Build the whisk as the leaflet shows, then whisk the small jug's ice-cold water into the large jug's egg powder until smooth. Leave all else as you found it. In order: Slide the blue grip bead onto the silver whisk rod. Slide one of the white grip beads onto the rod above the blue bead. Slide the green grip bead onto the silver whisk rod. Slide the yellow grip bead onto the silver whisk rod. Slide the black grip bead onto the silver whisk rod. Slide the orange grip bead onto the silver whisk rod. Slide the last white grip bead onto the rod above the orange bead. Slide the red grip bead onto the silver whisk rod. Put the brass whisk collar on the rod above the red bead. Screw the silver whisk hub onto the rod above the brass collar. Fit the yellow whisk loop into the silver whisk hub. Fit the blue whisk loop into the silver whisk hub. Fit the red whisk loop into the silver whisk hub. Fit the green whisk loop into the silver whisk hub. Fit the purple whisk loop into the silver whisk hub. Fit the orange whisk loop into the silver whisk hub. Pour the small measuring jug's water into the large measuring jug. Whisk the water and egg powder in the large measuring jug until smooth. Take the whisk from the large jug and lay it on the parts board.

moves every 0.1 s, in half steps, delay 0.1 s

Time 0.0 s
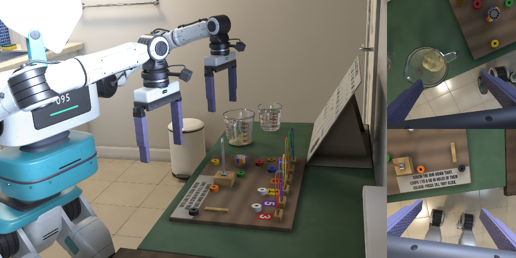C518 R472609539500600500444500417128e412552495 L516609643500600500444500417128e463560692

hold
R500496500 L500496500
R500488500e500488500 L500488500e500488500
R500476500e500476500 L500476500e500476500
R500466500e500466500 L500466500e500466500
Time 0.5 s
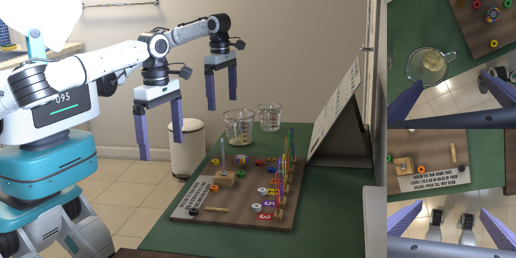C518 R472606539500600500444500417128e412551495 L516607643500600500444500417128e463559692

R500458500e500460500 L500456500e500458500
R500448500e500454502 L500448500e500450498
R500450500e500454502 L500450500e500452498
R500458500e500458500 L500458500e500458500
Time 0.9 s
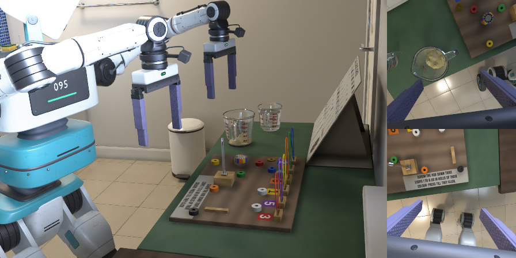C518 R472596539500600500444500417128e412542495 L516596643500600500444500417128e463550692

R500462500e500460500 L500462500e500460500
R500460500e500460500 L500462500e500460500
R500458500e500458500 L500460500e500460500
R500458500e500458500 L500458500e500458500
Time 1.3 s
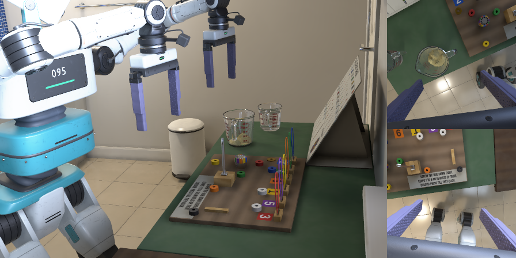C518 R472587540500600500444500417128e412532495 L516587643500600500444500417128e463540692

R500460500e500460500 L500458500e500460500
R500464500e500462500 L500462500e500462500
R500464500e500462500 L500464500e500464500
R500464500e500462500 L500464500e500464500
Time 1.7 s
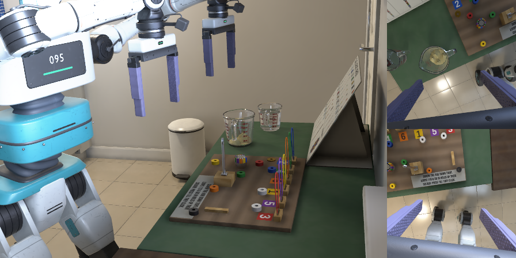C518 R472578540500600500444500417128e412523495 L516578643500600500444500417128e463531692

R500464500e500464498 L500466500e500464500
R500462500e500462500 L500462500e500462500
R500462500e500462500 L500462500e500462500
R500462500e500462500 L500462500e500462500
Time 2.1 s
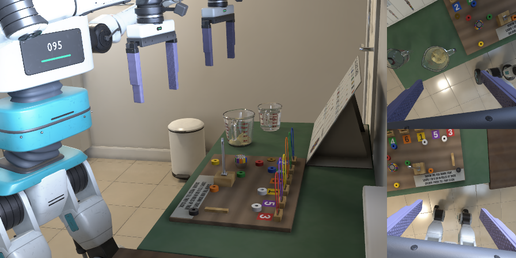C518 R472570540500600500444500417128e412515495 L516570643500600500444500417128e463523692

R500468500e500464498 L500468500e500466502
R500478500e501470496 L500478500e501474504
hold
L500498500
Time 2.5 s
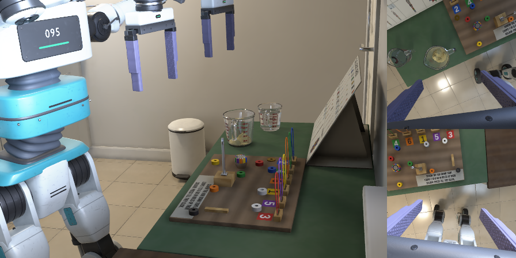C518 R472563540500600500444500417128e412507495 L516564643500600500444500417128e463515692

hold
R500496500
hold
hold
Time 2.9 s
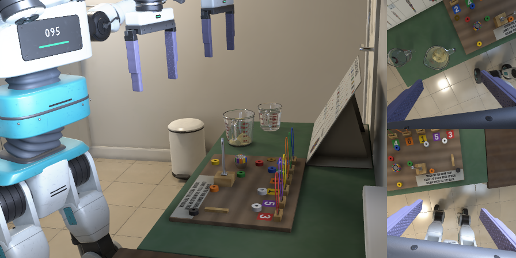C518 R472564539500600500444500417128e412507495 L516564643500600500444500417128e463515692

B500500503
B500500508
B500500515
B500500522
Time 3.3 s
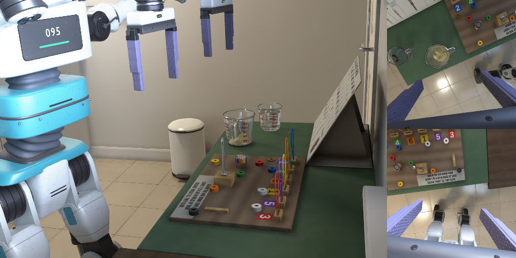C518 R473564541500600500445500416128e413507495 L515564645500600500446500416128e462515693

L500500502 B500500529
B500500535
R500500502 B501500541
B501500547
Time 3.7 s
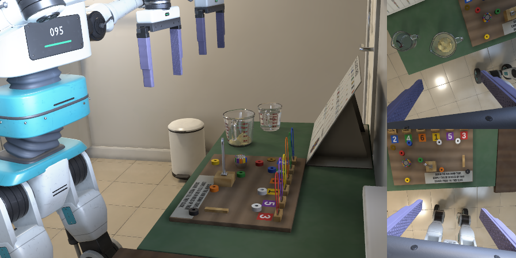C518 R477564551500600500454500411128e421507499 L509564659500600500454500411128e452515701

L500500502 B500500552
L498500502 B500500557
R500498502 B500500562
B500500567
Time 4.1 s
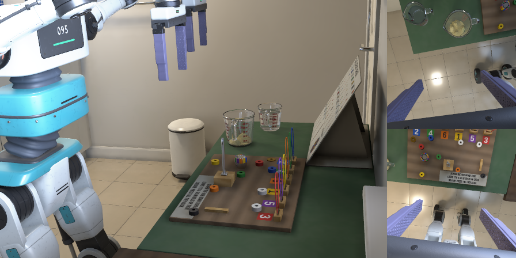C518 R482564569500600500469500405128e435507508 L496564681500600500470500405128e434516712

B501500570
B501500573
B501500576
L498500500 B500500579
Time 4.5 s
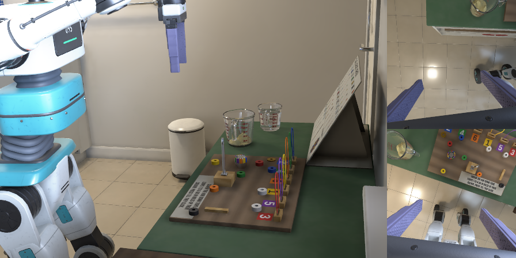C518 R484564593500600500491500400128e452507523 L473564705500600500491500400128e406516722

B500500581
B500500582
B501500582
R500500500 B501500582
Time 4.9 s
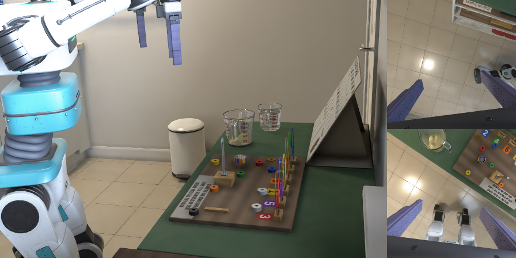C518 R480564621500600500516500401128e466507545 L440564726500600500517500401128e372516726

B501500581
B500500580
B500500579
B501500576
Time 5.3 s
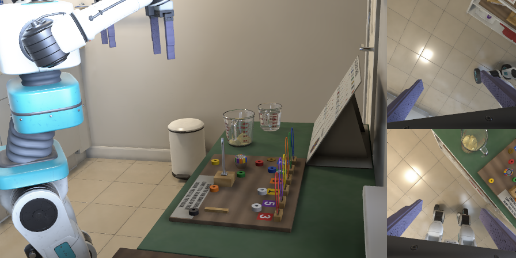C518 R469564646500600500541500409128e474507569 L404564739500600500541500409128e338516721

B501500573
B500500570
B500500567
B501500563
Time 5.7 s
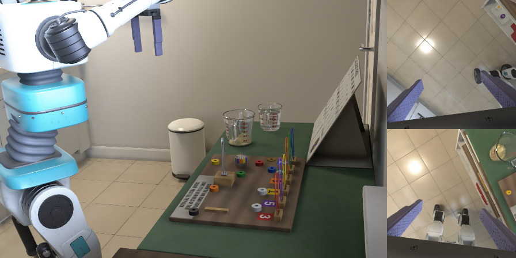C518 R454564666500600500560500420128e476507593 L370564742500600500560500420128e309516709

B501500558
R502500500 B500500552
B500500546
L500498500 B500500541
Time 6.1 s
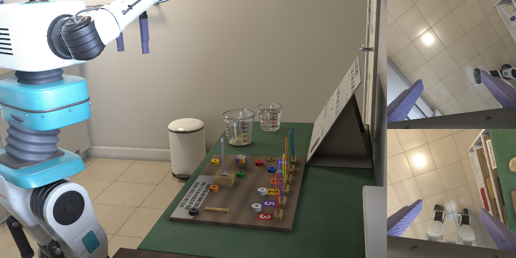C518 R439564679500600500573500432128e474507611 L344564739500600500573500432128e289516696

B500500535
R502500500 L502500500 B500500529
L502500500 B500500522
B500500516
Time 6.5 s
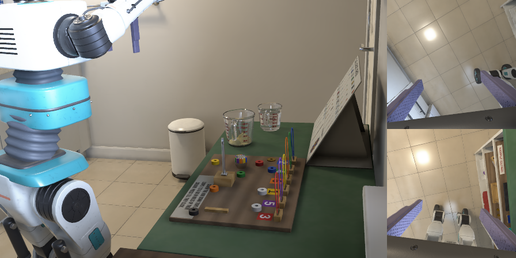C518 R430563685500600500580500440128e471507622 L329564735500600500580500440128e277516685

R502500500 L502500500 B501500509
B501500501
B503500492
B508500481
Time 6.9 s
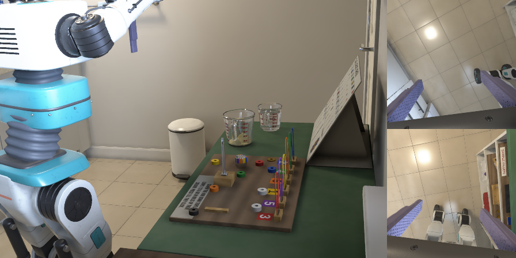C518 R428563686500600500581500441128e471507625 L327564734500600500581500441128e275515683

B513500470
R504502501 L505500503 B517500460
B520499452
B523498444
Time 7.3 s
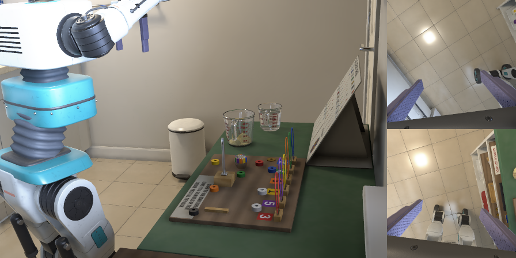C518 R442563685500600500574500433128e477507621 L346564744500600500574500433128e287515695

L502500500 B527498436
R502502500 L504500501 B529499430
R502502500 B531498427
B532498425
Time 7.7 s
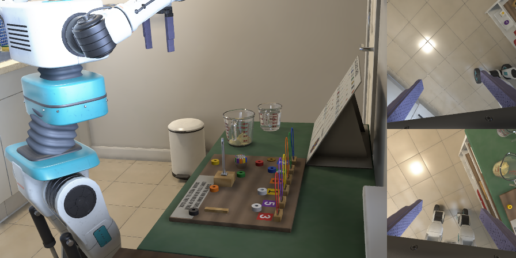C518 R468564679500600500559500419128e488507609 L386564756500600500559500420128e317514719

B532498423
B531497423
B531497426
B529498430
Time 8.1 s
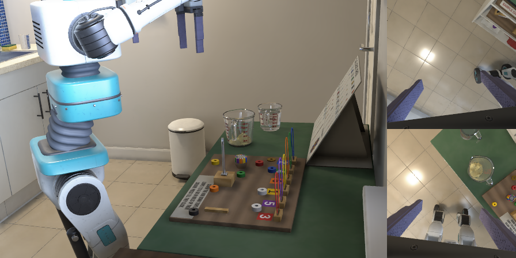C518 R496564664500600500538500408128e500507592 L435564759500600500539500408128e358514739

B527499435
B524499441
L498500500 B521499448
B518499457
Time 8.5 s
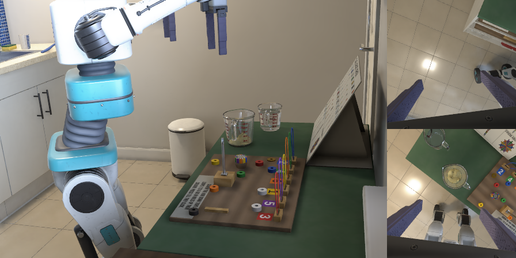C518 R516564648500600500520500402128e506507576 L474564752500600500520500402128e397514749

B514499467
L498500500 B509500478
R498498502 L496500501 B505500489
hold
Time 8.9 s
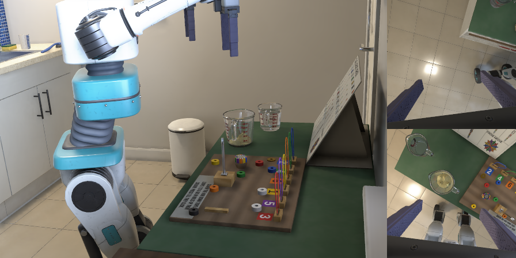C518 R524564639500600500511500401128e507507567 L492564747500600500511500401128e418514750

R498500502
hold
hold
hold
R505512491500504500460
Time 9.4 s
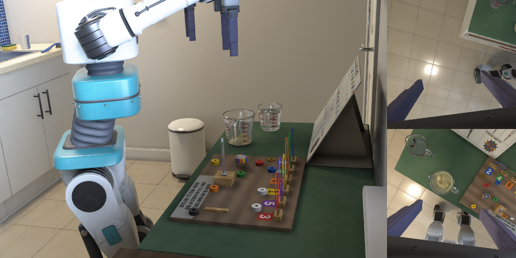C518 R524564639500600500511500401128e508507567 L492564747500600500511500401128e419515750

R509526478500508500460
R514546460500512500460
R520564445500516500500
R523574438500520500500
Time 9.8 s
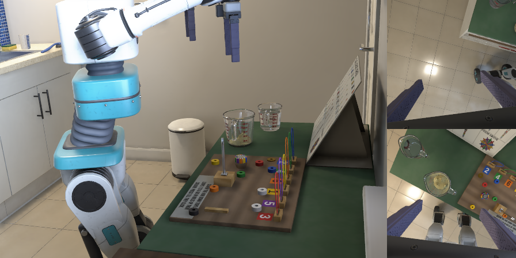C518 R526569634500600500505500400128e509509562 L492564747500600500511500401128e419515750

R523574438500520500460
R523574438500520502460
R525576436500520500469
R525576436500520500500
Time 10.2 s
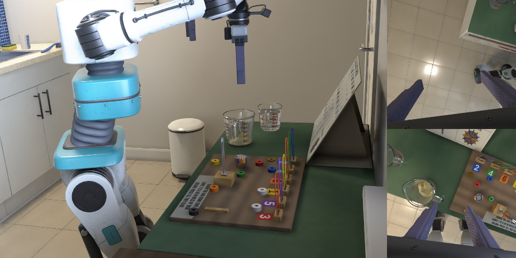C518 R531586621500600500490500401051e511518548 L492564747500600500511500401128e419515750

R525574438500520500500
R525574438500520500500e493528452
R523576436500520500500
R523574436500522500500
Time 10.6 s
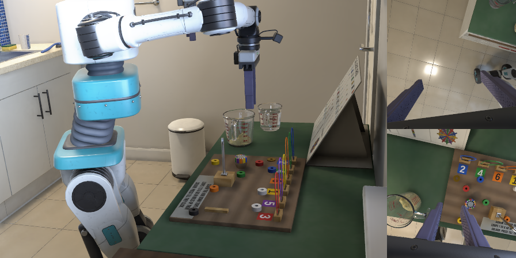C518 R537603606500600500474500403040e511525536 L492564747500600500511500401128e419515750

R525574438500520500500
R525574438500520500500
R525576436498520500500
R525574438500520498500
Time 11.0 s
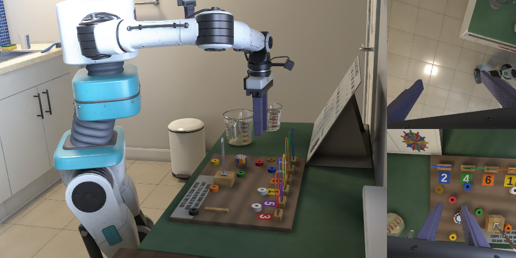C518 R542620592499600501459500409040e508534528 L492564747500600500511500401128e419515750

R522568444500518498500
R515552461500512500500
R507536481500506500500
R503520492
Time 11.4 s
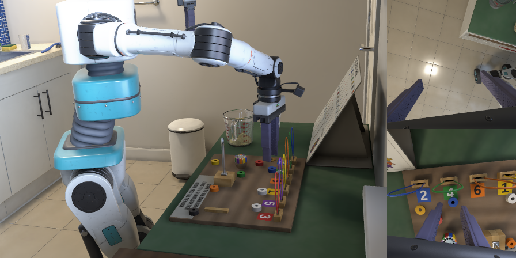C518 R547635580499600500448500415040e506541523 L492564747500600500511500401128e419515750

hold
hold
hold
hold
R500512502
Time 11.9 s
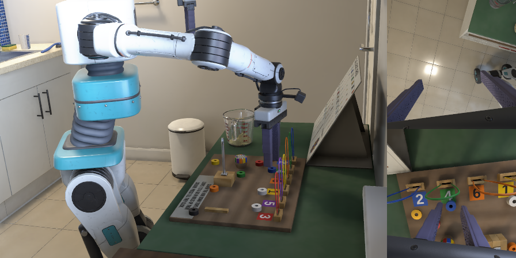C518 R547637579500600500447500415040e506542523 L492564747500600500511500401128e419515750

R500524502
R500528502
R500526502
R500516502
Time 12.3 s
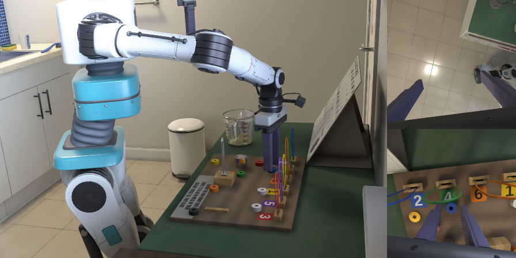C518 R547641579499600500447500415040e506544524 L492564747500600500511500401128e419515750

hold
hold
R500500500500502500480
hold
hold
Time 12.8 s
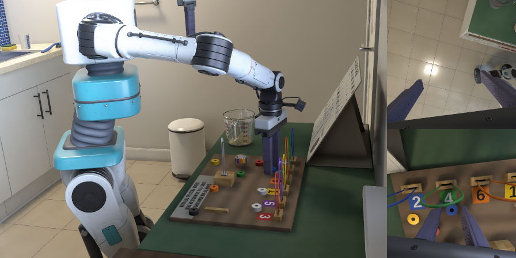C518 R547643580500600500447500415040e506545525 L492564747500600500511500401128e419515750

hold
hold
hold
R500498500
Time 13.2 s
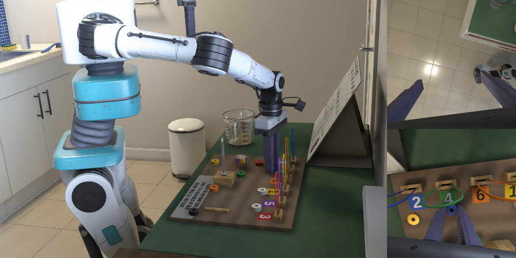C518 R547643580500600500446500416023e506545525 L492564747500600500511500401128e419515750

R495484497
R487466494
R467450483e487464466
R445438472
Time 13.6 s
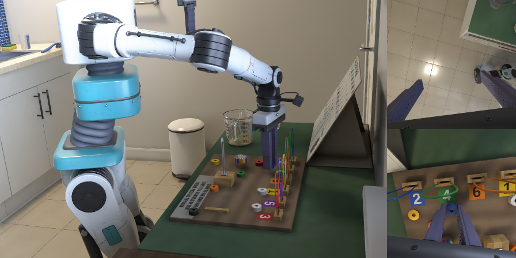C518 R545638579500600500446500416023e506543522 L492564747500600500511500401128e419515750

R435432467
R430430466
R430428464
R432430463
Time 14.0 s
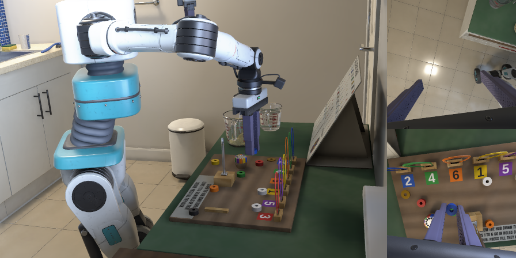C518 R531623571501600501446501416023e498534509 L492564747500600500511500401128e419515750

R432432465
R437436467
R452454475
R470476486
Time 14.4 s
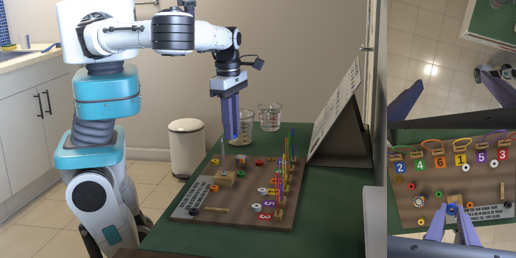C518 R517608564501600501446501416023e487529497 L492564747500600500511500401128e419515750

R487492494
hold
hold
R500500500
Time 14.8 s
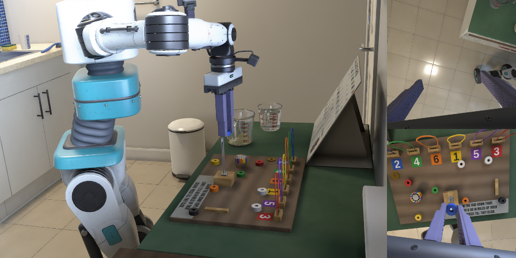C518 R514607563500600500446500416023e484528495 L492564747500600500511500401128e419515750

R498500500
R493504505
R487508510
R487514510
R491516505e505496505
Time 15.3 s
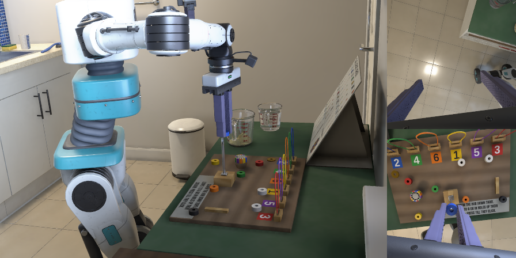C518 R513607564500600500446500416023e484528495 L492564747500600500511500401128e419515750

R496518503e505498505
R500520502
R500532500
R500544500
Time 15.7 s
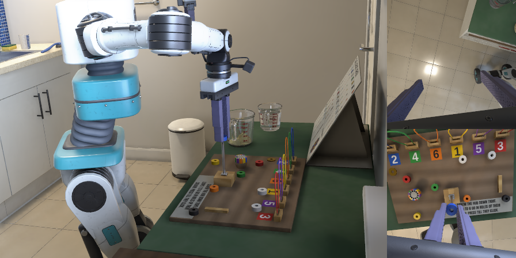C518 R511612565500600500446500416023e485529496 L492564747500600500511500401128e419515750

R500552500
R500554500
R500554500
R500554500
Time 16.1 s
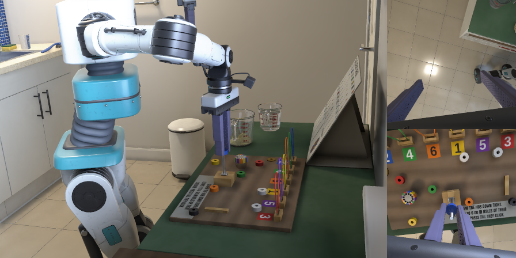C518 R511623565499600500446500416023e487533497 L492564747500600500511500401128e419515750

R500548500
R500540500
R500528500
R500516500
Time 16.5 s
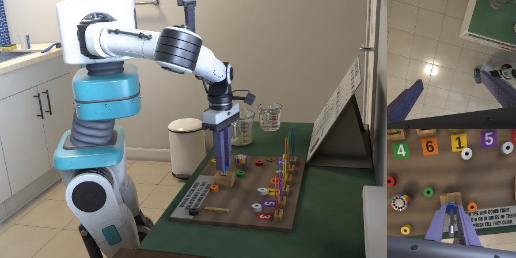C518 R511633564500600500446500416023e489538499 L492564747500600500511500401128e419515750

R500508500
hold
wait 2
R500500500500500500517
hold
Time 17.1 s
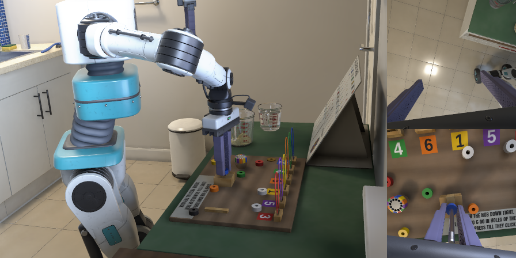C518 R511636565500600500446500416023e489539499 L492564747500600500511500401128e419515750

hold
hold
hold
hold
R509498495
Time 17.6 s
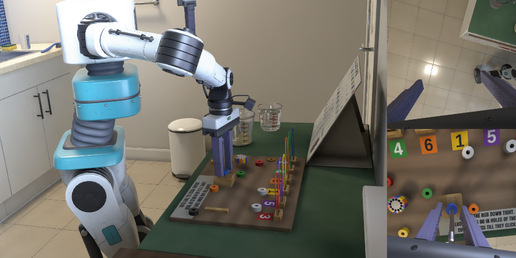C518 R511636565500600500446500416040e489539499 L492564747500600500511500401128e419515750

R524494484
R544494469500494500500e493484491
R565494450500486500500
R575496434500478498500
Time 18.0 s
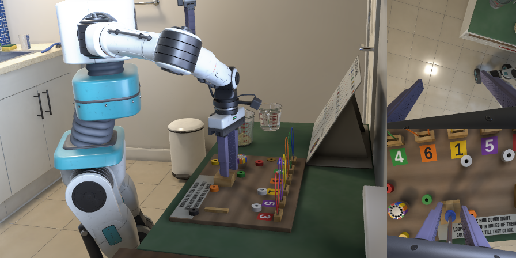C518 R517635561500600500448500415040e488538498 L492564747500600500511500401128e419515750

R576500428500470498500
R564506438500470500500
R541514460500480500500
R519514481498488498500
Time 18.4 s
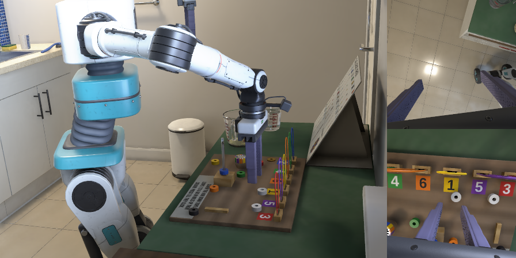C518 R532635546500600501465500406040e486537496 L492564747500600500511500401128e419515750

R507506493
hold
R500500500
hold
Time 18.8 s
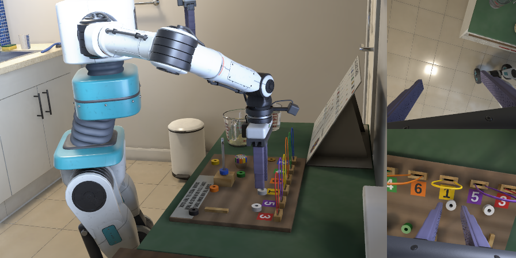C518 R535637544500600500471500404040e486537496 L492564747500600500511500401128e419515750

R500504502
R502510502
R502518500
R500526500
R500526500
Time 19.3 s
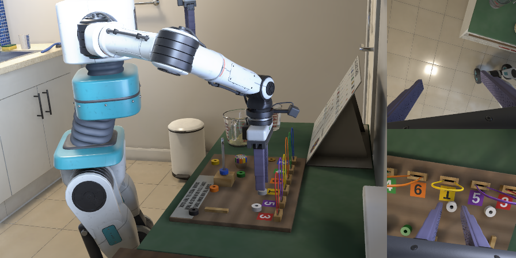C518 R535639544500600500470500404040e487538497 L492564747500600500511500401128e419515750

R502518500
R500512500
hold
hold
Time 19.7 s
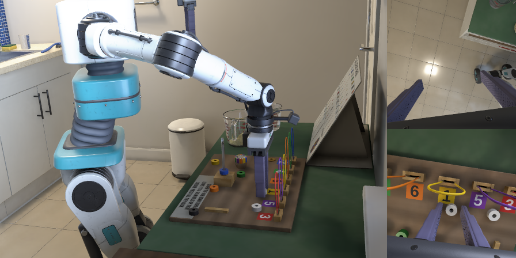C518 R535643544500600500470500404040e488540498 L492564747500600500511500401128e419515750

hold
R500498500500500500480
hold
hold
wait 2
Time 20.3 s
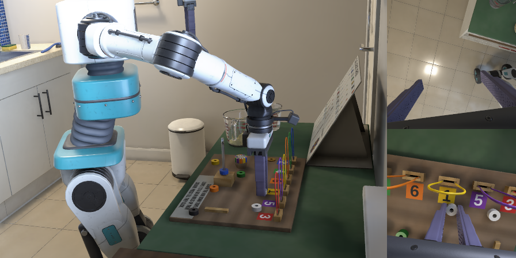C518 R535643544500600500470500404023e488540498 L492564747500600500511500401128e419515750

hold
R500494502
R498482502
R488462512
R473444524
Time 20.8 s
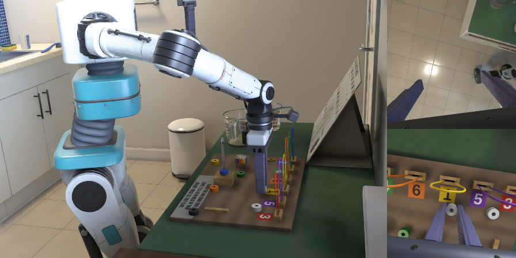C518 R535640545500600500470500404023e487539498 L492564747500600500511500401128e419515750

R462432534e490470487
R457428539
R455428541
R455428541
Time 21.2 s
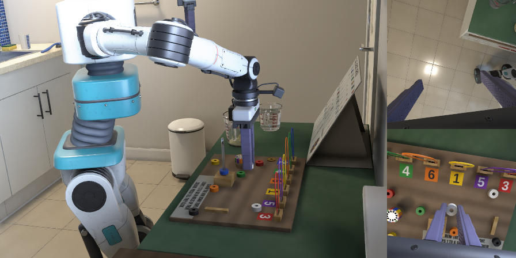C518 R527625552501600500470500404023e485534495 L492564747500600500511500401128e419515750

R457430541
R459432540
R464446533
R477468522
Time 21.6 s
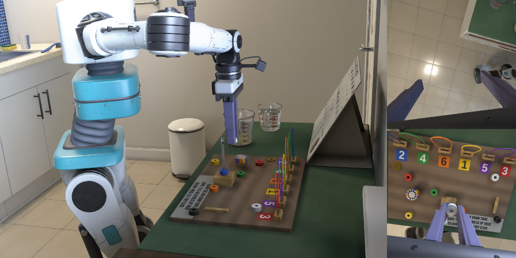C518 R517610561501600500470500404023e484529495 L492564747500600500511500401128e419515750

R488486512
hold
R500500500
hold
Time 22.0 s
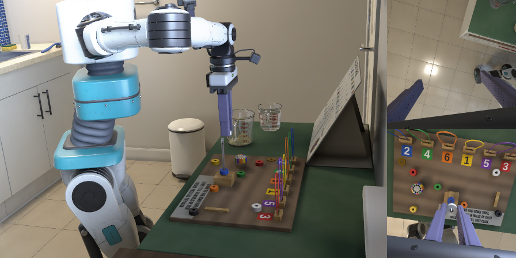C518 R515607564500600500470500404023e485527496 L492564747500600500511500401128e419515750

hold
R490504503
R482510505e500496502
R484514504
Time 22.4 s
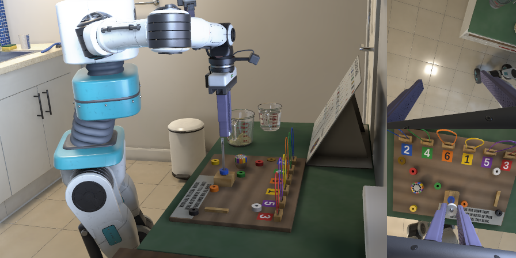C518 R513608564500600500470500405023e485527496 L492564747500600500511500401128e419515750

R490516503
R494522501
R498528500
R500540502
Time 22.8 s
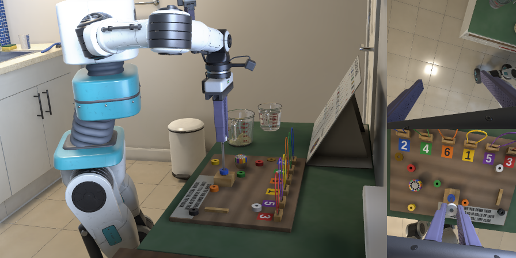C518 R511613564500600500470500404023e485529496 L492564747500600500511500401128e419515750

R502552500
R500558500
R500558500
R500554500
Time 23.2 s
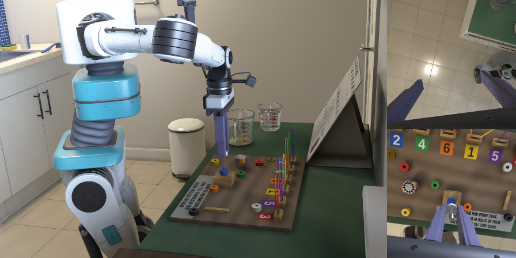C518 R512624565500600499471499404023e487532497 L492564747500600500511500401128e419515750

R500548500
R500532500
R500518500
R500508500
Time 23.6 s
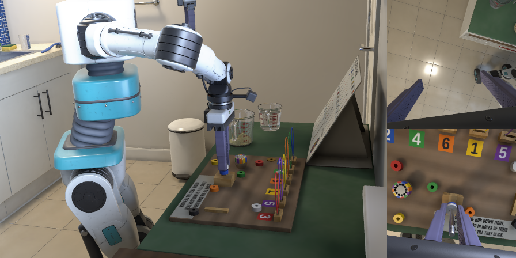C518 R512632564500600499470500404023e489537499 L492564747500600500511500401128e419515750

hold
R500500500
hold
R500500500500500500517
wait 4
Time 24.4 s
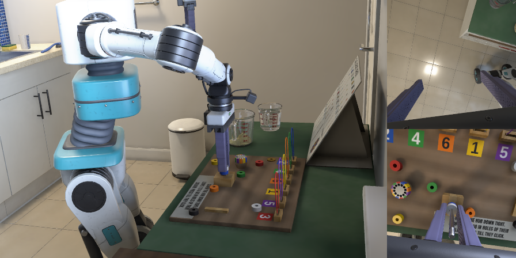C518 R512633564500600500470500404029e489537499 L492564747500600500511500401128e419515750

hold
R502500500
R512498496e502492502
R525496494502498500500
R543498502500484500500
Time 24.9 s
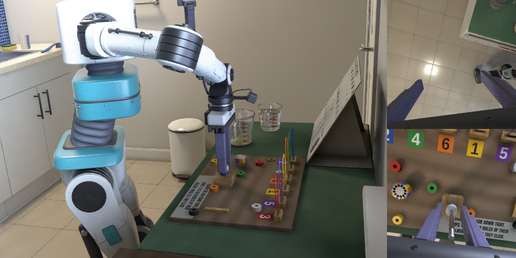C518 R513633564500600500470500404040e489537499 L492564747500600500511500401128e419515750

R553500517500466500500
R542506540500444500500
R524514555500432500500
R513518545500448500500
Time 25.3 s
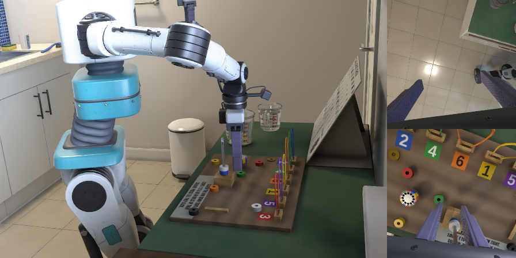C518 R522633568500600500496500400040e495536505 L492564747500600500511500401128e419515751

R506520525500472500500
R501512510
R500504502502498498500
hold
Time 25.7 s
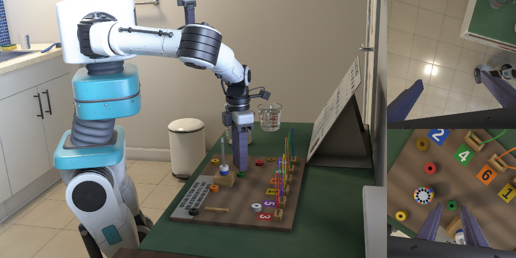C518 R524637575499600500522500402040e500538511 L492564747500600500511500401128e419515750

R500500498500500500500
hold
R500500500
R500506500
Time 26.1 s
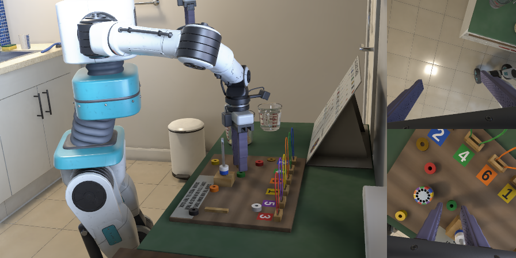C518 R524637575500600500522500402040e499538511 L492564747500600500511500401128e419515750

R500512500
R500522500
R502526500e505504507
R500522500
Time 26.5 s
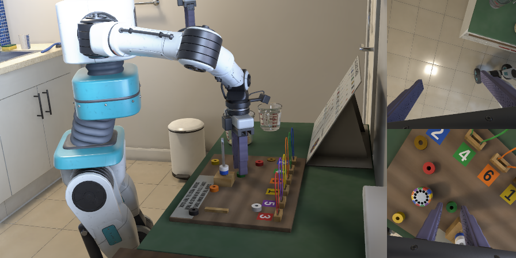C518 R524641575500600500522500402040e500540511 L492564747500600500511500401128e419515751

R500516500
hold
hold
R500500500
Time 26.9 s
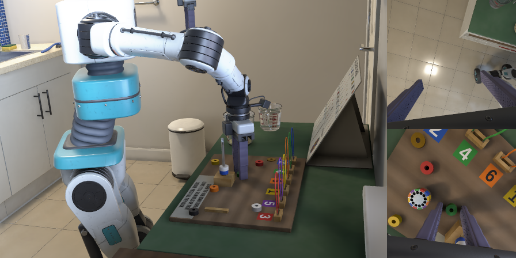C518 R524643575500600500522500402040e500541512 L492564747500600500511500401128e419515750

hold
R500500500500500500481
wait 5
R500498500
R500484498
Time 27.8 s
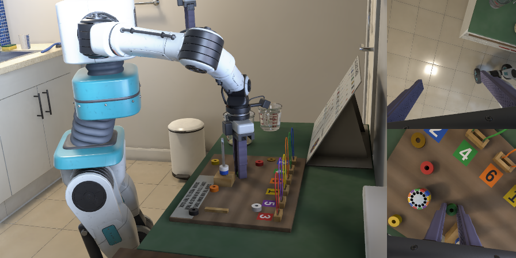C518 R524643575500600500522500402024e500541512 L492564747500600500511500401128e419515750

R497464496
R490438489
R481416483
R479406479
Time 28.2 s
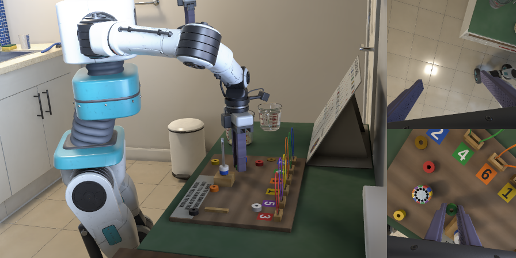C518 R523635573500600500522500402024e498537509 L492564747500600500511500401128e419515750

R479404479
R478404477
R479412479
R481446481e475478479
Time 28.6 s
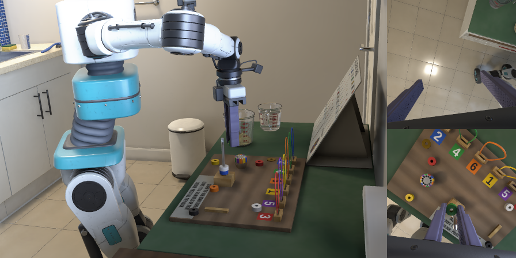C518 R518614569501600501522500402024e490528501 L492564747500600500511500401128e419515750

R484480484e482488484
R491496491
hold
hold
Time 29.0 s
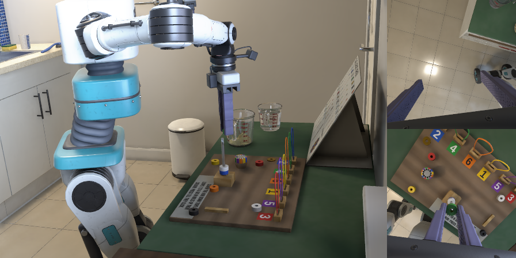C518 R515607565500600500522500402024e486525497 L492564747500600500511500401128e419515750

hold
R492506497
R483510494
R483512494
R490516497
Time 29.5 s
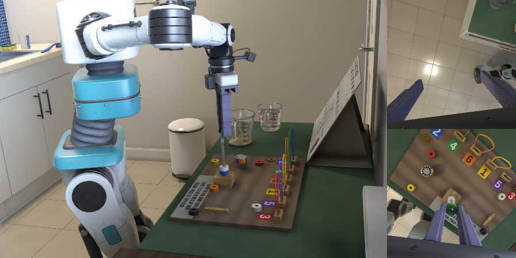C518 R513608565500600500522500402024e485526496 L492564747500600500511500401128e419515750

R496520499
R498522500
R500534500
R500548500
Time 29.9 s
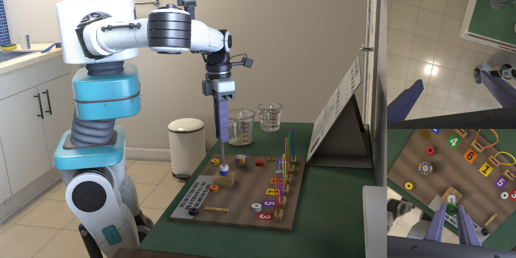C518 R511612564500600500522500402024e485528496 L492564747500600500511500401128e419515750

R500554500
R500552500
R500548500e509512507
R502542502
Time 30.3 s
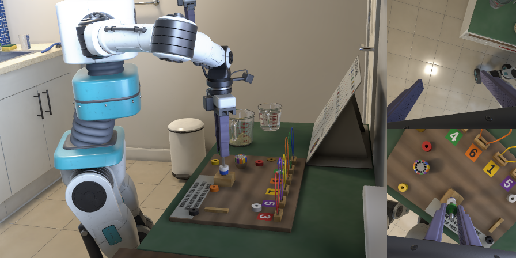C518 R511623564500600500522500402024e487532497 L492564747500600500511500401128e419515750

R500528502
R498516500
R500508500
hold
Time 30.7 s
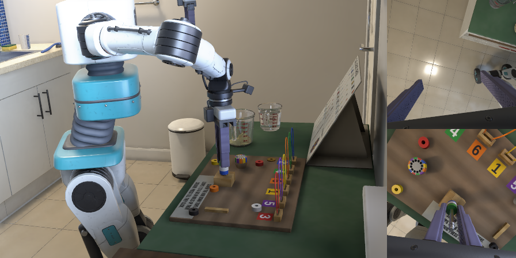C518 R511630564500600500522500402024e489534499 L492564747500600500511500401128e419515750

hold
hold
R500498498500500500517
hold
R500500500
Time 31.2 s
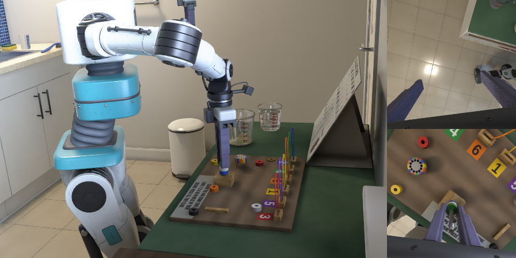C518 R511630564500600500522500402025e489534498 L492564747500600500511500401128e419515750

hold
R508500503
R523496505
R531486518500506500500
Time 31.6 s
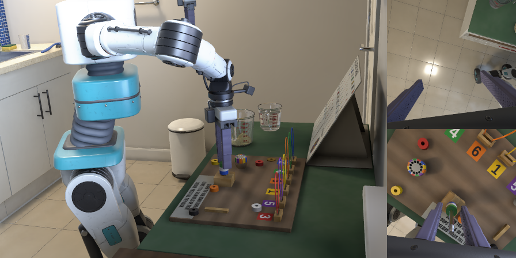C518 R514630565500600500522500402041e490534499 L492564747500600500511500401128e419515750

R533472536500514500500
R518474556500522500500
R489496574500530500500
R468518585500536500500
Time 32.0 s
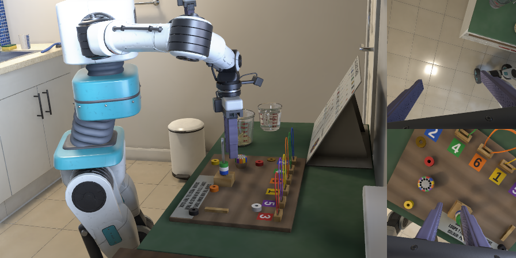C518 R518626574500600500509500400041e495533505 L492564747500600500511500401128e419515750

R463528590500536500500e549518576
R464532588500536500500e543524577
R466532584502536500500e536530578
R471530567502528500500
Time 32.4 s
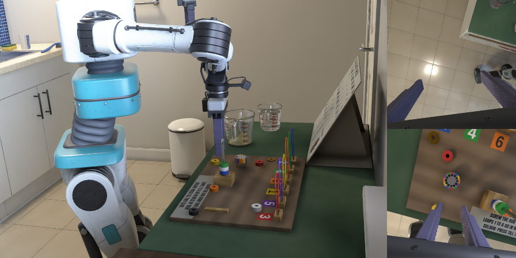C518 R510632594500600499481499402041e506537522 L492564747500600500511500401128e419515751

R483526539500516500500
R493516519502508500500
hold
R500502500
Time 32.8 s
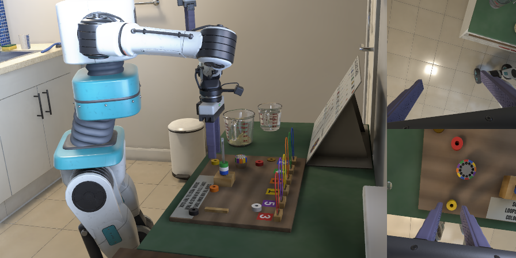C518 R506637602500600500470500405041e510542532 L492564747500600500511500401128e419515750

hold
hold
R500506500
R500512500
R502522498
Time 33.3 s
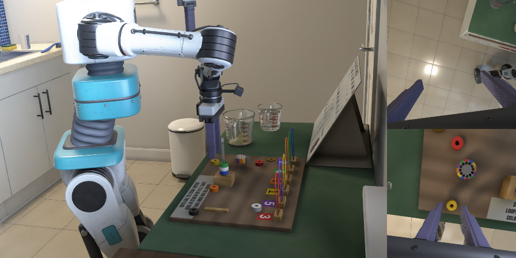C518 R506637602500600500470500405041e509543532 L492564747500600500511500401128e419515750

R502528500
R500522500
R500514500
R500508500
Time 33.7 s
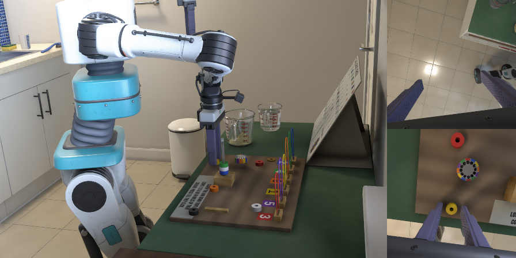C518 R506642602500600500470500404041e509546532 L492564747500600500511500401128e419515750

hold
hold
hold
R500500500500500500480
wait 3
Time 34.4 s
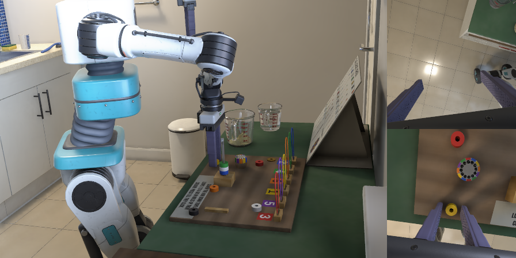C518 R506643602500600500470500404041e509546532 L492564747500600500511500401128e419515750

hold
hold
R500492498
R501480496
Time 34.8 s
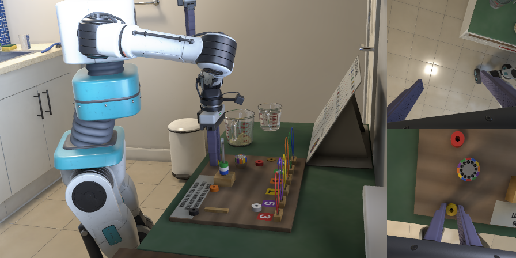C518 R506643602500600500470500404024e509546532 L492564747500600500511500401128e419515750

R506462483
R509444464
R511432452
R510428444
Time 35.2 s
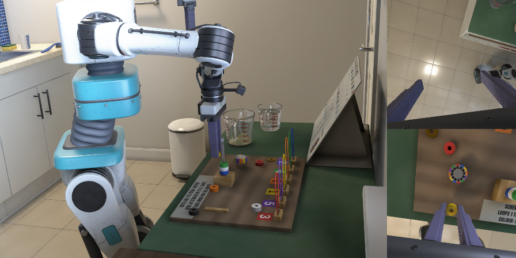C518 R508633596500600501470501404024e508541527 L492564747500600500511500401128e419515750

R512426442
R514426441
R514426441498500500500e459456443
R514428441e458462449
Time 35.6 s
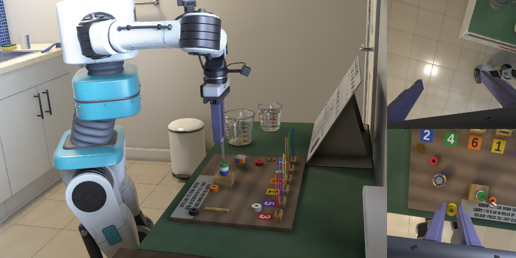C518 R511617583500600501470501404024e500532512 L492564747500600500511500401128e419515750

R513444434e452476446
R515466425
R515488433
R511502454
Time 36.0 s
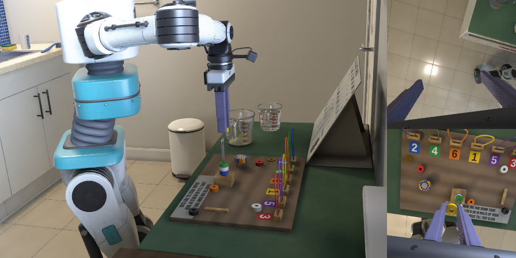C518 R514606568500600501470501404024e489526499 L492564747500600500511500401128e419515751

R506506475
hold
hold
hold
R490506503
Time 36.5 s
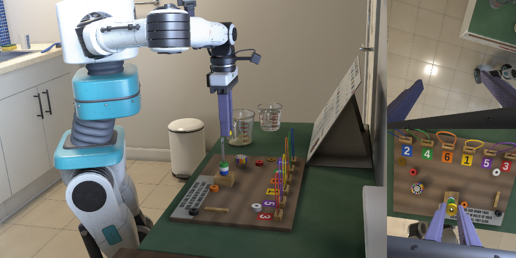C518 R515607563500600500470500404024e485527495 L492564747500600500511500401128e419515751

R481510507
R483514507
R490520503
R496524501
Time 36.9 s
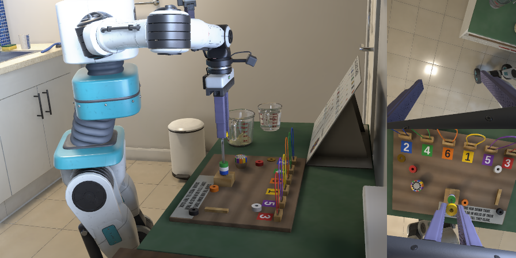C518 R512609564500600500470500404024e485528496 L492564747500600500511500401128e419515750

R498528500
R500540500
R502554500
R502556500e509516507
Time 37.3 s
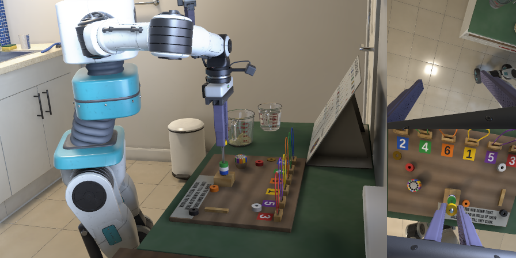C518 R511616565500600500470500405024e486531496 L492564747500600500511500401128e419515750

R500550500e509510507
R500534500e507512507
R500520500
R500510500
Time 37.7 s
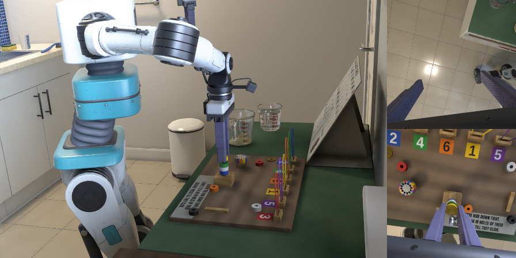C518 R512626564500600500470500404024e488534498 L492564747500600500511500401128e419515750

hold
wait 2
R500500500500500500516
hold
hold
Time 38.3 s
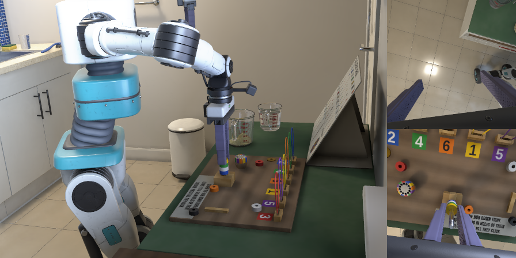C518 R512628564500600500470500404024e488535498 L492564747500600500511500401128e419515750

hold
hold
hold
R492498503
R481496507
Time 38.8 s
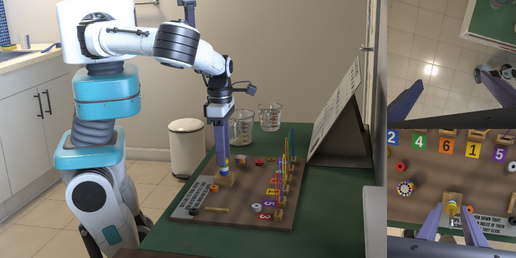C518 R511628564500600500470500405040e488535498 L492564747500600500511500401128e419515750

R464496501
R447498485
R448504461
R460512433
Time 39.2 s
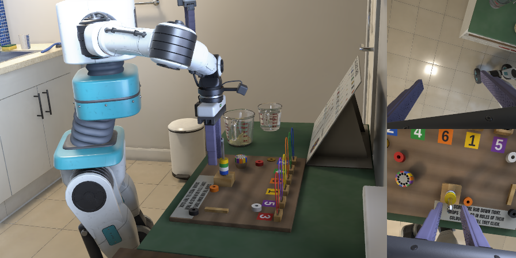C518 R504627564500600500470500404040e485535495 L492564747500600500511500401128e419515750

R469516414
R473518409
R473518411
R475516411
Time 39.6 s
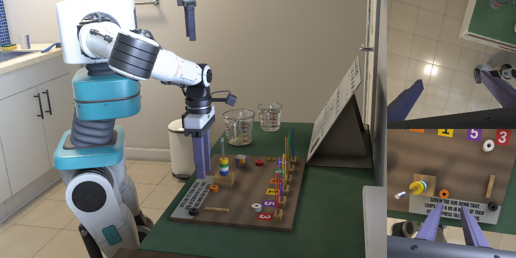C518 R496630546500600500470500405040e464537483 L492564747500600500511500401128e419515750

R477516412
R475518415
R480518432
R488518459
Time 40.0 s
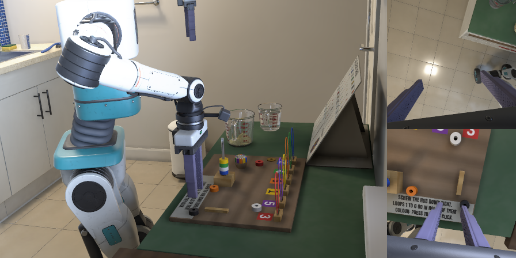C518 R491634527500600501470501404040e441537478 L492564747500600500511500401128e419515750

R495516482
R499508494
hold
hold
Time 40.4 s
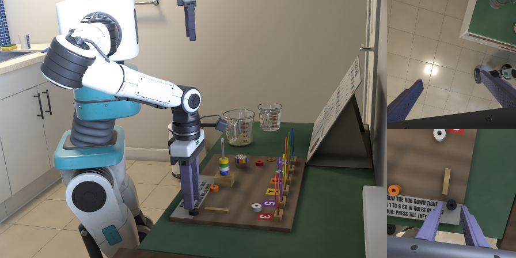C518 R489637521500600500470500404040e437537478 L492564747500600500511500401128e419515750

R500506500
R502512500
R502522500
R502526500
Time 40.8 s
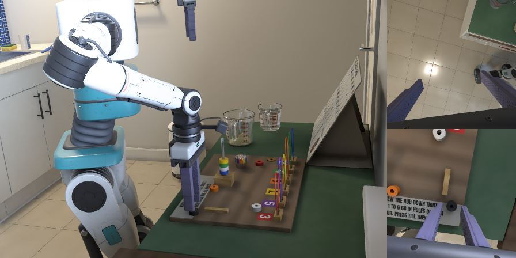C518 R489639521500600500470500404040e438537478 L492564747500600500511500401128e419515750

R500522500
R500516500
R500508500
hold
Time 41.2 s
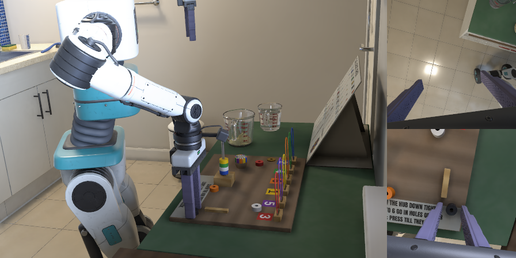C518 R489643521500600500470500404040e441537478 L492564747500600500511500401128e419515750

hold
hold
R502500500500500500480
hold
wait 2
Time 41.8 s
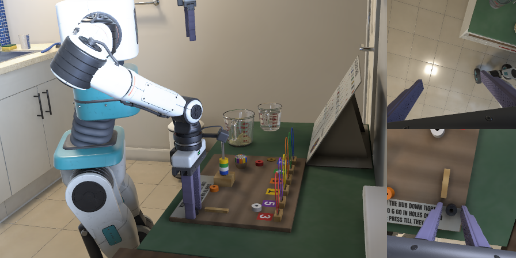C518 R489644521500600500470500405040e442537478 L492564747500600500511500401128e419515750

hold
hold
R501492504
R503478508
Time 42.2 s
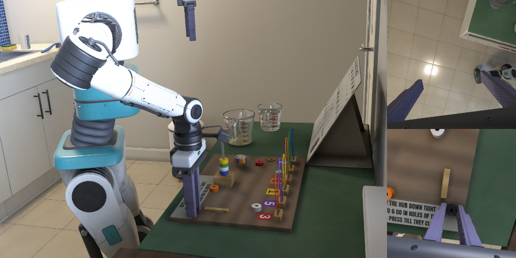C518 R489644521500600500470500405024e442537478 L492564747500600500511500401128e419515750

R513460520
R526446543
R535440562
R540436567
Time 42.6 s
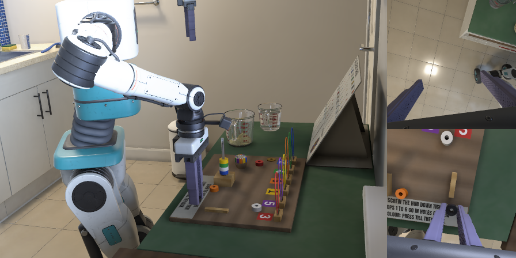C518 R494633528500600500470500405024e447537479 L492564747500600500511500401128e419515750

R540434569
R540436569
R542436569e581480527 Le500500500
R542434567e580474533
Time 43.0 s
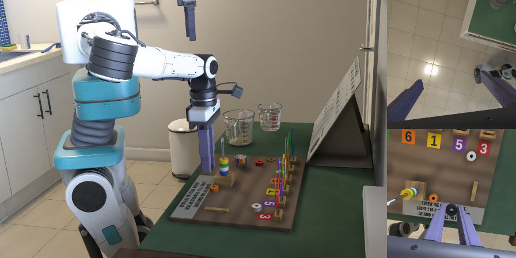C518 R502621542500600500470500405024e460536482 L492564747500600500511500401128e419515750

R540440567e578474539
R543452571e580474547
R537470563
R527492545
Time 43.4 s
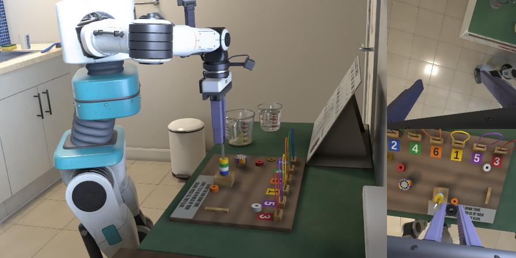C518 R511608557500600500470500405024e478530491 L492564747500600500511500401128e419515750

R516504524
hold
hold
hold
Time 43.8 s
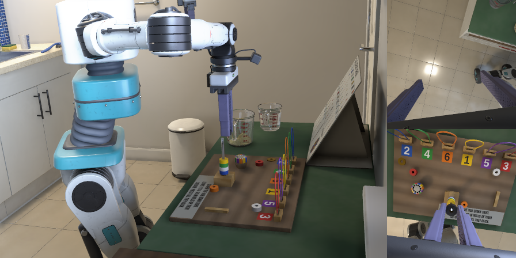C518 R515607564500600500470500405024e485529496 L492564747500600500511500401128e419515750

hold
R490504503
R482510505
R484514504
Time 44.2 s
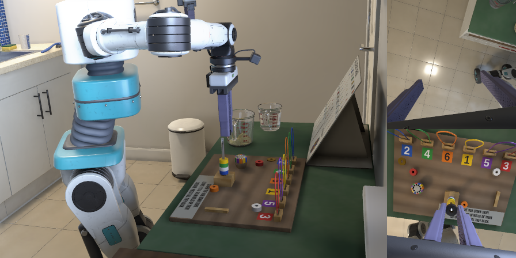C518 R513607564500600500470500405024e485529495 L492564747500600500511500401128e419515750

R490516503
R496518503
R498524500
R500536500
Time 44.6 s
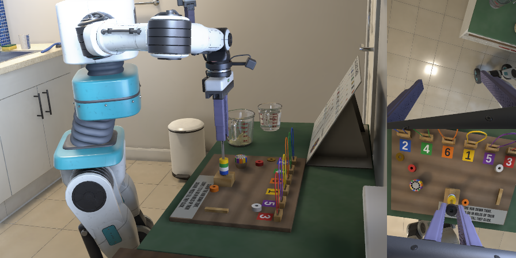C518 R512611565500600500470500405024e485530495 L492564747500600500511500401128e419515750

R500548500
R500548500
R500542500
R500530500
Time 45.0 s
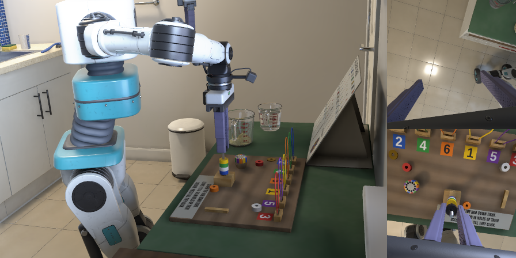C518 R512620564500600500470500405024e486534496 L492564747500600500511500401128e419515750

R500520500
hold
hold
hold
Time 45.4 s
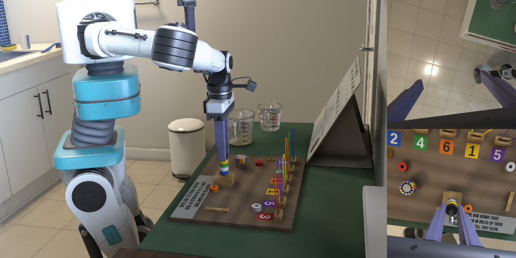C518 R512625564500600500470500405024e487536497 L492564747500600500511500401128e419515750

R500500500500500500516
hold
hold
hold
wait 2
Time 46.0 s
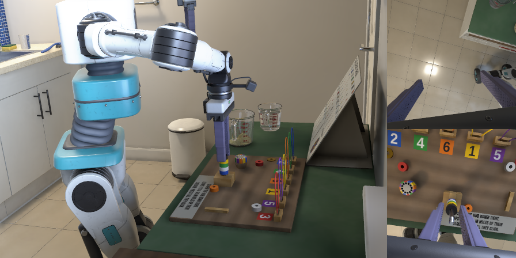C518 R512625564500600500470500405041e487536497 L492564747500600500511500401128e419515750

R492498503
R479496507
R466500503500486500500
R457508494500462500500e486498488
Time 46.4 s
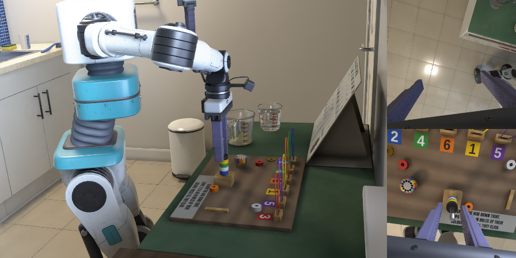C518 R509625565500600500470500405040e487536497 L492564747500600500511500401128e419515750

R465518481500438500500e479498483
R485528468500418500500e473502478
R498534460500408500500e471504478
R502536457500408500500e473502482
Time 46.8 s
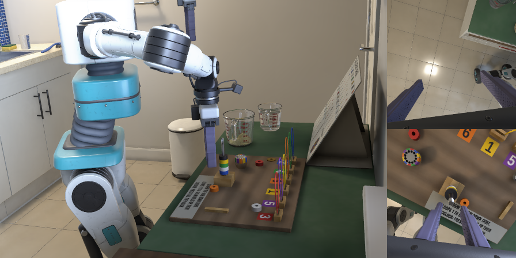C518 R503628561500600500514500401040e482537493 L492564747500600500511500401128e419515750

R503534465500424500500
R503530477500450500500
R500522488500474500500
hold
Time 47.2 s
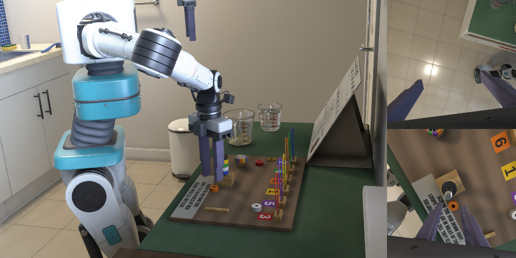C518 R503636554500600500565501424040e478537490 L492564747500600500511500401128e419515750

hold
hold
hold
R500506500
R500512500
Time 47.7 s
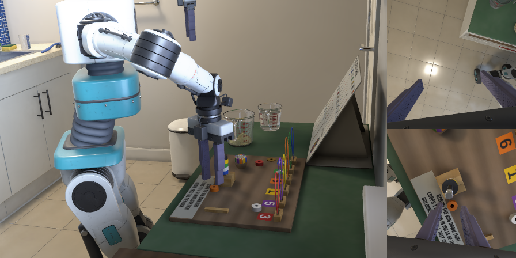C518 R503637553500600500568501426040e477538490 L492564747500600500511500401128e419515750

R502522500
R502528500
R502524500
R500514500
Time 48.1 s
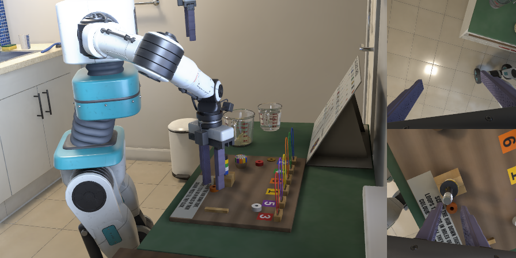C518 R503641553500600500567501426040e479539491 L492564747500600500511500401128e419515750

R500506500
hold
hold
R500500498500500500480
hold
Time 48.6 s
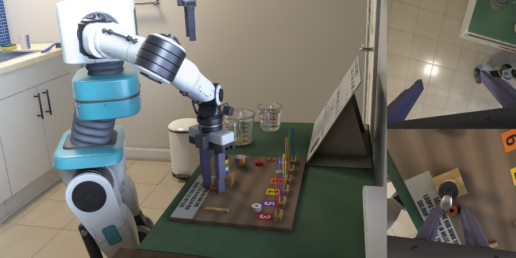C518 R503643553500600500568501426040e479540491 L492564747500600500511500401128e419515750

R500500500
hold
hold
hold
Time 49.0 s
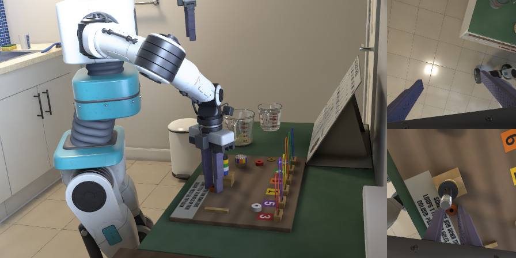C518 R504643553500600500568501426024e479540491 L492564747500600500511500401128e419515750

R500498500
R500484500
R500466500500502500500
R500438500500506500500
R500414500498510500500
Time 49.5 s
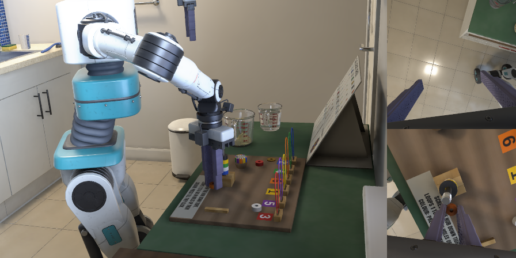C518 R504640553500600501567500426024e478539490 L492564747500600500511500401128e419515750

R500404500498512500500
R500402502500514500500e480468489 Le500500500
R507402509500516502500
R517410520500516502500
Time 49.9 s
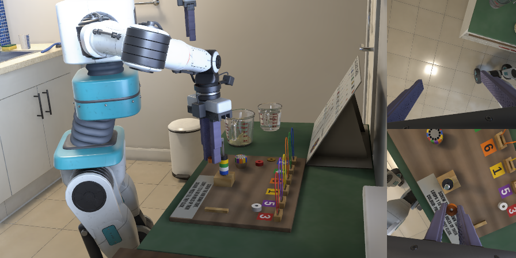C518 R504619553501600500560500420024e472533487 L492564747500600500511500401128e419515750

R537442543498516502500
R551476561498514500500
R544498552500510500500
R527506532502506500500
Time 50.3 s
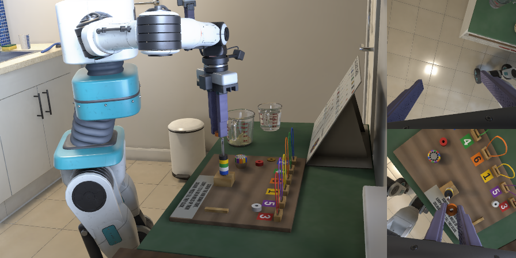C518 R511606562500600499550499414024e482527494 L492564747500600500511500401128e419515750

R510504515
R503502504
hold
hold
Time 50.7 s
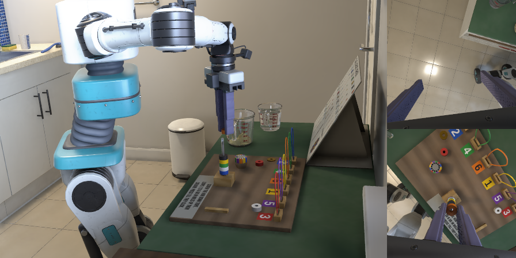C518 R514607566500600500548500412024e487527497 L492564747500600500511500401128e419515750

R493504495
R486508490
R486512490
R489514494e493496495
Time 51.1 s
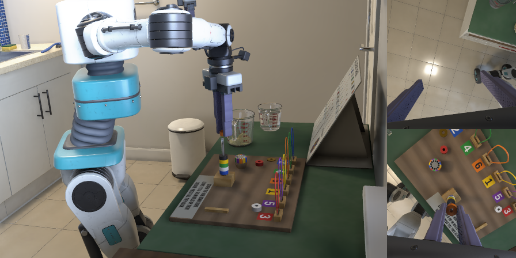C518 R513608565500600500548500412024e486528496 L492564747500600500511500401128e419515750

R493516497e498496498
R498518500e502506500
R500530500
R500540500
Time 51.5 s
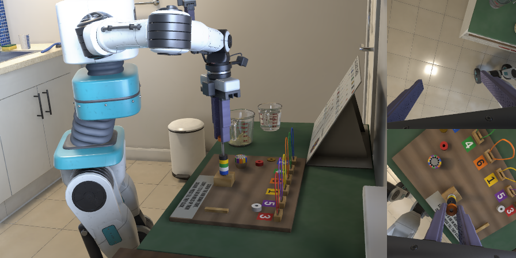C518 R511612564500600500548500412024e485528496 L492564747500600500511500401128e419515750

R500542500
R500536502
R500526500
R500516500
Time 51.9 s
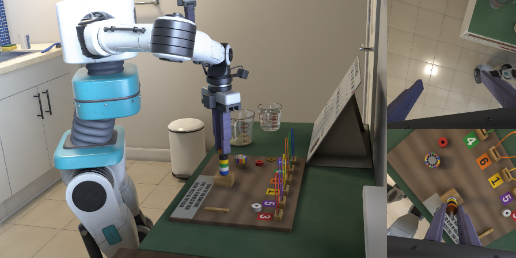C518 R511621564500600500548500412024e487532497 L492564747500600500511500401128e419515751

hold
R500502500
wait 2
R500500500500500500517
hold
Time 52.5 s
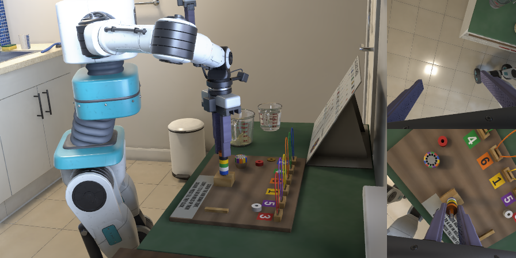C518 R511622564500600500548500412024e487533497 L492564747500600500511500401128e419515751

hold
hold
R498498498
R489496494
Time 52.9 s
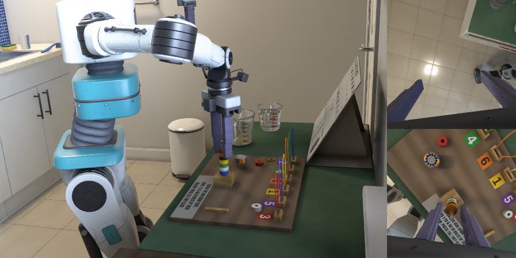C518 R511622564500600500548500412041e487533497 L492564747500600500511500401128e419515751

R477492483
R473482466
R480474448500504500500
R509488434500520500500
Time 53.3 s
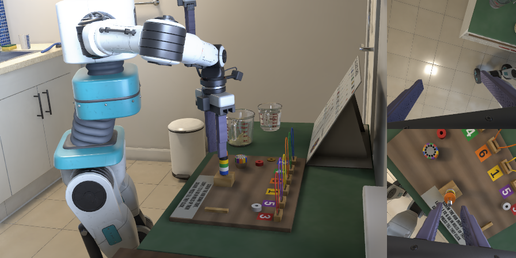C518 R507619559500600500548500412041e481532493 L492564747500600500511500401128e419515751

R538512426500536500500
R550532424500546500500
R550540424498550500500
R550544426498552500500
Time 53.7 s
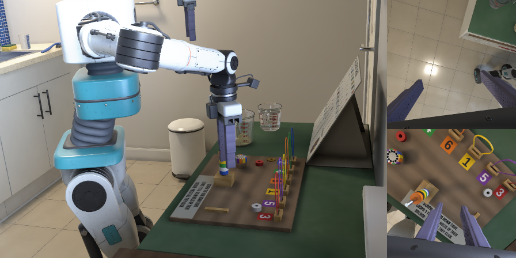C518 R516624540500600500516500401041e469534485 L492564747500600500511500401128e419515751

R550544428500552500500
R548542428500550500500e502504500
R543540433500546498500e508500503
R530534455498532498500e509504505
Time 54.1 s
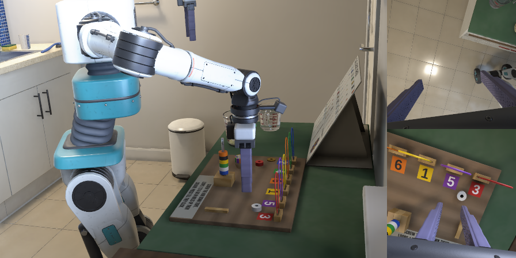C518 R525632526499600501482500402041e469536485 L492564747500600500511500401128e419515751

R515526478498516498500e509506505
R507514493500506498500
R502504498
hold
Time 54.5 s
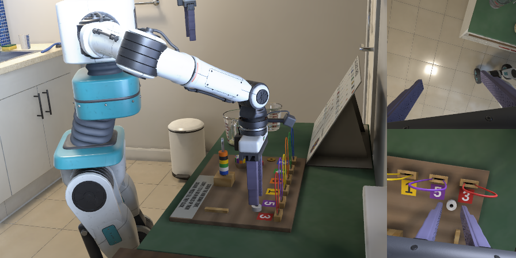C518 R528637522500600500470500405041e471536486 L492564747500600500511500401128e419515750

hold
R500506500
R500512500
R500522502
R502528502
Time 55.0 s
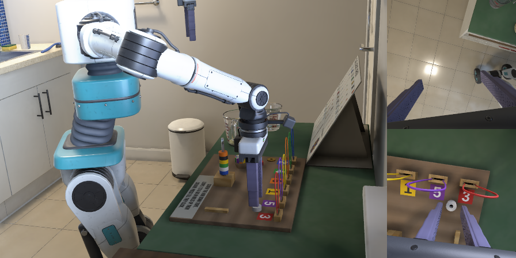C518 R528638522500600500470500405041e471537486 L492564747500600500511500401128e419515750

R502524500
R502514500
R500508500
R500502500
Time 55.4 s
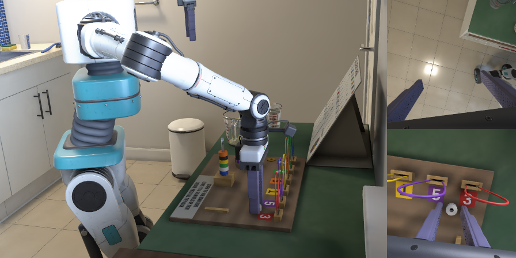C518 R529643522500600500470500405041e473538487 L492564747500600500511500401128e419515750

hold
hold
R500500500500500500480
hold
hold
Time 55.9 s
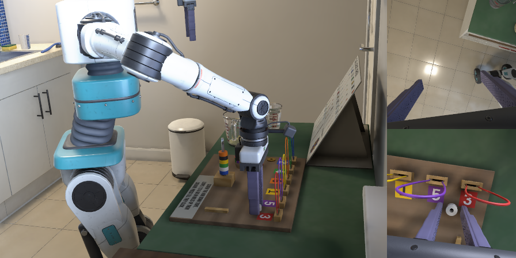C518 R529644522500600500470500405041e473538487 L492564747500600500511500401128e419515750

hold
hold
hold
R500492502
R499480506
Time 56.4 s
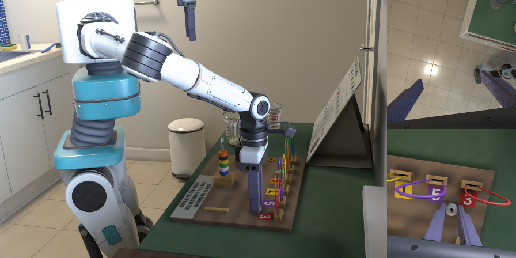C518 R529644522500600500470500405024e473538487 L492564747500600500511500401128e419515750

R493466521
R484452543
R479444562
R476442570
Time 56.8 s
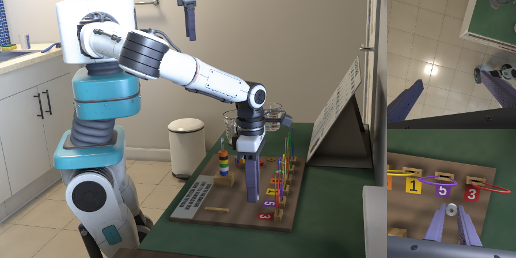C518 R527636527501600500470500405024e472537487 L492564747500600500511500401128e419515750

R476442570
R476442570
R476442572e527478516
R476442572e534474523
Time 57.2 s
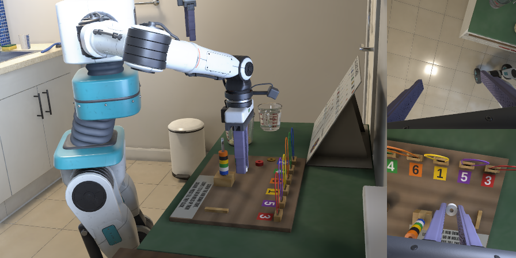C518 R522623542501600500470500405024e474534488 L492564747500600500511500401128e419515750

R476444570
R476444568
R482456555
R487476536
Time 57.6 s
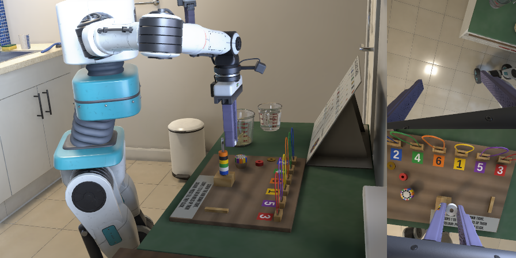C518 R516610558501600500470500405024e482528493 L492564747500600500511500401128e419515750

R493492519
R499498508
R500500502
hold
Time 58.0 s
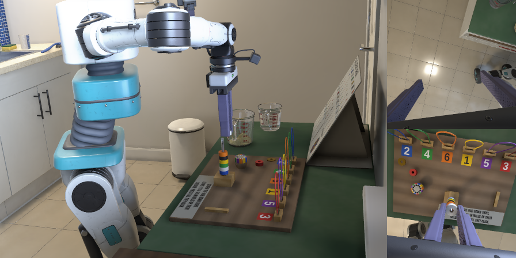C518 R515607564500600500470500405024e485527496 L492564747500600500511500401128e419515750

hold
R490504501
R482510505
R484514504
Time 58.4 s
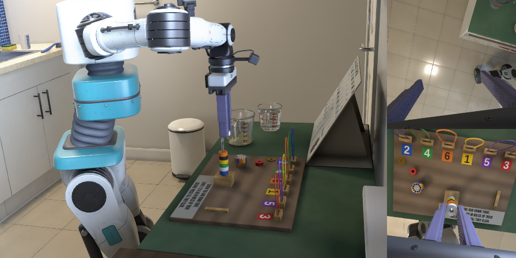C518 R513607564500600500470500405024e484527495 L492564747500600500511500401128e419515750

R490516503
R496520503
R498526500
R498534500
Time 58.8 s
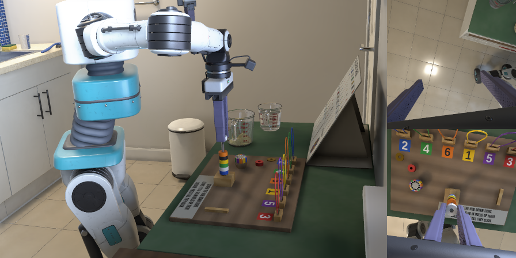C518 R511612565500600500470500405024e485529496 L492564747500600500511500401128e419515750

R500538500
R500532500
R502520500
hold
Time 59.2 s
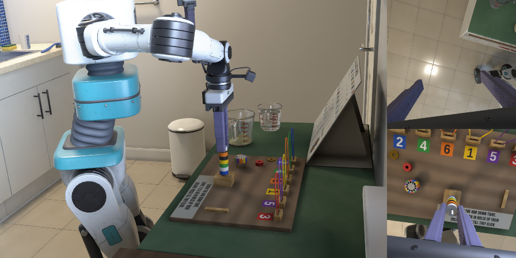C518 R511619564500600500470500405024e486532496 L492564747500600500511500401128e419515750

hold
hold
R498500500500500500516
hold
R500500500
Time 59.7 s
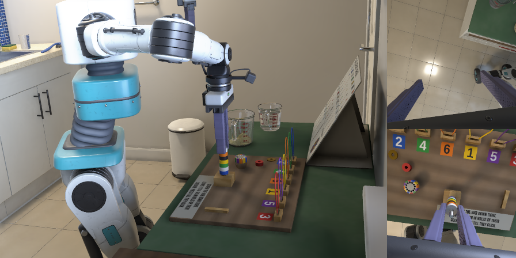C518 R511619564500600500470500405024e486532496 L492564747500600500511500401128e419515750

hold
hold
hold
hold
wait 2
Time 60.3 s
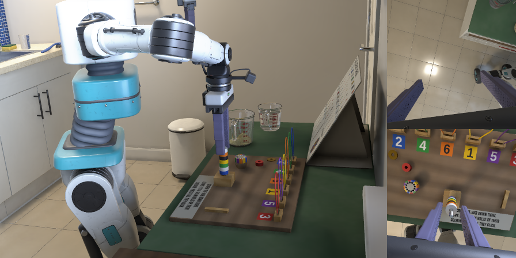C518 R511619564500600500470500405040e486532496 L492564747500600500511500401128e419515750

hold
R508498499
R521496495e502492502
R540500498e514494514
R560508511e530500528
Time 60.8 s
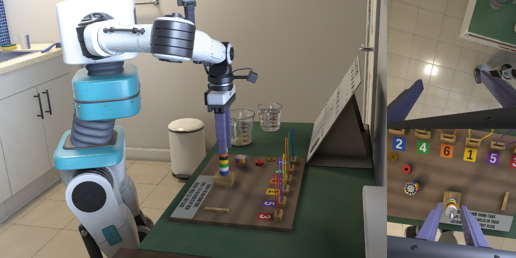C518 R514619564500600500470500405040e486531497 L492564747500600500511500401128e419515750

R564520535e547504546
R557532560
R549540576500500500500
R546540580
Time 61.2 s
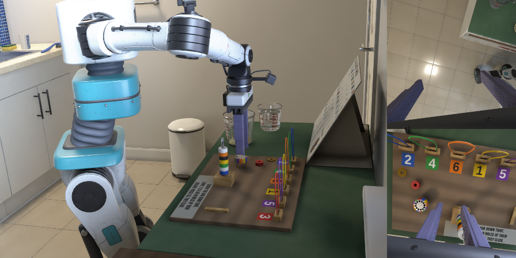C518 R527623571500600500470500405040e496532507 L492564747500600500511500401128e419515750

R546540578
R545540574
R537536559
R522530537
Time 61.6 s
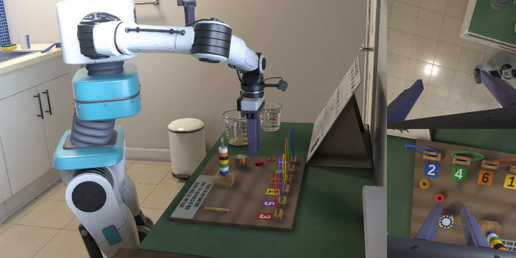C518 R537632588499600500470499405040e507539525 L492564747500600500511500401128e419515750

R511520517
R505510505
hold
hold
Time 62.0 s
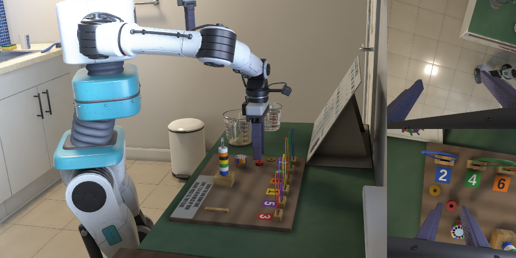C518 R540637594500600500470500405040e509542531 L492564747500600500511500401128e419515750

hold
R500512498
R500524498
R498530500
R498528500
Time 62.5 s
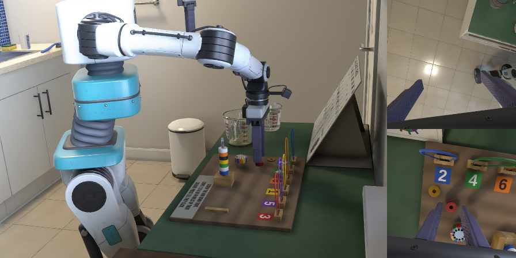C518 R540640594500600500470500405040e509543531 L492564747500600500511500401128e419515750

R500516500
hold
R500500500
hold
R500500500500500500480
hold
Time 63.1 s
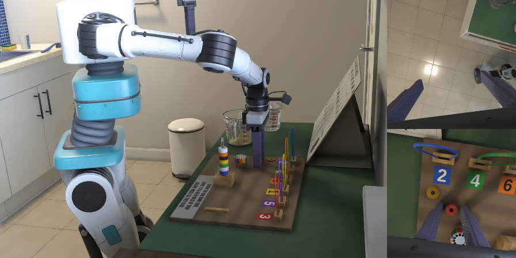C518 R540643594500600500470500405040e509545532 L492564747500600500511500401128e419515750

hold
hold
R500498498
R495484497
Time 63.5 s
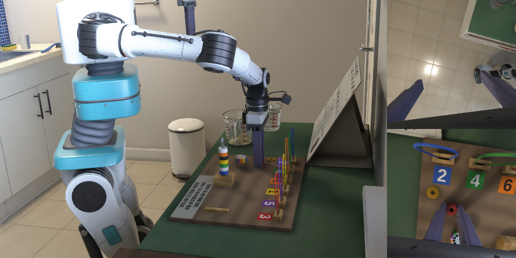C518 R540643594500600500470500405024e509545532 L492564747500600500511500401128e419515750

R490468489
R475450469e488462457
R460436449
R451430440
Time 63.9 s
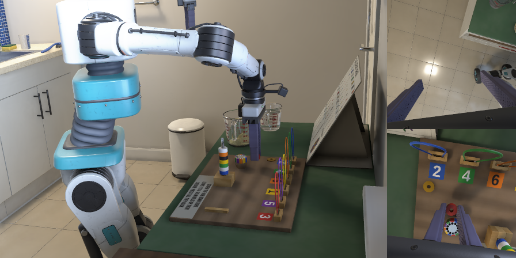C518 R536635589501600500470500405024e508541527 L492564747500600500511500401128e419515750

R449430439
R449430439
R449430439
R449430439
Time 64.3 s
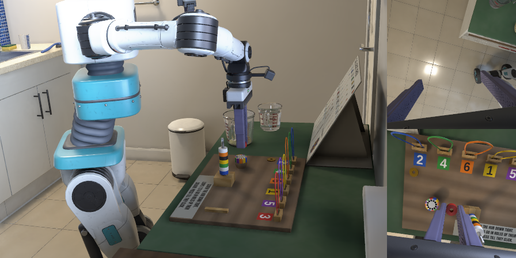C518 R525619575501600501470501405024e499532510 L492564747500600500511500401128e419515750

R453436442
R465456457
R478476473
R490490487
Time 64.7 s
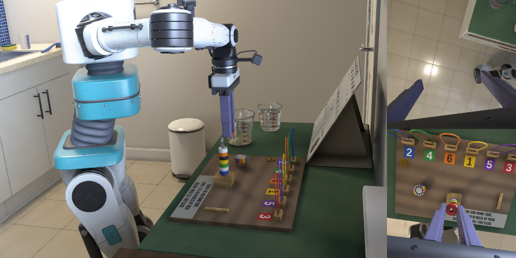C518 R516607564500600501470501405024e486527497 L492564747500600500511500401128e419515750

hold
hold
R500500500
R498502500
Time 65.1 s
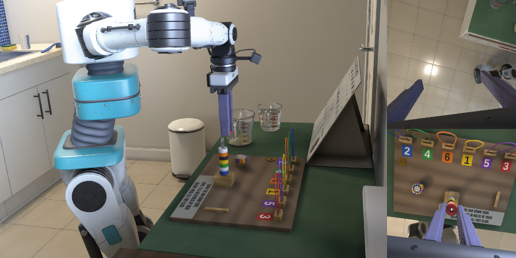C518 R515607564500600500470500405024e485527496 L492564747500600500511500401128e419515750

R492504501
R484508504
R484512504
R486514504e503500504
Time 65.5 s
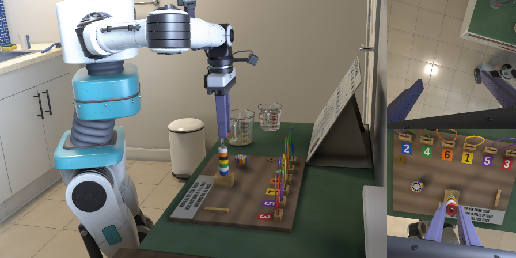C518 R513608564500600500470500405024e485528495 L492564747500600500511500401128e419515750

R492518503e502498502
R498520500
R500524500
R500528500
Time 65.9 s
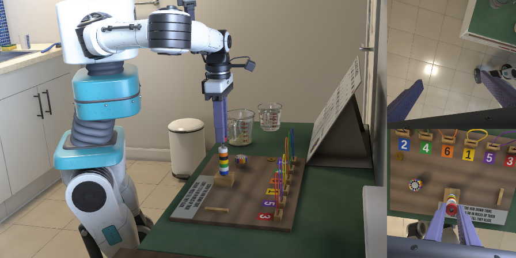C518 R511612564500600500470500405024e485528496 L492564747500600500511500401128e419515750

R502524500
R502516500
R500506500
hold
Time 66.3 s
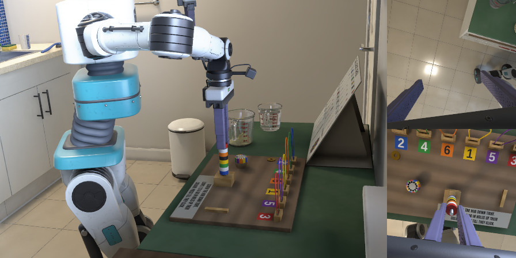C518 R512617564500600500470500405024e486530496 L492564747500600500511500401128e419515750

hold
R500500500
R500500500500500500518
hold
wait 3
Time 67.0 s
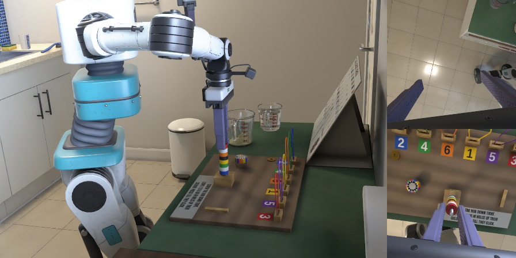C518 R511616564500600500470500405039e486530496 L492564747500600500511500401128e419515750

hold
R502500500
R516498496
R531496493
R553502506
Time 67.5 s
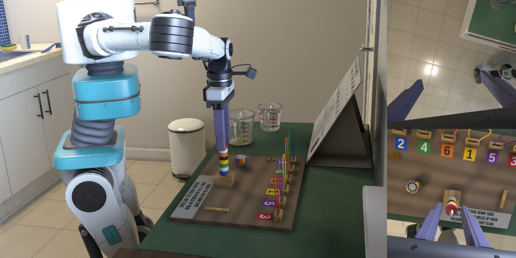C518 R513616564500600500470500405042e486530496 L492564747500600500511500401128e419515750

R568512524
R568524549
R562534568
R558538577e560510580
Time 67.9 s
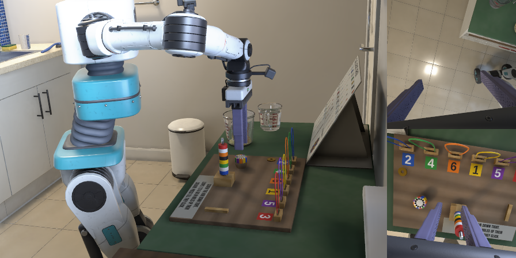C518 R526619569499600500470500405042e494531504 L492564747500600500511500401128e419515750

R556538577e555516585
R558538577
R558538577
R556538577
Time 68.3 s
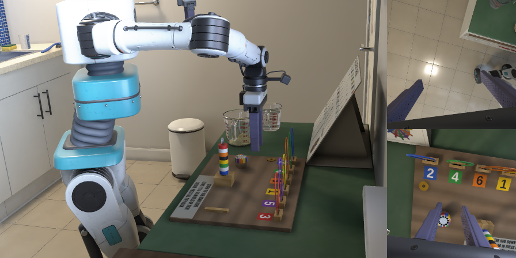C518 R539627586499600500470499405042e507535523 L492564747500600500511500401128e419515750

R551536571
R537532549
R522528525
R509516509
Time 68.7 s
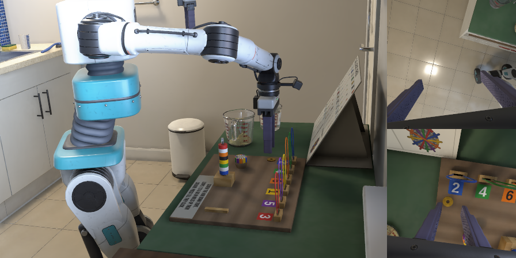C518 R549635601499600500470499405042e512542541 L492564747500600500511500401128e419515750

hold
hold
R500512500
R500524500
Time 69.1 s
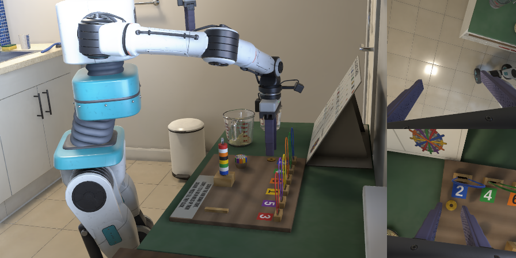C518 R550637602500600500470500405042e512544543 L492564747500600500511500401128e419515750

R500530500
R500528500
R498518500
hold
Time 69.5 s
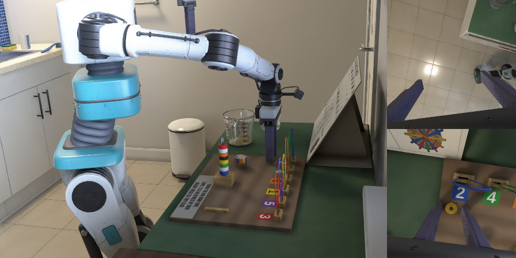C518 R550643602500600500470500405042e512547544 L492564747500600500511500401128e419515750

hold
R500500500500500500481
hold
hold
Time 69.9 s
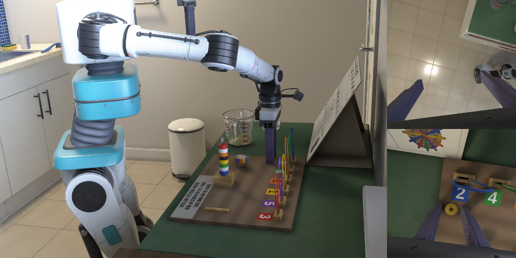C518 R550644602500600500470500405040e512547544 L492564747500600500511500401128e419515750

hold
R500498500
R495484497
R490470489
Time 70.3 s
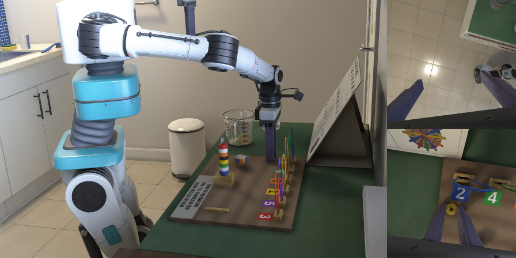C518 R550643602500600500470500405025e512547544 L492564747500600500511500401128e419515750

R473456468
R452448446
R442442438
R440442436
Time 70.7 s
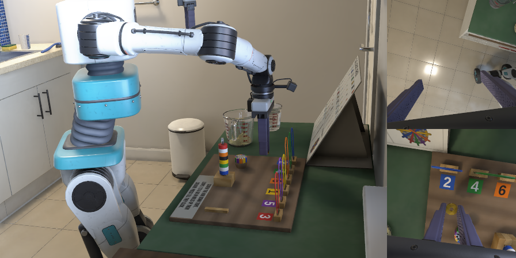C518 R543633593501600500470500405025e510541533 L492564747500600500511500401128e419515750

R440442434e464458420 Le500500500
R440442434e459458425
R440442436
R440444434
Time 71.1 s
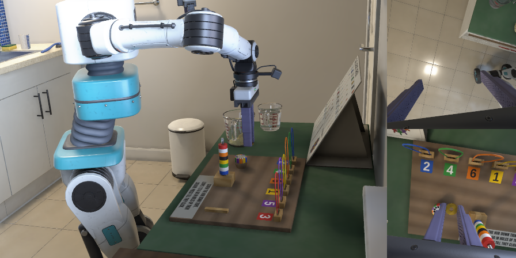C518 R530620579501600500470501405025e502531515 L492564747500600500511500401128e419515750

R440444436
R445448439
R459464455
R474482471
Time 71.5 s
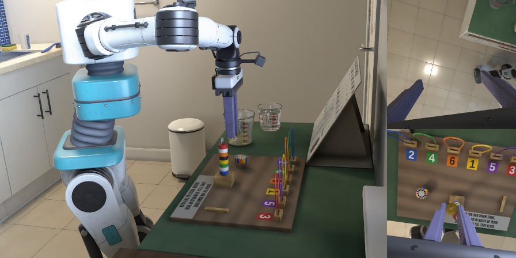C518 R517608566501600501470501405025e489527499 L492564747500600500511500401128e419515750

R488494486
hold
hold
hold
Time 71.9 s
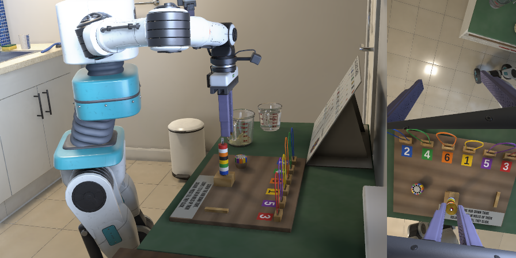C518 R515607563500600500470500405025e485527496 L492564747500600500511500401128e419515750

R488504504
R481510507
R482514505
R488516504
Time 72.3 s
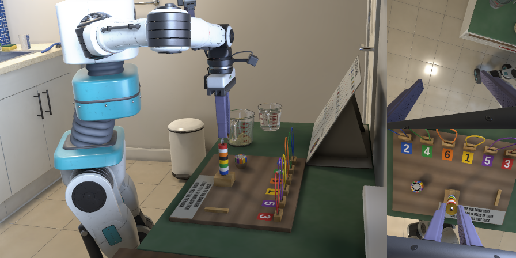C518 R512608564500600500470500405025e485527496 L492564747500600500511500401128e419515750

R496518501
R500520500
R500520500
R500516500
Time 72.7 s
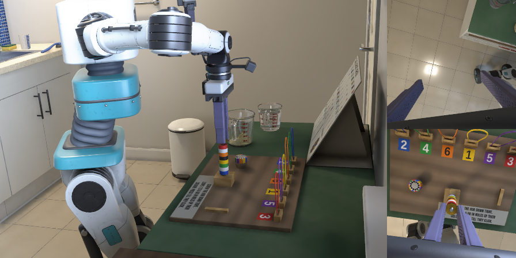C518 R511613565500600500470500405025e485529496 L492564747500600500511500401128e419515750

R500508500
hold
hold
R500500500500500500528
hold
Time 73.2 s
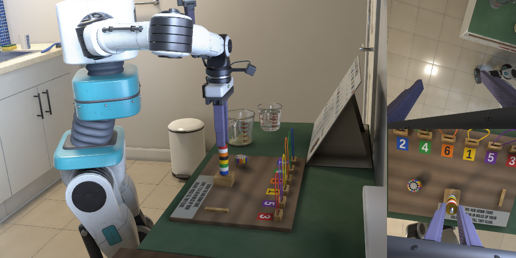C518 R511614565500600500470500405025e485530496 L492564747500600500511500401128e419515750

hold
hold
R500496500
R500484500
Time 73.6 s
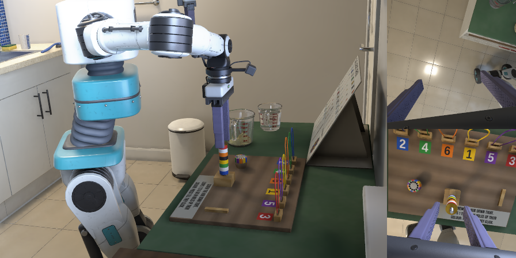C518 R511614564500600500470500405053e486530496 L492564747500600500511500401128e419515750

R503468506
R514454526e519472519
R525454549
R531498560
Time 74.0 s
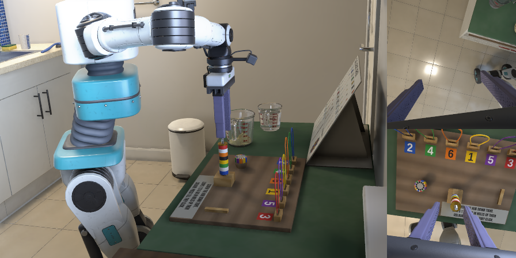C518 R514606568500600500470500405053e487526498 L492564747500600500511500401128e419515750

R533548562
R533574558
R530580556
R528580555
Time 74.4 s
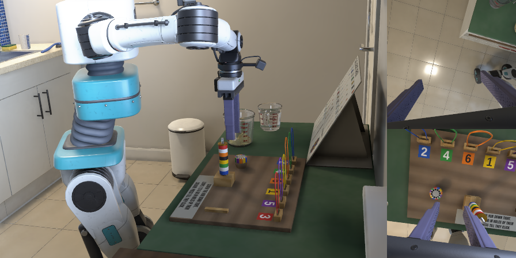C518 R521616582499600499470499405053e499528511 L492564747500600500511500401128e419515750

R526576551
R519560534e522524543
R511540517e509516523 Le500500500
R505520505
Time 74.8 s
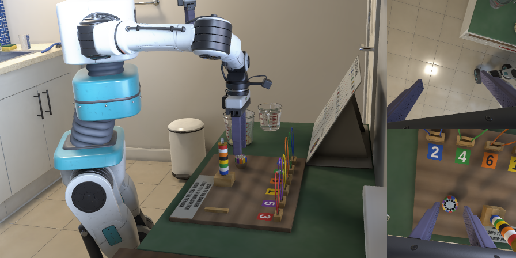C518 R526631591499600499470499405053e507536523 L492564747500600500511500401128e419515750

hold
hold
hold
R500506500
R500512500
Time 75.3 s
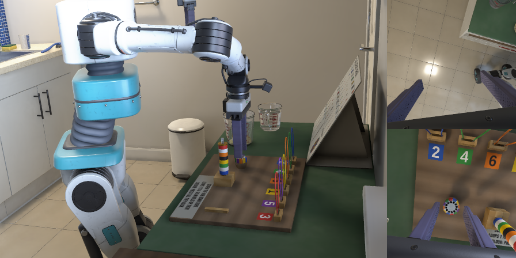C518 R526633591500600500470500405053e507537524 L492564747500600500511500401128e419515750

R500522500
R500530500
R498526500
R500516502
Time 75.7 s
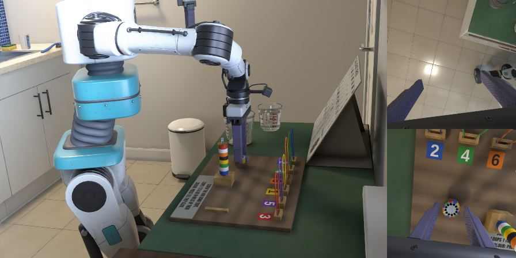C518 R526637591500600500470500405053e507540525 L492564747500600500511500401128e419515750

R500508502
hold
hold
R500500500500500500477
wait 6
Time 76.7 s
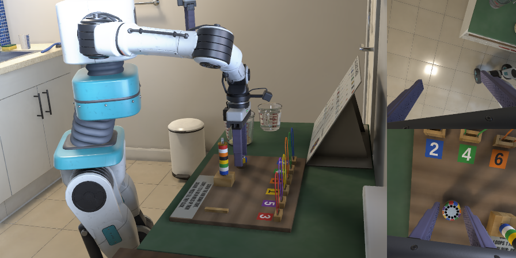C518 R526640591500600500470500405053e507541525 L492564747500600500511500401128e419515750

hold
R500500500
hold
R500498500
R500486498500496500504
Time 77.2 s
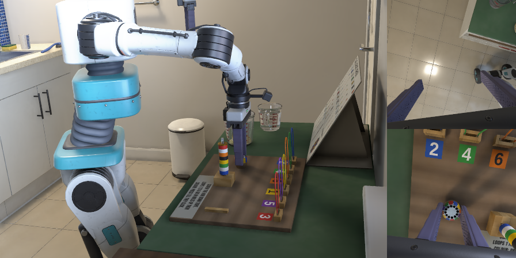C518 R526640591500600500470500405038e507541525 L492564747500600500511500401128e419515750

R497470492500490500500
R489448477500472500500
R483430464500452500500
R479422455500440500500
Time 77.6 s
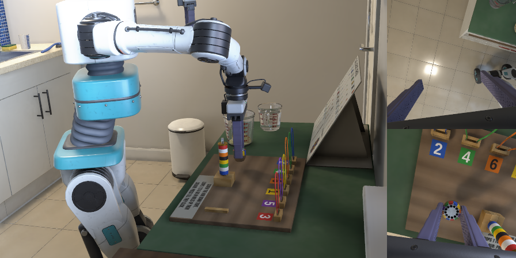C518 R524631588501600500486500401038e506537522 L492564747500600500511500401128e419515750

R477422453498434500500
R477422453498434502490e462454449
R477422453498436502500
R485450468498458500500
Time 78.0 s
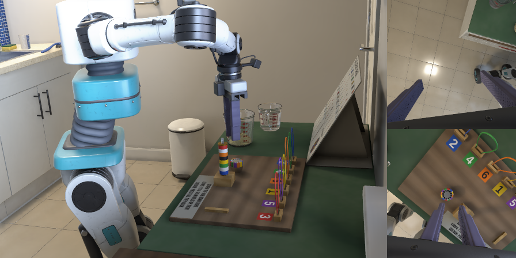C518 R519613578500600501535500406031e498528509 L492564747500600500511500401128e419515750

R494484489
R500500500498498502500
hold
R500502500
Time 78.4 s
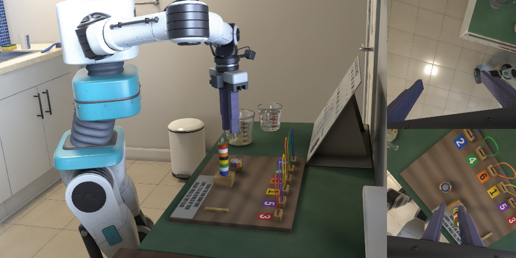C518 R518609575500600500547500412029e494525505 L492564747500600500511500401128e419515750

R500500500500500500525
R503506504500508500500
R503518508500520500500
R506540515500540500500
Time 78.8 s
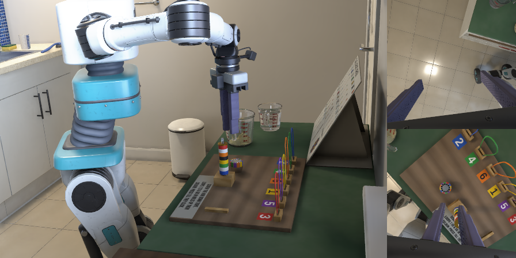C518 R518610576500600500542500409039e495525506 L492564747500600500511500401128e419515750

R512562525500564500500
R513576531500578500500
R513578532502580500500
R510564525502562500500e520530529
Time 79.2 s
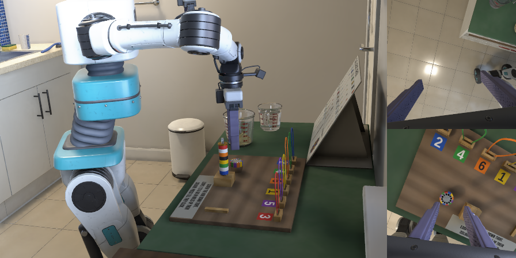C518 R521624581500600500494500400054e500531512 L492564747500600500511500401128e419515750

R504544512500536500500
R503522504500514498500
R500508502
R500502500502500500500
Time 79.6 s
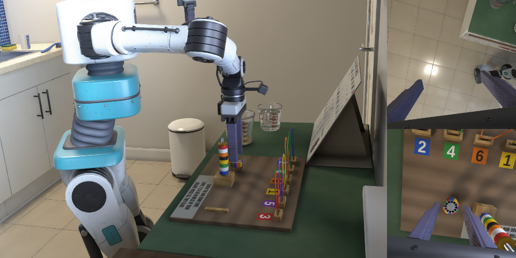C518 R522633584500600500470500404054e503536517 L492564747500600500511500401128e419515750

R500500500
hold
R500502500
R500510500
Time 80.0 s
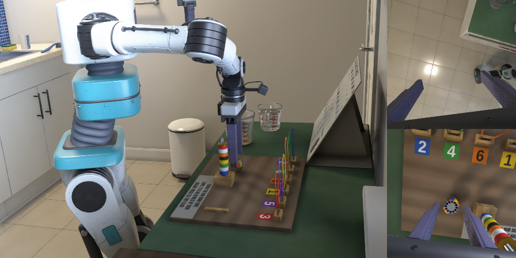C518 R522633584500600500470500405054e503536517 L492564747500600500511500401128e419515750

R500520500
R502528500
R502526502
R500520500
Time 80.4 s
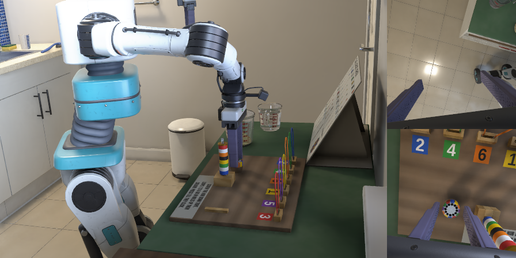C518 R522637584500600500470500404054e503539517 L492564747500600500511500401128e419515750

R500510500
hold
R500500500
hold
R500500500500500500473
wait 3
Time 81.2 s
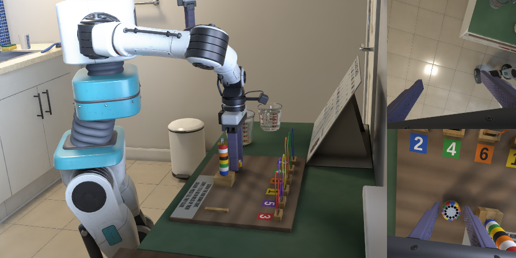C518 R522639584500600500470500404054e504540518 L492564747500600500511500401128e419515750

hold
hold
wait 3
R500492500500498500500
R500480498500496500500
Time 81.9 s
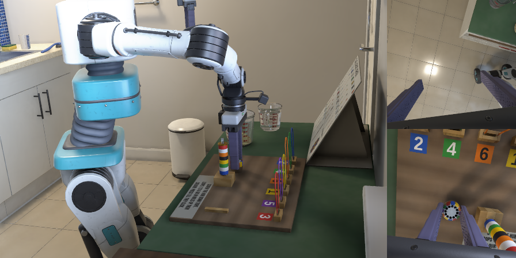C518 R522639584500600500470500404037e504540518 L492564747500600500511500401128e419515750

R497458490500482500500
R491436481500460500500
R488422475500444500500
R488416473498436500500
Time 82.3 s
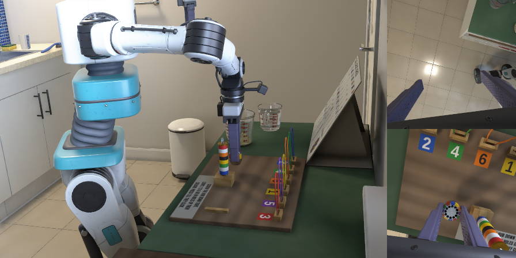C518 R521630582500600501486501401037e502535514 L492564747500600500511500401128e419515750

R488414471498432500500e473456470
R486416470498432500500e469454468
R485422466500434500500
R482434462500436500500
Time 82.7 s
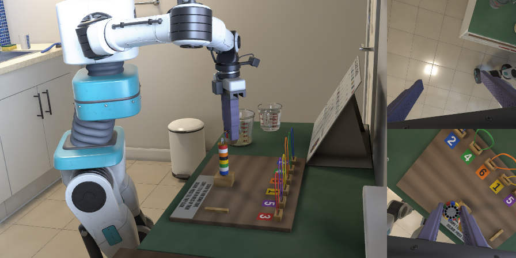C518 R518611575501600500536500407037e495525506 L492564747500600500511500401128e419515750

R485460464498448500500
R488488471498466500500
R492504485498484502500
R497504494
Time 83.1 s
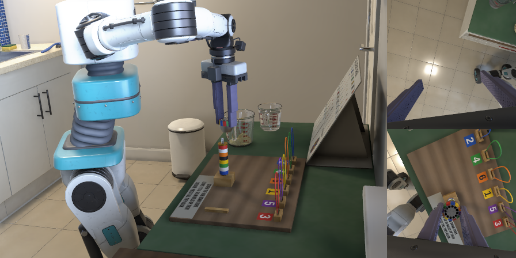C518 R515602568501600501569500427037e487523498 L492564747500600500511500401128e419515750

R500502498500500500500
R500500500
R500500500
R497502496
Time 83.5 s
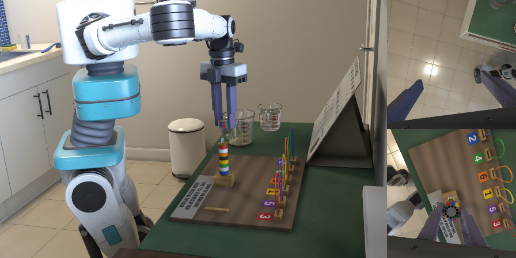C518 R514603567500600500570500429037e487524498 L492564747500600500511500401128e419515750

R490506489
R486510486
R488514488
R495516495
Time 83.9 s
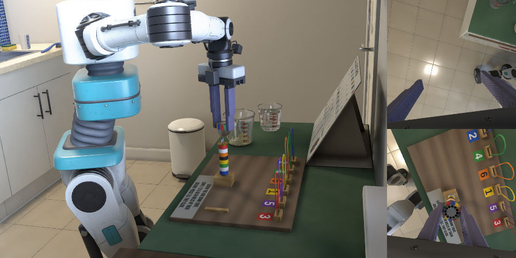C518 R512604565500600500570500429037e485525496 L492564747500600500511500401128e419515750

R498516498
R500514500
R500512500
R500508500
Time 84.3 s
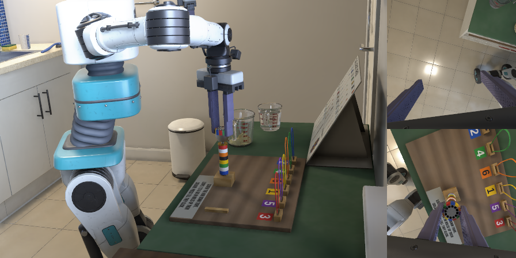C518 R512607564500600500570500429037e484526496 L492564747500600500511500401128e419515750

hold
hold
R500502500500536500500
R502502500500572500500e500496500
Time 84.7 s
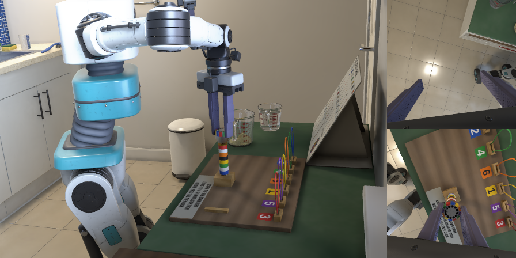C518 R512608564500600500567500426037e485526496 L492564747500600500511500401128e419515750

R502502500500592500500
R500502498500602500500
R500502498500606500500e498500498
R500502498500608500500
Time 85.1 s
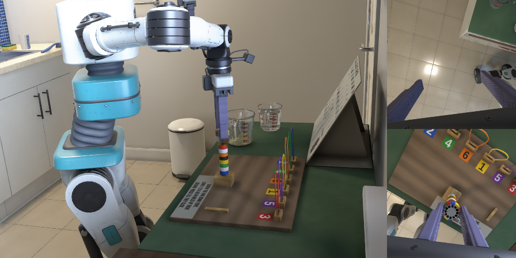C518 R512608564500600500503500400037e485526496 L492564747500600500511500401128e419515750

R500502500500608500500
R500502498500606500500e500498502
R500502498500604500500
R500502498500606500500
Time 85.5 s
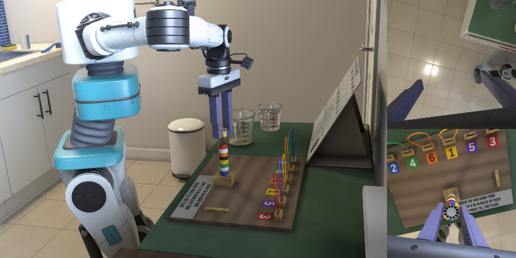C518 R512608564500600500429500430037e484526495 L492564747500600500511500401128e419515750

R500502500500606502500e503498504
R500502500500606502500
R498502500500606500500
R498502500500606500500
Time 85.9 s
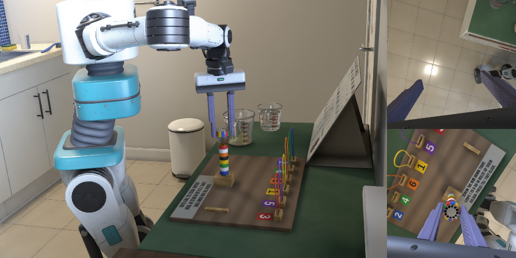C518 R512608564500600500400500504037e484526496 L492564747500600500511500401128e419515750

R500502500500606502500e503498504
R500502500500606502500
R498502500500604500500
R498502500500604500500e500496500
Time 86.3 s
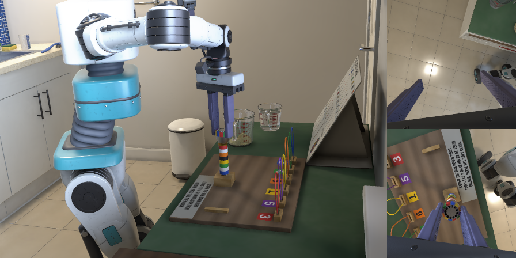C518 R512608564500600500434500575037e485526496 L492564747500600500511500401128e419515750

R498502500502606502500
R500502500502606502500
R500502502500606502500
R500502502500606500500e502496502
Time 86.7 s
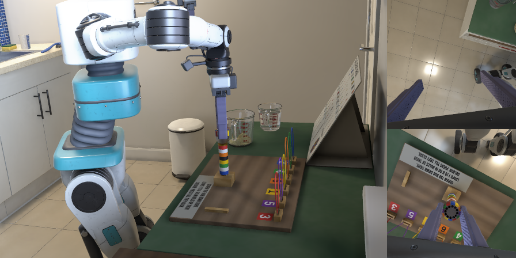C518 R512608564500600500509500600037e484526495 L492564747500600500511500401128e419515750

R500502502500606500500
R500502500502606500500
R500502500502606500500
R500502502502604500500e500498502
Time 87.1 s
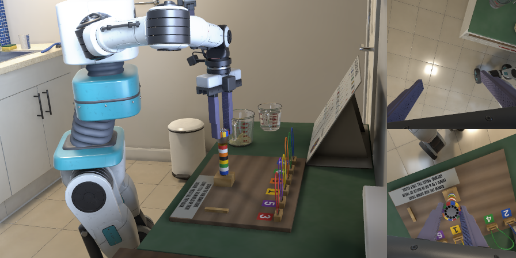C518 R511608564500600500578500562037e485526496 L492564747500600500511500401128e419515750

R500502502500600500500
R502502502500590500500
R502502500502556500500
hold
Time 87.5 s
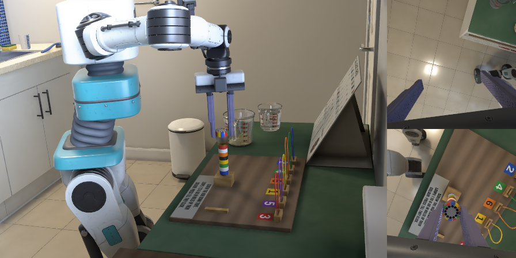C518 R512608564500600500600500497037e485526496 L492564747500600500511500401128e419515750

hold
hold
R500502502500500500510
hold
hold
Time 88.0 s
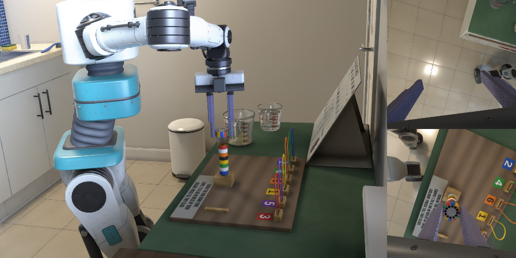C518 R512608564500600500600500493037e485526496 L492564747500600500511500401128e419515750

hold
hold
hold
R500500500500480500500
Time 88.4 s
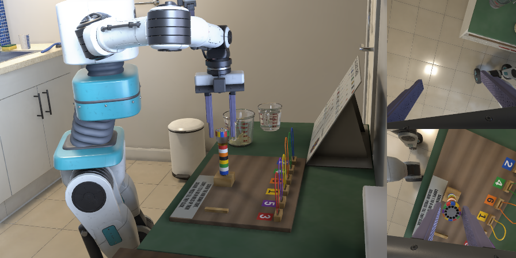C518 R512609564500600500600500493047e485526496 L492564747500600500511500401128e419515750

R500500500500446500500
R502500500500420500500e500494500
R502500500500406498500
R500500500500400498500
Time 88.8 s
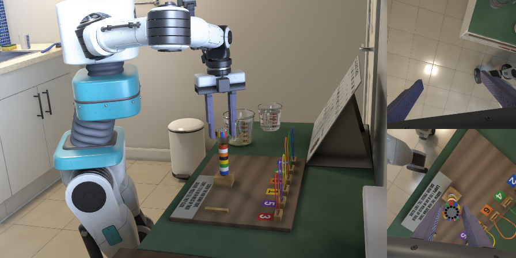C518 R512609564500600500596500529047e485526496 L492564747500600500511500401128e419515750

R500500500500398500500
R500500500500396500500e500500500
R500500500500396500500
R500500500500398500500
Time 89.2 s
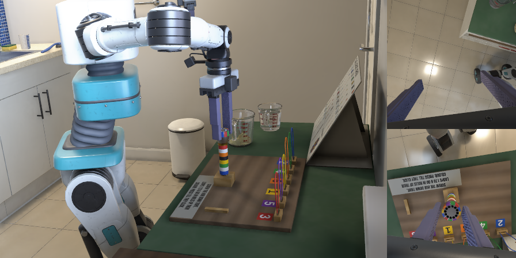C518 R512609564500600500548500588047e485526496 L492564747500600500511500401128e419515750

R500500500500398500500e500494502
R500500500500398500500
R500500502500398500500
R500500500502396500500
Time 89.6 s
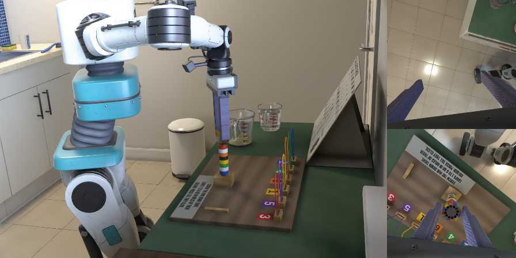C518 R512609565500600500462500593047e485526496 L492564747500600500511500401128e419515750

R500500500500396500500e500498500
R500500500500398500500
R500500500500398500500
R500500500500398500500
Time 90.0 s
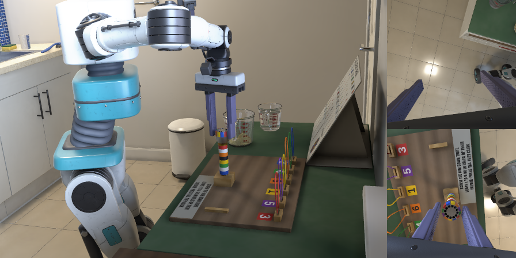C518 R512609565500600500412500547047e485526496 L492564747500600500511500401128e419515750

R500500500500398500500e500498498
R500500500500398500500
R500500500500396500500
R500500500500396500500e500498500
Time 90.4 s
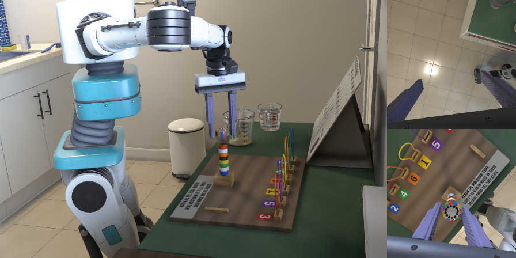C518 R512609565500600500404500471047e485526496 L492564747500600500511500401128e419515750

R500500500500398500500
R500500500500398500500
R500500500500398500500e500498500
R500500500500398500500
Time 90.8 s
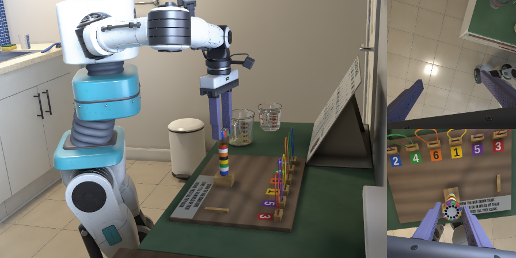C518 R512609565500600500454500411047e485527496 L492564747500600500511500401128e419515750

R500500500500396500500
R500500498500396500500e498496498
R500500498500398498500
R500500500500400498500
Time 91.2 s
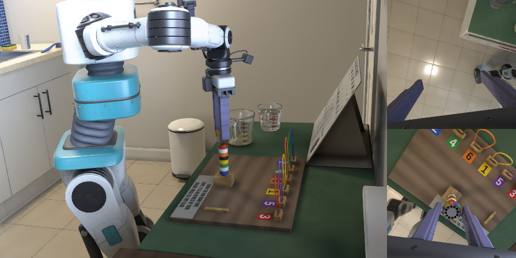C518 R512609564500600500531500405047e485526496 L492564747500600500511500401128e419515750

R500500500500404500500
R500500500500428500500
R500500500500466500500
hold
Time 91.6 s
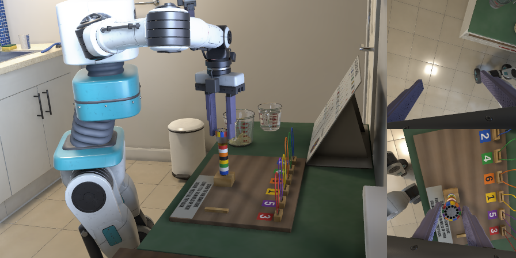C518 R512609564500600500584500445047e484527496 L492564747500600500511500401128e419515750

hold
R500500500500504500481
R500500500500508500500
R500500500500512500500e500492500
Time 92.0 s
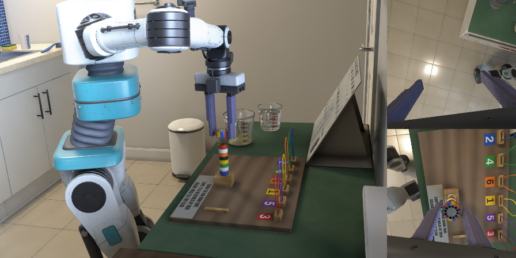C518 R512609564500600500585500448047e484527496 L492564747500600500511500401128e419515750

R500500500500518500500
R500500500500534500500
R500500500500554500500
R500500500500576500500
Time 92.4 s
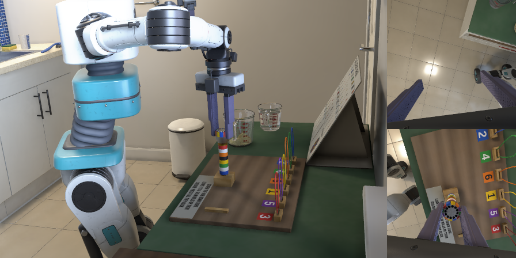C518 R512609564500600500575500434037e485526496 L492564747500600500511500401128e419515750

R500500500500594500500e500498500
R500500500500602500500
R500500500500602502500
R500500500500602502500e500498500
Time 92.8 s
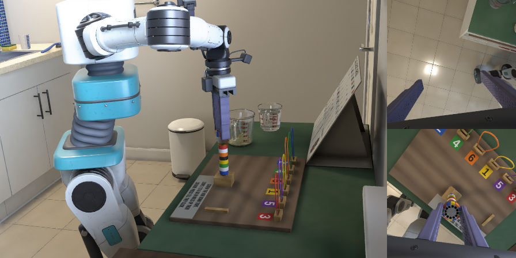C518 R512609564500600500518500402037e485526496 L492564747500600500511500401128e419515750

R500500500500604500500
R500500500500604500500
R500500500500602500500e500500498
R500500500502602500500
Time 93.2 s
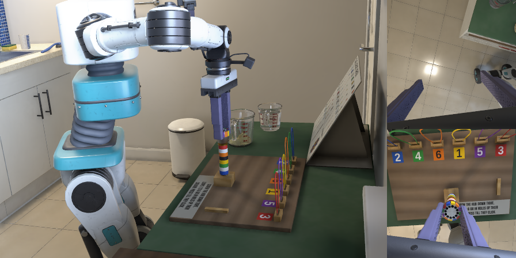C518 R512609564500600500443500418037e485526496 L492564747500600500511500401128e419515750

R498500500502602500500e498496500
R500500500500604502500
R500500500500604502500
R498500500500602500500
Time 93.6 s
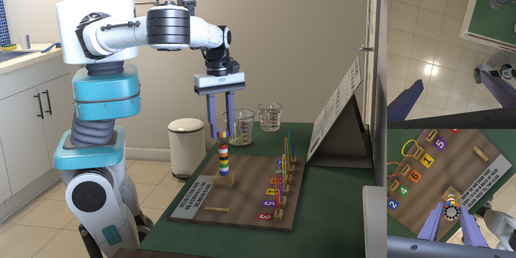C518 R512609564500600500401500483037e485526496 L492564747500600500511500401128e419515750

R498500500502602500500e495498497
R500500500502604500500
R500500502500604502500
R500500502500602502500
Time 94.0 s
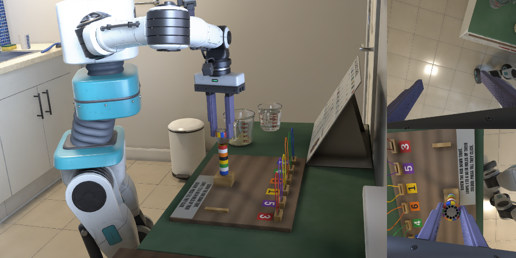C518 R511609564500600500419500558037e484526496 L492564747500600500511500401128e419515750

R500500502500602500500e500496500
R498500500502604500500
R500500500502604500500
R500500502500602500500e500496498
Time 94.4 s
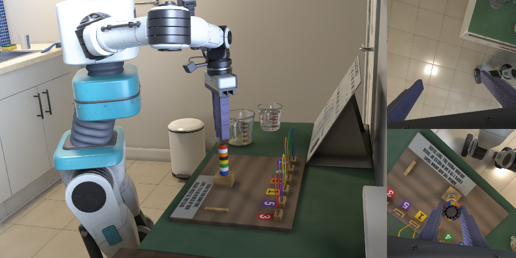C518 R511609564500600500484500599037e485526496 L492564747500600500511500401128e419515750

R500500502500602500500
R500500502500602500500
R500500500502604500500
R500500500502604500500e498496500
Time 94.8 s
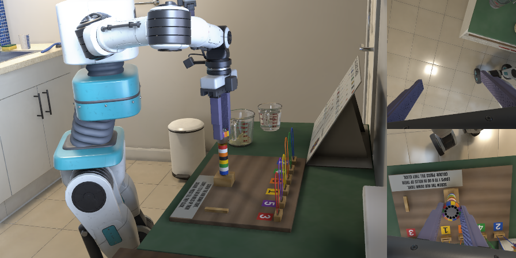C518 R511609564500600500558500581037e485526496 L492564747500600500511500401128e419515750

R500500500500602500500
R500500502500598500500
R500500500500588500500
R500500500500554500500
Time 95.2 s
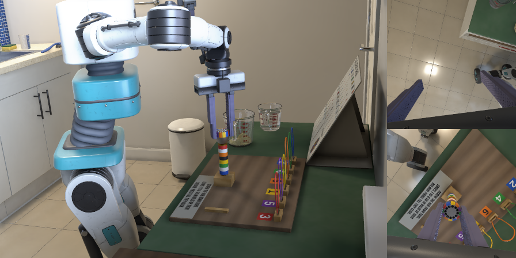C518 R511609564500600500599500517037e485526496 L492564747500600500511500401128e419515750

hold
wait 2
R500500500500500500510
hold
hold
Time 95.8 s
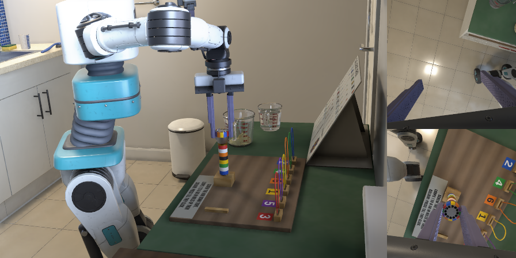C518 R511609564500600500600500493037e485526496 L492564747500600500511500401128e419515750

hold
hold
hold
R500500500500482500500
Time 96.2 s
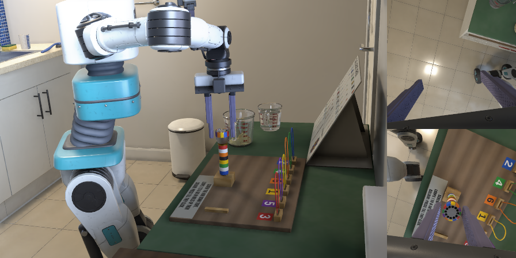C518 R511609564500600500600500493047e485526496 L492564747500600500511500401128e419515750

R500500500500448500500e500496500
R500500500500420500500
R500500500500404500500
R500500498500398500500e498498498
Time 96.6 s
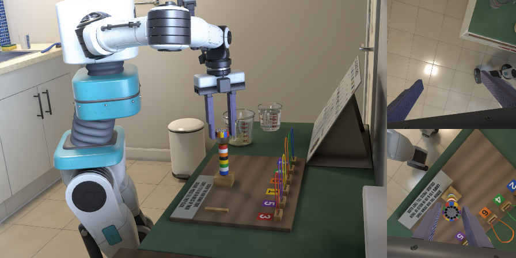C518 R511609565500600500593500537047e485526496 L492564747500600500511500401128e419515750

R500500498500398500500
R500500500500398500500
R500500500500398500500
R500500500502398500500e498498500
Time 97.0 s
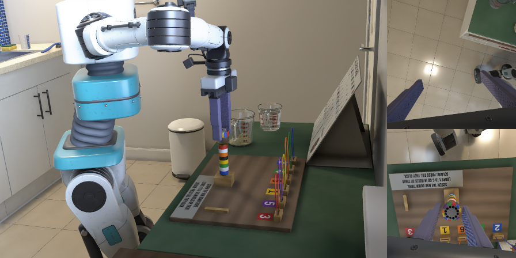C518 R511609564500600500539500592047e485526496 L492564747500600500511500401128e419515750

R500500500500396500500
R502500500500396498500
R500500500500398500500e500498500
R500500498500398500500
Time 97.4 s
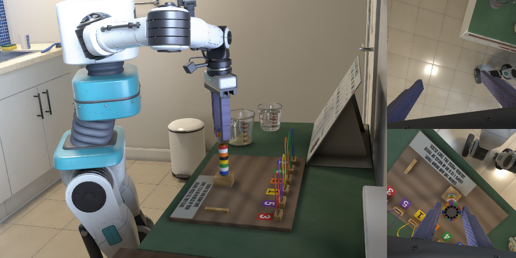C518 R512609564500600500462500593047e485527496 L492564747500600500511500401128e419515750

R502500500500396500500
R500500500500396500500e500498500
R500500500500398500500
R500500500500398500500
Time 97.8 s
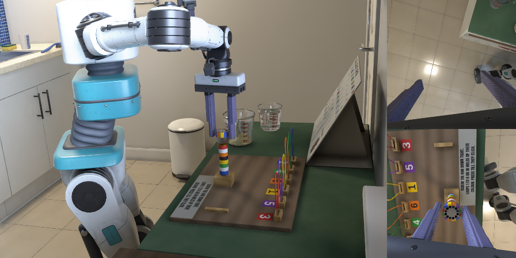C518 R512609564500600500408500538047e485526496 L492564747500600500511500401128e419515750

R500500500500398500500
R502500500500396500500e500498500
R500500500500396500500
R500500502500398500500
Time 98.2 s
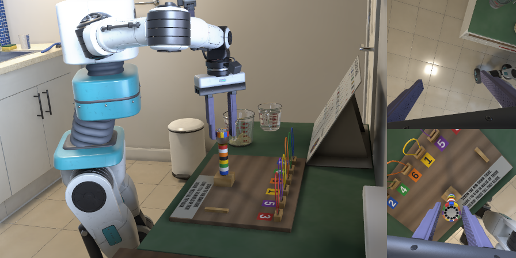C518 R512609564500600500408500461047e485526496 L492564747500600500511500401128e419515750

R500500500500398500500e500496500
R502500500500396500500
R500500502500396500500
R498500500500398500500
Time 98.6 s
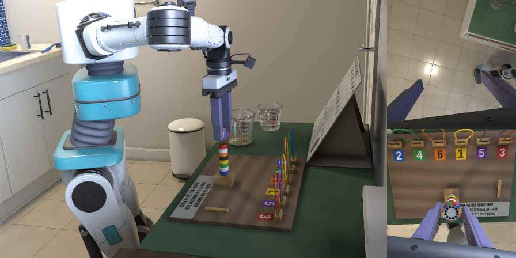C518 R512609564500600500463500407047e485526496 L492564747500600500511500401128e419515750

R500500500500398500500e500496500
R500500500500398500500
R500500502500396498500
R500500500500398498500
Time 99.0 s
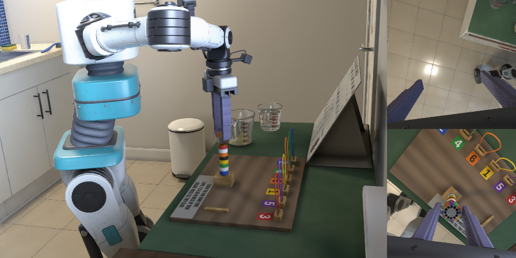C518 R512609564500600500540500408047e485526496 L492564747500600500511500401128e419515750

R500500500500404500500e500496500
R500500500500428500500
R500500500500466500500
hold
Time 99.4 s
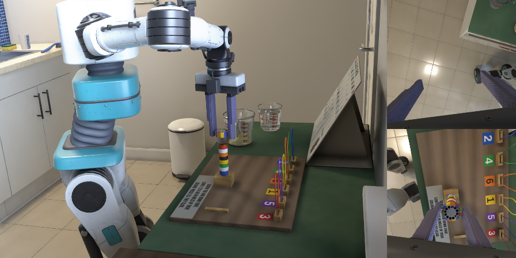C518 R512609565500600500585500448047e485526496 L492564747500600500511500401128e419515750

hold
R500500500500504500481
R500500500500508500500
R500500500500512500500
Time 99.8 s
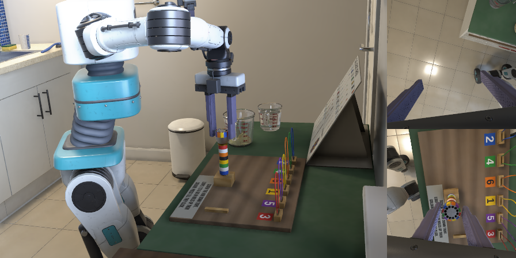C518 R512609564500600500585500447047e485526496 L492564747500600500511500401128e419515750

R500500500500518500500
R500500500500534500500
R500500500500554500500
R500500500500576500500e500496500
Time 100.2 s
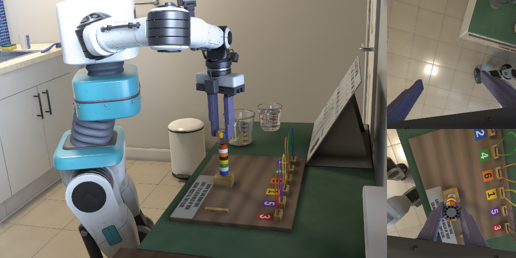C518 R512609564500600500572500431037e485527496 L492564747500600500511500401128e419515750

R500500500500594500500
R500500500500602500500
R500500498500602502500e500498502
R500500498500602502500
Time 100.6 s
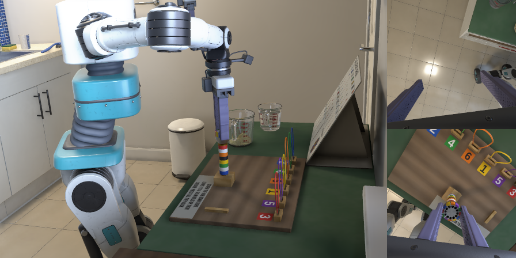C518 R512609564500600500509500400037e485527496 L492564747500600500511500401128e419515750

R498500500500598500500
R498500500500574500500
R500500500500548502500
R500500500500536502500
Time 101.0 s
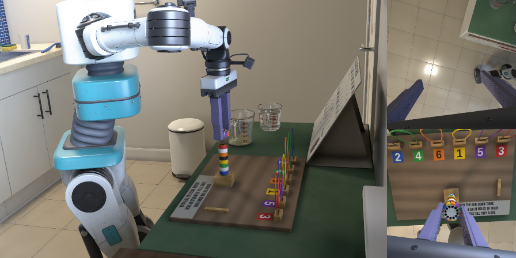C518 R512609564500600500448500415037e485527496 L492564747500600500511500401128e419515750

R498500500500534500500
R498500500500534500500e497494496
R500500498502538502500
R500500500500564502500
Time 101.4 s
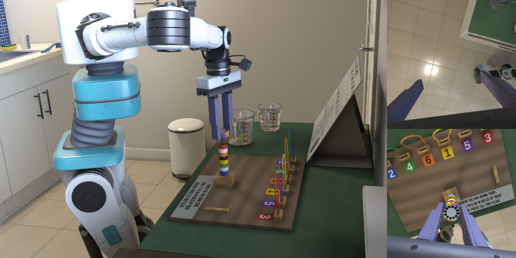C518 R512609564501600500427500432037e485526496 L492564747500600500511500401128e419515750

R498500500500590502500
R498500500500600500500e500498500
R498500500500602500500
R498500500500602502500
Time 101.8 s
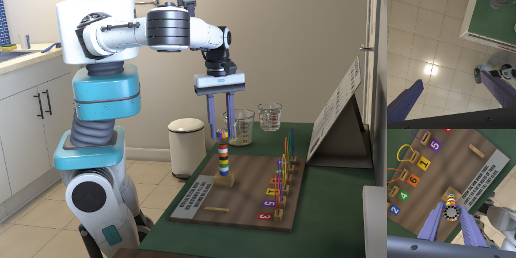C518 R511609564501600500400501492037e484526496 L492564747500600500511500401128e419515750

R498500500502604502500e498498500
R498500500502604500500
R498500502500602500500
R500500502500602502500
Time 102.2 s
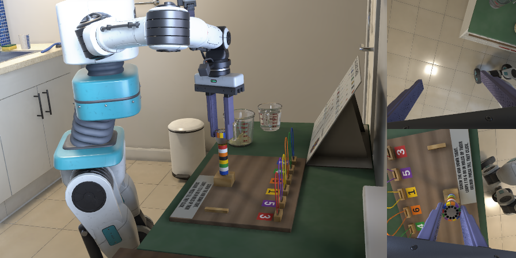C518 R511609564501600500424501566037e484526495 L492564747500600500511500401128e419515750

R500500502502604502500e500498502
R500500502502604500500
R500500502502602500500
R500500502502602500500e498498498
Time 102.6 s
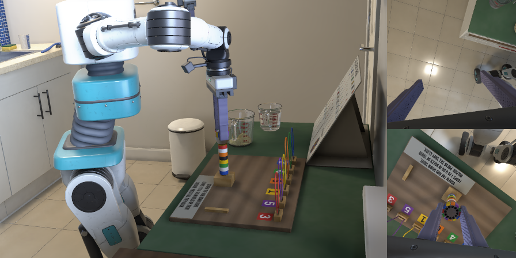C518 R511609564500600500493500600037e485526496 L492564747500600500511500401128e419515750

R500500502502604500500
R500500502500604500500
R500500502500598500500
R500500500502574500500e495496497
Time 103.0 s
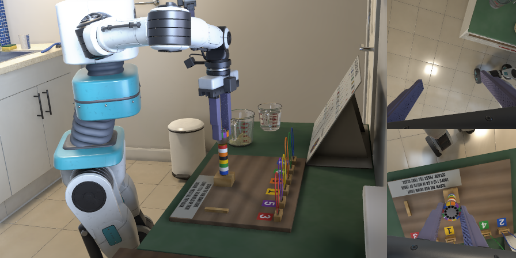C518 R511609565500600499566500575037e485526496 L492564747500600500511500401128e419515750

R500500500502548500500
R502500500500536500500
R502500502500534500500
R500500500500534500500
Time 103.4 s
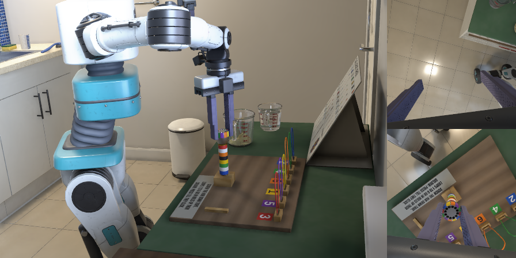C518 R511609565500600500589500545037e485526496 L492564747500600500511500401128e419515750

R500500500500536500500
R500500500500558500500
R500500500500574500500
R500500500500550500500
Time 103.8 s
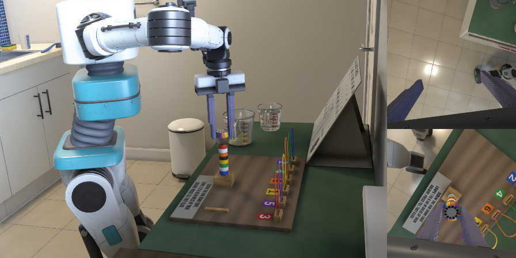C518 R511609565500600500600500508037e485527496 L492564747500600500511500401128e419515750

R500500500500518500500
hold
hold
R500500500500500500510
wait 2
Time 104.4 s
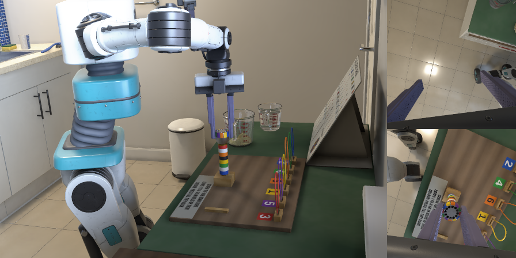C518 R512609565500600500600500493037e485527496 L492564747500600500511500401128e419515750

hold
hold
hold
R500500500500494500500e500490502
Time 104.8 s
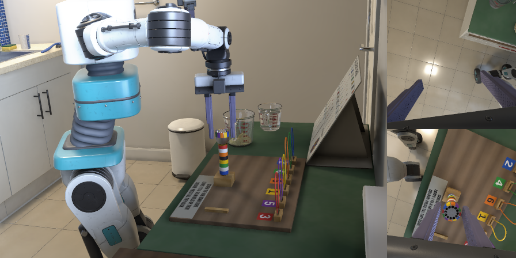C518 R511609565500600500600500493047e485527496 L492564747500600500511500401128e419515750

R500500500500464500500
R500500500500432500500
R500500500500412500500
R500500500500402500500
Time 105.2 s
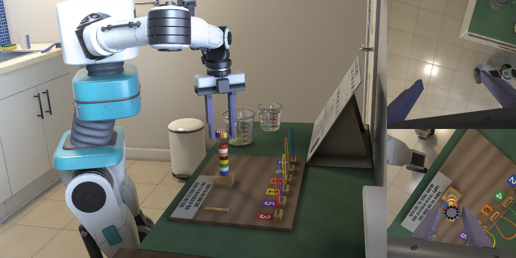C518 R512609565500600500596500528047e485526496 L492564747500600500511500401128e419515750

R498500498500398500500e498498498
R500500498500398500500
R500500500500398500500
R500500500500396500500e500498500
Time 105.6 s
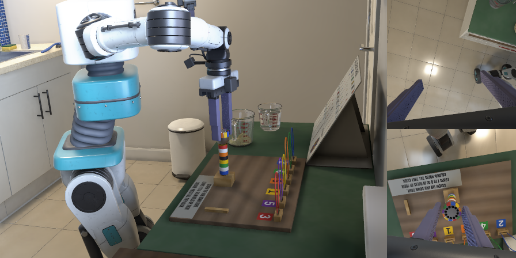C518 R511609564500600500548500587047e485526496 L492564747500600500511500401128e419515750

R500500498502396500500
R500500500502398500500
R500500500500398498500e500498500
R500500500500396498500
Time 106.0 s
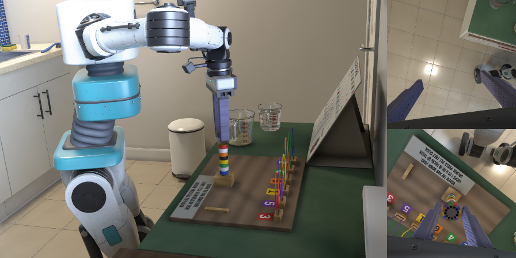C518 R511609564500600500472500596047e484527495 L492564747500600500511500401128e419515750

R500500500500396500500
R502500498500398500500
R502500500500398500500e500496500
R502500500500396500500
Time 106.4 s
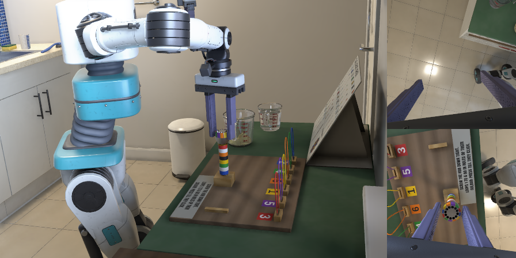C518 R512609564500600500412500547047e484527495 L492564747500600500511500401128e419515750

R502500500500396500500
R500500500500398500500e500498500
R500500500500398498500
R500500500500398500500
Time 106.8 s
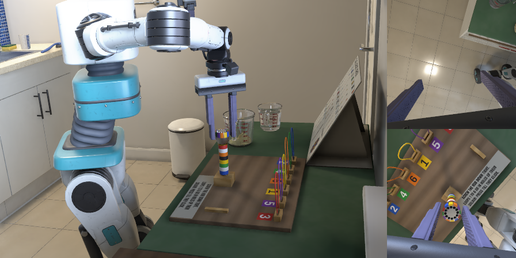C518 R512609564500600500404500470047e485526496 L492564747500600500511500401128e419515750

R500500500500398500500e500498500
R500500502500396500500
R500500502500396500500
R500500500500398500500
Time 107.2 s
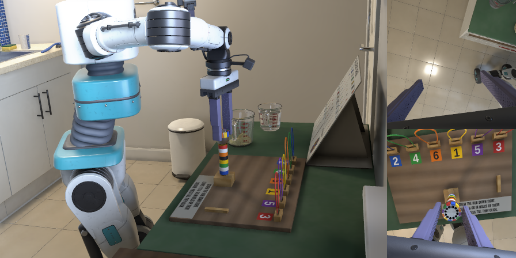C518 R512609564500600500454500411047e485526496 L492564747500600500511500401128e419515750

R500500500500398498500e500494502
R500500500500396498500
R500500502500396500500
R500500500500398500500
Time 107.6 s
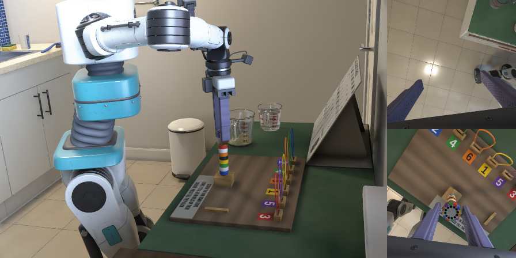C518 R512609564500600500531500405047e485526496 L492564747500600500511500401128e419515750

R500500500500402500500
R498500500500412500500e500494500
R500500500500446498500
hold
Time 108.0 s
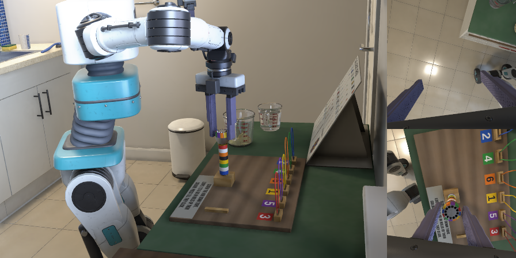C518 R512609564500600501584500446047e485526496 L492564747500600500511500401128e419515750

R500500500
hold
R498500500500500500481
R498500500500502500500
R500500500500506502500
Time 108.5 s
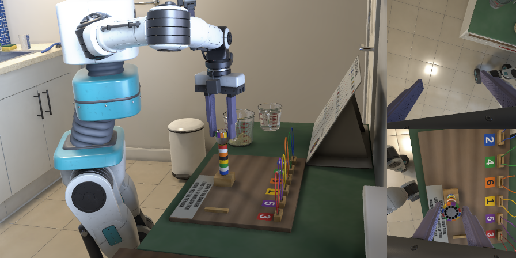C518 R512609565500600500586500449047e485526496 L492564747500600500511500401128e419515750

R500500500500512502500
R500500500500520500500
R500500500500536500500
R500500500500552500500
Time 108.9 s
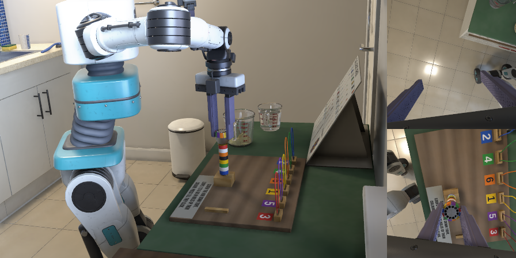C518 R512609565500600500581500441037e485526496 L492564747500600500511500401128e419515750

R500500500500576500500
R500500500500594502500e500496500
R500500498500600502500
R500500498500602502500
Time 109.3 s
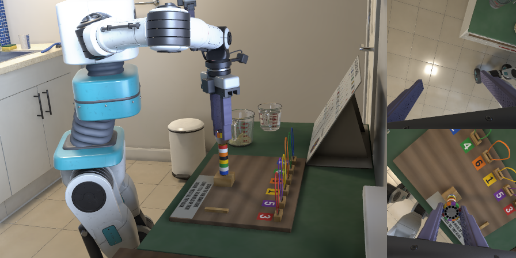C518 R512609564500600500537500407037e485526496 L492564747500600500511500401128e419515750

R498500498500604502500
R498500500500604502500e503498504
R498500500500602502500
R498500500500602502500
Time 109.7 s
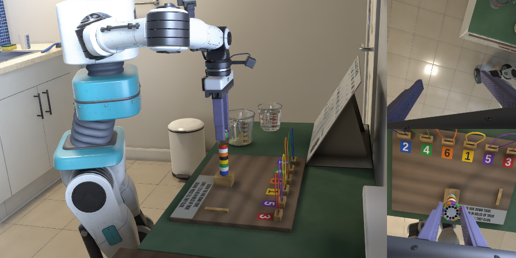C518 R512609564501600500461500408037e484527495 L492564747500600500511500401128e419515750

R498500500500604502500e500496500
R498500500500604502500
R498500500500602502500
R498500500502598502500
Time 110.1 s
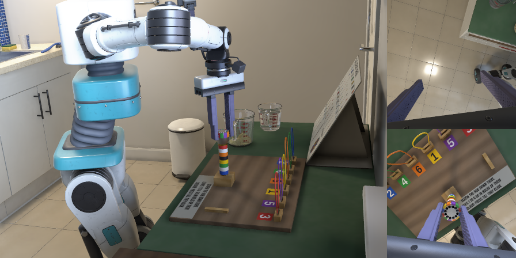C518 R512609564501600500407500463037e485526496 L492564747500600500511500401128e419515750

R498500500502574502500
R498500502502548502500e500496502
R498500502500536502500
R498500502500534502500
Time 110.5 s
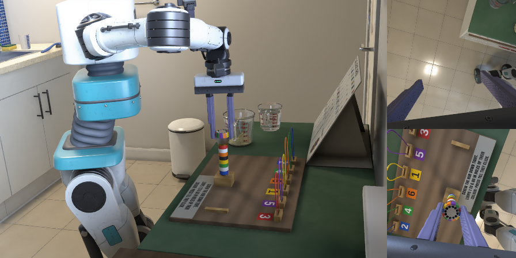C518 R511609564500600500402500520037e485526496 L492564747500600500511500401128e419515750

R498500500502534500500
R498500500502538500500
R498500502502562502500
R498500502502588502500e500498502
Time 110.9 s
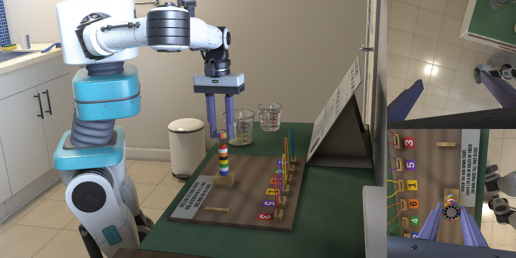C518 R511609564501600500411501546037e485526496 L492564747500600500511500401128e419515750

R498500502502600502500
R498500502502602502500
R500500502502604502500
R500500502502604502500e498496498
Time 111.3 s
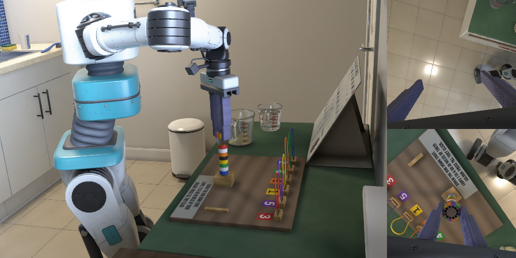C518 R511609564500600499464501593037e485527496 L492564747500600500511500401128e419515750

R500500502502602500500
R500500502502602500500
R500500502502604500500
R502500502502604500500e500498502
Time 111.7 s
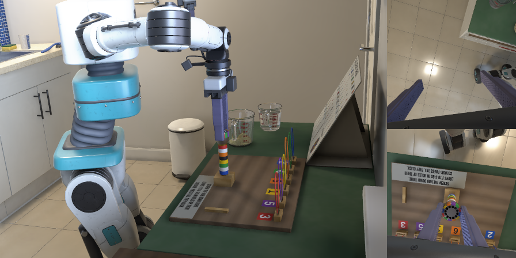C518 R511609564500600500541500591037e485527496 L492564747500600500511500401128e419515750

R502500502500602500500
R502500502500602500500
R502500500502598500500
R502500500502588500500e498496500
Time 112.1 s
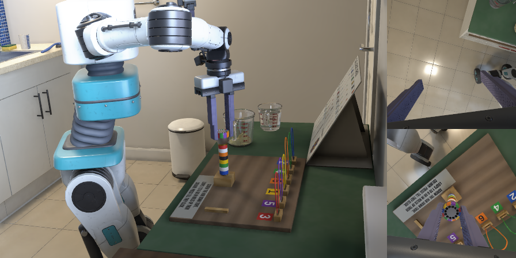C518 R511609565500600499594500535037e485527496 L492564747500600500511500401128e419515750

R500500500500554500500
hold
R500500500
hold
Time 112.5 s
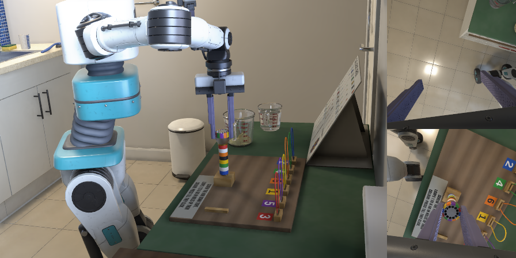C518 R512609565500600500600500494037e485526496 L492564747500600500511500401128e419515750

R500500500500500500510
hold
hold
hold
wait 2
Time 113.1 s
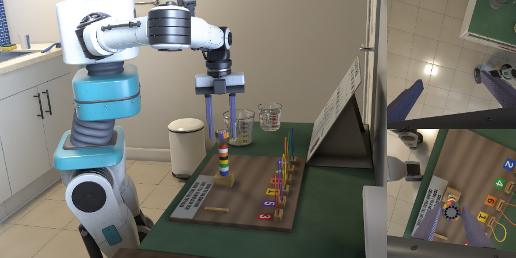C518 R512609565500600500600500494047e485526496 L492564747500600500511500401128e419515750

R500500500500494500500
R500500500500466500500
R500500500500432500500
R500500500500412500500
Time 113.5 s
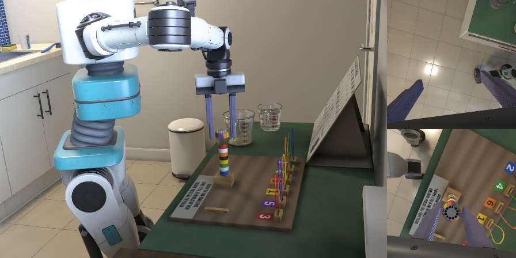C518 R512609565500600500600500505047e485526496 L492564747500600500511500401128e419515750

R500500500500402498500
R500500500502398498500e495496497
R498500498500396500500
R498500498500396500500
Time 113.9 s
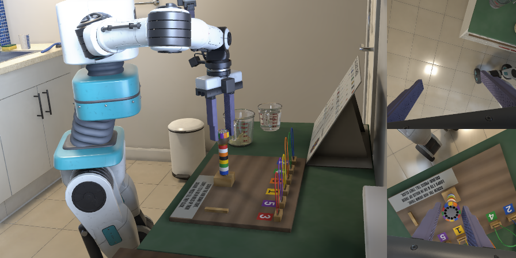C518 R511610565500600500571500570047e485527496 L492564747500600500511500401128e419515750

R500500500500396500500
R500500500500398500500e500496500
R500500500500398500500
R500500500500396500500
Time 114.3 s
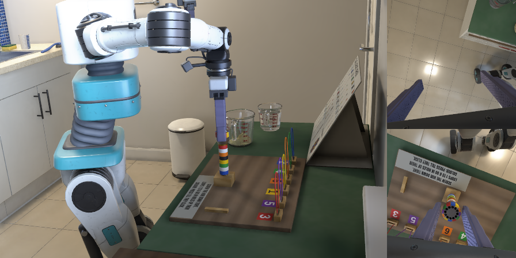C518 R511610564500600500500500600047e485527496 L492564747500600500511500401128e419515750

R500500498500396500500e497500496
R502500498502398498500
R502500500500398500500
R500500500500396500500e500496500
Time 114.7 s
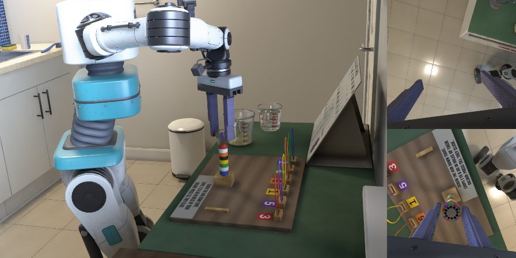C518 R511609564500600500429500570047e484527495 L492564747500600500511500401128e419515750

R500500500500396500500
R500500500500402500500
R500500500500412500500
R502500500500446500500
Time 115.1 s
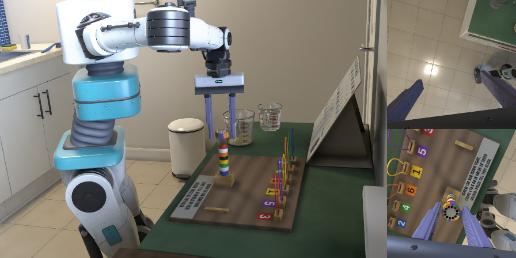C518 R511610564500600500400500500047e485527496 L492564747500600500511500401128e419515750

R502500500500482500500
R500500500
hold
R500500500500502500481
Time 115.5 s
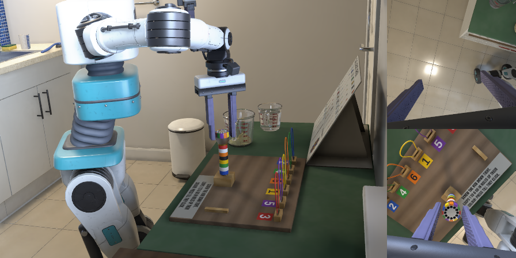C518 R512610564500600500403500476047e485527496 L492564747500600500511500401128e419515750

R500500500500504500500
R500500500500506500500
R500500500500512500500e500490502
R500500500500518500500
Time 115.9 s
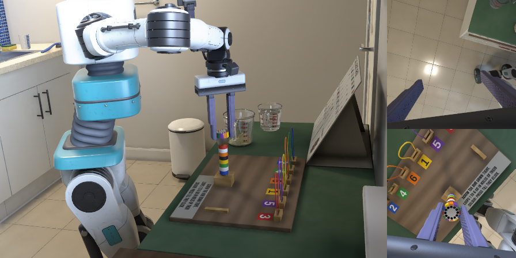C518 R512610564500600500402500479038e485527496 L492564747500600500511500401128e419515750

R500500500500534500500
R500500500500554500500
R500500500500578500500
R498500500500596500500
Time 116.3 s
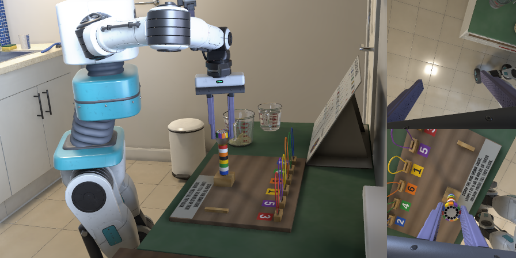C518 R512610564500600500401500513037e485526496 L492564747500600500511500401128e419515750

R498500500500604500500
R498500500500604500500e500498500
R498500500500604500500
R500500500500600500500
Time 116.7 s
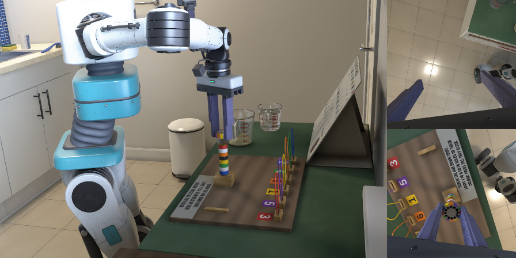C518 R511610564500600500439500579037e484527495 L492564747500600500511500401128e419515750

R500500500500576502500e500496500
R500500500500550502500
R498500500500536500500
R498500500500534500500
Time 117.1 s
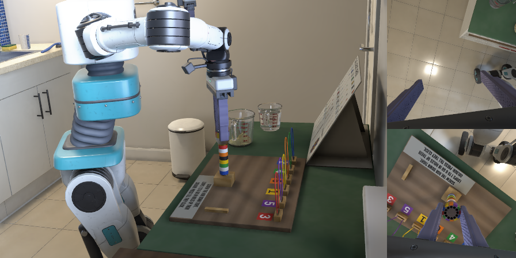C518 R511610564500600500487500599037e484526495 L492564747500600500511500401128e419515750

R500500500500534502500
R500500500500538502500
R498500500500560500500
R498500500500578500500e500496500
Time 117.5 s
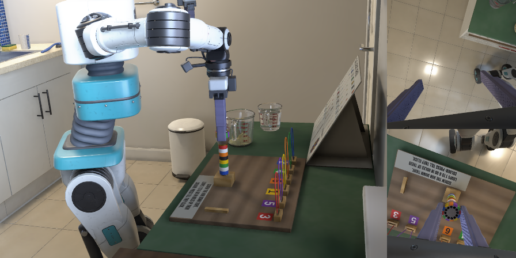C518 R511610564500600500517500599037e484527495 L492564747500600500511500401128e419515750

R500500500500568502500
R500500500500548502500
R498500500500530502500
R498500500500518502500
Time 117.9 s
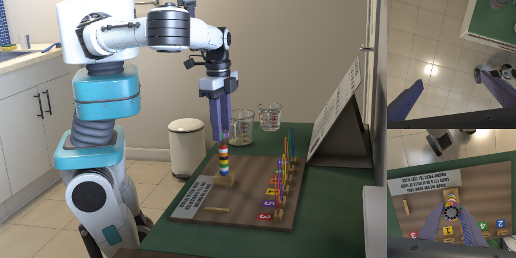C518 R511610564501600500558500581037e485527496 L492564747500600500511500401128e419515750

R498500500500514502500
R498500500500512502500
R498500500500512502500
R498500500500514502500
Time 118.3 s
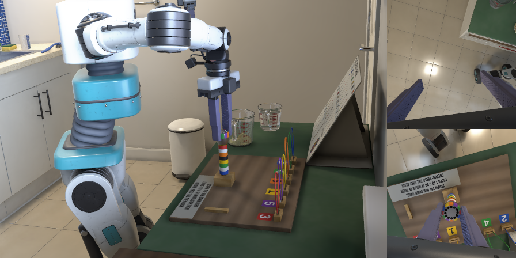C518 R511610564501600500566500575037e485527496 L492564747500600500511500401128e419515750

R498500500500514502500
R498500500500514502500
R498500500500514502500
R498500500500516502500
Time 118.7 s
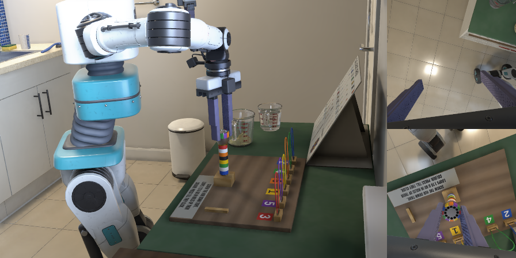C518 R511610564501600500572500569037e485527496 L492564747500600500511500401128e419515750

R498500500500516502500
R498500500500514502500
R498500500500514502500
R498500500500516502500
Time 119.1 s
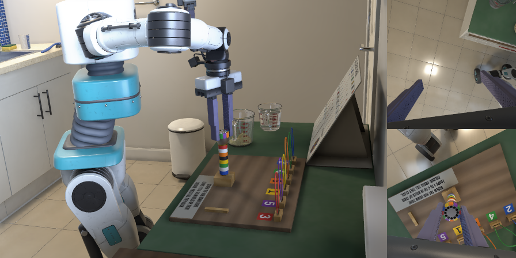C518 R511610565501600500578500562037e485527496 L492564747500600500511500401128e419515750

R498500500500516502500
R498500500500516502500
R498500500500516502500
R500500500500498500500
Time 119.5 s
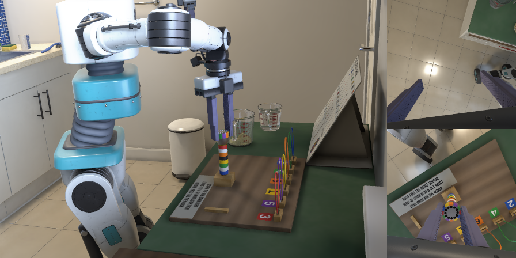C518 R511610565501600500584500554037e485527496 L492564747500600500511500401128e419515750

hold
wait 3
R500500500500500500520
hold
hold
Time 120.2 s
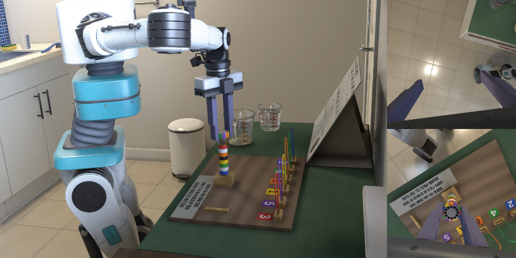C518 R511610565501600500583500556037e485527496 L492564747500600500511500401128e419515750

hold
hold
hold
R500498500
R500488500
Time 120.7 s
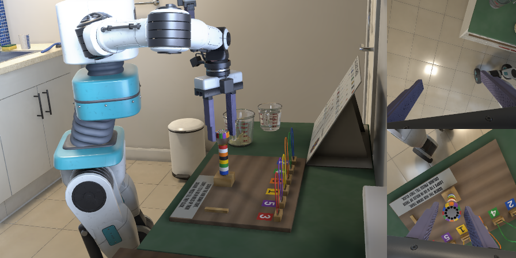C518 R511610565501600500583500556057e485527496 L492564747500600500511500401128e419515750

R502474500500496500500
R513474492500466500500
R524484486500430500500
R532496483500412500500
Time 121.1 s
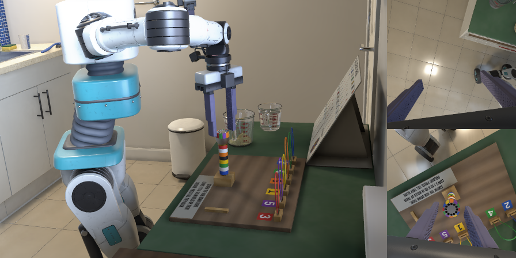C518 R512605564501600500576499565057e484526495 L492564747500600500511500401128e419515750

R534504481500406500500e500500502
R534508481500402500500e500500500
R534508481500402498500e503504504
R534508481500402498500e500502500
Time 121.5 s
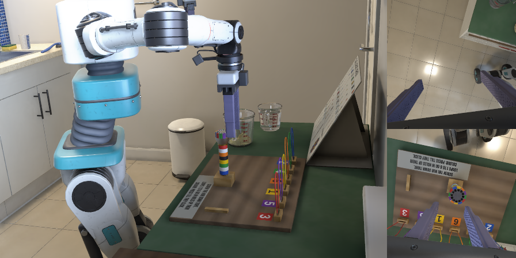C518 R520606560500600500516500599057e483527495 L492564747500600500511500401128e419515750

R534508481500402500500
R536508483500402500500
R534508483500402498500
R534508481500402498500
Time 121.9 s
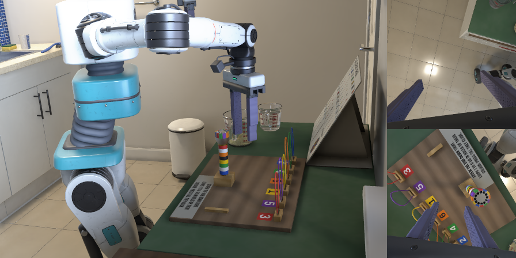C518 R527607556499600500444499583057e484528495 L492564747500600500511500401128e419515750

R534508481500404498500e505500503
R534508481500404500500e507500505
R536508481500402500500e507502505
R534510481500402498500e509500509
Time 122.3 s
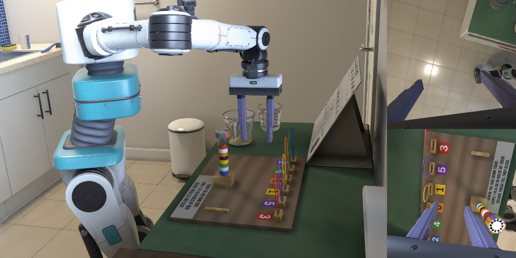C518 R535609552499600500403499524057e486528496 L492564747500600500511500401128e419515750

R534508481500402498500
R534506481500402498500
R534508481500402498500
R534508481500404498500
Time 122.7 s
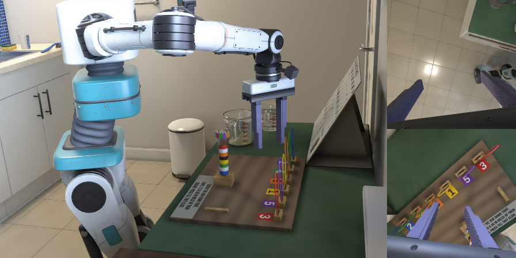C518 R542611547500600500413500451057e487529498 L492564747500600500511500401128e419515750

R532508483498408500500
R525508488498430500500
R515512492500456500500
R507510495500478498500
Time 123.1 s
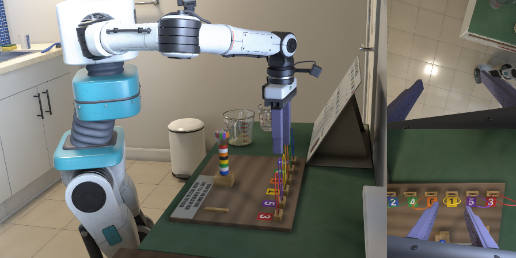C518 R549613544499600500461500408057e490531500 L492564747500600500511500401128e419515750

R502504498500492498500
hold
hold
R500512502
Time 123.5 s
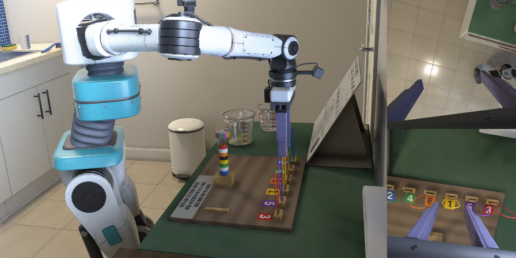C518 R550614543500600500471500404057e490532500 L492564747500600500511500401128e419515750

R500526502e505500505
R500540502
R500546502
R500544500
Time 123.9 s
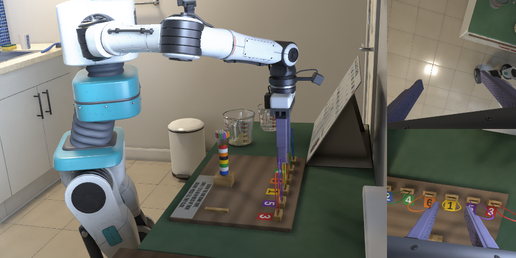C518 R550619543500600500471500404057e491533501 L492564747500600500511500401128e419515750

R500532500
R500516500
hold
hold
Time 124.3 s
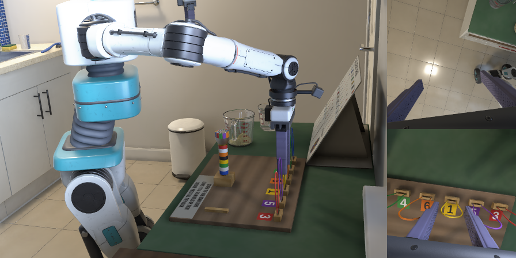C518 R550627543500600500470500404057e492535502 L492564747500600500511500401128e419515750

R500500500500500500477
hold
hold
hold
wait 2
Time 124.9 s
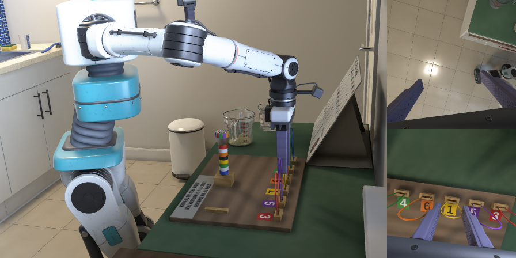C518 R550627543500600500470500404047e492535502 L492564747500600500511500401128e419515750

R500496500
R498484500
R494466503500506500500
R478444513500528500500
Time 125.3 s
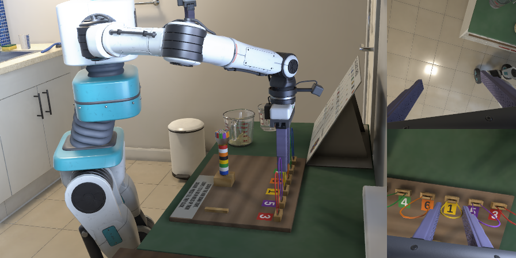C518 R550624543500600500470500405046e492535501 L492564747500600500511500401128e419515750

R459428522500554502500
R447420528502568502500
R442420533503574504500
R440422533503578504500
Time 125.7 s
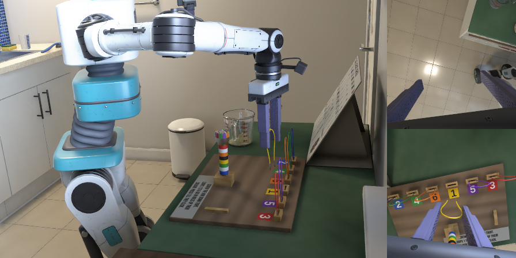C518 R540608549501600501434501425046e487530497 L492564747500600500511500401128e419515750

R440424533503578504500e480470487
R438424535503578504500e485468492
R436428536503578504500e485470494
R429450539503578504500
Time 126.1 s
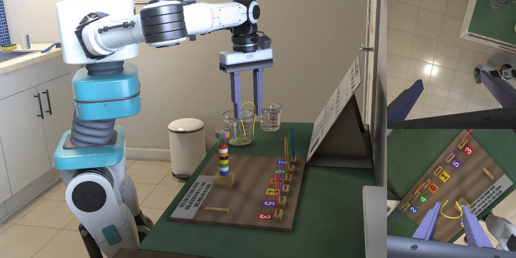C518 R527591556500600502403501476046e482523494 L492564747500600500511500401128e419515750

R423474541502574502500
R440492533502556502500
R463502522502534502500
R483504511502516502500
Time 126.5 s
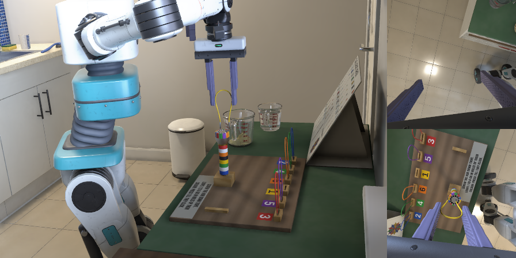C518 R513586564501600503403501523046e480520494 L492564747500600500511500401128e419515750

hold
hold
hold
R502502500500502500500
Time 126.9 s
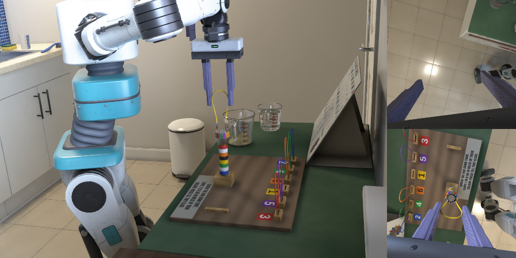C518 R511586565501600504404500527046e480520493 L492564747500600500511500401128e419515750

R502506500502502498500
R500508500
R500508500
R500510500502500500500
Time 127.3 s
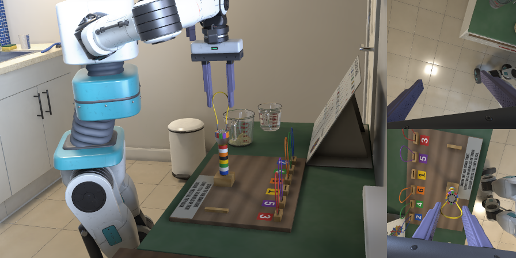C518 R512588565502600505404501528046e480521493 L492564747500600500511500401128e419515750

R500512500
R500510500
R500510500
R500512500
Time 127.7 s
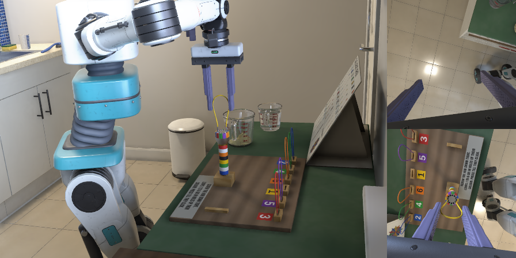C518 R512590565502600505404501528046e479522492 L492564747500600500511500401128e419515750

R500510500
R500510500
R500514500
R500518500
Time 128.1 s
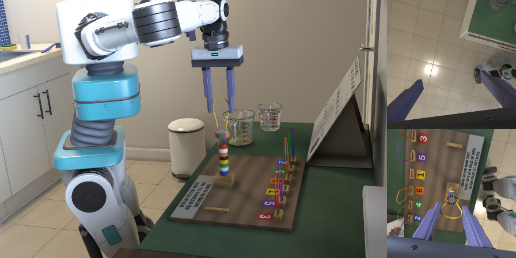C518 R512591565502600505404501528046e479523492 L492564747500600500511500401128e419515750

R500522500
R500524498
R497528496
R497526496
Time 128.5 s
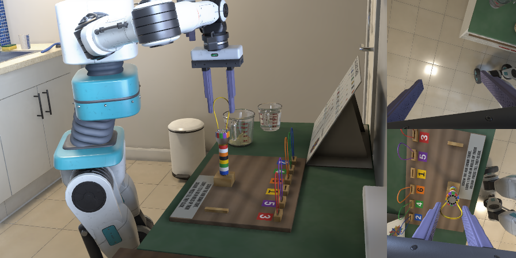C518 R512591565504600506404502528047e479523492 L492564747500600500511500401128e419515750

R497518496
R497510496
R498508498
hold
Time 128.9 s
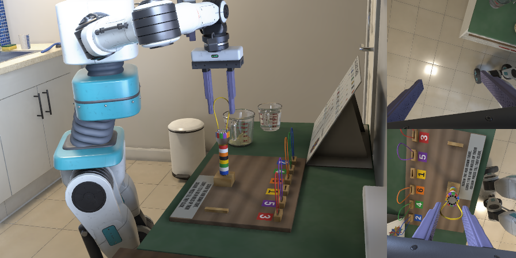C518 R512592565503600506404502528046e479523492 L492564747500600500511500401128e419515750

R496508499
hold
hold
R502500500500500500500
hold
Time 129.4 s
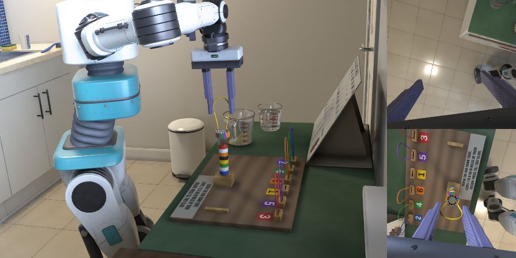C518 R512592565504600506404502528046e479523492 L492564747500600500511500401128e419515750

hold
hold
hold
R500500500500500500511
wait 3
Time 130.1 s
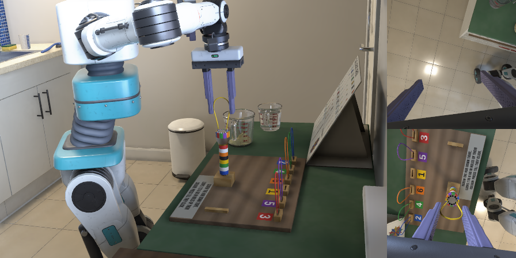C518 R512592565503600506404502528046e479523492 L492564747500600500511500401128e419515750

hold
hold
R498494500
R498484498498500502500
R498462498
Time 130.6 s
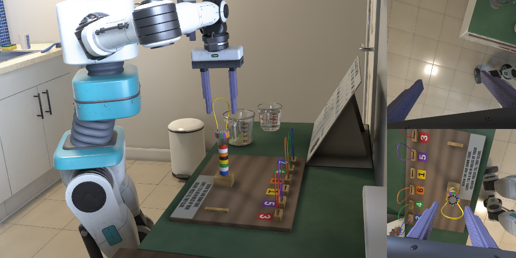C518 R512591565503600506404502528057e479523492 L492564747500600500511500401128e419515750

R500432500500498500500
R513424508500484500500
R535438519498462500500
R557466532498448500500
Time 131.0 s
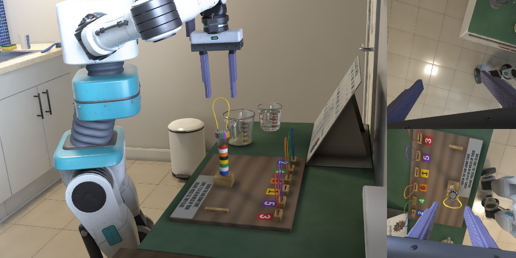C518 R513579565502600505403501523057e480519494 L492564747500600500511500401128e419515750

R575496542498444500500e557484556
R581522543498444500500e560494562
R576540539498444498500
R572556536497444496500
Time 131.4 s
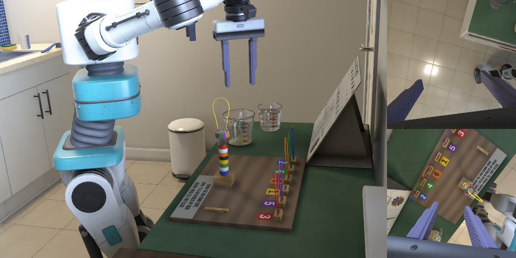C518 R528576573499600504402500482057e492516505 L492564747500600500511500401128e419515750

R568564535497444496500
R566568535500444498500
R566568535500446498500
R568568535499446496500
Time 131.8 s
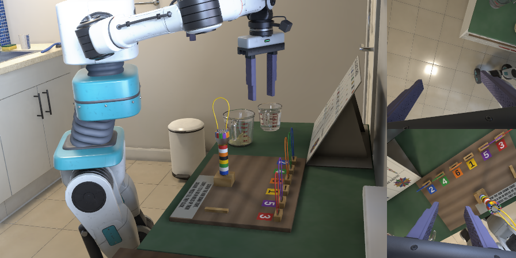C518 R543589581498600502418500442057e502522518 L492564747500600500511500401128e419515750

R567568533499446496500
R565568533497446496500
R563566531497448496500
R552556527499458496500
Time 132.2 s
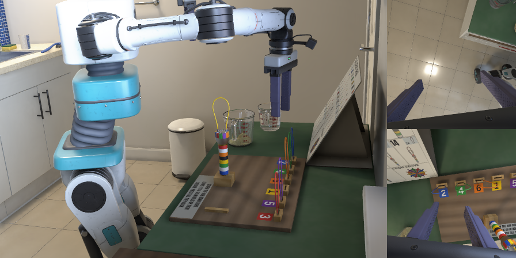C518 R557604589498600500449499414057e510530532 L492564747500600500511500401128e419515750

R535542515499472496500
R517524506499486496500
R506510501
hold
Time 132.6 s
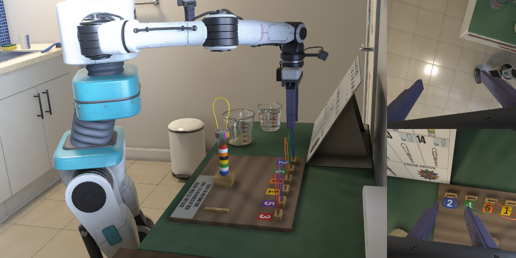C518 R565613593499600500470499405057e512535541 L492564747500600500511500401128e419515750

hold
hold
R498512502
R496526503
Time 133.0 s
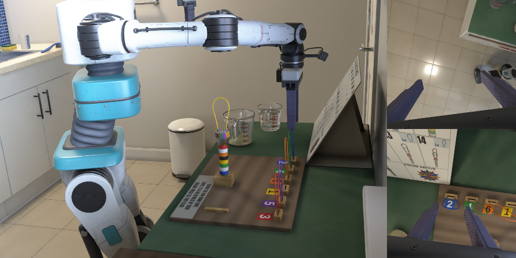C518 R566613593500600500470500405057e512535541 L492564747500600500511500401128e419515750

R496542503
R498548502
R500542502
R500530500
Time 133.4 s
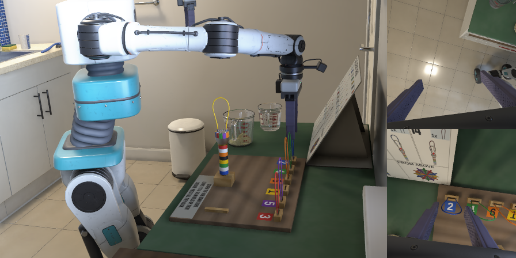C518 R565623594500600500470500405057e512539542 L492564747500600500511500401128e419515750

R500516500
hold
hold
R500500500500500500477
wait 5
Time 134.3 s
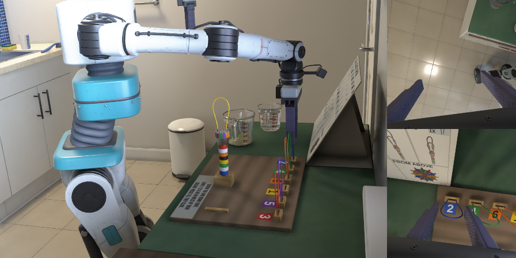C518 R565626594500600500470500405057e512542543 L492564747500600500511500401128e419515750

hold
hold
R500498498
R500484498
R496466499500502500500e499472490
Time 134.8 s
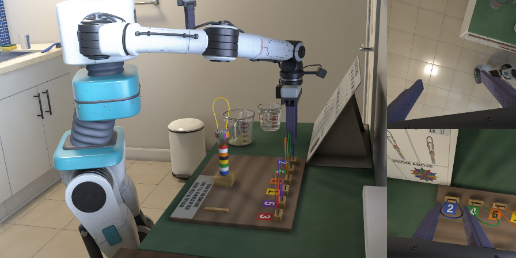C518 R565626594500600500470500405046e512542543 L492564747500600500511500401128e419515750

R475444496500512500500e498462474
R456426492500522502500e489456455
R444418490501528504500
R439416487501532504500
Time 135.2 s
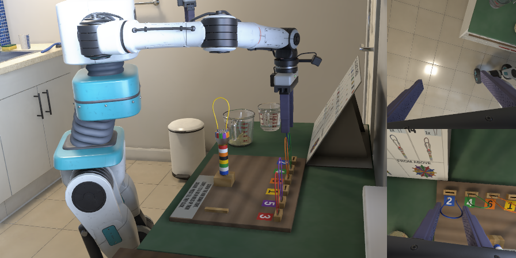C518 R560614593500600500462500408046e511534536 L492564747500600500511500401128e419515750

R441416482501532504500
R445414480503532504500
R448412477503532504500
R450412475501532504500
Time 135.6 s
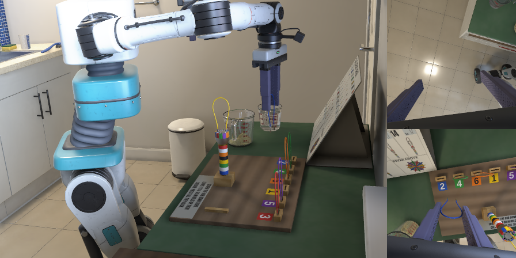C518 R547595589499600501441501420046e507524525 L492564747500600500511500401128e419515750

R452412475501532504500
R452412475500532502500e469456466
R452412473500532502500e467456468
R449416471501532504500e467464468
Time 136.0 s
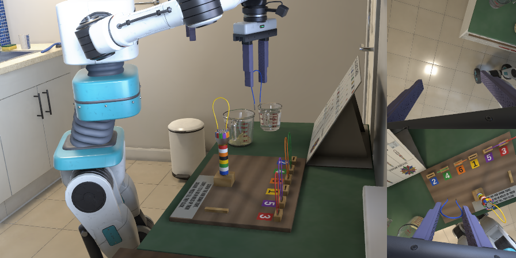C518 R537576583499600503423501437046e500515517 L492564747500600500511500401128e419515750

R442430464503534504500
R435448453502536502500
R429472444502534502500
R431494441501530504500
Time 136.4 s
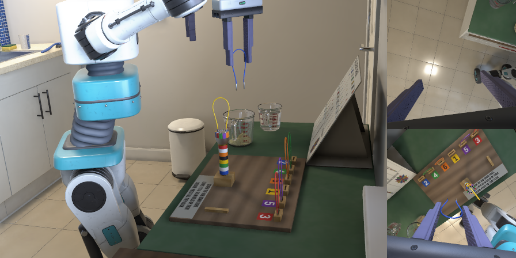C518 R524560575499600504409501459046e491510507 L492564747500600500511500401128e419515750

R447506453501522504500
R468508472500512502500
R486506488500506502500
hold
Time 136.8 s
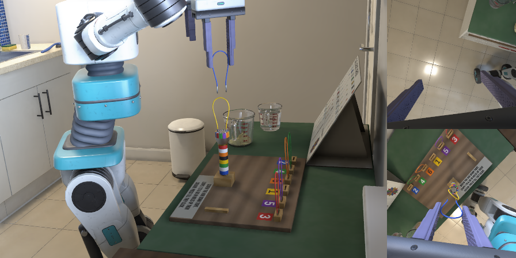C518 R512560565499600506403501475046e481513496 L492564747500600500511500401128e419515750

hold
hold
R500508500
R500520500
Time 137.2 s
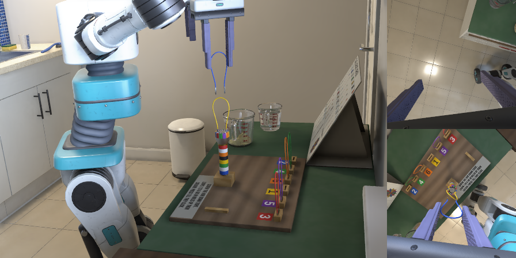C518 R512560565498600506403500476046e481513496 L492564747500600500511500401128e419515750

R500532500
R500540500e495508495
R500544500
R500544500
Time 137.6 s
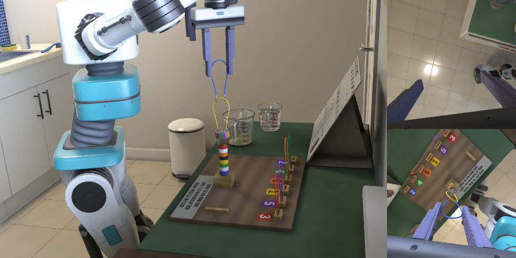C518 R512567565498600506403500476046e480515495 L492564747500600500511500401128e419515750

R498546500
R500546500
R500546500500500498500
R500544500
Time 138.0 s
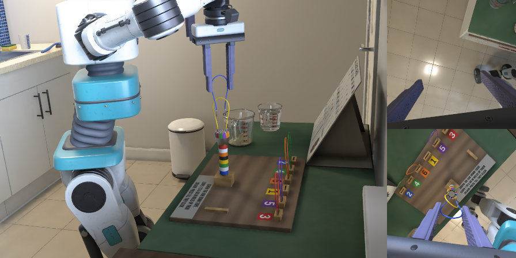C518 R512577565498600506403500476046e480519494 L492564747500600500511500401128e419515750

R498534500
R500522500
R500510500
hold
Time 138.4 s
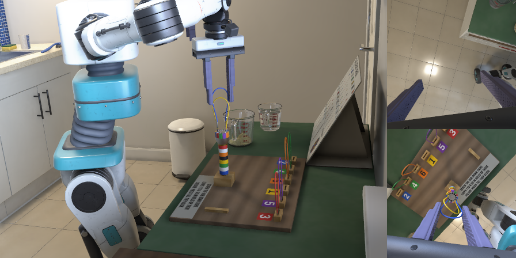C518 R511585565499600505403501476046e480522493 L492564747500600500511500401128e419515750

R500500500
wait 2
R500502500
R500506500
R500510500
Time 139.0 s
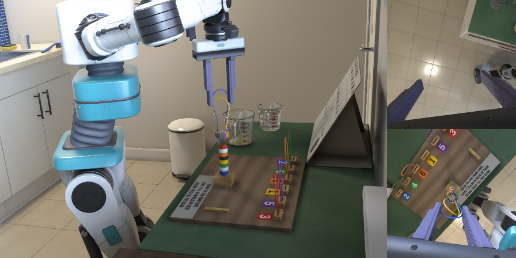C518 R512586565499600505403501476046e480522493 L492564747500600500511500401128e419515750

R500510500
R500510500
R500510500
R500510500
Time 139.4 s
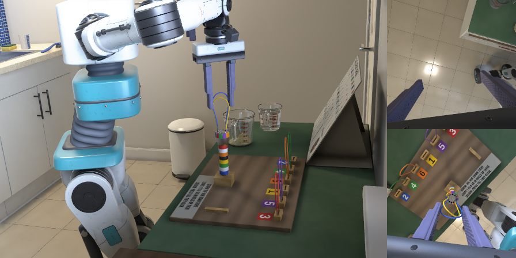C518 R511588565499600505403501476046e480523493 L492564747500600500511500401128e419515750

R500510500
R500510500
R500510500
R500512498
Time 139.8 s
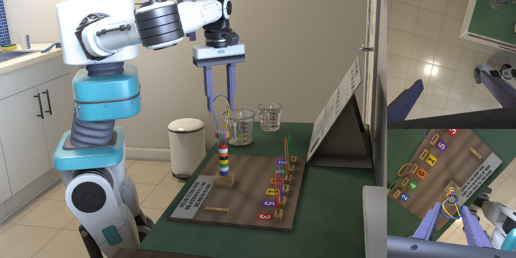C518 R511590565499600505403501476046e480524493 L492564747500600500511500401128e419515750

R500516498
R500522498
R500526498
R498528498
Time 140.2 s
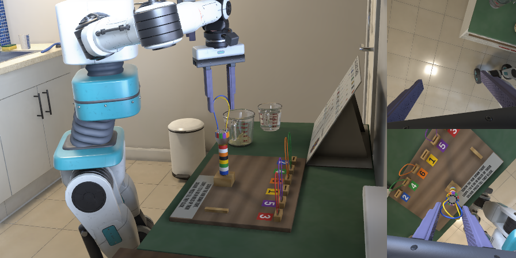C518 R512590565500600506403502476046e480524493 L492564747500600500511500401128e419515750

R495528497
R495522497
R495514497
R495508497e500494500
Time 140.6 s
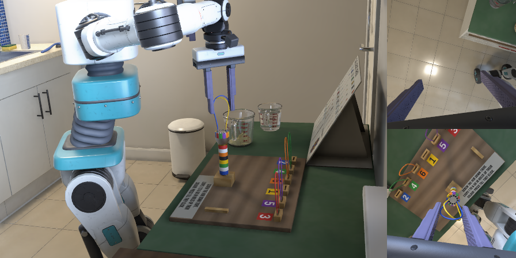C518 R512591565501600506403502476046e480525493 L492564747500600500511500401128e419515750

hold
hold
hold
R500500500500500500500
hold
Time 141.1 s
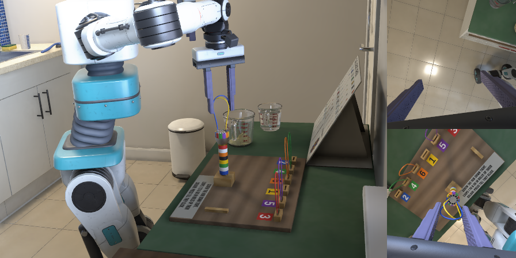C518 R512591565501600506403502476046e480524493 L492564747500600500511500401128e419515750

hold
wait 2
R502502500500500500510
R500502500500500500509
hold
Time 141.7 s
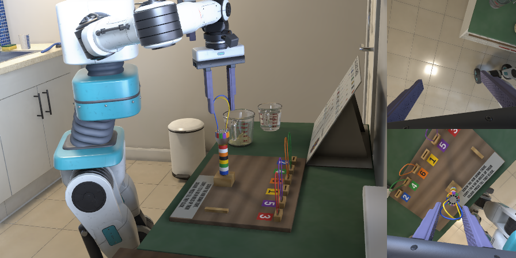C518 R512591565501600506403502476046e480524493 L492564747500600500511500401128e419515750

hold
hold
hold
R500494498498500502500
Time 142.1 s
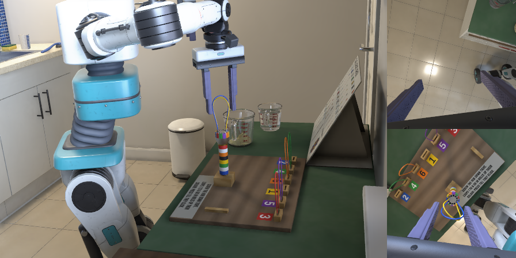C518 R512591565501600506403502476055e480524493 L492564747500600500511500401128e419515750

R498484498496500503500
R498470498494500501500
R500454500494500499500
R502450500494500499500
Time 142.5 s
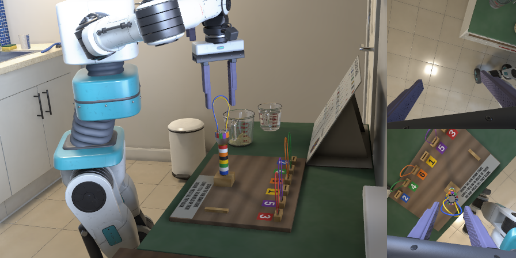C518 R511586565500600503403500476055e481522494 L492564747500600500511500401128e419515750

R500460500
R500474500498500500500
R500490498498500500500
hold
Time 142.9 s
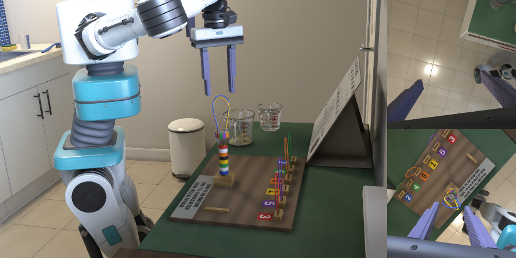C518 R512578565500600500403500476055e482518495 L492564747500600500511500401128e419515750

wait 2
R500500500500500500460
R500500500500500500460
R500500500500500500460
hold
R500500500500500500460
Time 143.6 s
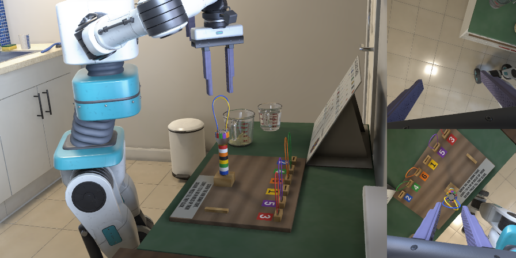C518 R511578564500600500403500476034e482518496 L492564747500600500511500401128e419515750

R500500500500500500477
hold
hold
hold
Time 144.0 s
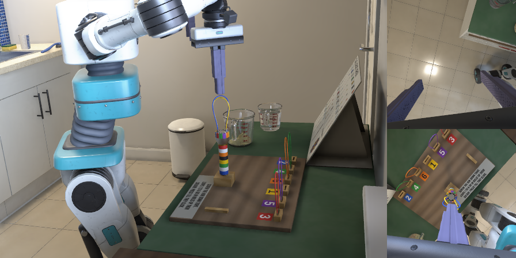C518 R511578564500600500403500476000e482518496 L492564747500600500511500401128e419515750

R500504500
R500506500
R500508500
R500510500
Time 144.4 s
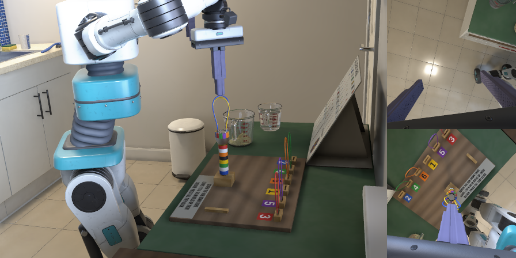C518 R511579564500600500403500476000e482518495 L492564747500600500511500401128e419515750

R500512500
R500514500
R500520500
R500524498
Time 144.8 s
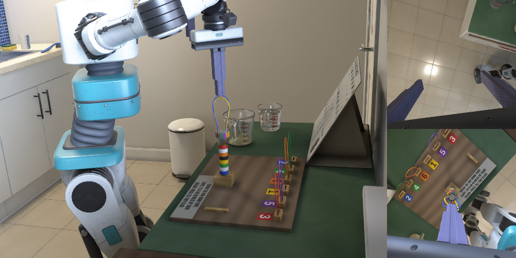C518 R512579565501600500403501476000e482519495 L492564747500600500511500401128e419515750

R497528496
R497532496
R497536496
R497540496
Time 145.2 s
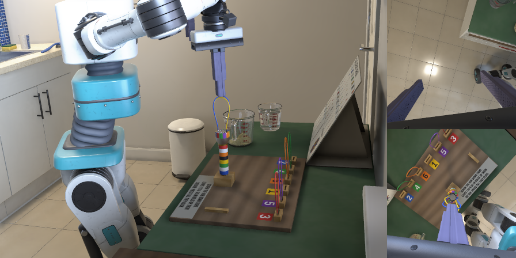C518 R512580565502600501403502476000e482519495 L491564747500600500511500401128e419515750

R504502497500500500500
hold
hold
hold
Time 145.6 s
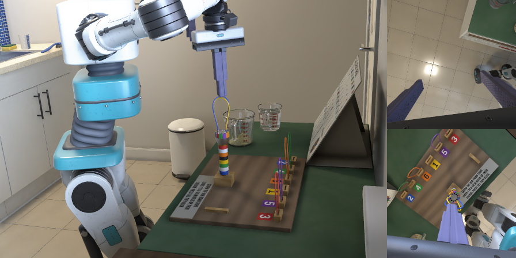C518 R513580565502600501403502476000e482519495 L492564747500600500511500401128e419515750

hold
hold
R505496491500496502540
R511490478500490500540
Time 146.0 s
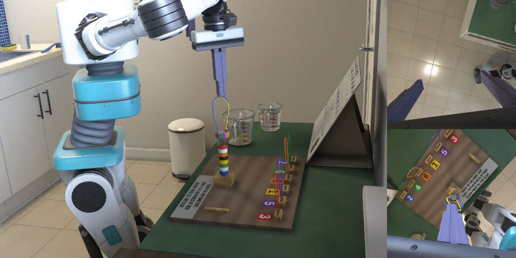C518 R513580565502600501403502476000e482519495 L492564747500600500511500401128e419515750

R524498454500478500540
R534512430500466500540
R541532421498460500538
R541548423498458498500
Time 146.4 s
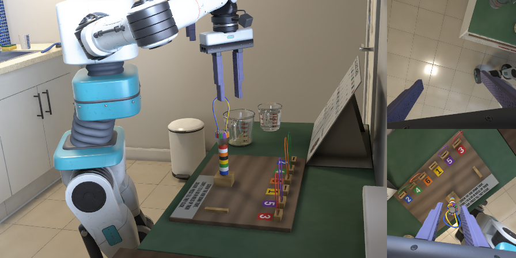C518 R518581553501600501410502457050e477523491 L492564747500600500511500401128e419515750

R540554426498458498500
R540552426498458498500
R540552426498458498500e478514487
R540554426498458498500e482512490
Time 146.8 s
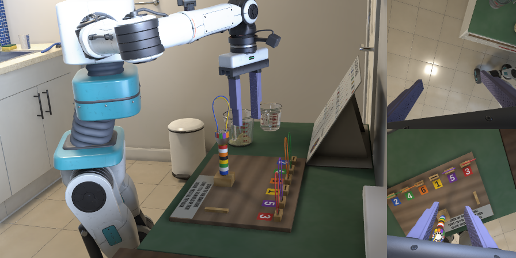C518 R527593536501600501428501431057e471529486 L492564747500600500511500401128e419515750

R540554426500458498500e487510494 L500502500
R538552426500458498500
R538548428498458498500
R537548434498462498500
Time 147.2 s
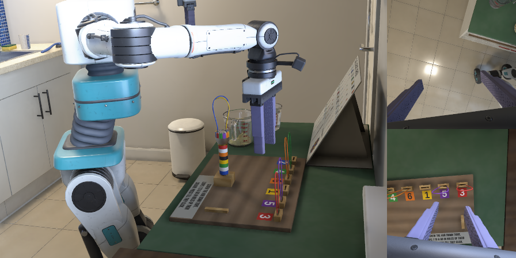C518 R536604519501600501453502412057e468531485 L492564747500600500511500401128e419515750

R526540454498474498500
R514528474498484498500
R506512489
hold
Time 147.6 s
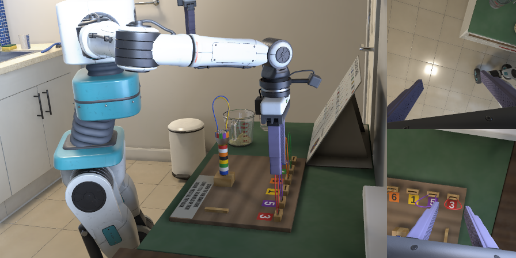C518 R541612510501600501470501405057e469533485 L492564747500600500511500401128e419515750

hold
hold
hold
R498512498500500502500
R494526499
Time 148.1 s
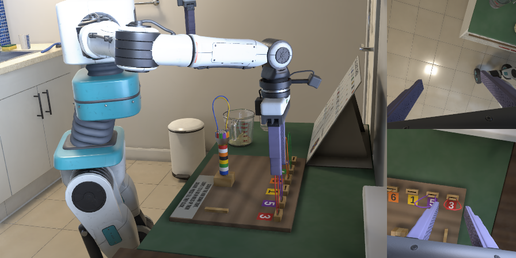C518 R541612510502600500470501405057e469533485 L492564747500600500511500401128e419515750

R494542499
R496550499
R500542500
R500530500
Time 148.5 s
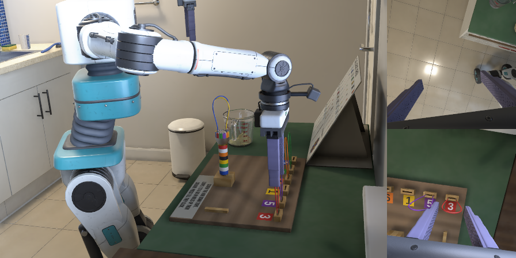C518 R540620510501600501470501405057e470535486 L492564747500600500511500401128e419515750

R500516500
hold
hold
R500500500500500500477
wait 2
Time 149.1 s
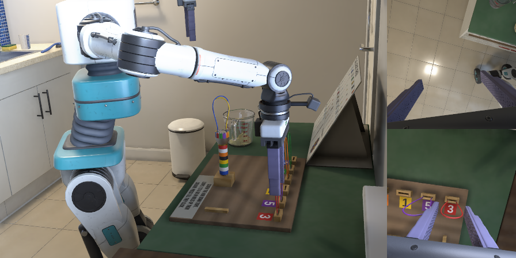C518 R540625510501600501470501405057e471536486 L492564747500600500511500401128e419515750

hold
hold
hold
R500498500
R498484500
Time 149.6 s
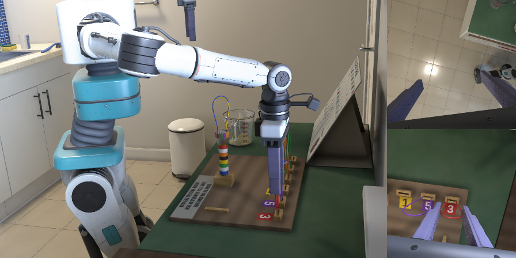C518 R540625510501600501470501405046e471536486 L492564747500600500511500401128e419515750

R495466505
R476446518500506502500
R454432533500512502500
R443428541500514502500
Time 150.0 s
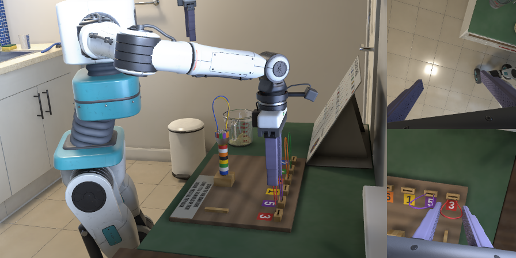C518 R538617512501600501468501405046e468535485 L492564747500600500511500401128e419515750

R442426545500514502500
R446424546500514502500
R453420549503516504500
R463416550503516504500
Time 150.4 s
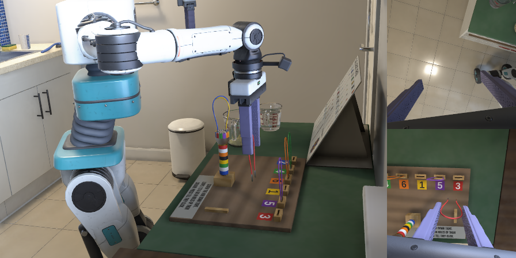C518 R525601521501600500458501409046e460533482 L492564747500600500511500401128e419515750

R471412549500516502500e515476508
R475410550500516502500e522470509
R475410550503514504500
R473412550503514504500
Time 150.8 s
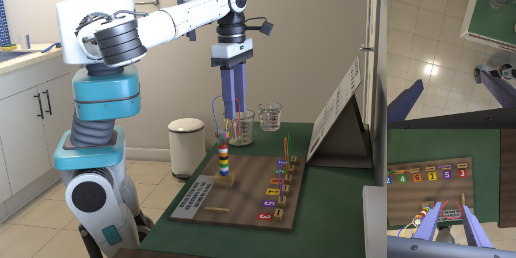C518 R518581532501600500447501415046e463528483 L492564747500600500511500401128e419515750

R475414550500516502500
R478422560500516502500
R482434571502516502500
R492460584502516502500e548454539
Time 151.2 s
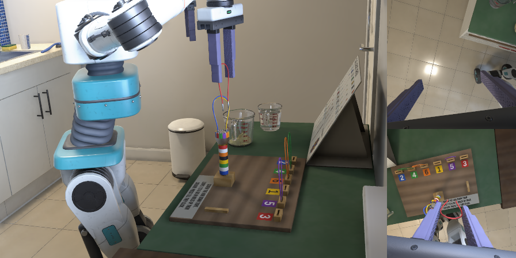C518 R513562544499600501438500422046e470521487 L492564747500600500511500401128e419515750

R499488591502516502500e549458543
R502504572502512502500
R502508544502506500500
R501508518
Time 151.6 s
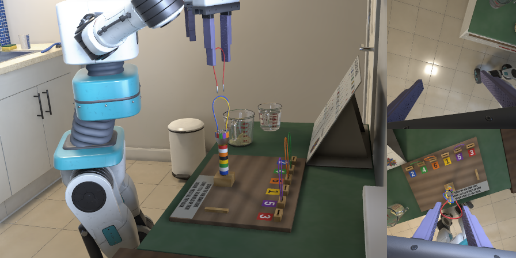C518 R512557562499600501429500429046e481512496 L492564747500600500511500401128e419515750

R501504504
hold
hold
R500508500
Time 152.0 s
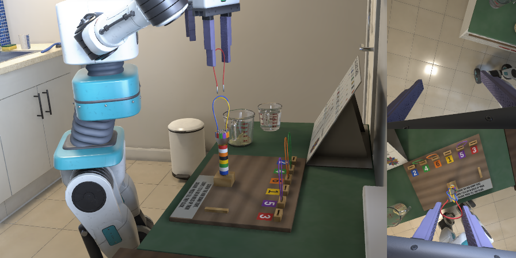C518 R512558564499600502429501430046e482512497 L492564747500600500511500401128e419515750

R500520500
R500534500
R500542500502500500500
R500546500
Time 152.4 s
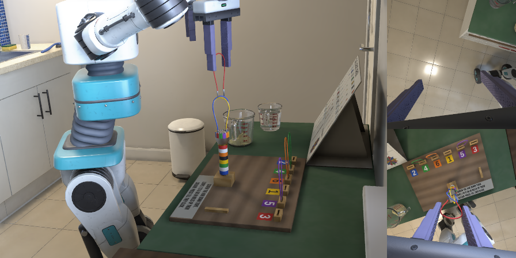C518 R512563565499600502429501430046e482514497 L492564747500600500511500401128e419515750

R500548500502500500500
R500548502
R500548500502500502500
R500546500e495512493
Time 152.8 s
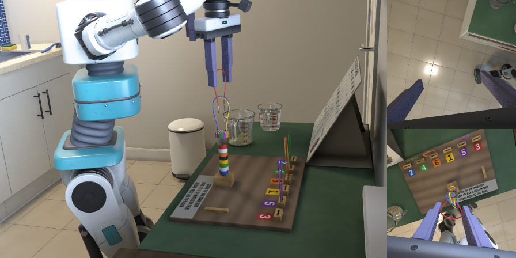C518 R512573565499600504429502430046e482519495 L492564747500600500511500401128e419515750

R500544500502498500500
R500534500
R500524500
R500512500
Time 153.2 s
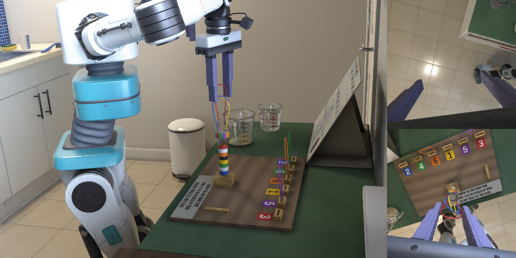C518 R512583565498600505429502429046e481522494 L492564747500600500511500401128e419515750

hold
hold
hold
R500502500
R500506500
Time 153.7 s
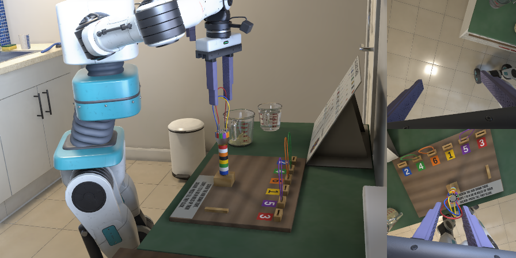C518 R512584565499600505429502429046e481522494 L492564747500600500511500401128e419515750

R498508500500502500500
R498510500
R500510500
R500510500
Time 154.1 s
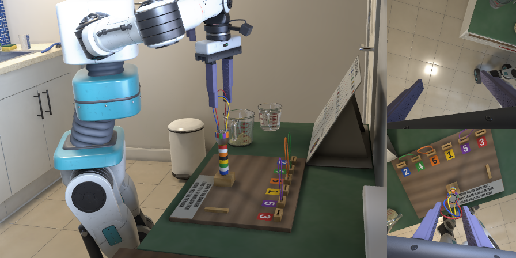C518 R512586565499600505429502430046e481523493 L492564747500600500511500401128e419515750

R500512498
R500512498
R500510500
R500510502
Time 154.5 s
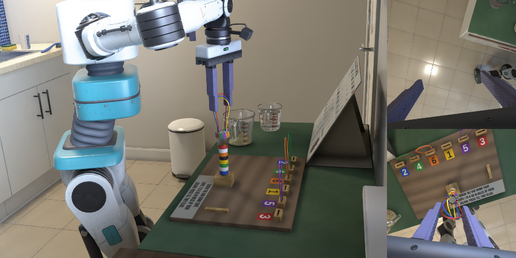C518 R512589564499600505429502430046e481524493 L492564747500600500511500401128e419515750

R500512500
R500518500
R500522500
R498526498
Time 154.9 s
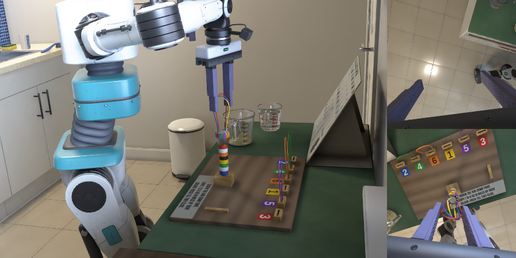C518 R512589565499600505429503430046e481524493 L492564747500600500511500401128e419515750

R497528496
hold
R495522495
R495516497
R495512497
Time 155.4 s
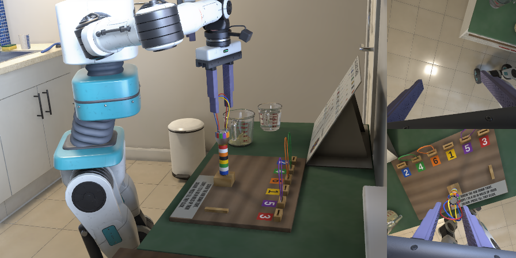C518 R512590565500600506429504430046e481525493 L492564747500600500511500401128e419515750

R495510497
hold
hold
R502500500500500500500
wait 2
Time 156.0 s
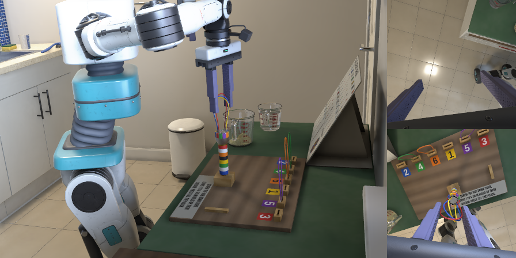C518 R512589565500600506429504430046e481525493 L492564747500600500511500401128e419515750

hold
hold
R500502500500500500510
R500502500500500500509
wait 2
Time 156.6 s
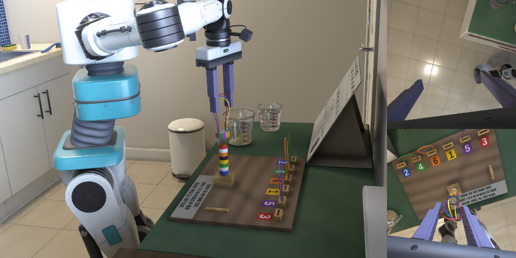C518 R512589565500600506429504430054e481525493 L492564747500600500511500401128e419515750

R498494498498500500500
R496486499496500503500
R498472498496500501500
R500454500496500499500
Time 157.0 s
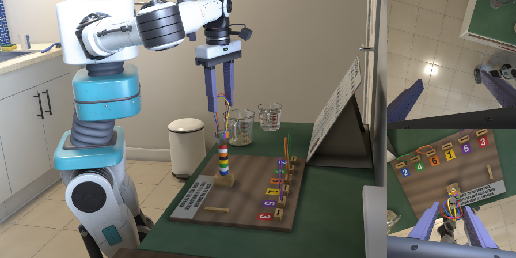C518 R512588565499600504429502430055e481524493 L492564747500600500511500401128e419515750

R502448500496500499500
R502460500496500499500
R500476500
R500490500
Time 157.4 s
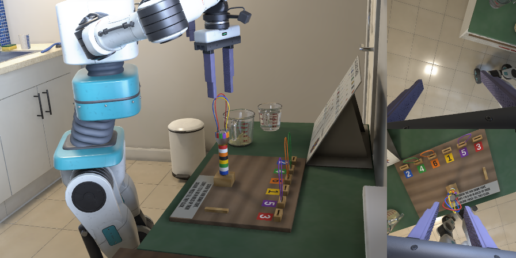C518 R512578565500600501429501430055e482520495 L492564747500600500511500401128e419515750

hold
hold
hold
R500500500498500500460
R500500500498500500460
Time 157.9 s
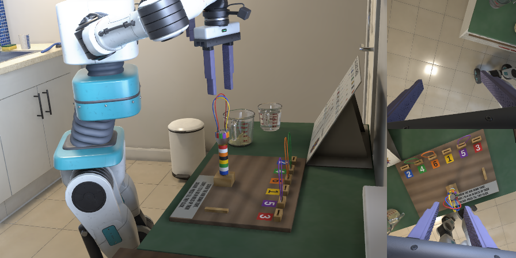C518 R512577565500600501429501430055e483520495 L492564747500600500511500401128e419515750

R500500500500500500460
hold
R500500500500500500460
R500500500500500500475
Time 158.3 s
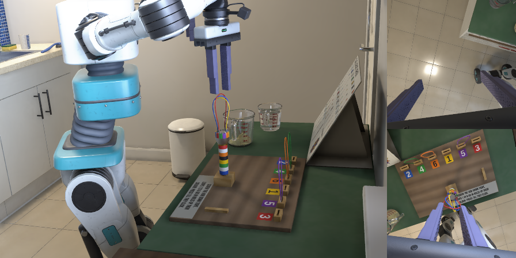C518 R512577565500600500429500430026e483520496 L492564747500600500511500401128e419515750

hold
hold
hold
hold
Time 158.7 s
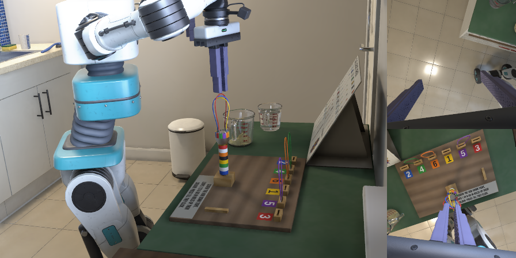C518 R512577565500600500429500430000e483520496 L492564747500600500511500401128e419515750

R500502500
R500506500
R500508500
R500508500
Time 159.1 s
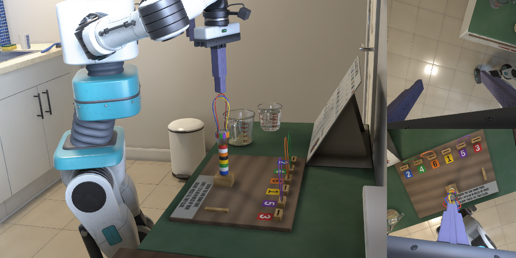C518 R512578565500600500429500430000e483520496 L492564747500600500511500401128e419515750

R500510500
R500514500
R498518500
R498522498
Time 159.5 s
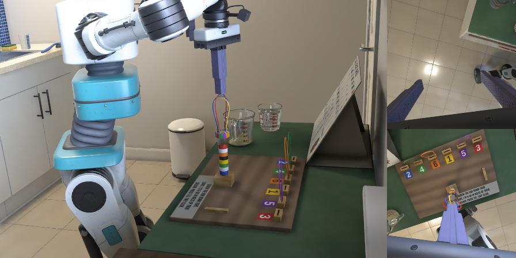C518 R512578565501600500429501430000e483520495 L492564747500600500511500401128e419515750

R498526498
R497530496
R497534496
R497538496
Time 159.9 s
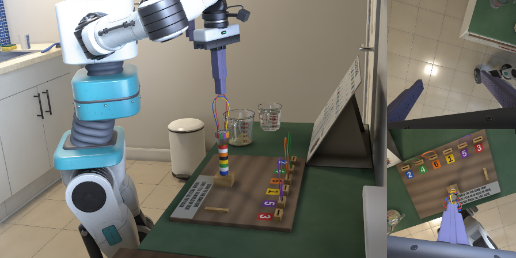C518 R512579565502600501429502430000e483521495 L492564747500600500511500401128e419515750

R497542494
R504502497500500500500
hold
hold
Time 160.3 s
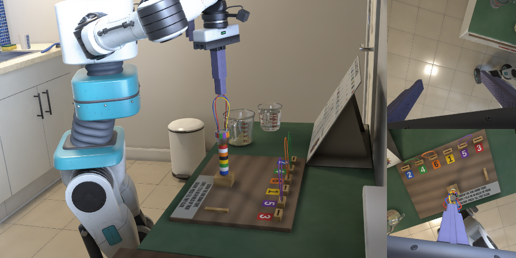C518 R512578565502600501429502430000e483521495 L492564747500600500511500401128e419515750

hold
hold
hold
R506490501500498502540
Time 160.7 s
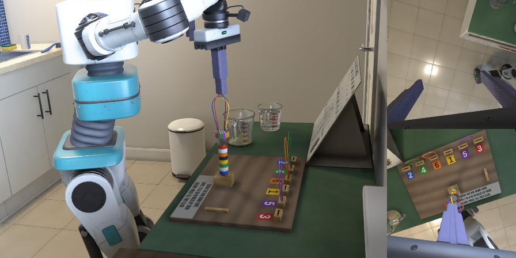C518 R513579565502600501429502430000e483521495 L492564747500600500511500401128e419515750

R515478504500496502540
R540468510500490500540
R565470517500484498540
R580498519500480498538
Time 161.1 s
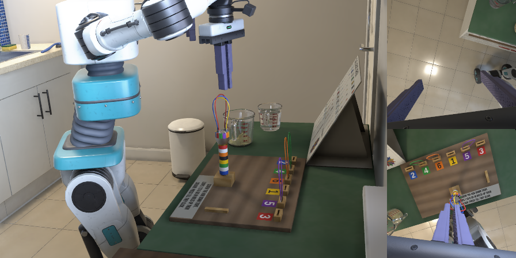C518 R517574566502600501431502427019e485519498 L492564747500600500511500401128e419515750

R580530521500480500500e538502537
R574554520500480500500
R569566516500480498500
R567572515499480496500 L500502500
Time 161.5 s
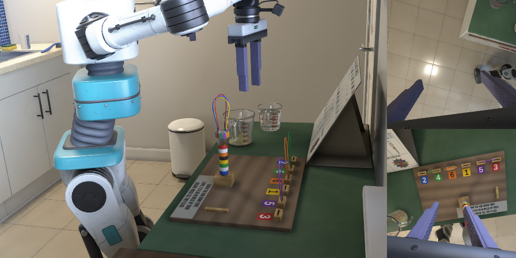C518 R534579571501600501443502418057e494520506 L492564747500600500511500401128e419515750

R565572517500480498500
R565570519500478498500
R565570517500480498500
R563570515500480498500
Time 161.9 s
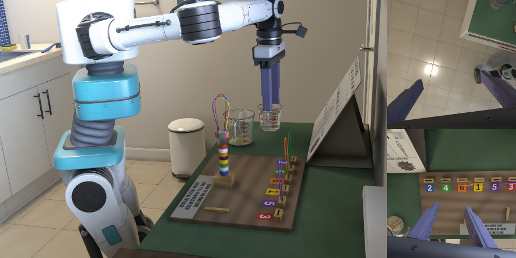C518 R549594574501600501457501410057e501527515 L492564747500600500511500401128e419515750

R559566516500482498500
R542550510499488496500
R523532505499494496500
R510516503502496498500
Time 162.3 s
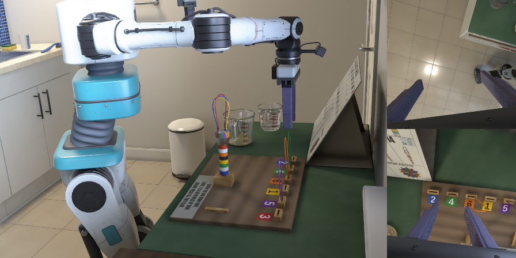C518 R561608577501600501469501405057e507533524 L492564747500600500511500401128e419515750

hold
hold
hold
R493512497498502500500
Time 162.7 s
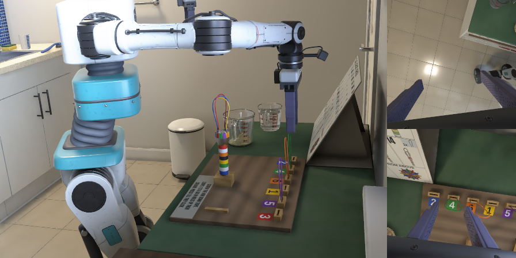C518 R562610578502600501471502404057e507534525 L492564747500600500511500401128e419515750

R489526496
R490542497
R494550499
R498546500
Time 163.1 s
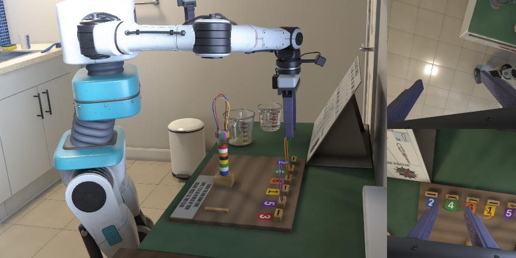C518 R560615577502600501470501405057e507537524 L492564747500600500511500401128e419515750

R500534500
R500518500
hold
hold
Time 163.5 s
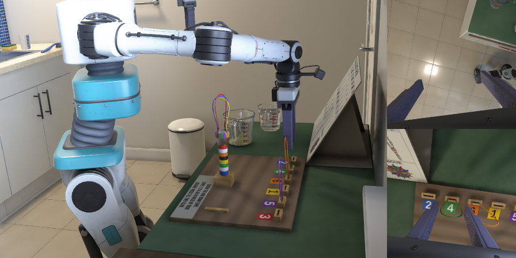C518 R560623577501600501470501405057e507540524 L492564747500600500511500401128e419515750

hold
R500498500500500502477
hold
hold
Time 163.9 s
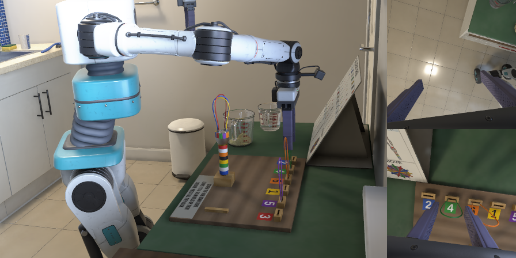C518 R560623577501600501470501405057e507540525 L492564747500600500511500401128e419515750

hold
hold
hold
R500492500
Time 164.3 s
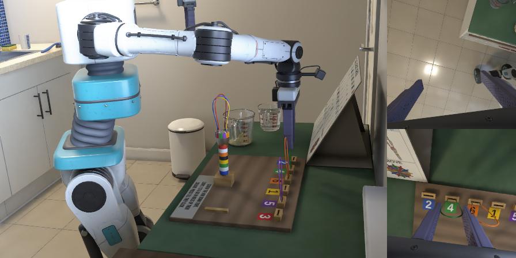C518 R560623577501600501470501405046e507540525 L492564747500600500511500401128e419515750

R498474500
R486450500e496468486
R464428499500498500500
R447416498
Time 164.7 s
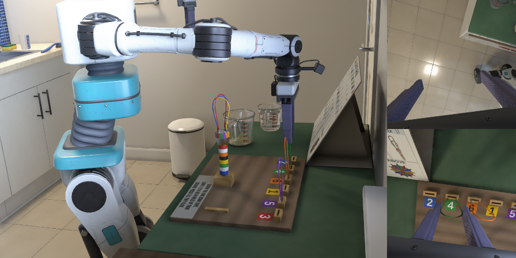C518 R559617577501600501470501405046e507537523 L492564747500600500511500401128e419515750

R441412498
R443410496499498504500
R447406494
R450404491
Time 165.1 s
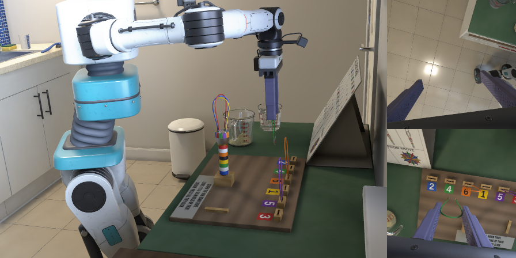C518 R547598576501600501471501404046e502528515 L492564747500600500511500401128e419515750

R452404489
R452404489501498504500e477458481
R452404489
R452404489
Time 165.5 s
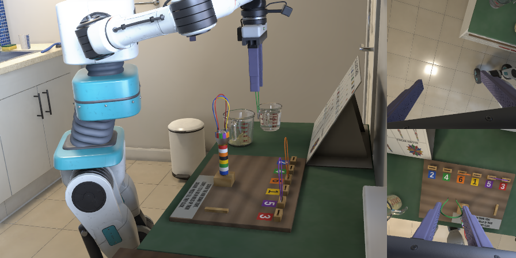C518 R536576574500600501472501404046e497519510 L492564747500600500511500401128e419515750

R449406485500498502500
R438426479501498504500
R424458467
R428486466e460498459
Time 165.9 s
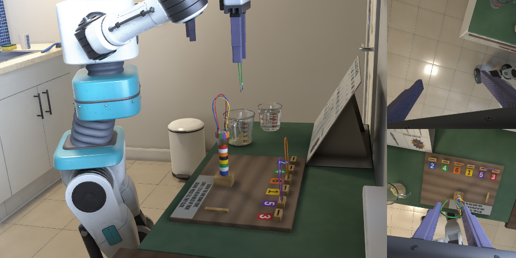C518 R524557571499600501473501404046e491512506 L492564747500600500511500401128e419515750

R448504473
R472508486
R489506496
R498502500
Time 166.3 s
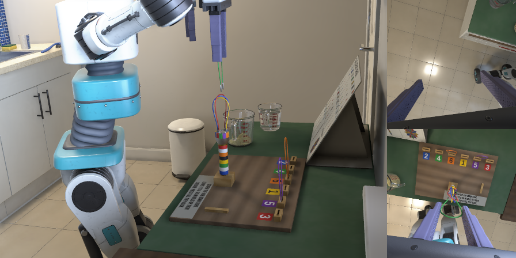C518 R512555565498600501473501404046e484513499 L492564747500600500511500401128e419515750

hold
R500500500500498500500
hold
hold
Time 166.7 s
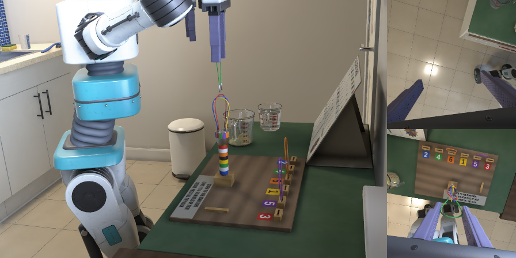C518 R512556565498600501474501403046e484513499 L492564747500600500511500401128e419515751

R500510500
R500522500
R500534500
R500544500500502502500
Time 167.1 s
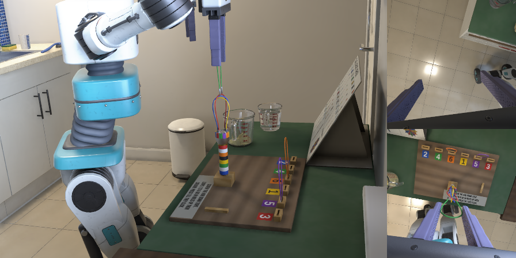C518 R512559565498600501474501403046e484514498 L492564747500600500511500401128e419515751

R500548500
R500550500502500502500
R500550500
R500548498e495516493
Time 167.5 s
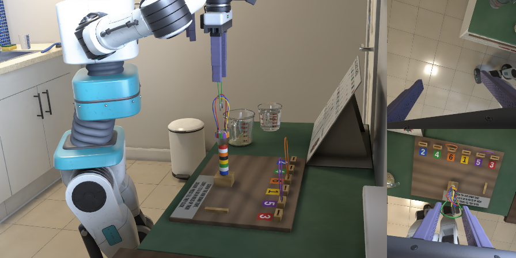C518 R512570565496600502473501404046e484519497 L492564747500600500511500401128e419515750

R500548500e495512493
R500546500
R500536500
R500526500
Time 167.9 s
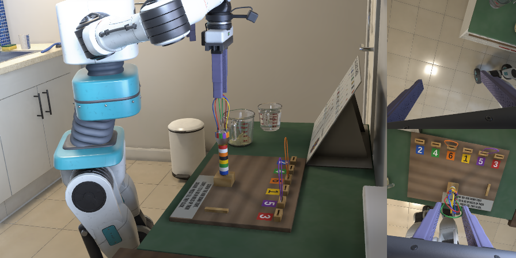C518 R511580565496600502473501404046e483522495 L492564747500600500511500401128e419515750

R500512500
R500504500500500502500
R500500500
hold
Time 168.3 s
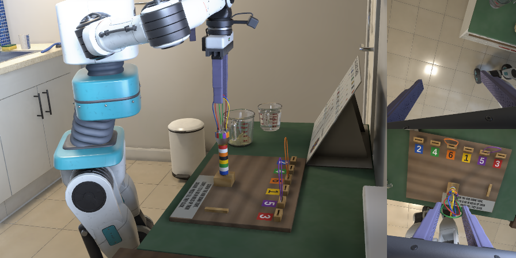C518 R512583565496600502473501404046e483524495 L492564747500600500511500401128e419515750

hold
R500502500
R500506498
R500508498
R500510500
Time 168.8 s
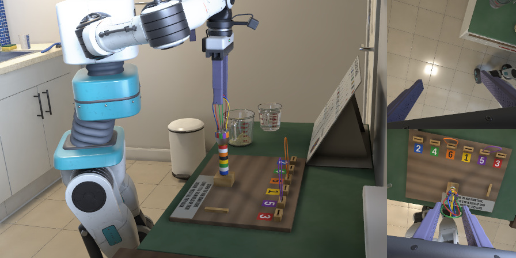C518 R511584564496600502473501404046e483524495 L492564747500600500511500401128e419515750

R500510500
R500510500
R500510500
R500510500
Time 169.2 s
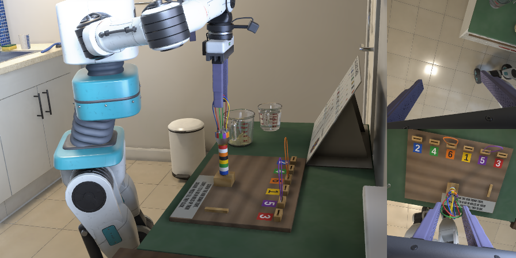C518 R511586564496600502473501404046e483525495 L492564747500600500511500401128e419515750

R500510500
R500510500
R500514500
R500518500
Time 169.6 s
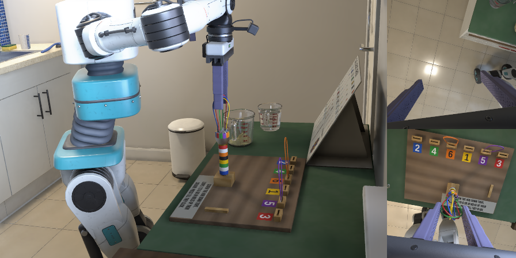C518 R512587565496600502473501404046e483525495 L492564747500600500511500401128e419515750

R500522500
R498526498
R497528496
R497528496500500502500
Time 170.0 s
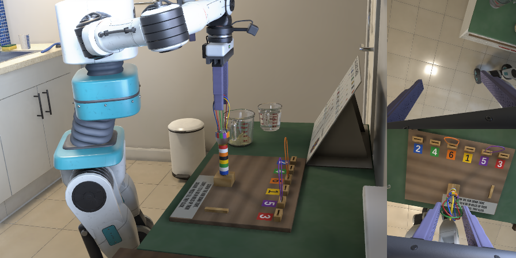C518 R512588565497600503473502404047e483526495 L492564747500600500511500401128e419515751

R497522496
R497514496
R497510496
R497508496
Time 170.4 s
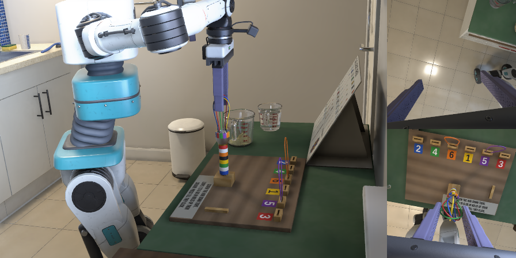C518 R512588565497600504473503404046e483526494 L492564747500600500511500401128e419515751

hold
hold
R500500500500500500500
hold
hold
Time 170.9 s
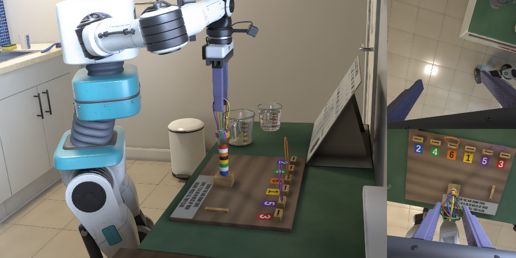C518 R512588565497600504473503404046e482526494 L492564747500600500511500401128e419515750

hold
R500500500500500500511
hold
hold
hold
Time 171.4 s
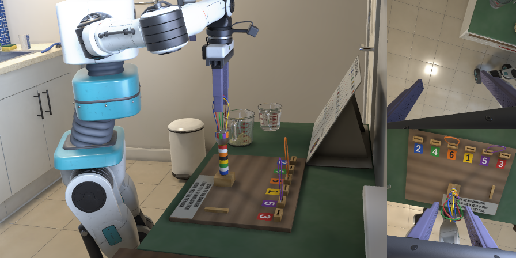C518 R512588565497600504473503404057e482526494 L492564747500600500511500401128e419515750

R500498500
R500488498498500502500
R498472498
R498444500498500500500
R503424495
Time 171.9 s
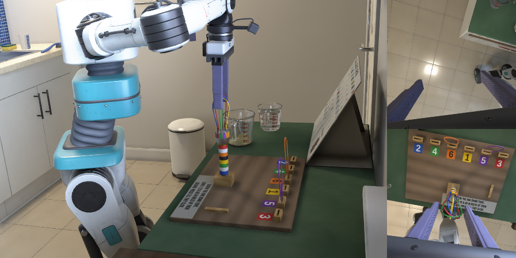C518 R512585565496600503473502404057e483525494 L492564747500600500511500401128e419515750

R519434477
R536464458500502498500
R547510447
R550548442498502498500
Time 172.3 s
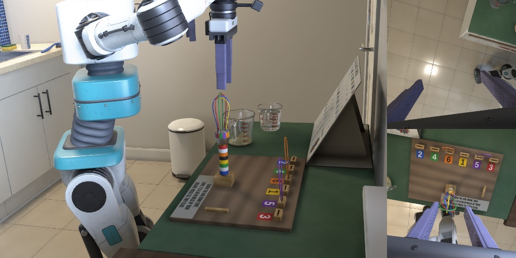C518 R516572560497600503473502404057e482522494 L492564747500600500511500401128e419515750

R552564442
R550566444497500496500e486516490
R550566444
R550564444497502496500
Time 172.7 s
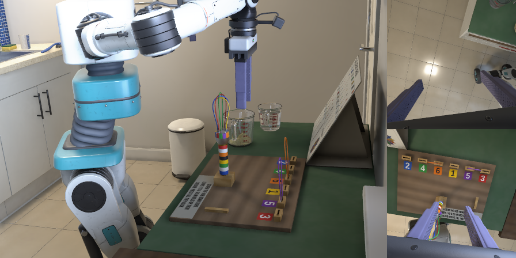C518 R527584547497600502472501404057e478527491 L492564747500600500511500401128e419515750

R549566444
R549566444
R549564446499502496500
R544558453
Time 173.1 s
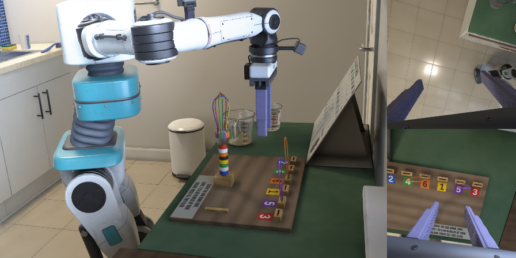C518 R538599534498600501471500404057e478531490 L492564747500600500511500401128e419515750

R530544467
R518528483498500498500
R507514493
hold
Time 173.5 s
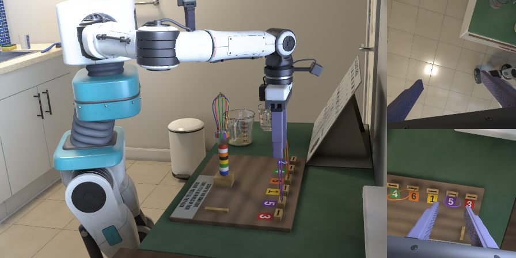C518 R545609527499600500470500404057e479534491 L492564747500600500511500401128e419515750

hold
hold
R500510502
R499526504
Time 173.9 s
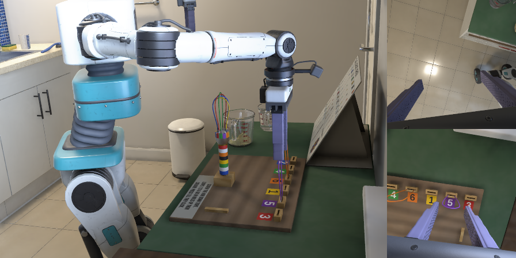C518 R545610526500600500470500404057e479534491 L492564747500600500511500401128e419515750

R498542502
R498548500
R500542500
R500532500
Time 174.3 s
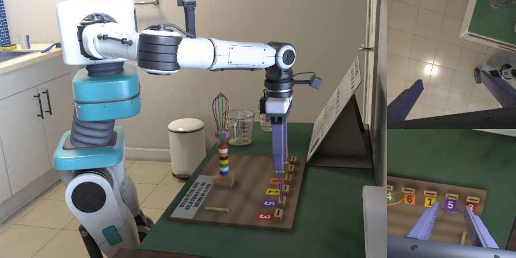C518 R545618527500600500470500404057e480537491 L492564747500600500511500401128e419515750

R500518500
hold
hold
R500498500500500500477
hold
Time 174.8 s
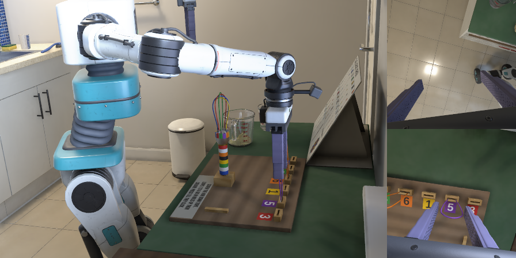C518 R545622527500600500470500404057e480538492 L492564747500600500511500401128e419515750

R500500500
hold
R500498500
R498484500
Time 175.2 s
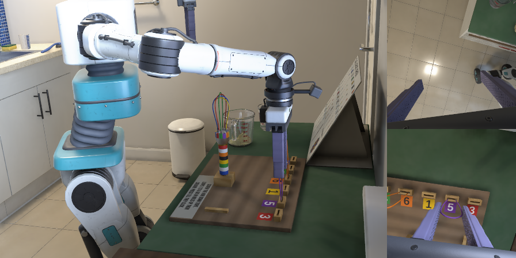C518 R545622527500600500470500404046e480538492 L492564747500600500511500401128e419515750

R497462505500498500500
R486436516500492500500e491476493
R476416528500486500500e489470494 Le500498500
R469408535500482502500
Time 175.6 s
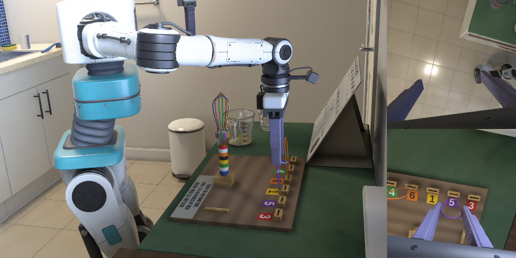C518 R543611529501600500474500403046e479535491 L492564747500600500511500401128e419515751

R465408537501480504500
R465404539500480502500
R465406539500480502500
R465406539501480504500
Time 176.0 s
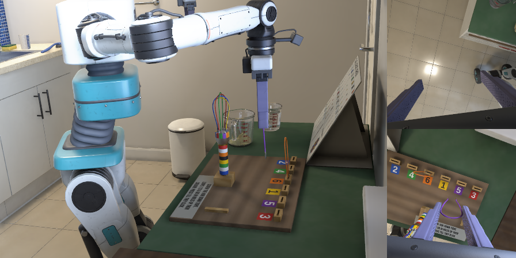C518 R535590538500600500489500401046e477530490 L492564747500600500511500401128e419515750

R465406539501480504500
R465406539500480502500e514462516
R465408539498482502500e517458520
R464410542499480504500e520458523
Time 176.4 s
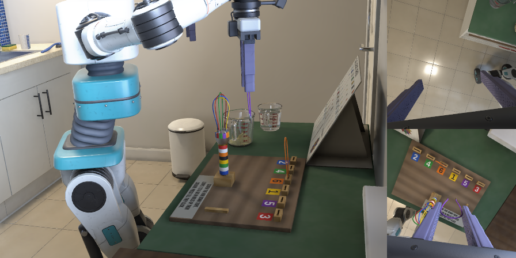C518 R527569546499600500505500400046e479523492 L492564747500600500511500401128e419515750

R460418546501480504500e514450524
R450442558500480502500e509454523
R443468565500482502500e514466524
R453490553500486502500
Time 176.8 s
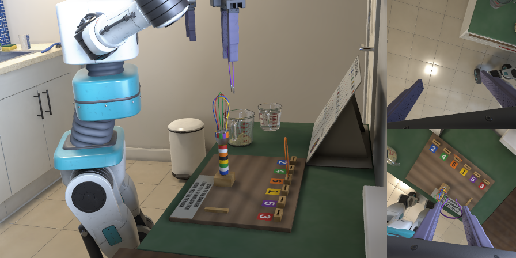C518 R517554558498600498520499402046e482513497 L492564747500600500511500401128e419515750

R471504535502490502500
R486506516502496502500
R497502505
hold
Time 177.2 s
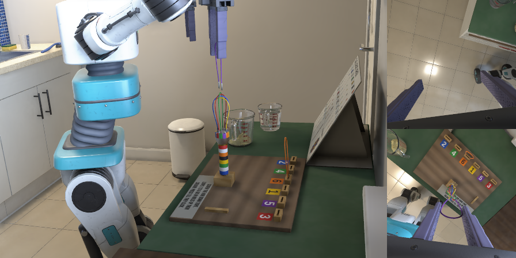C518 R511553564497600499526500403046e485510500 L492564747500600500511500401128e419515750

hold
R502512500
R500524500
R500536500
R500546500500500502500
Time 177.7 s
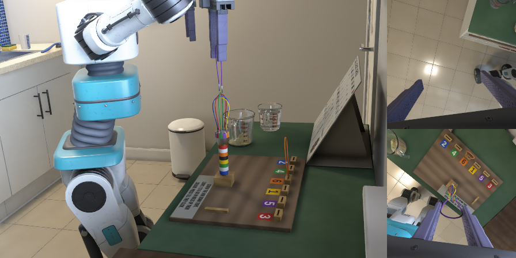C518 R511556565497600499525500403046e485512500 L492564747500600500511500401128e419515750

R500550500
R500552500
R500552500500498500500
R500550500502498500500e497516494
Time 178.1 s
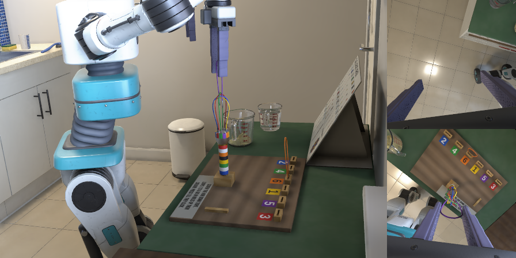C518 R511567565496600499525500403046e485516498 L492564747500600500511500401128e419515750

R500550500e495514493
R500548500
R500538500500500502500
R502526500
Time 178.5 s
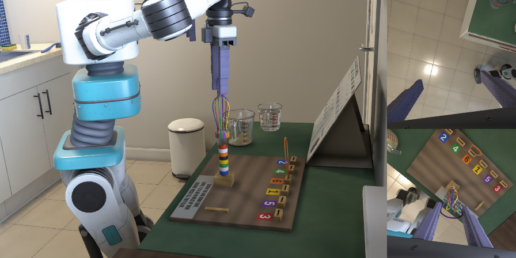C518 R511578565495600500526501404046e484520497 L492564747500600500511500401128e419515750

R500514500
hold
R500500500
hold
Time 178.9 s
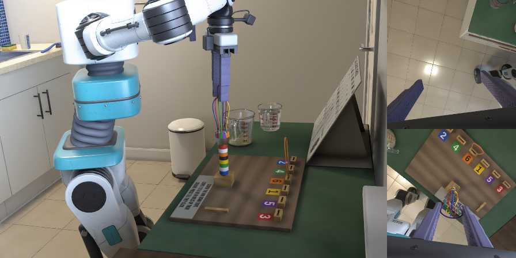C518 R512582565495600500526501404046e485522496 L492564747500600500511500401128e419515750

hold
R500502500
R500506500
R500510500
R498510500
R498510500
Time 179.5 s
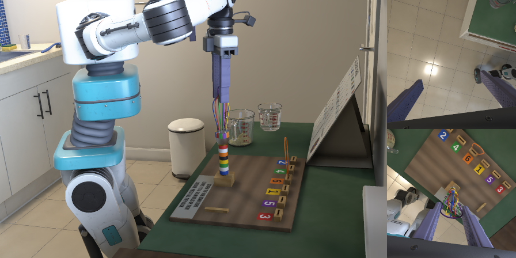C518 R512583565495600500526501404046e485522496 L492564747500600500511500401128e419515750

R500510500
R502510500
R500510500
R500510500
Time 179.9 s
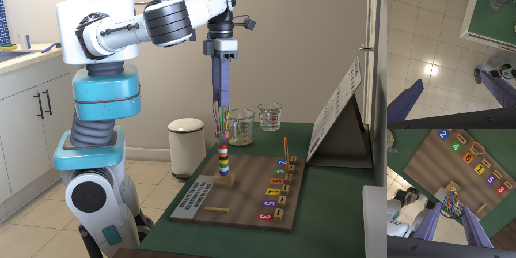C518 R512585565495600500526501404046e485523496 L492564747500600500511500401128e419515750

R500510500
R500514500
R500520498
R500524498
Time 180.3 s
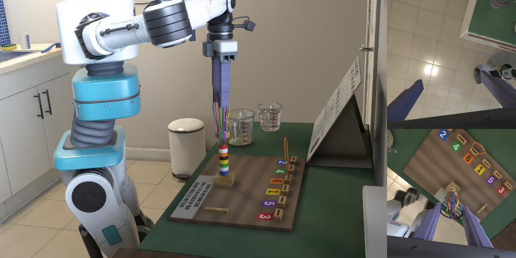C518 R512586565495600500526501404046e485524496 L492564747500600500511500401128e419515750

R500526498
R499528496
R497528496
R497522496
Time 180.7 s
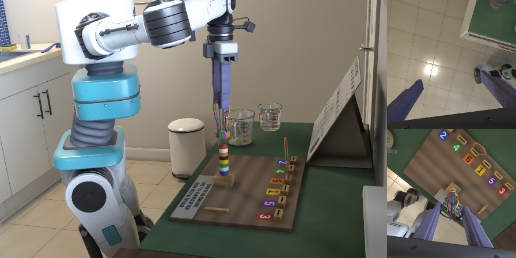C518 R512587565496600500526501404047e485524496 L492564747500600500511500401128e419515750

R497514496
R497510496
R497508496
hold
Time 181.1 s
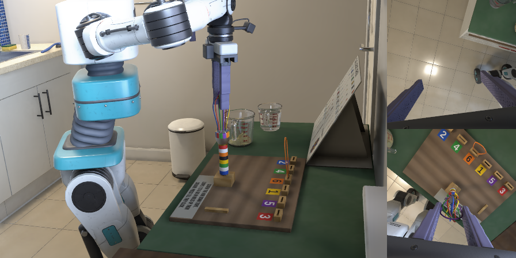C518 R512587565495600500526501404046e485524496 L492564747500600500511500401128e419515750

R500508498
hold
R500500500500500500500
hold
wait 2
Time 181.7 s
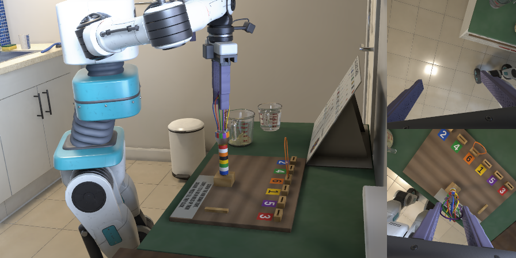C518 R512587565495600500526502404046e484524496 L492564747500600500511500401128e419515750

R502500500500500500511
hold
hold
hold
hold
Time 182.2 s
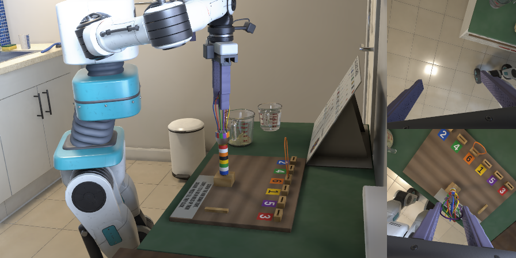C518 R512587565495600500526502404046e485524496 L492564747500600500511500401128e419515750

hold
hold
R498492498
R498480498
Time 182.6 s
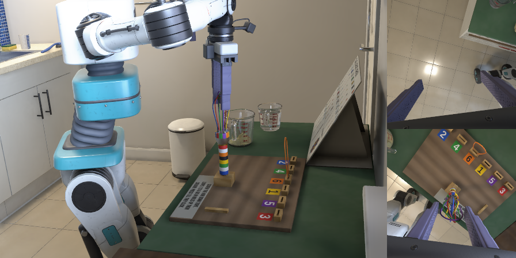C518 R512587565495600500526502404057e485524496 L492564747500600500511500401128e419515750

R500452498500502500500
R500422500
R520428499498510500500
R554462496498522498500
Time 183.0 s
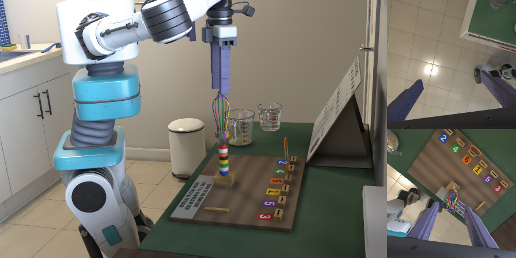C518 R512575564496600500525502403057e484521496 L492564747500600500511500401128e419515750

R574508493500528498500e516496516
R575550491500528498500
R575572491500528498500
R576578493499526496500
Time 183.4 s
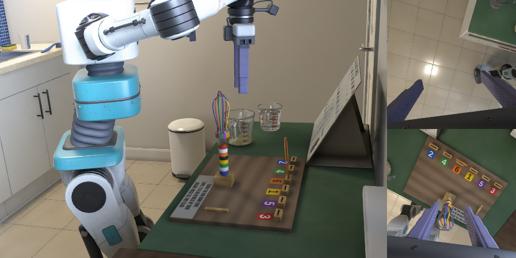C518 R528579563496600500504501400057e488520500 L492564747500600500511500401128e419515750

R576578493499526496500
R576578493499526496500
R575578491499526494500
R574576491499526494500
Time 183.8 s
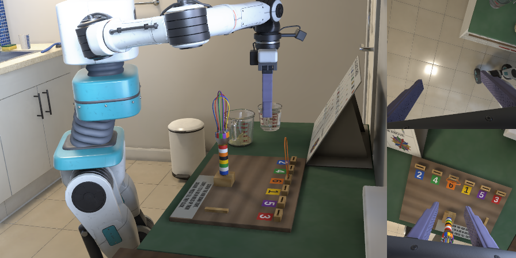C518 R544595561498600501484500401057e494526505 L492564747500600500511500401128e419515750

R558566494499522496500e522520525
R538548497499514496500
R520528499
R506510499500502498500
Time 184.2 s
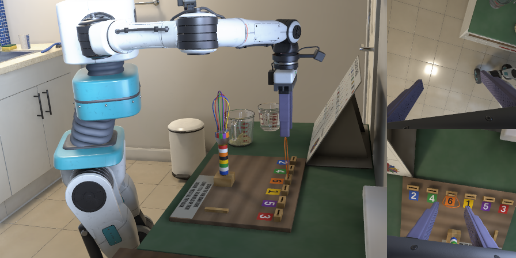C518 R555608560500600500470500404057e499531510 L492564747500600500511500401128e419515750

R500502500
hold
hold
R498508500
R494520503
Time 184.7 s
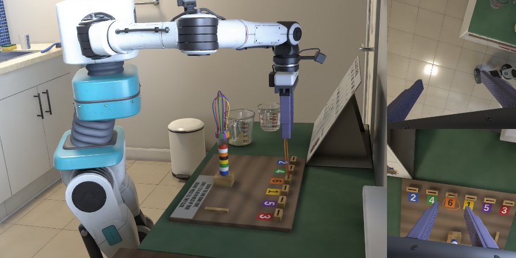C518 R555609560500600500470500405057e499532511 L492564747500600500511500401128e419515750

R494534503
R496546501
R498546500
R500538500
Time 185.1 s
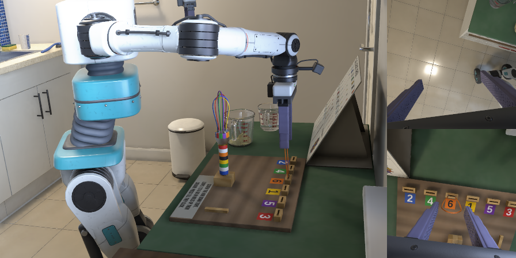C518 R554617560500600500470500405057e499535511 L492564747500600500511500401128e419515750

R500522500
R500508502
hold
R500500500
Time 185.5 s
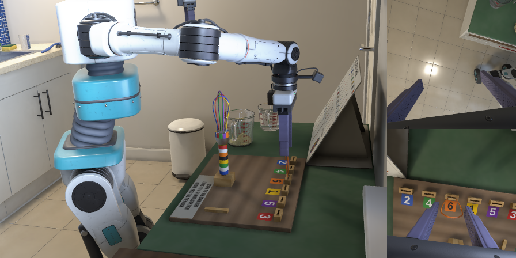C518 R554621560500600500470500405057e500537511 L492564747500600500511500401128e419515750

R500500500500500500477
hold
R500500500
hold
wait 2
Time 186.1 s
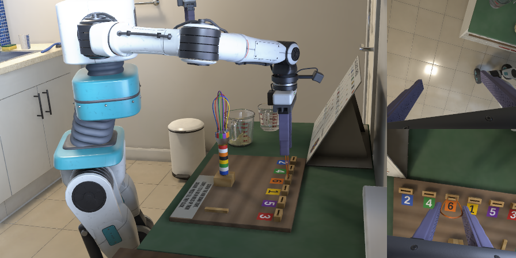C518 R554621560500600500470500405046e500537511 L492564747500600500511500401128e419515750

hold
R500490500
R498474500
R488448502
R474424504
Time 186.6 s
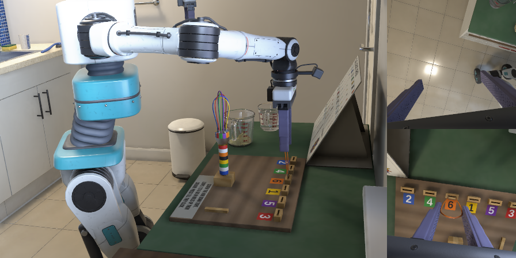C518 R554617561500600500470500405046e499536511 L492564747500600500511500401128e419515750

R464410503500498500500
R456406506500492502500e479456479
R454406507500482502500
R454406505499470504500
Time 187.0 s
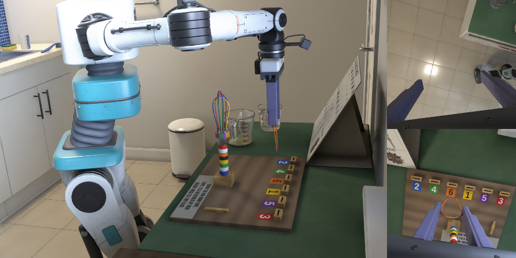C518 R546597562501600500475501403046e495528506 L492564747500600500511500401128e419515750

R454406505499460504500
R454406507499452504500
R454406507499448504500
R454406507499446504500
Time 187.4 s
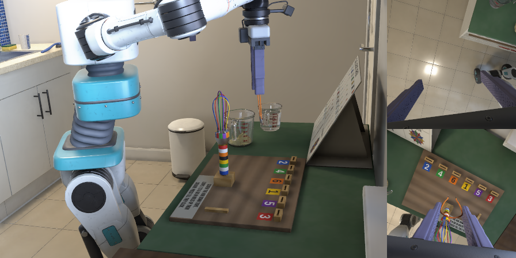C518 R535576563499600500507500400046e492521504 L492564747500600500511500401128e419515750

R454406507499446504500e493460505
R454406505499448504500e491454509
R444424504499448504500e482454503
R428450502499446504500e479470493
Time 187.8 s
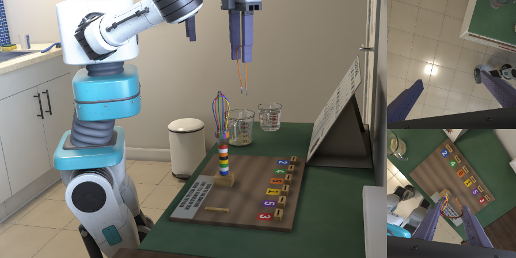C518 R525555564498600498546500411046e490512504 L492564747500600500511500401128e419515750

R431476500498454502500e482488488
R449498499498472502500
R472508500500486502500
hold
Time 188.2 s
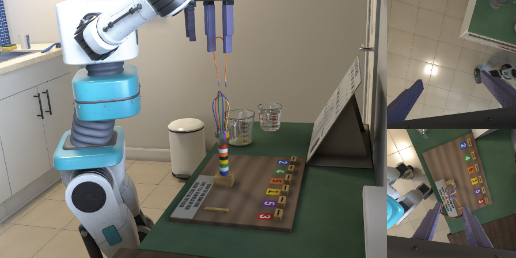C518 R512551564497600496570499429046e486508502 L492564747500600500511500401128e419515750

R500502500500500502500
hold
hold
R500508500
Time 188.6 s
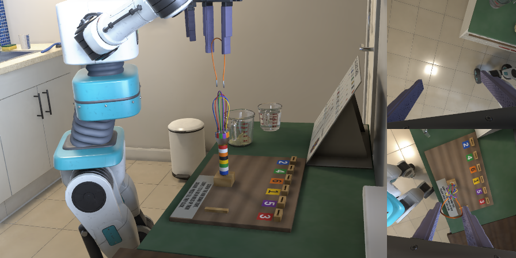C518 R511551564496600496571500429046e485509502 L492564747500600500511500401128e419515750

R500518500
R500532500
R500544500
R500552500
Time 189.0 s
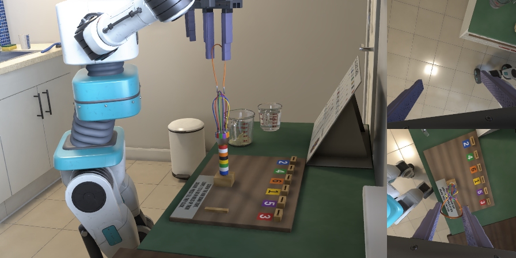C518 R511556564496600496571500429046e486511501 L492564747500600500511500401128e419515750

R500552500
R500552500500500502500
R500552500e499518492
R500552500e497514492
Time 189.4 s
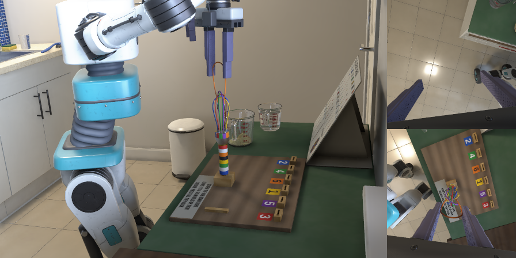C518 R511568564495600496571500429046e486516499 L492564747500600500511500401128e419515750

R500552500e497514492
R500546500e499518494
R498534500e499516494
R500520500
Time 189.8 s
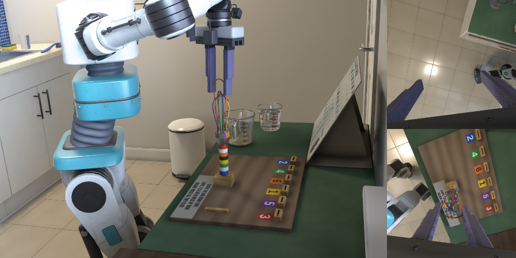C518 R511579564495600496571500429046e486519498 L492564747500600500511500401128e419515750

hold
hold
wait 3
R500502500
R500506500502500500500
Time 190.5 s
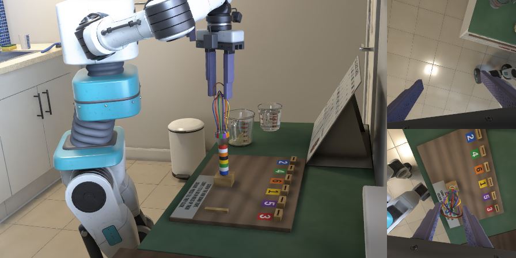C518 R511581564495600496571500429046e486520498 L492564747500600500511500401128e419515750

R498510500
R498510500
R500510500
R502510500
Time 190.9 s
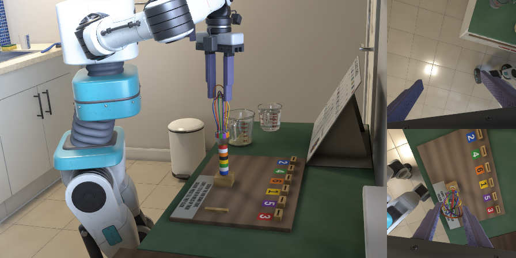C518 R511582564496600497571501429046e485521497 L492564747500600500511500401128e419515750

R500510500
R500510500
R500510500
R500510500
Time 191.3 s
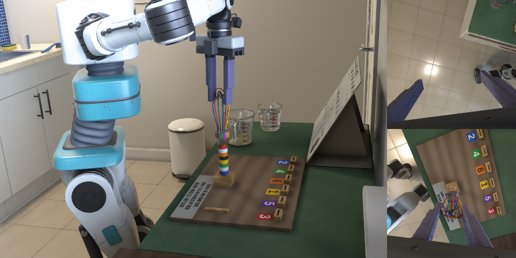C518 R511585564496600497571501429046e485522497 L492564747500600500511500401128e419515750

R500514500
R500518498
R500522498
R498526498
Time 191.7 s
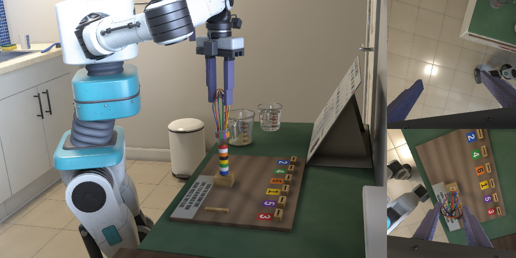C518 R511585565496600497571501429046e485523497 L492564747500600500511500401128e419515750

R497528496
R497528496
R497522496
R497514496
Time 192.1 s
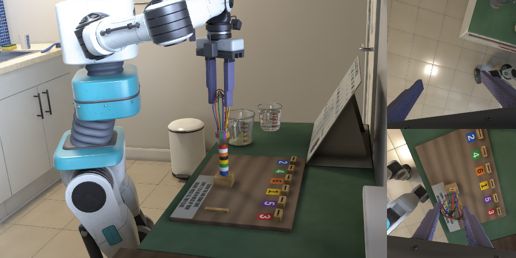C518 R511586565497600497571500429047e485523497 L492564747500600500511500401128e419515750

R498508498
R498508498
hold
hold
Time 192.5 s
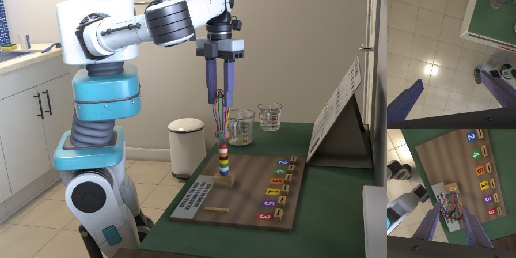C518 R511586564496600497571501429046e485523497 L492564747500600500511500401128e419515750

R500500500500500500500
hold
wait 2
R500500500500500500511 L500500500500500500478
hold
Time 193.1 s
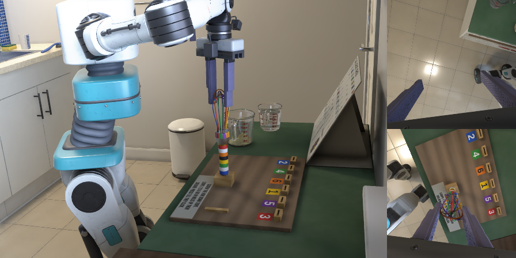C518 R511586564496600497571501429046e485523497 L492564747500600500511500401128e419515750

hold
hold
hold
hold
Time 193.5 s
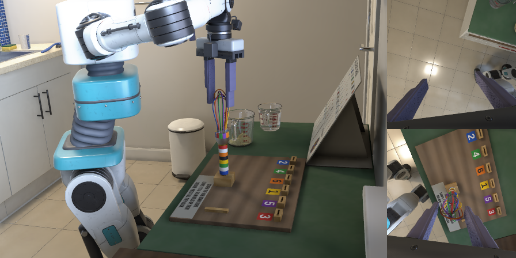C518 R511586564496600497571501429057e485523497 L492564747500600500511500401106e419515750

R500498500 L502504498500500498500
R500488500498500502500 L510512488499502494500
R498470498 L523526476496506488500
R500444498 L539546462493508477500
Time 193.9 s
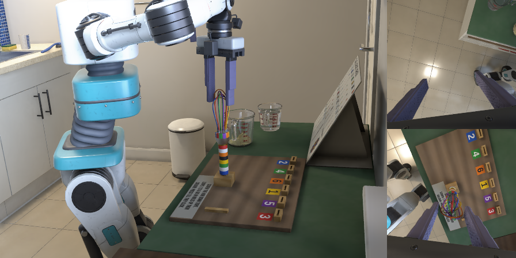C518 R511584564495600497571501429057e486523497 L494566745503600499510499400106e419517751

R500430488502506500500 L553562446491512469500
R497450462508522497500 L563570436493514463500e516662502
R496478434512538496500 L569572431492514461500
R497494422514542498500 L569572429494514460500
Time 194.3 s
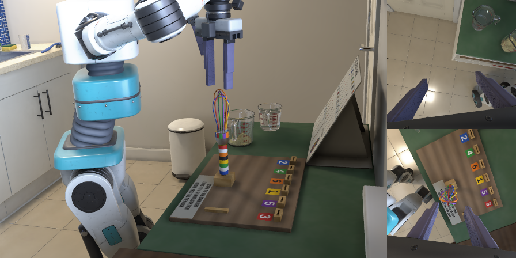C518 R511572559497600501562503422057e481520494 L506580733527596492499492400106e420541753

R499498421514542498500 L567572430494514458500
R499498423514544500500 L565572432494512458500
R497498424514544502500 L565570432496512458500
R497498422514542502500 L567570432498512458500
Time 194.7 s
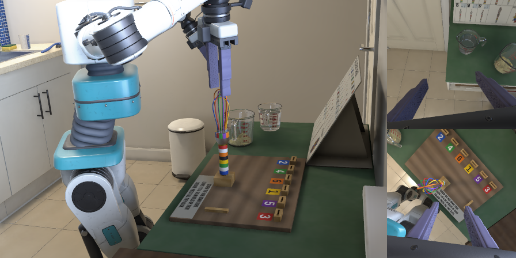C518 R510571541500599514532513406057e462528483 L521596717554583484486490401106e418569745

R497498422514542502500 L565570432498510458500
R499498423515542504500 L563570432498510458500
R498498432515538506500 L561570435500510460500
R499500450511528504500 L558570441501508464500
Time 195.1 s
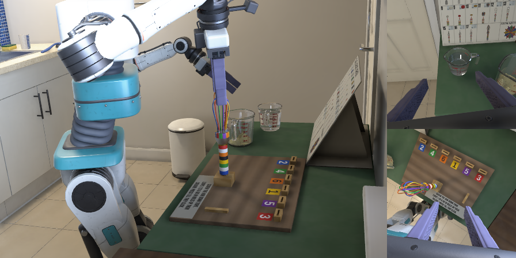C518 R510571524504597525501525403057e445534479 L535611702576561478476495403106e413588731

R499500468507518503500e482512499 L548564453500506472500
R500500486e494508501 L530550473500502484500
Re500502500 L519534489
L508516497500500498500
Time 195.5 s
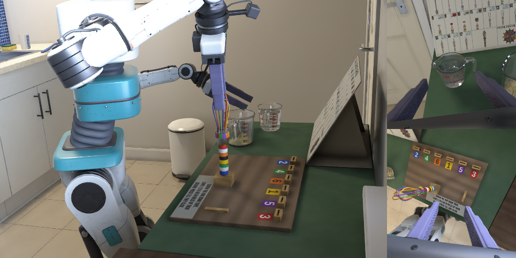C518 R509571518505595530489530405057e440537478 L544623694585547475472500404106e413599720

R500500500
hold
hold
L508506499
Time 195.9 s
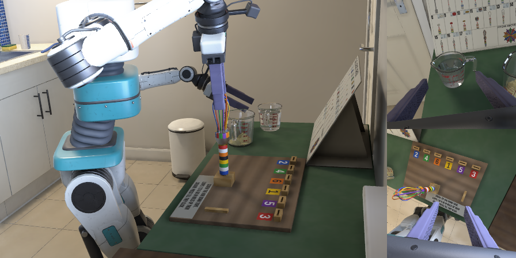C518 R509571518505595529489530405057e440537478 L545624693585546475472500404106e413599719

L516512496
L527518492
L537524489
L541526488500500502500
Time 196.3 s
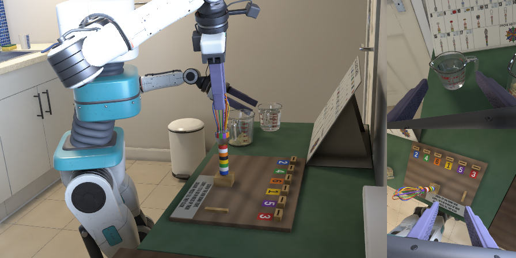C518 R509571518505596529490530405057e440537478 L549627692585547475472500404106e417600718

L541526490
L541526488
L541526488
L541526488
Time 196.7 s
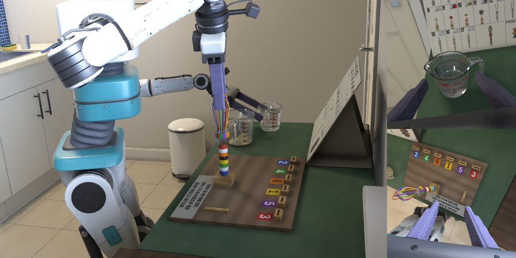C518 R509571518505596529490530405057e440537478 L559633689584547475472500404106e426603714

L539526488
L529520492
L518512495
L508506497
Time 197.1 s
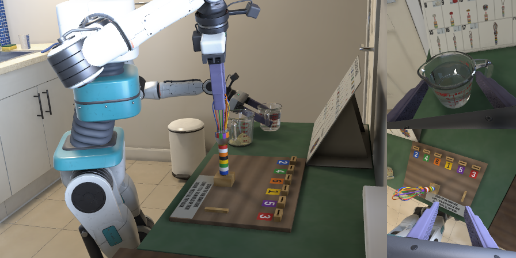C518 R509571518505596529490530405057e440537478 L566638687584547475472500404106e434604711

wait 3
L500500500500500500460
L500500500500500500460
L500500500500500500460
hold
hold
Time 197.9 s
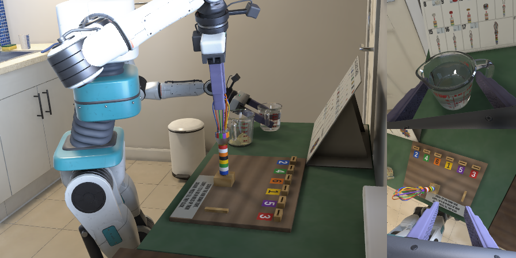C518 R509571518505596529490530405057e440537478 L567639687585547475472500404096e435604710

L500500500500500500470
hold
hold
L500496500
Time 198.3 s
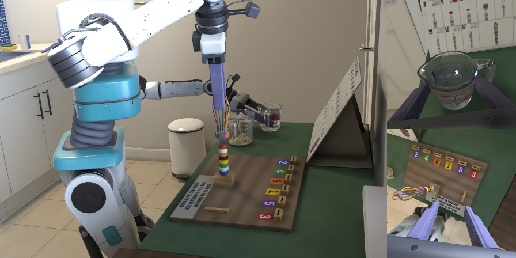C518 R509571518505596529490530405057e440537478 L567639687584547475472500404090e435604711

L500488500
L500474498
L499452496500502498500
L493436491500506498500
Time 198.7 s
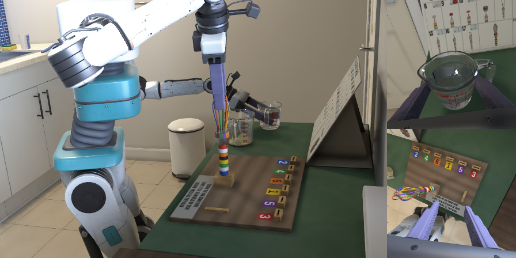C518 R510571518505596529490530405057e440537478 L567636687584548475472500404090e435604711

R500500500 L486426486500510498500
L479422479500512498500e497484523
L474424473498514500500e497484523
L467434466498518500500
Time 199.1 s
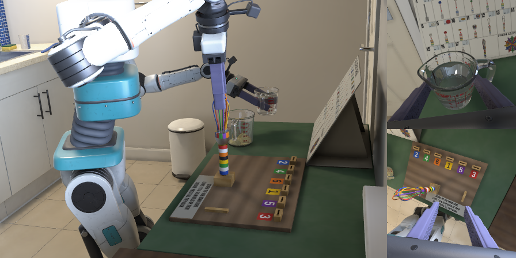C518 R510571518505596529490530405057e440536478 L563620683582548469464500407090e434601715

L457446456496522501500
L448460447494524503500
L441476442494524503500
L439486440494524503500
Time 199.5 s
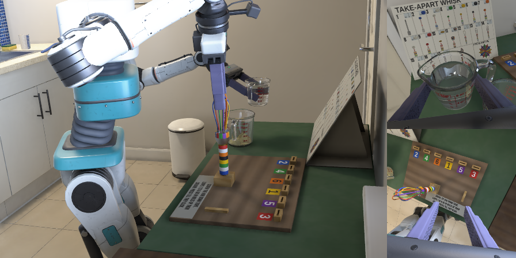C518 R510571518505596529490530405057e440536478 L553610673575548454449497414090e433597721

L439492440492524503500
L436494438493524505500
L437494440495524505500
L437492440493524505500
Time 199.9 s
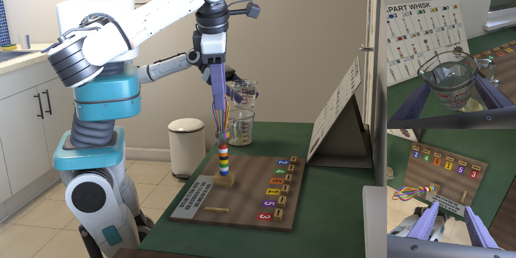C518 R510571518505596529490530405057e440536478 L539608659563548439435491425090e428595725

L437492440493524505500
L437494440493522507500e491504495
L439496442491520509500
L444496446490516512500
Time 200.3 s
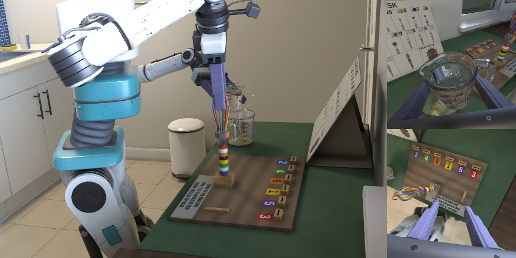C518 R510571518505596529490530405057e440536478 L525607646549547427423484438090e426595726

L451496455490512512500
L463498465491508509500
L476498477495506507500
L488498488497504505500
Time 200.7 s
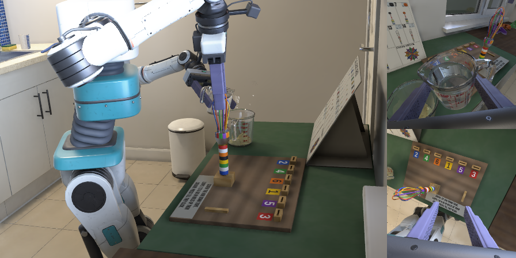C518 R510571518505596529490530405057e440536478 L515607637539546420420474446090e424596724

hold
hold
hold
hold
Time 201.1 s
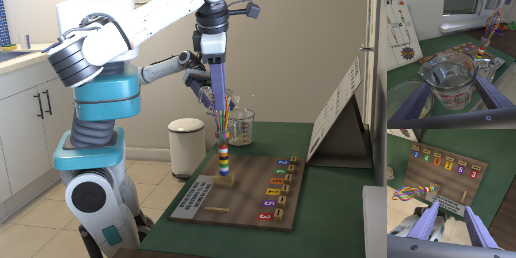C518 R510571518505596529490530405057e440536478 L514607636538546419420472447090e425596724

hold
hold
hold
hold
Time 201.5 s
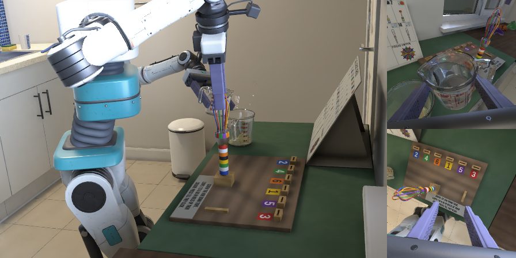C518 R510571518505596529490530405057e440536478 L514607636538546419420472447090e425596724

hold
hold
hold
hold
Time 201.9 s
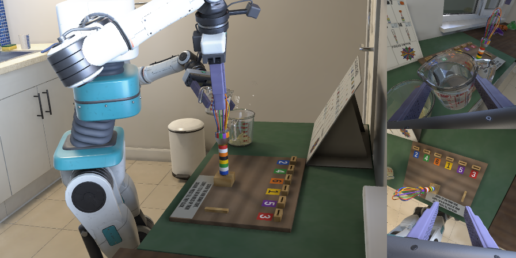C518 R510571518505596529490530405057e440536478 L514607636538546419420472447090e425596724

L500498500497500505500
L500500502491500509500
L502502502490500514500
L502504502488500516500
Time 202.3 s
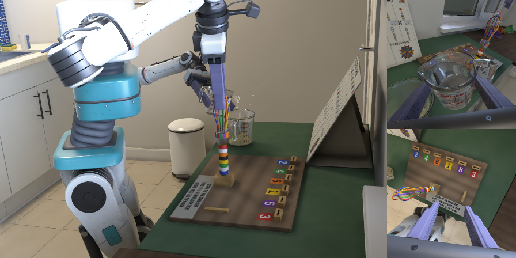C518 R510571518505596529490530405057e440536478 L515608636535544418421466448090e425596724

L502500502488500518500
L503498504488498518500
L503498504488498518500
L503496504488500518500
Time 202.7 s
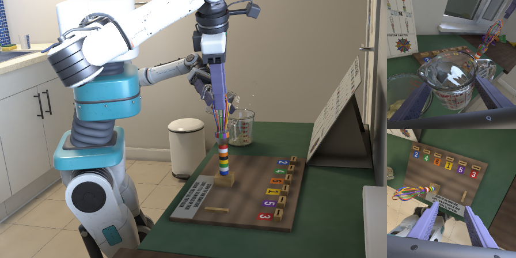C518 R510571518505596529490530405057e440536478 L515608637530541414427451451090e427596723

L505494503488500518500
L507494503488500518500
L504494501488500518500
L505492503486500516500
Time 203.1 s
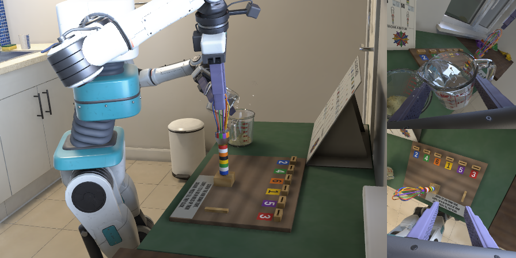C518 R510571518505596529490530405057e440536478 L516607637524537410435437457090e430597722

L505490503486500516500
L505490503488500518500
L505490503488500518500
L505490503488500518500
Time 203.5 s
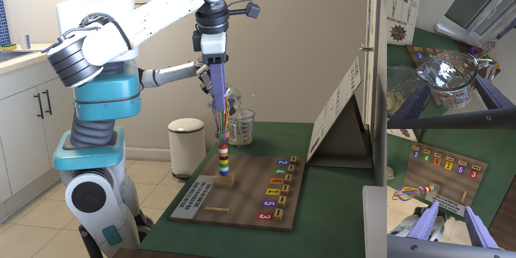C518 R510571518505596529490530405057e440536478 L517606638519531407445425463090e433597721

L507492505488500518500
L507494505488500518500
L507494505488498518500
L507494503488498518500
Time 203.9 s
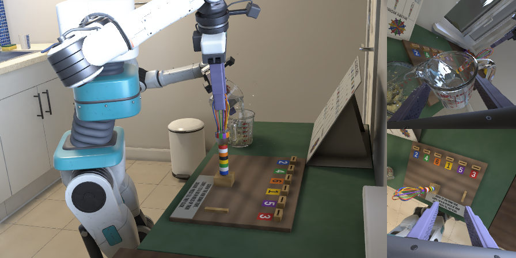C518 R510571518505596529490530405057e440536478 L519605639515525404456415471090e436598720

L507494505486500518500
L507496505486500518500
L507496505488500518500
L507496505488500518500
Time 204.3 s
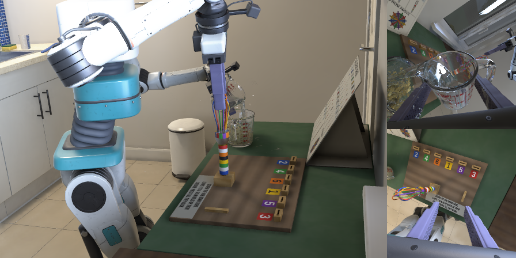C518 R510571518505596529490530405057e440536478 L520604640513518402469407479090e438598718

L507496505488500518500
L507496505488500518500
L507496505488500518500
L509496505488500518500
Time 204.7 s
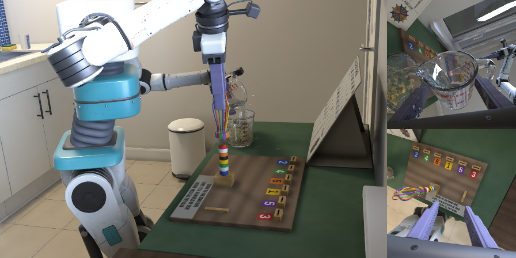C518 R510571518505596529490530405057e440536478 L522603641510510401482402488090e440599717

L509494505488500518500
L507492505488500516500
L507492505488500516500
L509492505488500518500
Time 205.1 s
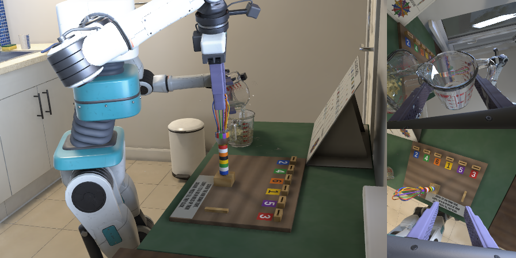C518 R510571518505596529490530405057e440536478 L524602642509502400496400497090e442599715

L509492505488500518500
L509492505488500518500
L509492505488500518500
L509494505488500518500
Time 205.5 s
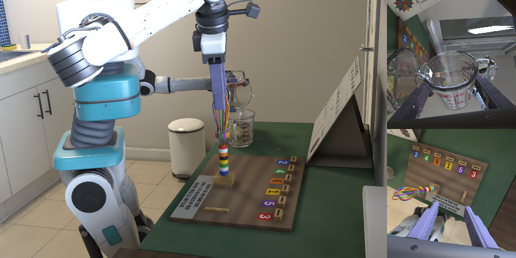C518 R510571518505596529490530405057e440536478 L526600644510495401510401506090e444600714

L507494505490498516500
L505494505492498511500
L502496502
hold
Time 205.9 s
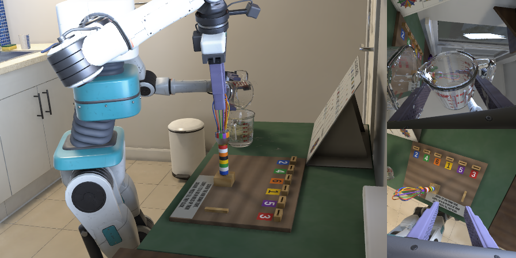C518 R510571518505596529490530405057e440536478 L527599645511489401520403513090e445600712

L502498500500500500500
hold
hold
hold
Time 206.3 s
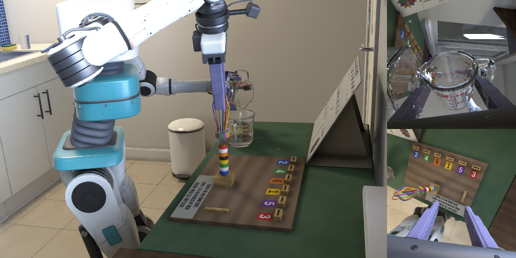C518 R510571518505596529490530405057e440536478 L527599645511489401520403513090e445600712

hold
hold
hold
hold
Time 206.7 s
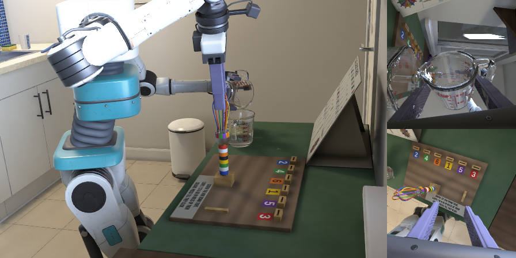C518 R510571518505596529490530405057e440536478 L527599645511489401520403513090e445600712

hold
hold
hold
hold
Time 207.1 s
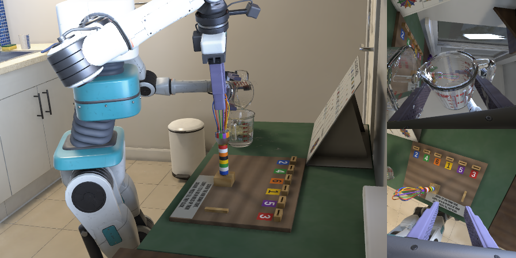C518 R510571518505596529490530405057e440536478 L527599645511489401520403513090e445600712

hold
L493504495506500489500
L487508492517500475500
L482512488523500464500
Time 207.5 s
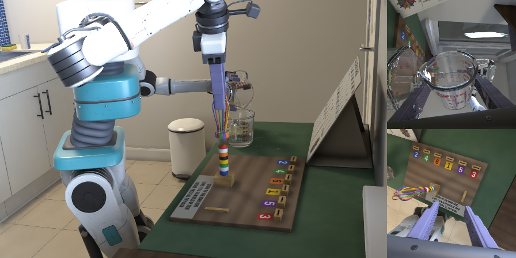C518 R510571518505596529490530405057e440536478 L526600644511492401514401509090e445600712

L478512487528502458500
L478512487530502455500
L480510487530500455500
L480508489530500453500
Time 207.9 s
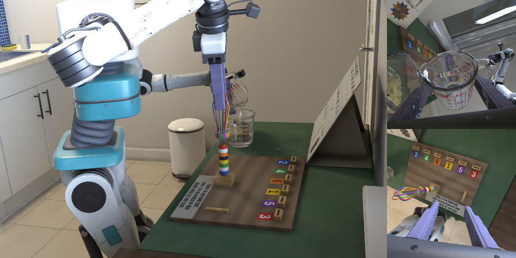C518 R510571518505596529490530405057e440536478 L522603641510511401482403487090e441599716

L480508489530500453500
L482510488530500455500
L484512488528500456500
L484514490528502454500
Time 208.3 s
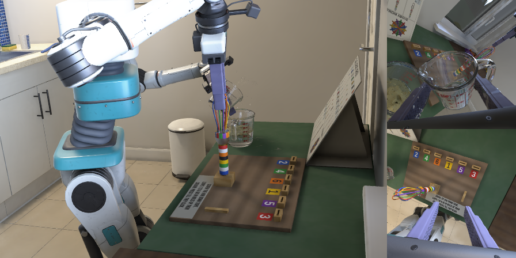C518 R510571518505596529490530405057e440536478 L518605638518529406449421466090e435598719

L487512492530502453500
L489506494530500455500
L492500497528500456500
L505496509526498460500
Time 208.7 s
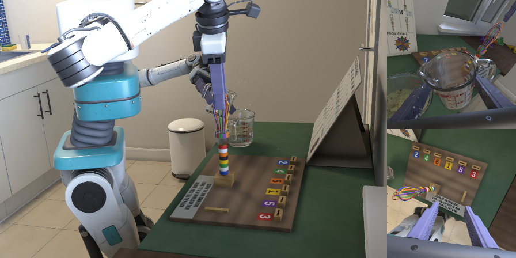C518 R510571518505596529490530405057e440536478 L515608637531542414426453451090e428597722

L524494525523494466500
L554494551520488473500
L577498572515480480500
L587502582512472486500
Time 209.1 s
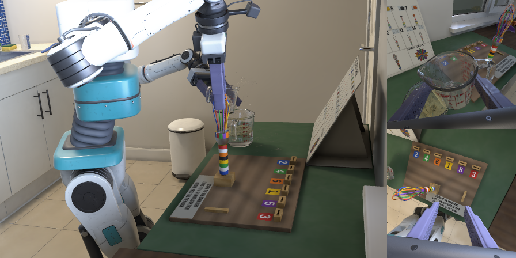C518 R510571518505596529490530405057e440536478 L524607645547547425422482440090e425595725

L589506586509466491500
L589508586509464493500
L591508586509464495500
L589510586507464495500
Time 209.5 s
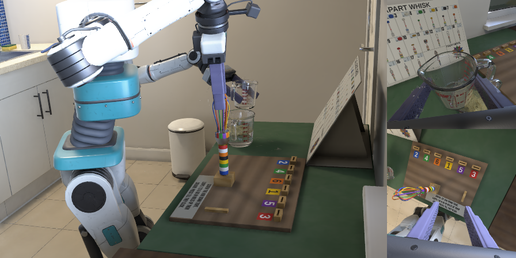C518 R510571518505596529490530405057e440536478 L544609664567548443439493421090e428595725

L585520585507464493500
L573546574505468495500
L559572560504470497500
L543590544502474498500
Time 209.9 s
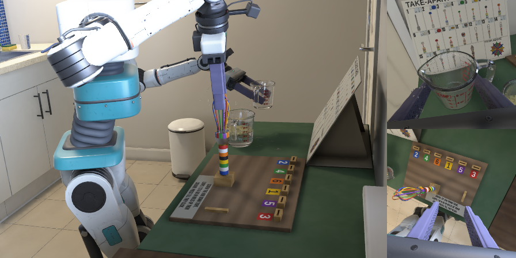C518 R510571518505596529490530405057e440536478 L561617681580548464460499408090e434598720

L529594530500482500500
L514578516500490500500
L505554505500494500500
L498534500
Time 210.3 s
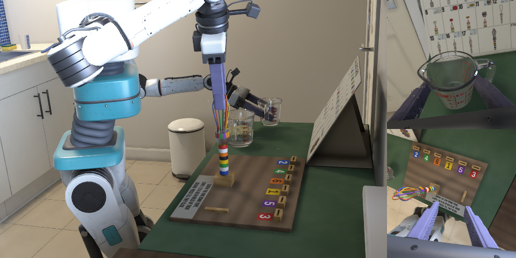C518 R510571518505596529490530405057e440536478 L567635687585547474471500404090e435602712

L498520498
hold
hold
hold
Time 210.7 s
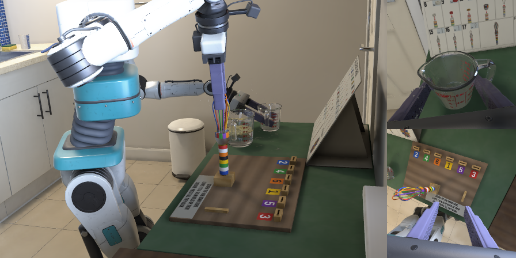C518 R510571518505596529490530405057e440536478 L567639687585547475472500404090e435603711

hold
L500500500500500500516
hold
hold
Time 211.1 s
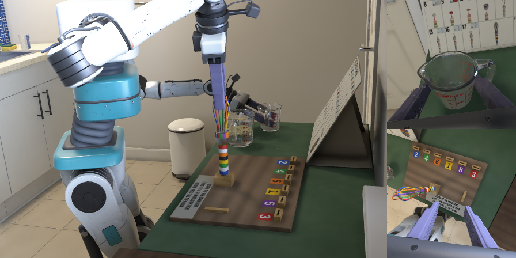C518 R510571518505596529490530405057e440536478 L567639687585547475472500404090e435603711

hold
L496500501
L484494504
L469484509
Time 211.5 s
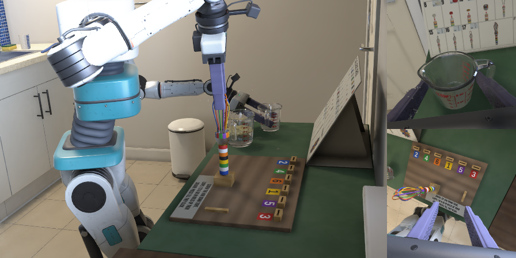C518 R510571518505596529490530405057e440536478 L566638687585547475472500404106e435603711

L444468516e444494520
L418452522500504500500e423482540
L407438514498516498500e420450574
L403428500496528499500e428416601
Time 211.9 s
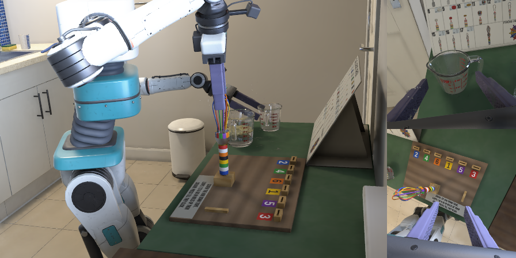C518 R509571518505595529490530405057e440536478 L552630691584547473470500405106e423601716

L402424480493538497500e440396602
L403426460491542495500e449400580
L412436434491544495500e464434544
L422446410491544493500e480476513
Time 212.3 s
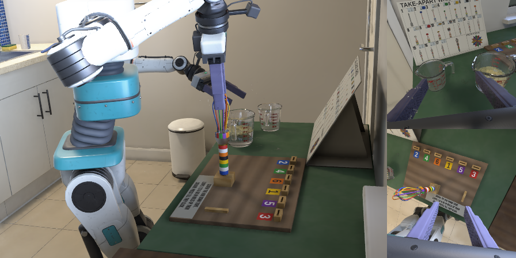C518 R509571518505595529490530405057e440536478 L530614685574543449445497417106e408582736

L438458392491540493500e495506497
L450472382491536493500e512522488
L462482378491530493500
L470490375491526493500
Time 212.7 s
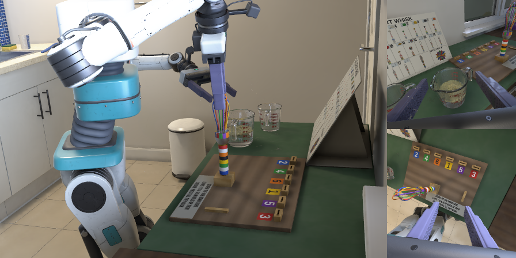C518 R510571518505596529490530405057e440536478 L517606661558536427423495436106e407580737

L474494374493526495500
L478498376493524495500
L484502375493522495500
L486506375493522495500
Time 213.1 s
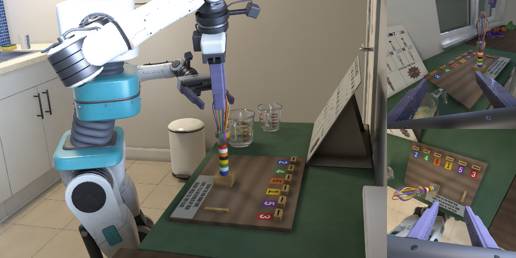C518 R510571518505596529490529405057e440536478 L512605633545529416412496452106e416591729

L486506375493520495500
L488506376493520495500
L490508376493520495500
L492512378493518495500e546536414
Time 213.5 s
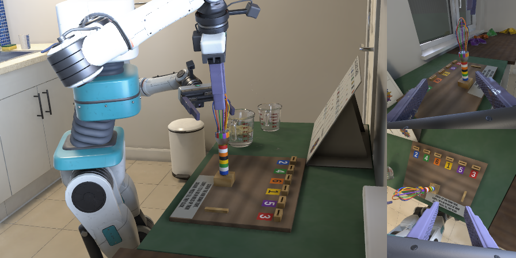C518 R509571518505596529490529405057e440536478 L509606605532523408406498467106e427602715

L493522386493516495500e538530416
L498532401495512497500e532520427
L503536435498506498500e519512449
L503532467500502500500e506506471
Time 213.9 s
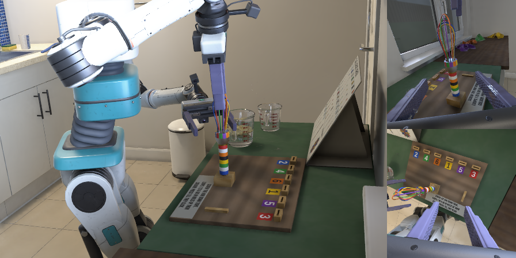C518 R510571518505596529490529405057e440536478 L508611581522518404403500478106e436609697

L502522488
hold
hold
hold
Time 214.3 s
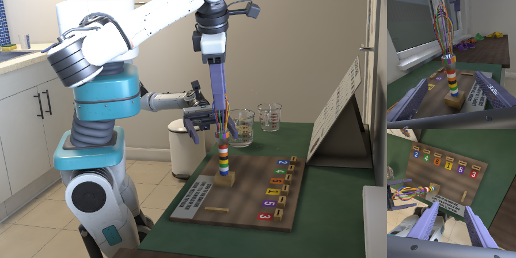C518 R510571518505596529490530405057e440536478 L508614579521518404402500478106e437609693

L505504491500500500460
L507506479500500500460
L509510462500500500460
L511514452
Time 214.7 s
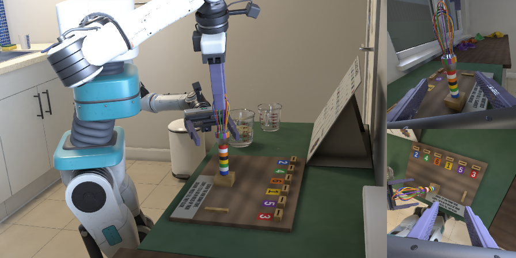C518 R510571518505596529490530405057e440536478 L509615575521518404402500478106e438610691

L515514447500498500460
L513514450502498500470
L508510460502500500500
L506506473
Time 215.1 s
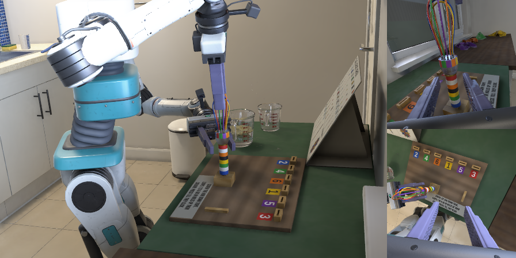C518 R510571518505596529490530405057e440536478 L512618564522518404402500478046e442610681

L502504488
hold
L500500500
hold
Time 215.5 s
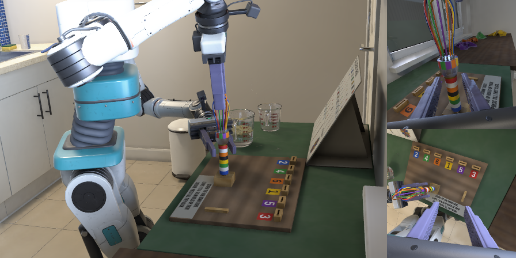C518 R510571518505596529490530405057e440536478 L512619562522518404402500478046e444610679

L500500500500500500464
hold
hold
hold
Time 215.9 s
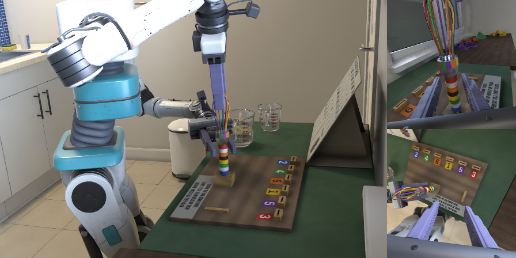C518 R510571518505596529490530405057e440536478 L512619562522518404402500478046e444610678

hold
hold
L500496500
L500484500
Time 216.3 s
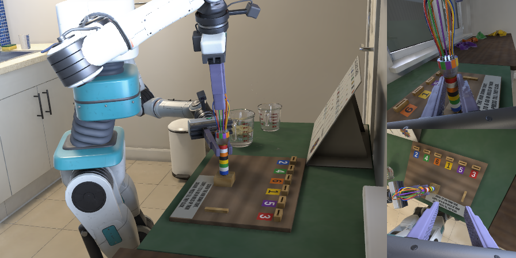C518 R510571518505596529490530405057e440536478 L512619562522518404402500478024e444610679

L500466500
L500450502498500502500
L503442508495498509500
L506446529488492528500
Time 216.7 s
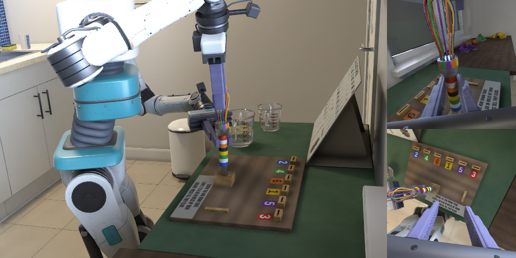C518 R510571518505596529490530405057e440536478 L512611562522518404403498478024e445610679

L512456553481488549500
L513466565476486560500
L516470566475486564500e466508515
L516472566473486565500e468506513
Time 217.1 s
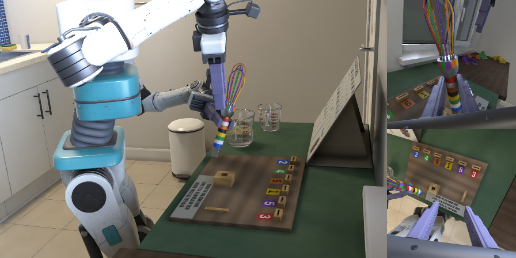C518 R510571518505595529490530405057e440536478 L515602574525513404413459472024e441610683

L516472566473486565500
L516472566473488565500
L516470566471490563500
L516470566469490563500
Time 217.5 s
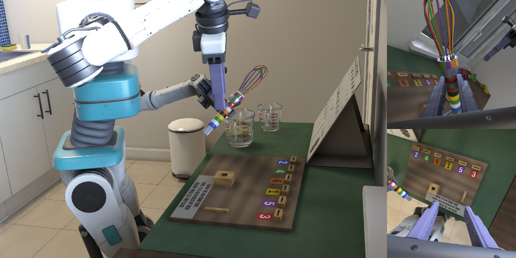C518 R510571518505595529490530405057e440536478 L518596589529507405448418478024e435611687

L516472568469490565500
L514470569469492563500
L516470566469494563500
L516472566469496563500
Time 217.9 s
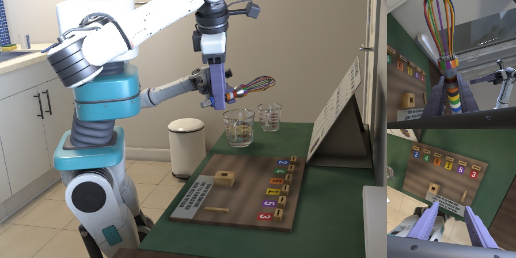C518 R510571518505595529490530405057e440536478 L522589604534500406495400498024e431611692

L516472568466496561500e490496518
L514470567466496561500e490496518
L516470566465498562500
L516472568465500562500
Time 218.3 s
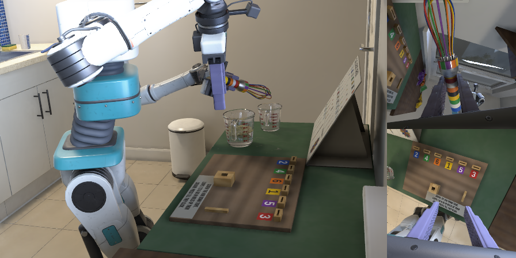C518 R510571518505595529490530405057e440536478 L525583620538494408542412523024e430610697

L516472568465500562500
L516470568465500562500
L516470568462502560500
L516470568462502558500
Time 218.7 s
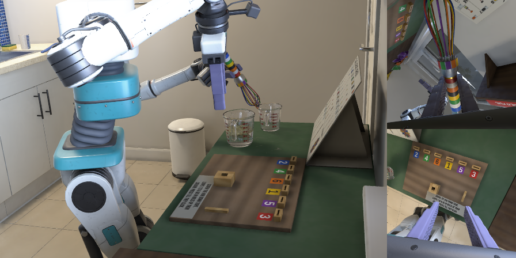C518 R510571518505595529490530405057e440536478 L529577635542488410576450542024e429607704

L515474564464504558500
L512478553468504547500
L509484537478502531500
L505492518488500516500
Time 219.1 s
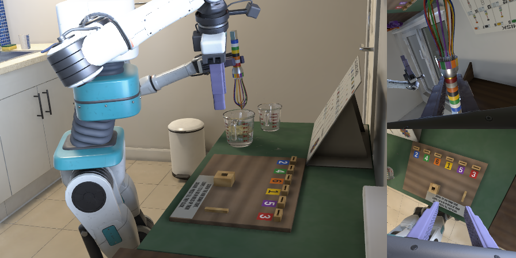C518 R510571518505596529490530405057e440536478 L532571648545483412588495547024e429604711

L501496506
hold
hold
L500508498
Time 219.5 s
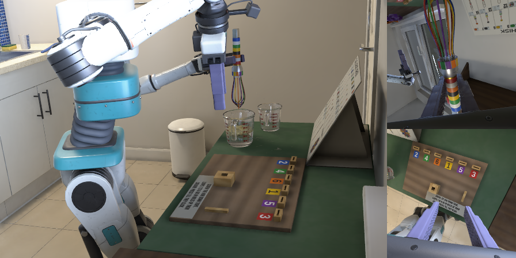C518 R510571518505596529490530405057e440536478 L532571650546482413588500547024e429604712

L500520498
L500536498
L500548498
L498554498
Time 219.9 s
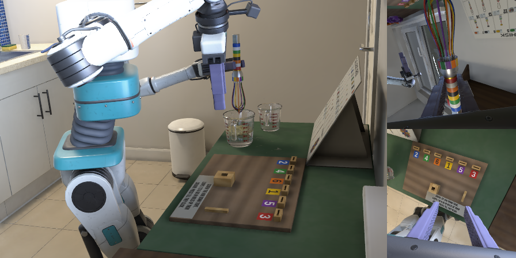C518 R510571518505596529490530405057e440536478 L532577649546482413588500547024e428605710

L500556500
L500556500
L500554500
L500548500
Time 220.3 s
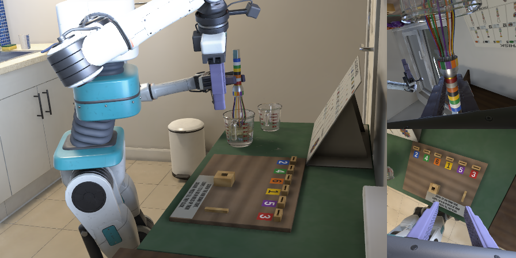C518 R510571518505596529490530405057e440536478 L532589649546481413588500547024e426607706

L502542500
L510530501500500502500
L514518498
L496508484
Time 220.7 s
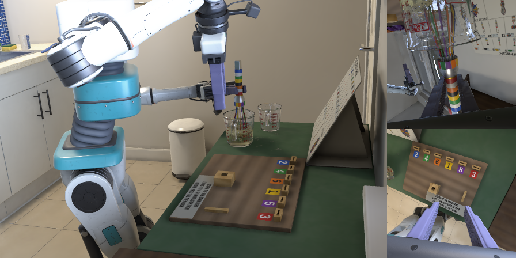C518 R510571518505596529490530405057e440536478 L533598649546482413588500547024e427608703

L474500475
L471494512
L485492551
L529492530
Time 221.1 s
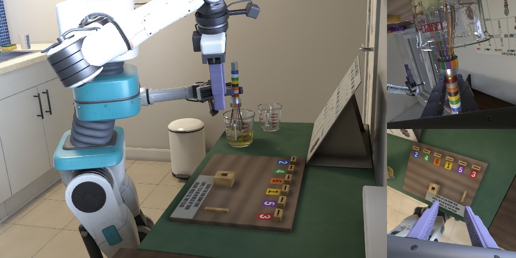C518 R509571518505595529490530405057e440536478 L529598650546482413588500547024e423608703

L562492485
L517490453
L455492452
L447492510
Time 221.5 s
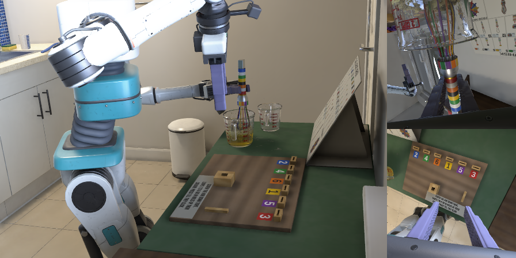C518 R510571518505596529489530405057e440536478 L533596646546482413589500546024e429608703

L479492564
L534496540
L565496487
L519494451
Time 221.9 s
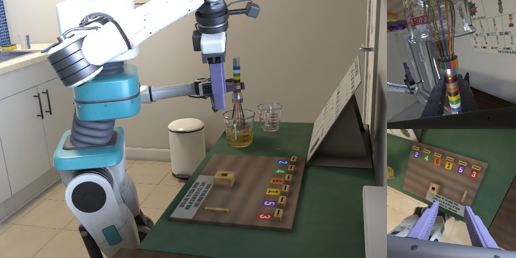C518 R510571518505596529490529405057e440536478 L534595652546482413589500546024e425607705

L457496452
L447500510
L479500564
L534504540
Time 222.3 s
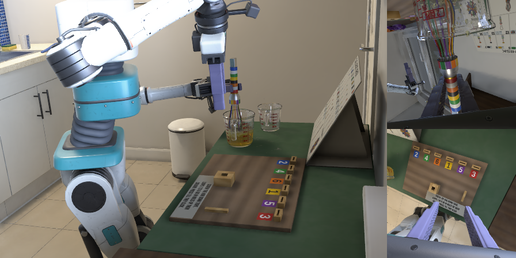C518 R509571518505595529490530405057e440536478 L528595649547482413588500547024e422608703

L567504486
L521504450
L457504452
L447504512
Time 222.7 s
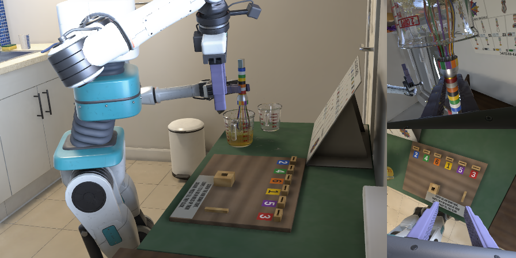C518 R510571518505596529489530405057e440536478 L533596646546482413589500547024e429608703

L479506564
L534508540
L567506486
L519504451
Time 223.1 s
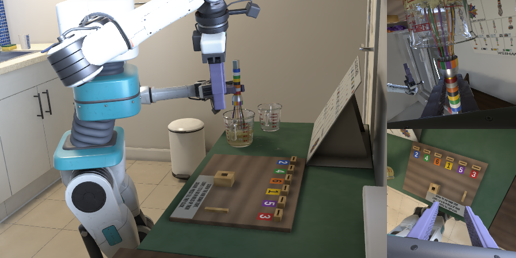C518 R510571518505596529490529405057e440536478 L533597652546482413589500547024e425607705

L457504452
L449502509
L481502563
L534502540
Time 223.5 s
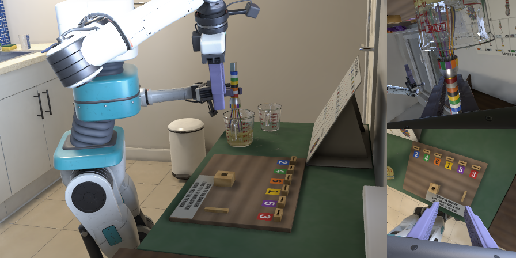C518 R509571518505595529490530405057e440536478 L528598649547482413588500547024e422608702

L565498487
L519496451
L457496452
L447496510
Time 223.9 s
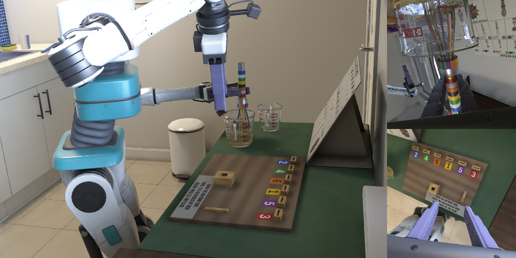C518 R510571518505596529489530405057e440536478 L533599646546482413588500547024e429608702

L479494564
L534494540
L567492486
L519490451
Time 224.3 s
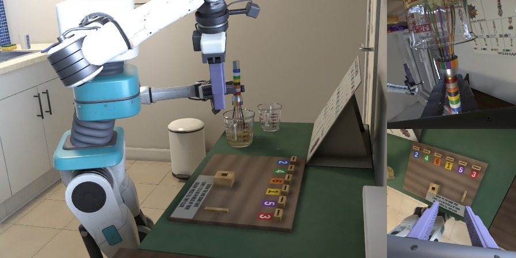C518 R510571518505596529490529405057e440536478 L533597652546482413589500546024e425607705

L457492452
L449492509
L481492563
L534494540
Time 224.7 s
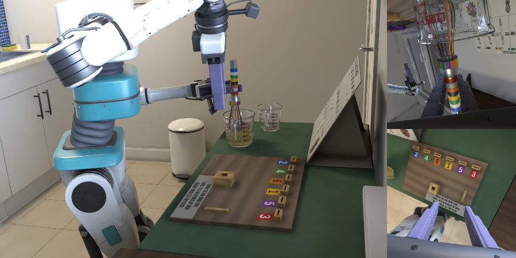C518 R509571518505595529490530405057e440536478 L528596650547482413588500547024e422608703

L565494487
L519494451
L457496452
L447498510
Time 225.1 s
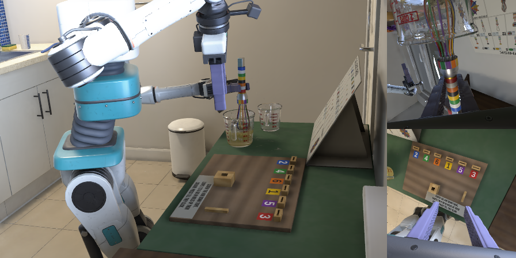C518 R510571518505596529489530405057e440536478 L533595646546482413588500547024e429607704

L481500563
L536502539
L567502486
L519502451
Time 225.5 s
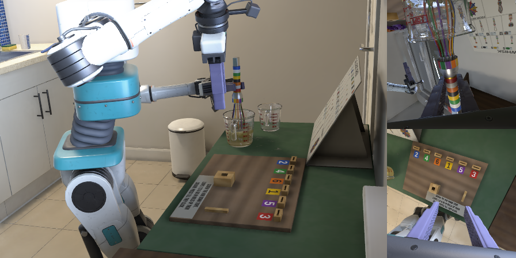C518 R510571518505596529490529405057e440536478 L534595652546482413589500546024e425607706

L457504452
L447504510
L479506564
L534508540
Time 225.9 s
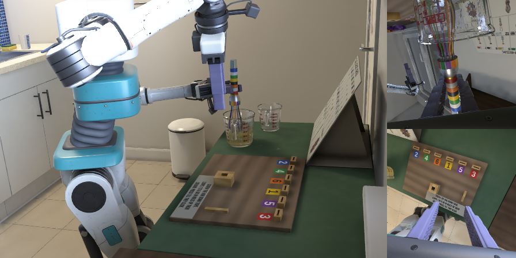C518 R509571518505595529490530405057e440536478 L528596650547482413588500547024e422608703

L567506486
L519504451
L456504450
L452504505
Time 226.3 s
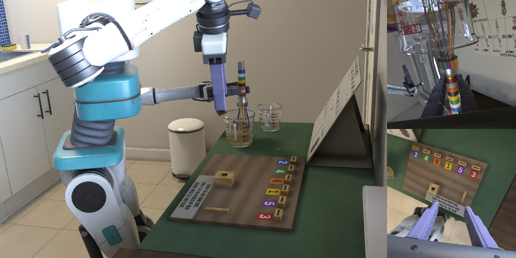C518 R510571518505596529490530405057e440536478 L531598645546482413588500547024e425608702

L482502555
L509504535
L523502491
L515498480
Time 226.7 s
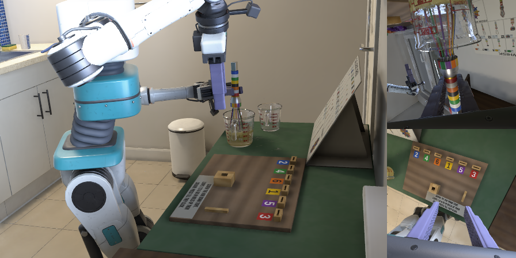C518 R510571518505596529490530405057e440536478 L530599651546482413588500547024e424607704

L505498493
L500500500
hold
hold
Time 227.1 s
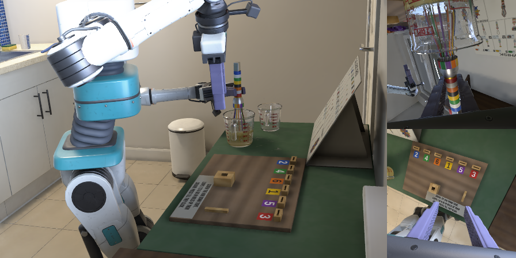C518 R510571518505596529490530405057e440536478 L532599649546482413588500547024e426608703

hold
hold
L514498514
L523498519
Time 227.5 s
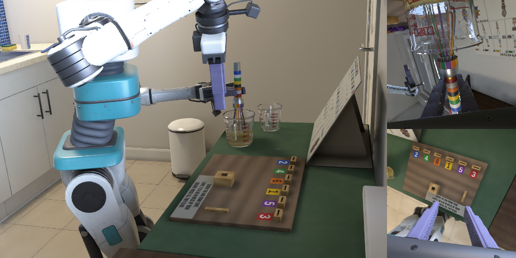C518 R510571518505596529490530405057e440536478 L532599650546482413588500547024e426608703

L514498482
L492498445
L461494479
L447492538
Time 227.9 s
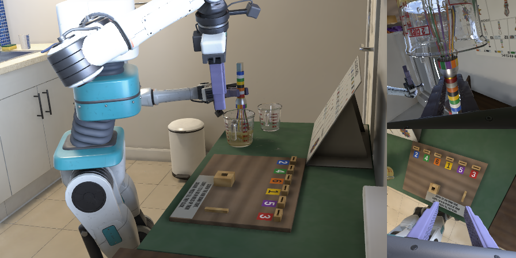C518 R510571518505596529489530405057e440536478 L533598645546482413588500547024e428608702

L500494555
L559494530
L547492473
L496492434
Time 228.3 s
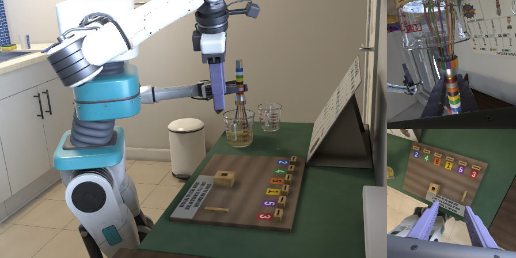C518 R510571518505596529489530405057e440536478 L536597650545482413589500546024e430607704

L452492475
L443492537
L500496553
L559494530
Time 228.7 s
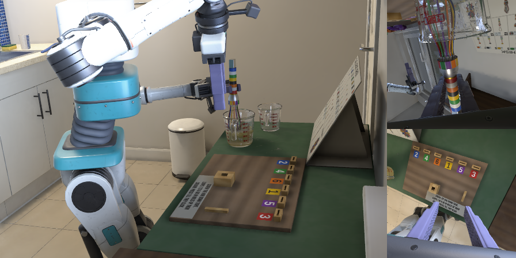C518 R509571518505596529490530405057e440536478 L528596651547482413588501547024e421607704

L545494473
L497496436
L452496475
L443498537
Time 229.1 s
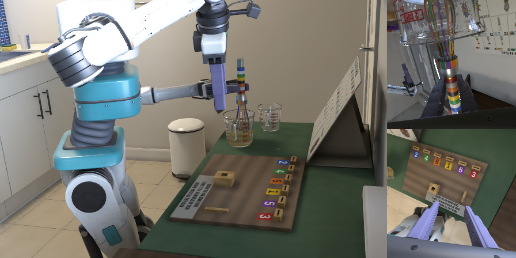C518 R510571518505596529490530405057e440536478 L533595645546482413588500547024e428608703

L500500553
L557498530
L545500473
L497504436
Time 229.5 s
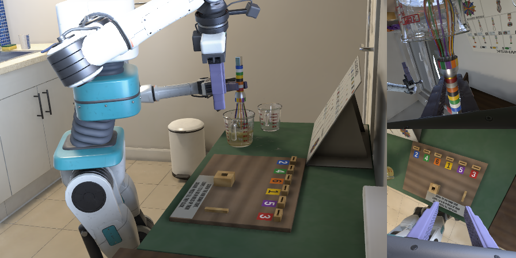C518 R510571518505596529489530405057e440536478 L535595652546482413589500546024e428607706

L454502474
L443502537
L498506553
L557506530
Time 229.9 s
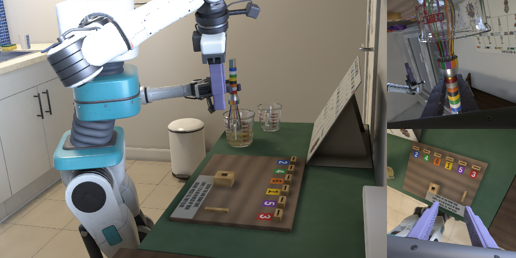C518 R509571518505596529490530405057e440536478 L528596651547482413588501547024e421607704

L547504473
L496504434
L452504475
L443504537
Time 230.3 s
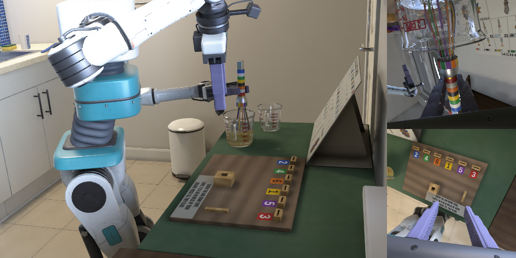C518 R510571518505596529490530405057e440536478 L533597645546482413588500547024e428608702

L498506553
L557504530
L547502475
L499504436
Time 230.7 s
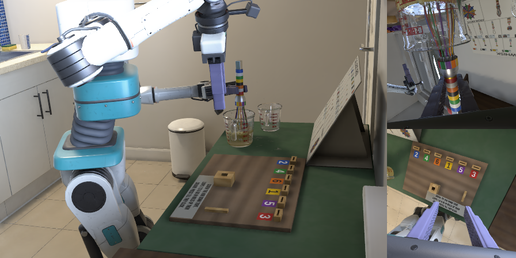C518 R510571518505596529489530405057e440536478 L535598652545482413589500546024e428607705

L452502475
L440500535
L498500553
L559498530
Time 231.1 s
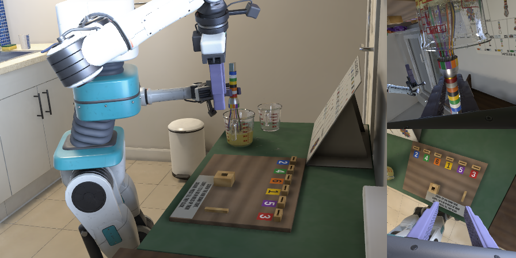C518 R509571518505596529490530405057e440536478 L528599651547482413588501547024e421608703

L547496475
L496496434
L452494475e450502501
L443494537
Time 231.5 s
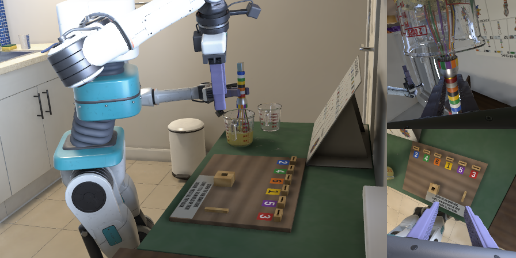C518 R510571518505596529490530405057e440536478 L533598645546482413588500547024e428608702

L498496553
L557494530
L547492475
L496492434
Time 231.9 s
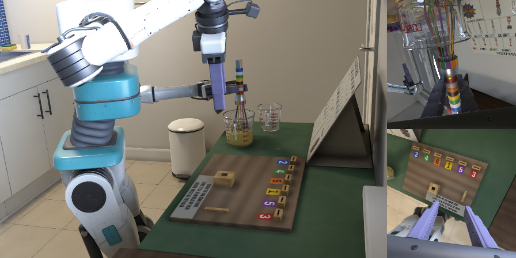C518 R510571518505596529489530405057e440536478 L536597652546482413589500546024e428606706

L452492475
L442494535
L500494553
L557494530
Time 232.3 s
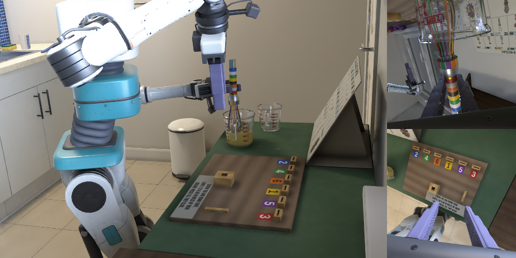C518 R509571518505596529490530405057e440536478 L528596651546482413588500547024e421607705

L545494475
L496496434
L452496475
L443498537
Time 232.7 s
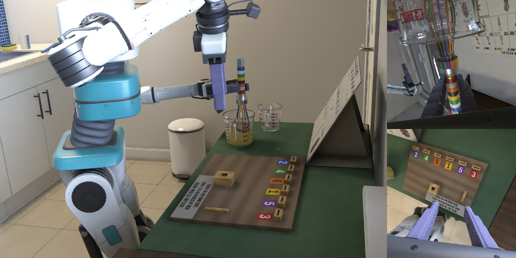C518 R510571518505596529490530405057e440536478 L533595645546482413589500547024e428607704

L498500553
L557500530
L547500475
L496502434
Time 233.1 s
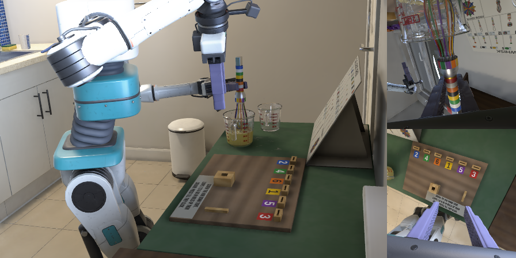C518 R510571518505596529489530405057e440536478 L536595652546482413589500546024e428606707

L452502475
L443504537
L498506553
L557504530
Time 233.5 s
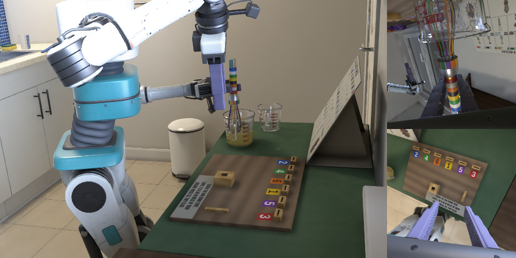C518 R509571518505596529490530405057e440536478 L528596651546482413588500547024e422607705

L545504475
L497506436
L454506474
L442504535
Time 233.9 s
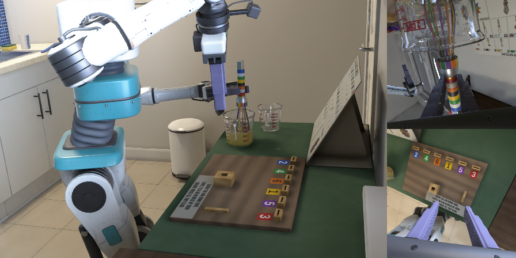C518 R510571518505596529490530405057e440536478 L533597645546482413589500547024e428608703

L498506553
L557504532
L544502482
L498502442
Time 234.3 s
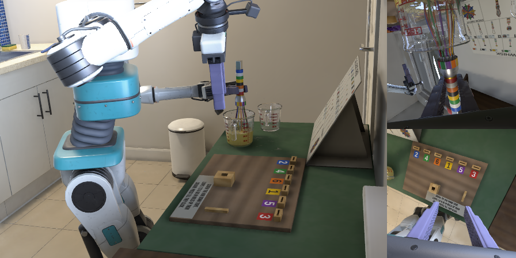C518 R510571518505596529489530405057e440536478 L536598653546482413589500546024e428607706

L477502469
L482500517
L492500525
hold
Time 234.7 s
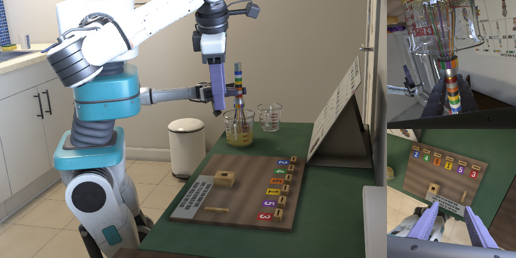C518 R510571518505596529490530405057e440536478 L532599649546482413588500547024e426607704

hold
hold
hold
hold
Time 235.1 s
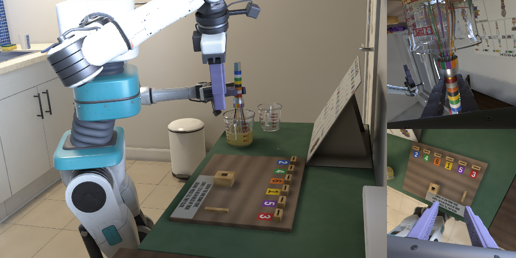C518 R510571518505596529490530405057e440536478 L532599649546482413588500547024e426607704

hold
L501500518
L504500530
L521500493
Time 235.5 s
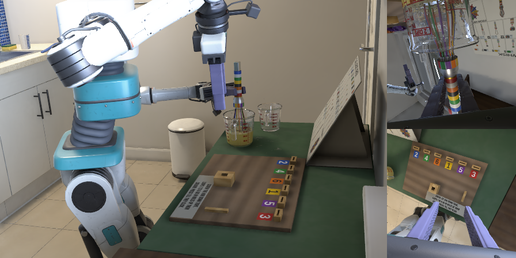C518 R510571518505596529490530405057e440536478 L532599652546482413588500547024e426607705

L529498451
L482498458
L432496494
L464496542
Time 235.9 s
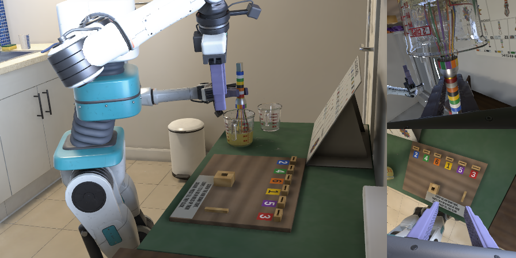C518 R510571518505596529489530405057e440536478 L531599646546482413588501547024e427608703

L525494563
L556494510
L543494447
L480494448
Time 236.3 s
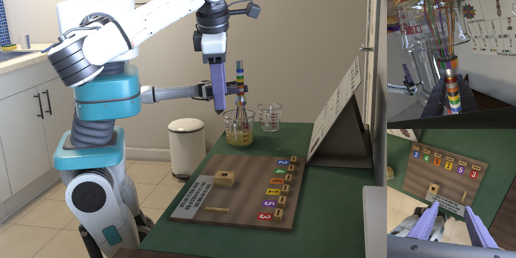C518 R510571518505596529489529405057e440536478 L535597651545482413589500546024e428607706

L432494490
L466496541
L525496563
L554496508
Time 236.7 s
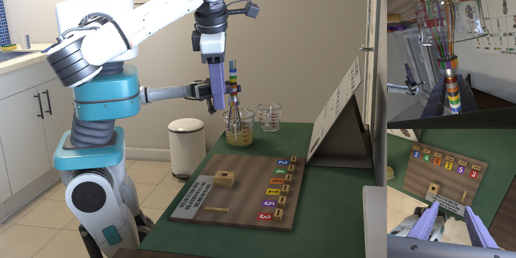C518 R509571518505596529490530405057e440536478 L529597652546482413588500547024e422607705

L543496445
L482496446
L432498490
L464500542
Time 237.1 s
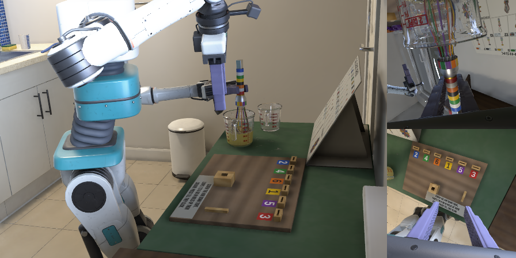C518 R510571518505595529489530405057e440536478 L531596646546482413588500547024e427607703

L525498561
L554500508
L543502445
L480502446e478508487
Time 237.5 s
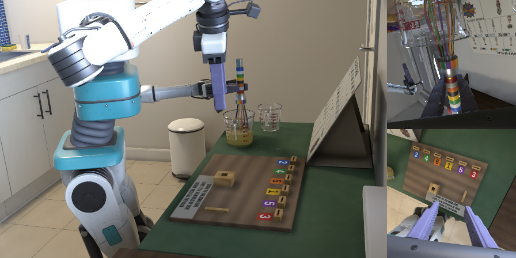C518 R510571518505596529489529405057e440536478 L535596651545482413589500546024e428606706

L430502490
L464504542
L525502561
L554502508
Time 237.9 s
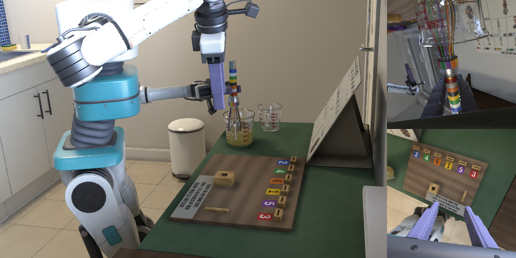C518 R509571518505596529490530405057e440536478 L531597654546482413588500547024e425606707

L543502445
L482502448
L432504490
L463504540
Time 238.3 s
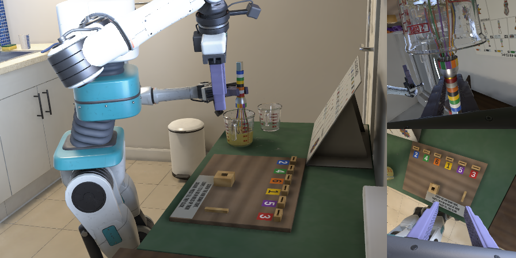C518 R510571518505595529490530405057e440536478 L531598646546483413588500547024e427607704

L525502561
L554502508
L543500445
L480500446
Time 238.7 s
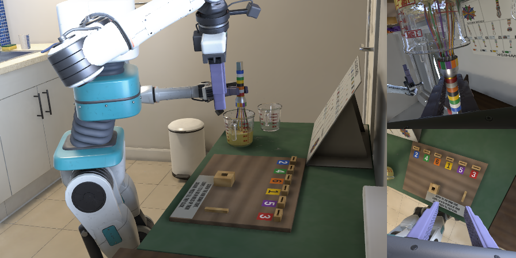C518 R510571518505596529489529405057e440536478 L535599651545482413589500546024e428606706

L430500488
L464500542
L525496563
L554498508
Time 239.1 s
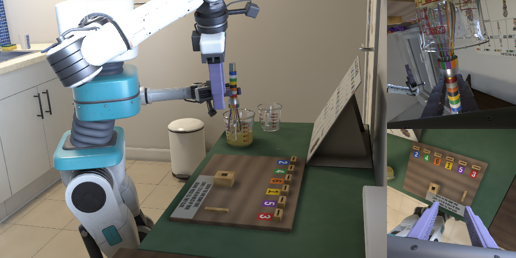C518 R509571518505596529490530405057e440536478 L529599652546482413588500547024e422607705

L544498443
L482496446
L432494490
L464496542
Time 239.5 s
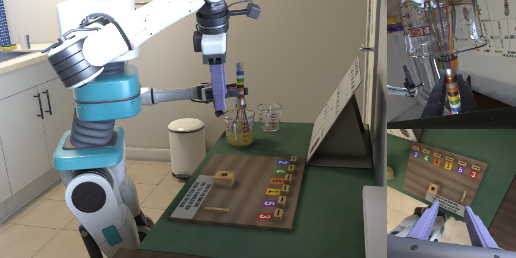C518 R510571518505595529489530405057e440536478 L531599646546483413588500547024e427608704

L525494561
L554494508
L543494445
L480494448
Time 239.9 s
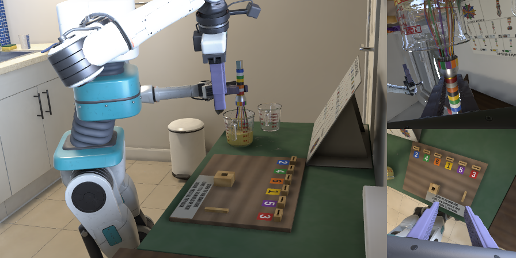C518 R510571518505596529489529405057e440536478 L535597651545482413589500546024e428606706

L432496490
L463496540
L525494561
L554496508
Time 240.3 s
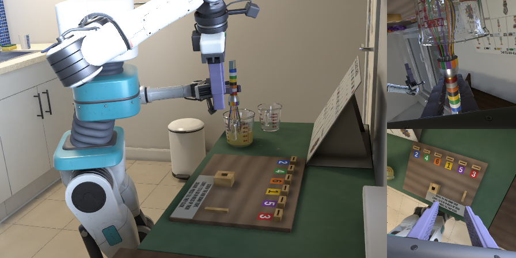C518 R509571518505595529490530405057e440536478 L529597652546482413588500547024e422607706

L543496445
L482496448
L432498490
L463500540
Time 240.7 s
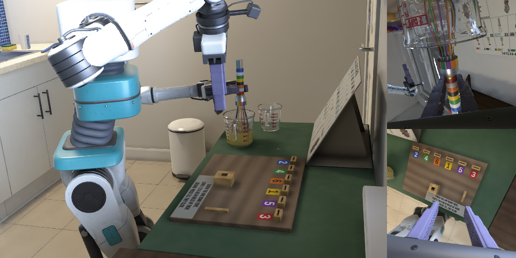C518 R510571518505595529489530405057e440536478 L531596646546482413588500547024e427607704

L525500561
L554500508
L543500445
L482500448
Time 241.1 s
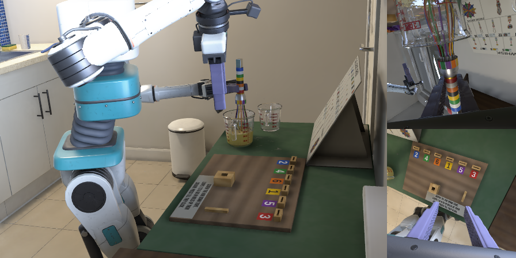C518 R510571518505596529489529405057e440536478 L535596651545482413589500546024e428606707

L432502490
L463504540
L525502561
L554504508
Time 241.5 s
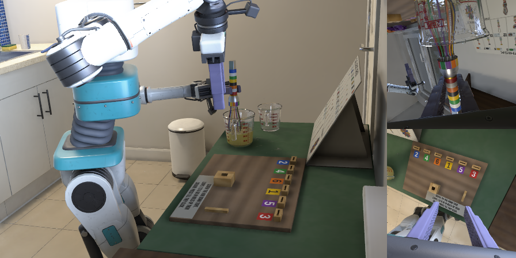C518 R509571518505596529490530405057e440536478 L529597652546482413588500547024e422607706

L543504445
L482502446
L432502490
L464502542
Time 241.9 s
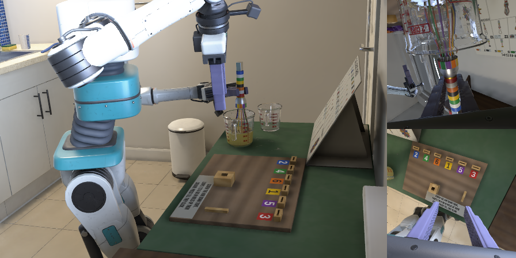C518 R510571518505595529490530405057e440536478 L531598646546482413588500547024e427608704

L523502561
L548502511
L539502452
L504500461e503504490
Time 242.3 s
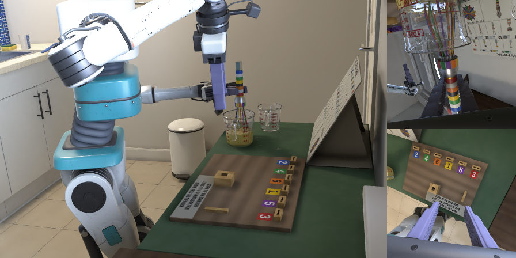C518 R510571518505596529489529405057e440536478 L535599651545482413589500546024e428607706

L476498501
L478500513
L490500503
hold
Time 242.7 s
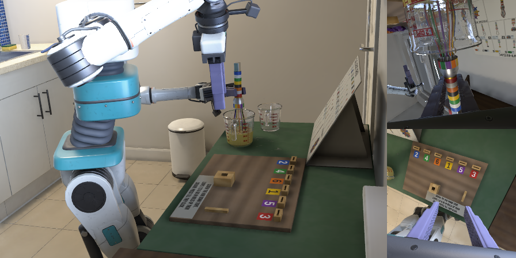C518 R509571518505596529490530405057e440536478 L532599650546482413588500547024e426607706

hold
hold
hold
hold
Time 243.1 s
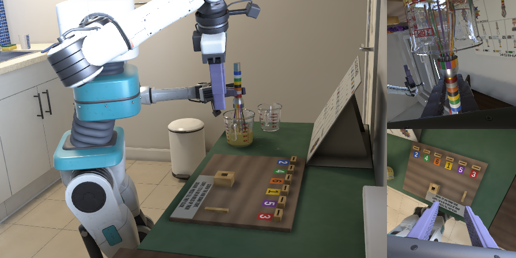C518 R510571518505596529490530405057e440536478 L532599649546482413588500547024e426607706

L490498516
L486498526
L522498511
L556496482
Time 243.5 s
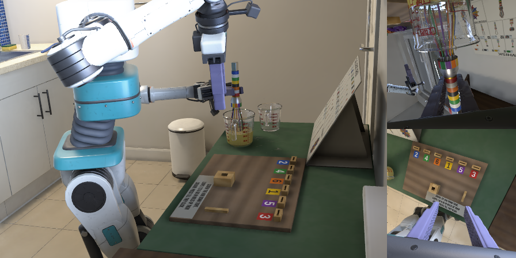C518 R509571518505596529490530405057e440536478 L531599653546482413588500547024e424606707

L514496456
L451496453
L443496510
L479494566
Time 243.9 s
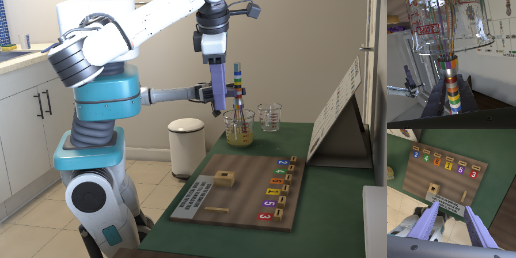C518 R509571518505595529490530405057e440536478 L529598645546482413588500547024e425607704

L536496541
L569494486
L519494449
L454496450
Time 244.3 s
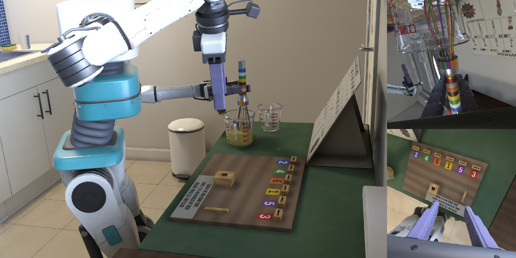C518 R510571518505596529489530405057e440536478 L537597649546482413589500546024e430606706

L445496510
L477494566
L535496543
L569496486
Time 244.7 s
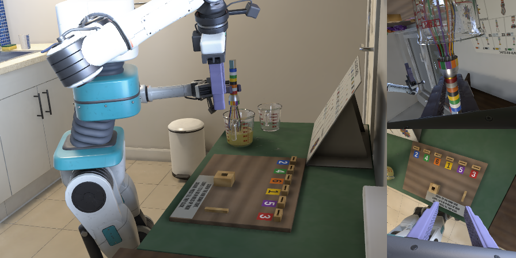C518 R509571518505596529490530405057e440536478 L529597653546482413588501547024e422606707

L521498448
L454498450
L445498510
L479498566
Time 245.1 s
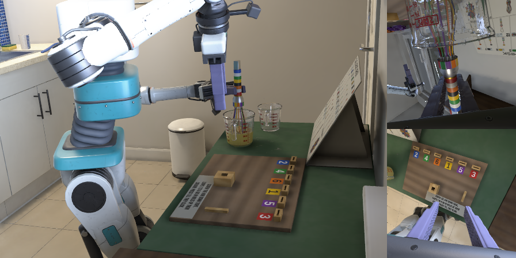C518 R509571518505595529490530405057e440536478 L529596645546482413588500547024e425607705

L536502541
L569500486
L521500448
L454502450
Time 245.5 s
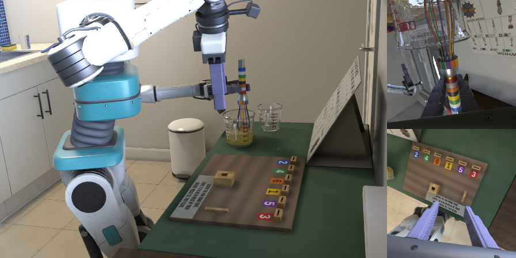C518 R510571518505596529489530405057e440536478 L537596649546482413589500546024e430606706

L445502512
L479502566
L536504541
L569502486
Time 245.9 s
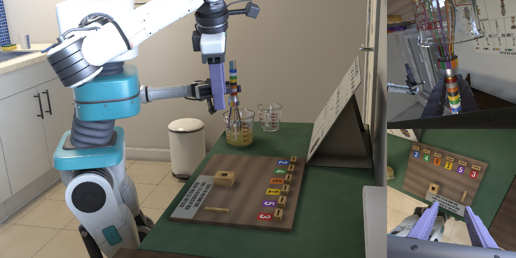C518 R509571518505596529490530405057e440536478 L529598653546482413588500547024e422606707

L521502448
L454504450
L445502512
L479500566
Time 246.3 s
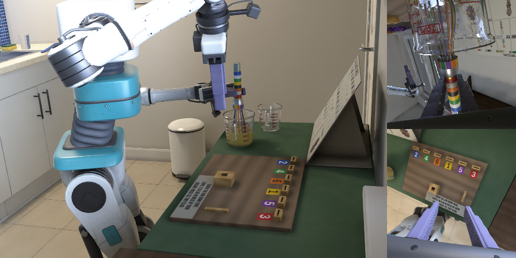C518 R509571518505595529490530405057e440536478 L529598645546482413588501547024e425608704

L536502541
L571502486
L521500448
L454500450e452506493
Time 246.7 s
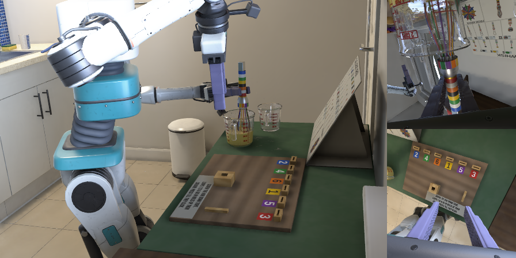C518 R510571518505596529489530405057e440536478 L537599649546482413589500546024e430607705

L445498510
L479498566
L537498543
L569496488
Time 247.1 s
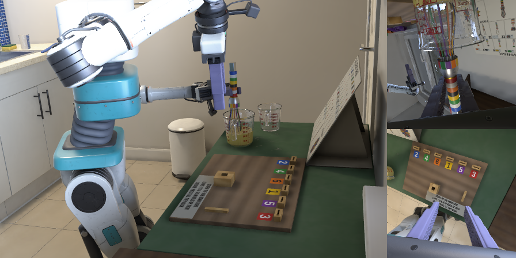C518 R509571518505596529490530405057e440536478 L529599653546482413588500547024e422606708

L521496448
L454496448
L445494510
L479494566
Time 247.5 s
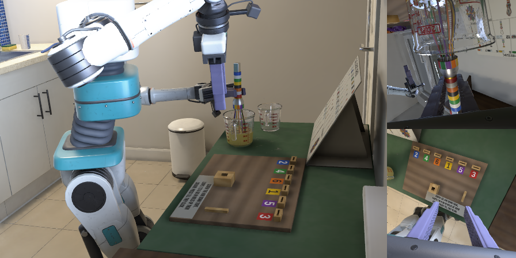C518 R509571518505595529490530405057e440536478 L529598645546482413588500547024e425607705

L536496541
L569494488
L521494450
L456496450
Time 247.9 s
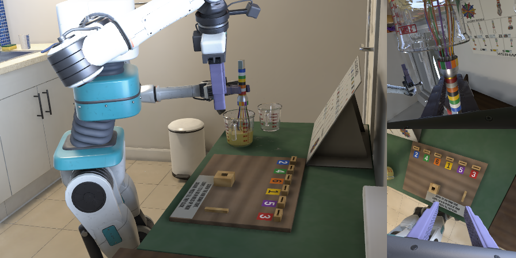C518 R510571518505596529489530405057e440536478 L536597650546482413589500546024e430606707

L447494510
L479494566
L534498541
L569496486
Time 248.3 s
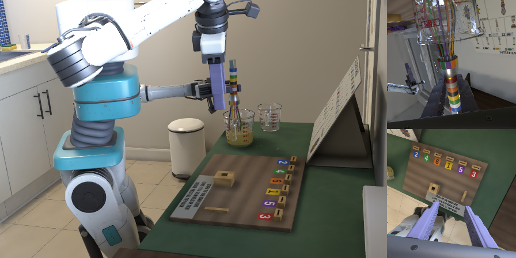C518 R509571518505596529490530405057e440536478 L529597654546482413588500547024e422606708

L521496448
L456498450
L445498510
L479498566
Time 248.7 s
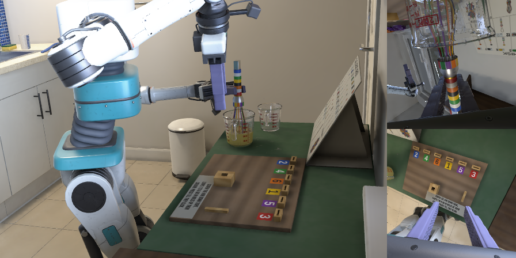C518 R509571518505595529490530405057e440536478 L529596645546482413588500547024e425607705

L537502543
L569500488
L521500450
L456502450
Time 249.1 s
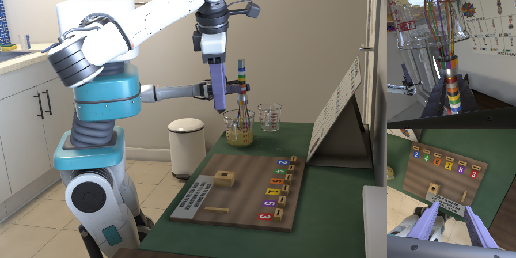C518 R510571518505596529489530405057e440536478 L536596649545482413589500546024e430606707

L445502510
L479502566
L537504543
L569502488
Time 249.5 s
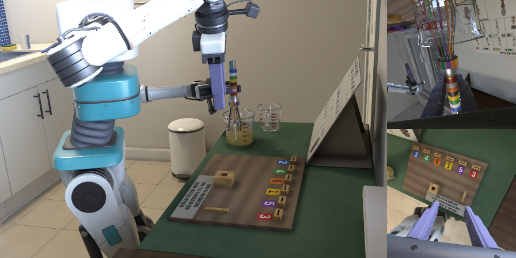C518 R509571518505596529490530405057e440536478 L529598653546482413588500547024e422606708

L521502448
L454504450
L445502512
L479500566
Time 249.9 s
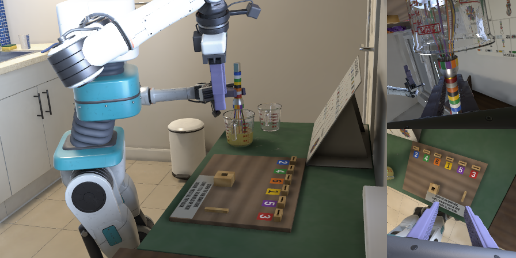C518 R509571518505595529490530405057e440536478 L529598645546482413588500547024e425607705

L530502540
L561502489
L529500474
L482500486
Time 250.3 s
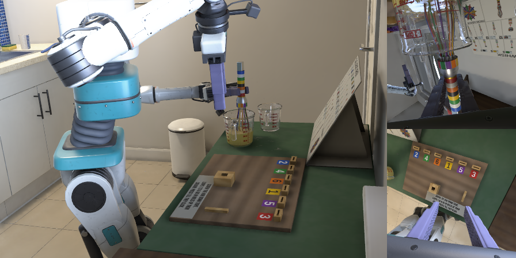C518 R510571518505596529489530405057e440536478 L536599650546482413589500546024e429606706

L473500498
L490498501
hold
hold
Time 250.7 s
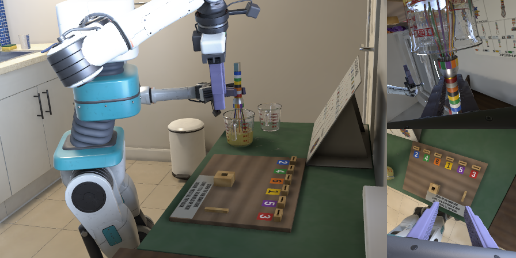C518 R510571518505596529490530405057e440536478 L532599649546482413588500547024e426607706

hold
hold
hold
L480500503
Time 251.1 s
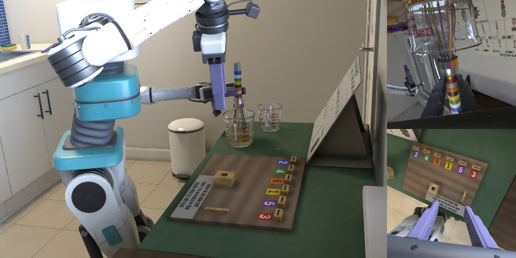C518 R510571518505596529490530405057e440536478 L532599649546482413588500547024e426607706

L471500510
L511500523
L556498522
L539498474e540500494
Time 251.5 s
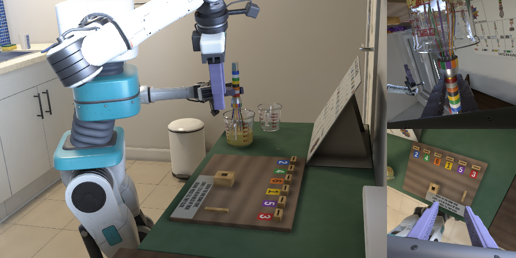C518 R509571518505596529490530405057e440536478 L532599653546482413588500547024e424606707

L494496430
L451496471
L439496537
L498496555
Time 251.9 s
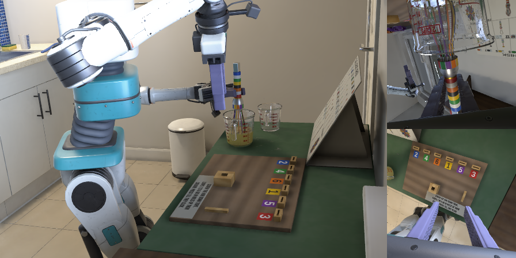C518 R509571518505595529490530405057e440536478 L529599647547482413588500547024e425607705

L561496532
L549496473
L496496430
L450494473
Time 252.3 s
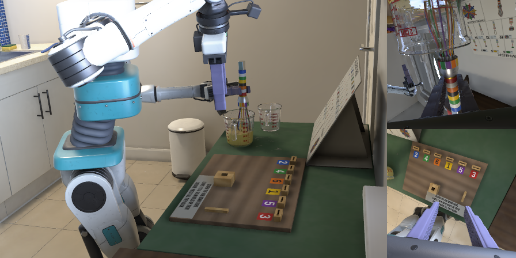C518 R510571518505596529489530405057e440536478 L535598648546482413589500546024e430606707

L439496537
L500498557
L561498532
L549498473
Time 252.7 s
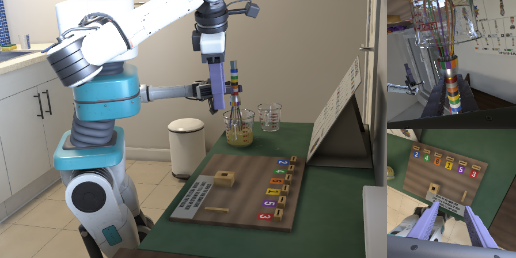C518 R509571518505596529490530405057e440536478 L532597653546482413588500547024e423606708

L496498430
L450498473
L439500537
L498502557
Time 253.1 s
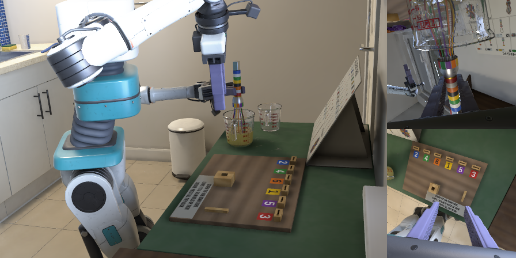C518 R509571518505595529490530405057e440536478 L529597647547482413588500547024e425607706

L559500534
L549500473
L498502430
L450500473
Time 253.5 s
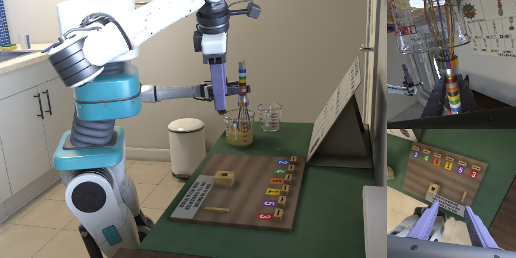C518 R510571518505596529489530405057e440536478 L536598648545482413589500546024e430606707

L437502537
L498504555
L561502532
L549500473
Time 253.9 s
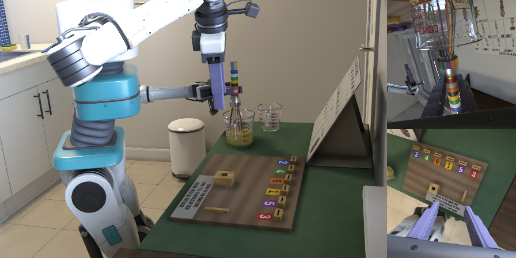C518 R509571518505596529490530405057e440536478 L532598653546482413588500547024e423606708

L496502432
L450502473
L439502537
L498502555
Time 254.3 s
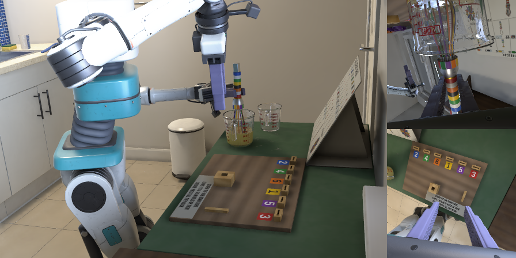C518 R509571518505595529490530405057e440536478 L529599647547482413588500547024e425607705

L559500534
L549500473e548502493
L498500430
L450498473
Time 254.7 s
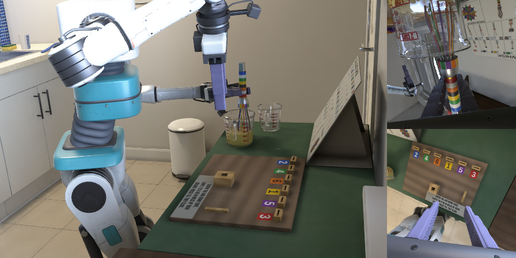C518 R510571518505596529489529405057e440536478 L536599648545482413589500546024e430606707

L437498537
L498500555
L559498532
L547496473
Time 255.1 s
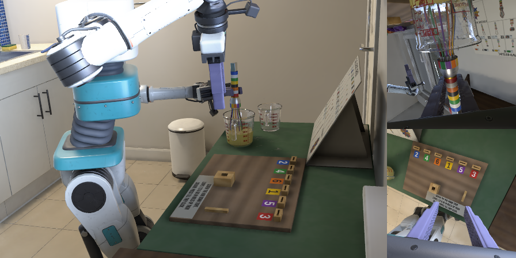C518 R509571518505596529490530405057e440536478 L532599653546482413588500547024e423606708

L498498430
L452496473
L439496537
L496496557
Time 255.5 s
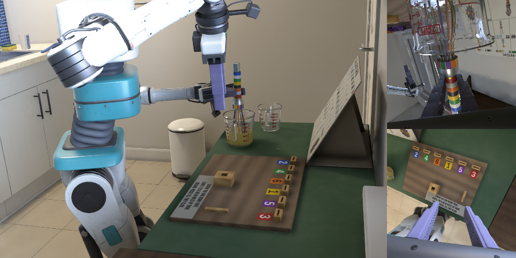C518 R509571518505595529490530405057e440536478 L529598647547482413588500547024e425607706

L559496534
L549496473
L498498430
L450494473
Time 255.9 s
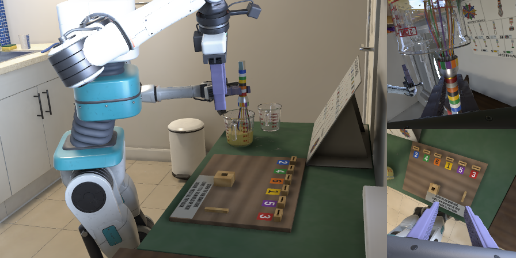C518 R510571518505596529489530405057e440537478 L536598648545482413589500546024e430606707

L439496537
L498498557
L559498534
L547496473
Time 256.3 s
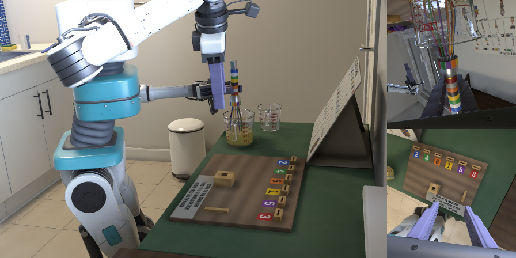C518 R509571518505596529490530405057e440537478 L532597653546482413588500547024e423606709

L496498430
L452498473
L439500537
L498502557
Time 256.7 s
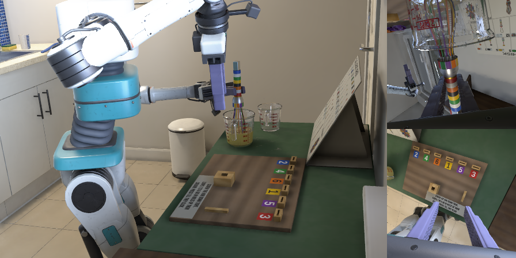C518 R509571518505595529490530405057e440536478 L529597647547482413588500547024e425607706

L559500534
L549500473
L496502430
L450500473
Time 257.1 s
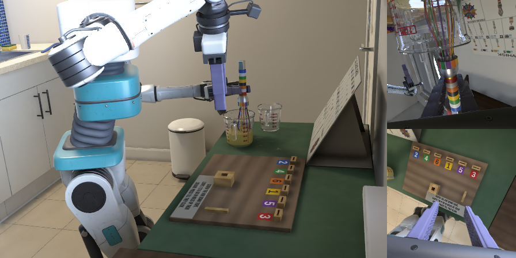C518 R510571518505596529489530405057e440537478 L536598648545482413589500546024e430606707

L439502539
L498504557
L559502532
L549500473
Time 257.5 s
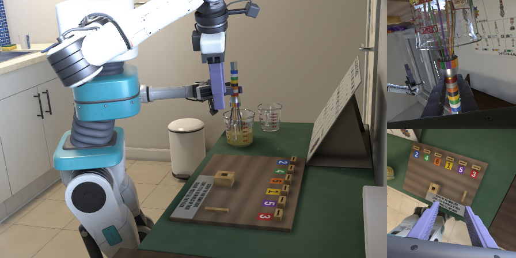C518 R509571518505596529490530405057e440537478 L531598653546482413588500547024e423606708

L498502430e495508480
L450502473
L437502537
L493502551
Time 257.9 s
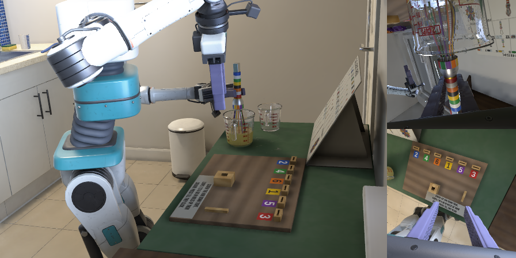C518 R509571518505595529490530405057e440536478 L529599647547482413588500547024e425606706

L551500529
L538500497
L495500477
L481498481
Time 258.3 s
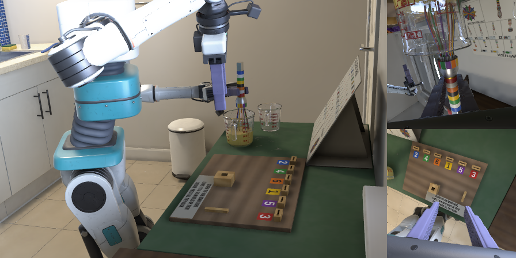C518 R510571518505596529489530405057e440536478 L534599651546482413589500546024e429605708

hold
L500500500
hold
hold
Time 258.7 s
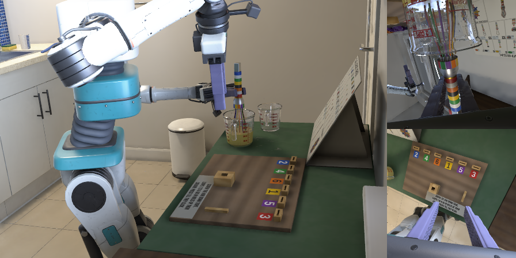C518 R510571518505596529490530405057e440536478 L532599649546482413588500547024e426606708

hold
hold
L483500492
L470500490
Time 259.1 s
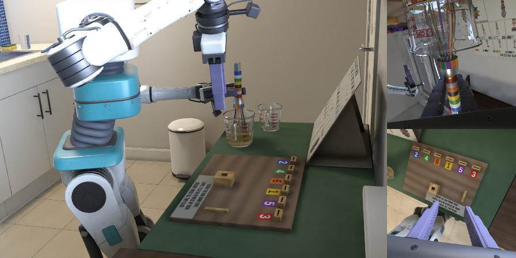C518 R510571518505596529490530405057e440536478 L532599649546482413588500547024e426606708

L493498523
L526496551
L547496505
L540496444
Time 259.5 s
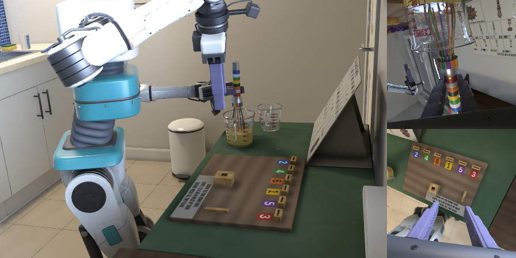C518 R510571518505596529490530405057e440536478 L533599654546482413588500547024e425605709

L482496446
L430496490
L462498542
L525496563
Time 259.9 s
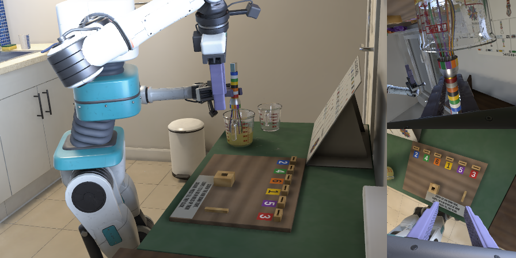C518 R509571518505595529490530405057e440536478 L527598648547483413588501547024e422606707

L556494510
L545496445
L480496446
L430496488
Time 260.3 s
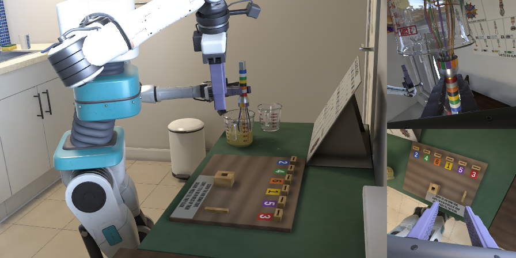C518 R510571518505596529489530405057e440536478 L536597647546482413589500546024e430606707

L463498540
L525496563
L556498510
L545498445
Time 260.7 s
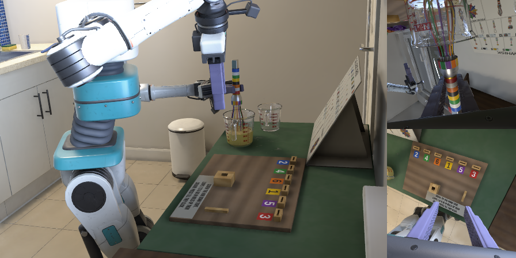C518 R510571518505596529490530405057e440536478 L533597654546482413588500547024e425605710

L482498446
L430498488
L461500540
L525500563
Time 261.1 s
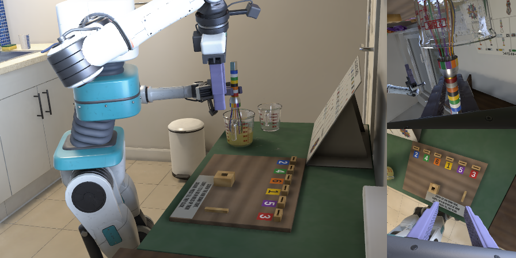C518 R509571518505595529490530405057e440536478 L527597648547482413588501547024e422606707

L556502508
L544502443
L482500446e480508487
L430500490
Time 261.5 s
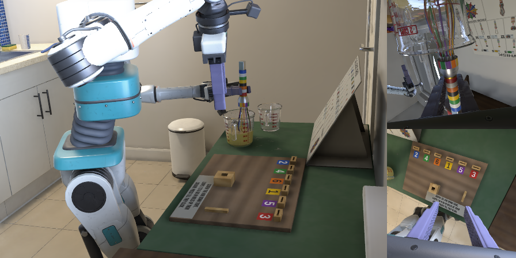C518 R510571518505596529489530405057e440536478 L536597647546482413589500546024e430606707

L461502540
L525502563
L556502508
L544502443
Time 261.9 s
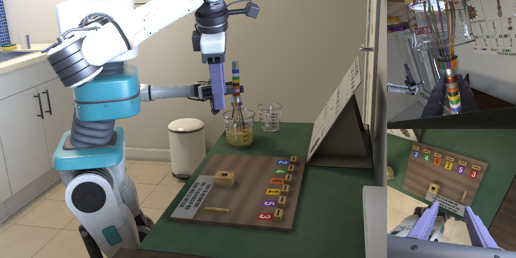C518 R510571518505596529490530405057e440536478 L533598655546482413588500547024e425605710

L482502446
L430500488
L461502540
L525500563
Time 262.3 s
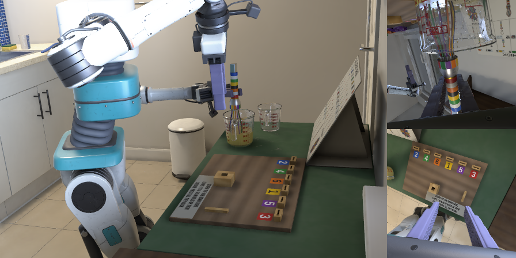C518 R509571518505595529490530405057e440536478 L527599648547483413588500547024e422606707

L556500508
L545500445
L482498446
L432498488
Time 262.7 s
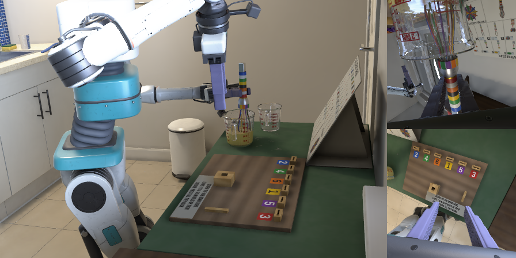C518 R510571518505596529489530405057e440536478 L536599647546482413589500546024e430606707

L463498540
L525496563
L556496508
L544498443
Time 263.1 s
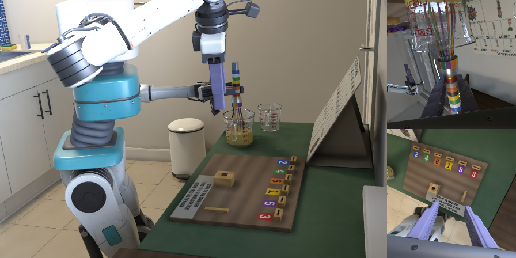C518 R510571518505596529490530405057e440536478 L533599655546482413588500547024e425605709

L480496446
L430494490
L463496540
L525496563
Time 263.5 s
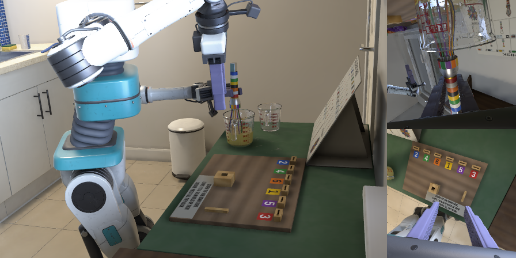C518 R509571518505595529490530405057e440536478 L527598648547483413588501547024e422606707

L556496508
L544496443
L482494446e480506489
L430496488
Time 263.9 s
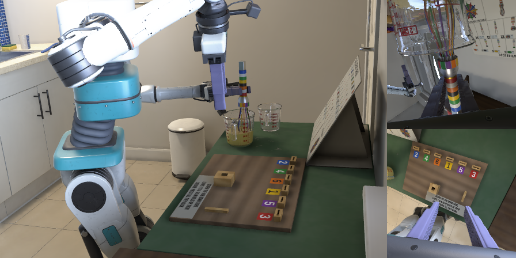C518 R510571518505596529489530405057e440536478 L536597647546482413589500546024e430606707

L461498540
L525496563
L556498508
L544498443
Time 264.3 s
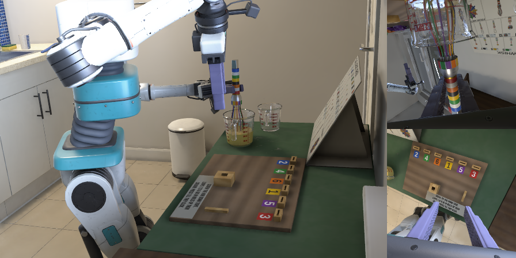C518 R510571518505596529490530405057e440536478 L532597655546482413588500547024e425605711

L482498446
L432500488
L464500542
L525498563
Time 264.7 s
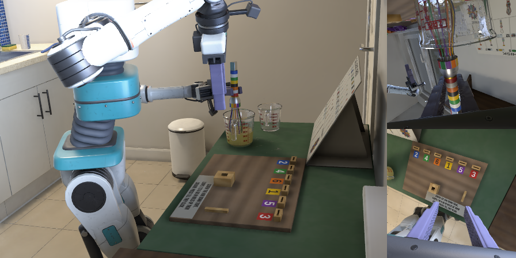C518 R509571518505595529490530405057e440536478 L527597648547483413588501547024e422606708

L556502508
L544502443
L482500446
L432500488
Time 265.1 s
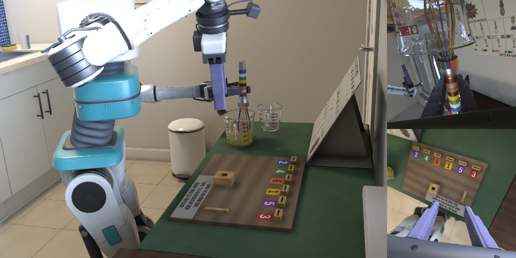C518 R510571518505596529489530405057e440536478 L535598647546482413589500546024e430606707

L463502540
L525502563
L556502510
L545502445
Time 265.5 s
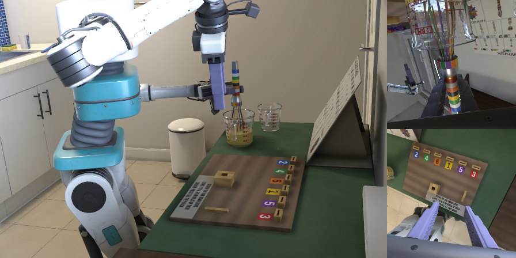C518 R510571518505596529490530405057e440536478 L532598655546482413588500547024e425605710

L482502446
L431500486
L462502532
L522500555
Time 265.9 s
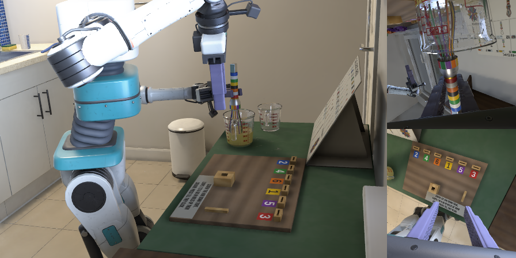C518 R509571518505595529490530405057e440536478 L527599648547483413588500547024e422606707

L533498521
L511498478
L498498472
hold
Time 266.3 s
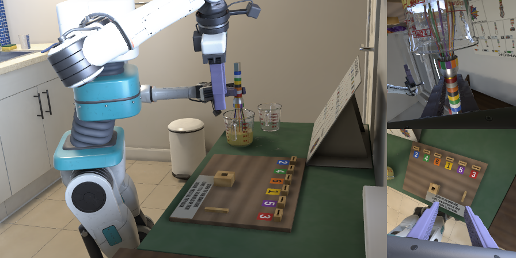C518 R510571518505596529490530405057e440536478 L532599650546482413588500547024e426606708

hold
hold
hold
hold
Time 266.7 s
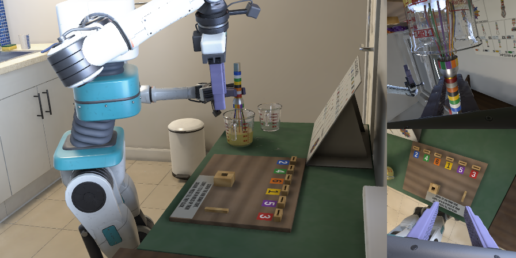C518 R510571518505596529490530405057e440536478 L532599650546482413588500547024e426606708

L499500496
L493500481e494500501
L486498474
L480498517
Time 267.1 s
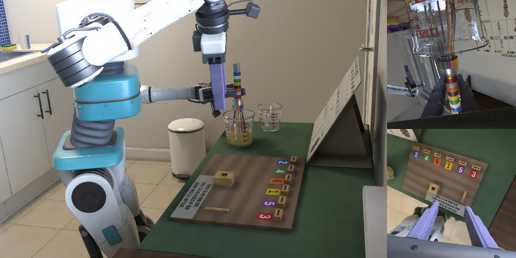C518 R510571518505596529490530405057e440536478 L531599647546482413588500547024e425606708

L486498557
L531496534
L566496482
L521496446
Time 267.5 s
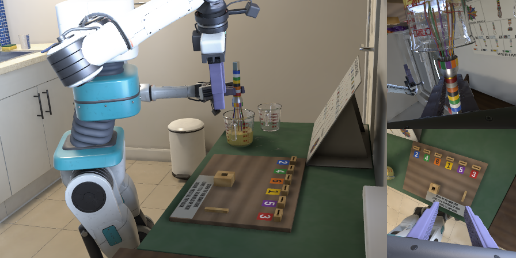C518 R509571518505596529490529405057e440536478 L534599653546482413589500547024e425605710

L454496448
L445496510
L478496568
L536496541
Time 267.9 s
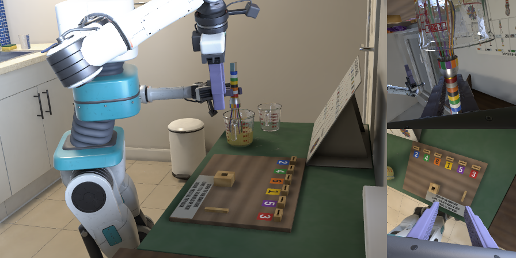C518 R509571518505595529490530405057e440536478 L528598650547482413588500547024e422606708

L571496486
L521496448
L454496448
L445496508
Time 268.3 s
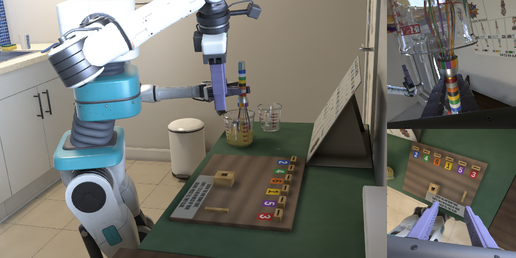C518 R510571518505596529489530405057e440536478 L534598646546482413588500547024e429606708

L477496566
L537498543
L571498488
L521498448
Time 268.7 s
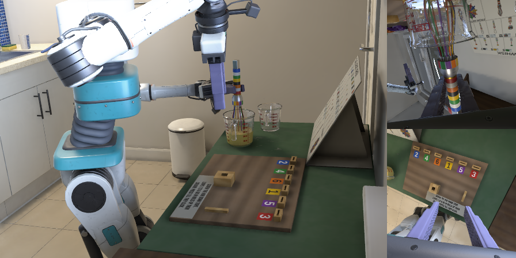C518 R509571518505596529490529405057e440536478 L534597652546482413589500547024e425605710

L454500450
L445500510
L479500566
L537500543
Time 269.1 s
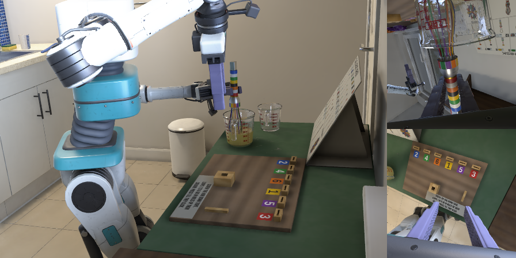C518 R509571518505595529490530405057e440536478 L528597649547482413588500547024e422606708

L571500488
L521500448
L454502448
L445502510e448494516
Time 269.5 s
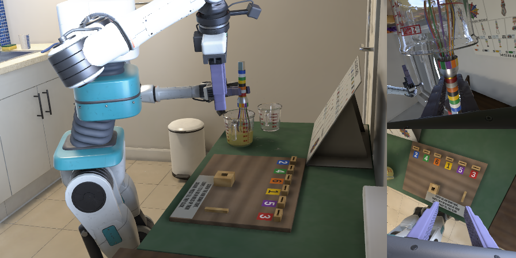C518 R510571518505596529490530405057e440536478 L531598645546482413588500547024e425606707

L480502568
L537502543
L571500486
L521500448
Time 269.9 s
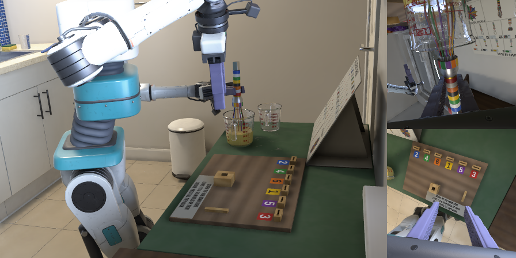C518 R510571518505596529490529405057e440536478 L534598652546482413589500547024e425604711

L454502450
L445500510
L479500566
L536502541
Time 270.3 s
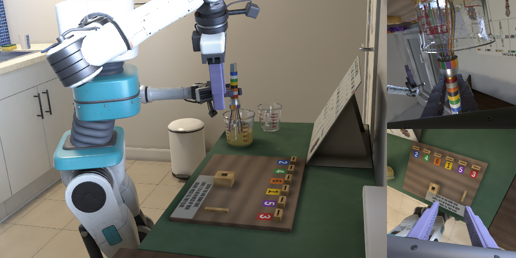C518 R509571518505595529490530405057e440536478 L528599649547482413588500547024e422606708

L571500488
L521498448
L454498448
L445496510
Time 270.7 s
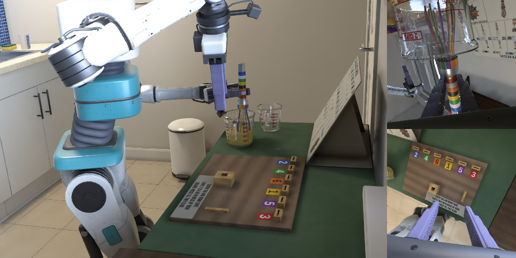C518 R510571518505596529489530405057e440536478 L533599646546482413589500547024e429606708

L480496568
L537498543
L569496488
L521496448
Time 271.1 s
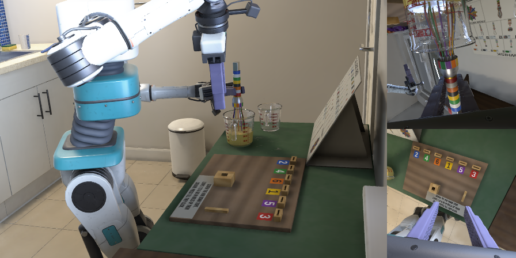C518 R510571518505596529490529405057e440536478 L534599652546482413589500546024e425605710

L456496448
L445496510
L478494568
L537496543
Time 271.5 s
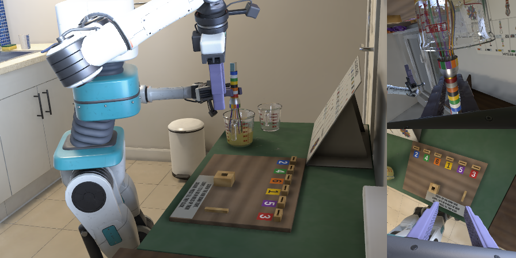C518 R509571518505595529490530405057e440536478 L528598650547482413588500547024e422606708

L571496488
L521494448
L454496448
L445496510e448494516
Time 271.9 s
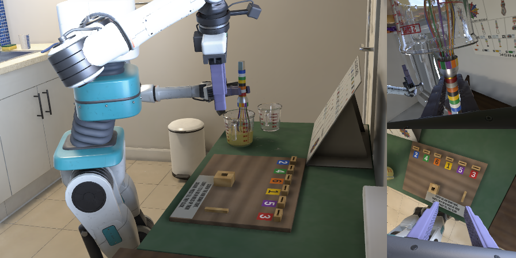C518 R510571518505596529489530405057e440536478 L533598646546482413588500547024e429606708

L480496568e483484535
L537500543
L571498486
L521496448
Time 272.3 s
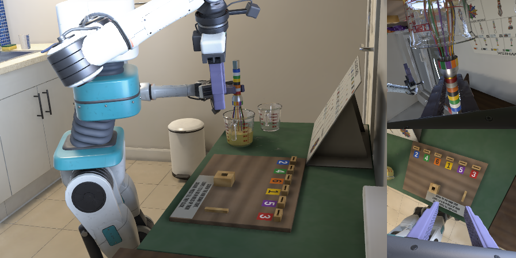C518 R510571518505596529490529405057e440536478 L534597652546482413589500546024e425604711

L454500450
L445500510
L479500566
L536502541
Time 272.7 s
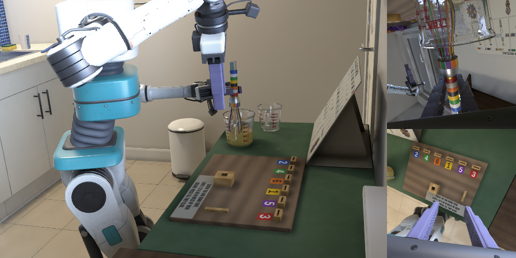C518 R509571518505595529490530405057e440536478 L528597649547482413588500547024e422605709

L571500488
L523500450
L454502450
L445500510
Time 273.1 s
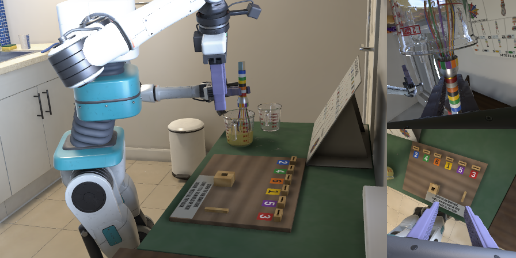C518 R510571518505596529489530405057e440536478 L534598646546482413589500547024e429605708

L479500566
L536504541
L569502488
L521500448
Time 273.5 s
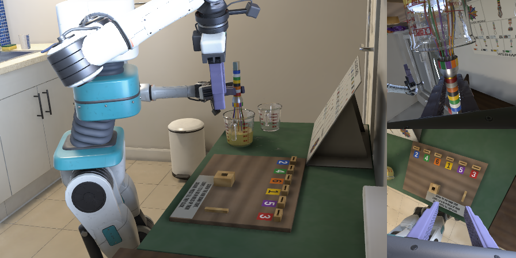C518 R510571518505596529490529405057e440536478 L534599652546482413589500547024e425605710

L456502448
L450500505
L480498559
L509502537
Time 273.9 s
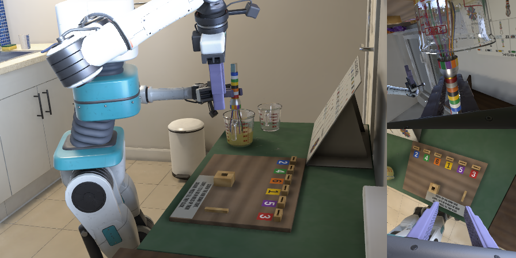C518 R509571518505595529490530405057e440536478 L529599649547482413588500547024e423606708

L523500491
L517498479
hold
hold
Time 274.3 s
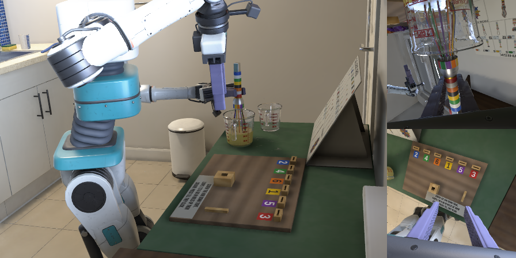C518 R510571518505596529489530405057e440536478 L532599649546482413588500547024e426605709

hold
hold
hold
hold
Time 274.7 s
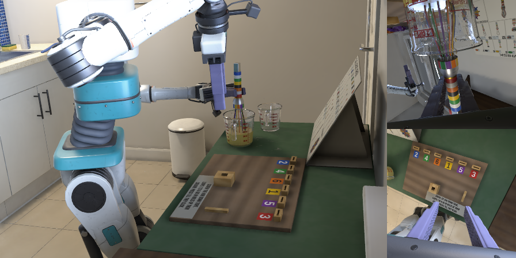C518 R510571518505596529490530405057e440536478 L532599649546482413588500547024e426605709

L508498483
L506498471
L475498498
L453498535e455488527
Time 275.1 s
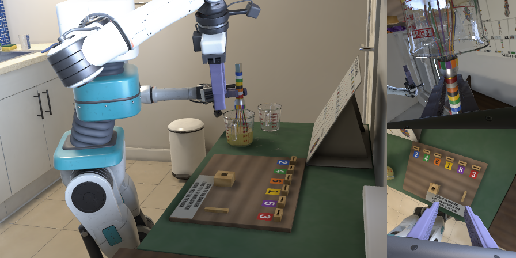C518 R510571518505596529489530405057e440536478 L532599646546482413588500547024e427606707

L503498546
L563498529
L551496472
L498496430
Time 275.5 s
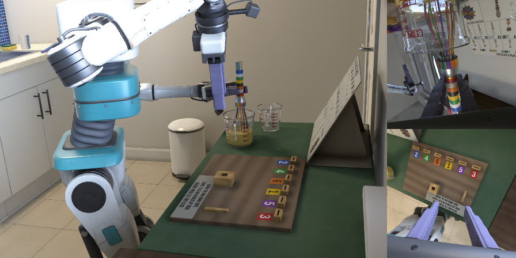C518 R510571518505596529489530405057e440536478 L536599653546482413589500546024e428604711

L449494471
L438496535
L498498555
L559496534
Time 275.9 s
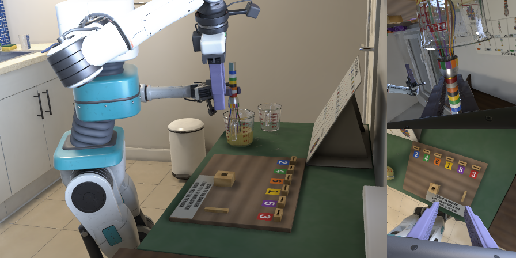C518 R509571518505596529490530405057e440536478 L527598651547482413588501547024e421605710

L549496473
L498496430
L451496471
L439498537
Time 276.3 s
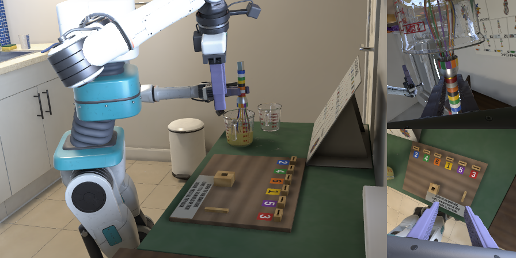C518 R510571518505596529490530405057e440536478 L533597645546482413589500547024e429606708

L498500557
L559498534
L549498473
L498500430
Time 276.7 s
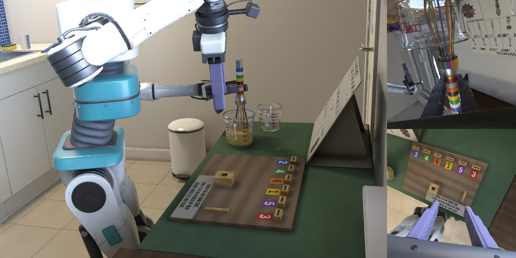C518 R510571518505596529489530405057e440536478 L536597653546482413589500546024e428604711

L449498471
L437500537
L498502557
L559502534
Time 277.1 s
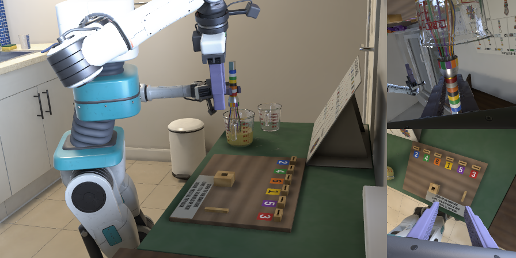C518 R509571518505596529490530405057e440536478 L527598651546482413588500547024e421605710

L547500473
L496502430e495510480
L452502473
L439502537
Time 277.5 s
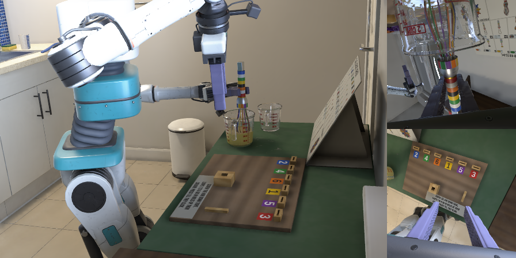C518 R510571518505596529489530405057e440536478 L533598645546482413589500546024e429606708

L496502555
L559502532
L549502473
L498502432
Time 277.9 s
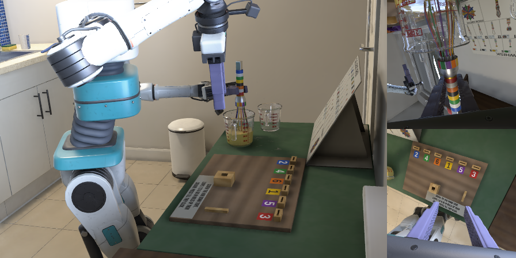C518 R510571518505596529489530405057e440536478 L536598653546482413589500546024e428604711

L450500473
L436500536
L496502555
L559500534
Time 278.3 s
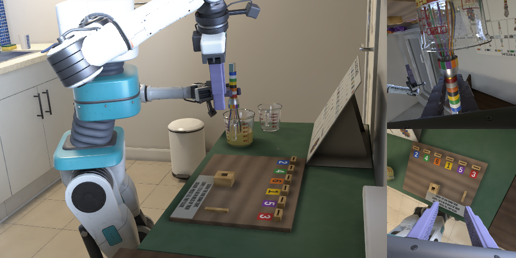C518 R509571518505596529490530405057e440536478 L527599651546482413588500547024e421605710

L549498473
L498500430
L450498473
L437498537
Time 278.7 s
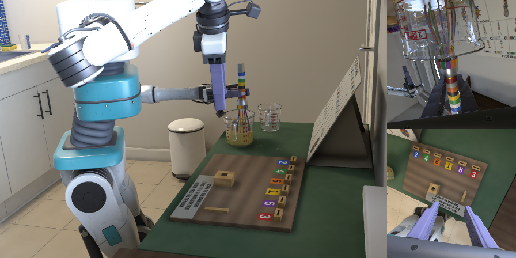C518 R510571518505596529489530405057e440536478 L533599645546482413589500547024e429606707

L496498555
L559496534
L549496473
L498498430e497508482
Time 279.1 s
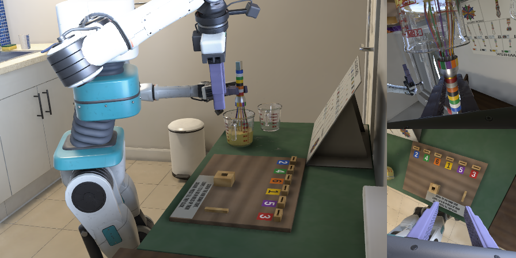C518 R510571518505596529489530405057e440536478 L536598653545482413589500546024e428604710

L450496473
L437496537
L498496555
L559496532
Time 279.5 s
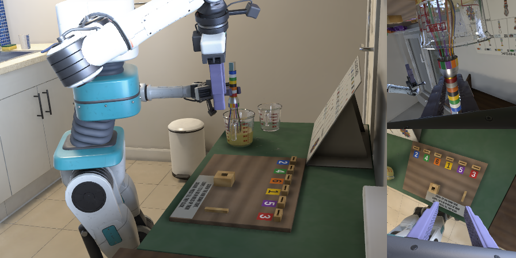C518 R509571518505596529490530405057e440536478 L527598651546482413588500547024e421604711

L549496473
L498498432
L450496473
L436496536
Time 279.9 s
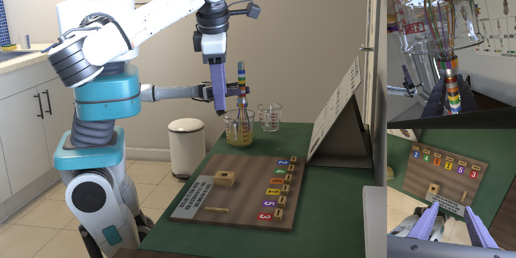C518 R510571518505596529489530405057e440536478 L533597645546482413589500546024e429605709

L498498555
L559498534
L547498473
L496500430
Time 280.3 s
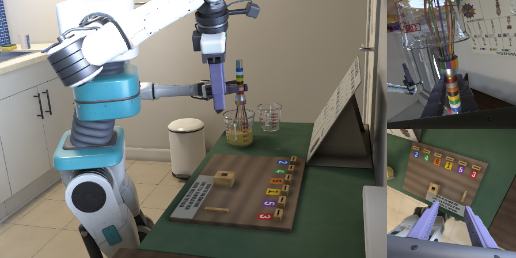C518 R510571518505596529489530405057e440536478 L536597653546482413589500546024e428604711

L452500473
L439500537
L496502555
L559502532
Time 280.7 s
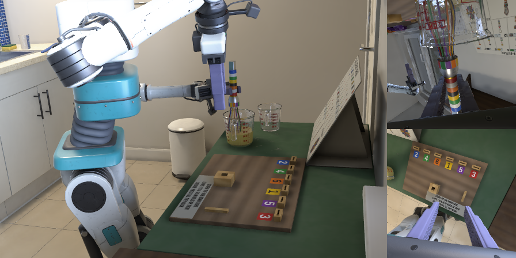C518 R509571518505596529490530405057e440536478 L528598651547482413588501547024e421604711

L549500475
L498502432
L450502473
L437502537
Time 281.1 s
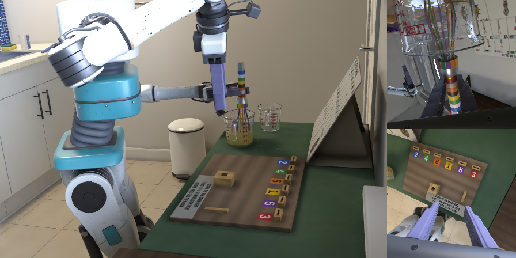C518 R510571518505596529490530405057e440536478 L533598645546482413589500546024e429605708

L498504555
L559502532
L549500473e549502491
L498502432
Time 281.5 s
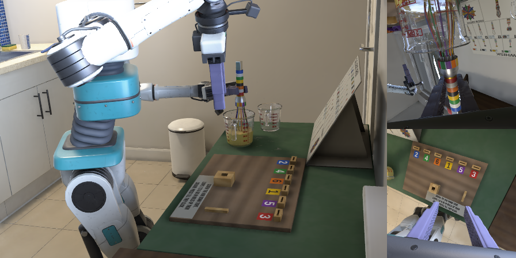C518 R510571518505596529489530405057e440536478 L536598652546482413589500546024e428604711

L458500472
L446500532
L481502535
L519500507
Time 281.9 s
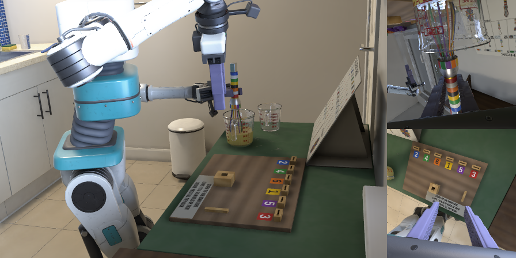C518 R509571518505596529490530405057e440536478 L528599650547482413588500547024e423605710

L525498494
hold
hold
L498500500
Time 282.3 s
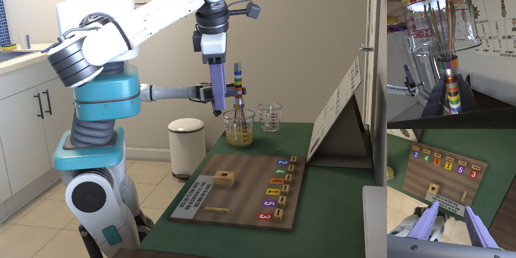C518 R510571518505596529490530405057e440536478 L532599649546482413588500547024e426605710

hold
hold
hold
L500490500
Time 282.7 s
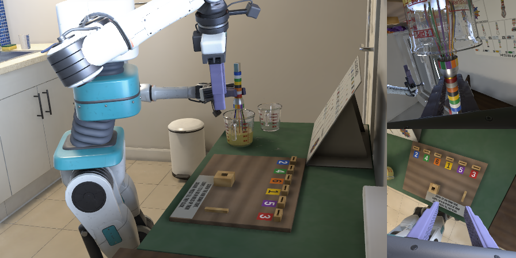C518 R510571518505596529490530405057e440536478 L532599649546482413588500547024e426605710

L500480500
L500466500
L500452500
L500446500
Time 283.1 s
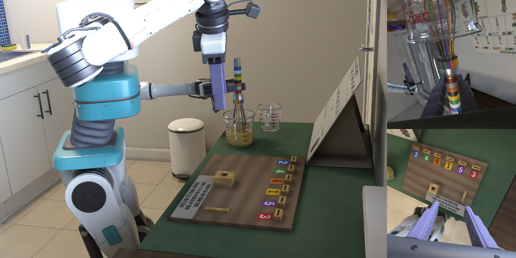C518 R510571518505596529490530405057e440536478 L532594649546482413588500547024e426604712

L498444500
L498444500
L500444500
L500446500
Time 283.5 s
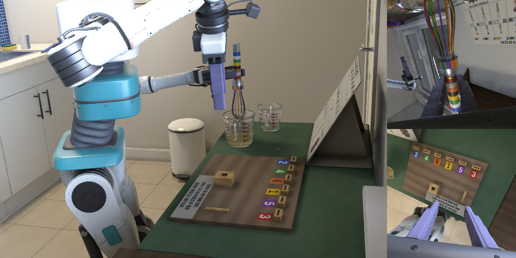C518 R510571518505596529490530405057e440536478 L532581649546482413588500547024e426601716

L500450500
L500460500
L500474500
L500488500
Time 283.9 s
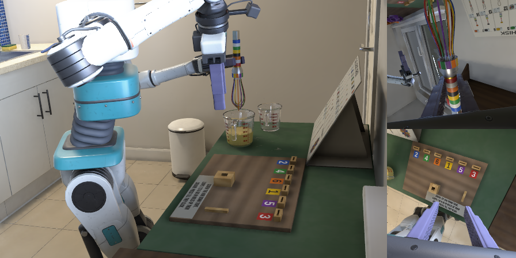C518 R510571518505596529490530405057e440536478 L532572649546482413588500547024e428599720

hold
hold
hold
L496508488513500494500
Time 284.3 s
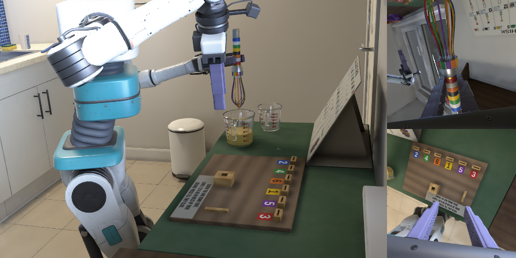C518 R510571518505596529490530405057e440536478 L532571649546482413588500547024e428598720

L494518475531502487500
L493524465542502484500
L492530461548504481500
L492532461552506480500
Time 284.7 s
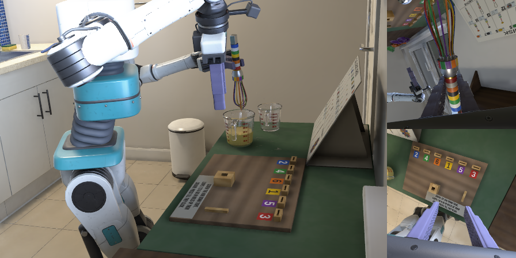C518 R510571518505596529490530405057e440536478 L531575643544500410588480543024e431595725

L492532461552510480500
L491534463552514480500
L491536463550516481500
L489536463548518481500
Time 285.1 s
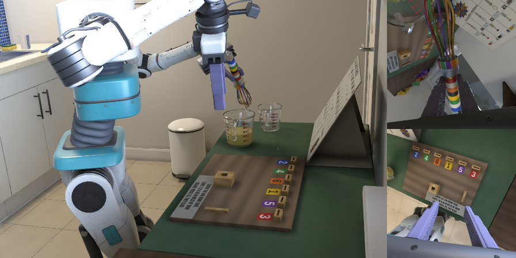C518 R510571518505596529490529405057e440536478 L529583635538530413586453522024e440586732

L489538463548520483500
L491538463548524485500
L491540465546528485500
L489542465544530485500
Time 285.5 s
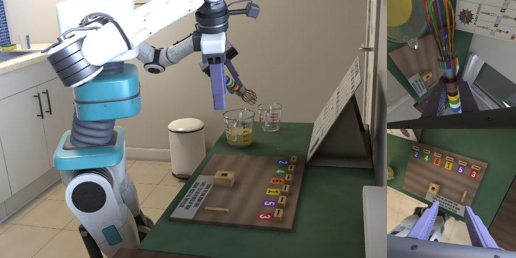C518 R510571518505596529490529405057e440536478 L526593625528559425578440482024e459581727

L487544466545532487500
L489546467543532490500
L489546467541534492500
L487548468540538494500
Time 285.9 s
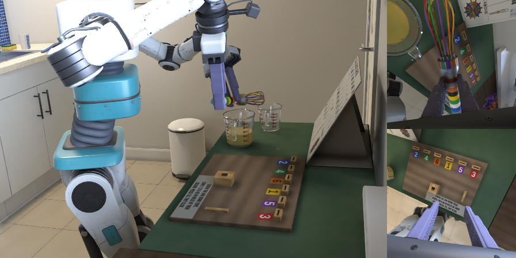C518 R510571518505596529490529405057e440536478 L524602619519578440565445449024e471578719

L487548468540540494500
L487550468538540497500
L487550468536542501500
L489552469535544503500
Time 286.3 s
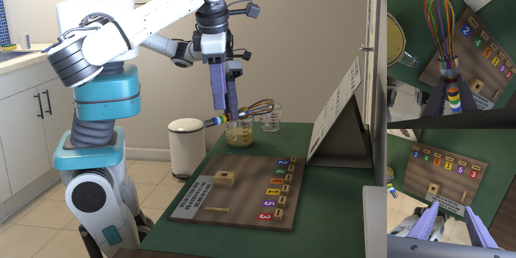C518 R510571518505596529490529405057e440536478 L521614611506593463543464417024e485573704

L489552469533544505500
L487552468531544508500
L487554469529542508500
L491560477523534507500
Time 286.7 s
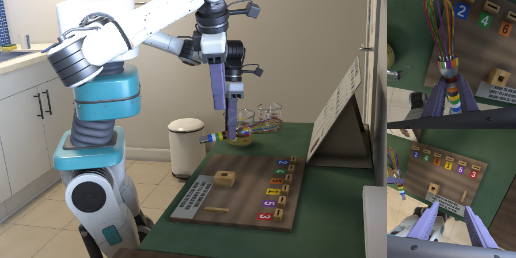C518 R510571518505596529490529405057e440536478 L519626604491599488512489401024e493568683

L496560484515524506500
L497550492508512503500
L499536496502504500500
L500524498
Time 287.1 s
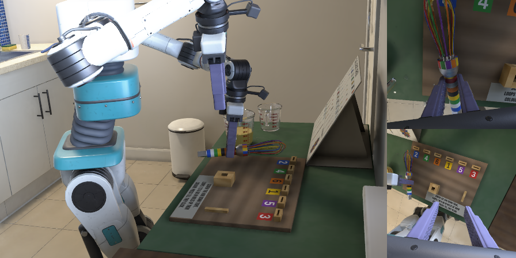C518 R510571518505596529490529405057e440536478 L518638601487599501496500400024e493568668

L500516500
L500512500
L500508500
L500504500
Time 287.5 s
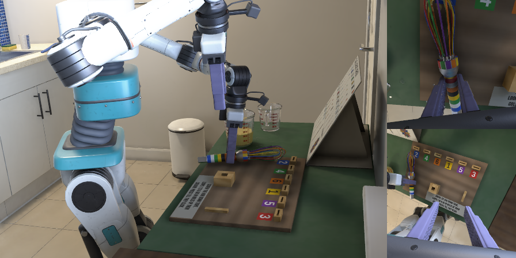C518 R510571518505596529490530405057e440536478 L518642601487599500496500400024e492570667

hold
hold
hold
L500500500500500500526
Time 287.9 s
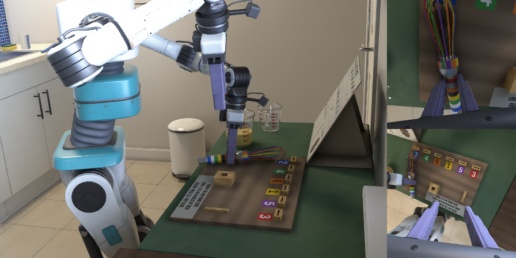C518 R510571518505596529490530405057e440536478 L518643601487599500496500400024e492570667

hold
hold
hold
hold
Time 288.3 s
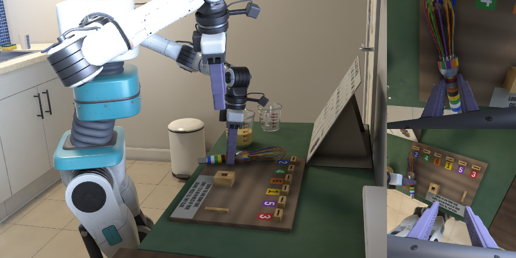C518 R510571518505596529490530405057e440536478 L518643601487599500496500400032e492570667

hold
hold
hold
L500492500
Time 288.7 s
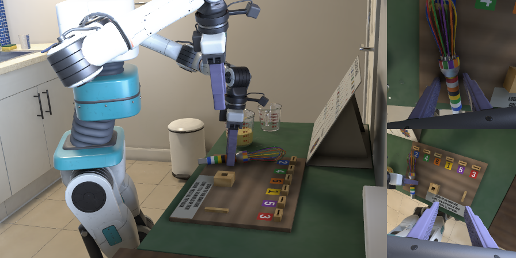C518 R510571518505596529490530405057e440536478 L518643601487599500496500400050e492570667

L500476500e508484503
L500452500
L500428502
L500412500
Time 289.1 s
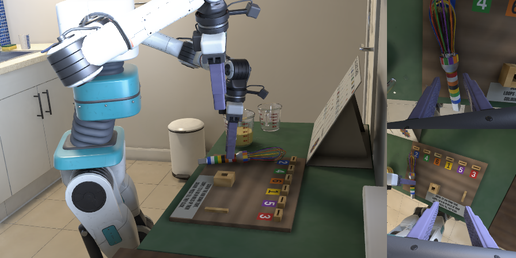C518 R510571518505596529490530405057e440536478 L518635601487599500496500400050e493567668

L500408500
L500420500
L500444500
L500468498
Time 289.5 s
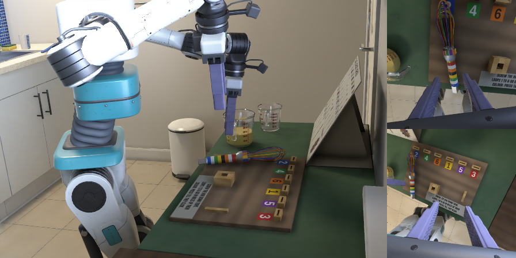C518 R509571518505596529490530405057e440536478 L518616601487599500496500400050e496560669

hold
hold
hold
L500500500
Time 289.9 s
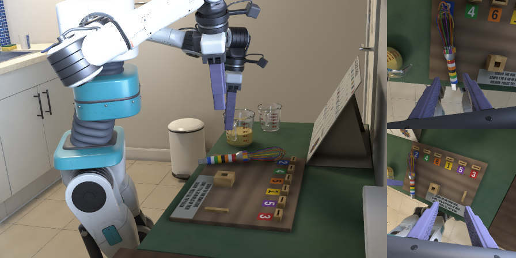C518 R510571518505596529490530405057e440536478 L518614601487599500496500400050e497558669

hold
hold
hold
hold
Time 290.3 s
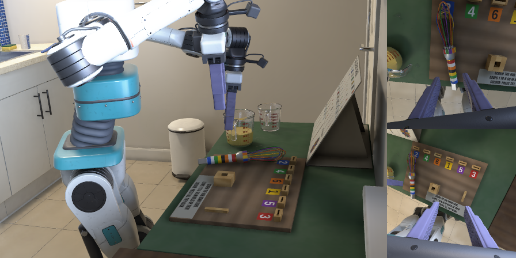C518 R510571518505596529490530405057e440536478 L518614601487599500496500400050e497558669

hold
hold
hold
hold
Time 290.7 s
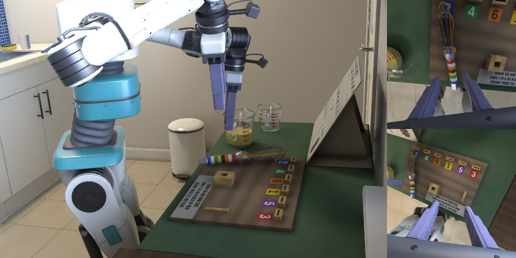C518 R510571518505596529490530405057e440536478 L518614601487599500496500400050e497558669

hold
hold
hold
hold
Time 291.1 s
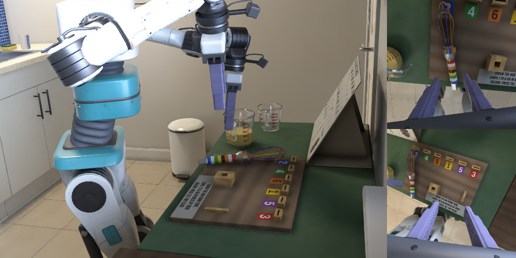C518 R510571518505596529490530405057e440536478 L518614601487599500496500400050e497558669

done
